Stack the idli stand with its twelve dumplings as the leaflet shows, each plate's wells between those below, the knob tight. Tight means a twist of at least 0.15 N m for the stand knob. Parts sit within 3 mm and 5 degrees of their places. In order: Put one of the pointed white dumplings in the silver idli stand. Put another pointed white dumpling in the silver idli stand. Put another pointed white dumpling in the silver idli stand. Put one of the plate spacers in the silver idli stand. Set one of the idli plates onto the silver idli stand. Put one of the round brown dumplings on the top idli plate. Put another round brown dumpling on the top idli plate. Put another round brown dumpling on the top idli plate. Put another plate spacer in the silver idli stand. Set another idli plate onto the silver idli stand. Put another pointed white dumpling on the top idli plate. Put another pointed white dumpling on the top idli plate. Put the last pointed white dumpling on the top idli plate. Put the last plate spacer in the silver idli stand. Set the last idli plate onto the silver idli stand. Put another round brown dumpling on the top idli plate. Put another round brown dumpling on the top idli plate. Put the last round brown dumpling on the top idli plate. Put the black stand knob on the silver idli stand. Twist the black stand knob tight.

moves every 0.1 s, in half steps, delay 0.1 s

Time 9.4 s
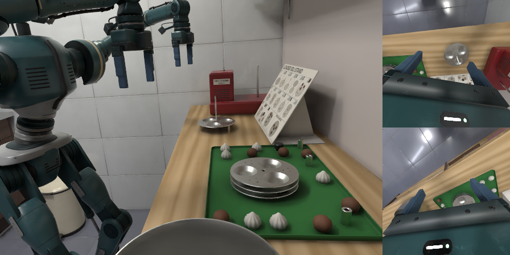C517 R465519417499600500540500592110e403476377 L493514527501600500539499592110e436466577

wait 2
L502500499499502498500
L504498499499504496500
L506496498498506494500e494494502
L508494498498508492500
L511494496496510489500e486490502
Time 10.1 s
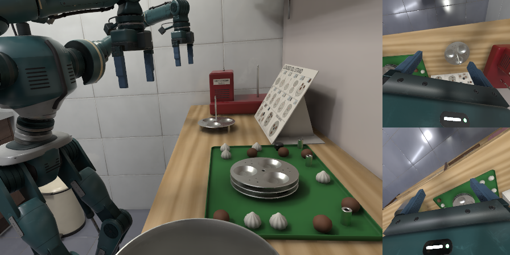C517 R465519417499600500540500592110e403476377 L494513526504600499542499591110e435465577

L514492498496512487500e483488505
L516488497495514483500e481488506
L518486497494518481500e479488506
L520486498495520478500e475488508
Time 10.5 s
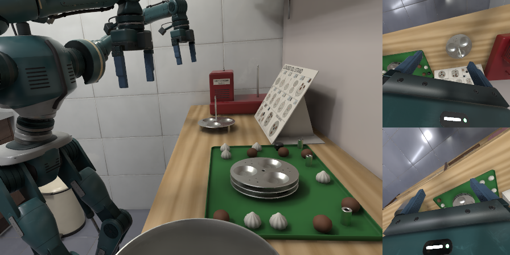C517 R465519417499600500540500592110e403476377 L496511526513599496549497587110e433463578

L523480499495522476500e473486508
L523478499496522472500e470486511
L523474501497524470500e466486513
L524470503496526468500e462486514
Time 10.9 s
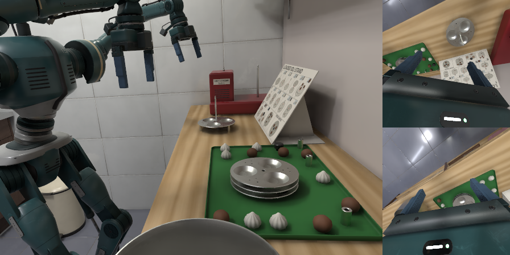C517 R465519417499600500540500592110e403476377 L501507526531594489563489577110e425460580

L525466505498528465500e459488515
L523462506501528462500e457490515
L522456510502530458500e453494517
L521452512503530455500e449496518
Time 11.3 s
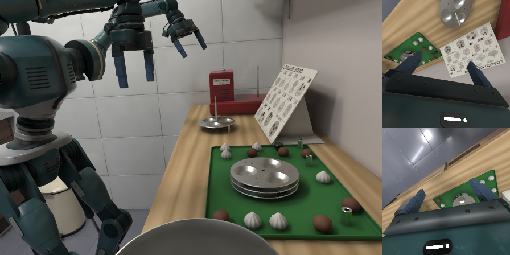C517 R465519417499600500540500592110e403476377 L506499527551583480572471563110e416458583

L515448516504528453500e445498519
L512444517506528450500e443500520
L506440521507526448500e441506520
L501436525508524445500e439512521
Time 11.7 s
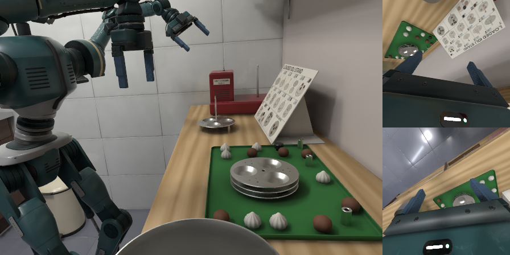C517 R465519417499600500540500592110e403476377 L509488530572562469569444546110e404458587

L496434528511522442500e438516521
L489432533513518440500e438522521
L482430537512516436500e438530523
L479428540510512432500
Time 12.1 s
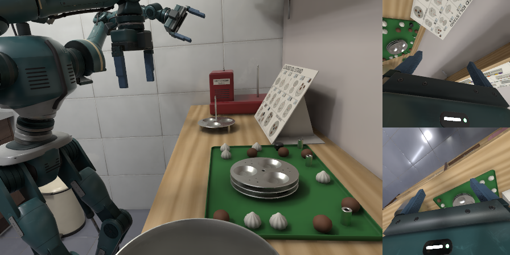C517 R465519417499600500540500592110e403476377 L508476536585536462548419532110e394461591

L481430539509510428500
L484440524506512431500e484562530
L487456504504516438500e506556525
L482472483504520446500e519552521
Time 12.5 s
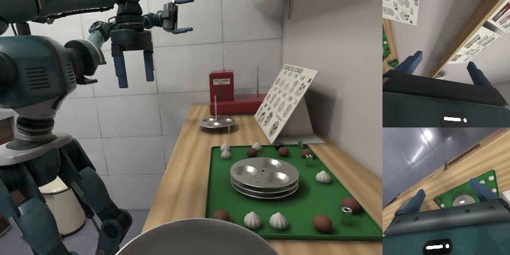C517 R464519418499600500540500592110e403476377 L504460543588489454500403523110e387475598

L476478470506524450500e527556521
L467484460509528453500e531556518
L459488456513530454500e533552513
L454492452517530453500e535550510
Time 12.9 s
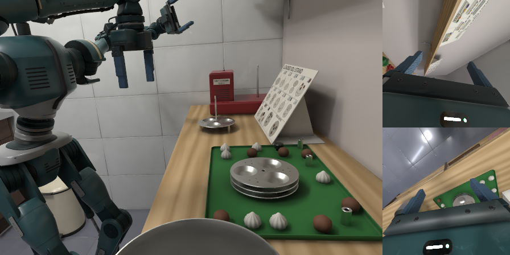C517 R465519417499600500540500592110e403476377 L499457538572465440472406521110e391484601

L451498448521530452500e538548507
L449506449525530452500e540540502
L448518447528530456500e540536500
L448530447533530458500e543534497
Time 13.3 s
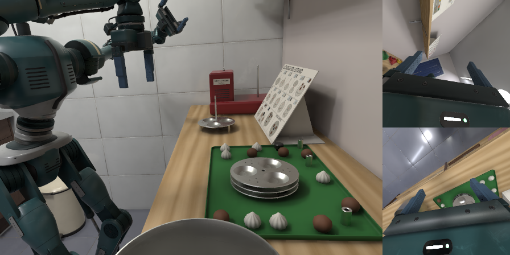C517 R465520417499600500540500592110e403476377 L489456528543456421446418516110e398494603

L452544448536530460500e543534497
L457556450539528463500e546526492
L462564453541528464500e544520493
L468570458544526467500e545516490
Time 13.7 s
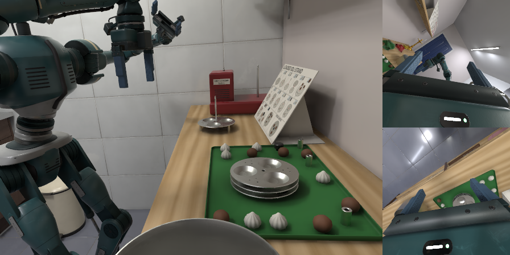C517 R465519417499600500540500592110e403476377 L479465517514470406427433511110e407500602

L476574463545524469500e545512490
L485580471546520473500e543508489
L494580481549516475500e540504488
L503578489549514476500e540500488
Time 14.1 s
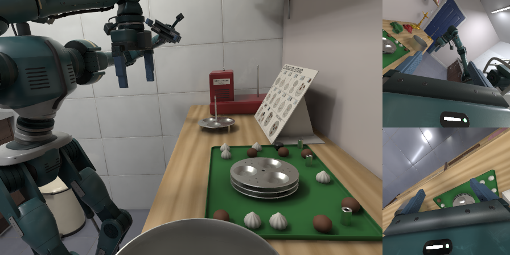C517 R465519417499600500540500592110e403476377 L474482508493506400414449503110e418503599

L509576495548512479500e535498485
L515570502548508479500
L520564511549506481500
L526558515547504481500
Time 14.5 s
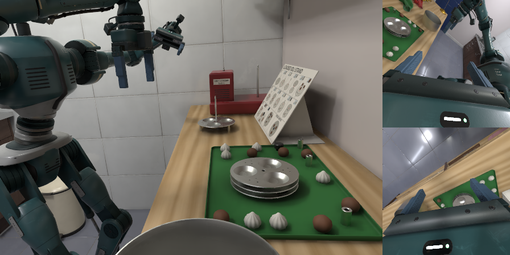C517 R465519417499600500540500592110e403476377 L476498508489541409407464494110e425503596

L529550520543500485500
L530542524541498485500e525490486
Re497496499 L532534528540496486500e519482488
L530528528536496487500e515482487
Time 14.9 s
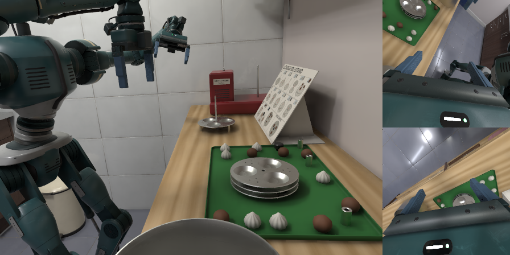C517 R465519417499600500540500592110e403475377 L482508512495568427404477485110e431501593

L530522530534494487500e515484489
L530516528532494488500
L527512525528494489500
L522506525522494491500
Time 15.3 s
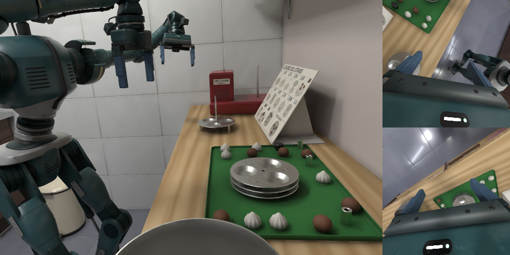C517 R465519417499600500540500592110e403475377 L488512517503582442403488478110e433498592

L519504521519494492500
L516502518517496493500
L513502515513496496500
L510500512510496497500
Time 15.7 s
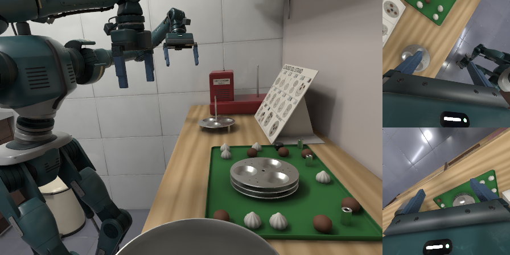C517 R465519417499600500540500592110e403476377 L492513522510589455404497473110e435497590

L506500506506498498500
hold
hold
R500500500500542500500 L500500500
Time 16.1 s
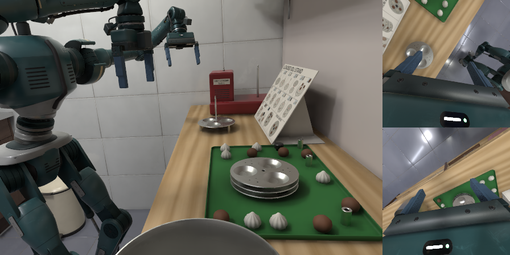C517 R465519417499600500540500592110e403476377 L493513524512591459404500471110e436496589

R500500500500584500500
R500500500500602500500
R500500500500602500500
R500500500500602500500
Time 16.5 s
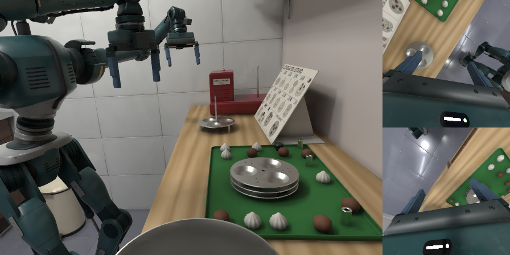C517 R465519417499600500577501563110e402474377 L493513524512591459404500471110e436496589

R500500500500602500500
R500500500500602500500e492480507
R500500500500604500500 Le496494501
R500498500500604500500
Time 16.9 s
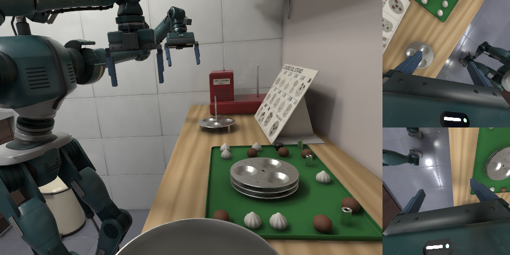C517 R464520417499600500600501494110e401471378 L493513524512591459404500471110e436497589

R500500500500602500500
R500500500500602500500
R501500502500602500500
R500500500500602500500
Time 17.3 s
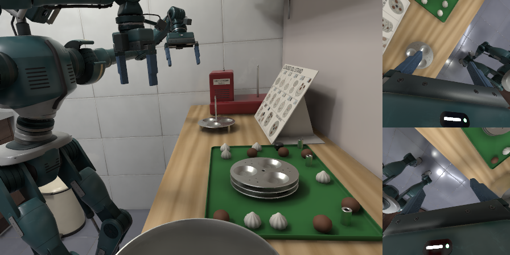C517 R465520417499600500569501427110e400468380 L493513524512591459404500471110e435496590

R500500500499602498500e491474513
R500500500500604500500
R500498500500596500500
R500500500500562500500
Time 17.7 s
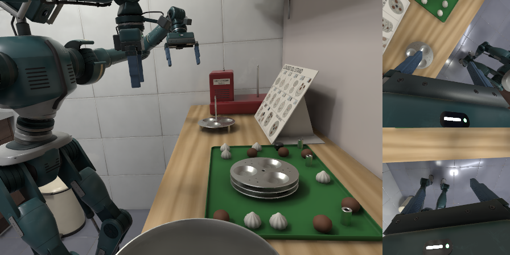C517 R465519418499600500492500400110e399462382 L493513524512591459404500471110e435496590

hold
hold
hold
R504504484499500496500 L495506489502502499460
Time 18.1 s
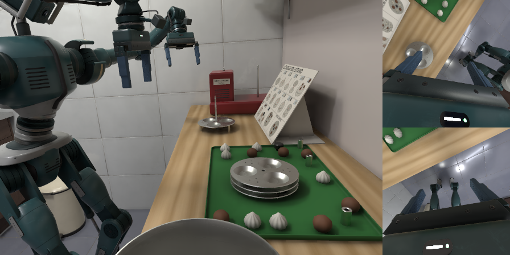C517 R465519417499600500474500403110e398462383 L493513524512591459404500471110e436496590

R508508466497500490500 L487512473502506499460
R516516436495500483500 L477522444502510499460
R523522413495500476500 L468530424502514499460
R527526397494500473500 L462536411504516499460
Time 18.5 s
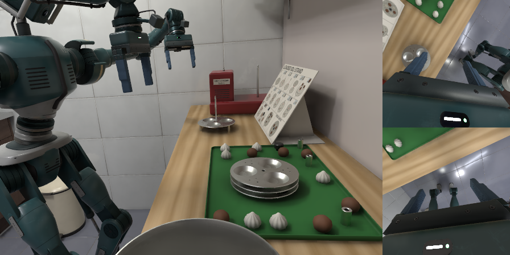C517 R468523406511599497474500404110e394463376 L489517513510591460402501478079e438495588

R527528391491500471500 L461538407504518499465
R527526391491500469500 L458540406502518499500e537484463
R527526391492500469500 L461540407502518499500e541484456
R527526391492500469500 L460540405502518499500e543480449
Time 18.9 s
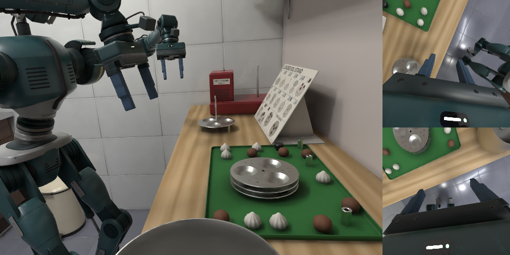C517 R473528386529595492474500404110e387467367 L482524496506592461401501489048e444493582

R528526393491500471500 L460540405503518501500
R526524396491500471500e469528468 L459538408502518499500
R524522402492500473500 L459540408500518500500
R519514425494500479500 L460538405500518500500
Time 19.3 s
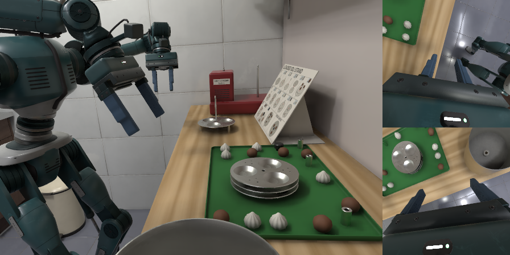C517 R479534361550586487474500403110e378475357 L472534473500593463400501504044e456489566

R512510452496500487500 L462538405500518500500
R506504477 L460538405502518499500
L461540407502518499500e532498406
R500500500 L460540405500518500500e526502402
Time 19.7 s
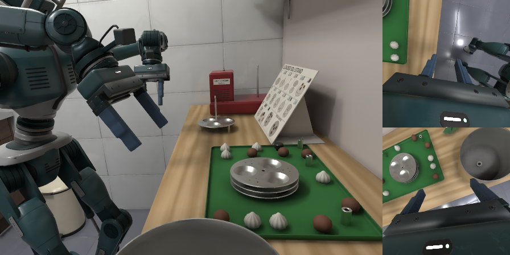C517 R481535355555582485474500403110e377477355 L464542453495593465402501518044e464489547

L461538407500518500500e520508402
L460538405500518500500e514514397
L462538405498518501500e507518401
L460540405498520501500e500522399
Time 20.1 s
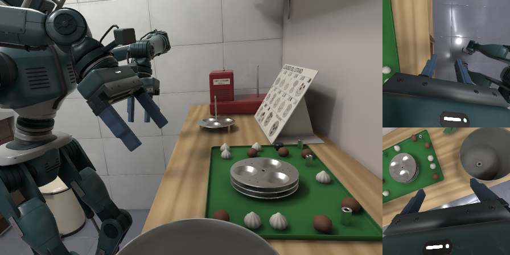C517 R481535355555582485474500403110e377477355 L457549435490593466404500529044e467490531

L463540407498518501500
L462538405498518501500
L462536405498518501500
L462536409497518499500
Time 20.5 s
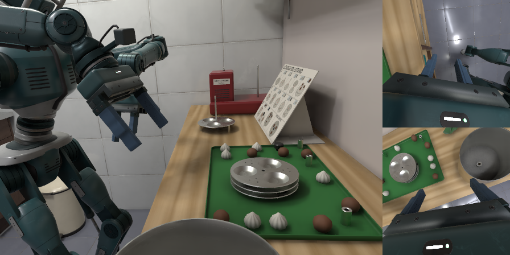C517 R481535355555582485474500403110e377477355 L448558415484593467409500542044e466496509

L466534416497516499500
L476526436497512499500
L485516459498508501500
L494506481
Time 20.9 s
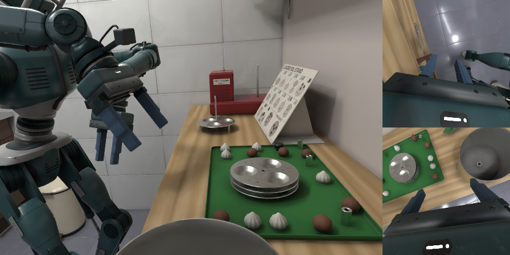C517 R481535355555582485474500403110e377477355 L442564399481593468414500551044e460503492

hold
hold
hold
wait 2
B504500507
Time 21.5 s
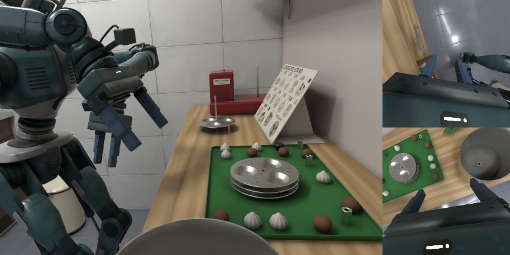C517 R481535355555582485474500403110e377477355 L441565398481593468414500552044e459504489

B511501518
B519502532
R504502501500500500500 B526503544
B532504556
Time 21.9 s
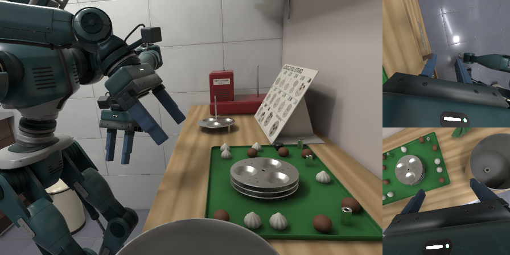C517 R497535363556582490482500402110e394477355 L454565403484593466410500544044e465504496

B537505564
B542506571
B545507576
B545507578
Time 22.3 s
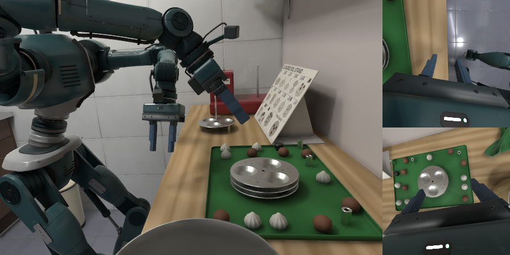C517 R535535390557582501502500400110e435477361 L485565420491593464403500525044e476504513

B544507578
B543507574
B540506569
B536505562
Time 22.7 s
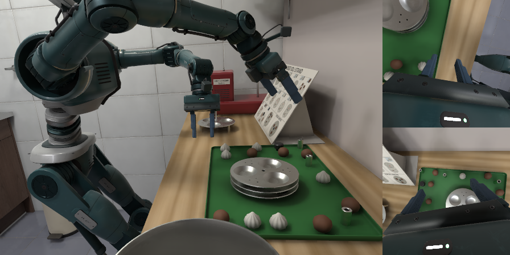C517 R568535427555582514524500403110e476477377 L512565446499593462400500504044e483504535

B530504552
B523503540
B516502528
B508501515
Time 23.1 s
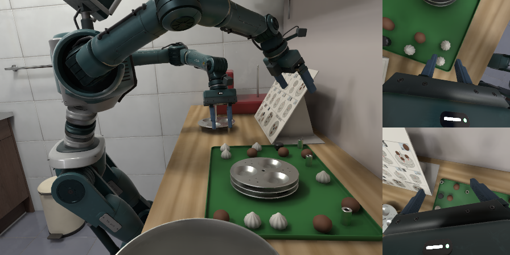C517 R582535450553582520535500406110e495477388 L525565462503593462400500492044e485504546

hold
hold
hold
hold
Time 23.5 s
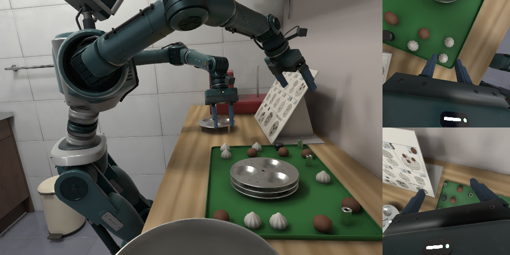C517 R583535453553582521537500407110e499477391 L526564464504593463400500490044e485504548

L500502500
L500510500
L502520499
L504538499
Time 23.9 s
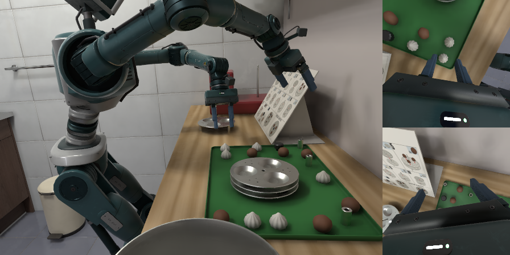C517 R583535453553582521537500407110e499477391 L526567464504593463400500490044e485505548

L504552499
L502556499
L502552499
L502546499
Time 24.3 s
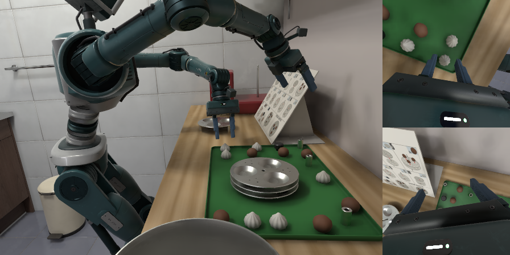C517 R583535453553582521537500407110e499477391 L527578464504593463400500490044e485511546

L500540500
L500530500500498500500
L500520500
hold
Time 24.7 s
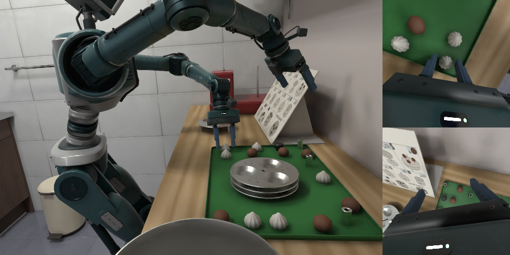C517 R583535453553582521537500407110e499477391 L527584464504593463401500489044e485515545

hold
hold
L500500500500500500491
hold
hold
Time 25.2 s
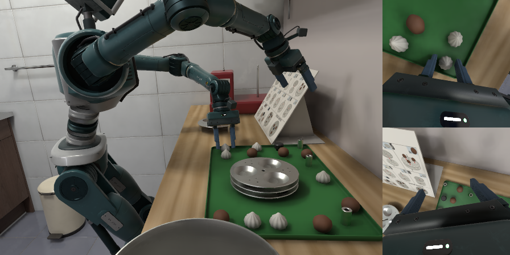C517 R583535453553582521537500407110e499477391 L527585464504593463401500489036e485515545

hold
hold
hold
L500500500500500500496
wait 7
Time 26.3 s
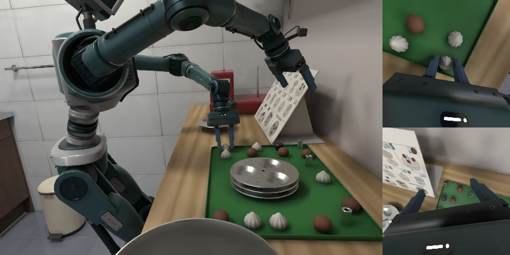C517 R583535453553582521537500407110e499477391 L527585464504593463401500489033e485515545

hold
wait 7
L500490500
L501478502
L502460508
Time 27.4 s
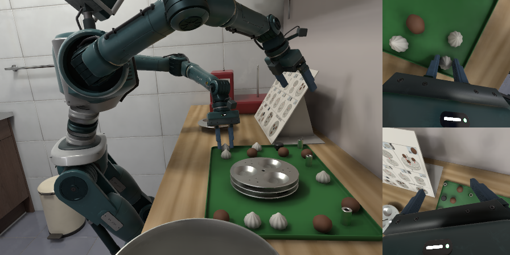C517 R583535453553582521537500407110e499477391 L527584464504593463401500489032e485515545

L506446519
L514448546500504500500
L522460571500506500500
L526474590501506502500
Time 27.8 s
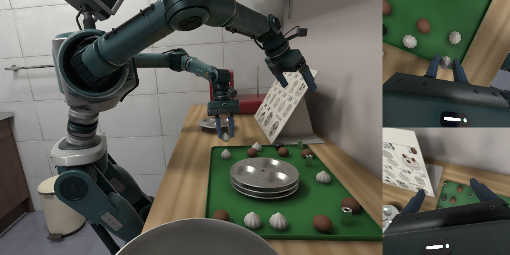C517 R583535453553582521537500407110e499477391 L529573470504593463400500491032e484509553

L528480596499506503500
L531484599498508501500
L530486597500508500500
L530486597500506500500
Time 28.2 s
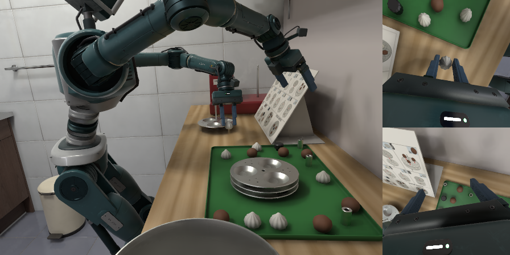C517 R583535453553582521537500407110e499477391 L535569491502593462400500496032e481508566

L530486597500506500500
L531486599501506502500
L530484597501508502500
L530484597500508500500
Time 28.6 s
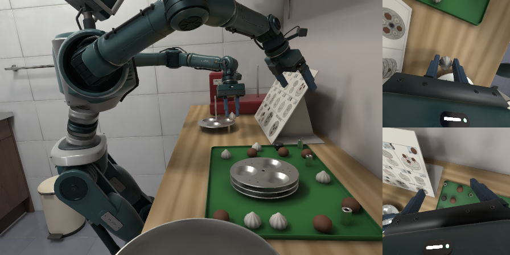C517 R583535453553582521537500407110e499477391 L540567509500593462400500500032e478508572

L526486599500506500500
L509496591500506500500
L489506581500506500500
L469516556
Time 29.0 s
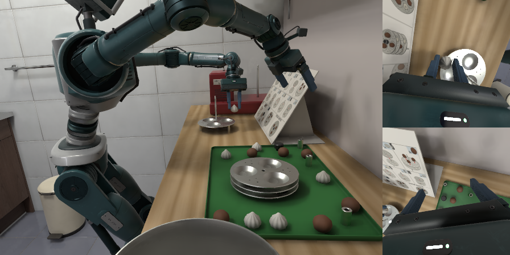C517 R583535453553582521537500407110e499477391 L544565532498593462400500506032e474508579

L455522531e469500547
L460522512
L472514504
hold
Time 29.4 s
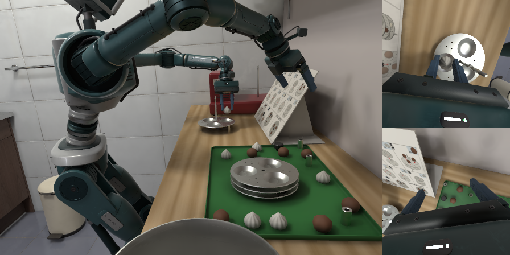C517 R583535453553582521537500407110e499477391 L537568538498593463400501507032e468509587

hold
L500500500
hold
L500502500
L501508504
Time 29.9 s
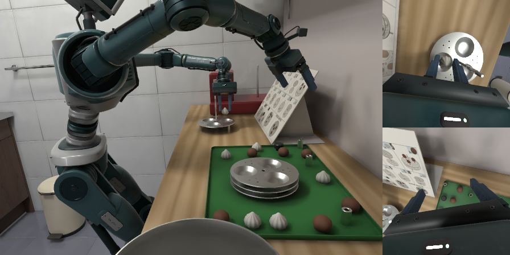C517 R583535453553582521537500407110e499477391 L536569538498593463400500507032e468509587

L504516505
L504528507
L504536507
L502536506
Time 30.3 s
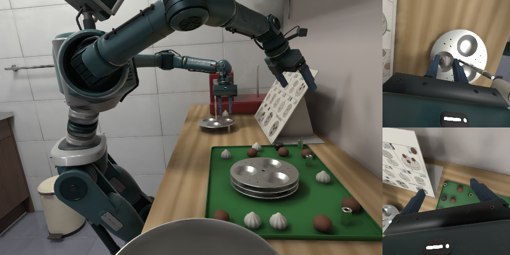C517 R583535453553582521537500407110e499477391 L536573539498593463400500507032e468511587

L501530502
L500518500
L500508500
hold
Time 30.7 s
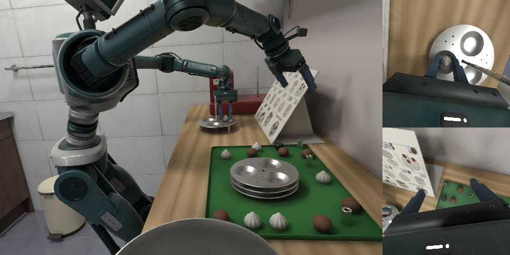C517 R583535453553582521537500407110e499477391 L536579540498593463400500507032e468514586

hold
L502500499500502500507
hold
hold
hold
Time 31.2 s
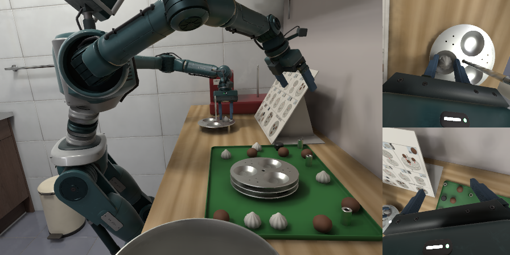C517 R583535453553582521537500407110e499477391 L537579540497593463400500508039e469514586

R499500498
R501500491 L500492500
R504500480 L500478500
R508498460 L500458500
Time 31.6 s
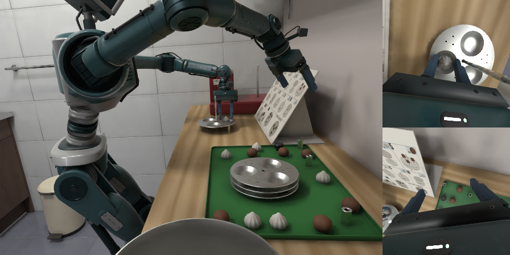C517 R583535452553582521537500407110e499478391 L537578540497593463400500507039e469514586

R513498441 L499442498500498500500
R515498433 L504430486500496500500
R513500435 L509428474500494500500
R511500453 L516440451503488501500
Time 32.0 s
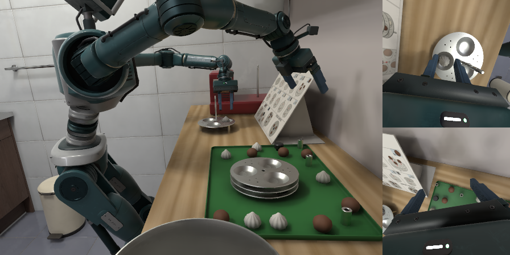C517 R586535438553582521537500407110e496481384 L537563537499593463400500505039e469507586

R508500470 L522456430504480501500
R504500486 L527480410504474501500
L530500401502474499500e538490440
L531512398502474499500e538492432
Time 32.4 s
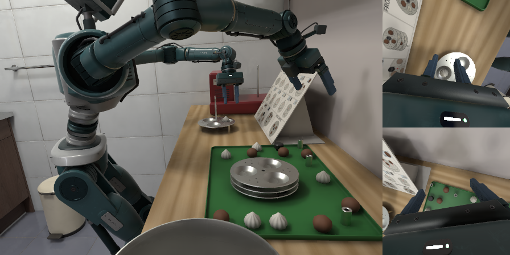C517 R587535434553582521537500407110e495482382 L543558520503594465401499488039e476503576

L531514398502472499500
L523516397501472497500
L514514395501474497500
R500498500 L500514398501474497500
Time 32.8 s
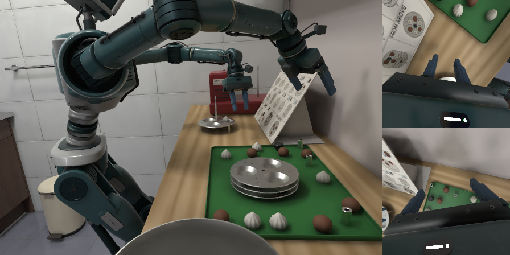C517 R587535434553582521537500407110e495482382 L548561498510594467405500469039e483503561

L485514396501472497500
L470514403501472497500
L458514406499472498500
L451514408499472498500
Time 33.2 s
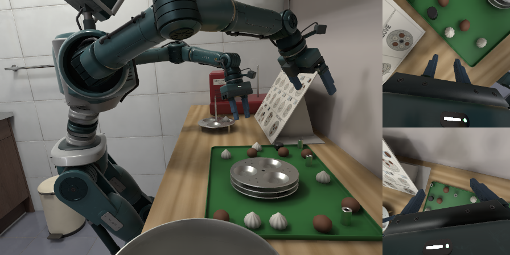C517 R587535434553582521537500407110e495482382 L542564476517594470413500451039e485501550

L447514410497474499500
L447514410497474497500
L450514413497472497500
L456526426497474499500
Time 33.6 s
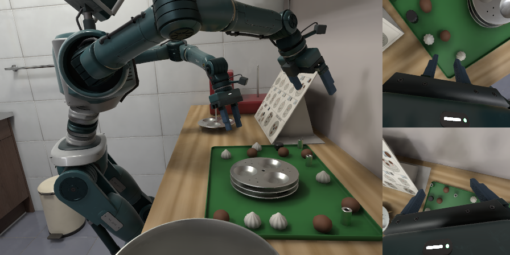C517 R587535434553582521537500407110e495482382 L533566459523593472422501437039e486499541

L468536443497480499500
L482534470499488498500
L493526490
L500514500
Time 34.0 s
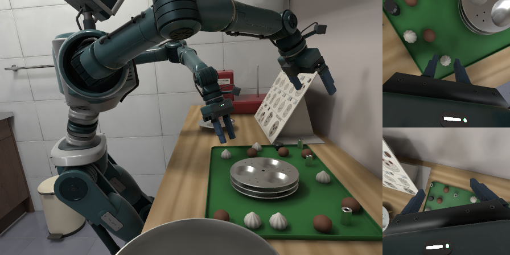C517 R587535434553582521537500407110e495482382 L527573449527593474431500428039e486500530

hold
hold
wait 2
L498506501500500500505
L496516499
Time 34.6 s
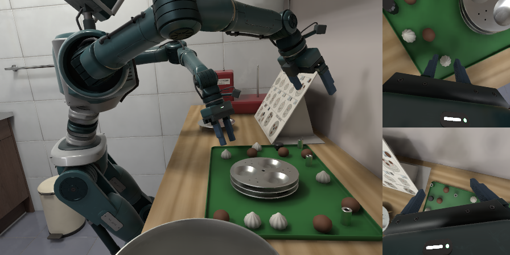C517 R587535434553582521537500407110e495482382 L527574449527593474431500428039e486501530

L496526499
L496534499
L497536499
L498532501
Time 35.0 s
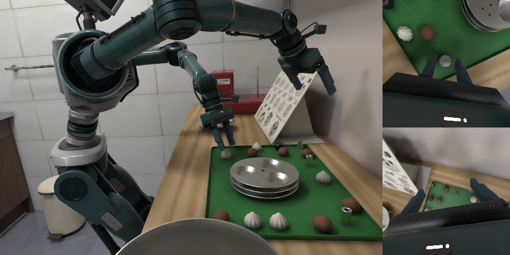C517 R587535434553582521537500407110e495482382 L526579449527593474431500428044e486503530

L500524500
L500514500
L500508500
hold
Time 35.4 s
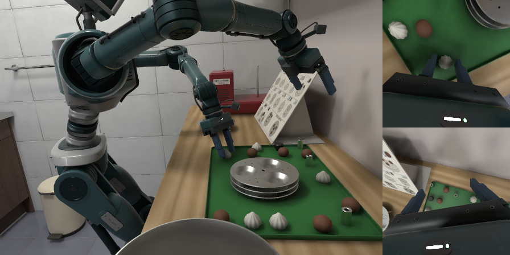C517 R587535434553582521537500407110e495482382 L526584449527593474431500428044e486506529

hold
hold
L500500500500500500491
hold
hold
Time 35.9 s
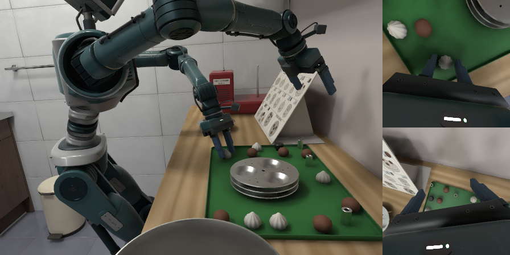C517 R587535434553582521537500407110e495482382 L526585449527593474431500428036e486507529

L500500500500500500497
hold
hold
L500500500500500500497
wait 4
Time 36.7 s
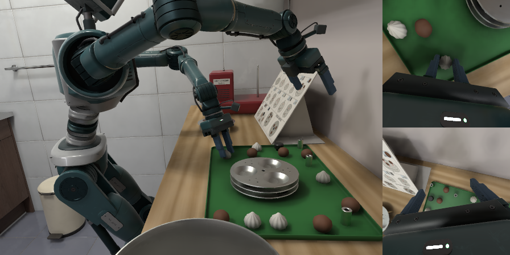C517 R587535434553582521537500407110e495482382 L526585449527593474431500428033e486507529

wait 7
L497490503
L490480509
L481464520
L475452535500498500500e501452544
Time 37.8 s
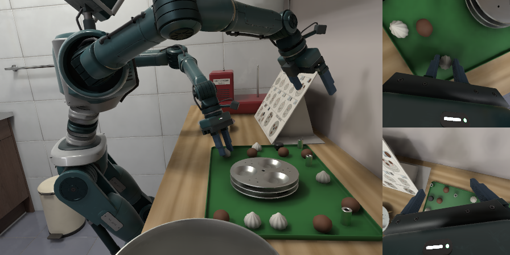C517 R587535434553582521537500407110e495482382 L525582450527593474431500428032e486503532

L467452556501492502500e498440555
L458462576501484502500e494446569
L454478589501480502500e489458581
L453488598501478502500e484464584
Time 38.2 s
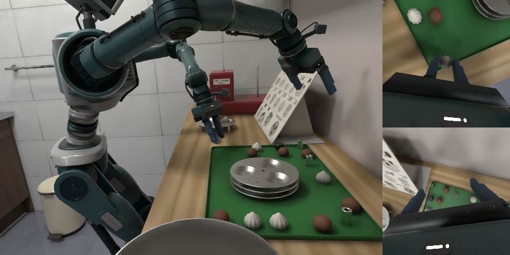C517 R587535434553582521537500407110e495482382 L517573463529593476436500423032e485492546

L453492605501478504500e479468582
L453492605503478503500
L460492607503476501500
L467494609501476502500
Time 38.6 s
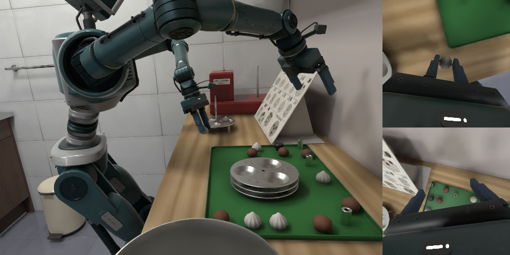C517 R587535434553582521537500407110e495482382 L508571481531593481447500415032e481487559

L480494611501478502500e454484589
L495492612501478502500e448484583
L513492609502478499500e446490577
L527494607502478499500e447496571
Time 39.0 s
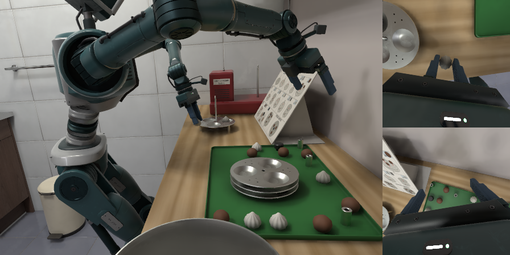C517 R587535434553582521537500407110e495482382 L504569507533593486464499407032e469483582

L535494606500478500500e446498563
L541492605500478500500
L541492605500478500500
L540494603499478498500
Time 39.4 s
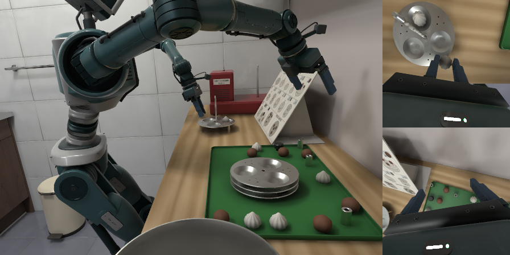C517 R587535434553582521537500407110e495482382 L512568530536593492479500402032e457484594

L535508587499480498500e462526539
L528522569501484497500e479536525
L516528539502490499500
L507524515
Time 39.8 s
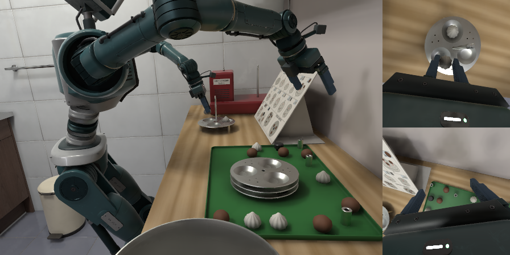C517 R587535434553582521537500407110e495482382 L518570547537593497492500400032e452489600

L501514502
hold
hold
hold
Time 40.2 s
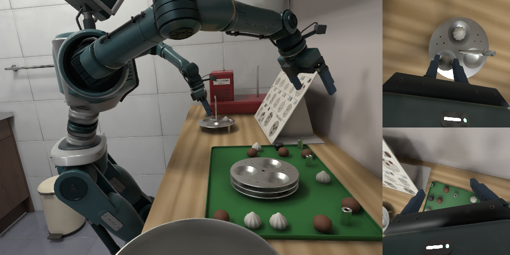C517 R587535434553582521537500407110e495482382 L519572548537593497493500400032e452490600

hold
L501504496
L502510493
L503518495
L501522497
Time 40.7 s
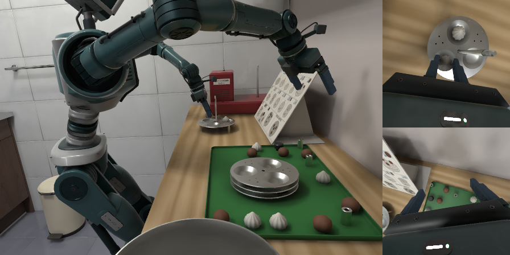C517 R587535434553582521537500407110e495482382 L519575547537593497493500400032e453491599

L500522500
L498520501
L501512502
L500506500
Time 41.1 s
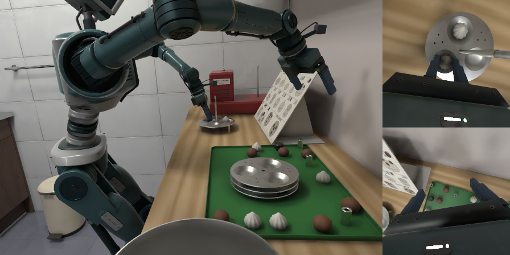C517 R587535434553582521537500407110e495482382 L519578547537593497493500400032e454493599

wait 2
L500500500
hold
R500500500500500500460 L500500500500500500506
R500500500500500500460
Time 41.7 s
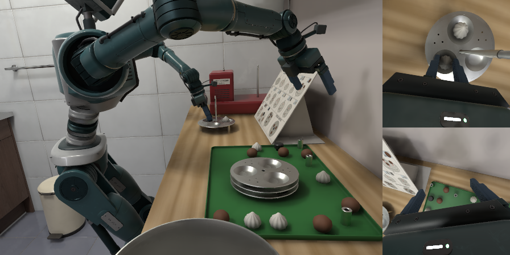C517 R587535434553582521537500407110e495482382 L519579547537593497493500400032e455494599

R500500500500500500460
R500500500500500500460
R500500500500500500460
R500500500500500500464
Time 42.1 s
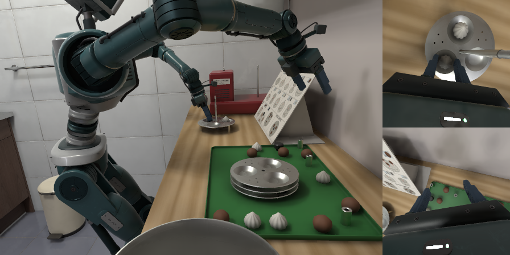C517 R587535434553582521537500407076e495482382 L519579547537593497493500400038e455494599

hold
hold
hold
hold
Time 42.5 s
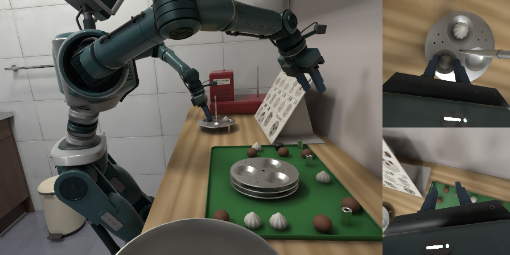C517 R587535434553582521537500407044e495482382 L519579547537593497493500400038e455494599

R499502498
R499512490499502503500 L500492500
R499526477499502504500 L501482502
R500550454498504507500 L500464506
R499570435497506511500e498520488 L499452517499498498500
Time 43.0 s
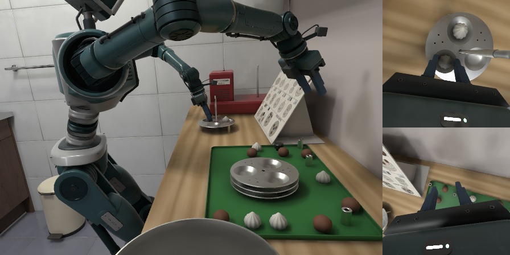C517 R587538431552583520536500407044e495484381 L519576547537593497493500400038e453492600

R498582425496506514500e500530487 L499456544500494494500
R498582425494506514500e502544487 L497468572500492487500
R497586423494506514500 L494482590500490485500e420518546
R498584425496506514500 L494488596500490485500e417530542
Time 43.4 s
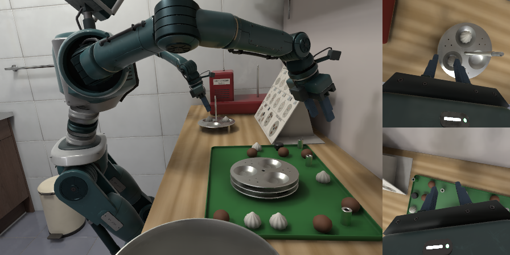C517 R587553418545588516532500405044e495490379 L519568556542591499496500400038e445490604

R498582438496506514500 L495492598500488487500e419524536
R498576454495506512500 L496490595500490485500
R501558475 L497492591500490485500
R501534491 L496494583500490487500
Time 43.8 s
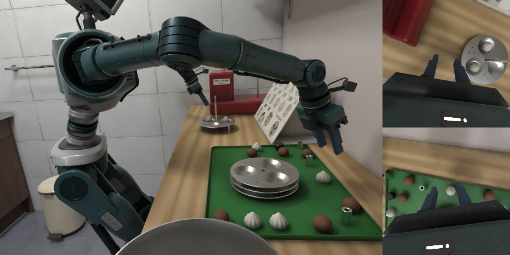C517 R586572404536593511528500404044e497499380 L517566579552585503505500400038e424497613

R500514500 L496494562500494492500
L497496539500496494500
L499498517
hold
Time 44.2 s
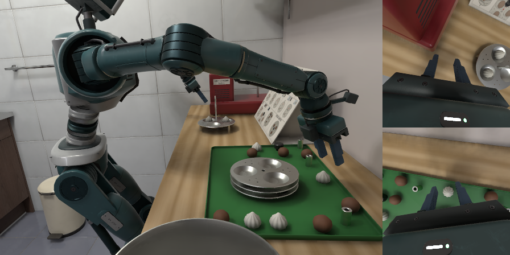C517 R586575403536593510528500404044e498500380 L516565591557582505509500400038e418499614

hold
hold
R496506499
R489514499
R484528496
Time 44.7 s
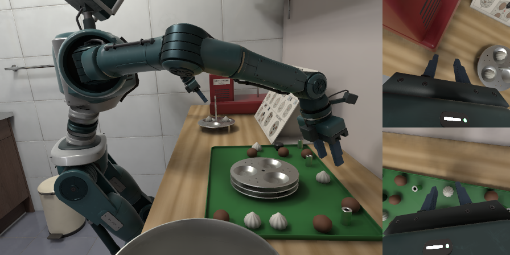C517 R586576403536593510528500404044e498500380 L516565591557582506510500400038e418499614

R483536499
R487542500
R496538499
R499528498
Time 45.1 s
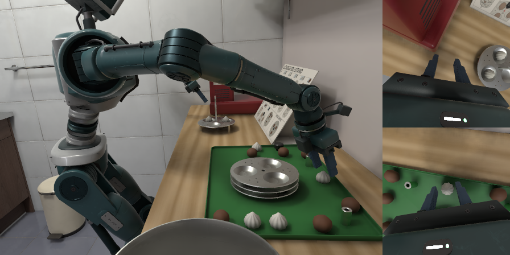C517 R583584403536593510528500404044e497503379 L516565591557582506510500400038e418499614

R500518500
hold
hold
hold
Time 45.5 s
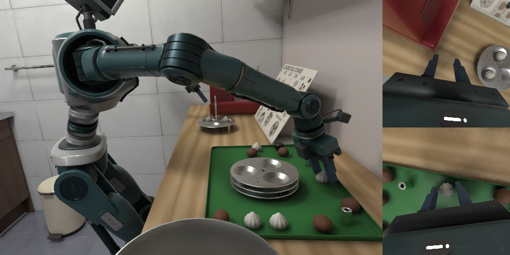C517 R583587403536593510528500404044e497504379 L516565591557582506510500400038e418499614

R500500500500500500491
hold
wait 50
R500500500500500500496
hold
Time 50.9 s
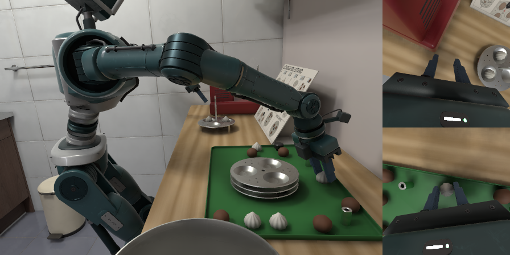C517 R583587403536593510528500404035e497504379 L516565591557582506510500400038e418499614

hold
hold
hold
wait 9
R500490500
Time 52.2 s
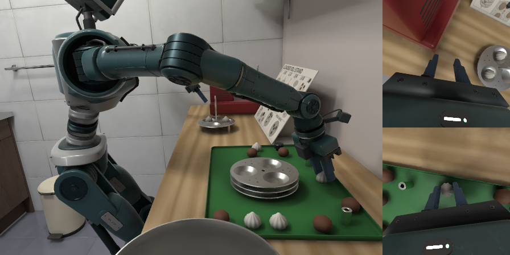C517 R583587403536593510528500404032e497504379 L516565591557582506510500400038e418499614

R499478503
R495456510
R489442524500498500500
R474450552500492500500
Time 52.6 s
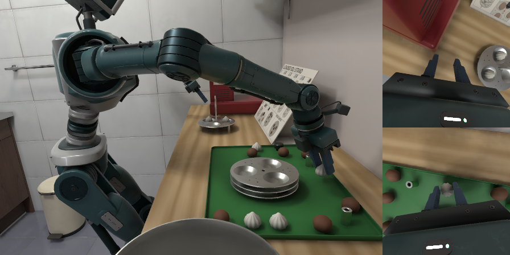C517 R582580404536593510528500404032e496502378 L516565591557582506510500400038e418499614

R462470579499486503500
R454486596499484503500
R452490603499484503500
R450494603501484502500
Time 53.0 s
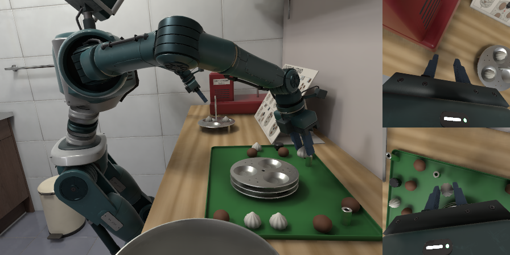C517 R574574421534593513537500407032e495497377 L516565591557582506510500400038e418499614

R452494603501484502500
R452494601500484500500
R450492603500484500500
R450494601501484502500
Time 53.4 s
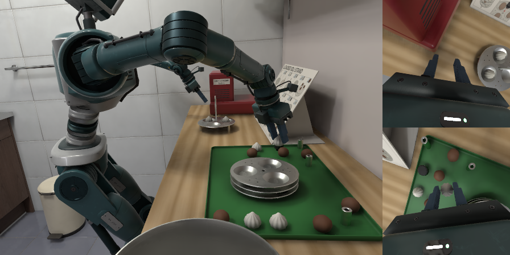C517 R562572445532593517548499413032e499494383 L516565591557582506510500400038e418499614

R452494601501484502500
R450494603501484502500
R450494601500484500500
R452494601500484500500e525484559
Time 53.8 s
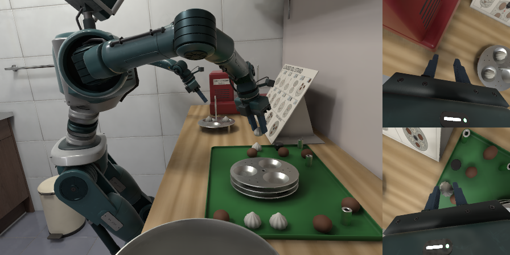C517 R552571466529594520558500419032e505492393 L516565591557582506510500400038e418499614

R452492601500482500500
R452492603500482500500
R450494601503484501500
R452494601503484501500
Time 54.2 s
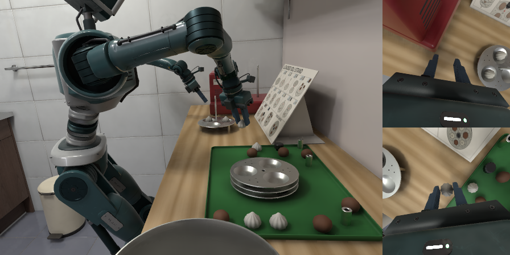C517 R542570488526593524568500427032e509490407 L516565591557582506510500400038e418499614

R452492601502484499500e514494579
R452492601502484499500
R450492601502484499500
R450494601502484499500
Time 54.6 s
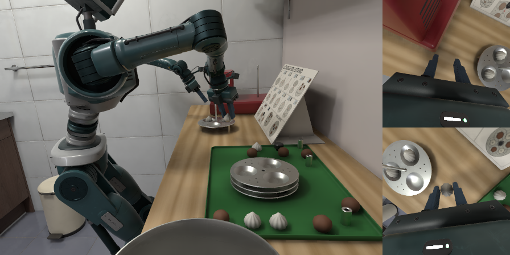C517 R533568506524593527575500434032e511490420 L516565591557582506510500400038e418499614

R451496599501484497500
R458508586501486497500
R467520569502488499500e494514562
R483528539
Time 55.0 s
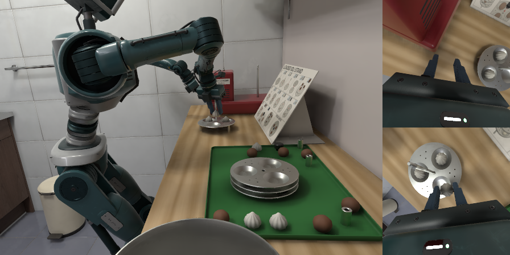C517 R522570527521593531582500443032e511492440 L516565591557582506510500400038e418499614

R495524512
R500514500
hold
hold
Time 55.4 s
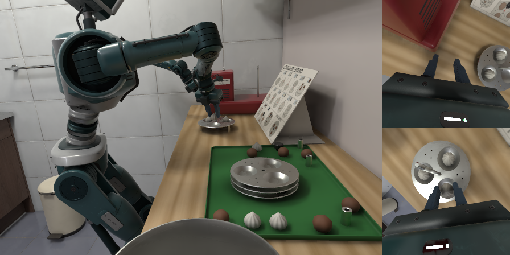C517 R522573529521593531583500444032e511494442 L516565591557582506510500400038e418499614

hold
R498506501
R497514499
R497522499
R498526501
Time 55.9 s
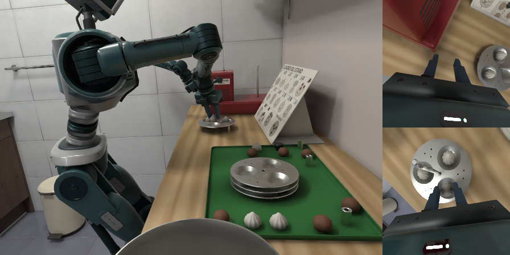C517 R521575529521593531583500444032e511495442 L516565591557582506510500400038e418499614

R498526501
R500522500
R500514500
R500508500
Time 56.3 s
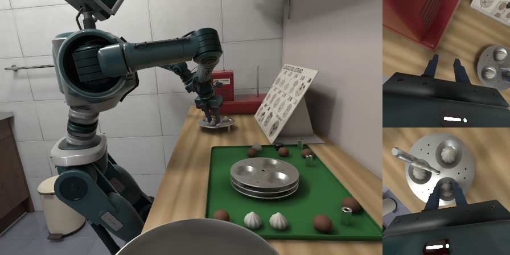C517 R521580529521593531583500444032e511498443 L516565591557582506510500400038e418499614

hold
hold
hold
R500500500500500500507
hold
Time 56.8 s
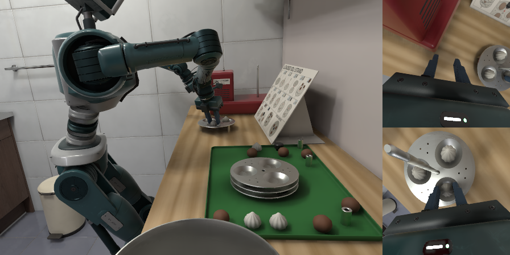C517 R521581529521593531583500444032e511499443 L516565591557582506510500400038e418499614

hold
hold
R500494500
R500486500
R503470495
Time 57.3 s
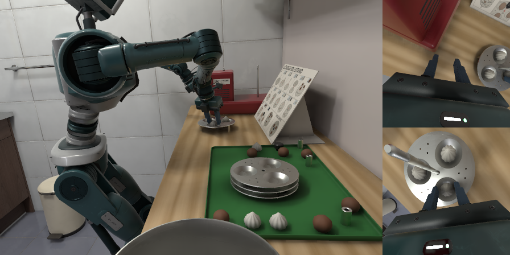C517 R521580529521593531583500444039e511498443 L516565591557582506510500400038e418499614

R508452485
R522452464499500498500
R539468438501498497500
R552486419503500497500e505486415
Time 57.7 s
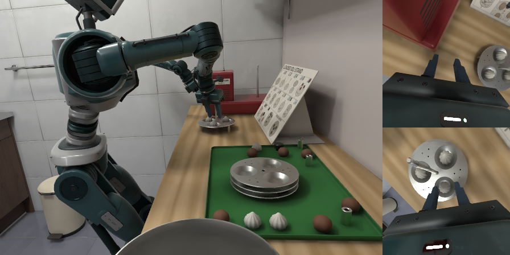C517 R523572525521593531583500444039e511494438 L516565591557582506510500400038e418499614

R556496411504500499500e501494410
R556498410504500499500e497496415
R558500409503500497500
R558498409503500497500
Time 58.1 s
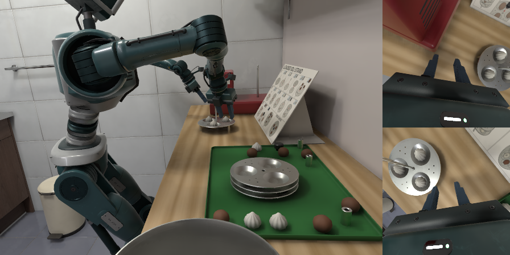C517 R534570508523591534583500444039e512492420 L516565591557582506510500400038e418499614

R556500410503500497500
R556498411
R556498411503500497500
R558498411
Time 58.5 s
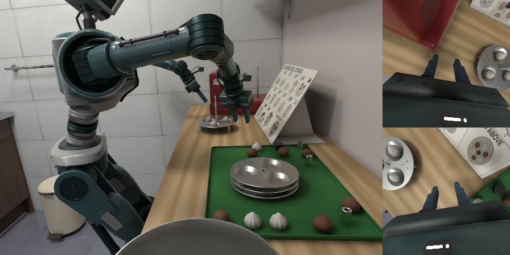C517 R548570486525590536583500444039e508494399 L516565591557582506510500400038e418499614

R556500410504500499500
R556498410503500497500e476508449
R556498411503500497500
R558498411503500497500
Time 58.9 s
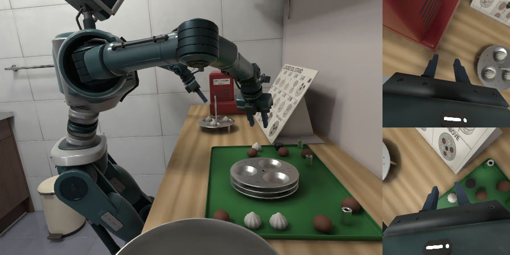C517 R560570467526588539583500444039e503497388 L516565591557582506510500400038e418499614

R558500409503500497500
R556498410503500497500
R556498410503500497500
R556498411503500497500
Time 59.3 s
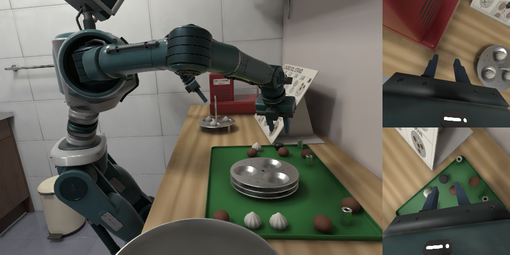C517 R572569449528587541583500444039e499502381 L516565591557582506510500400038e418499614

R556500410503500497500
R551508420
R542522433501500497500
R527530460501500497500
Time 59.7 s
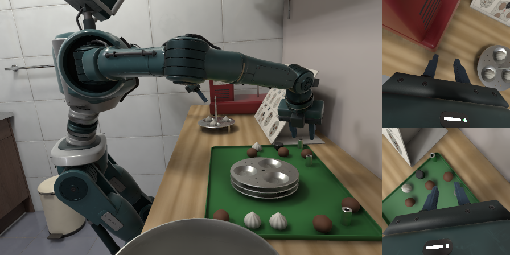C517 R582570432529585543583500444039e498506380 L516565591557582506510500400038e418499614

R513528481
R503518497
R500508500
hold
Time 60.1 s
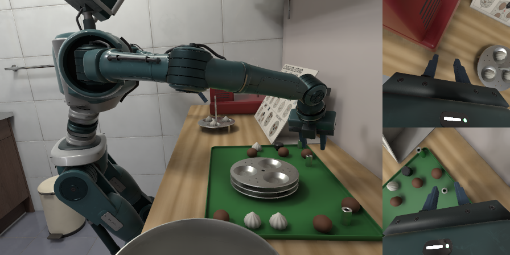C517 R585575427530585544583500444039e499509382 L516565591557582506510500400038e418499614

hold
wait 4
R494504502500500500491
R490512503
R489524505
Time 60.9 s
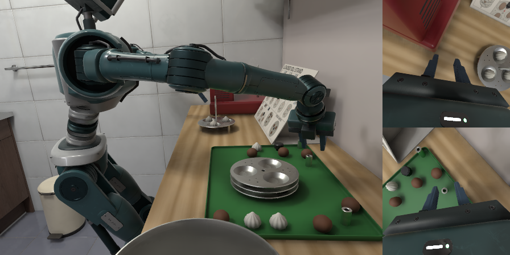C517 R585575427530585544583499444036e499510382 L516565591557582506510500400038e418499614

R493532504
R495534504
R498532501
R500524500
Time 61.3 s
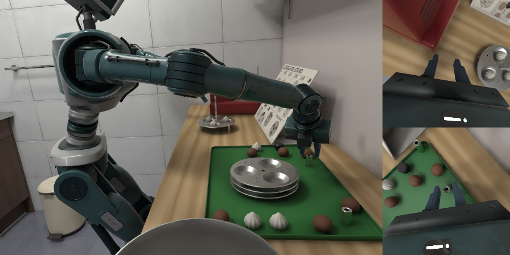C517 R583582428530585544583500444030e499513382 L516565591557582506510500400038e418499614

R500516500e504502505
R500506500e503496503
hold
hold
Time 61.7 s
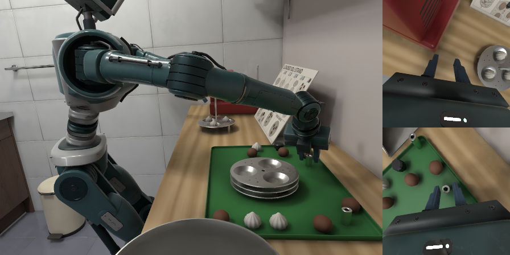C517 R583585428530585544583500444030e499513383 L516565591557582506510500400038e418499614

hold
R500500500500500500482
hold
hold
hold
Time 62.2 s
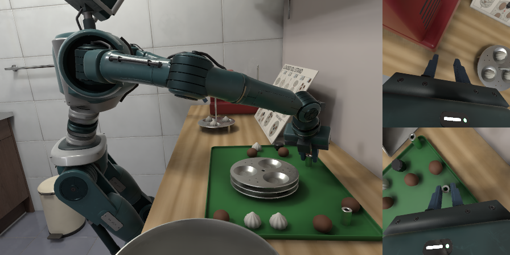C517 R583585428530585544583499444017e499513383 L516565591557582506510500400038e418499614

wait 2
R500496500
R500486500
R499470504
R495450510
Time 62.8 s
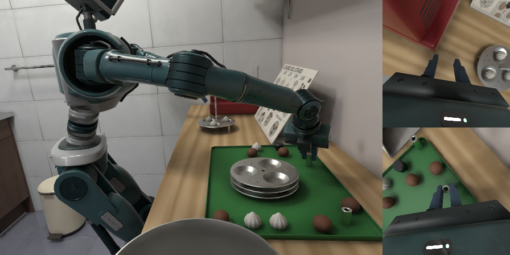C517 R583583428530585544583499444017e499512382 L516565591557582506510500400038e418499614

R484442528
R467446554
R457458576
R451468586
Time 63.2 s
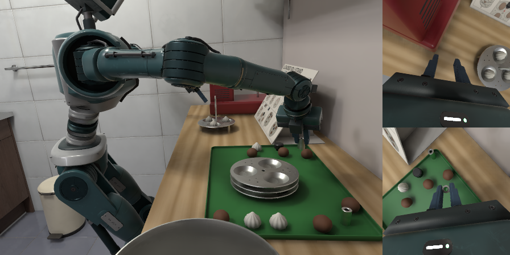C517 R578572436530585543583499444017e498506379 L516565591557582506510500400038e418499614

R449474591
R449476591e509470514
R449474591e513468521
R448476589e514468525
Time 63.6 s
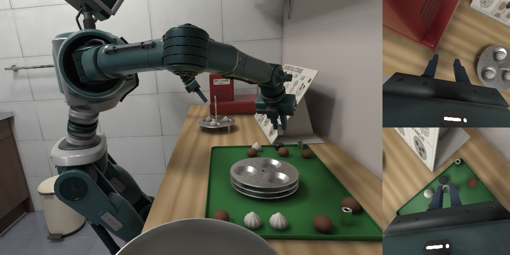C517 R568566455530585543583499444017e498500381 L516565591557582506510500400038e418499614

R447476592
R449476591501500502500
R449476591
R449474591
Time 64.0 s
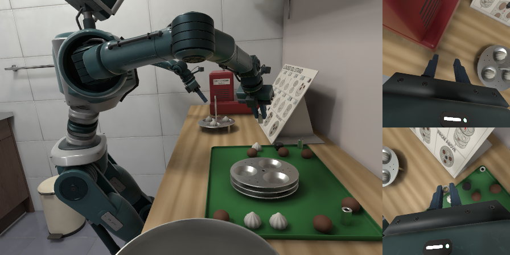C517 R555561476530585543583500444017e503493390 L516565591557582506510500400038e418499614

R447474592e522472556
R448474589e519468561
R448476589
R449476591
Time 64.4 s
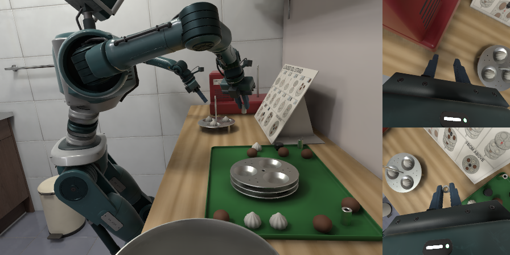C517 R544555495530585543583500444017e507487402 L516565591557582506510500400038e418499614

R447474592
R447474592
R449474591e506476580
R448476589e501478585
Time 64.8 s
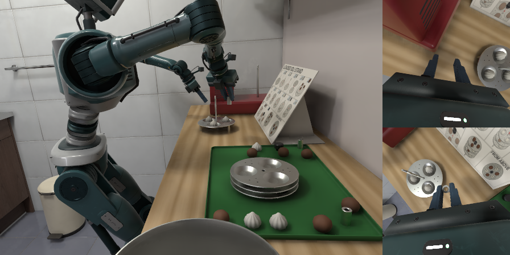C517 R535551512530585543583500444017e509484414 L516565591557582506510500400038e418499614

R448476589e496478583
R451478584
R461480569
R473486548
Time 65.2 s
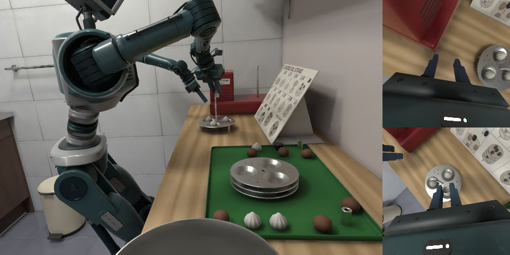C517 R523545532530585543583500444017e508479435 L516565591557582506510500400038e418499614

R485492528
hold
hold
hold
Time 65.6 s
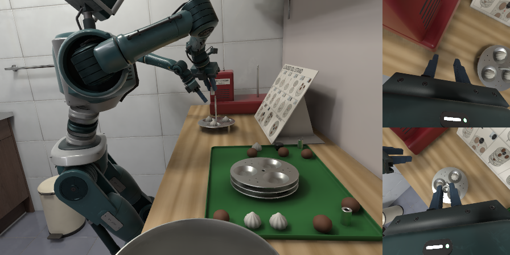C517 R522544535530585544583500444017e508479439 L516565591557582506510500400038e418499614

hold
R504502505
R508504512
R512508519
R516512524
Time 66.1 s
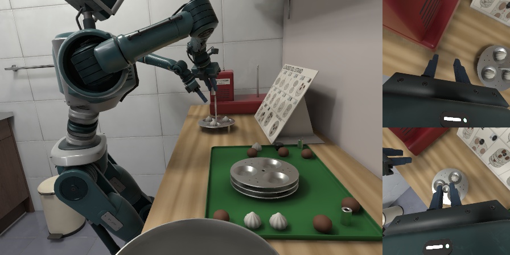C517 R523545537530585543583500444017e508479440 L516565591557582506510500400038e418499614

R512516517
R504520507
R500522500
R500524500
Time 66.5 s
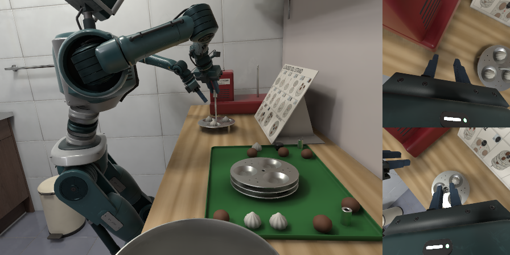C517 R525549540530585543583500444017e508483443 L516565591557582506510500400038e418499614

R500532500
R500542500
R500548500
R500552500
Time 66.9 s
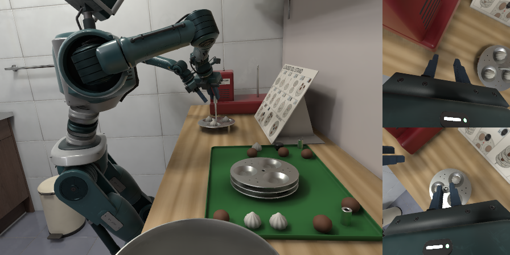C517 R524556540530585543583500444017e509486444 L516565591557582506510500400038e418499614

R500556500
R500554500e502524512
R500554500
R500554500
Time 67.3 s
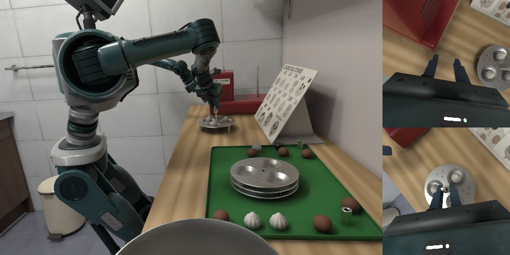C517 R524569540530585544583500444017e509493447 L516565591557582506510500400038e418499614

R500550500
R500540500
R500526500
R500514500
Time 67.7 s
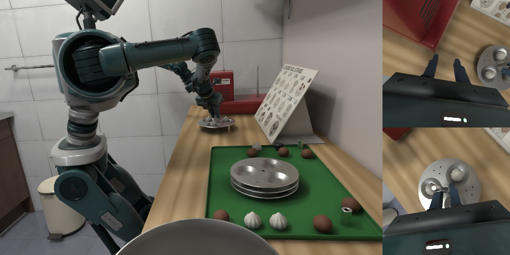C517 R524577540530585544583500444017e510498448 L516565591557582506510500400038e418499614

R499510498
hold
hold
hold
R499510498498500501513 L501500502500500500462
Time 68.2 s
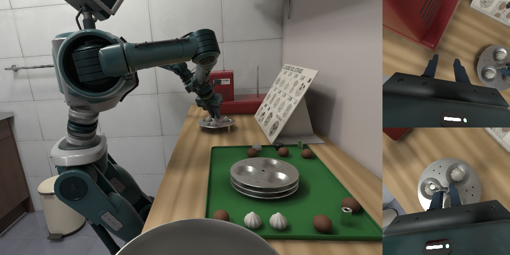C517 R524577540530584544583500444017e510498448 L516565591557582506510500400038e418499614

hold
R500506500
hold
hold
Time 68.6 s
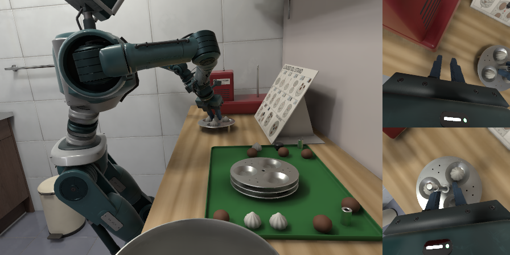C517 R524579540530585544583499444030e510499448 L516565591557582506510500400013e418499614

hold
hold
hold
R499496498 L501494497
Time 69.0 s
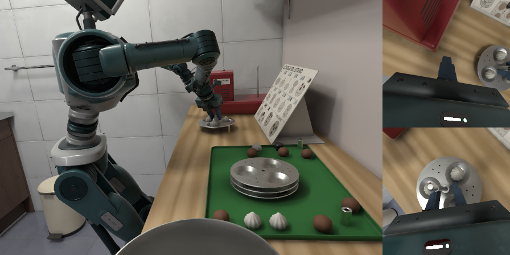C517 R524578540530585543583499444030e510499448 L516565591557582506510500400000e417499614

R496488495 L501486496
R493474483 L505474475498502501500
R486458469 L511468442498504501500e531478492
R488456447501506502500e506458450 L517464413
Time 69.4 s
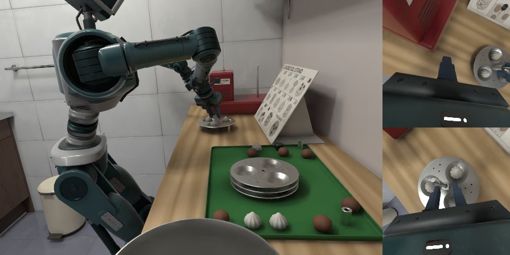C517 R523575537530585543583499444030e510497446 L517561588557582504509499400000e418498614

R495464424500514506500e505458436 L518462402500504500500
R504478405498520507500e505468421 L519462400498506501500
R507488395498522507500e503480413 L519462400498506501500
R510496390498524507500e498488413 L521462397498504501500
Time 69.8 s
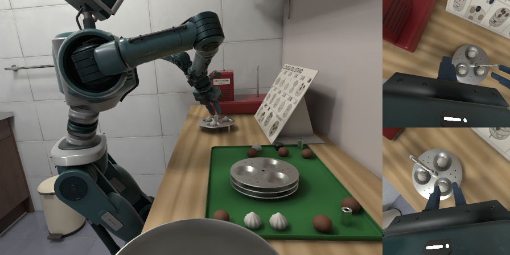C517 R523567518532586539575502434030e511488428 L522552564557582501505498400000e433490609

R512496390500524506500e493488408 L519462398498504501500
R512498390500526506500e487490410 L519462398498506501500
R510496390498526507500e481492405 L521460397497506499500
R510498390498524507500e475496405 L521464397497504499500
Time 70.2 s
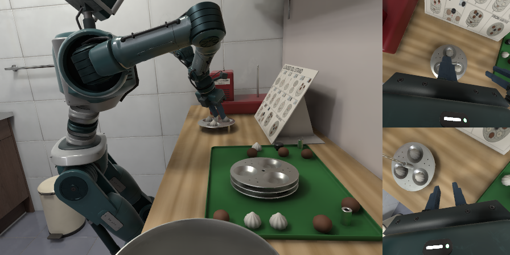C517 R525566495535588533561505421030e509486409 L526544542557582498501496400000e448483600

R512496390499524504500e468496409 L521470397498504501500
R511496392499524504500e462496411 L520478395498506501500
R511496392499526504500 L521488393497506499500
R510496390499526504500e448520405 L521502393497504499500
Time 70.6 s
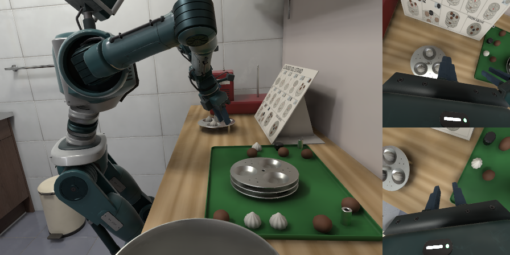C517 R527566472537589527546507412030e501486389 L530539520557582494497495400000e462478587

R512496390499526504500e441532403 L521514393497504499500
R512496390499524504500 L521520393497506499500
R510496390499524503500 L521524393497506499500
R511496392501524502500e423540426 L520530395497506499500
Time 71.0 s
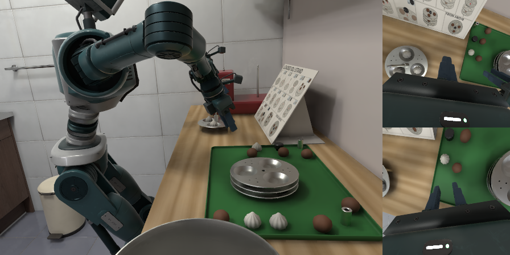C517 R529565451538590521532508405030e491491374 L534542500556582491495493400000e472479574

R512496390501526502500 L520530395497506499500
R511496388501526502500 L520528395497506499500
R510494390500526500500 L520528395497504499500e527524406
R510494390500526500500 L520528395497504499500e520526404
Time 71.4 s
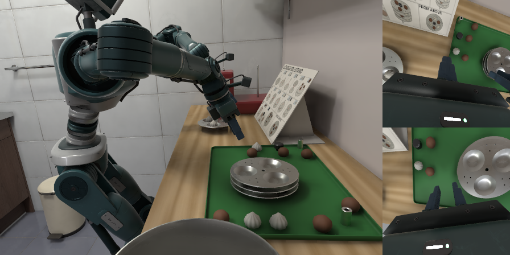C517 R532564428541590514514509401030e474499359 L538548478556582488491492401000e481484555

R510496390500526500500 L519528394497506499500e514530404
R511494394500524500500 L517534405497506499500
R510494398500524500500 L514542424497504499500
R508496416500520500500 L510542451497504499500
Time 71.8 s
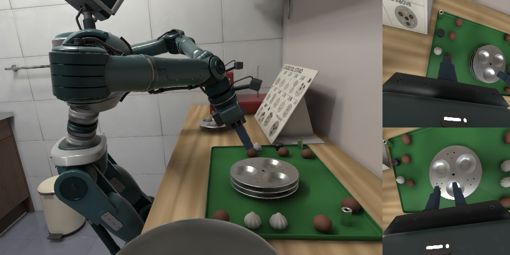C517 R534562403543590506493510401030e454507351 L542557455556582485488490401000e485493531

R505498442500514500500 L506534479
R503498468500508500500 L503522497
R500500487
hold
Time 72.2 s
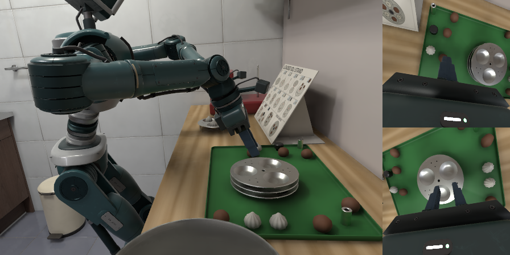C517 R535562395543590504487511401030e450509350 L543562452556581484486489401000e485496528

hold
L501500502
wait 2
B498497502
B497492505
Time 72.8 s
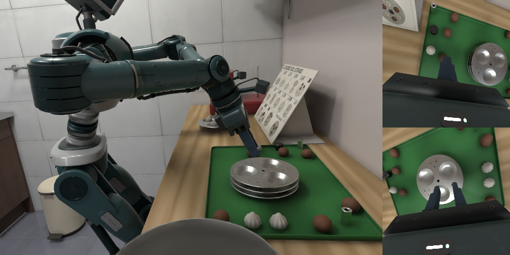C517 R535562395543590504487510401030e450509350 L543562452556581484486489401000e485497528

B495486509
R501500497 B493480512
B491475516
B490471519
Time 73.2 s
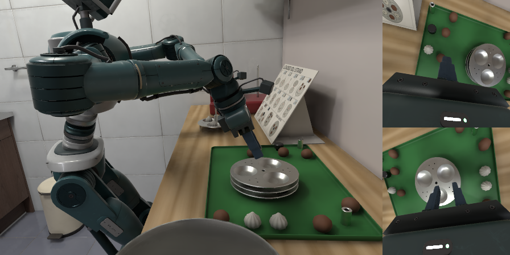C517 R536562391543590505489510401030e452509345 L543562449556581485489489401000e484497525

B488468521
B488466522
B487464523
B487462524
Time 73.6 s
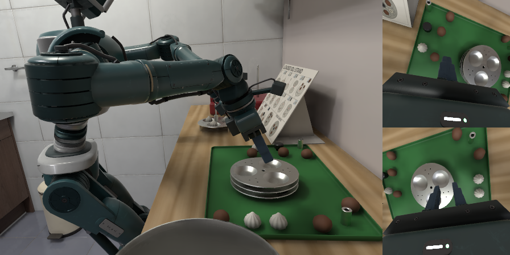C517 R541562384542590508496510401030e461509331 L543561442557581489496489401000e478497512

B487463524
B488464524
B488466522
B489469520
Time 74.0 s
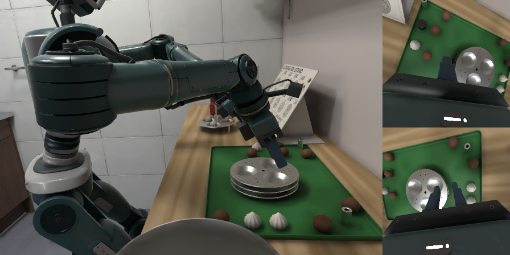C517 R545562378542590510503510401030e467509321 L544562436558581493502489401000e475497503

B490473517
B492478514
B494483511
B496489508
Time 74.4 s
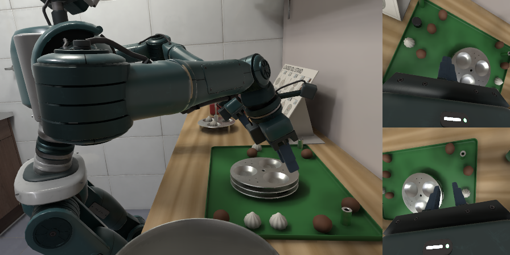C517 R549562373541590513508510401030e475509311 L545562431558581496508490401000e472497493

B498495504
hold
hold
hold
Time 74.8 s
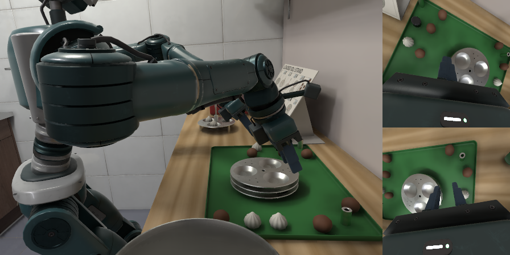C517 R549562372541590513508510401030e476509310 L545562431558581496508489401000e472497492

hold
R500500500500500500470
hold
hold
hold
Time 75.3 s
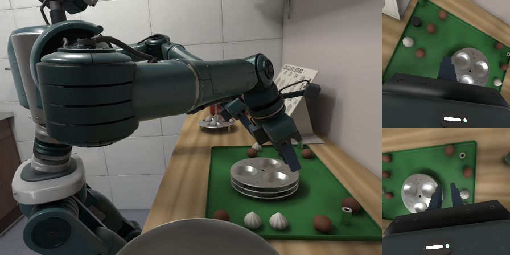C517 R549562372541590513508510401017e476509310 L545562431558581496508489401000e472497492

hold
hold
R498502501 L500502500
R497512505 L499510498
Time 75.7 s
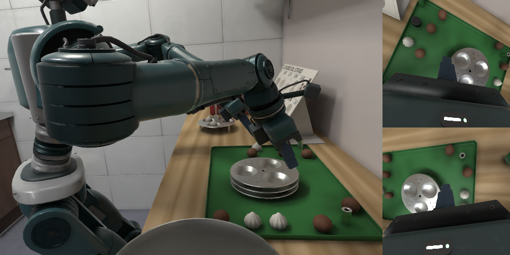C517 R549562372541590513508510401000e476509310 L545562431558581496508489401000e472497492

R492524509 L497520497
R490536514 L496532493
R486544517 L495540491500502500500
R485550519500502500500 L495544491
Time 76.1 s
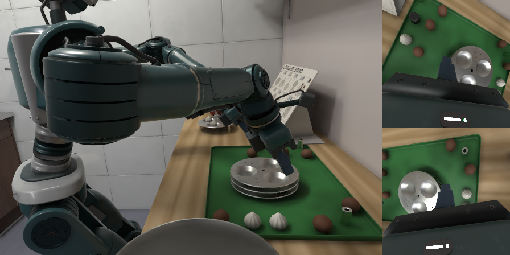C517 R547569375541590513508510401000e478508311 L544568429558582496508489401000e472500491

R487548519 L496542493
R491546513 L496540495
R496542508 L499534496
R497532503 L499524498
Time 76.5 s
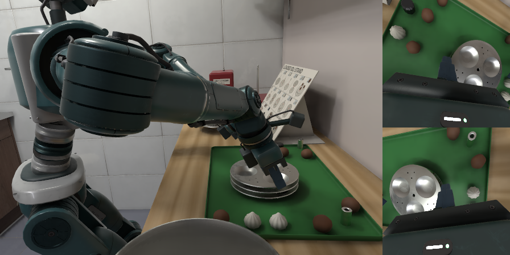C517 R545579378541590512507510401000e481507312 L543576428558582496508489401000e473505489

R499522503 L499516498e499518498
R500510506e508498504 L500508494e500522500
R499502511 L501502491e499520498
R499500511 L501500489e500512494
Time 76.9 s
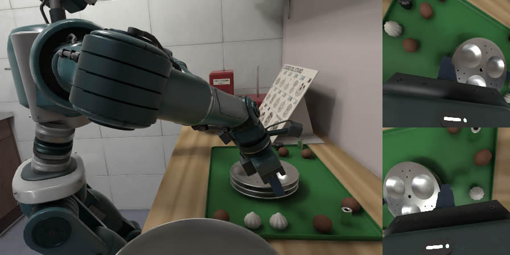C517 R545582379541590512507510401000e483507313 L543579427558582496508489401000e472509488

R500498508 L501498491e500502492
R500500506 L500500492
R498500507 L499502490
R498500507
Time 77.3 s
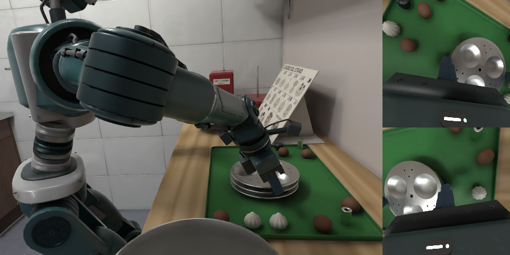C517 R545582380541590512507510401000e485505314 L544578426558582497508490401000e472510487

L498500492
L498500492
hold
R500498506 L498498492
R498492507 L498492492
R498480507 L499482490
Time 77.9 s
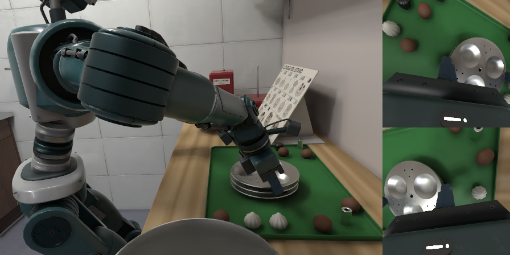C517 R545582380541590511507509401000e485506314 L544578426558582497508491401000e472509487

R498464507 L499466490
R500452506 L497452490
R500440506 L498440492
R498434507 L500434492
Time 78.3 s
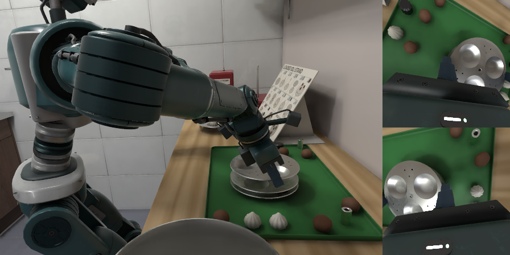C517 R545575380541590511506509401000e483506313 L544572426558582497508491401000e473506488

R498432507 L500432492
R500430506 L500432492
R500430506 L500432492
R498430507 L497432490
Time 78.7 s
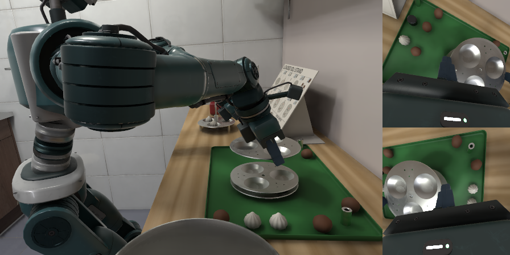C517 R545560380541590511506509401000e480506312 L544557426558582497508491401000e472497490

R497432505 L497432490
R498432507 L500430492
R500430506 L500432492
R499430511502496499500 L496432495498500501500
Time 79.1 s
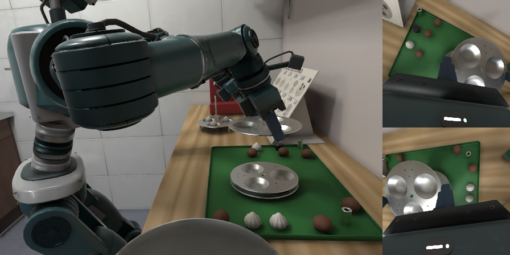C517 R545548380541590511506509401000e480505312 L544544426558581497508490401000e471492491

R497428518502494499500 L492430502498498501500
R493432531502492499500 L486432517498496501500
R485444553502492499500 L477444541498496501500
R477464574502492499500 L468464560496496499500e480470565
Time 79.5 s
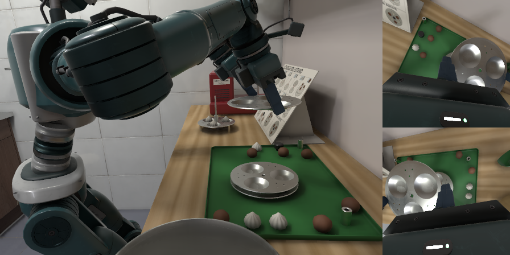C517 R544532384541590513509510401000e486501315 L542529430558582499511491401000e469483495

R471488590502492499500 L465488576496496499500
R469504597503492501500e554462546 L461506583498496501500
R468512600503492501500e553456551 L460512586498496501500
R467514598502492499500 L457514584498494501500
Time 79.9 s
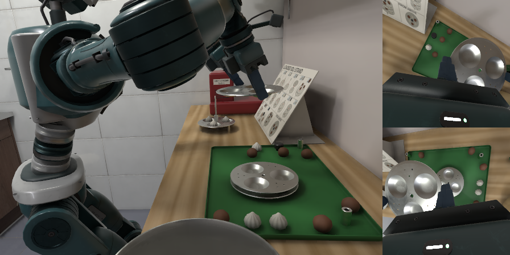C517 R540530399541590514512510401000e494496321 L535527445558581500514490401000e465480508

R466516599502492499500 L458516586498494501500
R468514600503492501500 L460516586498496501500
R468514600503492501500 L460516586496496501500
R468514600502492499500e547466586 L460516586498494501500
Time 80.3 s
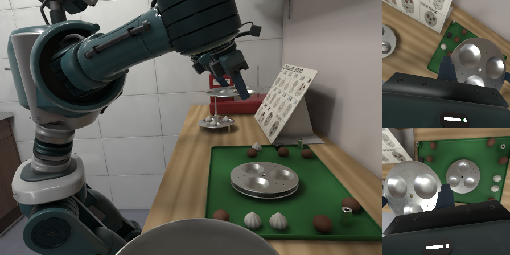C517 R532534420540590516517509402000e508487339 L526530466558581503519490402000e453482530

R466516600502492499500 L458516586498494501500
R466514600503492501500 L457516584498496501500e435508566
R466514600504492501500 L460516586498496501500
R468514600504492499500 L459514584498496501500
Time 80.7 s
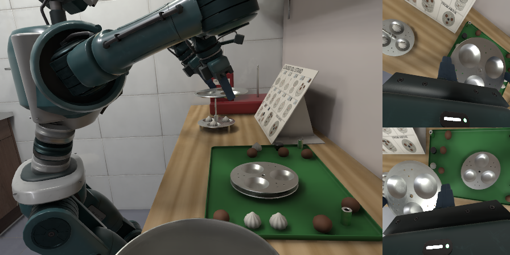C517 R526537440539591517522509403000e516482359 L517534485558581506523490403000e440484544

R468514600502492499500 L459516584498496501500
R468514600503492501500e513492603 L459516584498494501500
R466514600504492501500e506494601 L460516586496494501500
R466514600504492501500e501498598 L461516583496496501500
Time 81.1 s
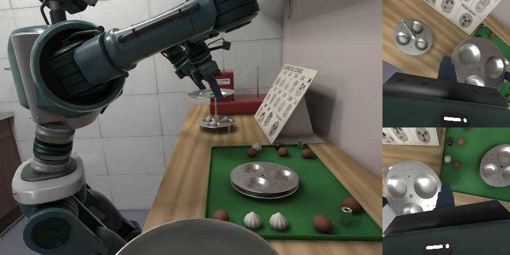C517 R521540457538590519526509404000e519481375 L510536502558581508527490404000e428488553

R466514600502492499500 L461516583498496501500
R466514600502492499500 L459516584498496501500
R466514600504492501500 L461514583497496499500e417518517
R466514600504492501500 L461516583497496499500
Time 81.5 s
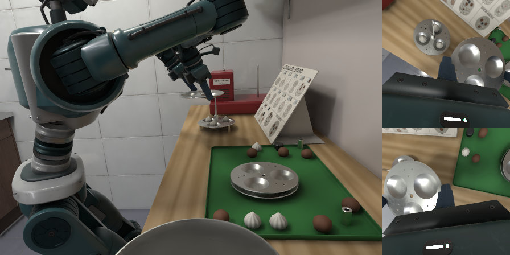C517 R513544478537590521530509405000e517482400 L501540524557582510531490406000e405494560

R466514600 L460514581498496501500
R466512599502494499500 L462516581498494501500
R470510591504492501500 L466514573497496499500
R474508577504492501500 L472512559497498499500
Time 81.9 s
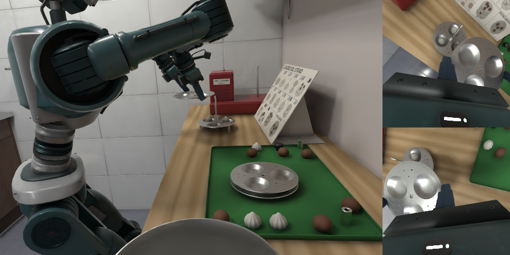C517 R507547498537590522534509406000e511485417 L492543542556582513536491407000e390498561

R481506554 L482506537497498499500
R486504536 L489504518
L497502503
L501500496
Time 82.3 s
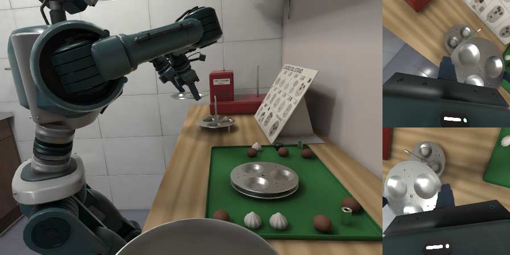C517 R504549507536590523536509407000e508487424 L488545551556582514538490408000e384500561

hold
hold
R507496508 L510498497
R518498511 L521500502
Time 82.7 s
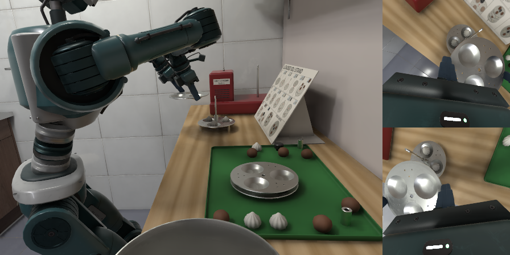C517 R504549507536590523536510407000e508487424 L488545551556582514538490408000e384500561

R536498516 L540500508
R553498521 L554500513e549486502
R563498527e498510507 L564500516
R565500528e495510512 L569498519500500500500
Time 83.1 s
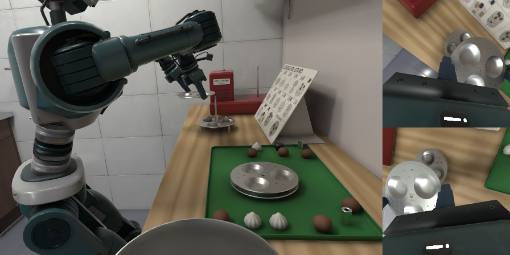C517 R515549511536590524536510407000e508490424 L499545555556582514537490408000e394497561

R566498530502498499500 L570500518
R565500528 L570502518
R558504526 L564502516
R549508523 L554506513
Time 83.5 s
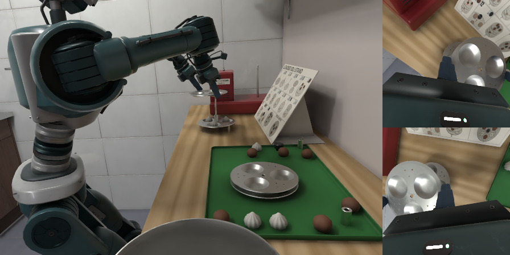C517 R528549516536590524537510407000e506493428 L512546560555582514538490408000e407496560

R535512518 L538512507
R521514512 L524516503
R507514508 L512516498
R500514506 L505514494
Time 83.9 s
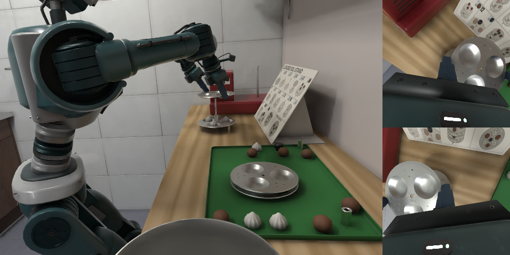C517 R534552518536590524537510408000e505495430 L517548562556582514538490408000e412497559

R497516505 L502514493
R497514505 L502514493
R497510503 L502510493
L502506493
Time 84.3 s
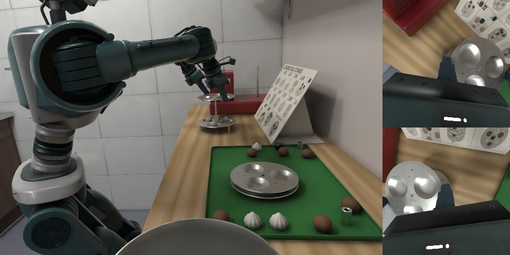C517 R534555518536590524537510408000e505497431 L518551563556582514538490408000e413498559

R497502503
hold
hold
hold
R499504503 L502504493
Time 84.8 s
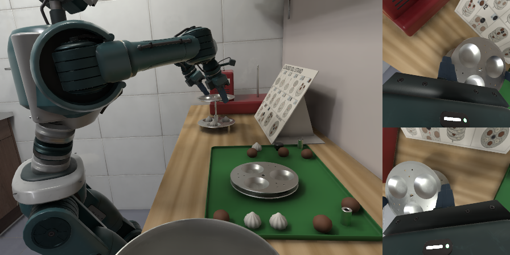C517 R534555518536590524537510408000e505498430 L518552562556582514538490408000e413498559

R499512503 L502512493
R499526503 L502526493
R497536503 L503536495
R497544505 L503544495
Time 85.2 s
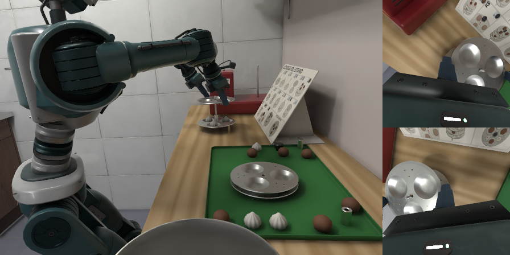C517 R534560518536590524537510408000e505500430 L518557562556582514538490408000e413500559

R497546505 L502546493
R497548503 L500550494
R497546503 L502548493
R497538503 L502538493
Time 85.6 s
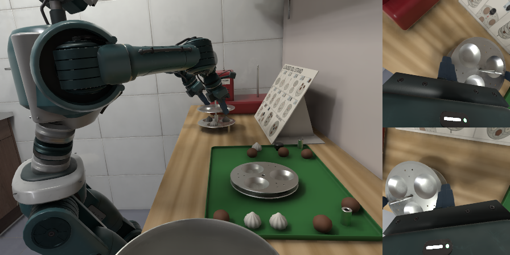C517 R534569518536590524537510408000e505504431 L518566562556582514538490408000e414503559

R497528503 L502526493
R497516505 L500516494
R497508505 L500510494
hold
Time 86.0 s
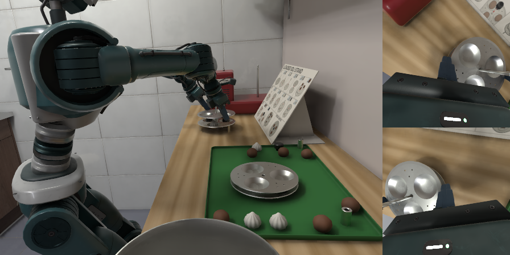C517 R534574518536590524537510408000e504508432 L518571562556582514538490408000e415506559

R497500503
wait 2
R500498500 L501498497
R501498496 L501498502
R504496486 L495496512
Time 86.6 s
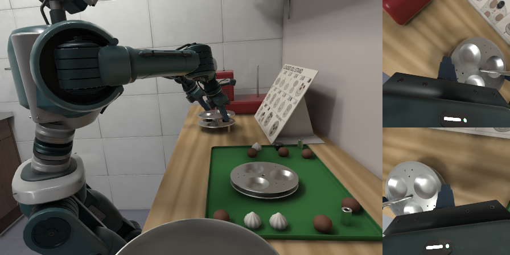C517 R534575517536590524537510408000e504508432 L518571563556582514538490408000e415506559

R508490479 L491490519
R511470480 L491468519
R506448486 L496448514
R503446491 L499448509e492474500
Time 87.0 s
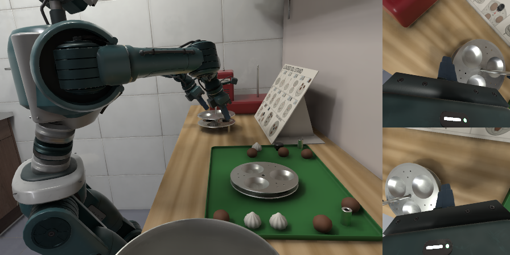C517 R535570514536590525537511408000e508504427 L516567566556582514537490408000e412504560

R503460495 L499462504
R499482498 L501480502
R500494500
hold
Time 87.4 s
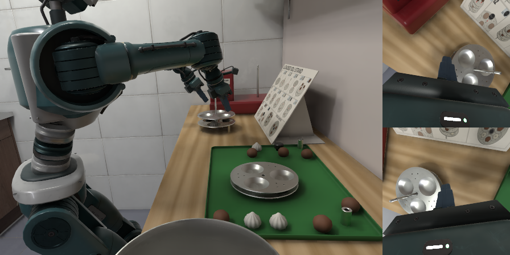C517 R535563513536590525537510408000e509501426 L516560567556582514537490408000e412501560

hold
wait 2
R501500502
hold
hold
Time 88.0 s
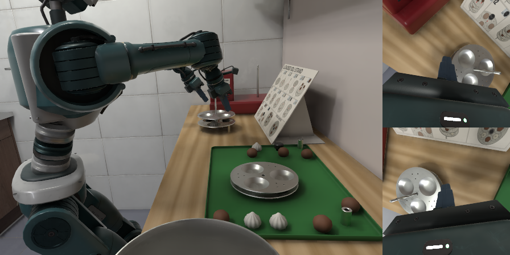C517 R536563513536590525537510408000e509501426 L516560567556582514537490408000e412501560

hold
R504502486500500500540
R511502469499500498540
R523502440501502496540
R528504416501502496532
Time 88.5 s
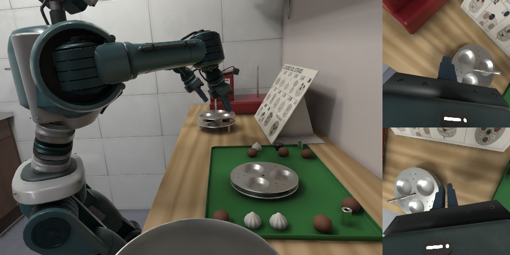C517 R537564509537590525537510408016e513500420 L516560567556582514537490408000e412501560

R534506400500502494500
R537506396498502494500e533478404
R537506395498504494500
R537504395500504494500 L498500501
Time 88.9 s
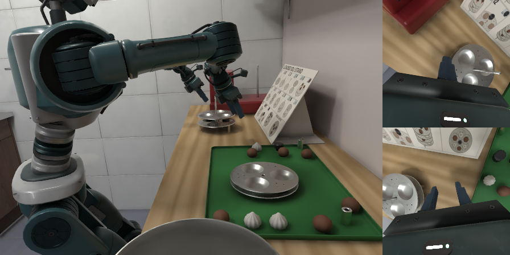C517 R544565488541588524536509407044e520496400 L516560567556582514537490408000e412501560

R537506395500502494500
R538506394498502494500
R538506394498502494500e501494410
R537504395498504494500e495492409
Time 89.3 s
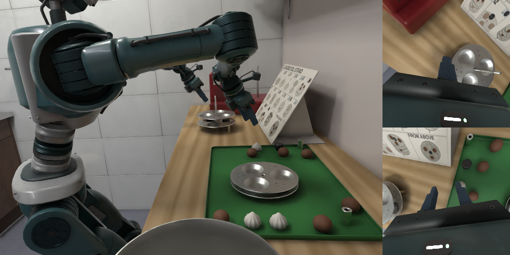C517 R551566468545586524535507407044e522495384 L516560567556582514537490408000e411501560

R537504395500504494500e489500405
R537506395500502492500e484504409
R537506395500502492500e478504408
R537506395498504494500e473504414
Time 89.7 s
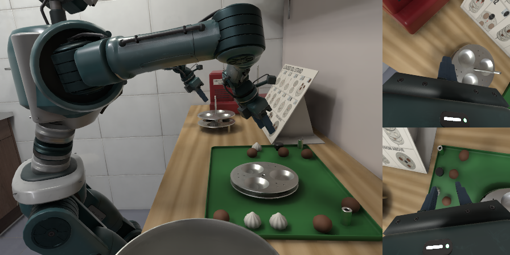C517 R559567446550584523533506406044e521495364 L516560567556582514537490408000e411501560

R537504395498504494500
R537504395500502494500
R536506393500502494500
R538506392500502494500e457512429
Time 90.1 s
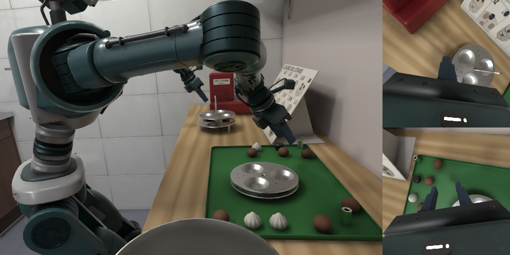C517 R566568424554581521532504405044e514497346 L516560567556582514537490408000e411502560

R537506395500504494500e455508434
R537504395500504492500e455514441
R537506395498504492500e454516445
R537504395498502494500e454512452
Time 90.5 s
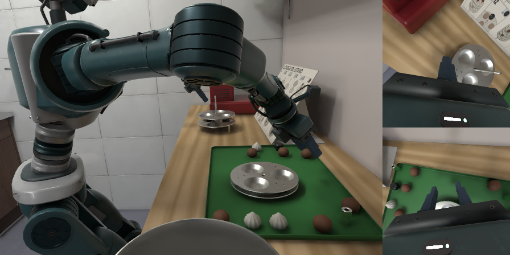C517 R574569402558579520530503405044e504500331 L516560567556582514537490408000e411501560

R537504395500502494500e455516455
R535506397500502494500e461520462
R530520409500502494500
R524530430500502494500
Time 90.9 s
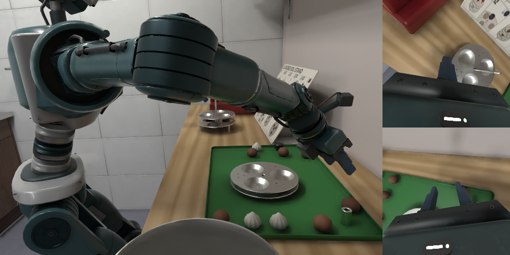C517 R583570377563576519528501404044e494504320 L516560567556582514537490408000e411501560

R513532462
R504526486
R500514500
R500504500
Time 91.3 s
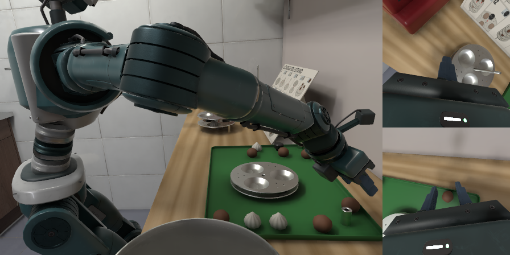C517 R585576370564574519528500404044e493505320 L516560567556582514537490408000e411501560

hold
hold
R494506502
R489512504
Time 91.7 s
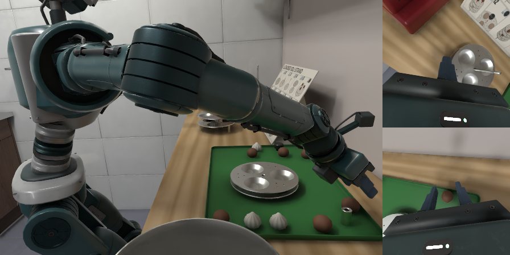C517 R585577370564574519528500404044e494505320 L516560567556582514537490408000e411501560

R487522504
R489530504
R493534504
R499532503
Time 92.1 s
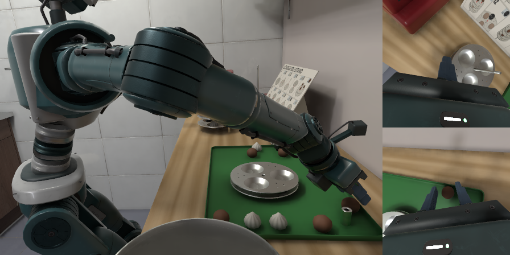C517 R582582371564574519528500404044e494506320 L516560567556582514537490408000e411501560

R500524500
R499516498
hold
R501502502
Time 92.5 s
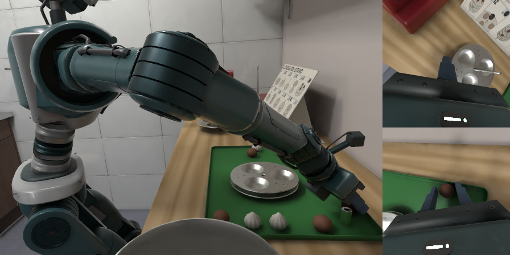C517 R582586371564574519528500404044e495507322 L516560567556582514537490408000e411501560

hold
hold
R500500500500500500491
hold
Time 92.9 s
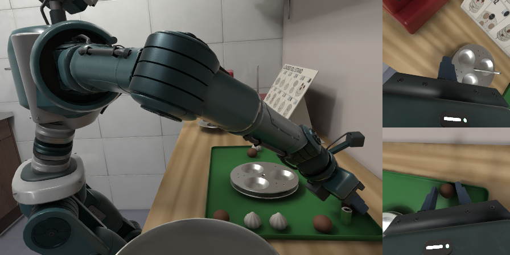C517 R582586371564574519528500404044e496507322 L516560567556582514537490408000e411501560

hold
hold
hold
hold
R500500500500500500496
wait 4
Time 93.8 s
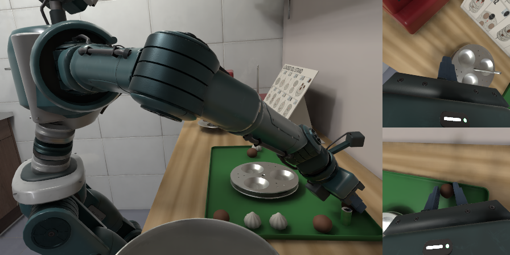C517 R582586371564574519528500404032e496507322 L516560567556582514537490408000e411501560

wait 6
R500490500
R499476503
R497454511
R491442526500498500500
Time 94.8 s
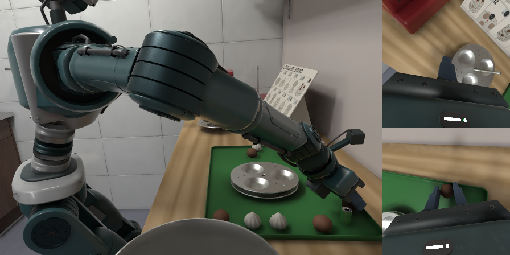C517 R582583371564574519528500404032e494506321 L516560567556582514537490408000e411501560

R482448558499492503500
R473466588499486503500e522486516 Le499500498
R470480606499484503500
R469486610499484503500
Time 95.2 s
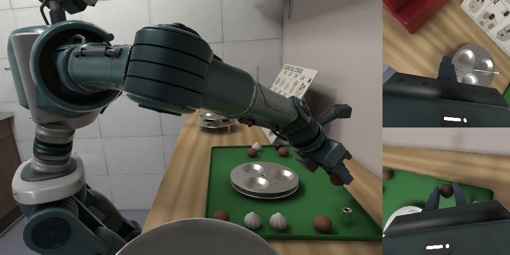C517 R578574385562575523534500406032e497504323 L516560567556582514537490408000e411501560

R467492611499482503500
R465490611499482503500e544488547
R465490611499482503500e546486553
R467488611501482502500e545488559
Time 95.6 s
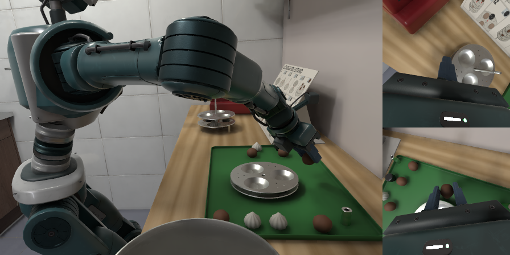C517 R572572405558576528544500410032e504502330 L516560567556582514537490408000e411501560

R467490611501482502500e542488562
R465488611501482502500
R465488611499484503500
R465486611500484500500
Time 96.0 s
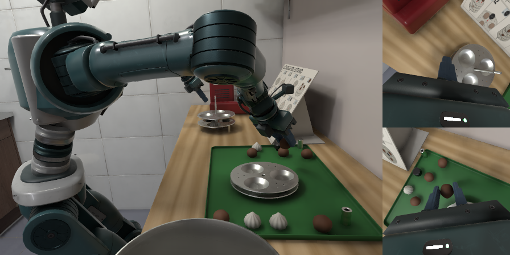C517 R564569432552577536557500418032e515500347 L516560567556582514537490408000e411502560

R465488611500482500500
R467488609500482500500e528490583
R467488609500482500500e524488585
R465486611502482499500e519490588
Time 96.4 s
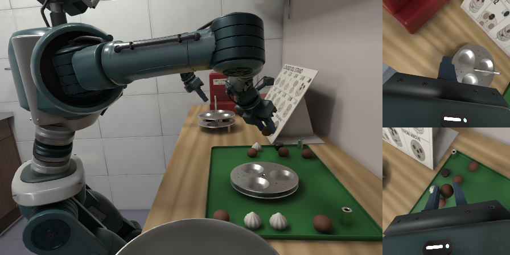C517 R557567452548578541565500424032e520499360 L516560567556582514537490408000e411502560

R465490609503482501500
R467490609502484499500
R465486609502484499500
R465486609502482499500e497498593
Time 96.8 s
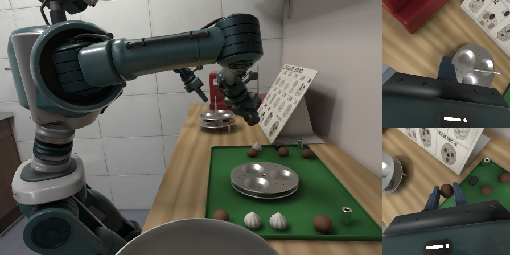C517 R550565475542577547574500433032e523498378 L516560567556582514537490408000e411502560

R467486609502482499500e492496588
R467488611501482497500e486502590
R465488609501482497500e480504592
R465488609504482499500
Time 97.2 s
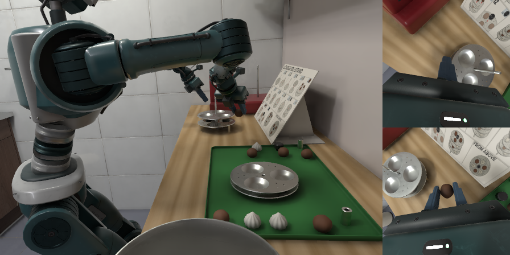C517 R542562501536577554583500444032e520498403 L516560567556582514537490408000e411502560

R467486609504484499500
R468490606503484497500
R471502597503484497500
R477518576504488499500
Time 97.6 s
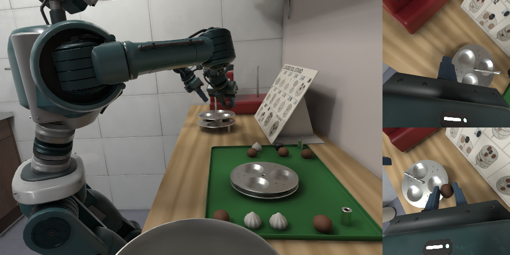C517 R535559524529575559589500455032e512502421 L516560567556582514537490408000e411501560

R488524543502492499500
R496524514
R502516499
hold
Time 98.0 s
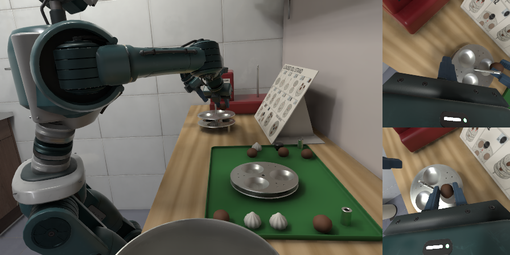C517 R532564532527575561591500460032e509506426 L516560567556582514537490408000e411501560

hold
hold
R501504497
R501512497
R499522498
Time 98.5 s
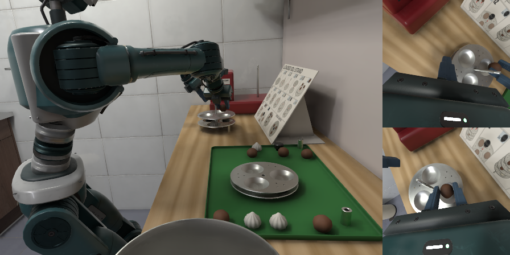C517 R533565532527574561591500460032e509507426 L516560567556582514537490408000e411501560

R500526500
R500524500
R500518500
R500512500
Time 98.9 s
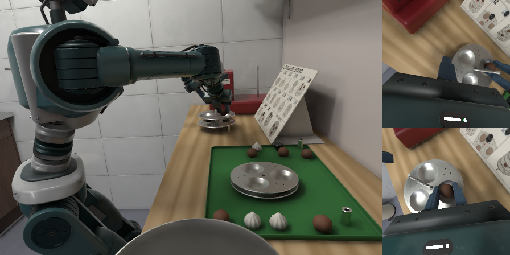C517 R533570532527574561592500460032e509510426 L516560567556582514537490408000e411501560

R500508500
hold
hold
hold
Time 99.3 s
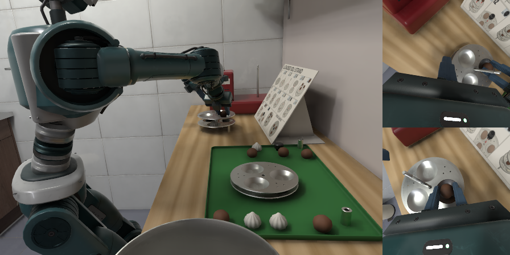C517 R533571532527574561591500460032e508511426 L516560567556582514537490408000e411501560

R500500500500502500507
hold
hold
hold
R499496498 L495502504
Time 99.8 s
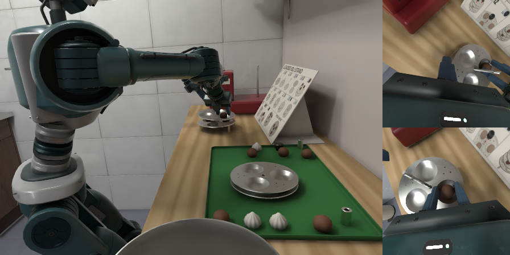C517 R533571532527574561591500459039e508511426 L516560567556582514537490408000e411501560

R498488494 L483504512502502499500
R497474484 L463508528504504501500
R495458470 L441512545507506502500
R506452452e531456451 L425516557508506504500e463504507
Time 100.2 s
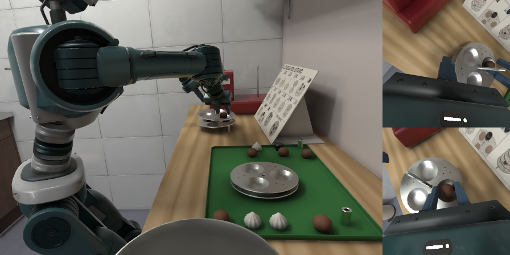C517 R532568529527574561591500459039e511507422 L510561571556582515536492407000e404502561

R522460437e534460435 L420516558509506503500e428508505
R541472422500498500500e535472424 L432512550509506501500e436508503
R554482416e533484417 L450512534505506503500
R561488414e527488418 L475506520
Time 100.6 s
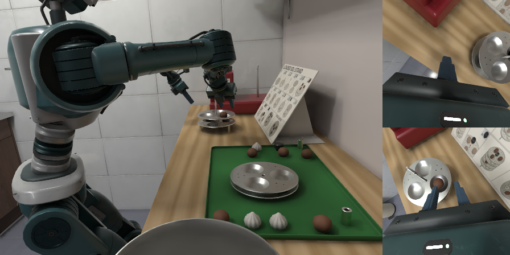C517 R538560516527574561591500459039e518500407 L495564582555582517532499405000e392503562

R563490413 L488502510
R561490414
R562490416
R562496416 L502500499
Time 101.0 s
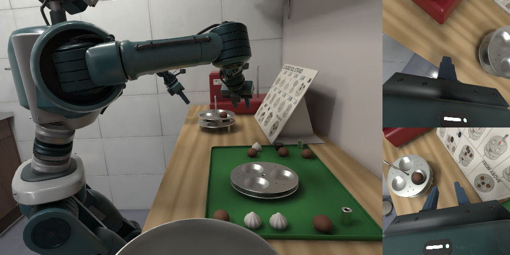C517 R551558497527574561591500459039e522499390 L493565584555582517531499405000e391504562

R561502414
R561508414
R560514417e498514438
R560520417e495514443
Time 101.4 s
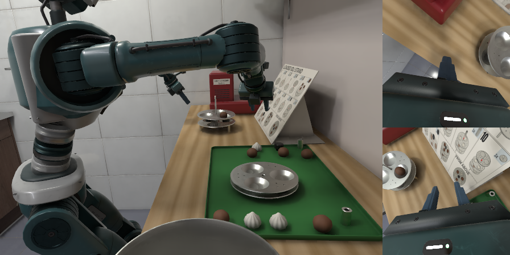C517 R562558482527574561591500460039e523501379 L493565584555582517531499405000e391504562

R560526417
R560528417
R560530417
R560528417
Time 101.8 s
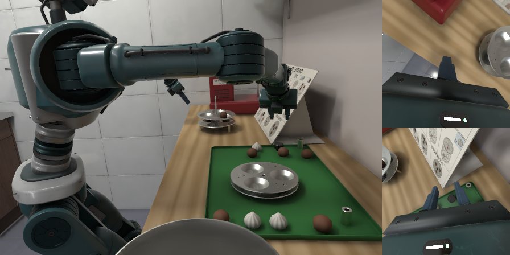C517 R575563464527574561591501460039e522506368 L493565584554582517531499405000e391503562

R560528417
R553534427
R541544443
R525544465499502498500
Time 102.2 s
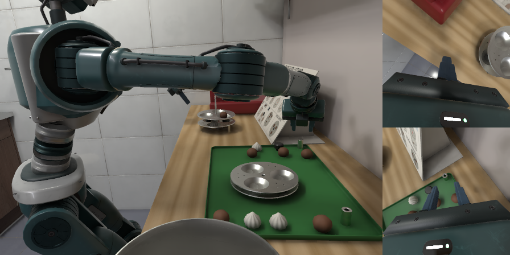C517 R588570446526574562592501460039e520514362 L493565584554582517531499405000e391503562

R512534486
R503518497
R501508502500500500500
hold
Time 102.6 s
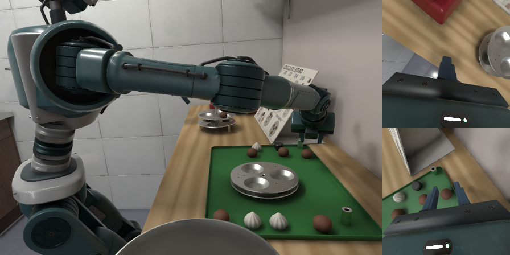C517 R590576443527574561591500459039e520517362 L493565584554582517531499405000e391503562

hold
hold
R494504502500500500505
R490512503
R490522501
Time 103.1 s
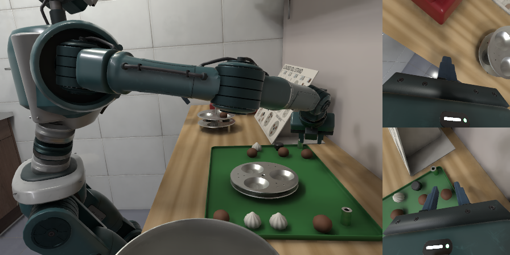C517 R590577443527574561591500459044e520517362 L493565584554582517531499405000e391503562

R492530500
R494534500
R498532501
R500524500
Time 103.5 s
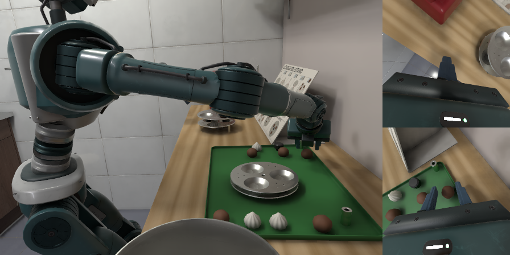C517 R588582443527574561591500459044e519519362 L493565584554582517531499405000e391503562

R501516502
hold
hold
hold
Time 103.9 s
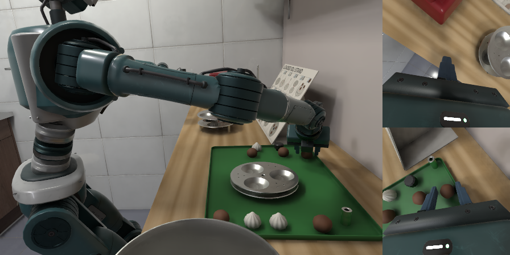C517 R588586443527574561591500459044e519522363 L493565584554582517531499405000e391503562

R500500500500500500491
hold
hold
hold
hold
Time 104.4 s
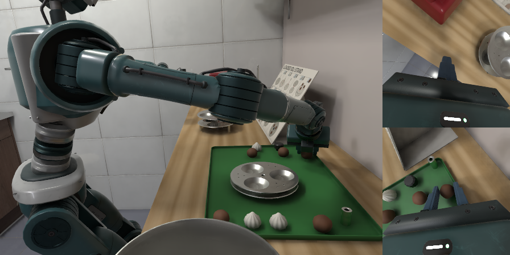C517 R588586443527574561591500459035e519522363 L493565584554582517531499405000e391503562

hold
R500500500500500500496
hold
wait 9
R500490500
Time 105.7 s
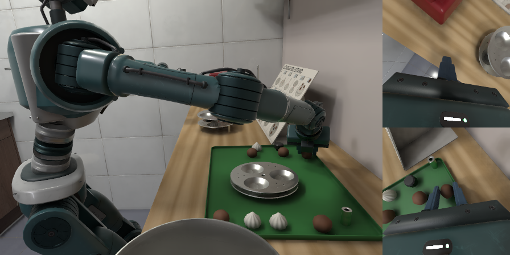C517 R588586443527574561591500459032e519522363 L493565584554582517531499405000e391503562

R498478501
R495458506
R486444517
R469446541500498500500
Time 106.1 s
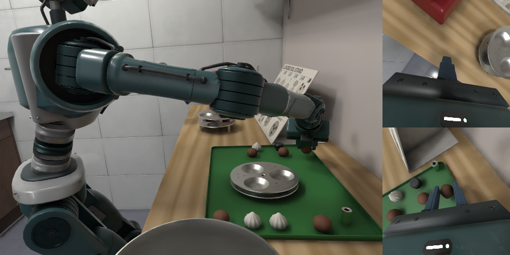C517 R588580444528574561591500459032e519519362 L493565584554582517531499405000e391503562

R451462563500496500500e507462510
R439474580500494500500
R434480585
R432484586500496500500
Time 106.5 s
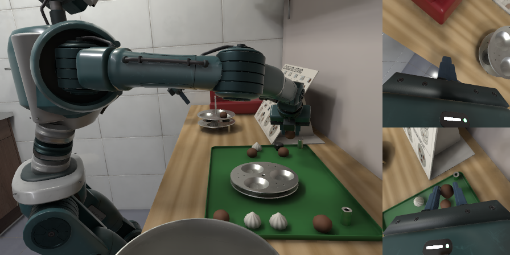C517 R577572458526574562592500462032e521512364 L493565584554582517531499405000e391504562

R432484586500494500500
R434484585501494502500
R434484585501496502500
R434486583500496500500e506478559
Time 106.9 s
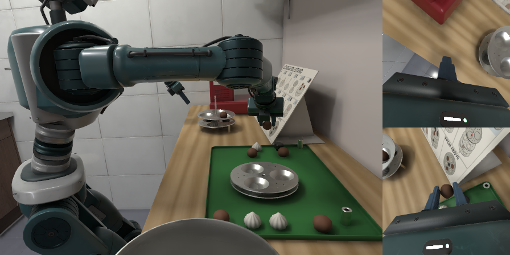C517 R563569476523574563594500465032e523507373 L493565584554582517531499405000e391503562

R432484586500496500500e501476565
R432486584500496500500
R434486583500494500500
R434484583
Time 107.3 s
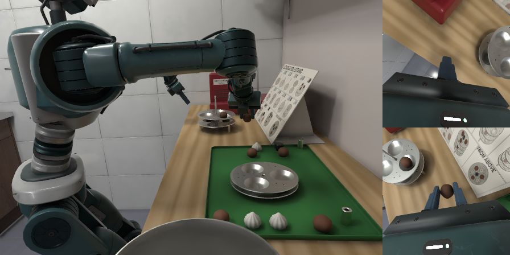C517 R549566493522574563595500467032e523503387 L493565584554582517531499405000e391503562

R434484585500496500500
R434484585500496500500
R434484585500496500500e478494578
R434484583500496500500e473492582
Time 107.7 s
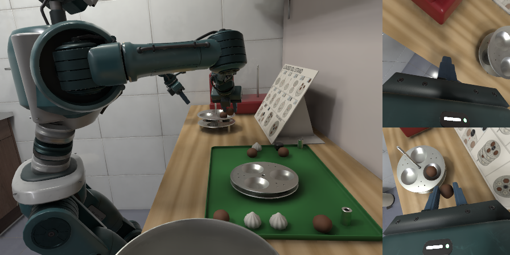C517 R533562514519574564596500471032e519502406 L493565584554582517531500405000e391503562

R434484583500494500500e468494579
R434484585
R436488583502496499500
R444502570502496499500
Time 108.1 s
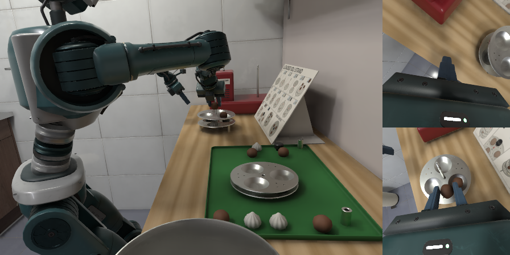C517 R521559529518575564596500474032e513501419 L493565584554582517531499405000e391504562

R456518553500496500500
R476524530
R491522511
R501514502
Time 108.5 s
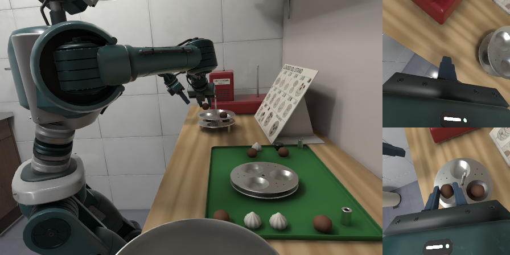C517 R513563539516575565597500476032e506505430 L493565584554582517531499405000e391504562

hold
R500500500
hold
R502500499
R501506497
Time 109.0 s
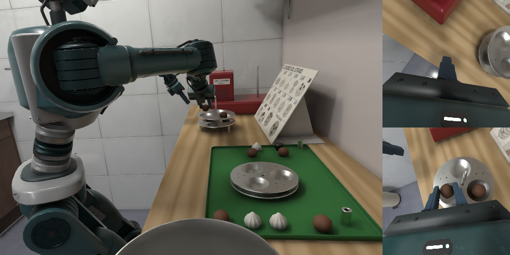C517 R513564539516574565597500476032e506506430 L493565584554582517531499405000e391504562

R501512496
R501520496
R499524498
R498524501
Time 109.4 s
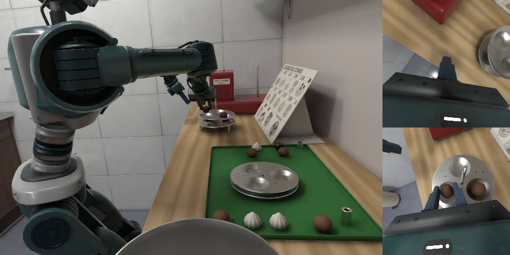C517 R513566538516574565597500476032e506507430 L493565584554582517531499405000e391504562

R501518502
R500512500
R500506500
hold
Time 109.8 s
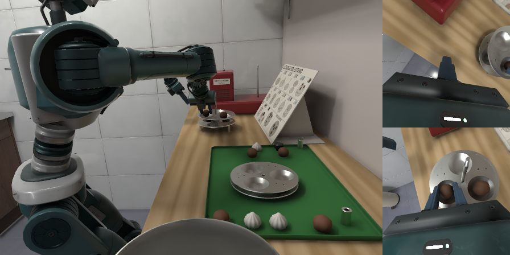C517 R513570538516574565597500476032e505510430 L493565584554582517531499405000e391504562

hold
hold
R500500500500500500507 L500500500502500499540
L500500500502500499540
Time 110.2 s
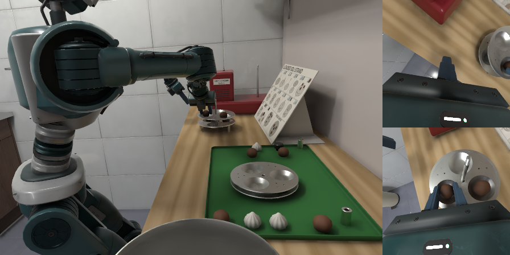C517 R513571538516574565597500476038e505510430 L493565584555582518531500405000e391504562

L500500500500500500540
L500500500500500500536
hold
hold
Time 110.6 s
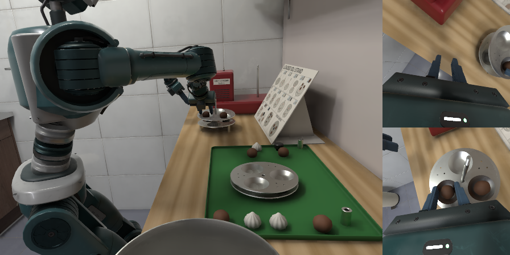C517 R513571538516574565597500476039e505510430 L493565584555582518531500405031e391504562

hold
hold
R501496496 L502500493
R500488492 L507498481499502503500
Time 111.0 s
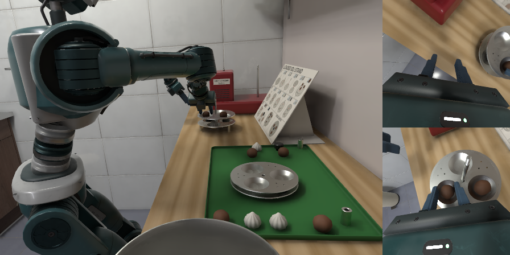C517 R513571538516574565597500476039e505510430 L493565584555582518531500405044e391504562

R498474480 L518494457499506504500
R498458465 L529490432502510506500
R508456443498504501500 L536490414502512506500
R519468421497510503500e539456436 L539488404502514506500
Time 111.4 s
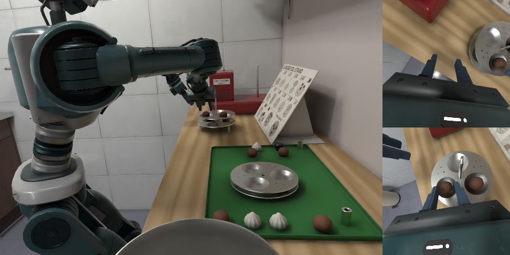C517 R513564533517574565597500475039e509505426 L498563573553583515526501403044e394503562

R531486405497516503500e539460423 L539490402500516506500
R539498396495518504500 L540488400500516508500
R543504395495518504500 L540490400500514508500e566486490
R545506394495516504500 L543488401502514506500e567480486
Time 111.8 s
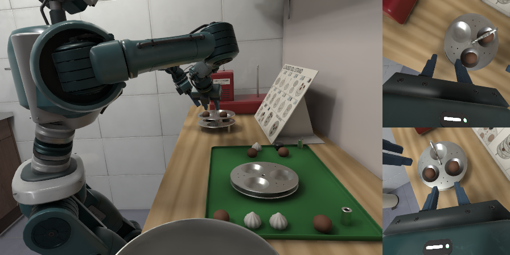C517 R520561513522576561594501465039e517498411 L506561552550586510515503401044e404501561

R545506394495516504500 L541488402502516506500
R543506395495518504500e516490409 L541488402500516506500
R543504395496518501500e510484411 L541488402499516504500
R543506395496518501500 L540494400499516504500
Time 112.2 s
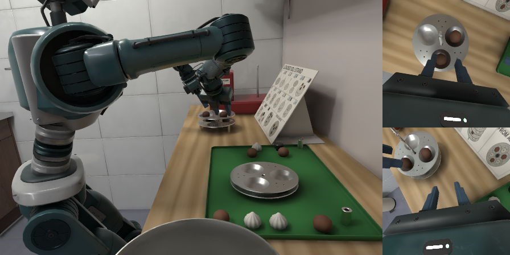C517 R529562491528578556588502453039e522496392 L515558531547588505504504400044e419497557

R543508395495518504500 L540500400500516506500
R545504394497518503500 L543502401500514506500
R543504395496518501500e488494414 L541508402501514504500
R543504395496518501500e483496417 L541512402501516502500
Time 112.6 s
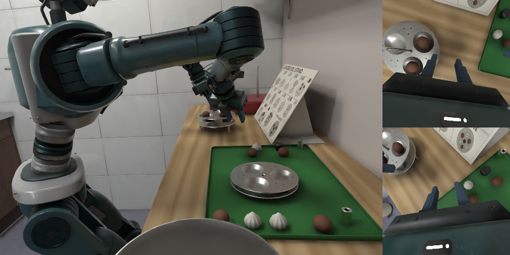C517 R539563465534580549580502441039e521495368 L525559507543590499491504400044e439496547

R543502397496518501500e478498415 L541514402499516503500
R545504394498518501500e472500417 L543516401499516504500
R543504395498518501500 L542516399499516504500
R541504395498518501500 L541516402499516503500
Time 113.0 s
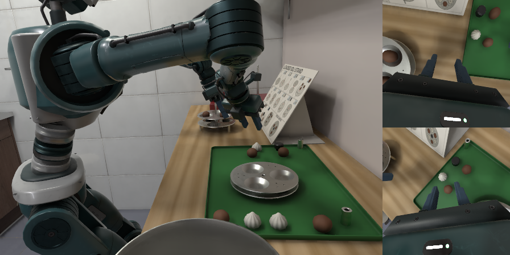C517 R548564443540581543572501431039e516495350 L534562486540591494480503402044e454499535

R543504395498518501500 L540518400499516503500
R543504395498518501500 L541518402499516503500
R543504397498518501500e458510438 L540516400499516503500
R541502402498516501500e458506444 L541514402499516503500
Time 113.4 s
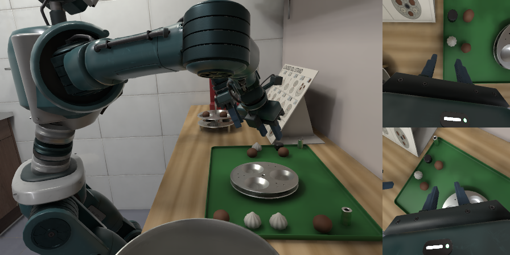C517 R556564424544582537564501423039e509497337 L542566468537592489470501405044e463502522

R533502417497514499500e463504455 L537522411499516503500
R523502440499510498500 L530534428498514501500
R513502469500506500500 L519538454500508500500
L509532481500504500500
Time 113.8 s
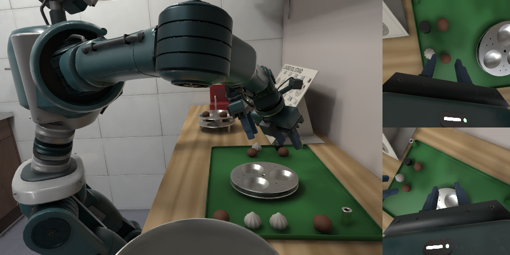C517 R562565408547582533556501417039e501499327 L549572450534593485460500409044e471509502

L503520497
L501508502
R500500500
hold
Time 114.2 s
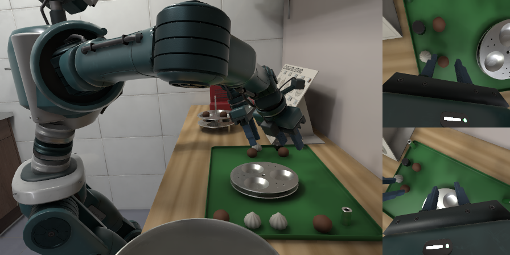C517 R562565408547582533556500417039e501499327 L549575449534593485459500409044e471511500

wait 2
L497506503
L495514506
L494524508
L495532506
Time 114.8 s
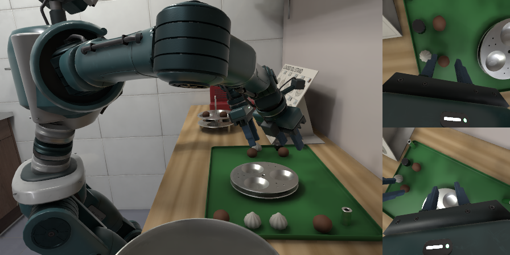C517 R562565408547582533556501417039e501499327 L549577450534593485459500409044e470512502

L497534503
L498532501
L500524500
L500516500
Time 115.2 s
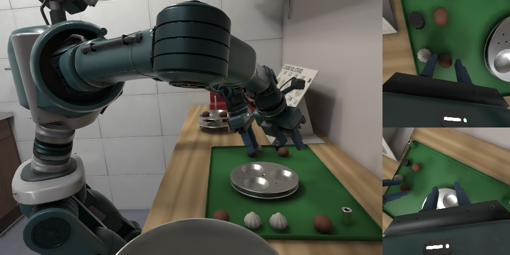C517 R562565408547582533556501417039e501499327 L548583451534593485459500409044e470515501

hold
L500502500
hold
hold
L500500500500500500490
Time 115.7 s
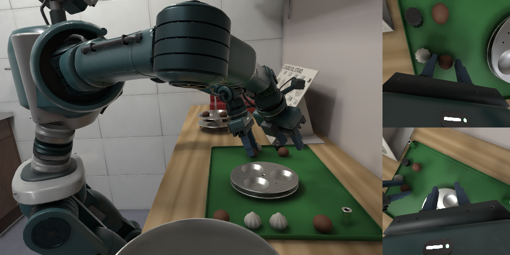C517 R562565408547582533556501417039e501499327 L548585451534593485459500409044e470516501

hold
hold
hold
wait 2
L500500500500500500497
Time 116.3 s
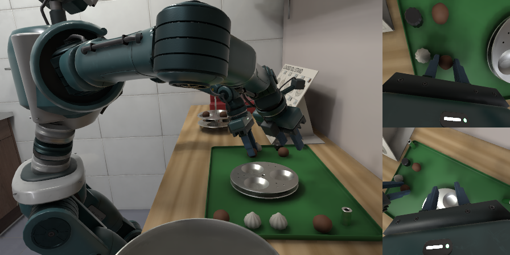C517 R562565408547582533556501417039e501499327 L548585451534593485459500409033e470516501

hold
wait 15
L500490500
L501478502
L501456510
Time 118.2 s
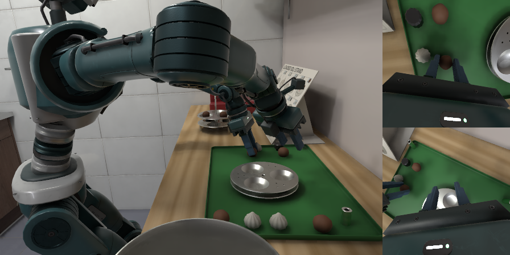C517 R562565408547582533556501417039e501499327 L548583451534593485459500409033e470515501

L498444521
L497446551500502500500
L495460579500504500500
L495472600500506500500
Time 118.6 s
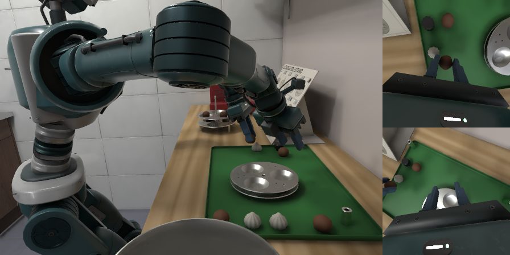C517 R562565408547582533556501417039e501499327 L548572461534593485458500409033e468509511

L495480604499506503500
L495482604499506503500
L495484604
L495482606500506500500
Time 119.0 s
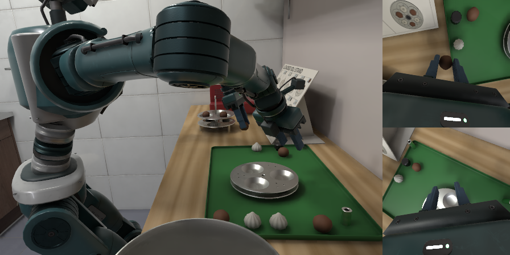C517 R562565408547582533556501417039e501499327 L546568483533593483454500411033e461508525

L495482604500506500500
L495482606500506500500
L495482606500504500500
L495482606498504501500
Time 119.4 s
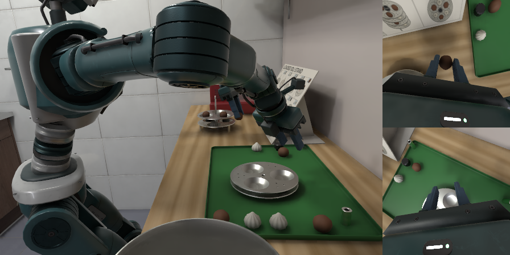C517 R562565408547582533556501417039e501499327 L545565503533593482451500413033e456507532

L495482604498506501500
L495482606500506500500
L497482606502504499500
L497480606500504500500
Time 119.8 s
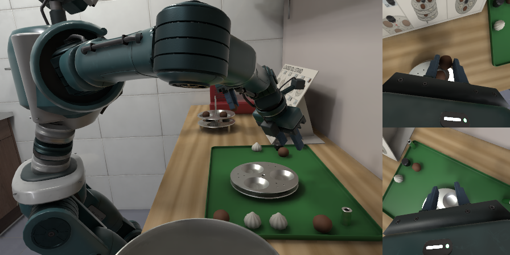C517 R562565408547582533556501417039e501499327 L544561528532593480448500415033e451507537

L495482604500506500500
L481490594500506500500
L468500579
L453514550500502500500
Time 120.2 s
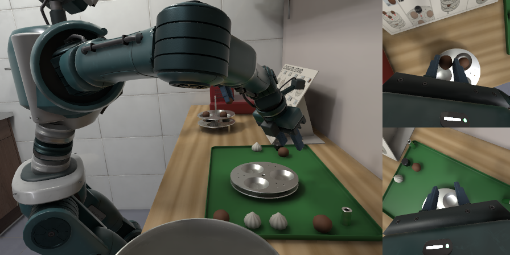C517 R562565408547582533556501417039e501499327 L540559548531593479445499417033e451507538

L445524519
L454522502
L469516495
L486508496
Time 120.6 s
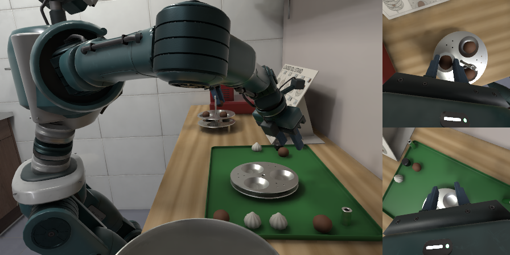C517 R562565408547582533556501417039e501499327 L531563550531593479444500417033e440509547

hold
hold
L499504498
L497512499
L496522501
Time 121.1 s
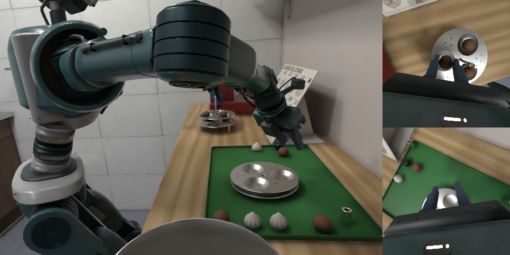C517 R562565408547582533556501417039e501499327 L530564550531593479444500417033e439510548

L499528503
L498526501
L500520500
L500512500
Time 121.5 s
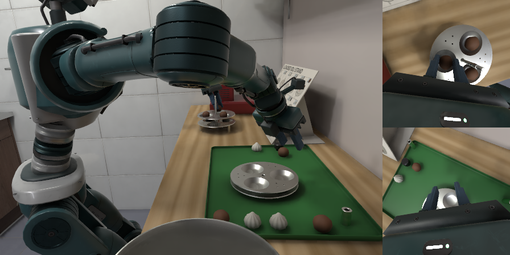C517 R562565408547582533556501417039e501499327 L529569550531593479444500417033e439512548

L500508500
hold
hold
hold
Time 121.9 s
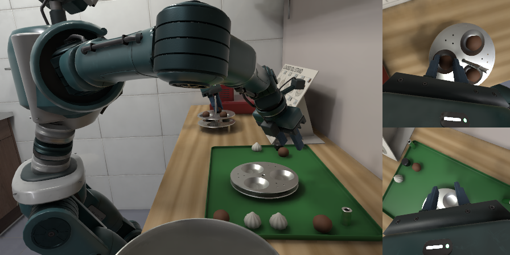C517 R562565408547582533556501417039e501499327 L529570550531593479444500417033e439512547

R500500500500500500491 L500500500500502500506
hold
L500500500500500500500
L500500500
R504500507 L498496501
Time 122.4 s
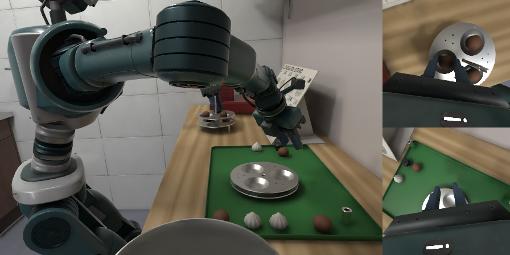C517 R562565408547582533556501417030e501499327 L529570550531593479444500417039e439512547

R510502518 L495488504
R520504538501500497500 L484472509500498500500e479480515
R533506559 L469456516500494500500e464470526
R543506577503498495500 L458452519501484497500
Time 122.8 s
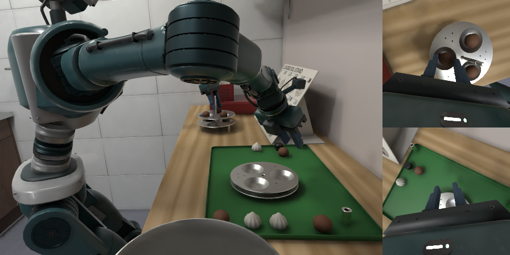C517 R567566415548581533556500417030e507498334 L526565552532593480445500416039e435509550

R548506588503498495500 L453464519503472497500
R551508589503498495500 L452474513503464495500
R551508591505498494500 L449478510501462496500
R551508591505500494500e537506591 L447484510500462494500
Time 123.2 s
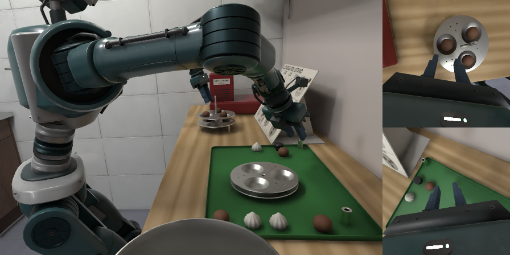C517 R577568434550579536557500418030e517498352 L516558555538592489467503406039e420505558

R551508591505500494500e531508595 L447486510501462491500
R551506591503498495500e526516597 L444488509500462492500
R553506590503498495500e517518595 L444484509499462490500
R548514581505498494500 L446484508498462488500
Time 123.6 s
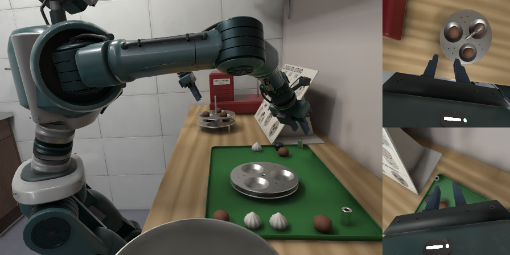C517 R588569453552576538558500419030e522501372 L504555557546589502494505400039e404503561

R537528564 L446486508498462488500
R523534539501500496500 L446486508496462489500
R511530515 L448484508496464487500
R504518501501500497500 L456486507496472489500
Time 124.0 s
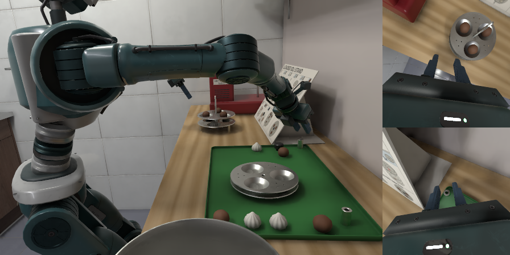C517 R593575463554575539559500419030e523506383 L494552558552585512518503402039e393503562

R501508497 L470492505498480492500
L484496503499488496500
hold
hold
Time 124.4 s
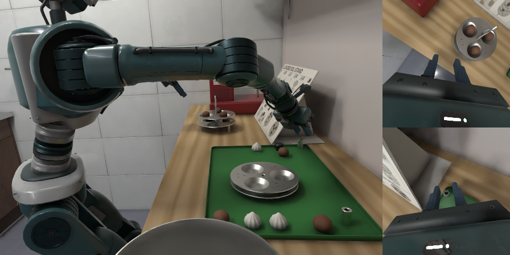C517 R593576462554574539559500419030e523508384 L488550559554582518531500405039e384504561

hold
R497506503
R495512504
R493524504
R494532502
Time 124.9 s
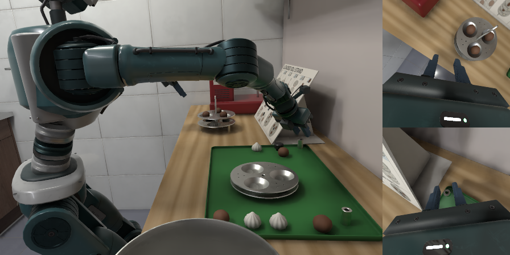C517 R593578463554574539559500419030e523509385 L488550559554582517531500405039e385504561

R496536501
R498530501
R500522500
R500514500
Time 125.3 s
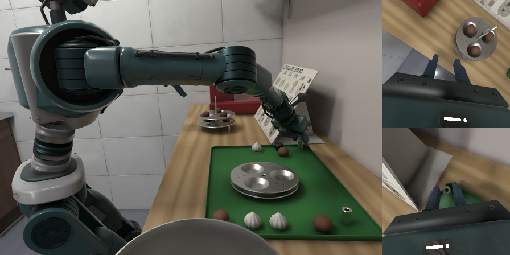C517 R592585463554574539559500419030e522513386 L489550559554582517531500405039e385504561

R500508500
hold
hold
R500500500500500500482
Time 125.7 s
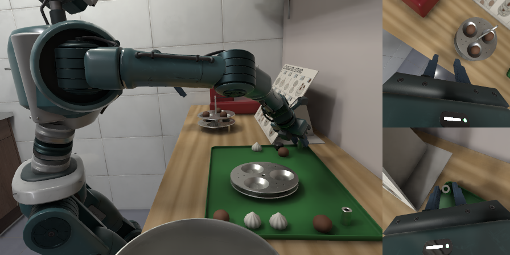C517 R592586463554574539559500419030e522513386 L489550559554582517531500405039e385504561

hold
hold
hold
R500498500
R497492497
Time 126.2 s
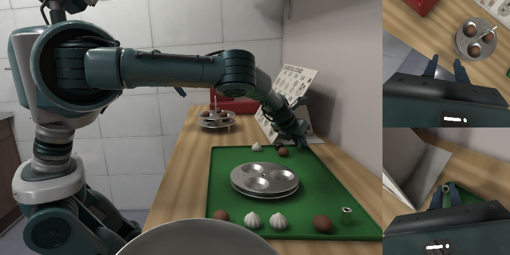C517 R592586463554574539559500419017e522513386 L489550559554582517531500405039e385504561

R491482492
R481464487
R476448482e502454460
R469438482
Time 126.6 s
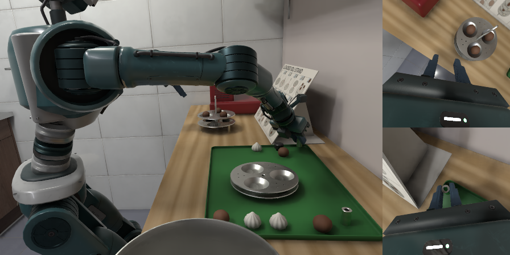C517 R589581461555574539559500419017e523508381 L489550559554582517531500405039e385504561

R466436483
R456434495499496503500
R449434510499492503500
R441442533498488501500
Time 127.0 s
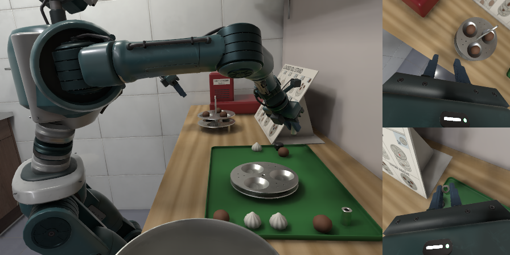C517 R581567459553574540560500420017e522499373 L489550559554582517531500405039e385504561

R437452555498486501500
R433464575499484503500e500472540
R434474585499482503500
R434480592500482500500
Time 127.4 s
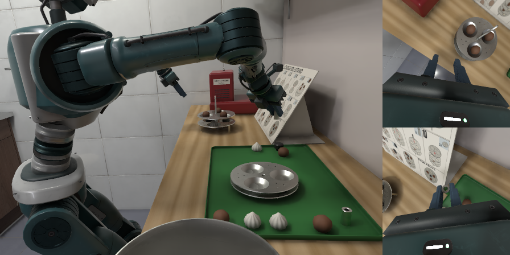C517 R568558471548575545568500427017e522493379 L489550559554582517531500405039e385504561

R436482591500484500500
R436482591500484500500e495490571
R437482593501484502500e491490572
R437482593500484500500e488496569
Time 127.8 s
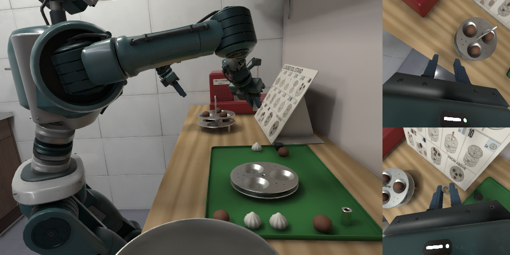C517 R556554488543575549575500434017e522492389 L489550559554582518531500405039e385504561

R436482591500484500500e484498570
R435482589502482499500e481496573
R436480591502482499500
R436480591502484499500
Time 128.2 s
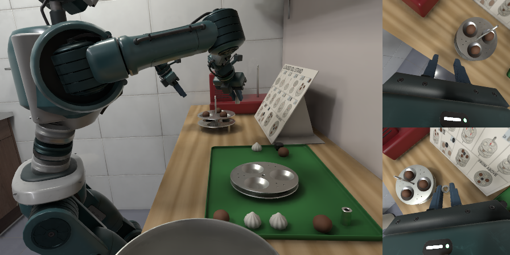C517 R542550507537575554583500444017e518491405 L489550559554582517531500405039e385504561

R435482589502484499500
R437482587502484499500
R443482580502486499500
R456486562502490499500
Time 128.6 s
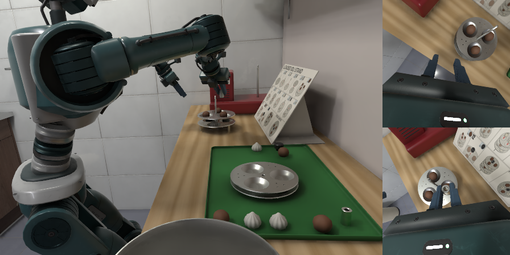C517 R529547526530575559589500454017e512493420 L489550559554582518531500405039e385504561

R472492538502494499500
R489496518502496499500
R497498505
hold
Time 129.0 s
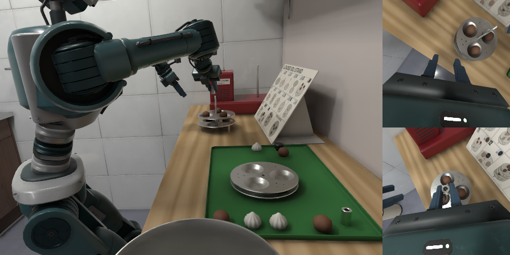C517 R522544536527574561591500459017e507494427 L489550559554582517531500405039e385504561

hold
R504500505
R505502511
R510506520
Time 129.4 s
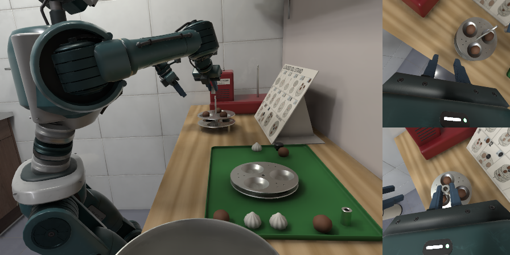C517 R523544536527574561591500459017e507494428 L489550559554582517531500405039e385504561

R515508527
R511512522
R505516509
R503518501
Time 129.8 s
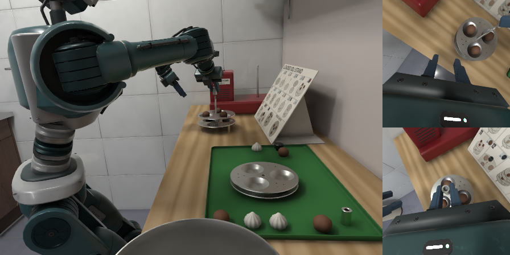C517 R525547541527574561591501459017e503498432 L489550559554582517531500405039e385504561

R500522500
R500528500
R500534500
R499542498
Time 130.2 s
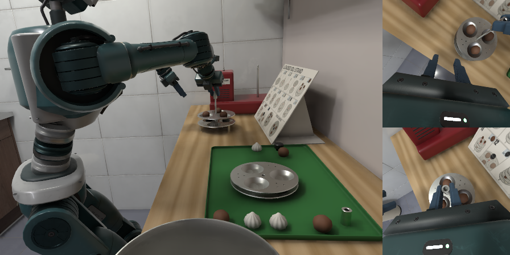C517 R525553541527574561591500459017e503501433 L489550559554582517531500405039e385504561

R499548498
R500550500
R500550500
R497546499
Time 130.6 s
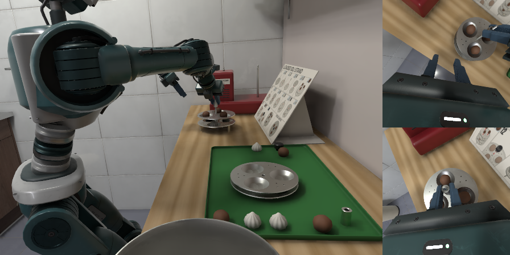C517 R525563540527574561591500459017e503507434 L489550559554582517531500405039e385504561

R499538498
R500524500
R500512500
R500504500
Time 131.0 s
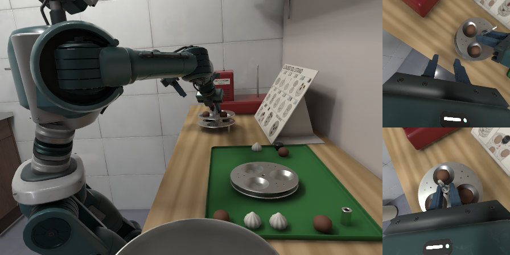C517 R525569540527574562591501459017e502510434 L489550559554582517531500405039e385504561

hold
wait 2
R500500500500500500513 L500500500500500500462
hold
hold
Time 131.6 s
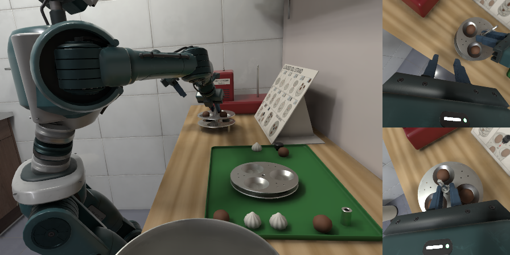C517 R525569540527574562591500459025e502510434 L489550559554582517531500405030e385504561

hold
hold
hold
hold
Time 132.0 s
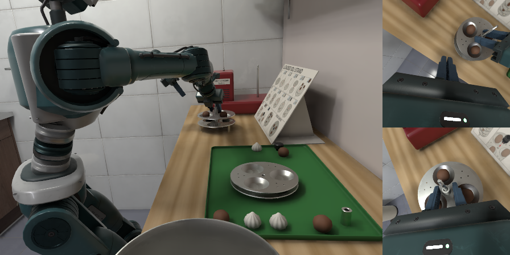C517 R525569540527574562591500459030e502510434 L489550559554582517531500405000e385504561

hold
R499496496
R498488492
R495472483
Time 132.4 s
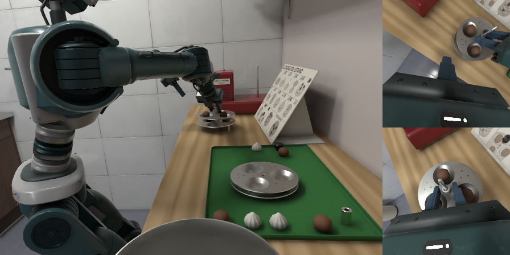C517 R525568540527574562591500459030e503509433 L489550559554582517531500405000e385504561

R487454473e525452471 Le500498500
R488446455498502501500 L502500493
R491446438497506503500 L507502481
R496460420497510505500 L516508457501502502500
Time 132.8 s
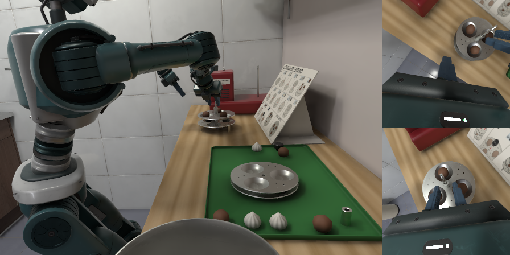C517 R522558531528575560591501458030e509498425 L489550558554582517531500405000e386504561

R504478405496514508500 L529512430499504503500
R513498393495518510500 L537514411497506503500
R518510388495520512500e534480412 L539514404497506503500e577494499
R519516385497520511500e529484410 L541514402499506504500
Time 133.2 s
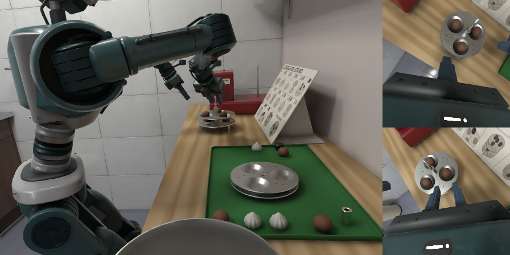C517 R524555512530577556586504449030e516493412 L495553543553583514528499404000e394504562

R519516385497520509500 L540514400499504503500
R517516386495520510500 L540518400497504503500
R519516385495522510500 L543516401497506503500
R518516383495522510500e507496406 L542516399497506505500e595500469
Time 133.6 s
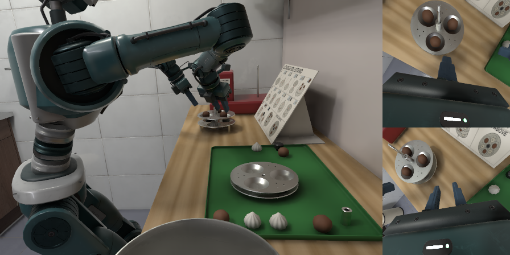C517 R527558489532581550577509437030e521490393 L504556522552585511524498403000e412504560

R518518383496522508500e500496406 L542514399497506503500e593500463
R519516385496522508500e494500408 L540514400497506503500e591504457
R519516385496522508500e489504403 L540516400497506503500e588508452
R519516385496522508500e483506403 L542516399499506503500
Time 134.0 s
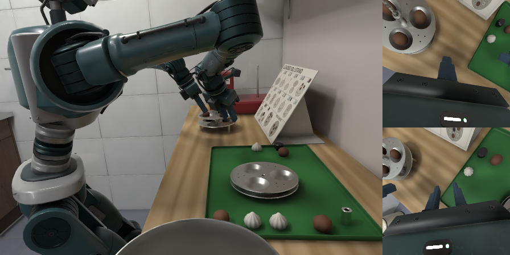C517 R531561464535583543565511425030e521490373 L513559501549587507520496402000e432505552

R519516385496522508500e476512403 L542516399499506503500
R519516385496522508500e469512407 L542514399497506503500
R520514387495522506500e463512407 L541514402497506503500
R518514388495522506500e457516407 L540514400496506501500
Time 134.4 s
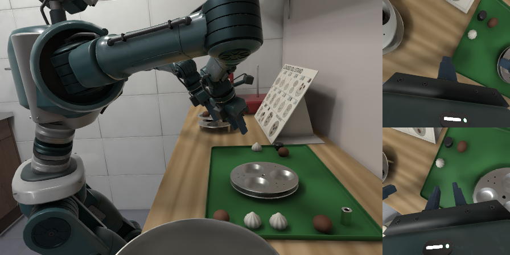C517 R536564437537586534550512414030e514493347 L523563476547588503516494401000e453507535

R517516386497522505500e448520412 L542514399496506501500
R519516385497522505500e439524412 L542514399496506501500
R519514385497522505500e435524419 L542516399497506503500
R518512388497522505500e430528423 L542514399497506503500
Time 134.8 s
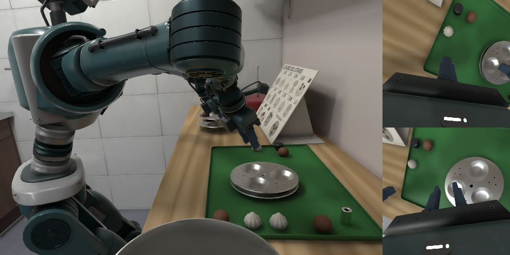C517 R539567416539588527537512408030e506497333 L531566458545589499512492401000e463510522

R518514388497522503500e428536430 L542514399496506501500
R517516386497524503500 L539518404496506501500
R519514385497524503500 L537520411496506501500
R518514390498522501500 L527522433
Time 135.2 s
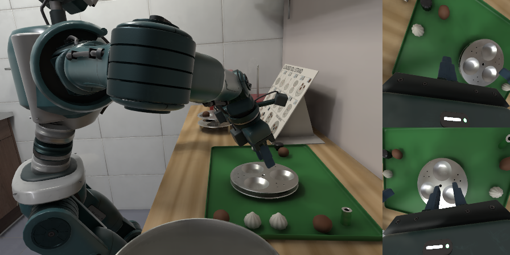C517 R543570389540590519519512402030e486505315 L541570435543590494508490401000e471514496

R516518397498520501500 L515522466
R511522421498516501500 L505518494
R505524461498510501500 L501510502
R501520489
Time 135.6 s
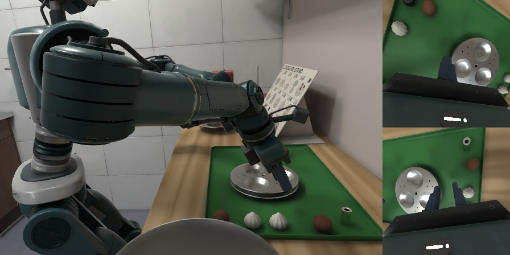C517 R546574374541590513508511401030e476508310 L542574430543590494508490401000e472516491

hold
hold
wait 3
R503500501
hold
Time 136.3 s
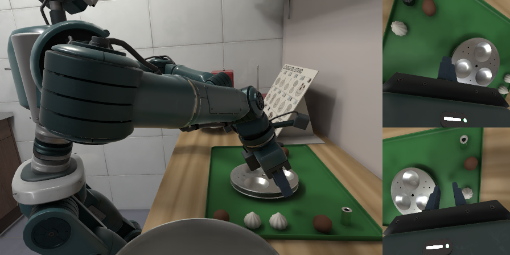C517 R546576373542590513507510401030e477508310 L542574430543590494507490401000e472516491

hold
hold
R500498500500500500470
hold
R500500500
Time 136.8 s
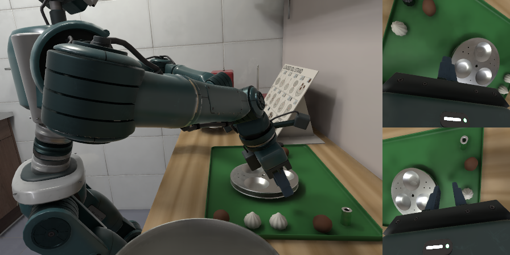C517 R546576373542590513507510401029e477508310 L542574430543590494507490401000e472516491

hold
hold
hold
R499502504 L501504497
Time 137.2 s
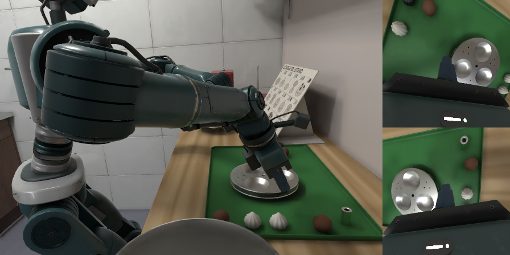C517 R546576373542590513507511401000e477508310 L542574430543590494507490401000e472516491

R499506509 L500514494
R499514517 L500526492
R497522524 L500534494
R496530522 L501534496
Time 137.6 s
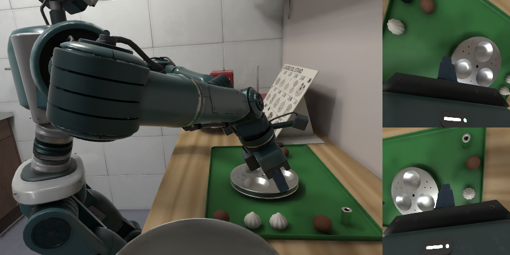C517 R546578376542590513507511401000e480507312 L543578429543590494508490401000e471518489

R498534515 L501528496
R500530506 L501518497
R499522503
R501510504 L499502498
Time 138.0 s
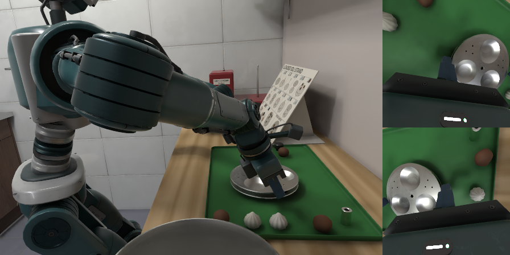C517 R545584378541590512507510401000e483507314 L543583429543590494508490401000e471520488

R500504506 L500498494
R499500509 L501500489
R499500509 L501500489
R500500508 L500500492
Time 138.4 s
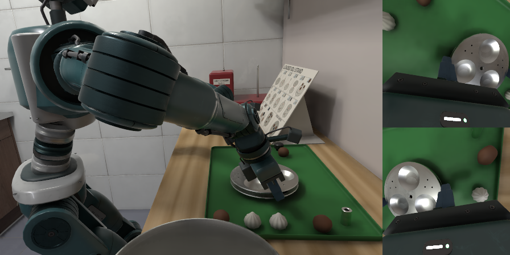C517 R545585380542590512507510401000e485506315 L543583427543590494508490401000e471520486

R501500510 L500500492
L499500490
L499500490498500501500
hold
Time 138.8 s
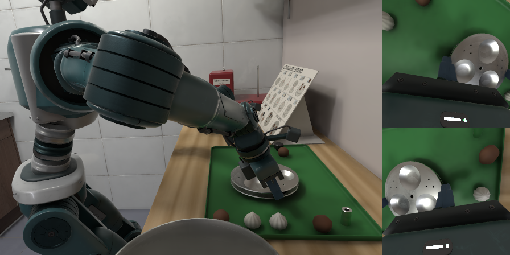C517 R545585380542590512507510401000e486506315 L543583427543590495508490401000e471520486

hold
R500494506 L498492492
R500484506 L498484492
R500468506 L500468492
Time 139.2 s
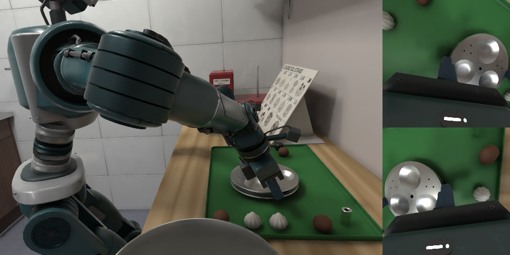C517 R545585380541590512507510401000e486506315 L543583427543590495509490401000e471520486

R498454507 L500454492
R498442507 L500442492
R500434506 L498436492
R500430506 L500430492
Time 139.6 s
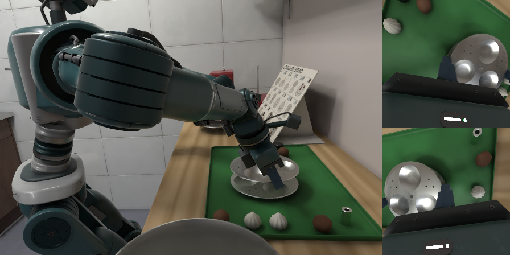C517 R545575380542590511507510401000e482506313 L543572427543590495509490401000e472514487

R498430507 L498430492
R498430507 L498432492
R499432504 L500432492
R499430504 L500430492
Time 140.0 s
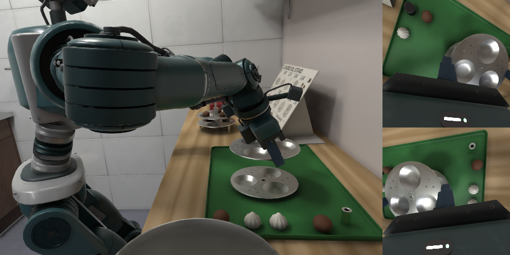C517 R545561380542590512507510401000e480506312 L543559427543590495509490401000e473507488

R497430505 L500430492
R498430507 L498430494
R499432509 L496430495498500501500
R498430515503494501500 L494430502498498501500
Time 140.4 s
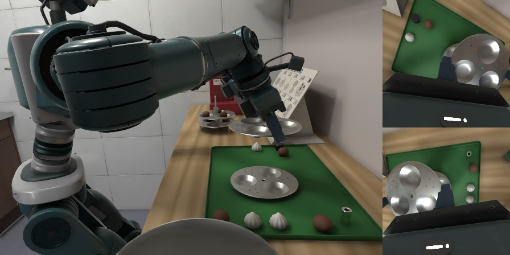C517 R545547380542590512507510401000e481505312 L543544427543590495508490401000e472500488

R495430525 L488430510498496501500
R489440545502492499500 L481440533499496498500
R481454567 L473454554497496499500
R474476585500492500500e551464537 L466478571498494501500
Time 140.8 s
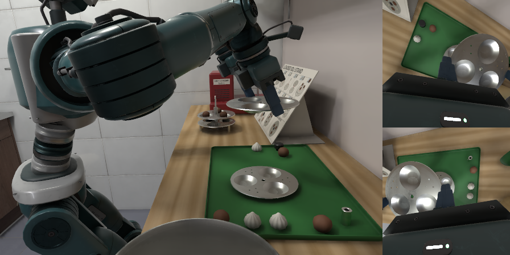C517 R544535384541590513509510401000e485503314 L541533431543590496511491401000e472494492

R471496595500492500500e555460542 L460496581498494501500
R467508598502492499500 L460508586498496501500
R466512600503492501500 L458512588498496501500
R468514600503492501500 L458514586498494501500
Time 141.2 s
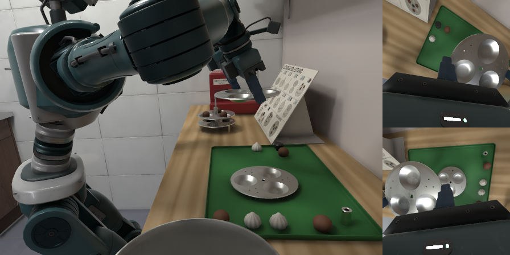C517 R538533404541590515514510401000e499494326 L532531451544590498516490402000e466494515

R468512600502492499500e556464573 L460514586498494501500
R468512600502492499500 L460512586498494501500
R468512600503492501500 L460512586499496503500
R466512600503492501500 L458512586498496501500
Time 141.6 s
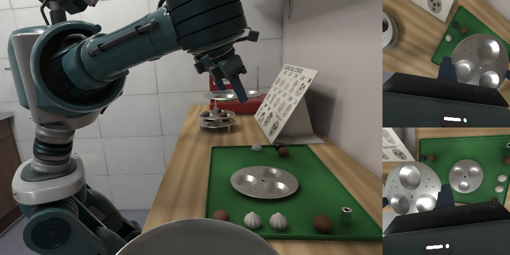C517 R533536421540590516518509402000e508488338 L525533467544590500520490402000e459496528

R466512600504492501500 L458514586498494501500
R466512600e535478598 L460512586498494501500
R468512600502494499500 L461512585498494501500
R468512600502492499500 L460512586498496501500
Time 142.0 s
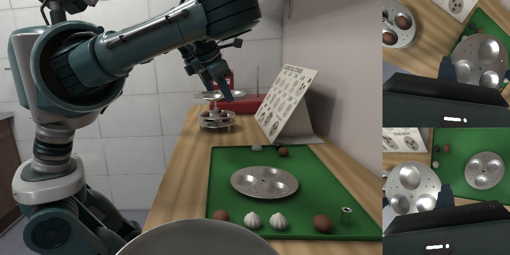C517 R526539441539590518522510403000e516484357 L516536487543590502524490403000e446499543

R466514600503492501500 L460512586498496501500
R466512600504492501500 L460512586498494501500
R466512600504492501500e502496600 L460512586498494501500
R467510602502492499500 L460512586498496501500
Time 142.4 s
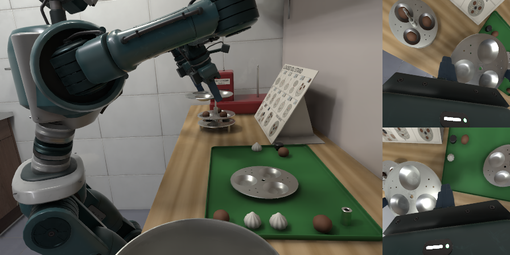C517 R520542460538590519527509404000e520483378 L508539506543590504528491405000e430502553

R466510600502492499500 L461514585497496499500
R466512600 L461514585497494499500
R466512600504492501500 L461512583498494501500
R466512600504492501500 L461512583498496501500
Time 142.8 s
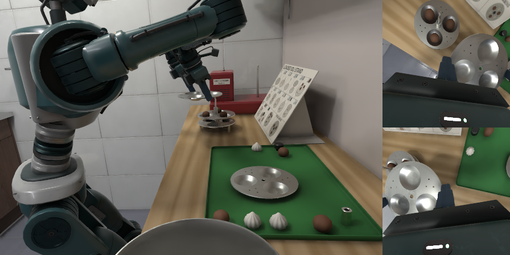C517 R513545482537590521531509405000e517484403 L499542527543590506533490406000e409506560

R466512600503492501500 L461512583497496499500
R468510594502494499500 L465512576497496499500
R472508580502494499500 L470510566497496499500
R478504559 L480506544
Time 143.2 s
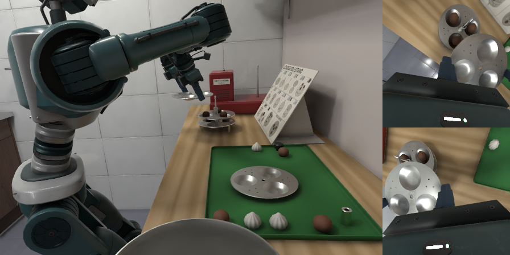C517 R507548501536590522535509407000e511488420 L490545545543590508537490408000e395507562

R485502538504496501500 L489502524
R490500522 L496500508498500501500
hold
hold
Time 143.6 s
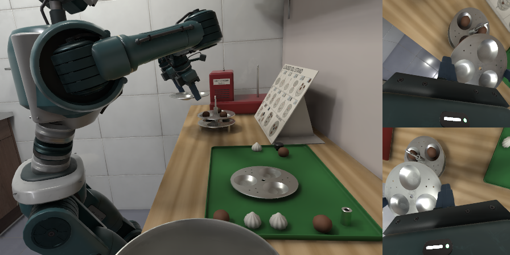C517 R505548507536590524537509407000e509489423 L488546551542590508538490408000e392507562

hold
R506498506 L510498497
R518498509 L522500504e515494502
R536500516 L539500511499502498500
R551500522502500499500 L555500515
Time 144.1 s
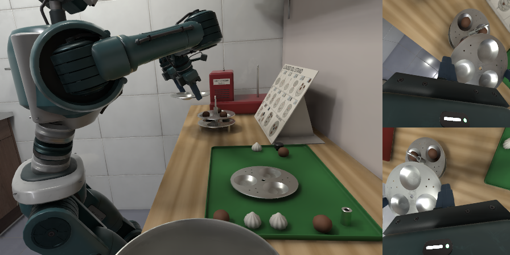C517 R508548508536590524537510408000e509489423 L490546553542590508538490408000e395506562

R560500525 L564500518499500496500
R565500528501498497500 L569500519499500496500
R565500528 L571498520
R565500528 L569498521501502497500
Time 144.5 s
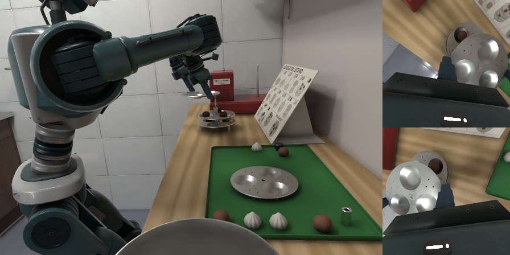C517 R521549513537590524537509408000e508492426 L503546557543590508538490408000e407507561

R558502526504500499500 L564502518
R549508523 L554508513
R533512517 L538512507
R518514511 L521514502
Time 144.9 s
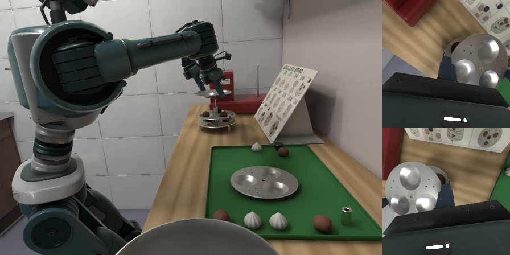C517 R531550517537589525537510407000e506495429 L514547561543590508538490408000e416508559

R506516506 L512516498
R502514506 L505516496
R499514504 L503514495
R497512503 L501512496
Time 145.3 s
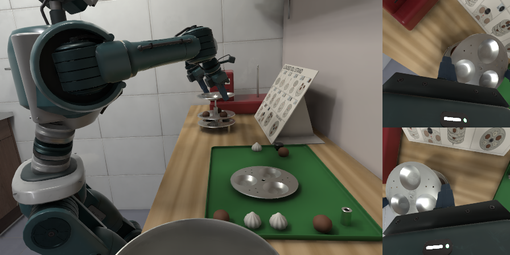C517 R534553518538589525537510408000e506498430 L517551562544590508538490408000e418509558

R497510503 L502508493
R497506503 L503506495
hold
L501500496
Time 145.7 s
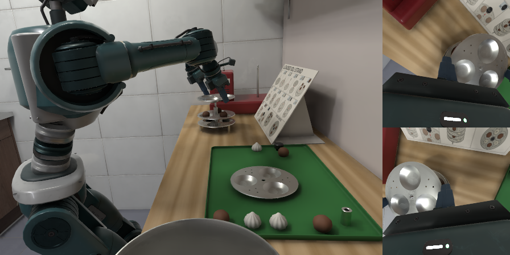C517 R534555518538589525537510408000e506499430 L517553563544590509538490408000e418510558

hold
hold
R497506503 L501506496
R497514503 L501514496
R497528503 L499528496
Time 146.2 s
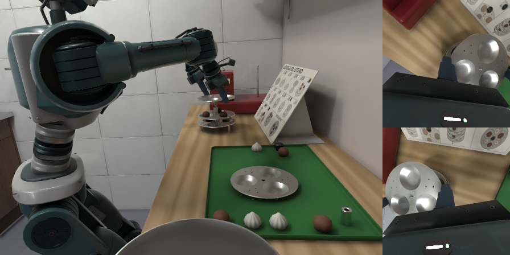C517 R534556518538589525537510408000e506499430 L517554563544590509538490408000e418510558

R497538503500498500500 L499538496
R497538503 L500538494
R497530503 L501530496499500498500
R497518503 L501516496
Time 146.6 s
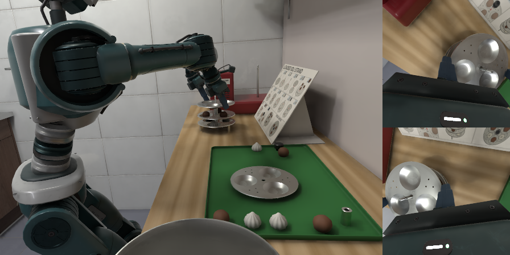C517 R534564518538589525537510408000e505503430 L517561563544590509538490408000e418513558

R497510503 L501510496
hold
R499500503
hold
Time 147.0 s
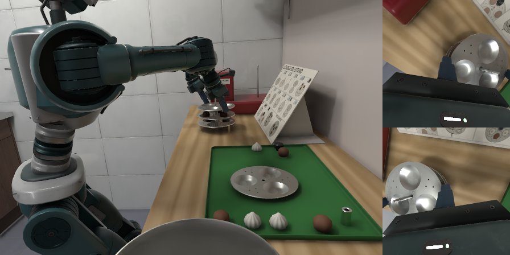C517 R534566518538589525537510408000e505504431 L516563563544589509538490408000e417514558

hold
R499498498 L501498497
R502498493 L499498503
R506496486 L495496512
R508490479 L492490521
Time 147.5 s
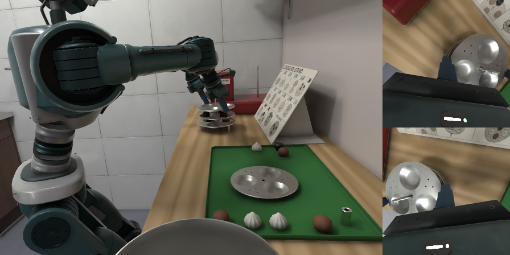C517 R534565517538589525537510408000e506504430 L516563563544589508538490408000e417514558

R509468481 L494468521
R504448486 L496446514e495474504
R501448491 L497446509
R501462496 L497462505
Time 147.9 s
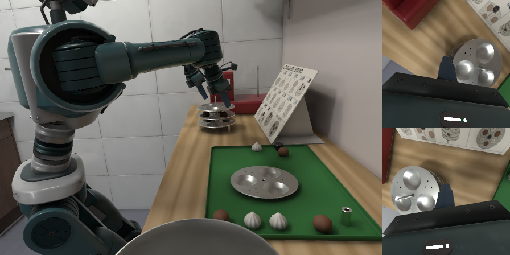C517 R535557513538589525538510408000e509498425 L515554567545589508538490408000e416510559

R503480497 L499482503
hold
R500500500 L500498500
hold
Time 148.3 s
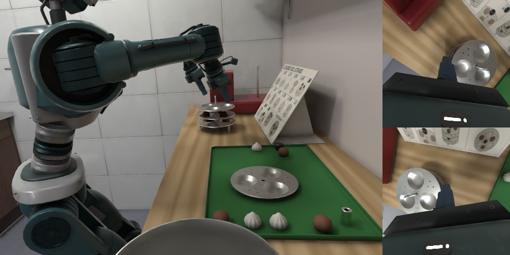C517 R536554513538589525537510408000e509497424 L515552567544589508538490408000e416509559

hold
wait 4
R502504487500496500540e509492487 L486500496501502497500
R507508469498492501540 L470498490503502497500
R517512440496486499540 L443496484508504493500
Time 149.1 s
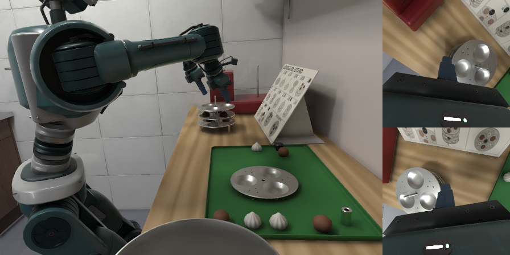C517 R536555511537589526539510409007e511496421 L513552567545589509537490408000e412509560

R523516420494480500532 L421494476512506490500
R527520406494476500500 L406494475514508490500
R528520401494474502500 L411494475514506491500
R529522399494472502500 L431496481510504493500
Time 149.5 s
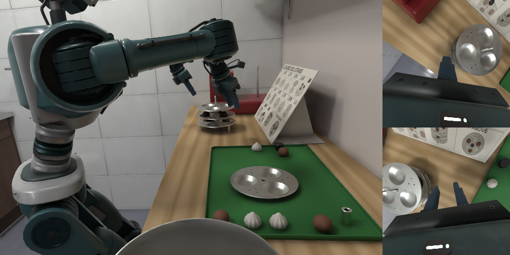C517 R541558494533590527552506415043e520496402 L497550562552584515533496406000e391508561

R529524397494472500500 L456498486507504496500
R529524397494474500500 L479500494
R529522399494474500500 L495500497
R529522399494474500500e498506406
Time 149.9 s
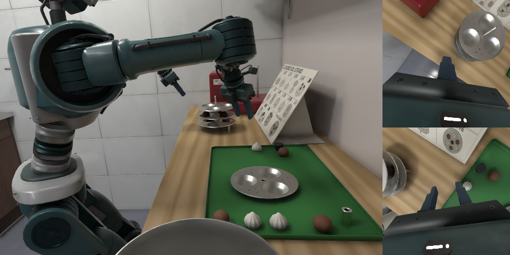C517 R546563475528591530566504425044e523498386 L489550559555582518531500405000e385508561

R529522399494472500500e492506406
R529520403496474499500e487510412
R525518411496476499500e484512421
R519516433496482501500e485504444
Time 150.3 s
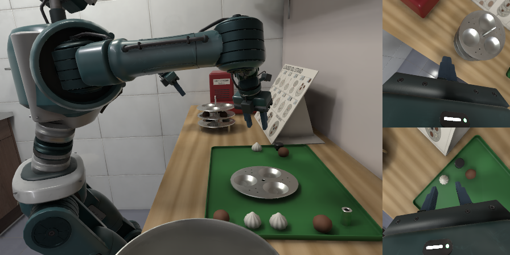C517 R553567452522592532581501441044e521500362 L489549559554582518531500405000e385507561

R512510459498488501500e490502468 Le498500501
R507502481
L500498500
hold
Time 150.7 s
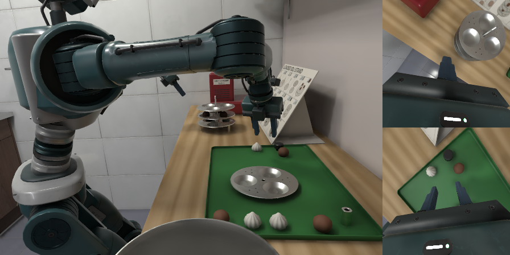C517 R555569444519593532585500448044e519501358 L489549559554582518531500405000e385507561

R500502500
hold
B501503498
B503508495
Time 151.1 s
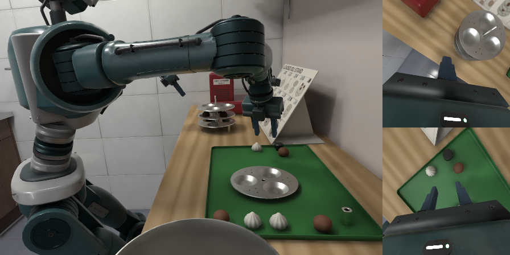C517 R555569444519593532585500447044e519501358 L489550559554582518531500405000e385507561

B506514491
B508520488
B509525485
B511528482
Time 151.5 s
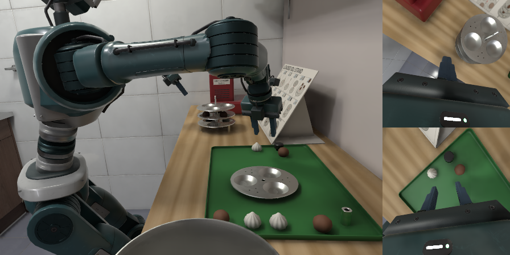C517 R555569447520593531583500444044e516501362 L492550565555582516527500404000e389507570

B513531480
B514534478
B514536477
B514537477
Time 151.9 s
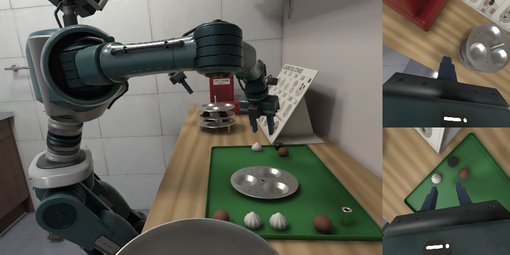C517 R555569452522593530580500440044e512501369 L499550573555582513522500402000e395507582

B515537477
B514536478
B513533479
B512530481
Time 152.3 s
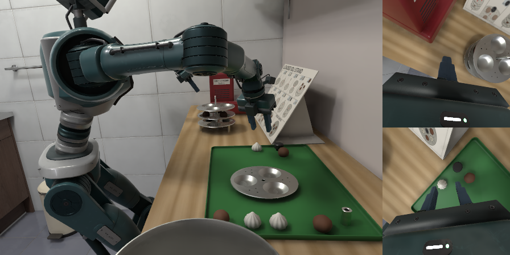C517 R555569460524593528575500434044e506501381 L508550585556582508515500401000e406507603

B511526483
B509522486
B506517489
B504512493
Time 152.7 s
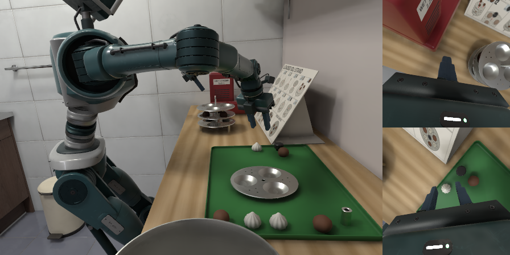C517 R556569464526593527572500431044e503501387 L514550591557582506511500401000e413507613

B502506496
hold
hold
hold
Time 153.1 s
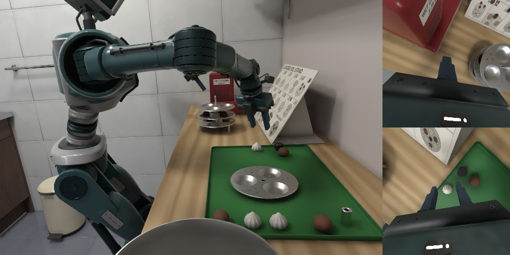C517 R556569464526593527572500431044e503501388 L515550591557582506510500400000e414507615

hold
R498508501
R496518499
R491534499
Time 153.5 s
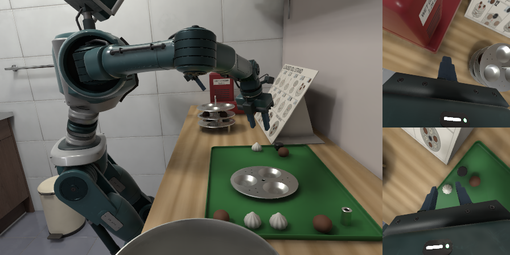C517 R555571464526593527572500431044e503501388 L515550591557582506510500400000e414507615

R489544499
R489550499
R491548499
R497542499
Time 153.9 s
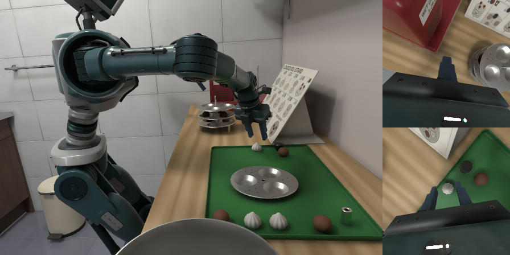C517 R553581464526593527572500431044e503506388 L515550591557582506510500400000e414507615

R500536500
R500528500
R500516500
R500508500
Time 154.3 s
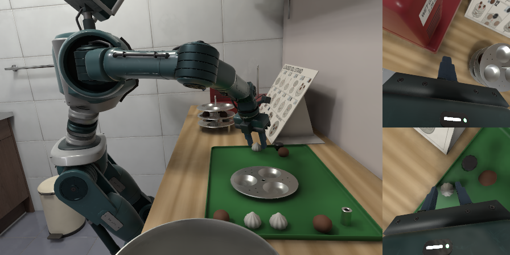C517 R553587464526593527572500431044e503508389 L515550591557582506510500400000e414507615

hold
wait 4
R499498498
hold
hold
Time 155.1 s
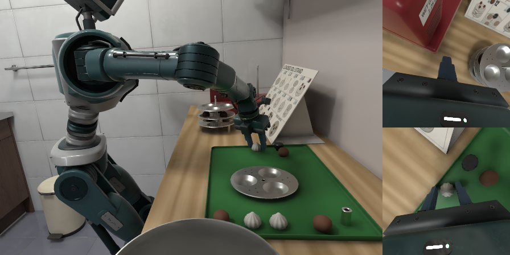C517 R553587464526593527572500431044e503508389 L515550591557582506510500400000e414507615

hold
R500500500500500500491
hold
hold
hold
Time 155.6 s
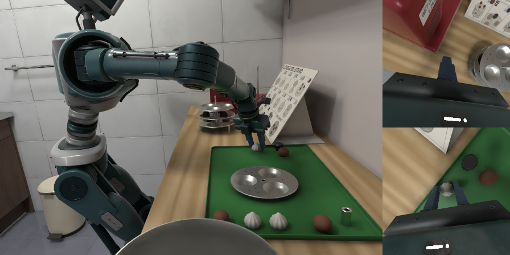C517 R553587464526593527572500431034e503508389 L515550591557582506510500400000e414507615

hold
hold
R500500500500500500496
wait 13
R500490500
R501480502
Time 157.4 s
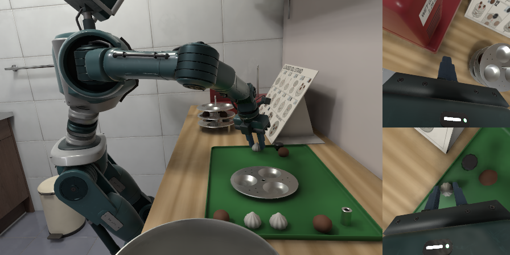C517 R553587464526593527572500431032e503508389 L515550591557582506510500400000e414507615

R500460506
R496444516e503472501
R490440543e510466520
R484446570
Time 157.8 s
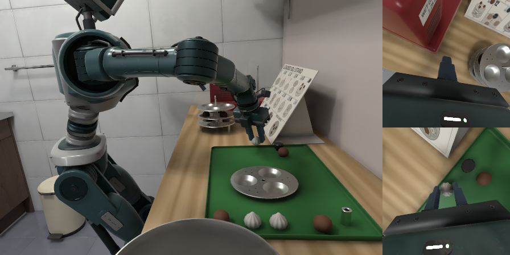C517 R553579465526593527572500431032e503505388 L515550591557582506510500400000e414507615

R481458588
R479462594
R478468599
R480468598
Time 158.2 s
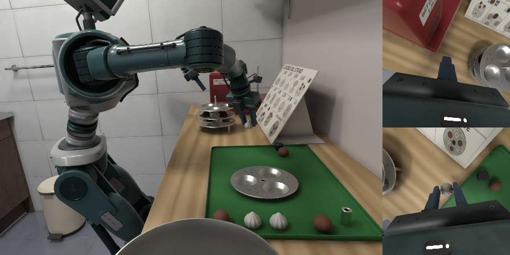C517 R549569482526593527572500431032e508500399 L515550591557582506510500400000e414507615

R480468598
R478468599e514480586
R478468599
R480466596
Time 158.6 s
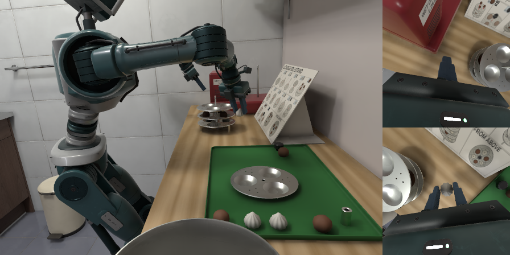C517 R544562505526593527572500431032e512496421 L515550591557582506510500400000e414507615

R480468596
R480468598
R478468599
R479470594
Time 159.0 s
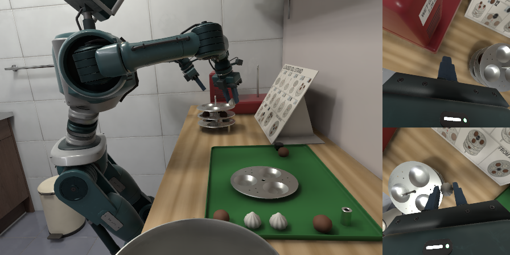C517 R540555526526593527572500431032e511494441 L515550591557582506510500400000e414507615

R482486583
R487506565
R492520536
R498520513
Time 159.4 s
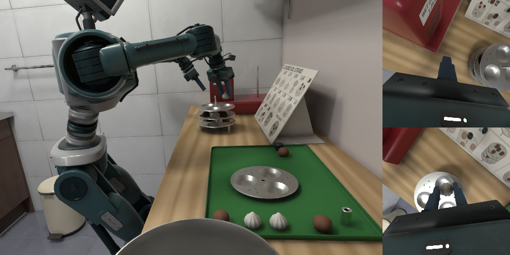C517 R537553541526593527572500430032e508495453 L515550591557582506510500400000e414507615

R500514500
hold
R502500499
hold
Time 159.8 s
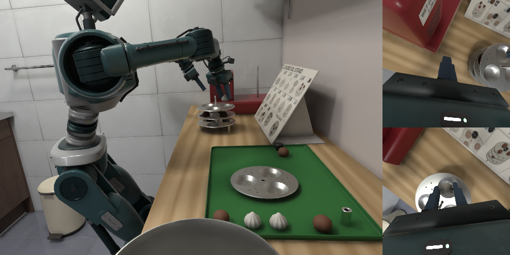C517 R536556542526593527572500431032e507497454 L515550591557582506510500400000e414507615

R500500500
R499506498
R499512498
R501520497
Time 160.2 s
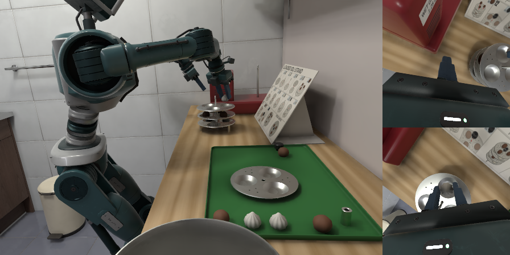C517 R536557542526593527572500431032e507497454 L515550591557582506510500400000e414507615

R499524498
R500524500
R500520500
R500512500
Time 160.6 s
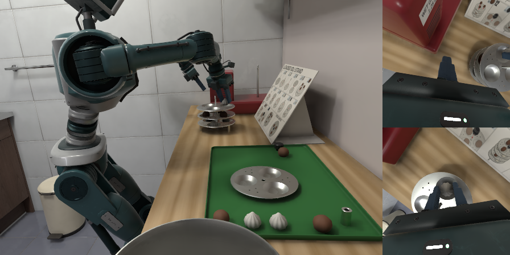C517 R536561542526593527572500431032e508500454 L515550591557582506510500400000e414507615

R500506500
hold
hold
hold
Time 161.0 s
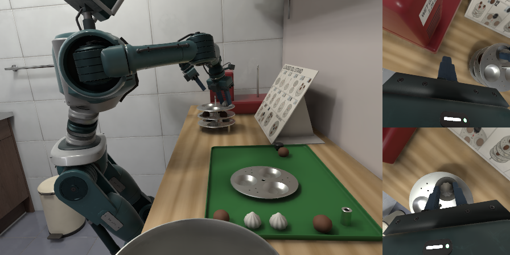C517 R536563542526593527572500431032e508500454 L515550591557582506510500400000e414507615

R500500500500500500507
hold
hold
hold
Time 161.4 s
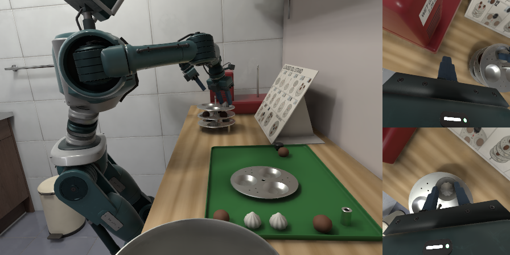C517 R536563542526593527572500431039e508500454 L515550591557582506510500400000e414507615

R500494500
R500486500
R500470492
R498454480
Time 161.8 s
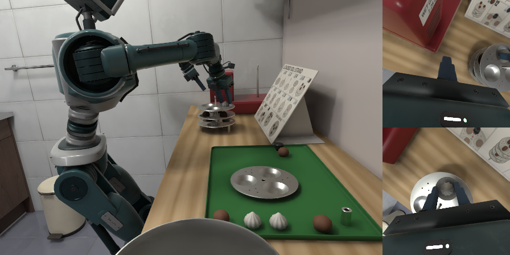C517 R536561542526593527572500431039e508499454 L515550591557582506510500400000e414507615

R498456453500502500500
R497478421e518470421
R496500399500502500500
R496508392501504502500
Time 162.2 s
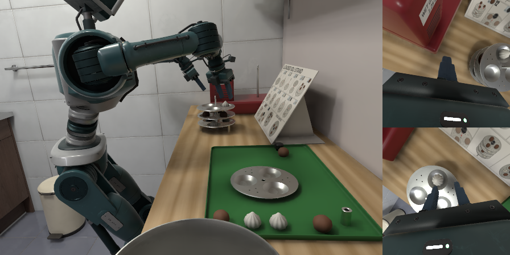C517 R536554527527592527571500430039e511493438 L515550591557582506510500400000e414507615

R496512392
R496512392498502501500
R495512390498504501500
R495512390
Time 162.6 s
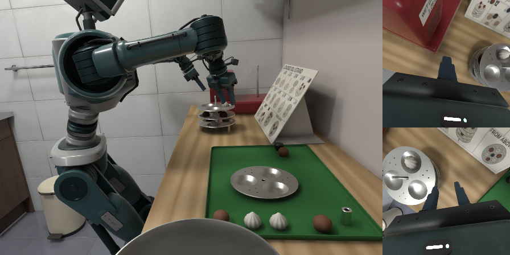C517 R535556507527593527570500428039e512492422 L515550591557582506510500400000e414507615

R495514390e478500400
R496514392498502501500
R496512392498504501500
R496512392500504500500
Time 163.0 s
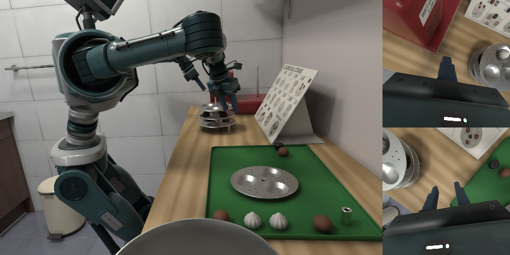C517 R534558484527593526568500427039e507493400 L515550591557582506510500400000e414507615

R496512392500504500500
R495512390e441512411
R496510392498502501500e434508414
R496510392498504501500
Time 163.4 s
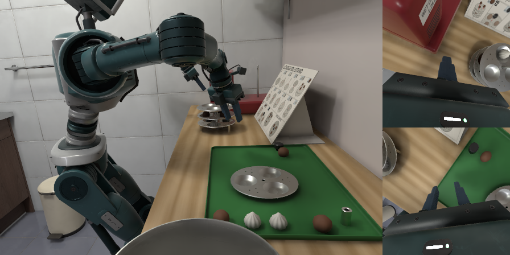C517 R533561459528593525566500425039e493496375 L515550591557582506510500400000e414507615

R496512392
R495512390500504500500
R494512391
R494512393498504501500
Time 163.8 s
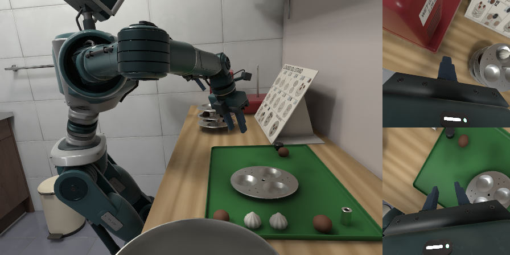C517 R532563436529592525565500424039e476501360 L515550591557582506510500400000e414507615

R496512392
R496512392498504501500
R495512390
R495510390500504500500
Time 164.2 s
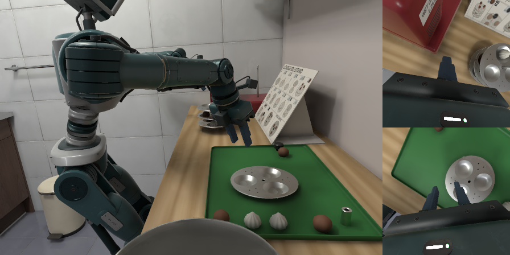C517 R531565416529593523563500422039e462505354 L515550591557582506510500400000e414507615

R496510392
R496512392500502500500
R496512392500502500500e446516494
R496510392500504500500e457518497
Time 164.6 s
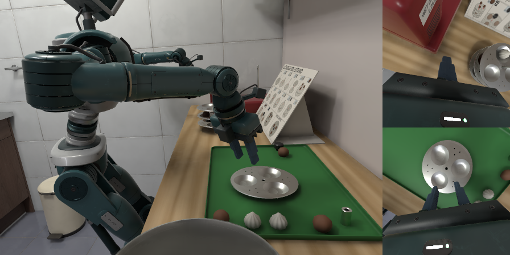C517 R530568393529593523562500421039e448508350 L515550591557582506510500400000e414507615

R496510392498504501500e461514497
R494512391498504501500e470510499
R495518401e481506500
R497530421500502500500e492506500
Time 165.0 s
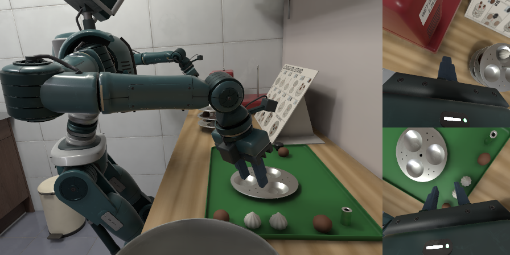C517 R529570371530593523559500420039e439511349 L515550591557582506510500400000e414507615

R499536448e500500500
R501530477e500498500
R500520494
R500508500
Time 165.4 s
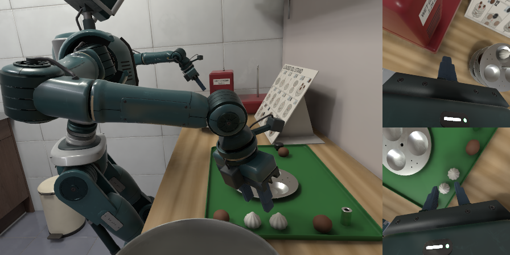C517 R529577361530593523559500419039e439511349 L515550591557582506510500400000e414507615

hold
hold
hold
R497504505500502500505
R492510509
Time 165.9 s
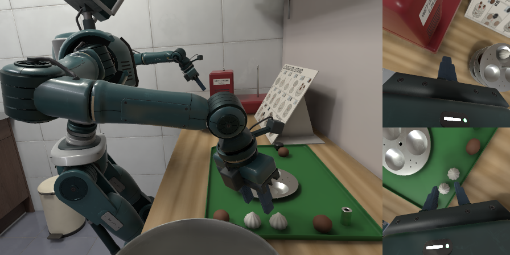C517 R529577362530593522559500419039e439511349 L515550591557582506510500400000e414507615

R491522511
R491532511
R496534508
R499532503
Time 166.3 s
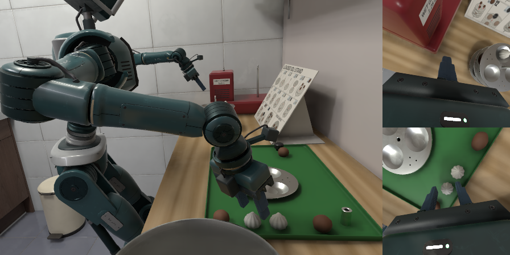C517 R527583364530593522558500419044e438511349 L515550591557582506510500400000e414507615

R500524500
R498516501
R500506500
hold
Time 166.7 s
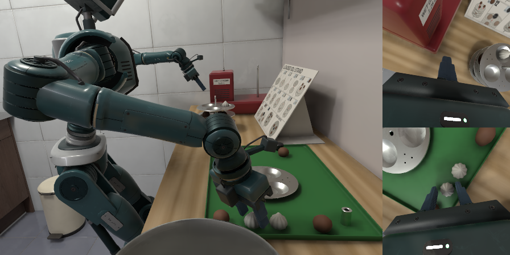C517 R527587364530593522558500419044e440510349 L515550591557582506510500400000e414507615

hold
R500500500500500500491
hold
hold
hold
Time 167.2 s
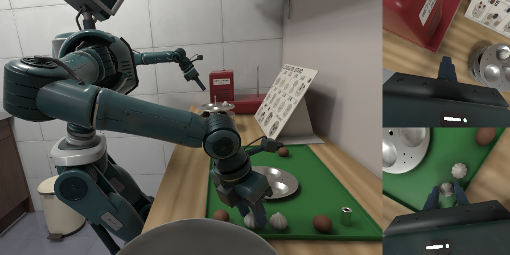C517 R527587364530593522558500419035e440510349 L515550591557582506510500400000e414507615

R500500500500500500497
hold
hold
hold
R500500500500500500497
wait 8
R500490500
R501478502
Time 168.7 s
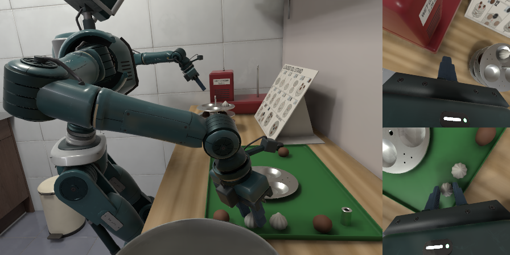C517 R527587364530593522558500419032e440510349 L515550591557582506510500400000e414507615

R501456510
R503442524e485508500
R508446554
R515460583500502500500
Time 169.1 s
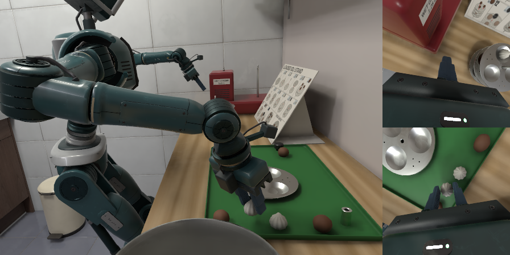C517 R527577367531593522558500419032e438511349 L515550591557582506510500400000e414507615

R519472601
R518478607500502500500
R517480610500504500500
R517482610
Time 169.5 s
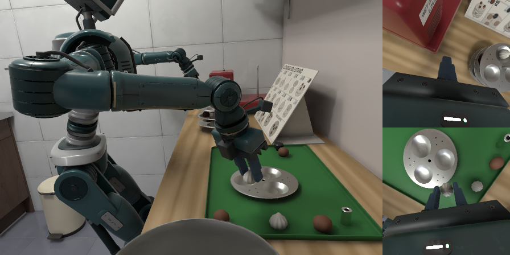C517 R531571389531593521557500418032e447508350 L515550591557582506510500400000e414507615

R519482609
R519480609502502499500
R518480607502504499500
R517480610
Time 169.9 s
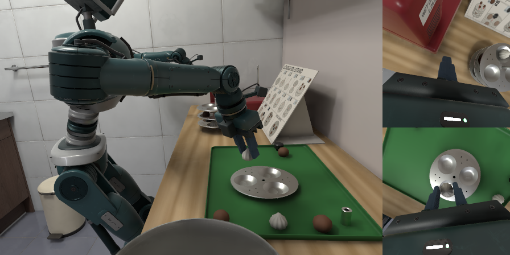C517 R534568409531593521556500417032e458506352 L515550591557582506510500400000e414507615

R517482610500504500500e589470544
R517482608
R518478607500502500500
R515480609501502502500
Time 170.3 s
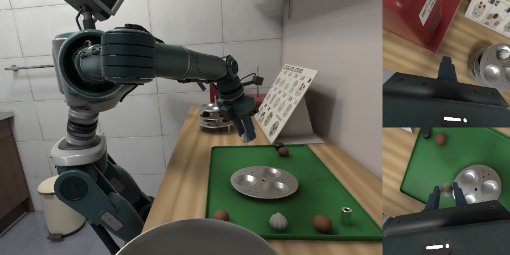C517 R538564432532593520553499415032e477500361 L515550591557582506510500400000e414507615

R510482608502504499500
R505480610502504499500e572478578
R496480610e565474582
R490478610500502500500e558472585
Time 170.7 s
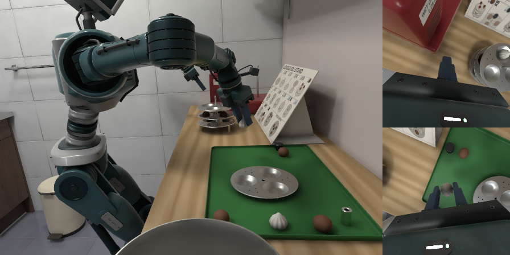C517 R540560455532593519551500414032e494495376 L515550591557582506510500400000e414507615

R481480606500502500500
R475480608500502500500
R472482607502502499500
R472482605502504499500
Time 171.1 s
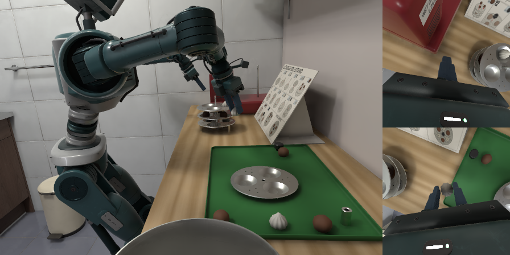C517 R536555480532593518550500413032e507490400 L515550591557582506510500400000e414507615

R472482605e524482599
R470482606500502500500e517480604
R470480608500502500500e510482606
R472480605500502500500
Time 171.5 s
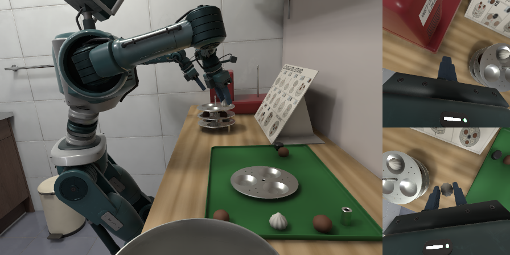C517 R530551503533593518548500412032e511487422 L515550591557582506510500400000e414507615

R472480605500504500500
R472480605
R470482608502502499500
R470484606502502499500
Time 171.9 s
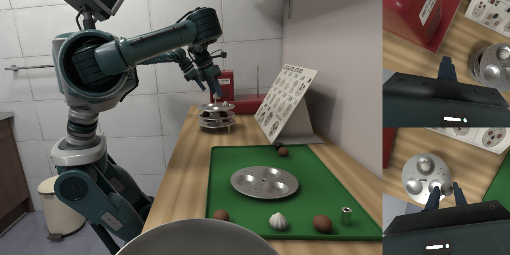C517 R525548522533593516546499411032e510486439 L515550591557582506510500400000e414507615

R473492603502502499500
R475504594500502500500
R483530566
R490550536502502499500
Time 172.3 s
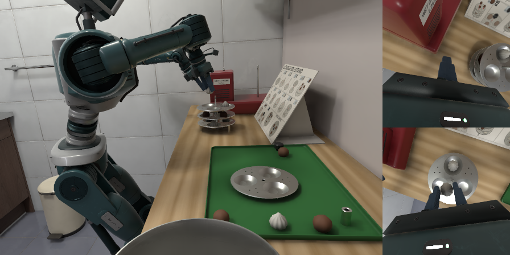C517 R518547546533593516544500410032e502489463 L515550591557582506510500400000e414507615

R500550513
R503534501
R500516500
hold
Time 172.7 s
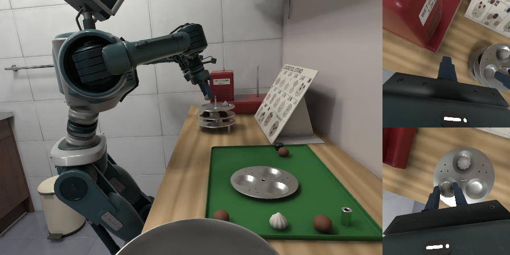C517 R517556548533593516543500410032e502493465 L515550591557582506510500400000e414507615

hold
R501504497
R501512497
R499520498
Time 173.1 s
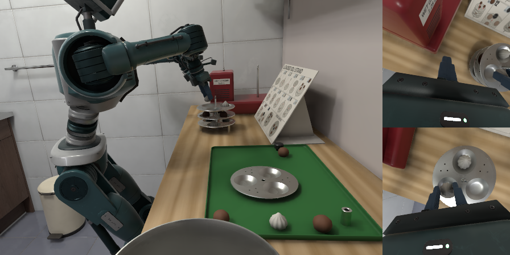C517 R518557548534593516543500410032e502493465 L515550591557582506510500400000e414507615

R500526500
R500524500
R500520500
R500512500
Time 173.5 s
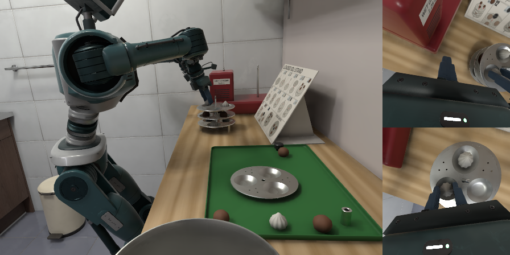C517 R518561548533593516543500410032e502495465 L515550591557582506510500400000e414507615

R500508500
hold
hold
hold
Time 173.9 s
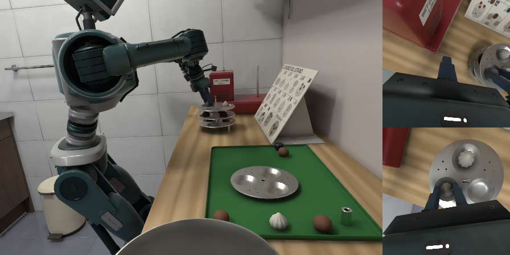C517 R518563548534593516543500410032e502496465 L515550591557582506510500400000e414507615

R500498500500500500507
hold
R500500500
hold
R497496499
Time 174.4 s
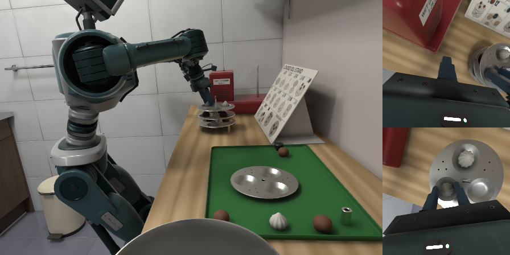C517 R518563548534593516543500410039e502496465 L515550591557582506510500400000e414507615

R492486496
R486472488
R479458473
R483458446
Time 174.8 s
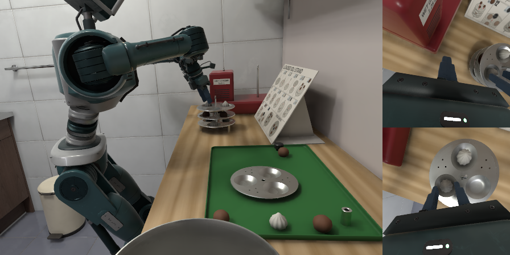C517 R515557545534593517544500410039e503492463 L515550591557582506510500400000e414507615

R496474418500502500500
R508494397e529474410
R516506388498504501500
R518512388
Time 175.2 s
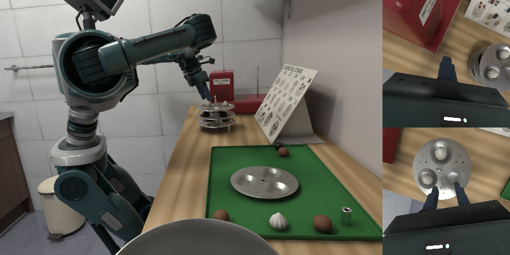C517 R515554526534593516542500409039e509487444 L515550591557582506510500400000e414507615

R520514389498504501500
R520514387
R520512387500504500500
R518512388e491498390
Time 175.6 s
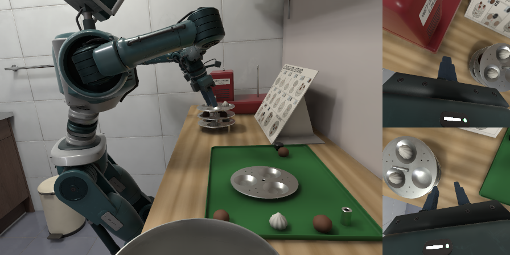C517 R519556505534593515540500409039e511487428 L515550591557582506510500400000e414507615

R518512390498504501500e483500392
R518512390e475504393
R520512387498504501500e466510391
R520512387e458514390
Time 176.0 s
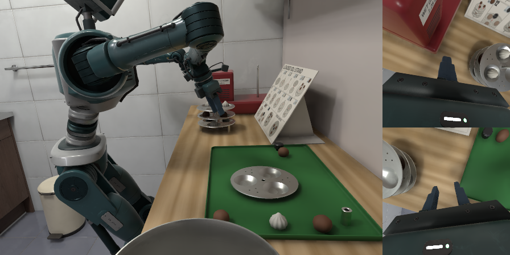C517 R523559479535593514538500407039e506488398 L515550591557582506510500400000e414507615

R518512390500504500500e449516394
R518510390e440518399
R518510390498504501500e433522404
R520510389e426524410
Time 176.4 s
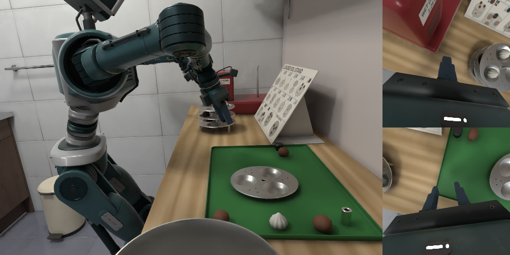C517 R527561455535593514536500407039e493492376 L515550591557582506510500400000e414507615

R518512388498504501500e420528418
R518510390e416532425
R518512390500504500500e416530438
R520512387
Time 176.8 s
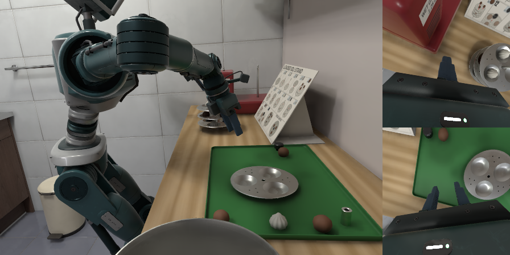C517 R530563435535593513534500406039e480497364 L515550591557582506510500400000e414507615

R518510388499504498500
R518510390
R518512390498504501500
R518512388
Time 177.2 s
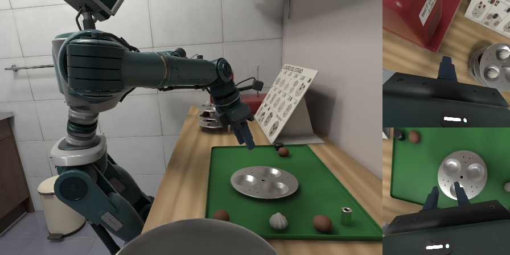C517 R534566411536593513532501405039e463504354 L515550591557582506510500400000e414507615

R518510388498504501500
R518510390
R518512388500504500500
R520510387
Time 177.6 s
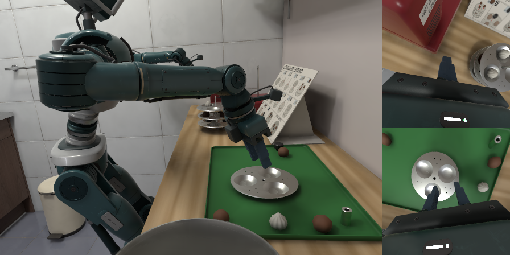C517 R539568385535593511529501404039e451508350 L515550591557582506510500400000e414507615

R518510390499502498500e485514500
R517518399497502499500
R513530414497504499500
R510536443
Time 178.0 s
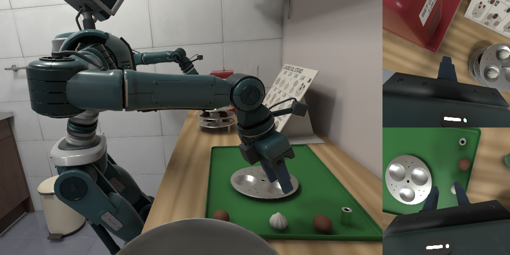C517 R542571366536593511528500404039e448510350 L515550591557582506510500400000e414507615

R504530474
R502520493500500500500
hold
hold
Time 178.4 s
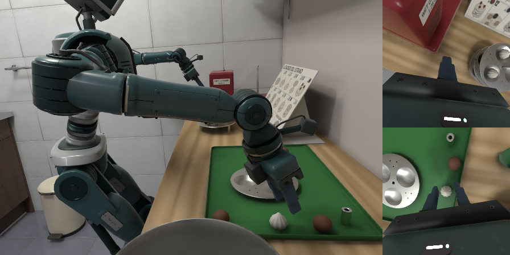C517 R543577360536593510527500404039e450509350 L515550591557582506510500400000e414507615

hold
R494504502500500500505
R489510505
R485522507
R485530505
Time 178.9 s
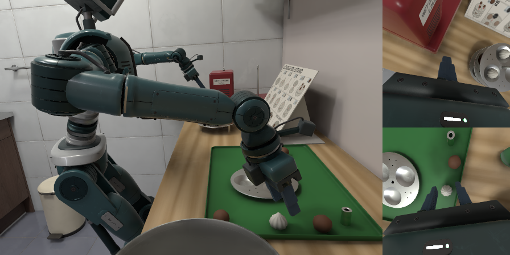C517 R541578361536593510527500404044e449509350 L515550591557582506510500400000e414507615

R490534501
R496532501
R501526502
R500516500
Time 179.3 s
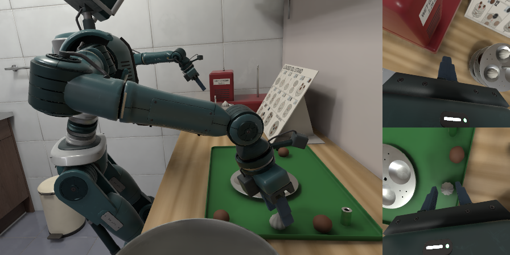C517 R540585361536593510527500404044e449509350 L515550591557582506510500400000e414507615

R500508500
hold
hold
hold
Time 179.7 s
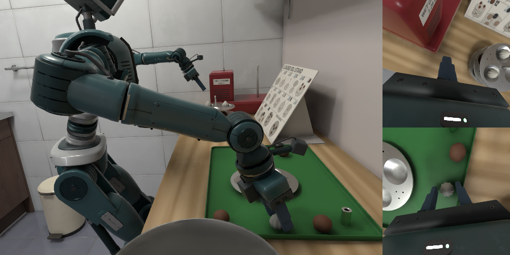C517 R540587361536593510527500404044e450509350 L515550591557582506510500400000e414507615

R500500500500500500491
hold
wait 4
R500498500500500500497
hold
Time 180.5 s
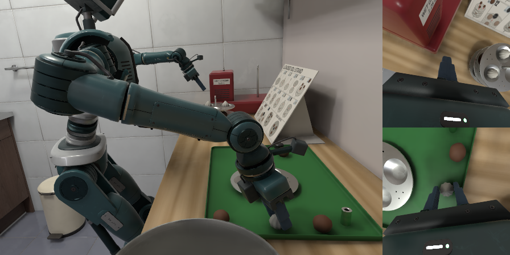C517 R540587361536593510527500404035e450509350 L515550591557582506510500400000e414507615

R500500500
hold
hold
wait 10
R500490500
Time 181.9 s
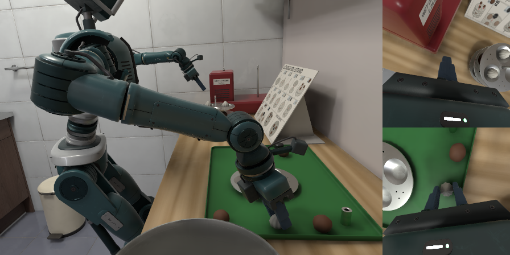C517 R540587361536593510527500404032e450509350 L515550591557582506510500400000e414507615

R501478502
R499458509
R498444521
R495446552500494500500
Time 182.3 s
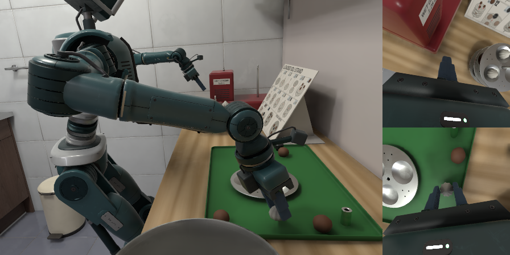C517 R539579364536593510527500404032e447510350 L515550591557582506510500400000e414507615

R492460582500490500500
R489474600499488503500
R489480606499486503500
R489484608501486502500
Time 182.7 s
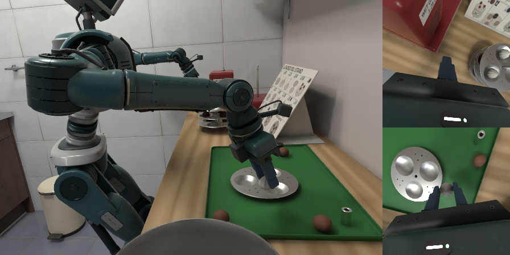C517 R537572383534593512535499406032e449508350 L515550591557582506510500400000e414507615

R487484609501488502500
R487484609500488500500
R487484609500486500500
R489484606501486502500
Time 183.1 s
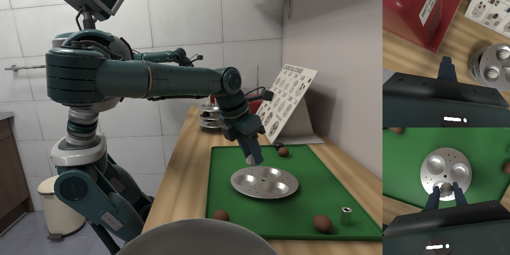C517 R535569403533593515543499410032e455506351 L515550591557582506510500400000e414507615

R489484608501486502500
R489484608500486500500e568476531
R487484609500488500500e571470534
R487482609502488499500
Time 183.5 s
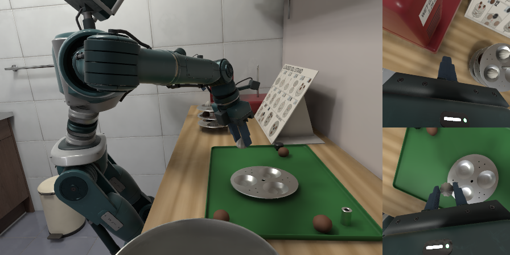C517 R533566425531593518551499414032e469503356 L515550591557582506510500400000e414507615

R487484609503486501500
R489484608501486502500
R487482609500486500500e575470567
R487482609500486500500e571468572
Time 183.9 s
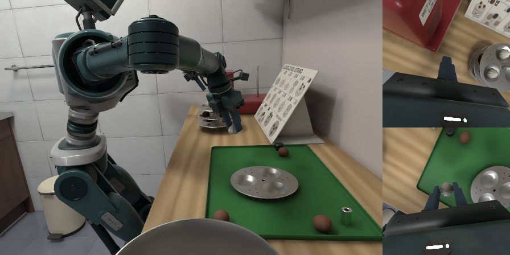C517 R530562451528594521560500420032e489495371 L515550591557582506510500400000e414507615

R487482607502488499500
R489484608502488499500
R487484609502486499500
R487484609500486500500e549482592
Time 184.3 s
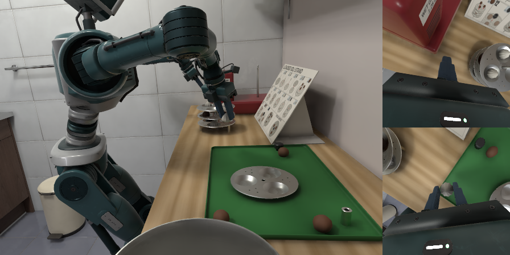C517 R527559474527593524568500426032e502491388 L515550591557582506510500400000e414507615

R487482607500488500500e542480594
R489482608502488499500e534484596
R489484606502486499500e526490592
R487482609502486499500e521492594
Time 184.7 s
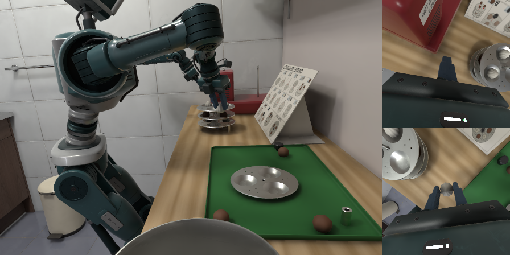C517 R525556494524593526573500432032e508488403 L515550591557582506510500400000e414507615

R487482607502486499500e514494594
R487482609502488499500
R488486604502488499500
R490500591501488497500
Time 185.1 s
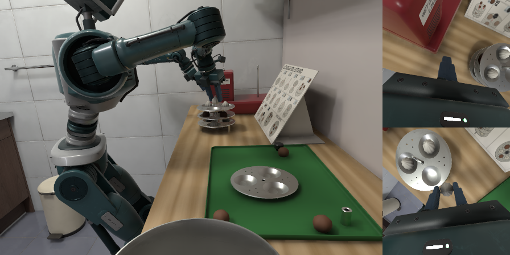C517 R522552519522593529580500440032e511487429 L515550591557582506510500400000e414507615

R493516571501490497500
R496524541
R498522513502498499500
R500514500
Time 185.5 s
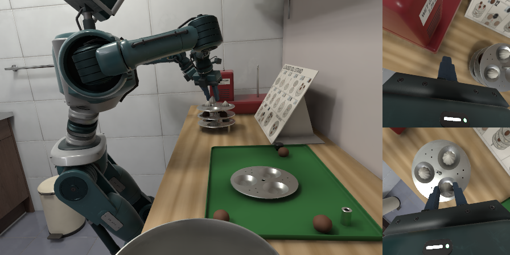C517 R521556529521593530583500444032e511490439 L515550591557582506510500400000e414507615

hold
hold
hold
R499508498
R499516498
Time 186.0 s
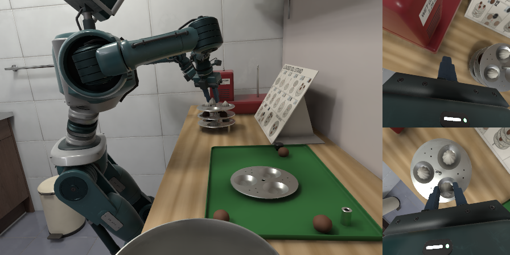C517 R521556529521593531583500444032e511491438 L515550591557582506510500400000e414507615

R499526498
R500530500
R500522500
R500512500
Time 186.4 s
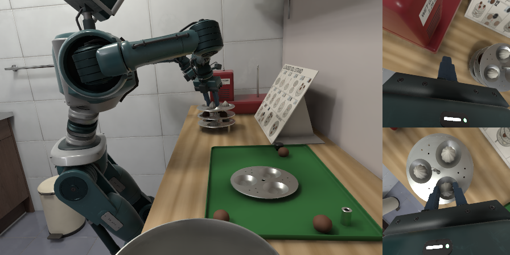C517 R521562528521593531583500444032e511494439 L515550591557582506510500400000e414507615

hold
R500502500
hold
hold
R500500500500500500506
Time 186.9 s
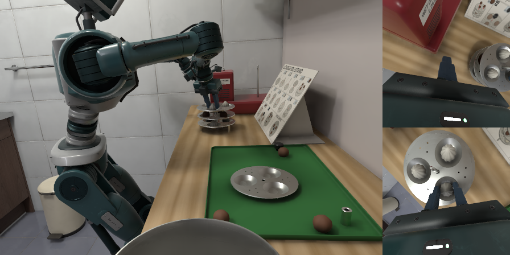C517 R521563528521593531583500444032e511494439 L515550591557582506510500400000e414507615

hold
hold
hold
R500494500
R500484500
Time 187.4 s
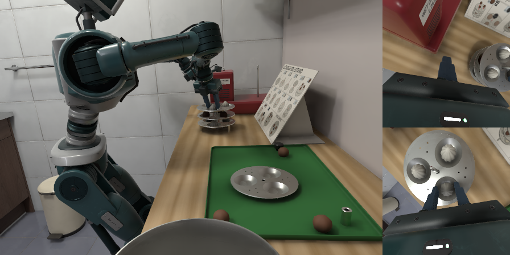C517 R521563528521593531583500444038e511494439 L515550591557582506510500400000e414507615

R503468491
R507454477500502500500
R516456449500506500500
R527480418500510500500e500478425
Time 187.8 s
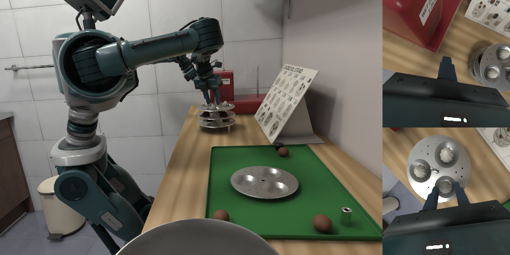C517 R522555525522593531582500443038e511490433 L515550591557582506510500400000e414507615

R534502400499512498500
R536510393501512497500
R534510393501512497500
R533512391499514498500
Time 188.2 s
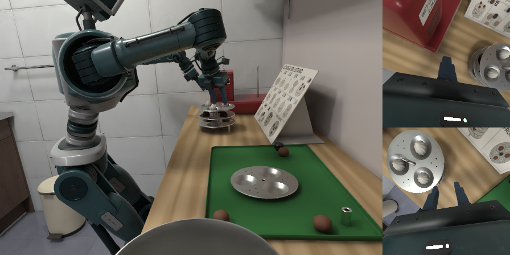C517 R529555504526592530577499436038e510489412 L515550591557582506510500400000e414507615

R534512393499514498500
R536512393499514498500e470506411
R536512393499512498500e465508413
R536510393501512497500e459512416
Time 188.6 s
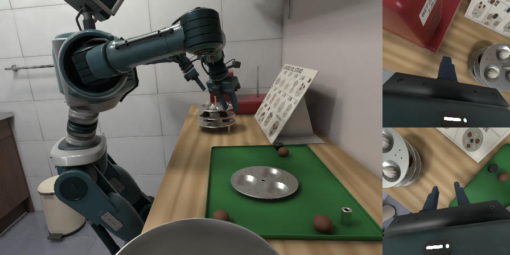C517 R536557482530592527570498429038e504491393 L515550591557582506510500400000e414507615

R534512393501512497500e454514420
R536510393499514498500e452514425
R534510393499514498500e450516432
R534512393501514497500e446516435
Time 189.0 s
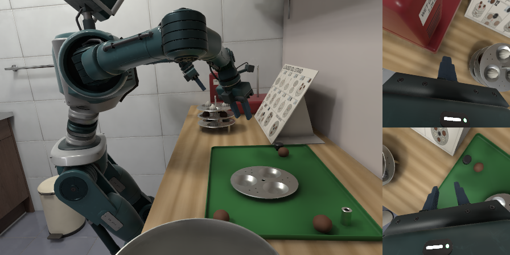C517 R543560459534591525563498423038e494494377 L515550591557582506510500400000e414507615

R533512391501512497500
R536510393501512497500
R536510393501512497500
R536510393501514496500
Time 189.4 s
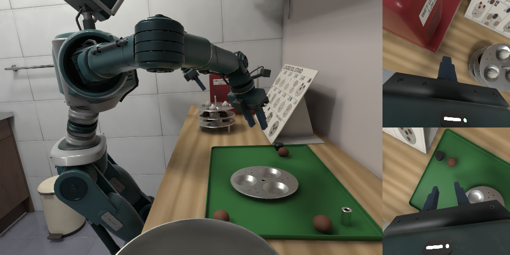C517 R551562437537590523556498417038e483499365 L515550591557582506510500400000e414507615

R534510393501514496500
R534510393501512497500
R534510393503512497500
R535512391503514497500
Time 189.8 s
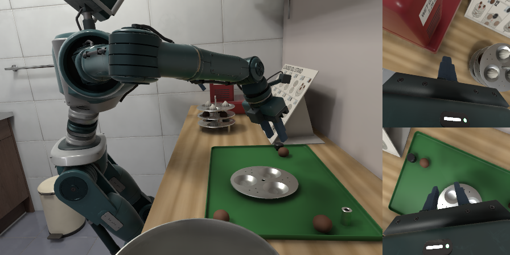C517 R558564414541589520548498413038e474502359 L515550591557582506510500400000e414507615

R535510391501514496500e476504489
R534510393501512496500e485500492
R535510395503512495500
R533512391503512497500
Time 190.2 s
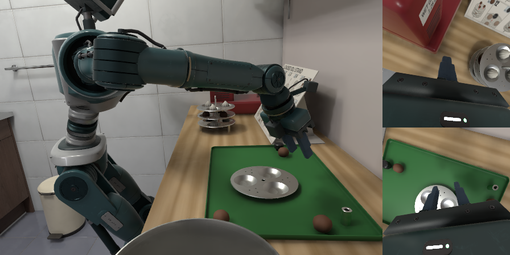C517 R565566392546587518540498408038e471503357 L515550591557582506510500400000e414507615

R533512391503512497500
R534510393503512495500
R531518403501512496500
R528528420501512497500
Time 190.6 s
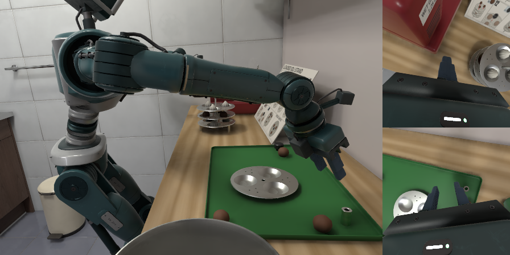C517 R572569369549586516532500405038e473504359 L515550591557582506510500400000e414507615

R519534446501508497500
R509532474
R502520493
R501508502
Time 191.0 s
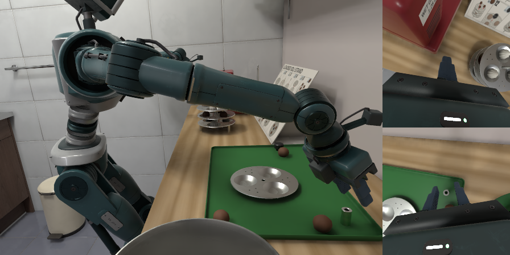C517 R576575359551585515528500404038e476506361 L515550591557582506510500400000e414507615

hold
hold
R495506504500500500492
R491514505
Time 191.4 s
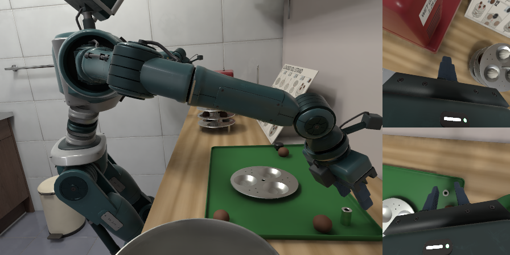C517 R576576359551585514528500404038e477507361 L515550591557582506510500400000e414507615

R487524504
R489532504
R493536504
R497534503
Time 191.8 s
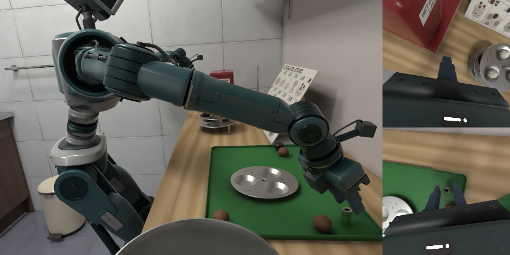C517 R573581360551585514528500404030e476508360 L515550591557582506510500400000e414507615

R500526500
R500516500
hold
R500502500
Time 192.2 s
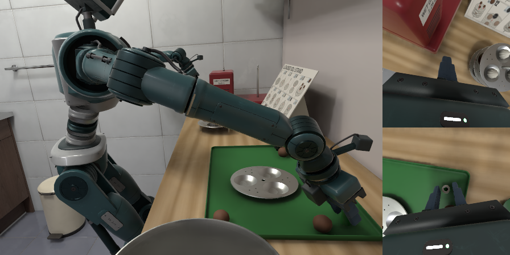C517 R573586360551585515528500404030e477509361 L515550591557582506510500400000e414507615

hold
hold
R500500500500500500482
hold
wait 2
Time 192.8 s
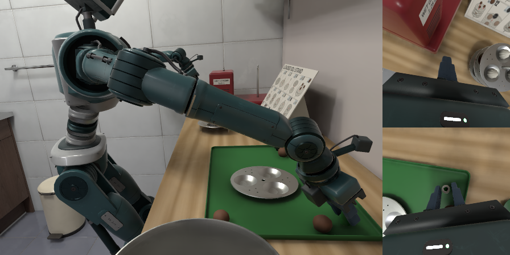C517 R573586360551585515528500404018e477509361 L515550591557582506510500400000e414507615

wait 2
R500498500500500500494
R500490500
R500476500
R497456509e488478489
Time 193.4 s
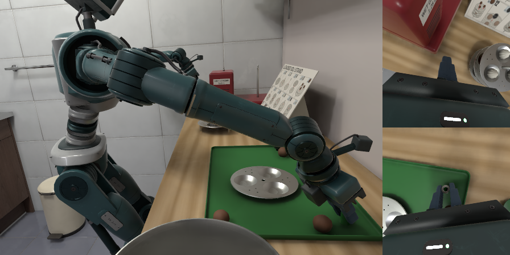C517 R573585360551585514528500404017e476509360 L515550591557582506510500400000e414507615

R493440525500498500500
R484444555501494502500
R475460583499490503500
R471472601499488503500
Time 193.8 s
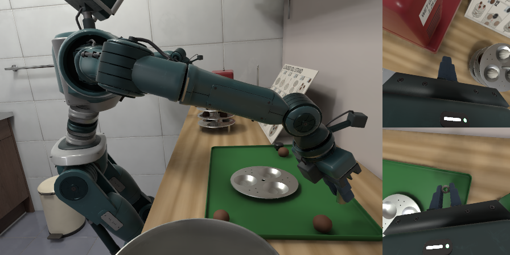C517 R571575366551585515529500404017e472505358 L515550591557582506510500400000e414507615

R470480608501488502500
R469482610501488502500
R468482608501488502500
R468480608500486500500
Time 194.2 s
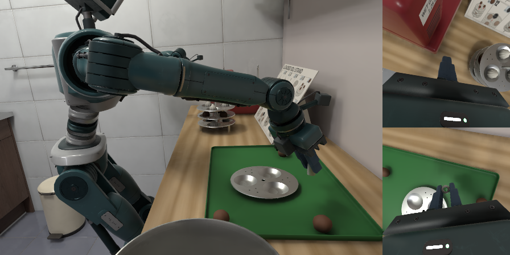C517 R565570388548586519537500407017e469504357 L515550591557582506510500400000e414507615

R468482608500486500500
R468480608501488502500e523486512 Le501500502
R468482608501488502500
R468480608500486500500
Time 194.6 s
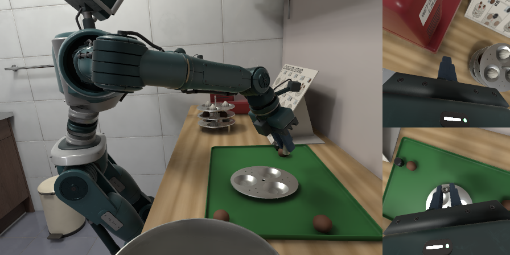C517 R557566413545586523546500411017e474502359 L515550591557582506510500400000e414507615

R468484608501486502500
R468482608501488502500
R468482608501488502500e549480537
R468482608500488500500e550476541
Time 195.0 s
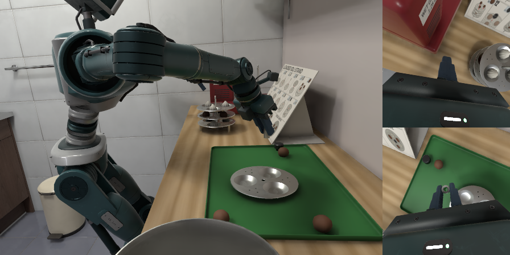C517 R552562434543586527553500416017e480500363 L515550591557582506510500400000e414507615

R468480608500486500500e552478547
R468480608500486500500e554482554
R468482608502488499500e554482561
R468482608502488499500e552480566
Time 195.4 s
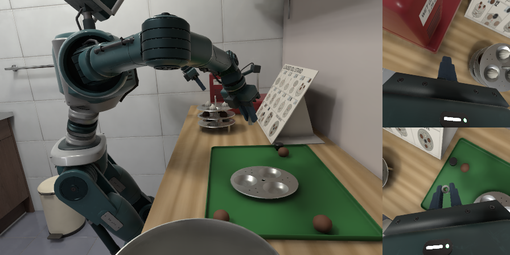C517 R545558456540586531561500421017e491496373 L515550591557582506510500400000e414507615

R467480609500486500500e550480573
R467480609500486500500e547482578
R468480608502488499500e542480583
R470480606502488499500
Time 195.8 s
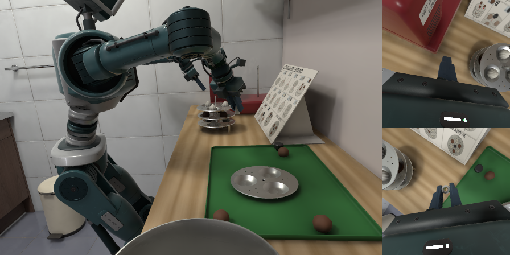C517 R537554482537586535569500428017e504490393 L515550591557582506510500400000e414507615

R468480608502488499500
R468480608502488499500
R467480609502486499500
R468480606502486499500e514486594
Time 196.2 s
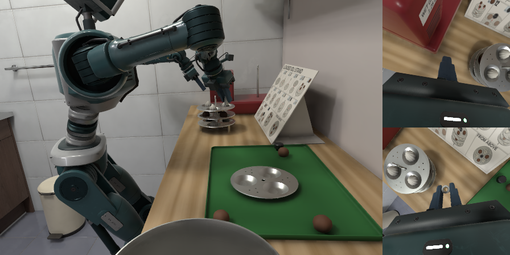C517 R532550502534586538574500433017e509489407 L515550591557582506510500400000e414507615

R468482606502488499500
R469482604502488499500
R471484595501488497500
R478486572501492497500
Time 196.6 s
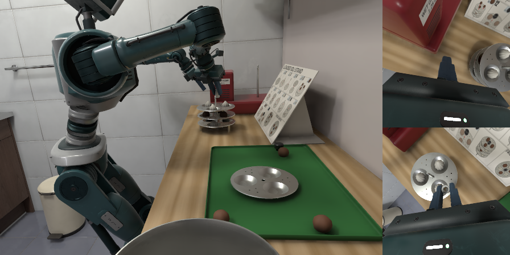C517 R524546527530585542581500441017e511487432 L515550591557582506510500400000e414507615

R487490546502496499500
R494494523
R498498507502498499500
hold
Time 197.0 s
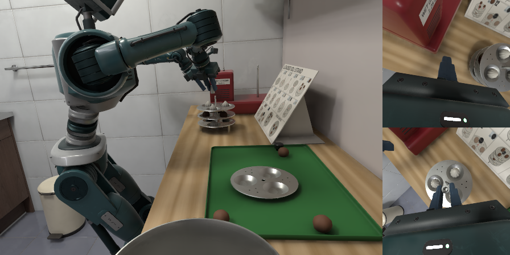C517 R522544535530585544582500443017e510487437 L515550591557582506510500400000e414507615

hold
R506502505
R509504510
R514508519
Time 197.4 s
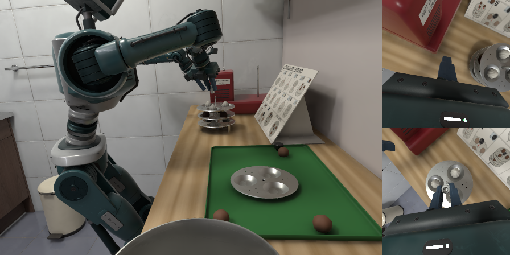C517 R522544536530585544583500444017e510487438 L515550591557582506510500400000e414507615

R518512524
R514516517
R504520507
R500520500
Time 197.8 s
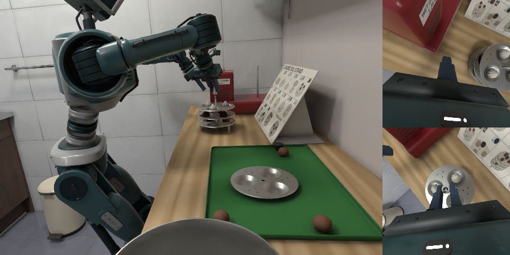C517 R525547540530585544583500444017e510489441 L515550591557582506510500400000e414507615

R500524500
R500532500e500506506
R500540500e500512508
R500540500
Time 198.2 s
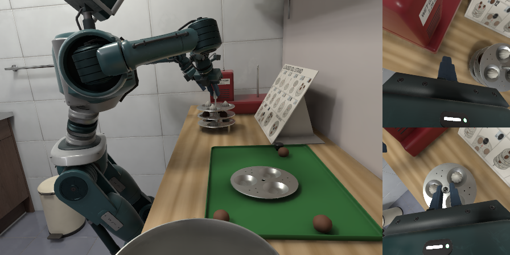C517 R525553540530585544583500444017e510492442 L515550591557582506510500400000e414507615

R499538498
R500526500
R500516500
hold
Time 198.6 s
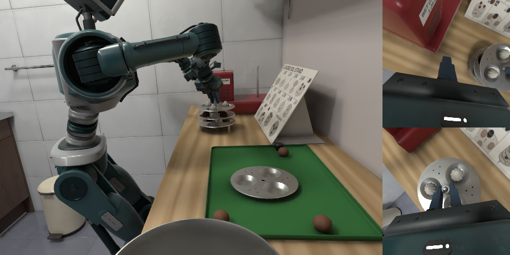C517 R525560540530585544583500444017e511495442 L515550591557582506510500400000e414507615

hold
hold
R500500500498500501513
hold
R500500500500500500500
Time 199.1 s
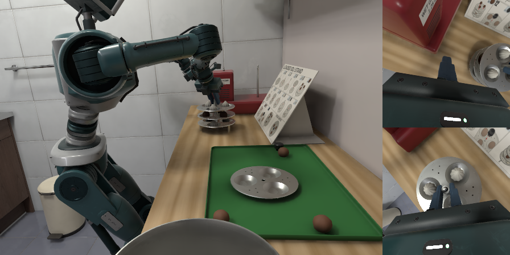C517 R525560540530585544583500444023e511495443 L515550591557582506510500400000e414507615

hold
R499496496 L502498493
R496488493 L504496480
R491474486 L507492456499502503500
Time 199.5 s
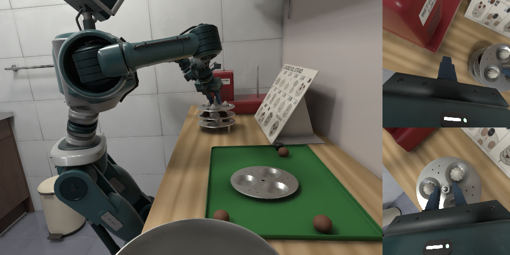C517 R525560539530585544583500444030e511495442 L515550591557582506510500400000e414507615

R487458477 L512486431
R484448461500502500500 L516484409499502503500
R483448445501506502500 L519482398499504504500
R490462426499510504500 L520480395499504504500
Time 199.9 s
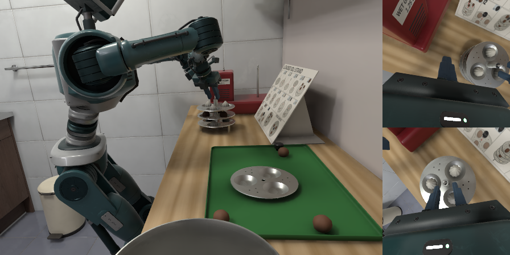C517 R522551533530585544582500443030e511488434 L518547575555583504508499400000e427508613

R499482410498516507500 L521480397499502503500e583488472
R509500399498520507500e495488416 L521482397497502503500
R513516393498524507500e491494411 L520482395497504505500
R516522390498524507500 L520482395
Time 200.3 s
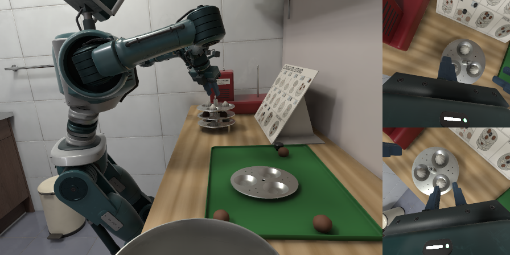C517 R522547517531586540576503435030e511486421 L522543556553585501507498400000e441506608

R517524392498524507500 L520484395499504503500
R517524392500524506500 L520492395499504503500
R517524392499524504500e471514413 L520502395497504503500
R517522392499524504500e465514413 L518514396497502503500
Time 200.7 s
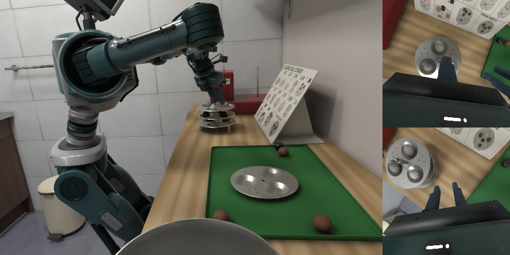C517 R525553491534588534562506421030e505489397 L527540530550586498504496400000e463504593

R515520393499524504500e458516412 L519524398499502503500
R516522390499524504500e451516417 L517534400499504503500
R517524392499524504500 L519540404497504503500
R518522394499524504500 L517546405497504503500
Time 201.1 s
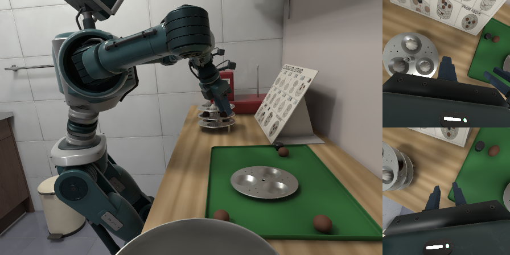C517 R528556471537589528549507413030e498492383 L531545511549587496502495400000e472506581

R516522395499524504500 L519546404497504503500
R516522390499524503500 L518548402
R515522393501524502500 L517548405497504503500
R515522393501524502500e429520447 L517548405
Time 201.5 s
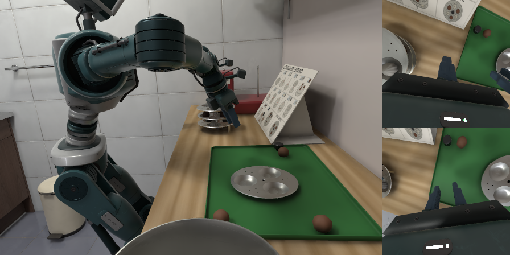C517 R532562446539590521531508405030e482499364 L535556489545589493500493400000e482512559

R517522392501524502500e432518456 L519546406497504503500
R517520392501524502500 L517544407
R515522393501524502500 L517544411496504501500
R516520395500524500500 L514536424
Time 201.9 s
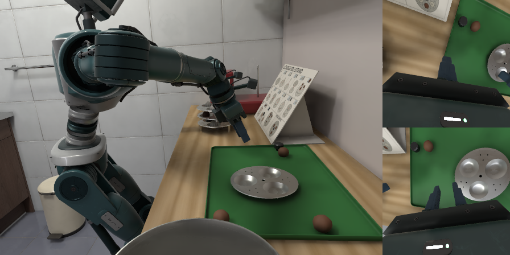C517 R535566426540590515516510402030e470502357 L538565471543590491498491400000e484516545

R515520399500524500500 L511524448498502501500
R512518417500520500500 L506512473
R509512441500512500500
R505506467500506500500
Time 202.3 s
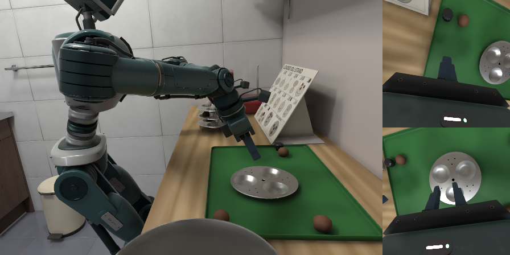C517 R538570404542590509498510401030e458506352 L541571459542590489497490401000e484519532

hold
R501500497500502500500 L500500500
hold
hold
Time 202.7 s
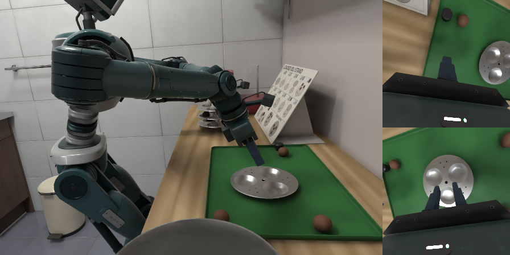C517 R539571401542590508496511401030e457506352 L541571459542590489496490401000e484519532

B499498501
B498494502
B496488504
B495481507
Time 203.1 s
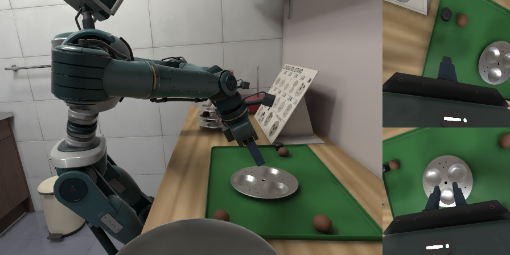C517 R539571399542590508497510401030e458506350 L541571458542590489497490401000e484519530

B493475510
B491471511
B490468512
B489465513
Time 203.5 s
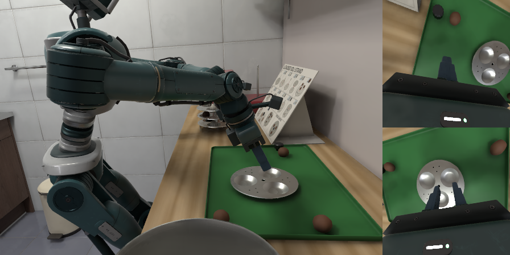C517 R541571391542590509500510401030e461506339 L541571449542590491500490401000e481519520

R500500500 B489463514
B489464514
B490466513
B490468512
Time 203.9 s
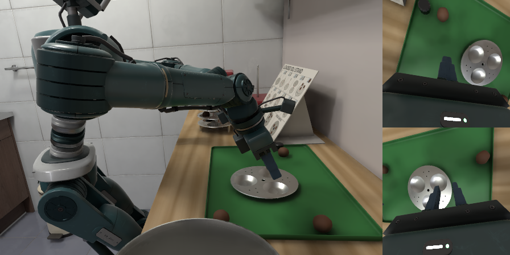C517 R544571381542590511504510401030e466506325 L541571439543590492504490401000e479519507

B491471511
B493476509
B495482507
B496488504
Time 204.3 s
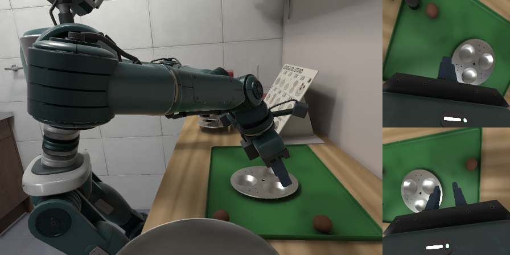C517 R546571373541590512507511401030e470506316 L542571431543590494507490401000e478519498

hold
hold
hold
hold
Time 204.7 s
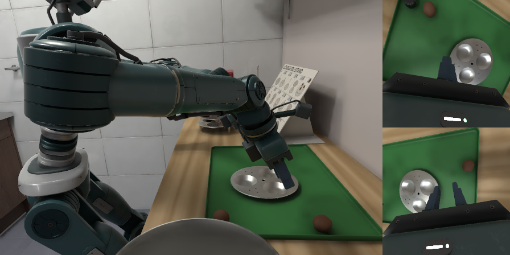C517 R546571373541590512507510401030e470506315 L542571431543590494507490401000e478519497

hold
R500500500500500500470
hold
R500500500
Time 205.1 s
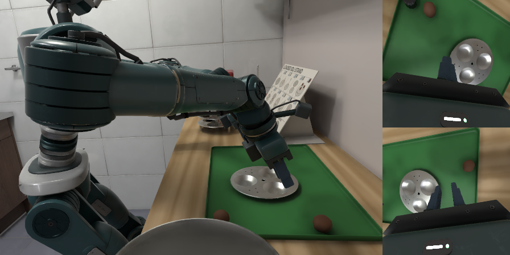C517 R546571373541590512507510401016e470506315 L542571430543590494507490401000e478519497

hold
hold
hold
hold
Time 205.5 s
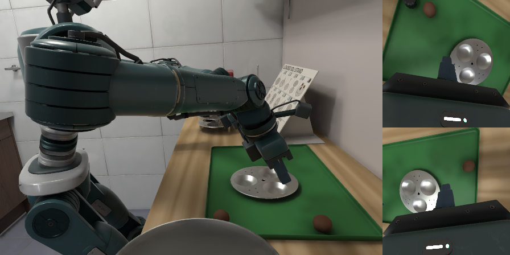C517 R546571372541590512507510401000e470506315 L542571430543590494507490401000e478519497

R499506503 L502508499
R498516507 L503520497
R498530513 L502536493500498500500
R499540517 L504546492
R497546518 L504548492
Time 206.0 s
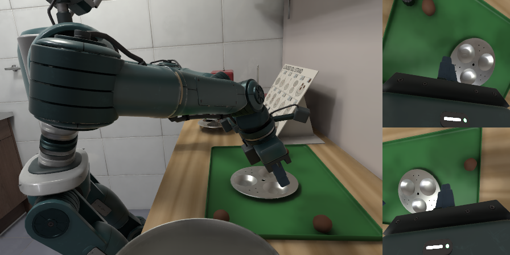C517 R546574374541590512507510401000e472506315 L542575430543590494508490401000e477521495

R497546518 L505546496
R496544514 L501536496
R497540509 L499526498
R499530504 L500514500
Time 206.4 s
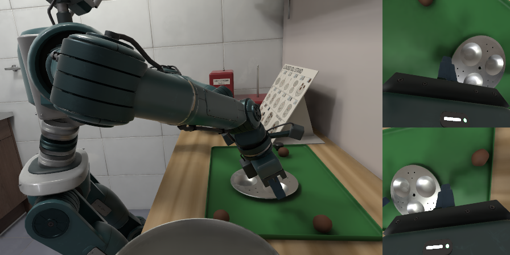C517 R545583377541590512507510401000e477506318 L543584429543590494508490401000e476525492

R501522502
R499512504 L501500496
R499504509 L501500491
R499500511 L501500489
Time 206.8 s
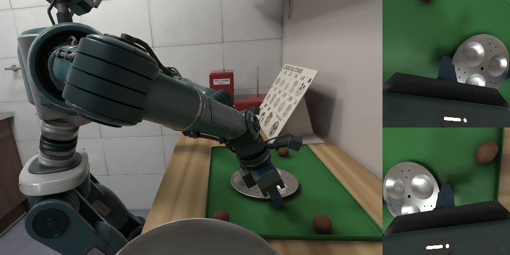C517 R545589378541590512507510401000e479506319 L543586428543590494508490401000e476526491

R499500509 L499500490
R500500508 L500500492
R500500508 L500500492
hold
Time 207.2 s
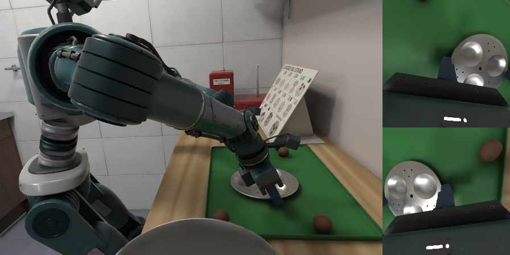C517 R545589380541590512507510401000e480506320 L543586427543590495508490401000e476526490

L500500492498500501500
hold
R500500506
hold
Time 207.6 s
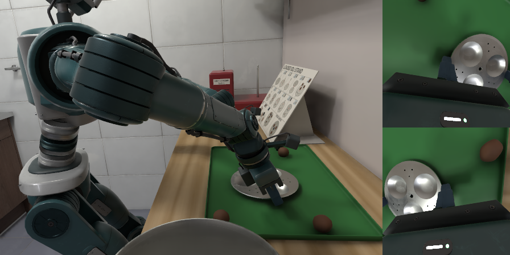C517 R545589380541590511506510401000e480506320 L543586427543590495509490401000e476526489

R500494506 L498494492
R498488507 L500488492
R499472509 L498472494
R499456511 L496456495
R494442523 L494444506
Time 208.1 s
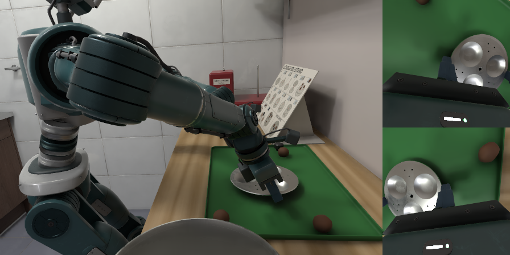C517 R545584380541590511506509401000e479506319 L543581427543590495509491401000e476523490

R488436537502498499500 L486438523
R483444560502496499500 L476446545498498501500
R476460579502492499500 L468460564498496501500
R474472592502492499500e550482535 L463472576498494501500
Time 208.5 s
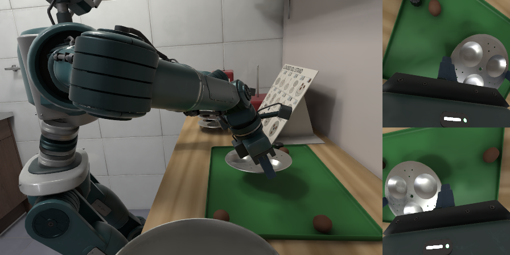C517 R542574388541590512508509401000e480505320 L540571435543590496510491401000e477519499

R471476597502492499500e559478542 L460478581498494501500
R469478597502492499500e564480551 L459480584498494501500
R469480597503492501500e563484556 L458480582496494501500
R469478597504492501500e561480563 L459478584498494501500
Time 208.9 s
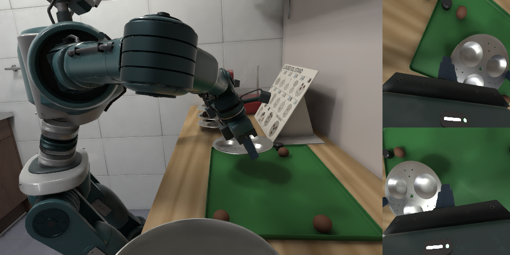C517 R535569409541590514513509401000e494500331 L531566455543590498516490402000e472516523

R469480597504492501500 L459480584498494501500
R469478597502492499500 L461480583498494501500
R469478597502492499500 L461478583498494501500
R469480597502492499500e550482587 L460480581498494501500
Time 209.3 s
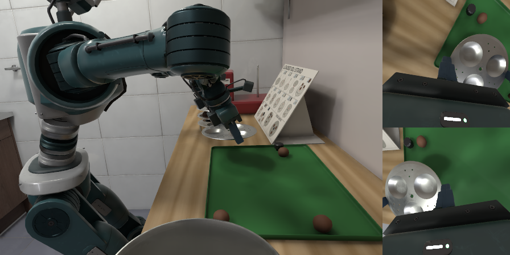C517 R530565425540590516518509402000e503498342 L523563471543590500520491402000e466515536

R469480597503492501500e544482589 L461480583498494501500
R468478600503492501500e538480591 L459480584498496501500
R467478598 L461478583498496501500
R467478598504494499500 L460478581498494501500
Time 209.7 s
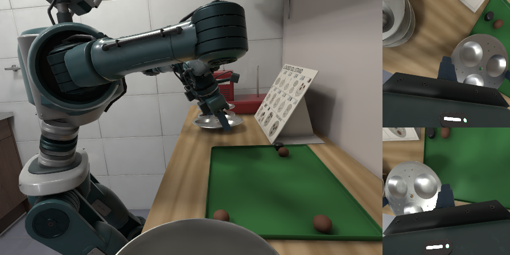C517 R523561446539590518522509403000e514494365 L514558492543590502524491403000e450513554

R469480597504492499500 L460478581496494501500
R470480599503492501500 L460480581496494501500
R468478600503492501500e507488596 L461480583497494499500
R468478600502492499500e500484596 L461480583497494499500
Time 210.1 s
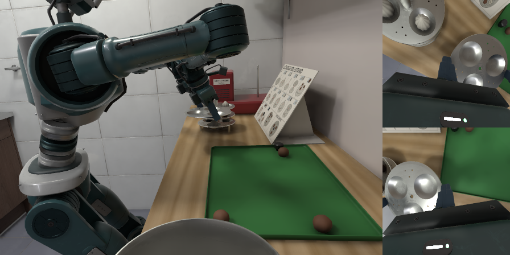C517 R518558463538590519526509404000e517493379 L507555508543590504529490405000e437511563

R467478598504492499500e495490592 L462480581497494499500
R467478598504492501500e489490587 L462480581498494501500
R467478598503492501500 L462480581498494501500
R468478600503492501500 L462478581497496499500
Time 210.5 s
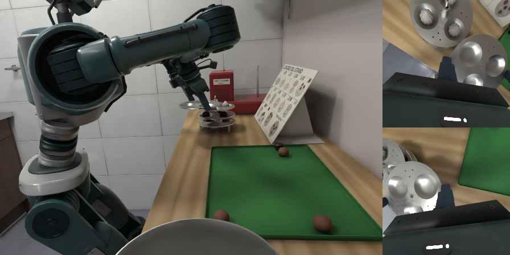C517 R511553484537590521532509406000e515490403 L497550529543590506534491407000e414508571

R466478600504492501500 L462478581497496499500
R468480592504492501500 L465482576498494501500
R472482580 L469484564
R479486561502496499500 L478488544497498499500
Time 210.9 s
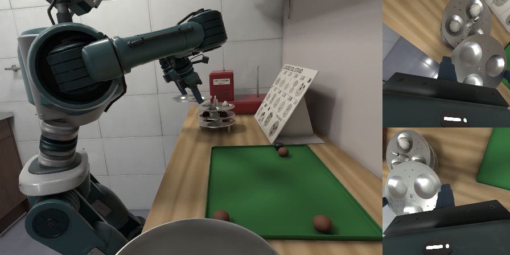C517 R506549502536590523535509407000e509490419 L489546546542590508538491408000e398506572

R484490543502496499500 L487492527497498499500
R491492524 L495496510
hold
R496496508
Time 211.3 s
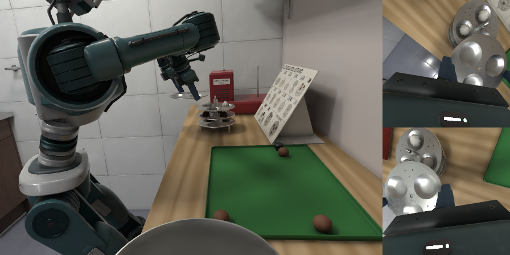C517 R504548507536590523537509407000e507490423 L487545551542590509539490408000e394506572

R496498508
hold
R505498509 L509500495
R514498510 L517500501
R530498516 L536500508
R547498523 L552500513499502498500
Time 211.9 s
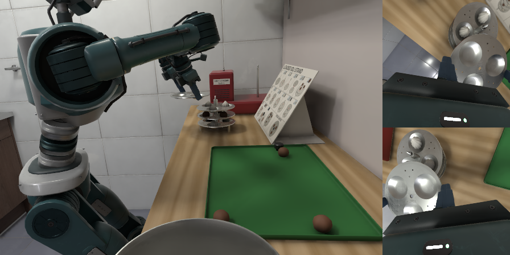C517 R508548508536590523537509407000e507490423 L491545553542590508539490408000e397506572

R561500527504498499500 L564500518e551500501
R566500530 L569500519499500496500e554500498
R566498530 L571500520e556498497
R564498531504500499500 L571500520499502496500
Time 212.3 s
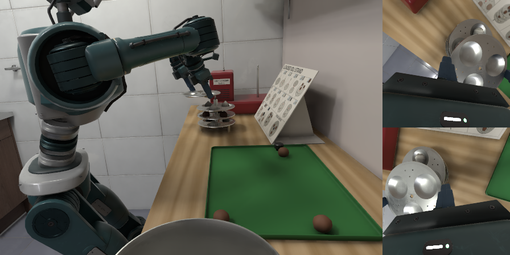C517 R521548513537590524537509408000e507493425 L504546558543590508539490409000e409506571

R559502530 L566502517501502497500
R552506526 L559506515
R538512520 L543512510
R521514514 L526514504
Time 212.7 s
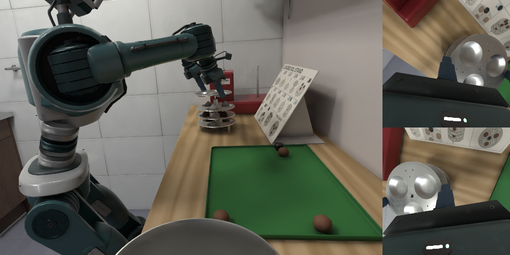C517 R533550517537589525537510408000e505497429 L516547562543590509539491408000e418507570

R509516510 L514516498
R502514506 L507514496
R497514505 L503514495
R495514506 L502514493
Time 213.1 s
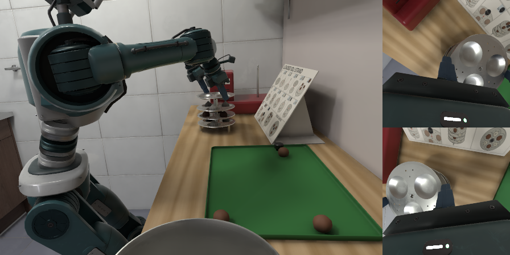C517 R534553518537589525537510408000e504498430 L517550563544590509539491408000e419508570

R495512506 L502512493
R497506505 L502508493
R497502505
hold
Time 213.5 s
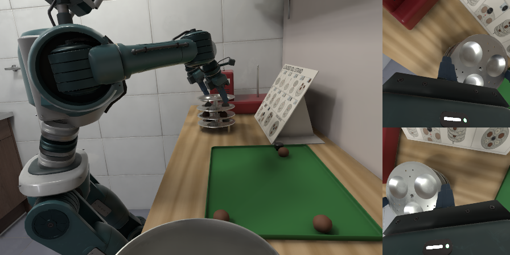C517 R534555518537589525537510408000e504500430 L517553563544589509539491408000e419509570

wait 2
R495500504 L502502493
R495502504502500499500 L500504494
R497504503 L500504494
R497504503 L502504493
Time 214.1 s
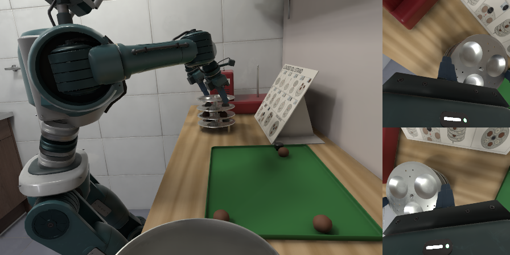C517 R534556518538589525537510408000e505500430 L517553563544589509539491408000e419509570

L502502493497502499500
hold
L501500496
hold
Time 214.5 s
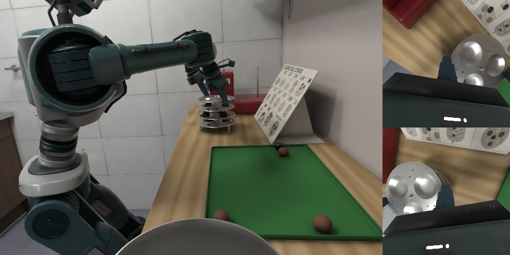C517 R534556518538589525537510408000e505500430 L517554562544589509538490408000e419509570

hold
R498498501 L499500498
R501498496 L497498503
R504496486 L495496512
R508490479 L492490521
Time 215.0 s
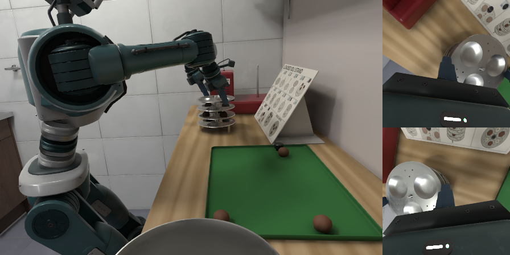C517 R534556517538589525537511408000e505500429 L517554563544589508538490408000e419509570

R507468481 L493470519
R505448488 L496448514
R502448493 L499446509
R503462495 L497462505
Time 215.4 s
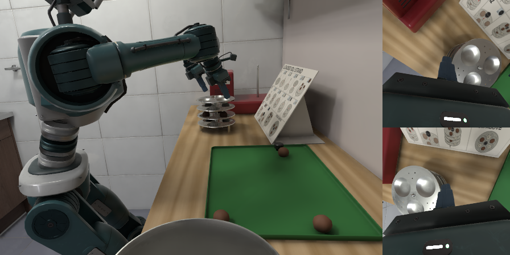C517 R535549514538589526537511408000e507496425 L515546567545589508538489408000e417508570

R501480497 L499480503
hold
L500500500
hold
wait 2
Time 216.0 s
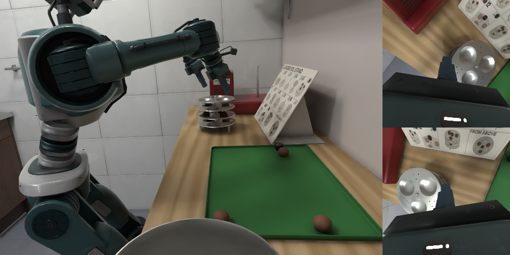C517 R535545513538589526537511408000e507494425 L515542567544589508538489408000e417506570

hold
R501502502
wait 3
R502502485500500500540
R505504467499500498540
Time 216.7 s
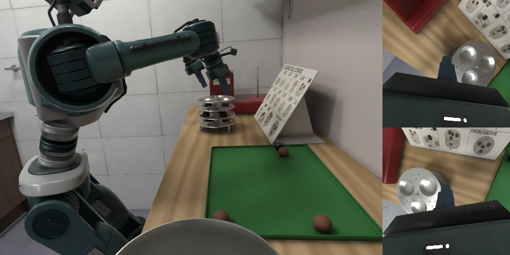C517 R535545513538589526537511408000e507494425 L515542567544589508538489408000e417506570

R512508438499502498540
R516514416497502499536e532490421
R519516400497502499500e532490406
R519518394e527494397
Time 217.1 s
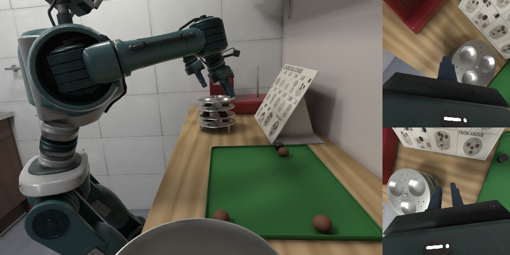C517 R537547502539589525536510407026e512493413 L515542567544589508538489408000e417506570

R519518392499502498500
R519516392497502497500
R519516392
R519518392497502499500
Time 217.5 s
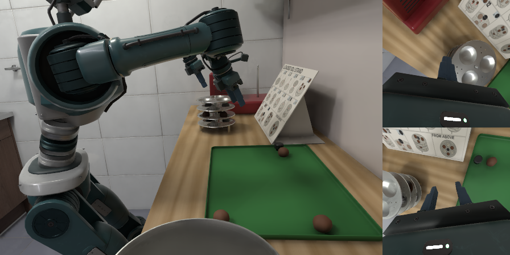C517 R542551476541588523535508407044e517493386 L515543567544589508538489408000e417506570

R519520392497504499500
R519518394e485502404
R519516394497502499500
R519516392497502497500
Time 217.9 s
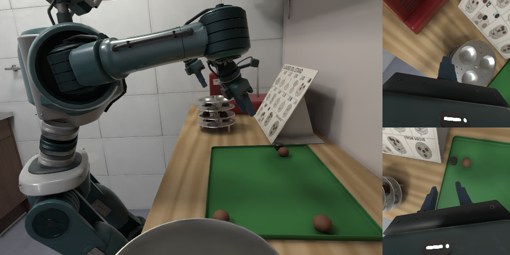C517 R545555456542588522534507406044e516494371 L515542567544589508538489408000e417506570

R519518392
R521518391499504498500
R521518391499504496500e455514415
R519518392e447510418
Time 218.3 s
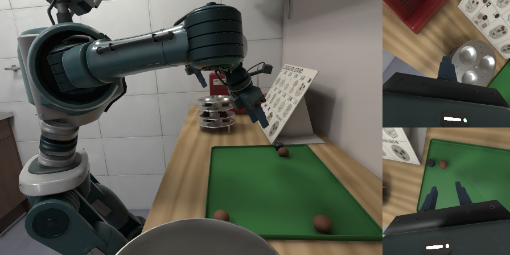C517 R549558433544587520533505406044e509497350 L515542567544589508538489408000e417506570

R519518394497502499500e445510425
R519518394497502499500
R519516392497502497500
R518518390
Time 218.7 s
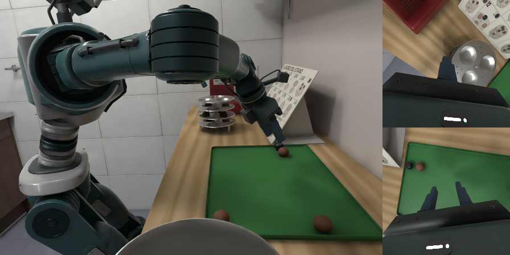C517 R554562408546587519531504405044e494501330 L515542567544589508538489408000e417506570

R519516392499504496500
R519516394
R519518392497504499500
R521516391497502497500
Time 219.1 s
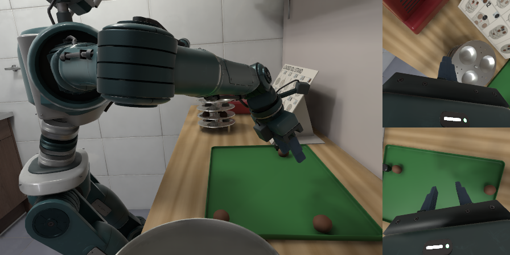C517 R557565388548586517530502405044e484503322 L515542567544589508538489408000e417506570

R519516392499502496500
R518518394499502498500
R516528409499502498500
R512538431497502499500
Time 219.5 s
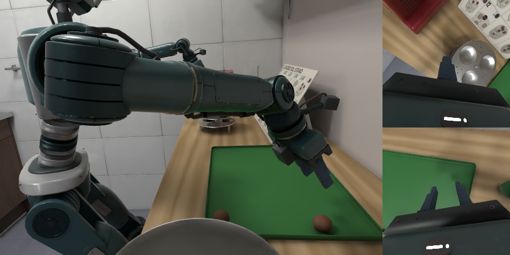C517 R562569363550585516528501404044e472506316 L515542567544589508538489408000e417506570

R507538462497502499500
R502528487
R500514500
hold
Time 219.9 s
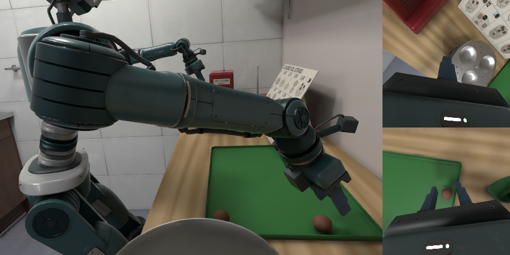C517 R563576356551585515528500404044e472506316 L515542567544589508538489408000e417506570

hold
R500500500
hold
R494504502
R491512505
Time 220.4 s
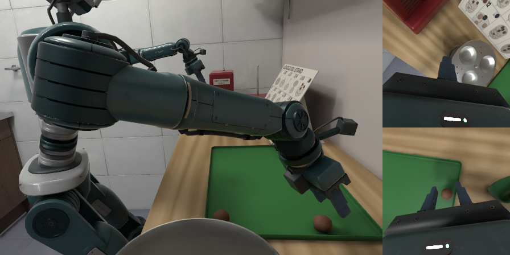C517 R563577356551585514527500404044e472506316 L515542567544589508538489408000e417506570

R487524504
R487532506
R490534503
R498532501
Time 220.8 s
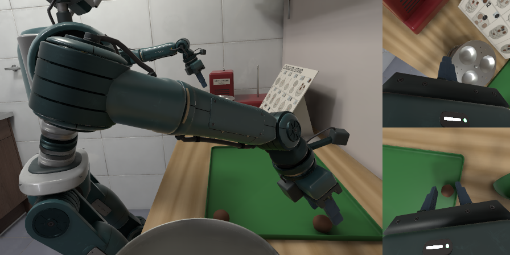C517 R560583357551585514527500404044e472506316 L515542567544589508538489408000e417506570

R500524500
R500516500
R500508500
hold
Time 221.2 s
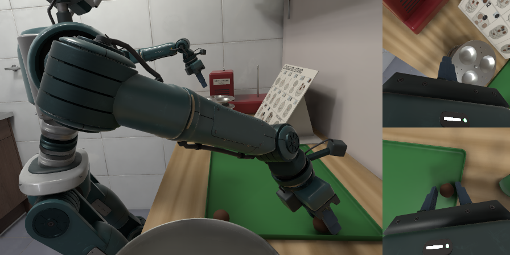C517 R560586357551585514527500404044e473507316 L515542567544589508538489408000e417506570

hold
R500500500500500500490
hold
hold
hold
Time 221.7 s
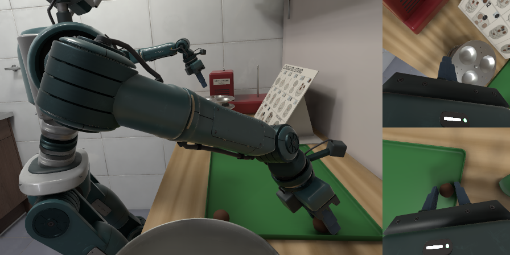C517 R560586357551585514527499404036e473507316 L515542567544589508538489408000e417506570

hold
hold
R501500502500500500496
hold
hold
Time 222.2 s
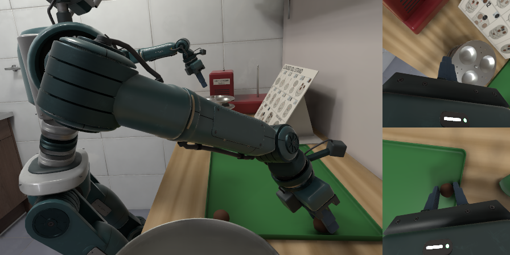C517 R560586357551585514527499404033e474507316 L515542567544589508538489408000e417506570

hold
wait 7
R500490500
R498478501
R497454511
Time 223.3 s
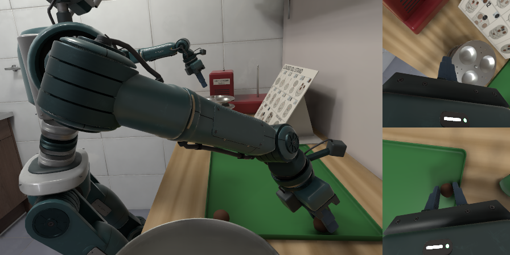C517 R560586357551585514527499404032e473507316 L515542567544589508538489408000e417506570

R496440526501498502500
R492442557501494502500
R487458586501490502500
R485470607500488500500
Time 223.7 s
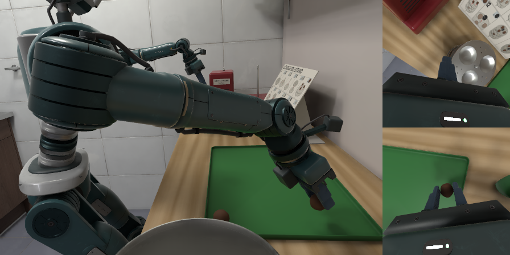C517 R559574365550585516530500405032e473506316 L515542567544589508538489408000e417506570

R484476612498486501500
R482478612499486503500
R482478612501486502500
R482478612501488502500e561488542 Le501500502
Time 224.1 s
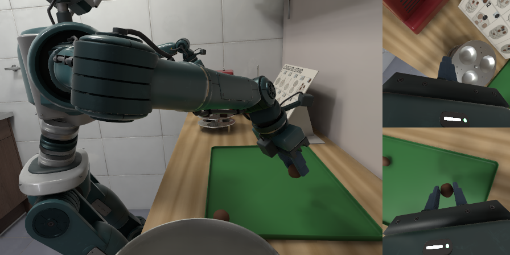C517 R556569386548586519538499407032e481506320 L515542567544589508538490408000e417506570

R482478612500488500500e563484549
R482476612500486500500
R482478610501486502500
R482476612501488502500
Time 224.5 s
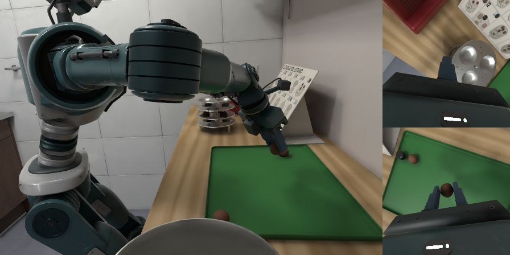C517 R552564412545586524548500412032e497503334 L515543567544589508538490408000e417506570

R482478612500488500500
R482478612500486500500e554482580
R482476612500486500500e551482585 Le501502502
R484476610500488500500e544484589
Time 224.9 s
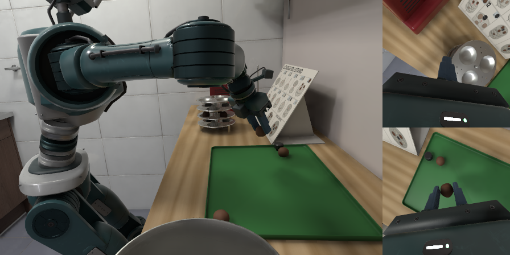C517 R548560433542586528555500416032e506501346 L515542567544589508538490408000e417506570

R482478612502488499500
R482480610502486499500
R482474612502486499500
R482476610500486500500
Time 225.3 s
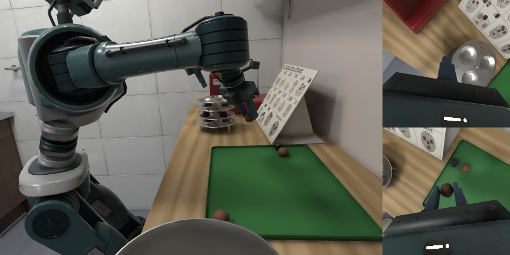C517 R544555459539586532563500422032e516498370 L515542567544589508538490408000e417507570

R482478610500488500500
R482478610502488499500e507488596
R482476612502486499500e500486601
R482474612502486499500
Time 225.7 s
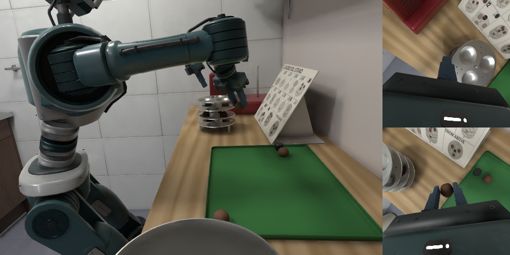C517 R540550483536586536570500429032e517496391 L515542567544589508538490408000e417506570

R482478610502488499500
R482478610501488497500
R484478610501488497500
R482476610501486497500
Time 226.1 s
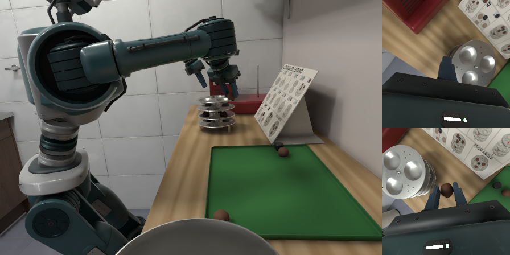C517 R537545506533586539576500435032e513495413 L515543567544589508538490408000e417506570

R483480608502486499500
R486492596504488499500
R489508579503490497500
R493520546
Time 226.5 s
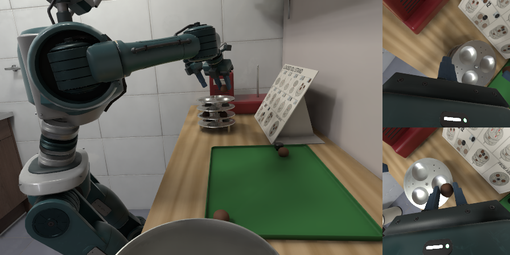C517 R533542528530585543582500443032e503498432 L515542567544589508538490408000e417506570

R499522517
R504514501
hold
R502502499 L500500500
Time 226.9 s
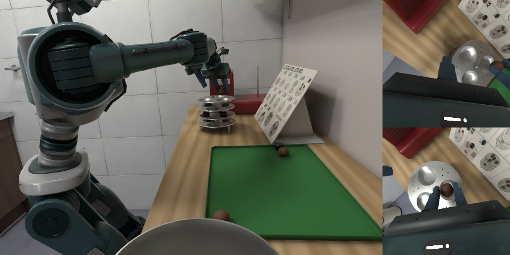C517 R533546532530585544583500444032e502499434 L515542567544589508538490408000e417506570

hold
hold
hold
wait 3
R501504497
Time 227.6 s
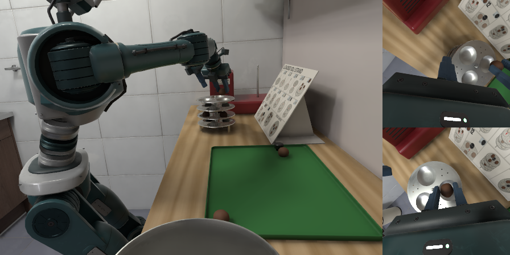C517 R533546532530585544583500444032e502500434 L515542567544589508538489408000e417506570

R501512497
R502522499
R502526499
R500524500
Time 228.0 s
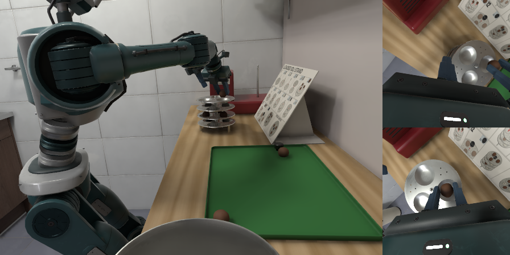C517 R533550532530585544583500444032e502501434 L515542567544589508538489408000e417506570

R500520500
R500514500
hold
R500502500
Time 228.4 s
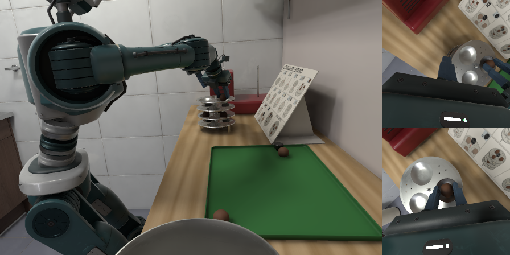C517 R533553531530585544583500444032e502503434 L515542567544589508538489408000e417506570

hold
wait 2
R500500500500500500507
hold
hold
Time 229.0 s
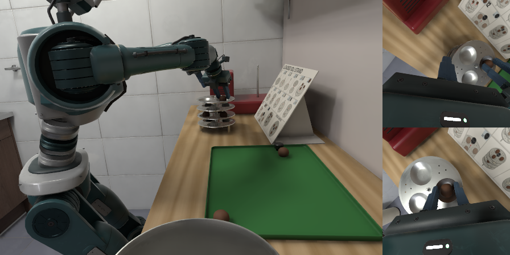C517 R533553532530585544583500444039e502503434 L515542567544589508538489408000e417506570

hold
R499494498 L497502505501500497500
R496486493 L493506513503504497500
R492474481 L487512527506508494500
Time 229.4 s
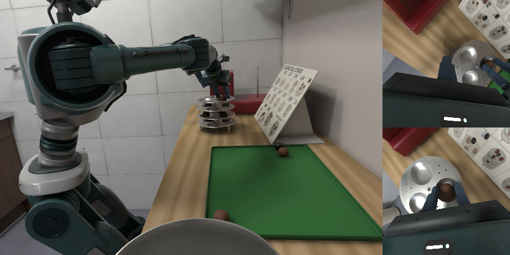C517 R533552531530585544583500444039e503502433 L515543568546589509537490408000e416506570

R486460469 L478518544510512491500
R490460447 L472524557514516490500
R497476421498498501500 L468526560514518490500
R505496402 L474522550512516490500
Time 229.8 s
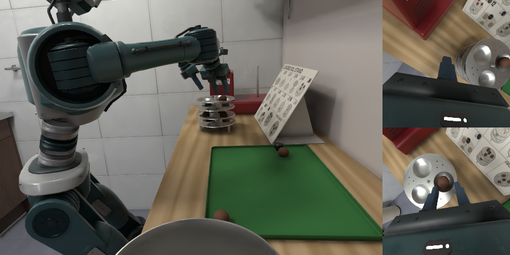C517 R531545520530585544583500444039e510497421 L509547579552584511526496404000e406508572

R511510394501496502500 L482514535508510493500
R515518393501496502500 L491508519505504496500
R514522391498496501500e523502390
R515520393498496501500e514498395
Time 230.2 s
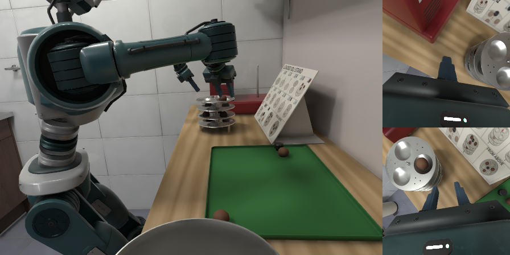C517 R533548498529584545584500446039e517497398 L507550584556582512522500402000e401508572

R515518393
R514520391498496501500
R513520391
R513520393498496501500
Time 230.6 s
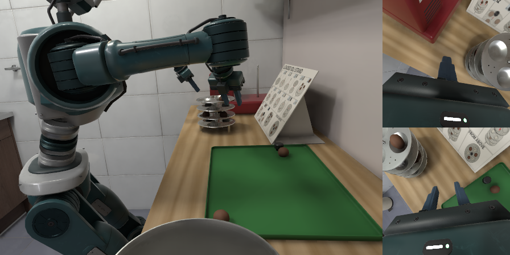C517 R536551475528585545586500448039e517499376 L507550584556582512522500402000e401508572

R515520393
R513518393500496500500
R507518393e460510397
R499518394500496500500e453508403
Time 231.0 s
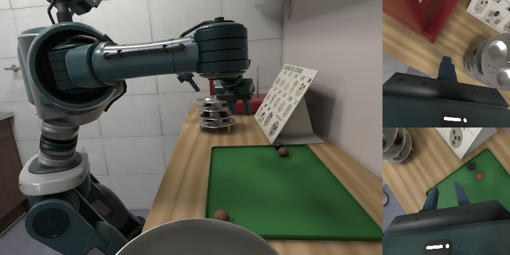C517 R539554455527585546587500450039e513501359 L507550584556582512522500402000e401508572

R492518394e444506408 L498500501
R484518394498496501500
R474520397
R469516399500498500500
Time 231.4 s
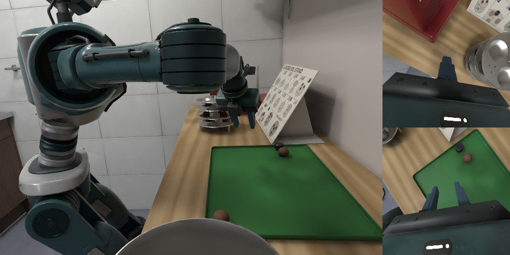C517 R535559430525585547588499453039e498503334 L506550584556582512522500402000e401508572

R464518398500496500500
R462520399
R463520400499496503500
R462518399
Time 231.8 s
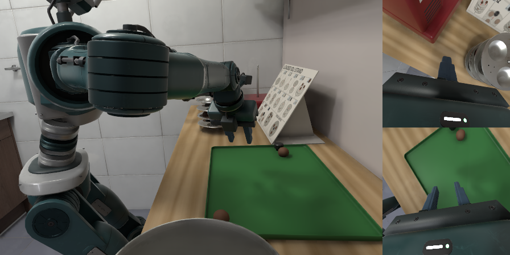C517 R528562409524585547589500455039e478505318 L506550584556582512522500402000e401508572

R463518400500496500500
R462518399
R462518399498496501500e388504476
R462518399e395506484
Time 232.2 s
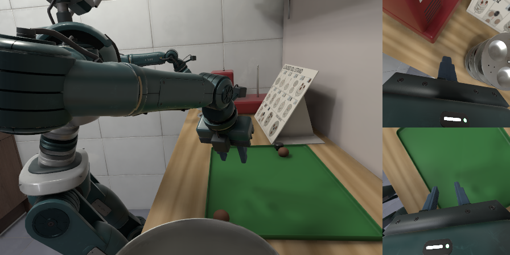C517 R521566390524584548590500456039e460505311 L506550584556582512522500402000e401508572

R465518400500496500500e399506491
R467524408
R473536425498496501500
R483540451
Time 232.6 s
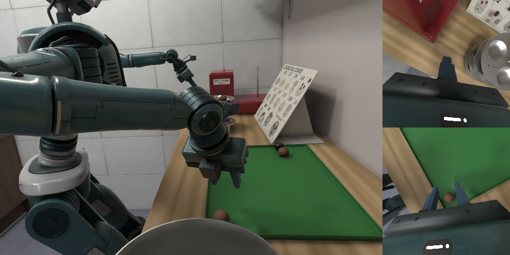C517 R513571369522585549591500459039e436506309 L506549584556582512522500402000e401508572

R494534479
R498520494
R500508500
R500502500
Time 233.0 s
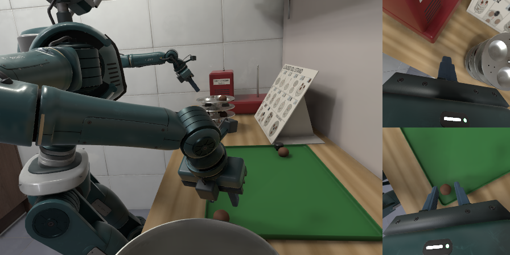C517 R512576366522585548591500459039e436505309 L506550584556582512522500402000e401508572

hold
hold
R497506505500500500505
R494512508
R492524509
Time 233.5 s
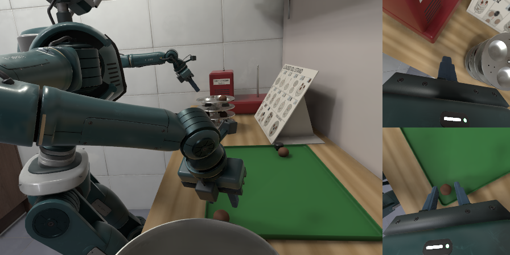C517 R511577367522585548591500459044e436505309 L506550584556582513522500402000e401508572

R494532506
R497534503
R500532500e513510502
R500524500e508506500
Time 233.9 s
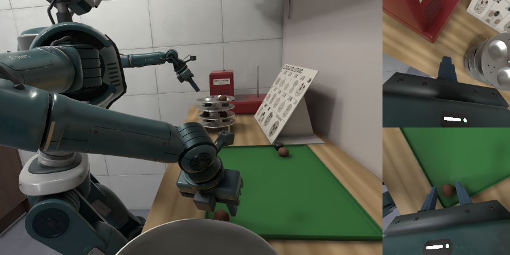C517 R510584368522585548591500459044e439506309 L506550584556582513522500402000e401509572

R502514499
R500508500
hold
hold
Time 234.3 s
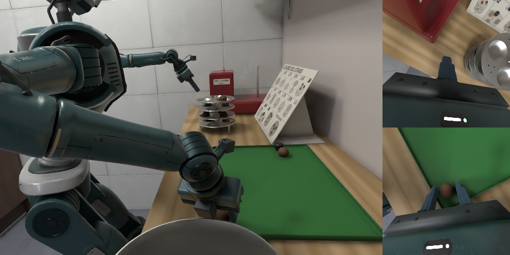C517 R511586368522585548591500459044e440506309 L506550584556582513522500402000e401508572

hold
R500500500500500500491
hold
hold
R500500500500500500497
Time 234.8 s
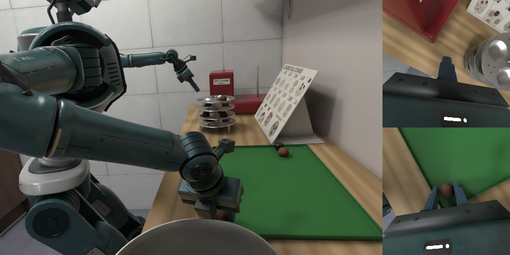C517 R511586368522585548591500459035e440506309 L506550584556582513522500402000e401508572

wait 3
R500500500500500500497
hold
hold
R500500500500500500496
R500500500500500500490
hold
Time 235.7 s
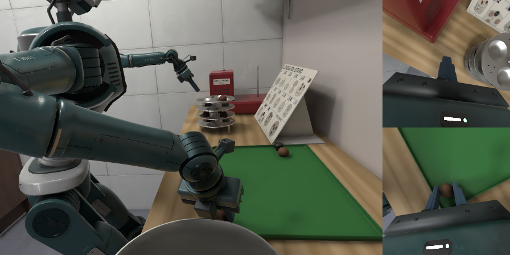C517 R511586368522585548591500459031e440506309 L506550584556582513522500402000e401508572

hold
R500500500500500500504
hold
hold
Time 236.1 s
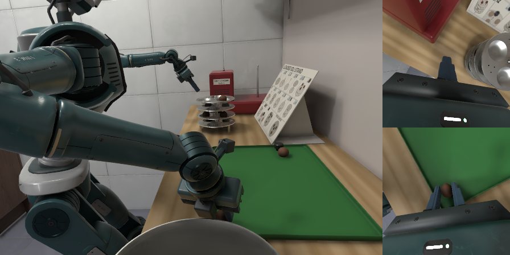C517 R511586368522585548591500459029e440506309 L506550584556582513522500402000e401508572

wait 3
R500500500500500500497
R500500500500500500509
hold
R500500500500500500490
hold
hold
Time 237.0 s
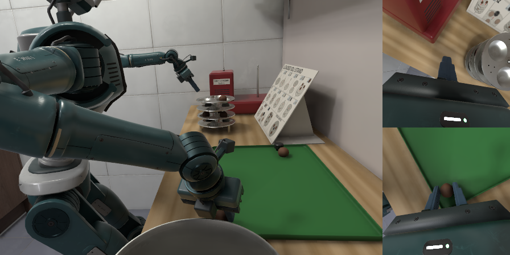C517 R511586368522585548591500459030e440506309 L506550584556582513522500402000e401508572

hold
R500500500500500500504
hold
hold
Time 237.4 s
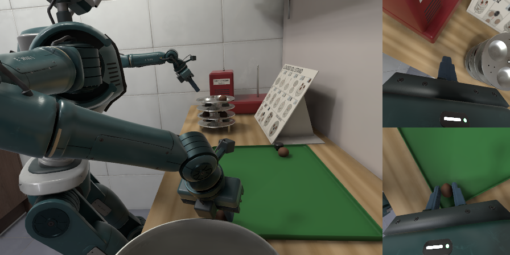C517 R511586368522585548591500459032e440506309 L506550584556582513522500402000e401508572

R500490500
R501476502
R503456510
R509442522
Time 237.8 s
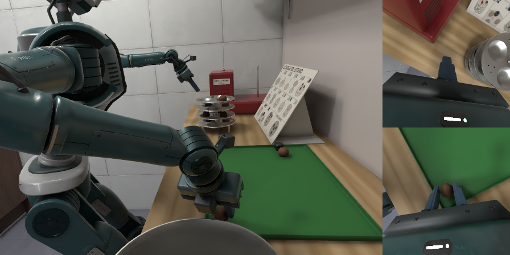C517 R511581368522585548591500459032e438505309 L506550584556582513522500402000e401508572

R524444551500498500500
R537458579500496500497
R544470595500496500509
R545476599
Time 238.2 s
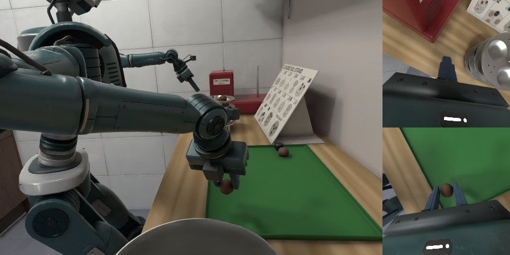C517 R518572383521585548592500461032e451505310 L506550584556582513522500402000e401508572

R546478601502498499500
R546478601502498499500
R546478601500498500500
R546478601500498500500
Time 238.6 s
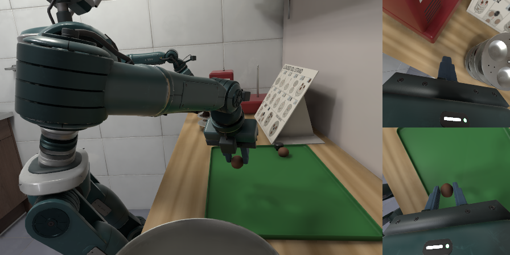C517 R527568404520585548593500463032e474506317 L506550584556582513522500402000e401508572

R546478601502496499500e602492560
R548480600e597486569
R547478598500498500500e586486576
R545478599500498500500e579486578
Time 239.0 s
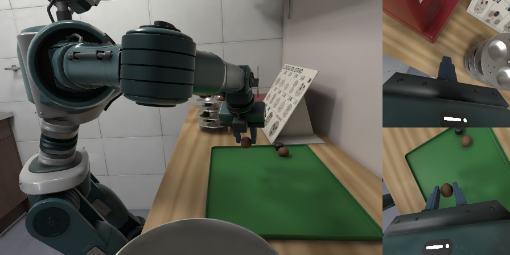C517 R537563425518585549593500465032e495503332 L506550584556582513522500402000e401508572

R541478600499496498500
R538478603
R529478606502498499500
R517476608502498499500
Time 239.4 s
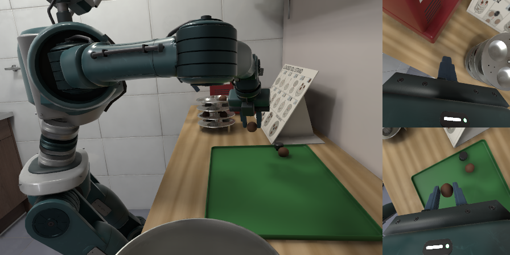C517 R544559444518585549594500466032e506501345 L506549584556582513522500402000e401508572

R497478606500496500500
R482478606
R470478606502498499500e525484587
R461478604502498499500e518482585
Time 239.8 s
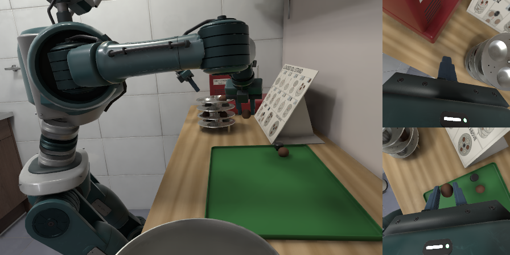C517 R542554469516585550595500469032e516499370 L506550584556582513522500402000e401508572

R456478602500496500500e513484588
R456480602500496500500e507488590
R458478603e501486592
R456478602502498499500e495484598
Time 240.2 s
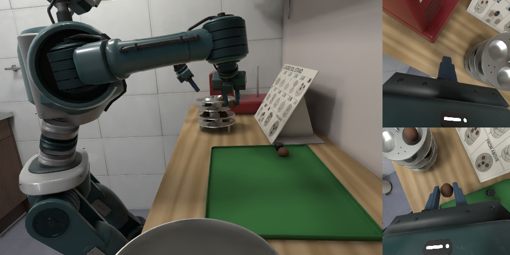C517 R534550488515585550596500471032e518496384 L506550584556582513522500402000e401508572

R456480602500496500500
R458480601500496500500
R458478601
R456478602502498499500
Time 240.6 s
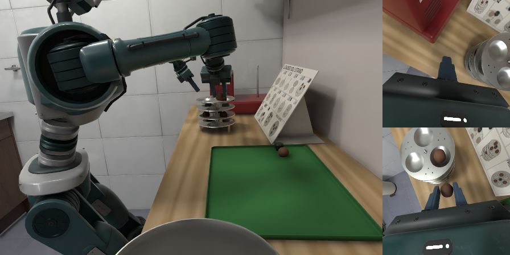C517 R525546510514585550596500473032e515494405 L506550584556582513522500402000e401508572

R457480603502496499500
R459482598
R464496586500498500500
R470512572502498499500
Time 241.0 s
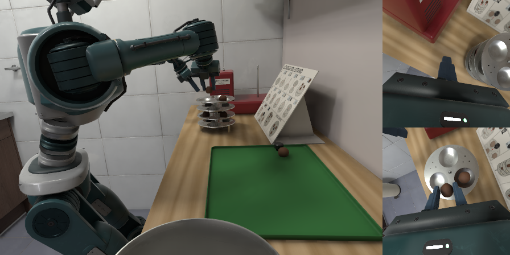C517 R515542533513585551597500475032e504494430 L506550584556582513522500402000e401508572

R484522543
R496524514
R502514499
hold
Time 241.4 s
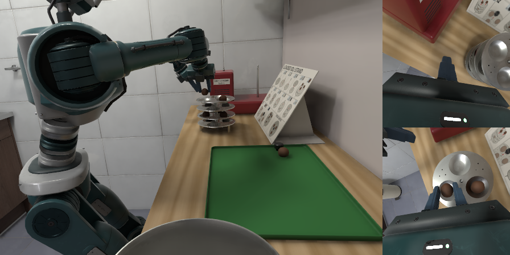C517 R513546538513585552597500475032e500497435 L506550584556582513522500402000e401508572

hold
R502506499
R502514499
R502522499
R500526500
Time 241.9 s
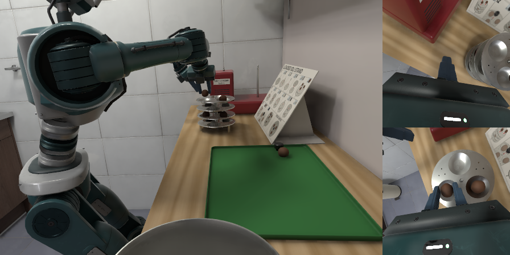C517 R513548538513585552597500475032e501498435 L506550584556582513522500402000e401508572

R499524498
R499520498
R500514500
hold
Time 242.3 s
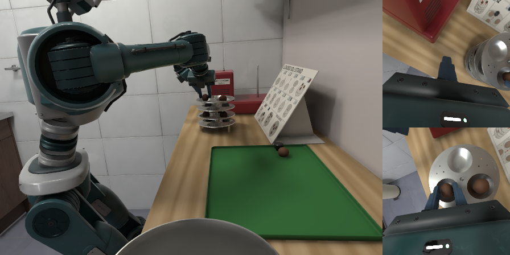C517 R513553538513585552597500475032e501501435 L506550584556582513522500402000e401508572

R500502500
hold
hold
R500500500500500500510 L500500500500500500540
R500500500500500500507 L500500500500500500540
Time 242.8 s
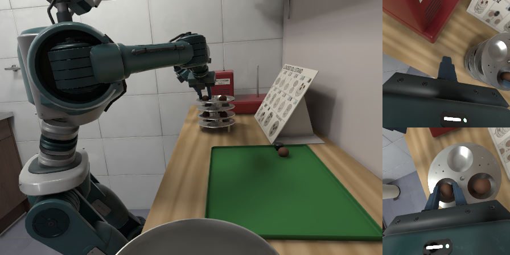C517 R513554538513585552597500475032e501501435 L506550584556582513522500402000e401508572

L500500500500500500540
hold
hold
hold
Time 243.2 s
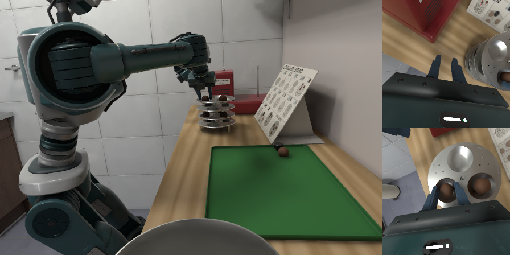C517 R513554538513585552597500475039e501501435 L506550584556582513522500402035e401508572

hold
hold
hold
R499494498 L504498492
R498488492 L511496480
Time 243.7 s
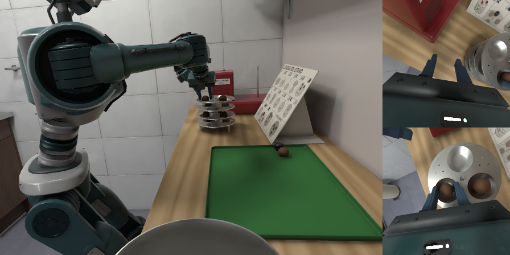C517 R513553538513585552597500475039e501501435 L507550584556582512522500402044e401508572

R496474480 L522492456501504497500
R496460468 L534486433501504496500
R506458446498504501500 L542482414500506494500
R516468424498510501500 L546482406500506494500
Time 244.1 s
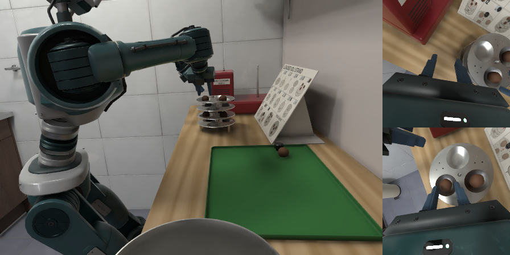C517 R513546531514585551597500474039e505495428 L513547571558580511519500402044e407509571

R526484408498516501500 L548482404501506496500
R532498400498518501500 L550482403501506496500
R535506397498518501500e529478411 L548482404500506494500e563496487
R537508396498520501500 L548482404500506494500
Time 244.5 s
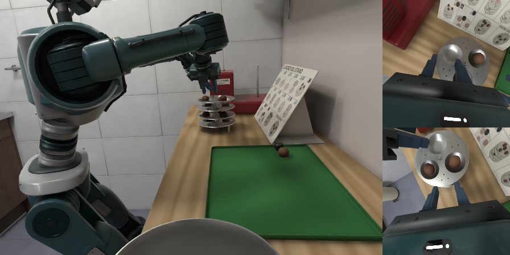C517 R518544514519585549593500464039e512491415 L522544553561579509515499401044e416510570

R538506398498520501500 L548480404500506494500
R537506396498518501500 L550482403500506494500
R537506396498518501500 L550484405500506494500
R537508396498520501500 L550488403500506494500
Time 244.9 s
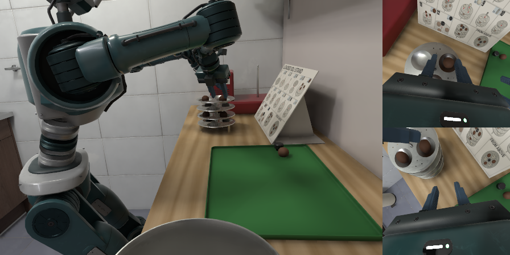C517 R527546489526585545587500450039e516488390 L534539530565575506510499401044e434510564

R538506398498520501500e496494413 L548498404500504494500e573498459
R538506398500518500500e491498411 L547508402500504494500
R536504399499518498500e487502410 L548516404500506494500
R535506397499518498500e482506414 L546528406500506494500
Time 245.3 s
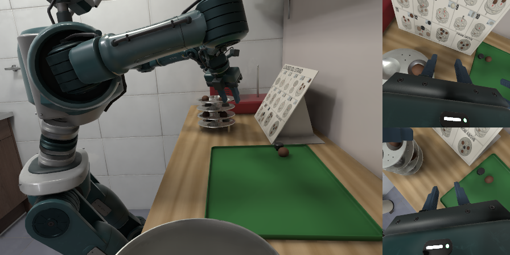C517 R534547471532585542580500440039e516488376 L543540512568573504507498400044e446510557

R536504399500520500500e476504415 L545536409500506494500
R536506399500520500500 L545540409500506494500
R536504399499518498500 L545540409502506493500
R537506396501518497500 L545540409502506493500
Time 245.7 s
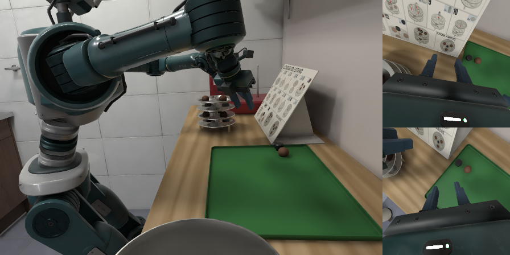C517 R541548449538585537571499429039e511489358 L553548492571570501503498400044e459514545

R537506396501518497500 L544540411500506494500
R535506397502518499500e455516430 L544540411500506492500
R536504399502518499500e453514435 L544542411500506492500
R536504399503520497500e450514440 L545540409502506493500
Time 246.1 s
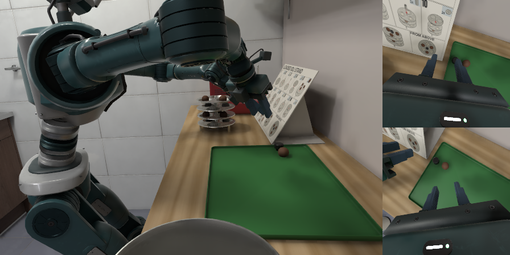C517 R550549425544584532560500420039e500494337 L564557471575566498498499400044e470520526

R536506399501520497500 L545540409500506494500
R534504406501516497500 L546538411500506492500
R526502423501514497500 L539546423500504494500
R519502446501510497500 L531550438500504494500
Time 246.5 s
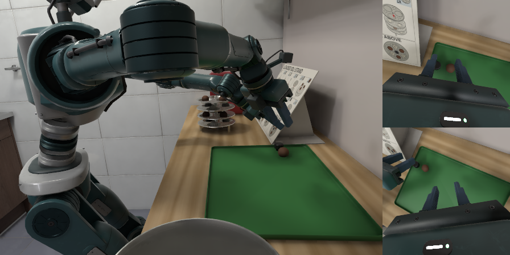C517 R557550405549582528549500413039e490498327 L573567453577564496495500400044e475525505

R511500474 L518546463
R504500492500502500500 L509534487
L503520501
R500500500
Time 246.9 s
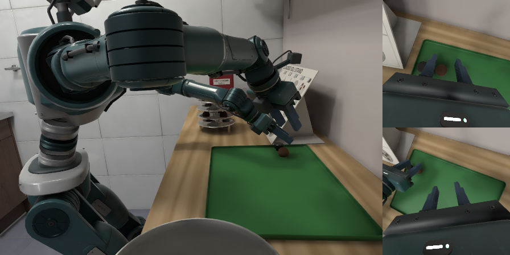C517 R558550402550582527547500412039e488499326 L576574448578562495494500400044e475528497

hold
hold
L500502500
L497506503
L491512505
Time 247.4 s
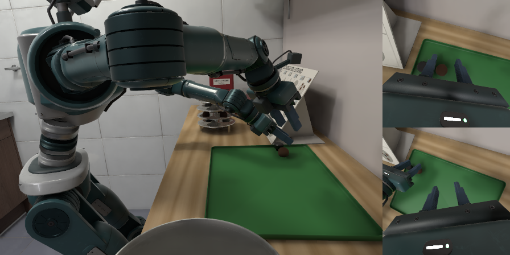C517 R558550402550582527547500412039e488499326 L575575448578562495493500400044e475529498

L490522507
L491532505
L495534504
L498532501
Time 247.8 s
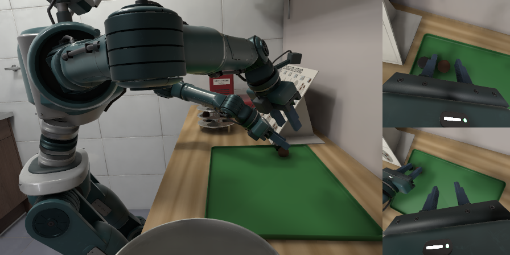C517 R558550402550582527547500412039e488499326 L574580449578562495494500400044e474532499

L499524498
L500514500
L500506500
hold
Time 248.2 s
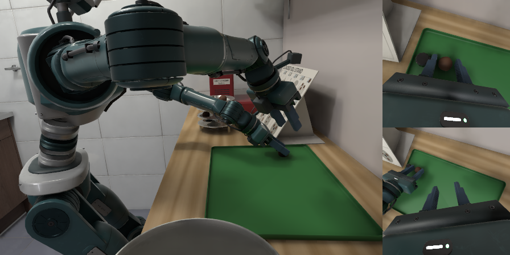C517 R558550402550582527547500412039e488499326 L574584449578562495494500400044e473533497

hold
hold
L500500500500500500491
hold
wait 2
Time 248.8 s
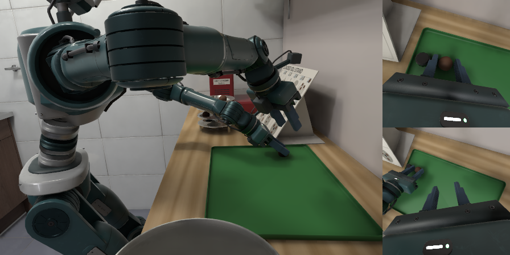C517 R558550402550582527547500412039e488499326 L574584449578562495494500400035e473533497

hold
hold
L500500500500500500497
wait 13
L500500500500500500497
L500500500500500500496
L500500500500500500509
L500500500500500500490
hold
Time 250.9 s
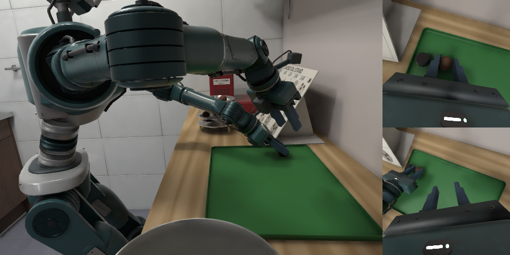C517 R558550402550582527547500412039e488499326 L574584449578562495494500400032e473533497

hold
hold
L500500500500500500503
hold
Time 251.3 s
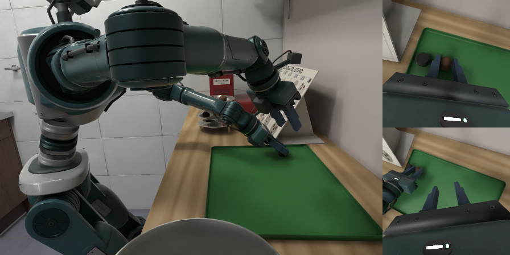C517 R558550402550582527547500412039e488499326 L574584449578562495494500400028e473533497

hold
L500492500
L499480503e507482510
L498458507e511466524
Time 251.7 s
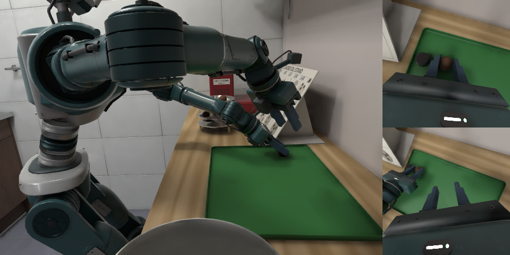C517 R558550402550582527547500412039e488499326 L573584449578562495494500400032e473533497

L494442514500500500497e510462539
L484438536500500500509
L475440560
L470446578501500502490
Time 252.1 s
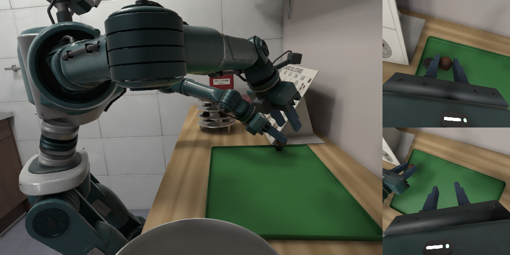C517 R558550402550582527547500412039e488499326 L571571454578562495493500400032e474525511

L465452584
L465454588
L463454589e465470590
L463454589500500500503e460470586
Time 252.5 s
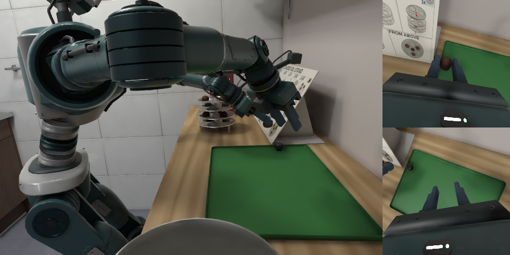C517 R558550402550582527547500412039e488499326 L564561472578562495493500400028e468520531

L463454589e454472581
L463456589e450470576
L463458591
L463462591
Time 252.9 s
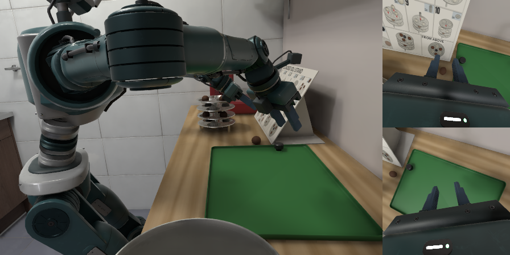C517 R558550402550582527547500412039e488499326 L556551490579562495493500400031e457514547

L464466593
L462472593
L461478596
L460482594498500501500
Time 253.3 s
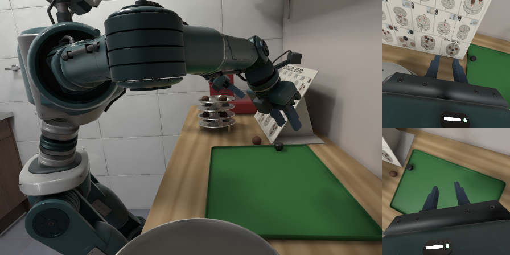C517 R558550402550582527547500412039e488499326 L547544510579562495493500400031e443510559

L461484596
L461484596
L461486596
L459486597
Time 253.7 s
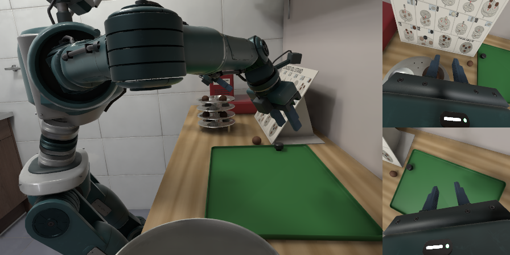C517 R558550402550582527547500412039e488499326 L540541527579561495493500400031e431509566

L460488594
L466502580
L475520560
L487526533
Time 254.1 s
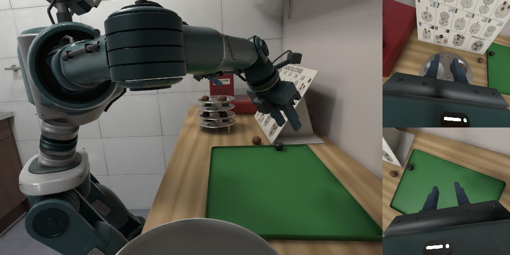C517 R558550402550582527547500412039e488499326 L531539547579561495493500400031e416508570

L495524512
hold
L500506500
hold
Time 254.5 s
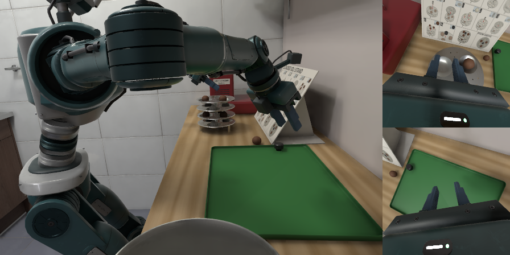C517 R558550402550582527547500412039e488499326 L529543551579562495493500400031e413509571

hold
L507500487499502503513e512492498
L514498471499502504500
L525498446500500506500
L533500425501500510500
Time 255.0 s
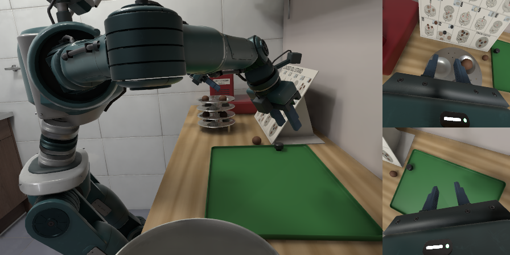C517 R558550402550582527547500412039e488499326 L531543547577563494493500400044e418508570

L539498410504500511500
L542500405504500511500
L541506403502500512500e590492460
L542514405502500512500e588490454
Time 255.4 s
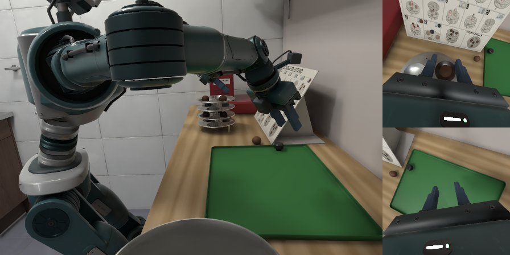C517 R558550402550582527547500412039e488498326 L540543528572569495492500400044e436508563

L540522406502500512500
L541530408502500514500
L539536410502500512500
L537544411502500512500
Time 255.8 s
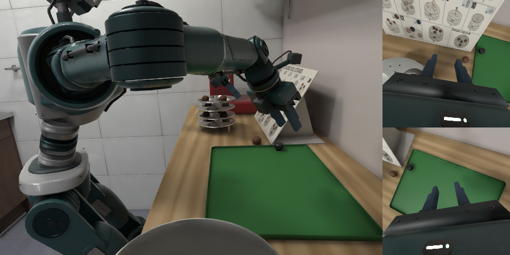C517 R558550402550582527547500412039e488499326 L549549508565576495492500400044e454508551

L536548414502500512500
L537548415502500512500
L531556425500500513500
L525562440501500510500
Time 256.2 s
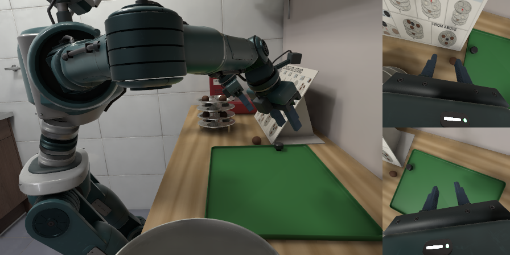C517 R558550402550582527547500412039e488499326 L556558492558581496492500400044e464511539

L515566462500500506500
L507564481499500504500e510526472
L503548495e504516486
L501530497
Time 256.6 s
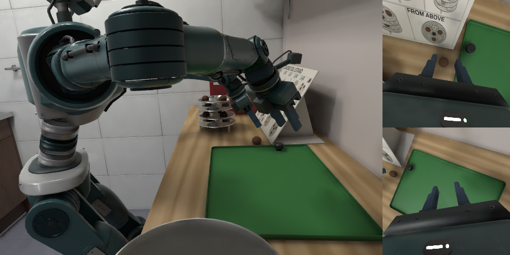C517 R558550402550582527547500412039e488499326 L560571483553585496493499400044e470517528

L500512500
L500504500
hold
hold
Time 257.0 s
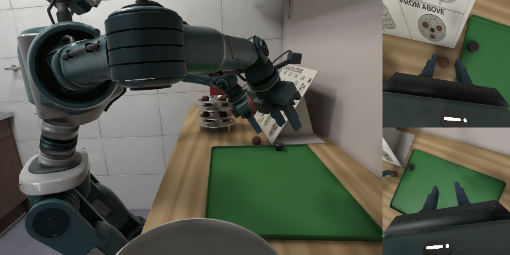C517 R558550402550582527547500412039e488499326 L560575483553585496493499400044e470518527

L499506503
L499514503
L499526503
L501532502
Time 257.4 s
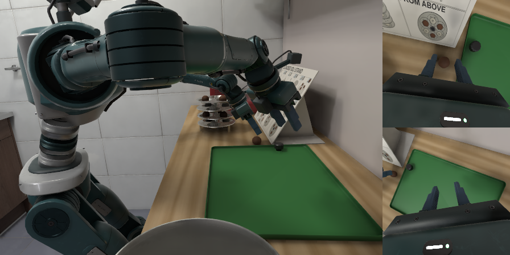C517 R558550402550582527547500412039e488499326 L560578483553585496493499400044e470520527

L500534500
L500532500
L500524500
L500514500
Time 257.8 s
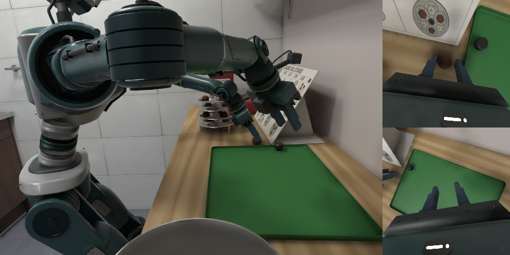C517 R558550402550582527547500412039e488499326 L560584483553585496493499400044e470522526

hold
L500502500
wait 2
L500500500500502500491
hold
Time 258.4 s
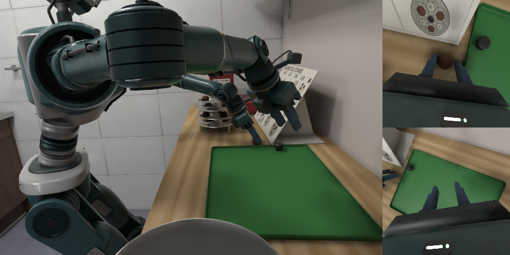C517 R558550402550582527547500412039e488499326 L560586483553585496492499400044e470523526

L501500502500500500500
hold
hold
hold
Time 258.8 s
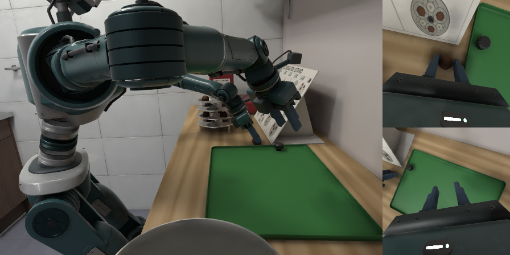C517 R558550402550582527547500412039e488499326 L560586483553585495492499400035e469523526

L500500500500500500496
hold
hold
hold
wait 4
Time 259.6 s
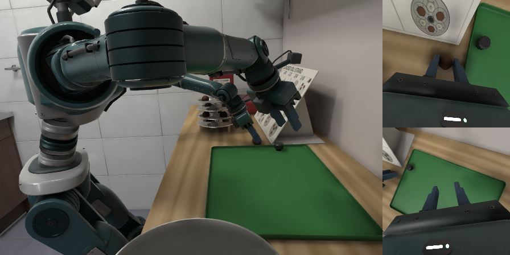C517 R558550402550582527547500412039e488499326 L560586483553585495492500400032e469523526

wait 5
L500490500
L500478500
L497454505
L493436513500498500500
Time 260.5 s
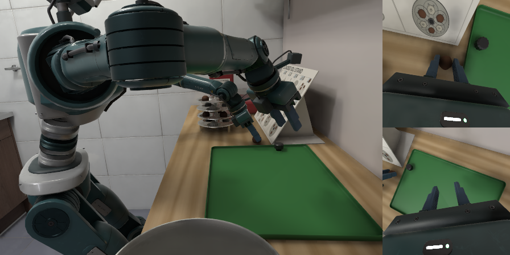C517 R558550402550582527547500412039e488499326 L560583483552585495492499400032e469521527

L489420531500496500500
L481416548500496500500
L475416560500494500500
L472418565501494502500
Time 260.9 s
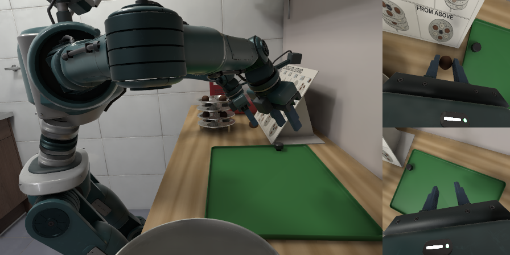C517 R558550402550582527547500412039e488499326 L557566491553585497495500400032e465513537

L471418568501494502500
L471418570501494502500
L470420572500494500500
L469426576500494500500
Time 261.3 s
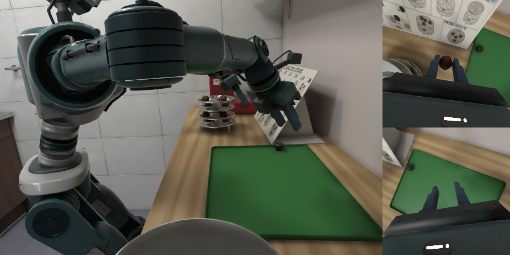C517 R558550402550582527547500412039e488499326 L550548505553585499499500400032e457504548

L465440584501494502500
L461454591501494502500e445474546
L459474597498494501500
L456490602498494501500
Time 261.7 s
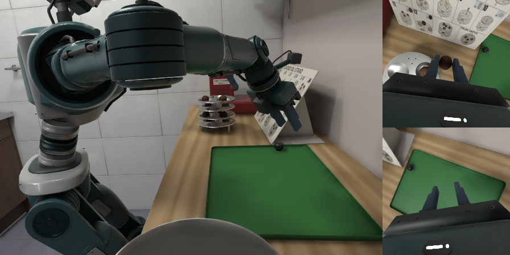C517 R558550402550582527547500412039e488499326 L544537521553585502503500400032e449500555

L456504602500494500500
L457512599500494500500
L463524585500494500500
L472534565
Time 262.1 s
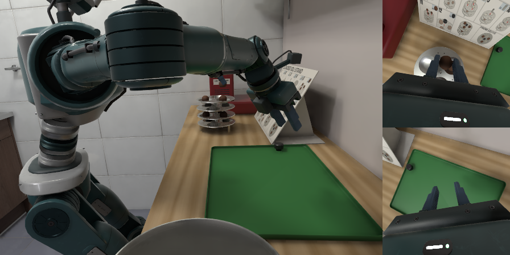C517 R558550402550582527547500412039e488499326 L533537544553585504508499400032e432502565

L484536536501498502500
L493528513
L500516500
hold
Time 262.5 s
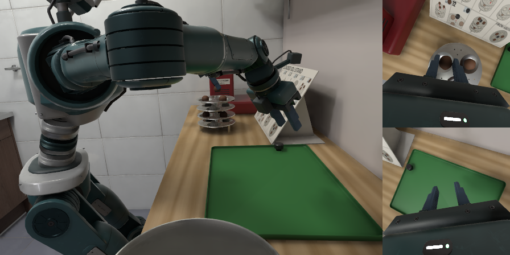C517 R558550402550582527547500412039e488499326 L530543551552585505509500400032e429504567

L500500500
hold
L500500500
L500506500
L499512503
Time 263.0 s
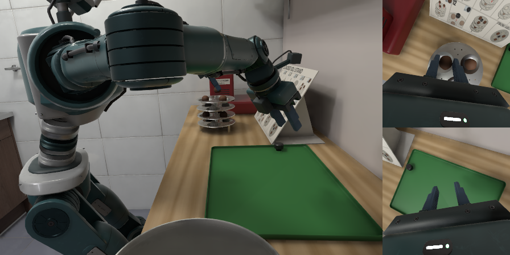C517 R558550402550582527547500412039e488499326 L530544551552585505509500400032e429505567

L499522503
L498526501
L500526500
L500520500
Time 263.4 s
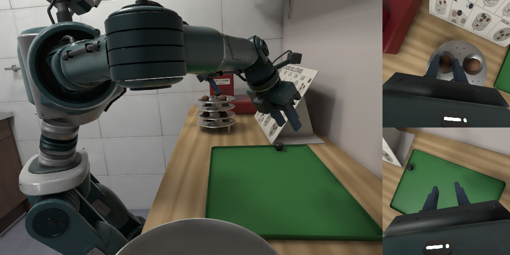C517 R558550402550582527547500412039e488499326 L530549551552585505509500400032e429506567

L500514500
L500506500
L500502500
hold
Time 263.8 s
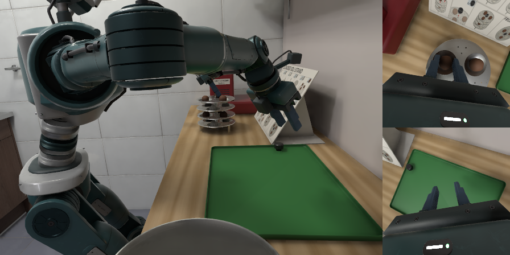C517 R558550402550582527547500412039e488499326 L530551551552585505509500400032e429507567

hold
L500500500499500498507
hold
hold
hold
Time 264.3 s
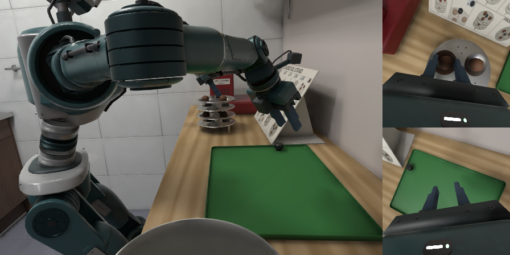C517 R558550402550582527547500412039e488499326 L530551551553585505509500400039e428508567

hold
L496494499
L489484499
L479470498499498503500
L472462498495494506500
L470464499491486513500
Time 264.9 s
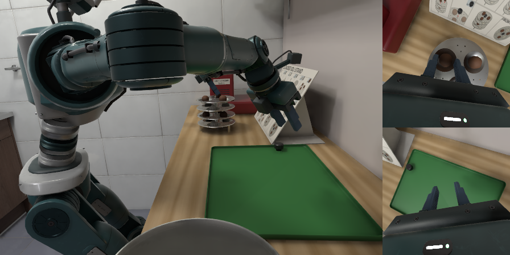C517 R558550402550582527547500412039e488499326 L527547551552585505510499401039e426506568

L470474499489480520500
Re501500502 L472480498488476523500e513476496
L472482498488476523500
L470484499489474524500
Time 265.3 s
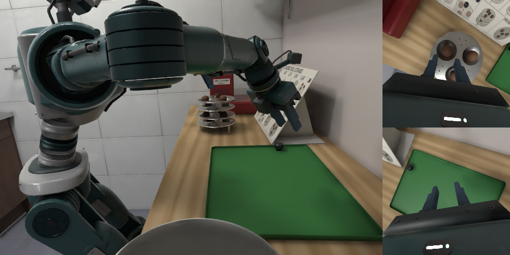C517 R558550402550582527547500412039e488499326 L521542551541591504523494403039e427502567

L468486499489474524500
L468486499491474524500
L468486499493474523500
L466488500494474523500
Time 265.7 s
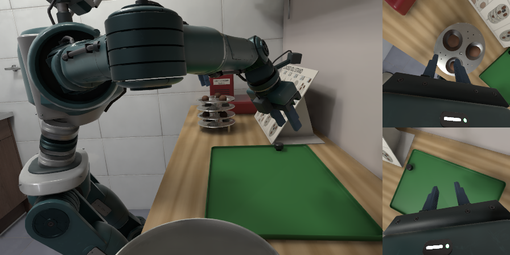C517 R558550402550582527547500412039e488499326 L514539550523597502544491411039e430499566

L466490500495474525500
L468488499496474522500
L472488498498476520500
L479492500498482515500
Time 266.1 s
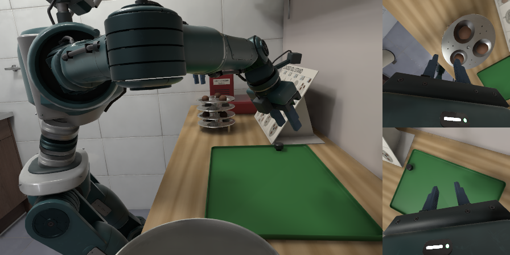C517 R558550402550582527547500412039e488499326 L507536550507600501561497421039e432497565

L487496500499490511500
L494498500
L498498501499498503500
hold
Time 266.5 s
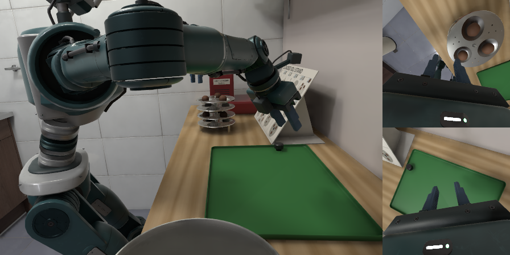C517 R558550402550582527547500412039e488499326 L505535550500600500567500425039e433496565

L500500500500500500500
hold
B500500499
B500500493
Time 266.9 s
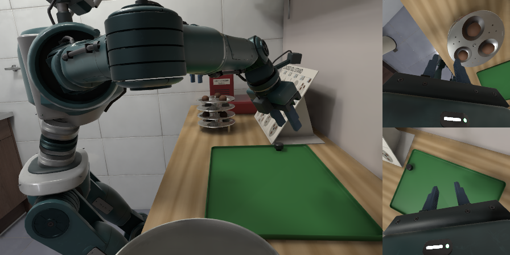C517 R558550402550582527547500412039e488499326 L505535550500600500567500426039e433496565

B500499482
B500498468
B501497454
B501497443
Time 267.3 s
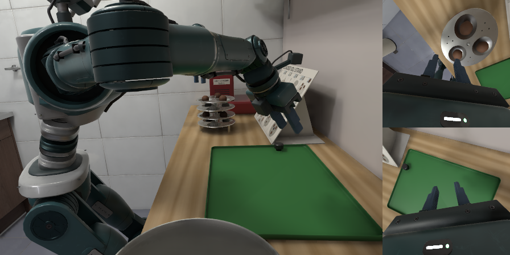C517 R556550395552582524543500410039e483499322 L510535545500600500563500422039e439496563

B501497434
B501497428
B501496424
B501496423
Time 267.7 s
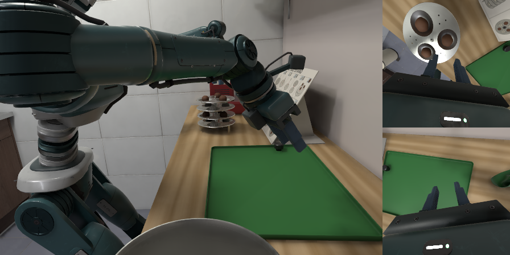C517 R547550367555582515525500403039e461499309 L529535523500600500548500412039e463496554

B500496423
B500497427
B501497432
B501497441
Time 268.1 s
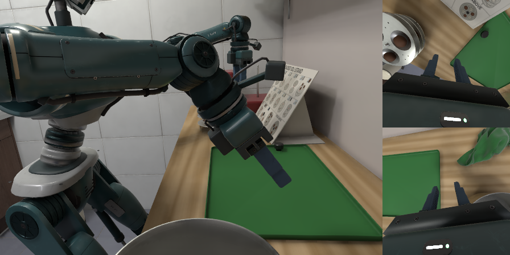C517 R529550336557582502503500400039e432499299 L546535493499600500527500404039e489496537

B501497451
B500498464
B500499477
B500500490
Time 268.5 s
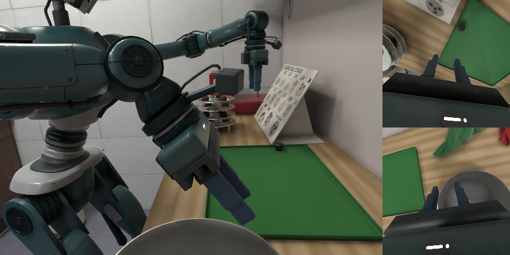C517 R512550318557582493488500401039e410499296 L554535469500600500511500401039e505496522

hold
hold
hold
hold
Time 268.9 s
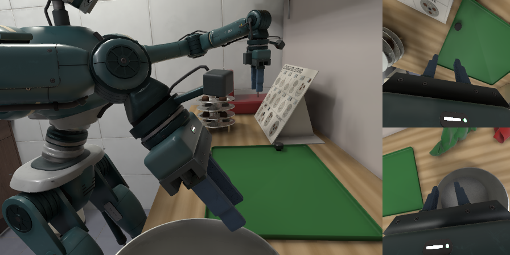C517 R511550317557582492487500401039e410499296 L555535468500600500511500401039e505496522

L508512498500500500507
L515526493
L527548487
L540568481
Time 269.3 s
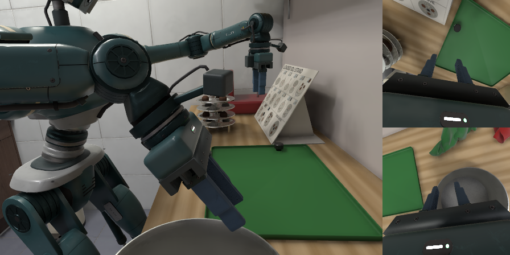C517 R511550317557582492487500401039e410499296 L558541467500600500511500401046e506498520

L548582479
L552586478
L554586477
L550586478
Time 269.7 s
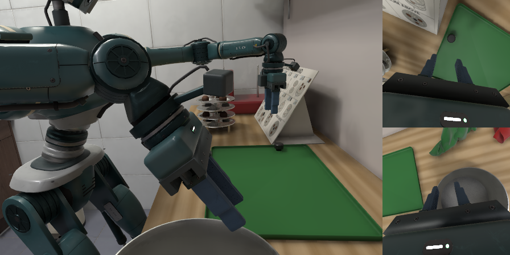C517 R511550317557582492487500401039e410499296 L567556463499600500511500401046e510503513

L539582484499502498500
L526572490
L515552493
L505530496
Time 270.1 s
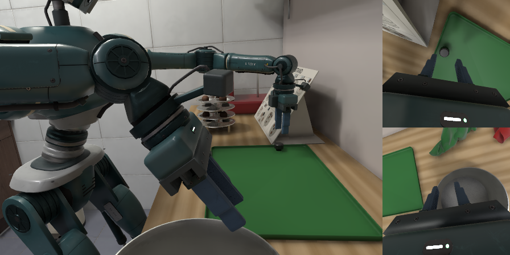C517 R511550317557582492487500401039e410499296 L574573460499600500510500400046e513512502

L502512499
hold
hold
hold
L495506504
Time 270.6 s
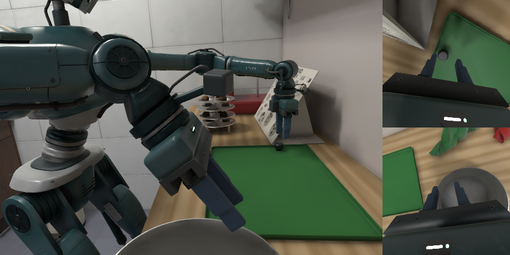C517 R511550317557582492487500401039e410499296 L575575460500600500510500400046e513512502

L490512507
L488524510
L490532507
L493536504
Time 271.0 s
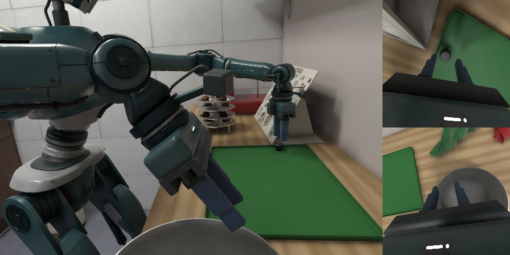C517 R511550317557582492487500401039e410499296 L572579461500600500510500400046e512514504

L497532503
L500524500
L502516499
L500508500
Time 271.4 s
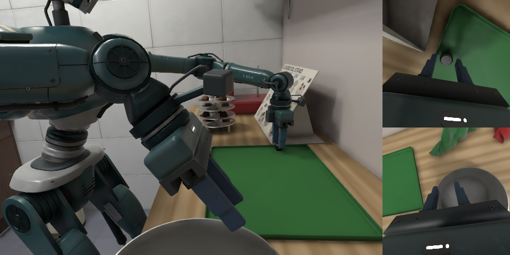C517 R511550317557582492487500401039e410499296 L572585461500600500510500400046e512517504

hold
hold
hold
L500500500500500500473
hold
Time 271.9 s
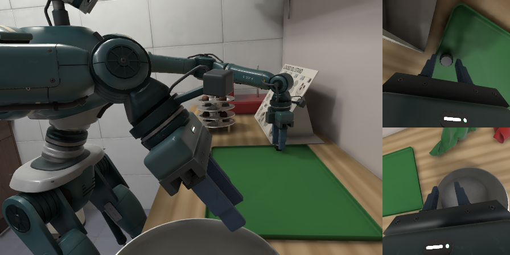C517 R511550317557582492487500401039e410499296 L572585462500600500510500400042e512517504

hold
hold
hold
hold
L500494500
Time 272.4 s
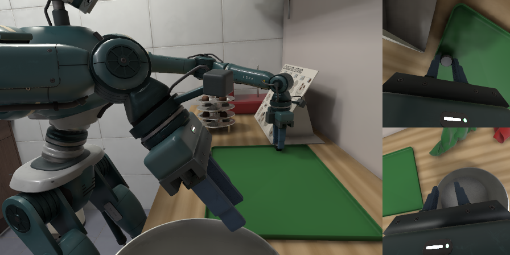C517 R511550317557582492487500401039e410499296 L572585462500600500510500400030e512517504

L500486500
L500468500
L499448503
L491432511500494500500
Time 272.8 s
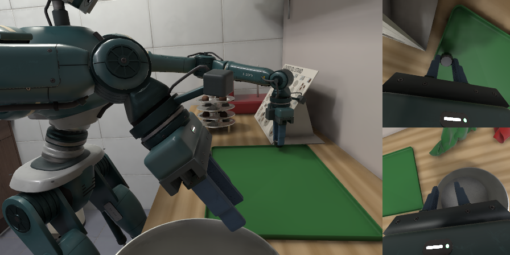C517 R511550317557582492487500401039e410499296 L572580462500600500510500400030e512516505

L478428524500486500500
L463434537500476500500
L449446551500466500500
L440460563501462502500
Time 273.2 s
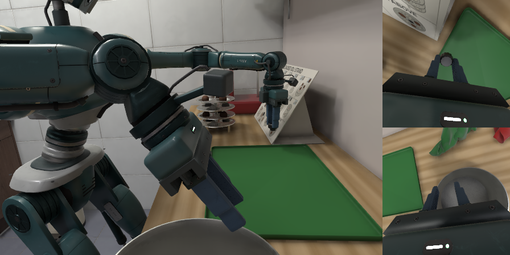C517 R511550317557582493487500401039e410499296 L566566467501600500522500403030e510509513

L437468566501462502500
L437472566501462502500e450482576
L437474566501460502500
L435474566501460502500
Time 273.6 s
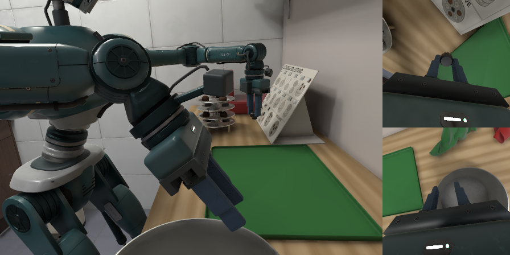C517 R511550317557582493487500401039e410498296 L552558483501600500552500414030e497505534

L435474568501460502500
L437472568500462500500
L437470568500462500500
L437472566501462502500
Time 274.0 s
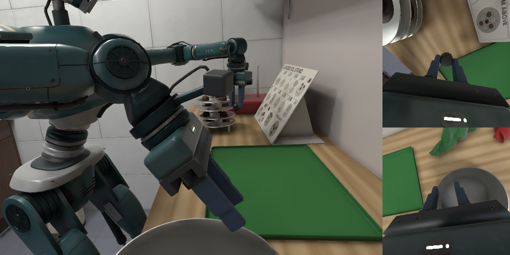C517 R511550317557582493487500401039e410498296 L538552497501600500574499432030e482504547

L437472566501460502500
L439474567501460502500
L443474574501462502500
L457478576500464500500
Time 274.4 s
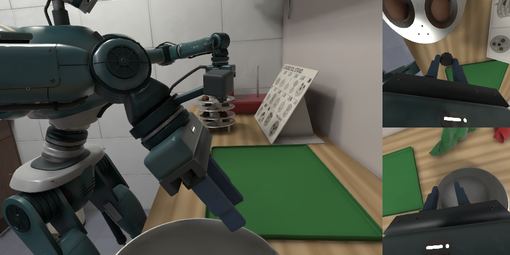C517 R511550317557582493487500401039e410498296 L525546511500600500590500456030e466503556

L474484579500464500500
L491490578501470502500
L504494574501484502500
L510498560
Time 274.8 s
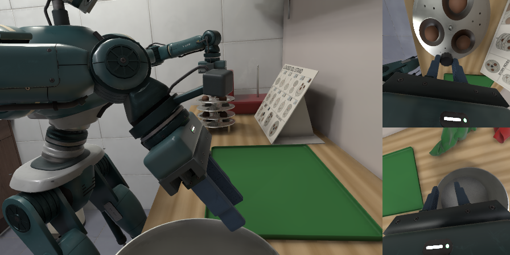C517 R511550317557582492487500401039e410498296 L522544526500600500597500475030e457504559

L510500539502498499500
L506500521
hold
hold
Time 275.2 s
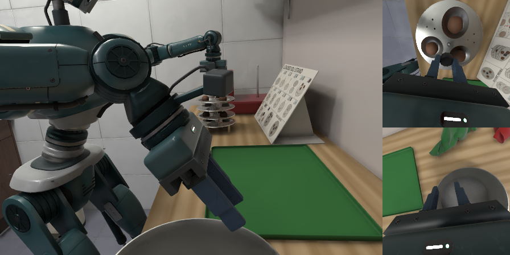C517 R511550317557582492487500401039e410498296 L523544534500600500597500476029e455503559

hold
L502500506
L504502513
L507504523e499506503
L509506529e499506503
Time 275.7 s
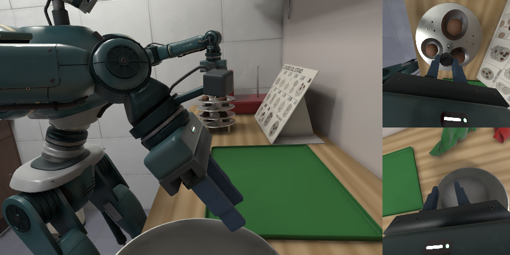C517 R511550317557582492487500401039e410499296 L524544535500600500597500476029e454504560

L507508523e499504503
L504512511
L501512504
L500512500
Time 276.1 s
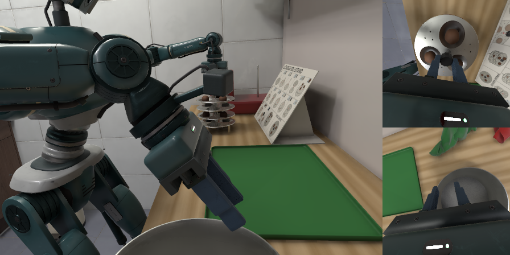C517 R511550317557582492487500401039e410499296 L525546539500600500597500476029e454504560

L500510500
L500510500
hold
hold
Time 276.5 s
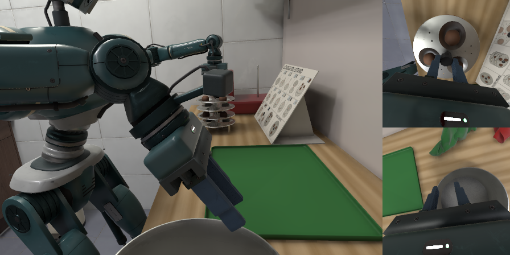C517 R511550317557582492487500401039e410499296 L525548539500600501597500476029e454504560

L500504500
L500508500
L499510498
L499508498498508501500
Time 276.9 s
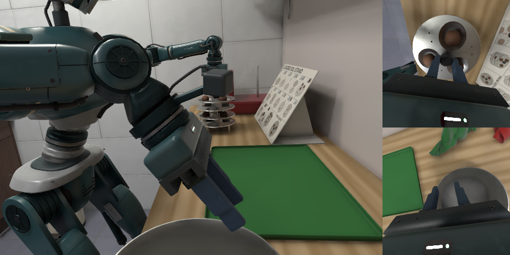C517 R511550317557582492487500401039e410499296 L525549540500600501597500476029e453504560

L501510497498546501500
L501510497498588501500
L501510497496612501500
L501510497496616501500
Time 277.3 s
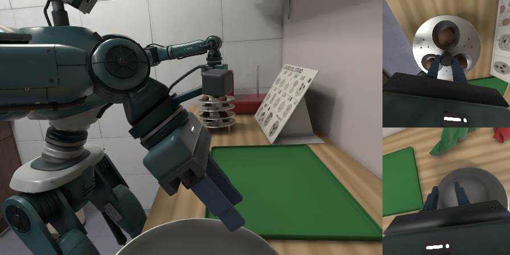C517 R511550317557582492487500401039e410499296 L525549540500600501572500431029e453504560

L501510497496616501500
L503510497496616501500e501504502
L503510497496618501500e501504502
L503510495494618502500e501504502
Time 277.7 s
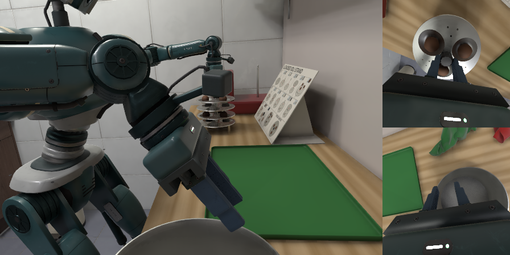C517 R511550317557582493487500401039e410499296 L524549540500600502498502400029e453504560

L503510495494616502500e501500502
L503510495494616502500e501500502
L503510495496618501500e501500502
L503510495496618501500e501500502
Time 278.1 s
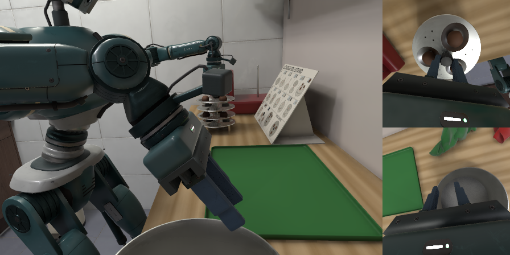C517 R511550317557582492487500401039e410499296 L525549540501600501425501434029e453504560

L501510496494616502500e500500500
L500510494494616502500e502500499
L500508494497616503500e502502499
L501508496497618503500e502500499
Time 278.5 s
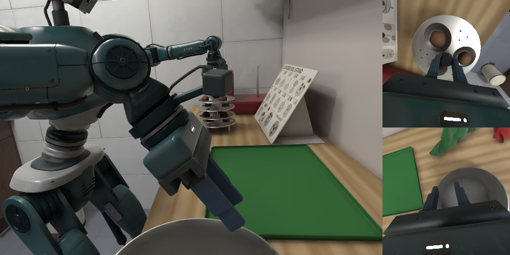C517 R511550317557582492487500401039e410499296 L525549540501600501401501511029e453504560

L501510496497618503500e502500499
L499510496497616503500e502500499
L499508496497616503500e500500500
L499508496497616503500e500500500
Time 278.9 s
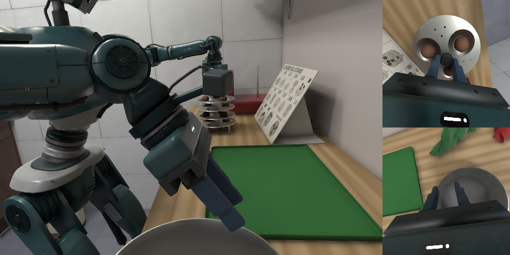C517 R511550317557582492487500401039e410499296 L525549540501600501434500575029e453504560

L497506497497616503500e500500500
L497504497497610503500
L497504497497570503500
L497504497497528503500
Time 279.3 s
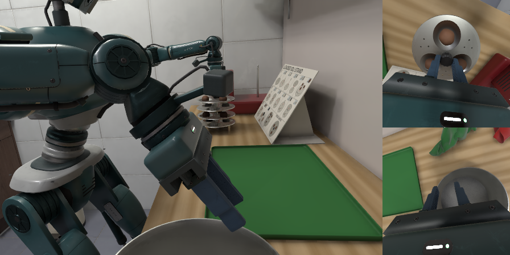C517 R511550317557582492487500401039e410499296 L525549540501600501508499600029e453504560

hold
hold
L497504497499500503510
L497504497499500503509
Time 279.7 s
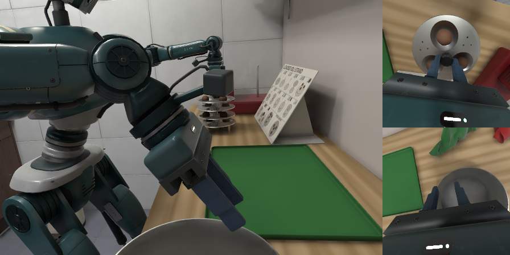C517 R511550317557582492487500401039e410499296 L525549540501600501510499599030e454504560

hold
L500500500
L501498502500492500500
L501490502500454500500
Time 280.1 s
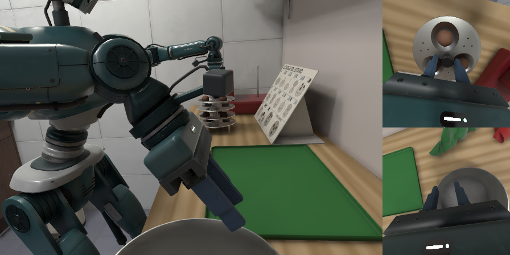C517 R511550317557582492487500401039e410499296 L525549539500600500510500600038e454504560

L501484502502410499500
L500488500502388499500
L500496500502384499500
L500500500502382499500e501504502
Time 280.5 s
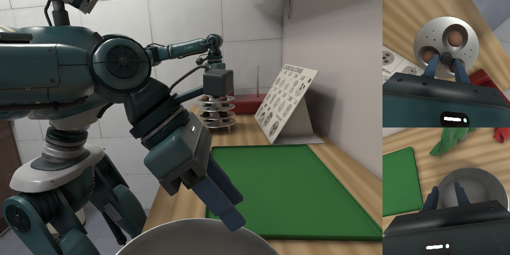C517 R511550317557582492487500401039e410499296 L525547539500600500449500586038e454504560

L500500500502382499500
L500500500502382499500
L500500500502382499500
L500500500502382499500
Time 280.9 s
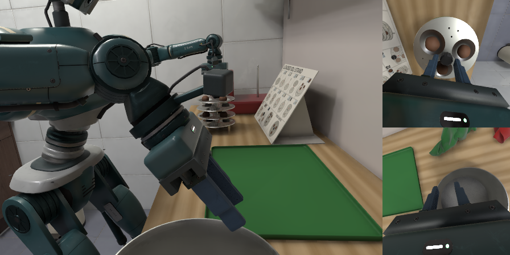C517 R511550317557582492487500401039e410499296 L525547540500600500400500507038e454504560

L500500500502384499500
L500500500502382499500
Re499500498 L500500500502382499500e502506499
L500500500503382501500
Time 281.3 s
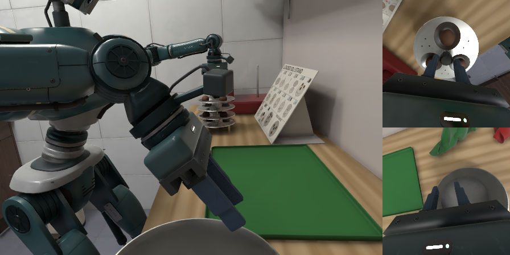C517 R511550317557582492487500401039e410499296 L525547540500600500430500429038e454504560

L500500500502384499500
L500502500502382499500
L500500500502382499500
L500500500503382501500
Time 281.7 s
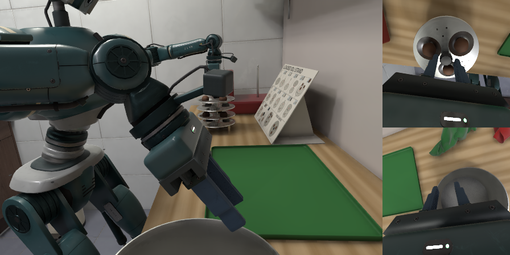C517 R511550317557582492487500401039e410499296 L525547540500600500496500400038e454504560

L500500500503384501500
L500500500502382499500
Re499500498 L500500500504382499500e500506500
L500500500503382501500
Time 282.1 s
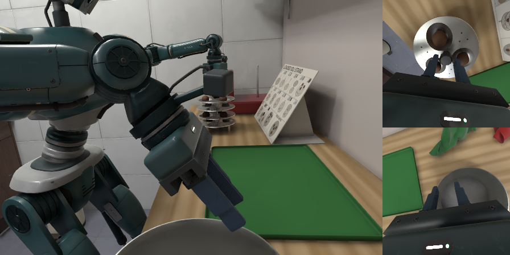C517 R511550317557582492487500401039e410499296 L525547540500600500573500432038e454504560

L502500499502384499500
L500502500502384499500
L500502500502382499500
L500508500503380501500
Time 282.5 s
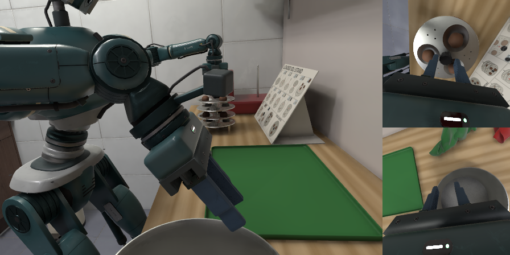C517 R511550317557582492487500401039e410499296 L525547540500600500598500520038e454504560

L500514500503390501500
L500512500502430499500
hold
L500500500500496500500
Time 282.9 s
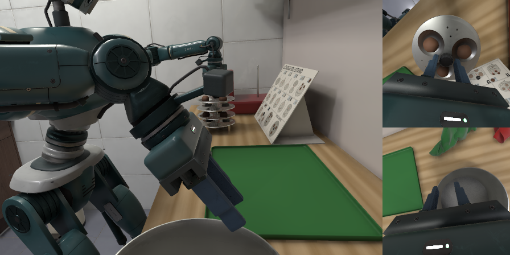C517 R511550317557582492487500401039e410499296 L525549540500600500574500567038e453504560

L500500500
L500500500500500500481
hold
hold
L500500500
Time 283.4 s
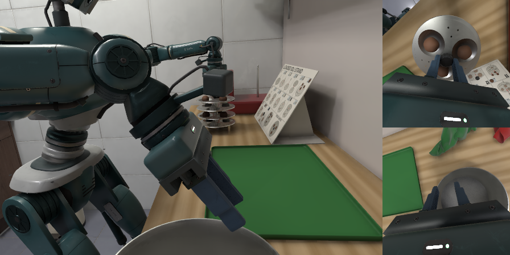C517 R511550317557582492487500401039e410499296 L525549539500600500574500567030e453504560

L500500500500508500500
L500504500498548501500
Re499500498 L500506500498590501500e500506500
L500506500498614501500
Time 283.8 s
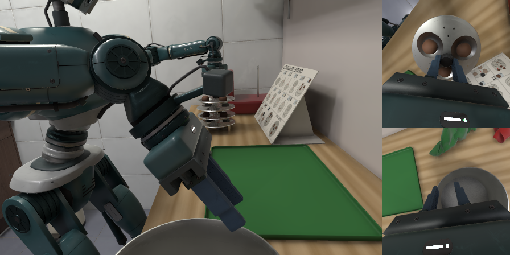C517 R511550317557582492487500401039e410499296 L525549539500600500587500548029e453504560

L500506500496618501500
L500506500496618501500
L500506500496618501500
L500506500498618501500
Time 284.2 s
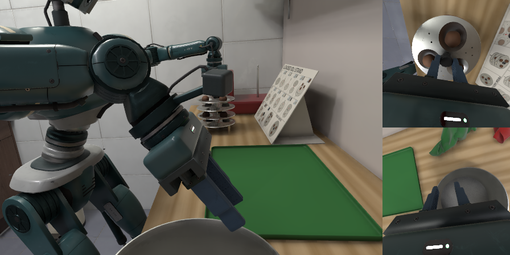C517 R511550317557582492487500401039e410499296 L525549539501600500590500457029e453504560

L502506499498620501500
Re499500498 L502506499496620501500e502506499
L502506499496618501500
L502506499496618501500
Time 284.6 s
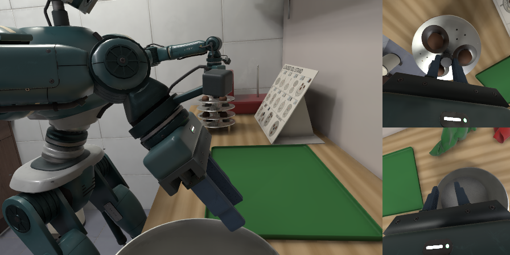C517 R511550317557582492487500401039e410499296 L525549540500600500527500404029e453504560

L502506499498620501500
L502506499496620501500
L502506499496618501500
L501506497496618501500
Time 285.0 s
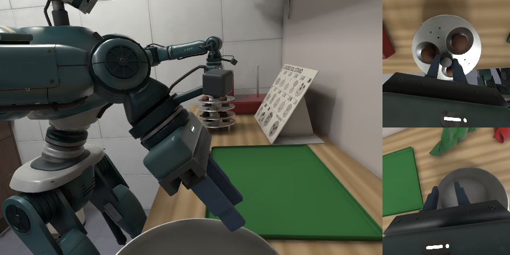C517 R511550317557582492487500401039e410499296 L525549540500600501445501416029e453504560

L501504497496618501500
L501504497494620502500e502506499
Re500498500 L501504497494620502500
L501504497496620501500e502504499
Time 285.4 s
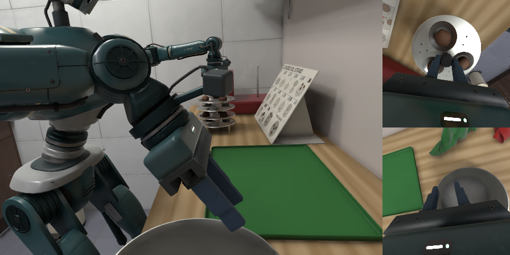C517 R511550317557582492487500401039e410500296 L525550540501600501403501476029e453504560

Re500492500 L501504497496618501500
L501504497496620501500e504504501
L501504497496618501500
L499504498496618501500
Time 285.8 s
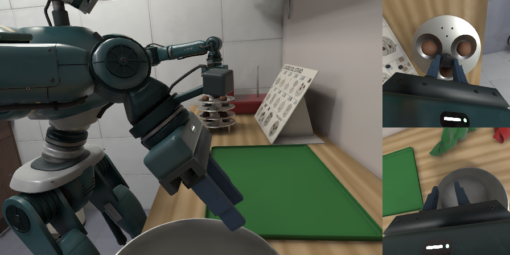C517 R511550317557582492487500401039e410499296 L525550540501600500425500566029e453504560

L499504498496618501500
L499502498498620501500
L499500498498612501500
L499500498498570501500
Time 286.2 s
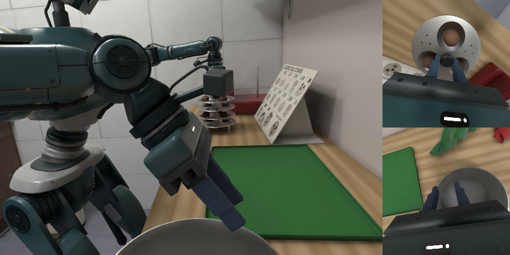C517 R511550317557582492487500401039e410499296 L525550540501600501489499599029e453504560

L499500498498528501500
hold
hold
L499500498498500501510
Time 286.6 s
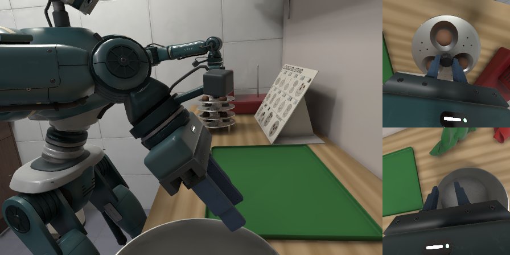C517 R511550317557582492487500401039e410499296 L525550540501600501511499599029e453504560

L499500498498500501509
hold
hold
L501498502500492500500
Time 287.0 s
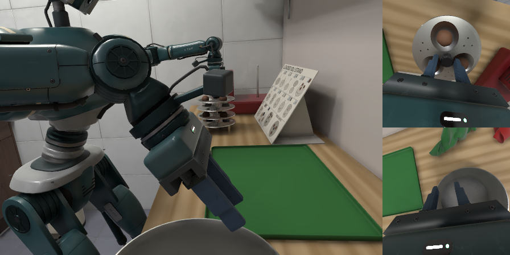C517 R511550317557582492487500401039e410499296 L525550539500600500511500599038e453504560

L501490502500452500500
L503484501503410501500
L503488501503388501500
L500496500502382499500
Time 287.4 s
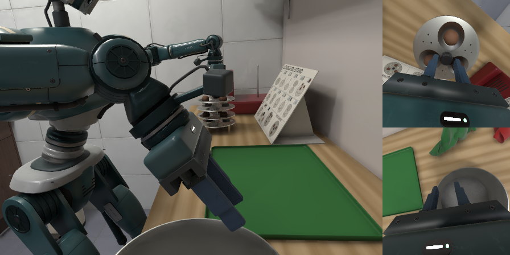C517 R511550317557582492487500401039e410499296 L525547540500600500468500595038e454504560

L500500500502382499500
L500500500502382499500
L500500500502384499500
L500500500502384499500
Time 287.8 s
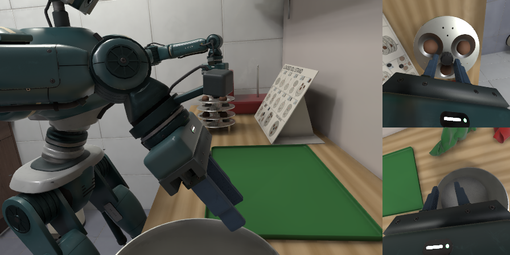C517 R511550317557582492487500401039e410499296 L525547540500600500408500538038e454503560

L500500500502382499500e501504502
L500500500502382499500
L500500500502382499500
L500500500503382501500
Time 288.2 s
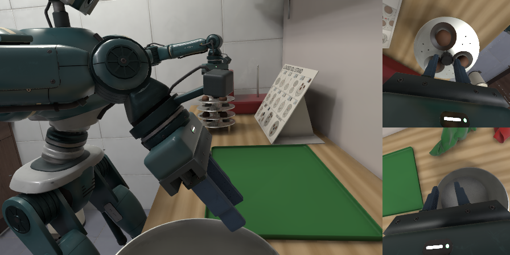C517 R511550317557582492487500401039e410499296 L525547540500600500416500446038e454503560

L500500500503382501500
L500502500502384499500
L500500500504382499500
L500500500504382499500e501506502
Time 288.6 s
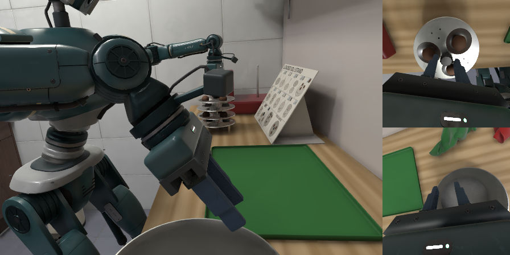C517 R511550317557582492487500401039e410499296 L525547540500600500485500401038e454503560

L500500500502382499500
L500500500502382499500
L500500500503382501500
L500500500502382499500
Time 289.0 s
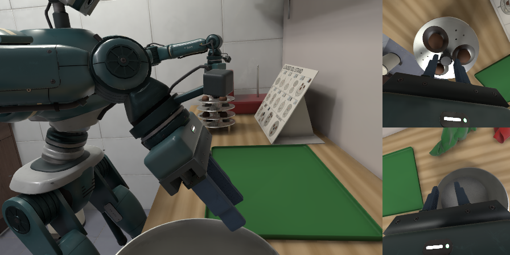C517 R511550317557582492487500401039e410500296 L525547540500600500565500424038e454503560

L500500500502384499500
L500500500502384499500
L500500500502382499500
Re499500498 L500502500503382501500e502506499
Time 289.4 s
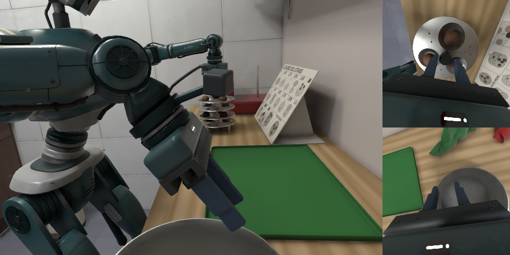C517 R511550317557582492487500401039e410500296 L525547540500600500599500487038e454503560

L500508500503382501500
L502514499502392499500
L500514500502430499500
L500506500500472500500
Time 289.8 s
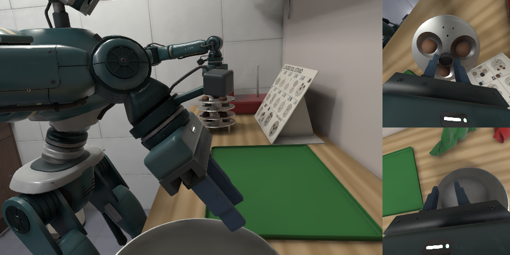C517 R511550317557582492487500401039e410500296 L525549540500600500577500564038e454503560

hold
hold
L500500500500502500481
hold
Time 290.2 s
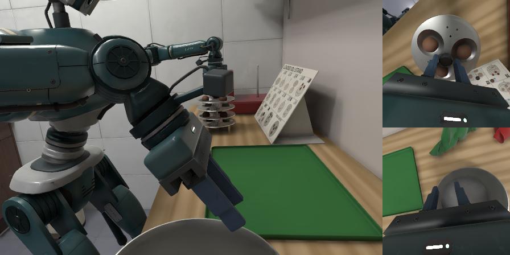C517 R511550317557582492487500401039e410500296 L525550540500600500575500566038e454503560

hold
hold
L501500502500508500500
L501502502500546500500
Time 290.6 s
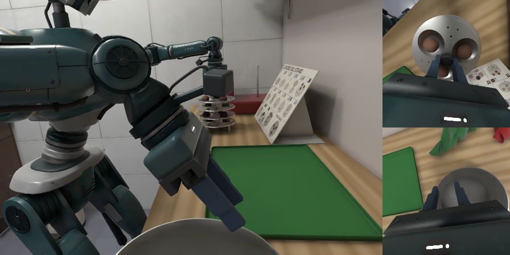C517 R511550317557582492487500401039e410500296 L525550539500600500577500564029e454503560

L501504502498590501500
L501506502498612501500
L501506502498618501500
L501506502496618501500
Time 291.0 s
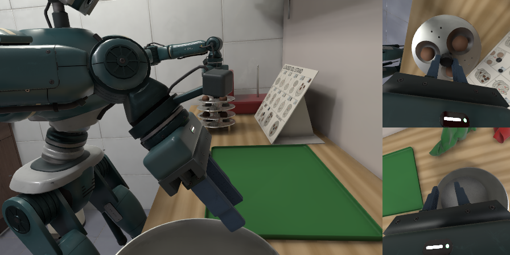C517 R511550317557582493487500401039e410500296 L525550539500600501600500498029e454503560

L501506502496618501500e499504503
L501506502496618501500
L503506501498620501500
L503506501498620501500
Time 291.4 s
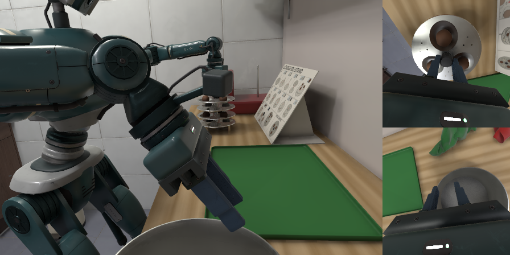C517 R511550317557582493487500401039e410500296 L525550539500600500572500431029e453503560

L503506501497618499500
L503506501496618501500
L502504499496620501500
Re499500498 L502504499496620501500e500506500
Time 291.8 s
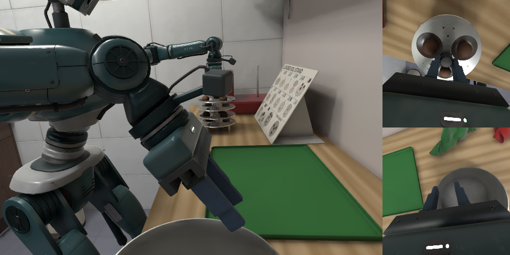C517 R511550317557582492487500401039e410500296 L525550540500600501484501401029e454503560

L504504499496618499500
L504504499496618499500
L503504497496618501500
L501504497496620501500
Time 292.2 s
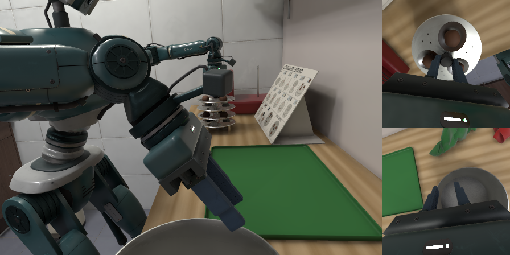C517 R511550317557582492487500401039e410500296 L525550540500600501416501446029e453503560

L501504497496620501500
L501504497496620501500
L501504497497620503500
Re499500498 L501504497497620503500e504506499
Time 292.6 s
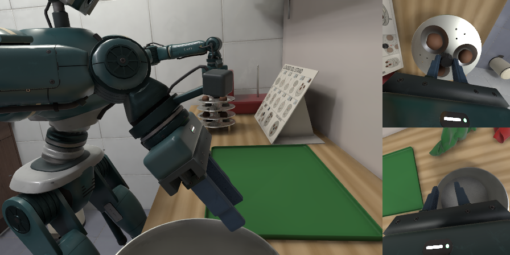C517 R511550317557582492487500401039e410500296 L525550540501600501402501518029e453503560

L501504497497620503500
L501504497497618503500
L501502497496618501500
L501500497496618501500
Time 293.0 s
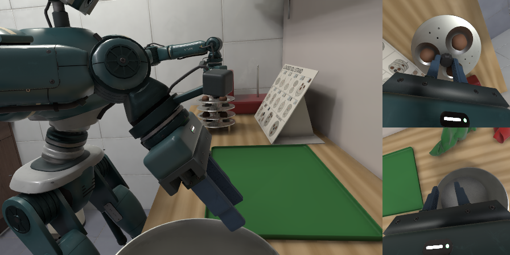C517 R511550317557582492487500401039e410500296 L525550540500600501449500586029e453503560

L499500498496610501500
L500498500498572501500
L500498500498528501500
hold
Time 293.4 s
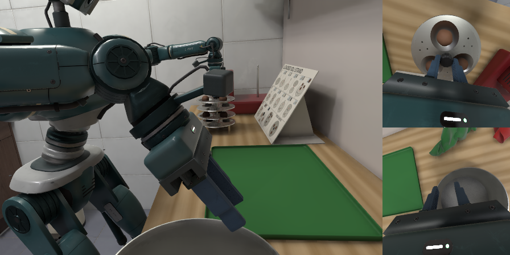C517 R511550317557582492487500401039e410500296 L525550540500600501510499600029e454503560

hold
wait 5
L500496500498500501510
L500496500498500501509
hold
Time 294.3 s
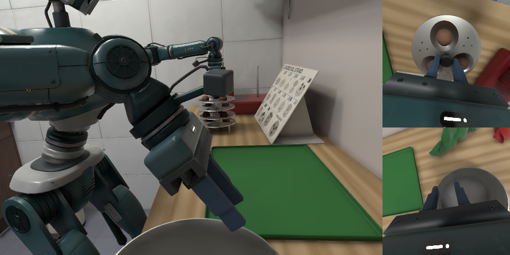C517 R511550317557582492487500401039e410500296 L525549540500600500510500600039e454503560

hold
L500498500500476500500
L501488502502430499500
L501486502502396499500
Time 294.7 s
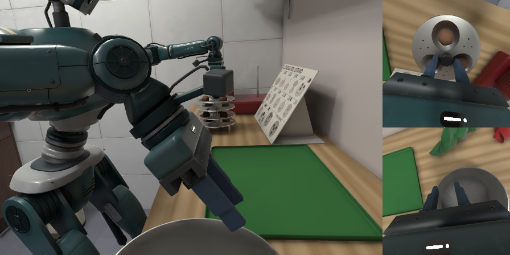C517 R511550317557582492487500401039e410500296 L525548540500600500488500599038e454503560

L500492500502384499500e503506501
L500498500503384501500
L500500500503382501500
L500500500502384499500
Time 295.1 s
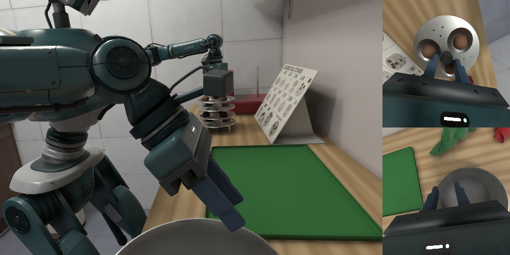C517 R511550317557582492487500401039e410500296 L525547540500600500424500565038e454504560

L500500500502384499500
L500500500502382499500
L500500500502382499500
L500500500502384499500
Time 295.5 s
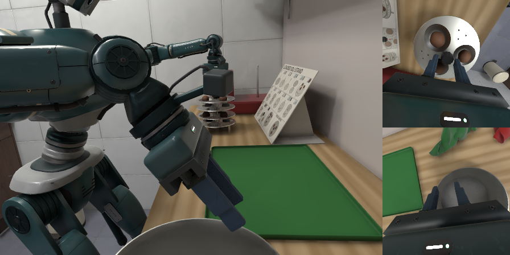C517 R511550317557582492487500401039e410500296 L525547540500600500403500476038e454503560

L500500500502384499500
Re499500498 L500500500503384501500e502506499
Re500492500 L500500500502382499500
L500500500502384499500e501502502
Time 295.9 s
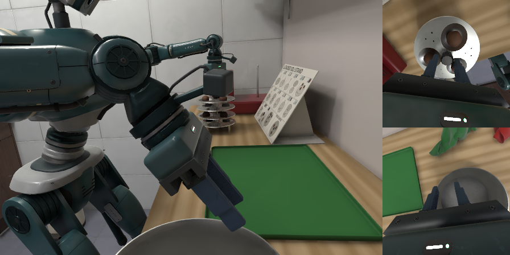C517 R511550317557582492487500401039e410500296 L526547540500600500454500411038e454503560

L498502501503384501500
L500500500503382501500
L500500500504382501500
L500500500504384499500
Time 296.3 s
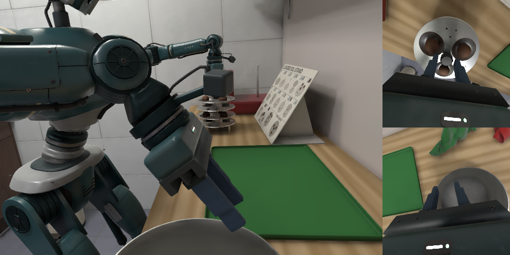C517 R511550317557582492487500401039e410500296 L525547540500600500536500407038e454503560

L500500500502384499500
L500500500502382499500
L502500499502382499500e503504501
L500500500502384499500
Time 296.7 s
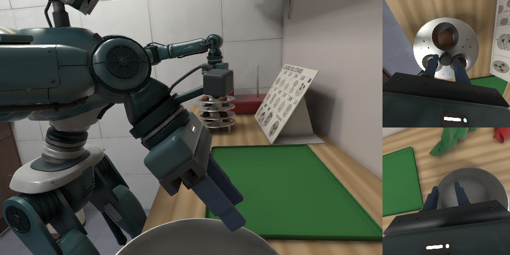C517 R511550317557582492487500401039e410500296 L525547540500600500594500465038e454503560

L500500500502384499500
L500504500503384501500
L500512500503384501500
L500514500502408499500
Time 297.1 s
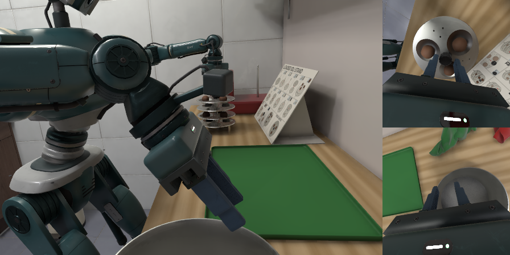C517 R511550317557582492487500401039e410500296 L526548540500600500588500547038e454503560

L500510500500454500500
L500502500500488500500
hold
hold
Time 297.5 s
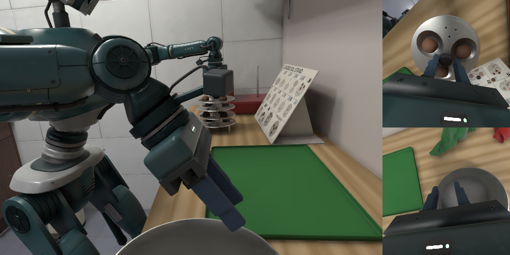C517 R511550317557582492487500401039e410500296 L526549540500600500577500564038e454503560

hold
hold
L500502500
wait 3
L500500500500500500481
hold
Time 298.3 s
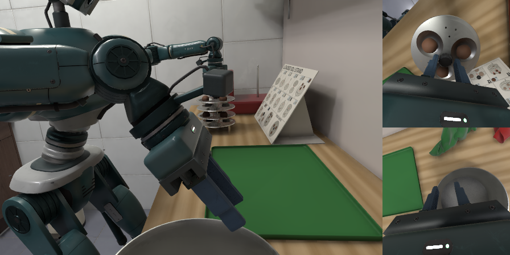C517 R511550317557582492487500401039e410500296 L526550540500600500577500564038e454503560

hold
hold
hold
hold
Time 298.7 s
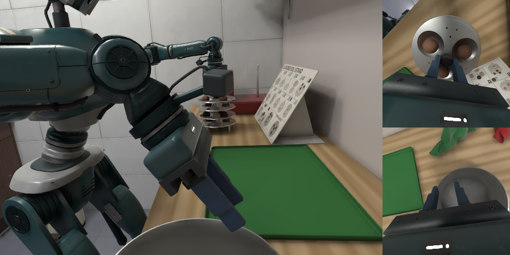C517 R511550317557582492487500401039e410500296 L525550540500600500577500564029e454503560

L500502500500524500500
L500504500498570501500
L501506502498604501500e501506502
L501506502498616501500
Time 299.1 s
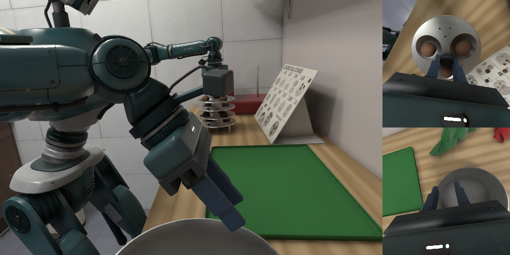C517 R511550317557582493487500401039e410500296 L525550540500600500596499526029e453503560

L503506501498618501500
L503506501496616501500
L501506502496616501500
L501506502498618501500
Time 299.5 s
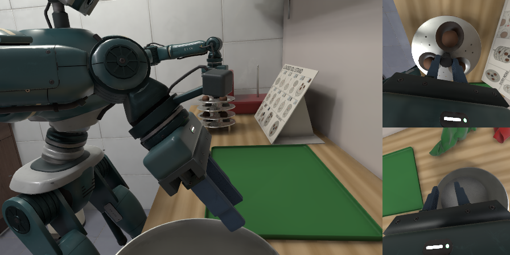C517 R511550317557582493487500401039e410500296 L525550540500600500584500446029e453503560

L503506501498618501500
L503506501498618501500
Re499500498 L503506501498618501500e502506499
L503506501496618501500
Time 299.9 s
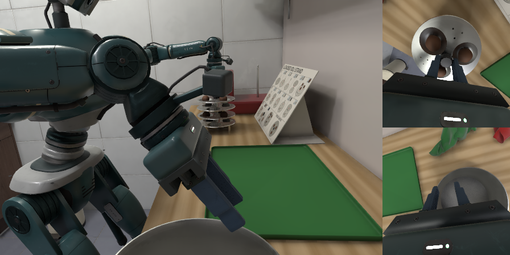C517 R511550317557582493487500401039e410500296 L525550540500600501514501401029e453503560

L503506501496618501500
L502506499496618501500
L500506500498618501500
L502504499496616501500
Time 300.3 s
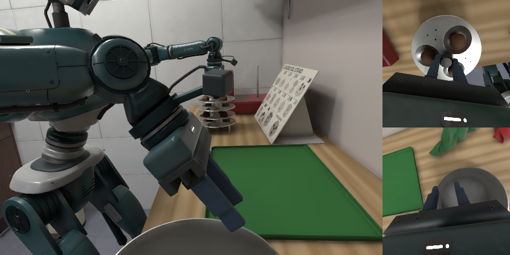C517 R511550317557582492487500401039e410500296 L525550540500600501435501424029e453503560

L502504499496616501500
L502504499496616501500
Re499500498 L500504500496618501500e502506499
L500504500496618501500
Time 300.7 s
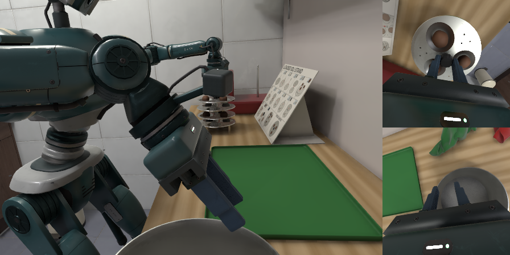C517 R511550317557582492487500401039e410500296 L525550540501600501401501487029e453503560

L502504499496618501500
L502504499499616503500
L503504501498616501500
L502504499498618501500
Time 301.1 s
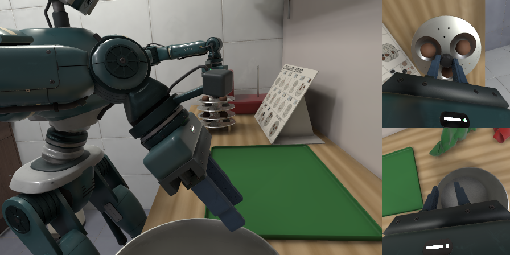C517 R511550317557582492487500401039e410500296 L525550540501600500432500573029e453503560

L502502499498618501500
L503500501496618501500
L503500501498592501500
L500500500498548501500
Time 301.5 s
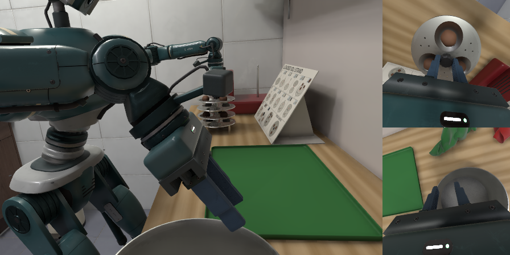C517 R511550317557582492487500401039e410500296 L525550540500600500498500600029e453503560

hold
hold
hold
L502500499500498500510
L502500499500498500509
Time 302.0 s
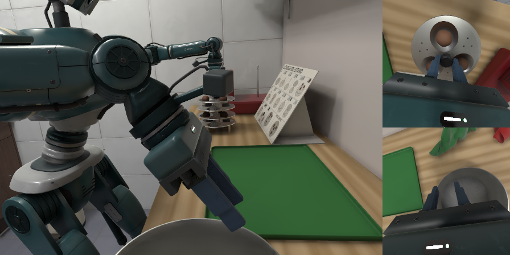C517 R511550317557582492487500401039e410500296 L525550540500600501510499599029e453503560

hold
L500500500
L500494500500476500500
L501486502500432500500e503506501
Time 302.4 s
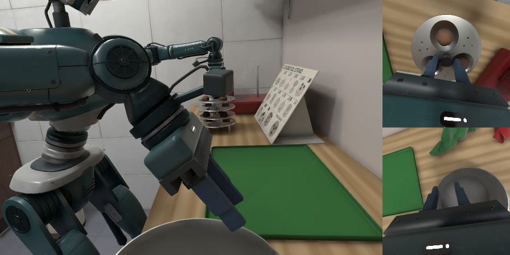C517 R511550317557582492487500401039e410500296 L525550540500600501508499600038e454503560

Re500494500 L503486501502398499500e504506501
L502492499502388499500e504504501
L500498500502386499500
L498502501503386501500
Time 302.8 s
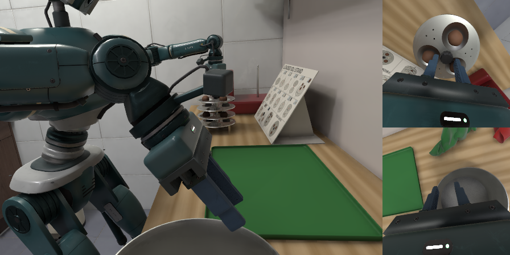C517 R511550317557582492487500401039e410499296 L526548540501600500441500581038e454504560

L500500500502384499500
L502500499502386499500
L500500500502386499500
L500500500502386499500
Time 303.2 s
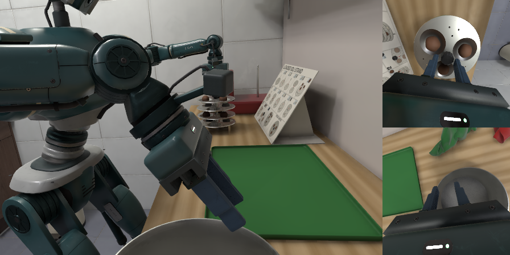C517 R511550317557582492487500401039e410499296 L526548540500600500402500520038e454503560

L500500500502384499500
L500500500502386499500
L500500500502386499500e501504502
L500500500502386499500
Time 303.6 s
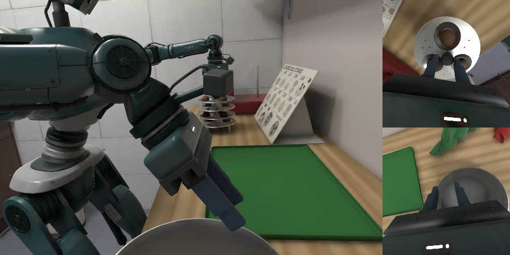C517 R511550317557582492487500401039e410499296 L526548540500600500425500434038e454503560

L500500500502386499500
L500500500502386499500
L500500500502386499500
L500500500503384501500
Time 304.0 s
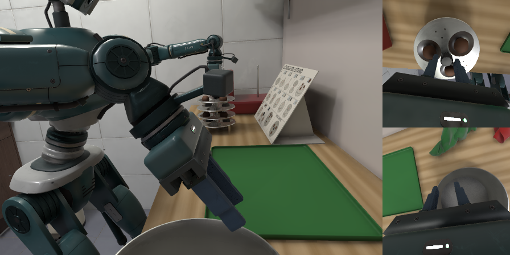C517 R511550317557582492487500401039e410499296 L526548540500600500499500400038e454503560

L500500500503386501500
L500500500502386499500e501504502
L500500500502384499500
L500500500502386499500
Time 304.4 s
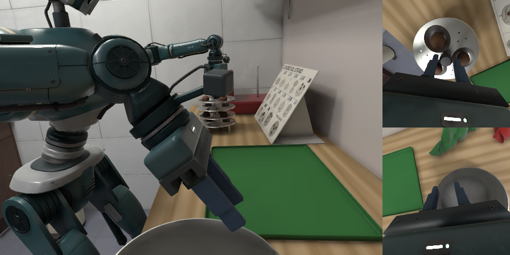C517 R511550317557582492487500401039e410500296 L526548540500600500573500432038e454503560

L500500500503386501500
L500500500503386501500
L500506500503386501500
L500514500502386499500
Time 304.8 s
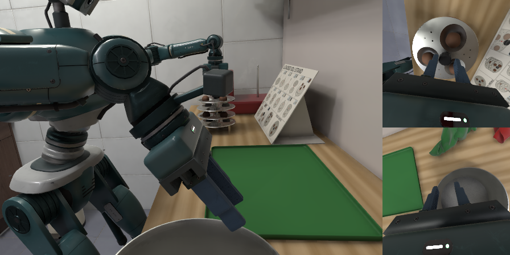C517 R511550317557582492487500401039e410500296 L526548540500600500600500508038e454503559

L500514500502410499500
L500508500502454499500e499506503
hold
hold
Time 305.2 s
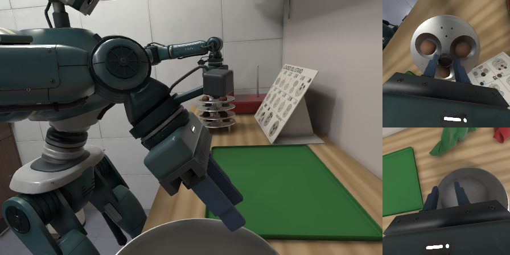C517 R511550317557582492487500401039e410500296 L526550540500600500583500556038e454503560

hold
L500500500500500500481
hold
L500500500
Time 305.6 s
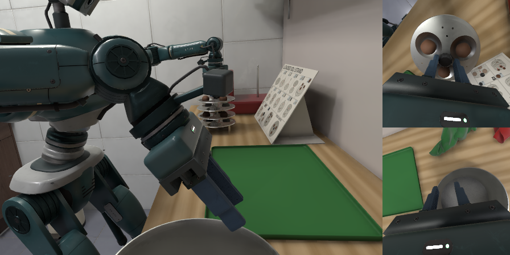C517 R511550317557582492487500401039e410500296 L526550540500600500583500556031e454503560

hold
L501504502500526500500
L501512502498568501500
L501514502498600501500
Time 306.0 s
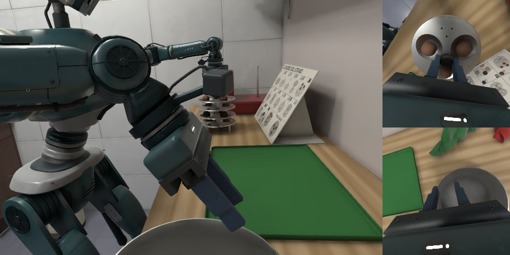C517 R511550317557582493487500401039e410500296 L525550540500600500593500537029e454503560

L503512501498614501500
L503512501498616501500
L503512501498616501500
L503512501498616501500
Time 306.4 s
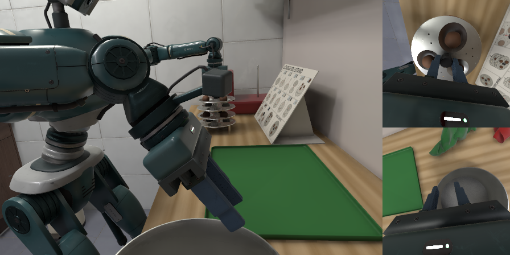C517 R511550317557582493487500401039e410500296 L525550540501600500594500467029e454503560

L503512501496614501500
Re499500498 L503512501496614501500e502508499
L504512501498616501500
L504512501498616501500
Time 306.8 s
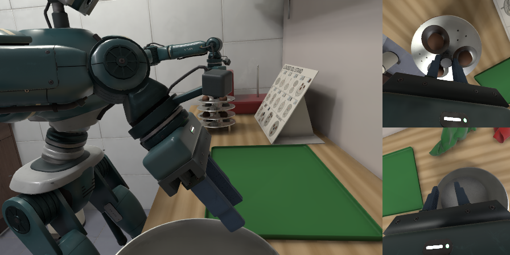C517 R511550317557582493487500401039e410500296 L525550540500600500540500408029e453503560

L504512501498616501500
L503512501496616501500
L503512501496616501500
L503512501496616501500
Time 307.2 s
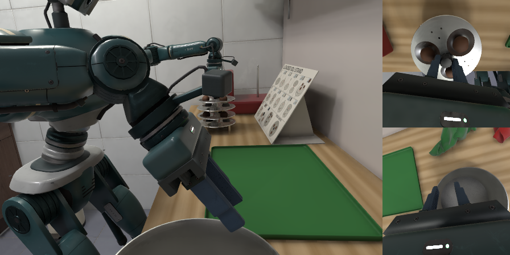C517 R511550317557582493487500401039e410500296 L525550540500600500460500409029e454503560

L504510501498616501500
L504510501496616501500
L504510501496616499500
L503510501496616499500e499504503
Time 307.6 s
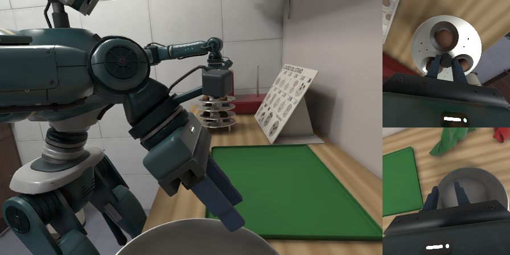C517 R511550317557582493487500401039e410500296 L525550540500600500402500478029e454503560

L503510501498616501500e501504502
L503510501498616501500e503502501
L503510501498616501500e500502500
L503510501496616501500
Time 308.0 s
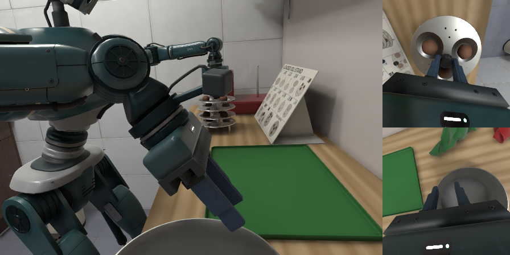C517 R511550317557582492487500401039e410499296 L525550540500600501412500548029e454503560

L502510499496616501500
L502510499498592501500
L500510500500550500500
L500508500
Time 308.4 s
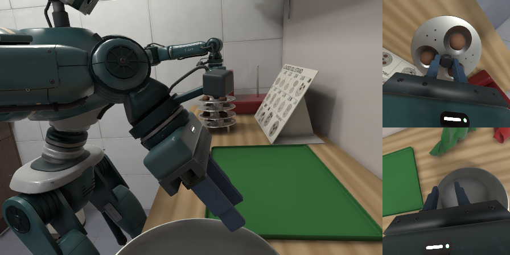C517 R511550317557582492487500401039e410499296 L526551540501600500462500593031e454503560

hold
hold
L500500500
L500496500
L500494500
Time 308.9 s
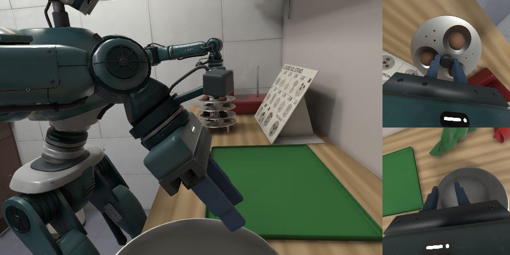C517 R511550317557582492487500401039e410500296 L526551540500600500465500594030e454503560

hold
L500494500500500500500
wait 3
L499494498500500500510
L499494498500500500507
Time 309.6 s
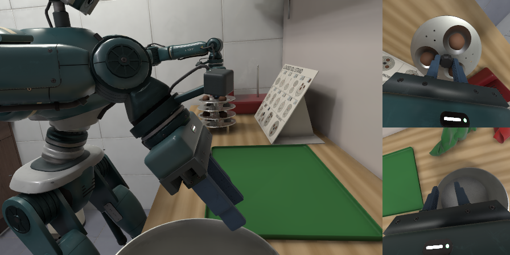C517 R511550317557582492487500401039e410499296 L526551540500600500466500594030e454503560

hold
hold
L500498500
L500490500
L500474500
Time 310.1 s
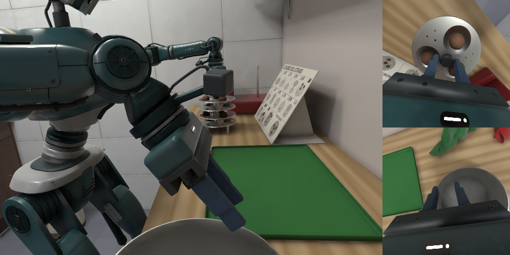C517 R511550317557582492487500401039e410499296 L526549540500600500466500594037e454503560

L500458500
L494444495
L485436486
L471434473
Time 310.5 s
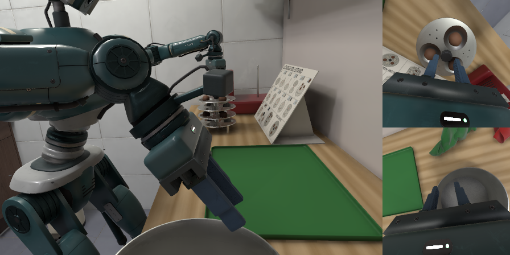C517 R511550317557582492487500401039e410499296 L525542540500600500465500594037e455503559

L458438460
L448448455
L448458455
L453466458
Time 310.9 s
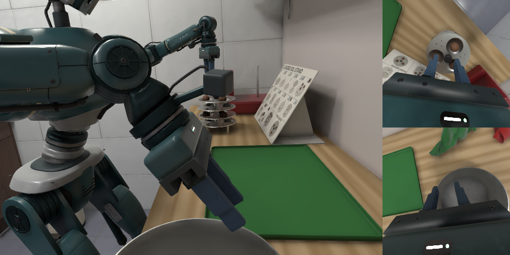C517 R511550317557582492487500401039e410499296 L517529532500600500465500594037e454503560

L465474467
L476484478
hold
L497498499
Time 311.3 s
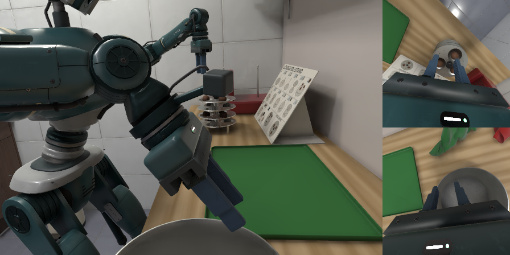C517 R511550317557582492487500401039e410499296 L510523525500600500466500594037e453502560

L500500500
hold
hold
hold
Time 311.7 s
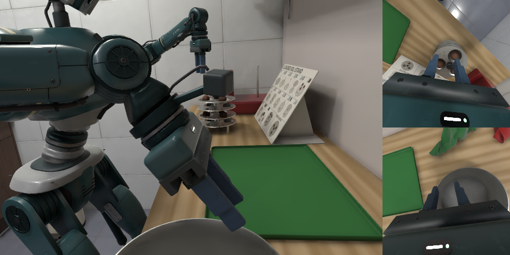C517 R511550317557582492487500401039e410499296 L509523525500600500465500594037e452502560

hold
hold
hold
hold
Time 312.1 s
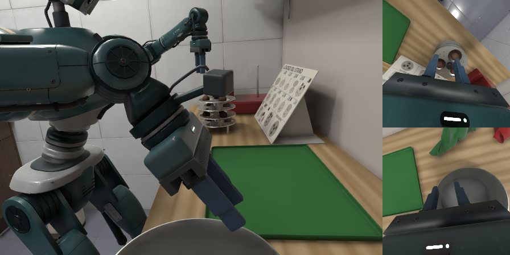C517 R511550317557582492487500401039e410499296 L509523525500600500465500594037e452502560

hold
hold
hold
hold
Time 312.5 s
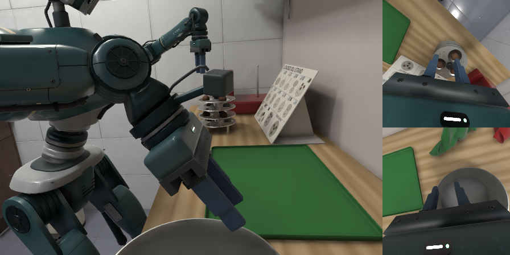C517 R511550317557582492487500401039e410499296 L509523525500600500465500594037e452502560

done
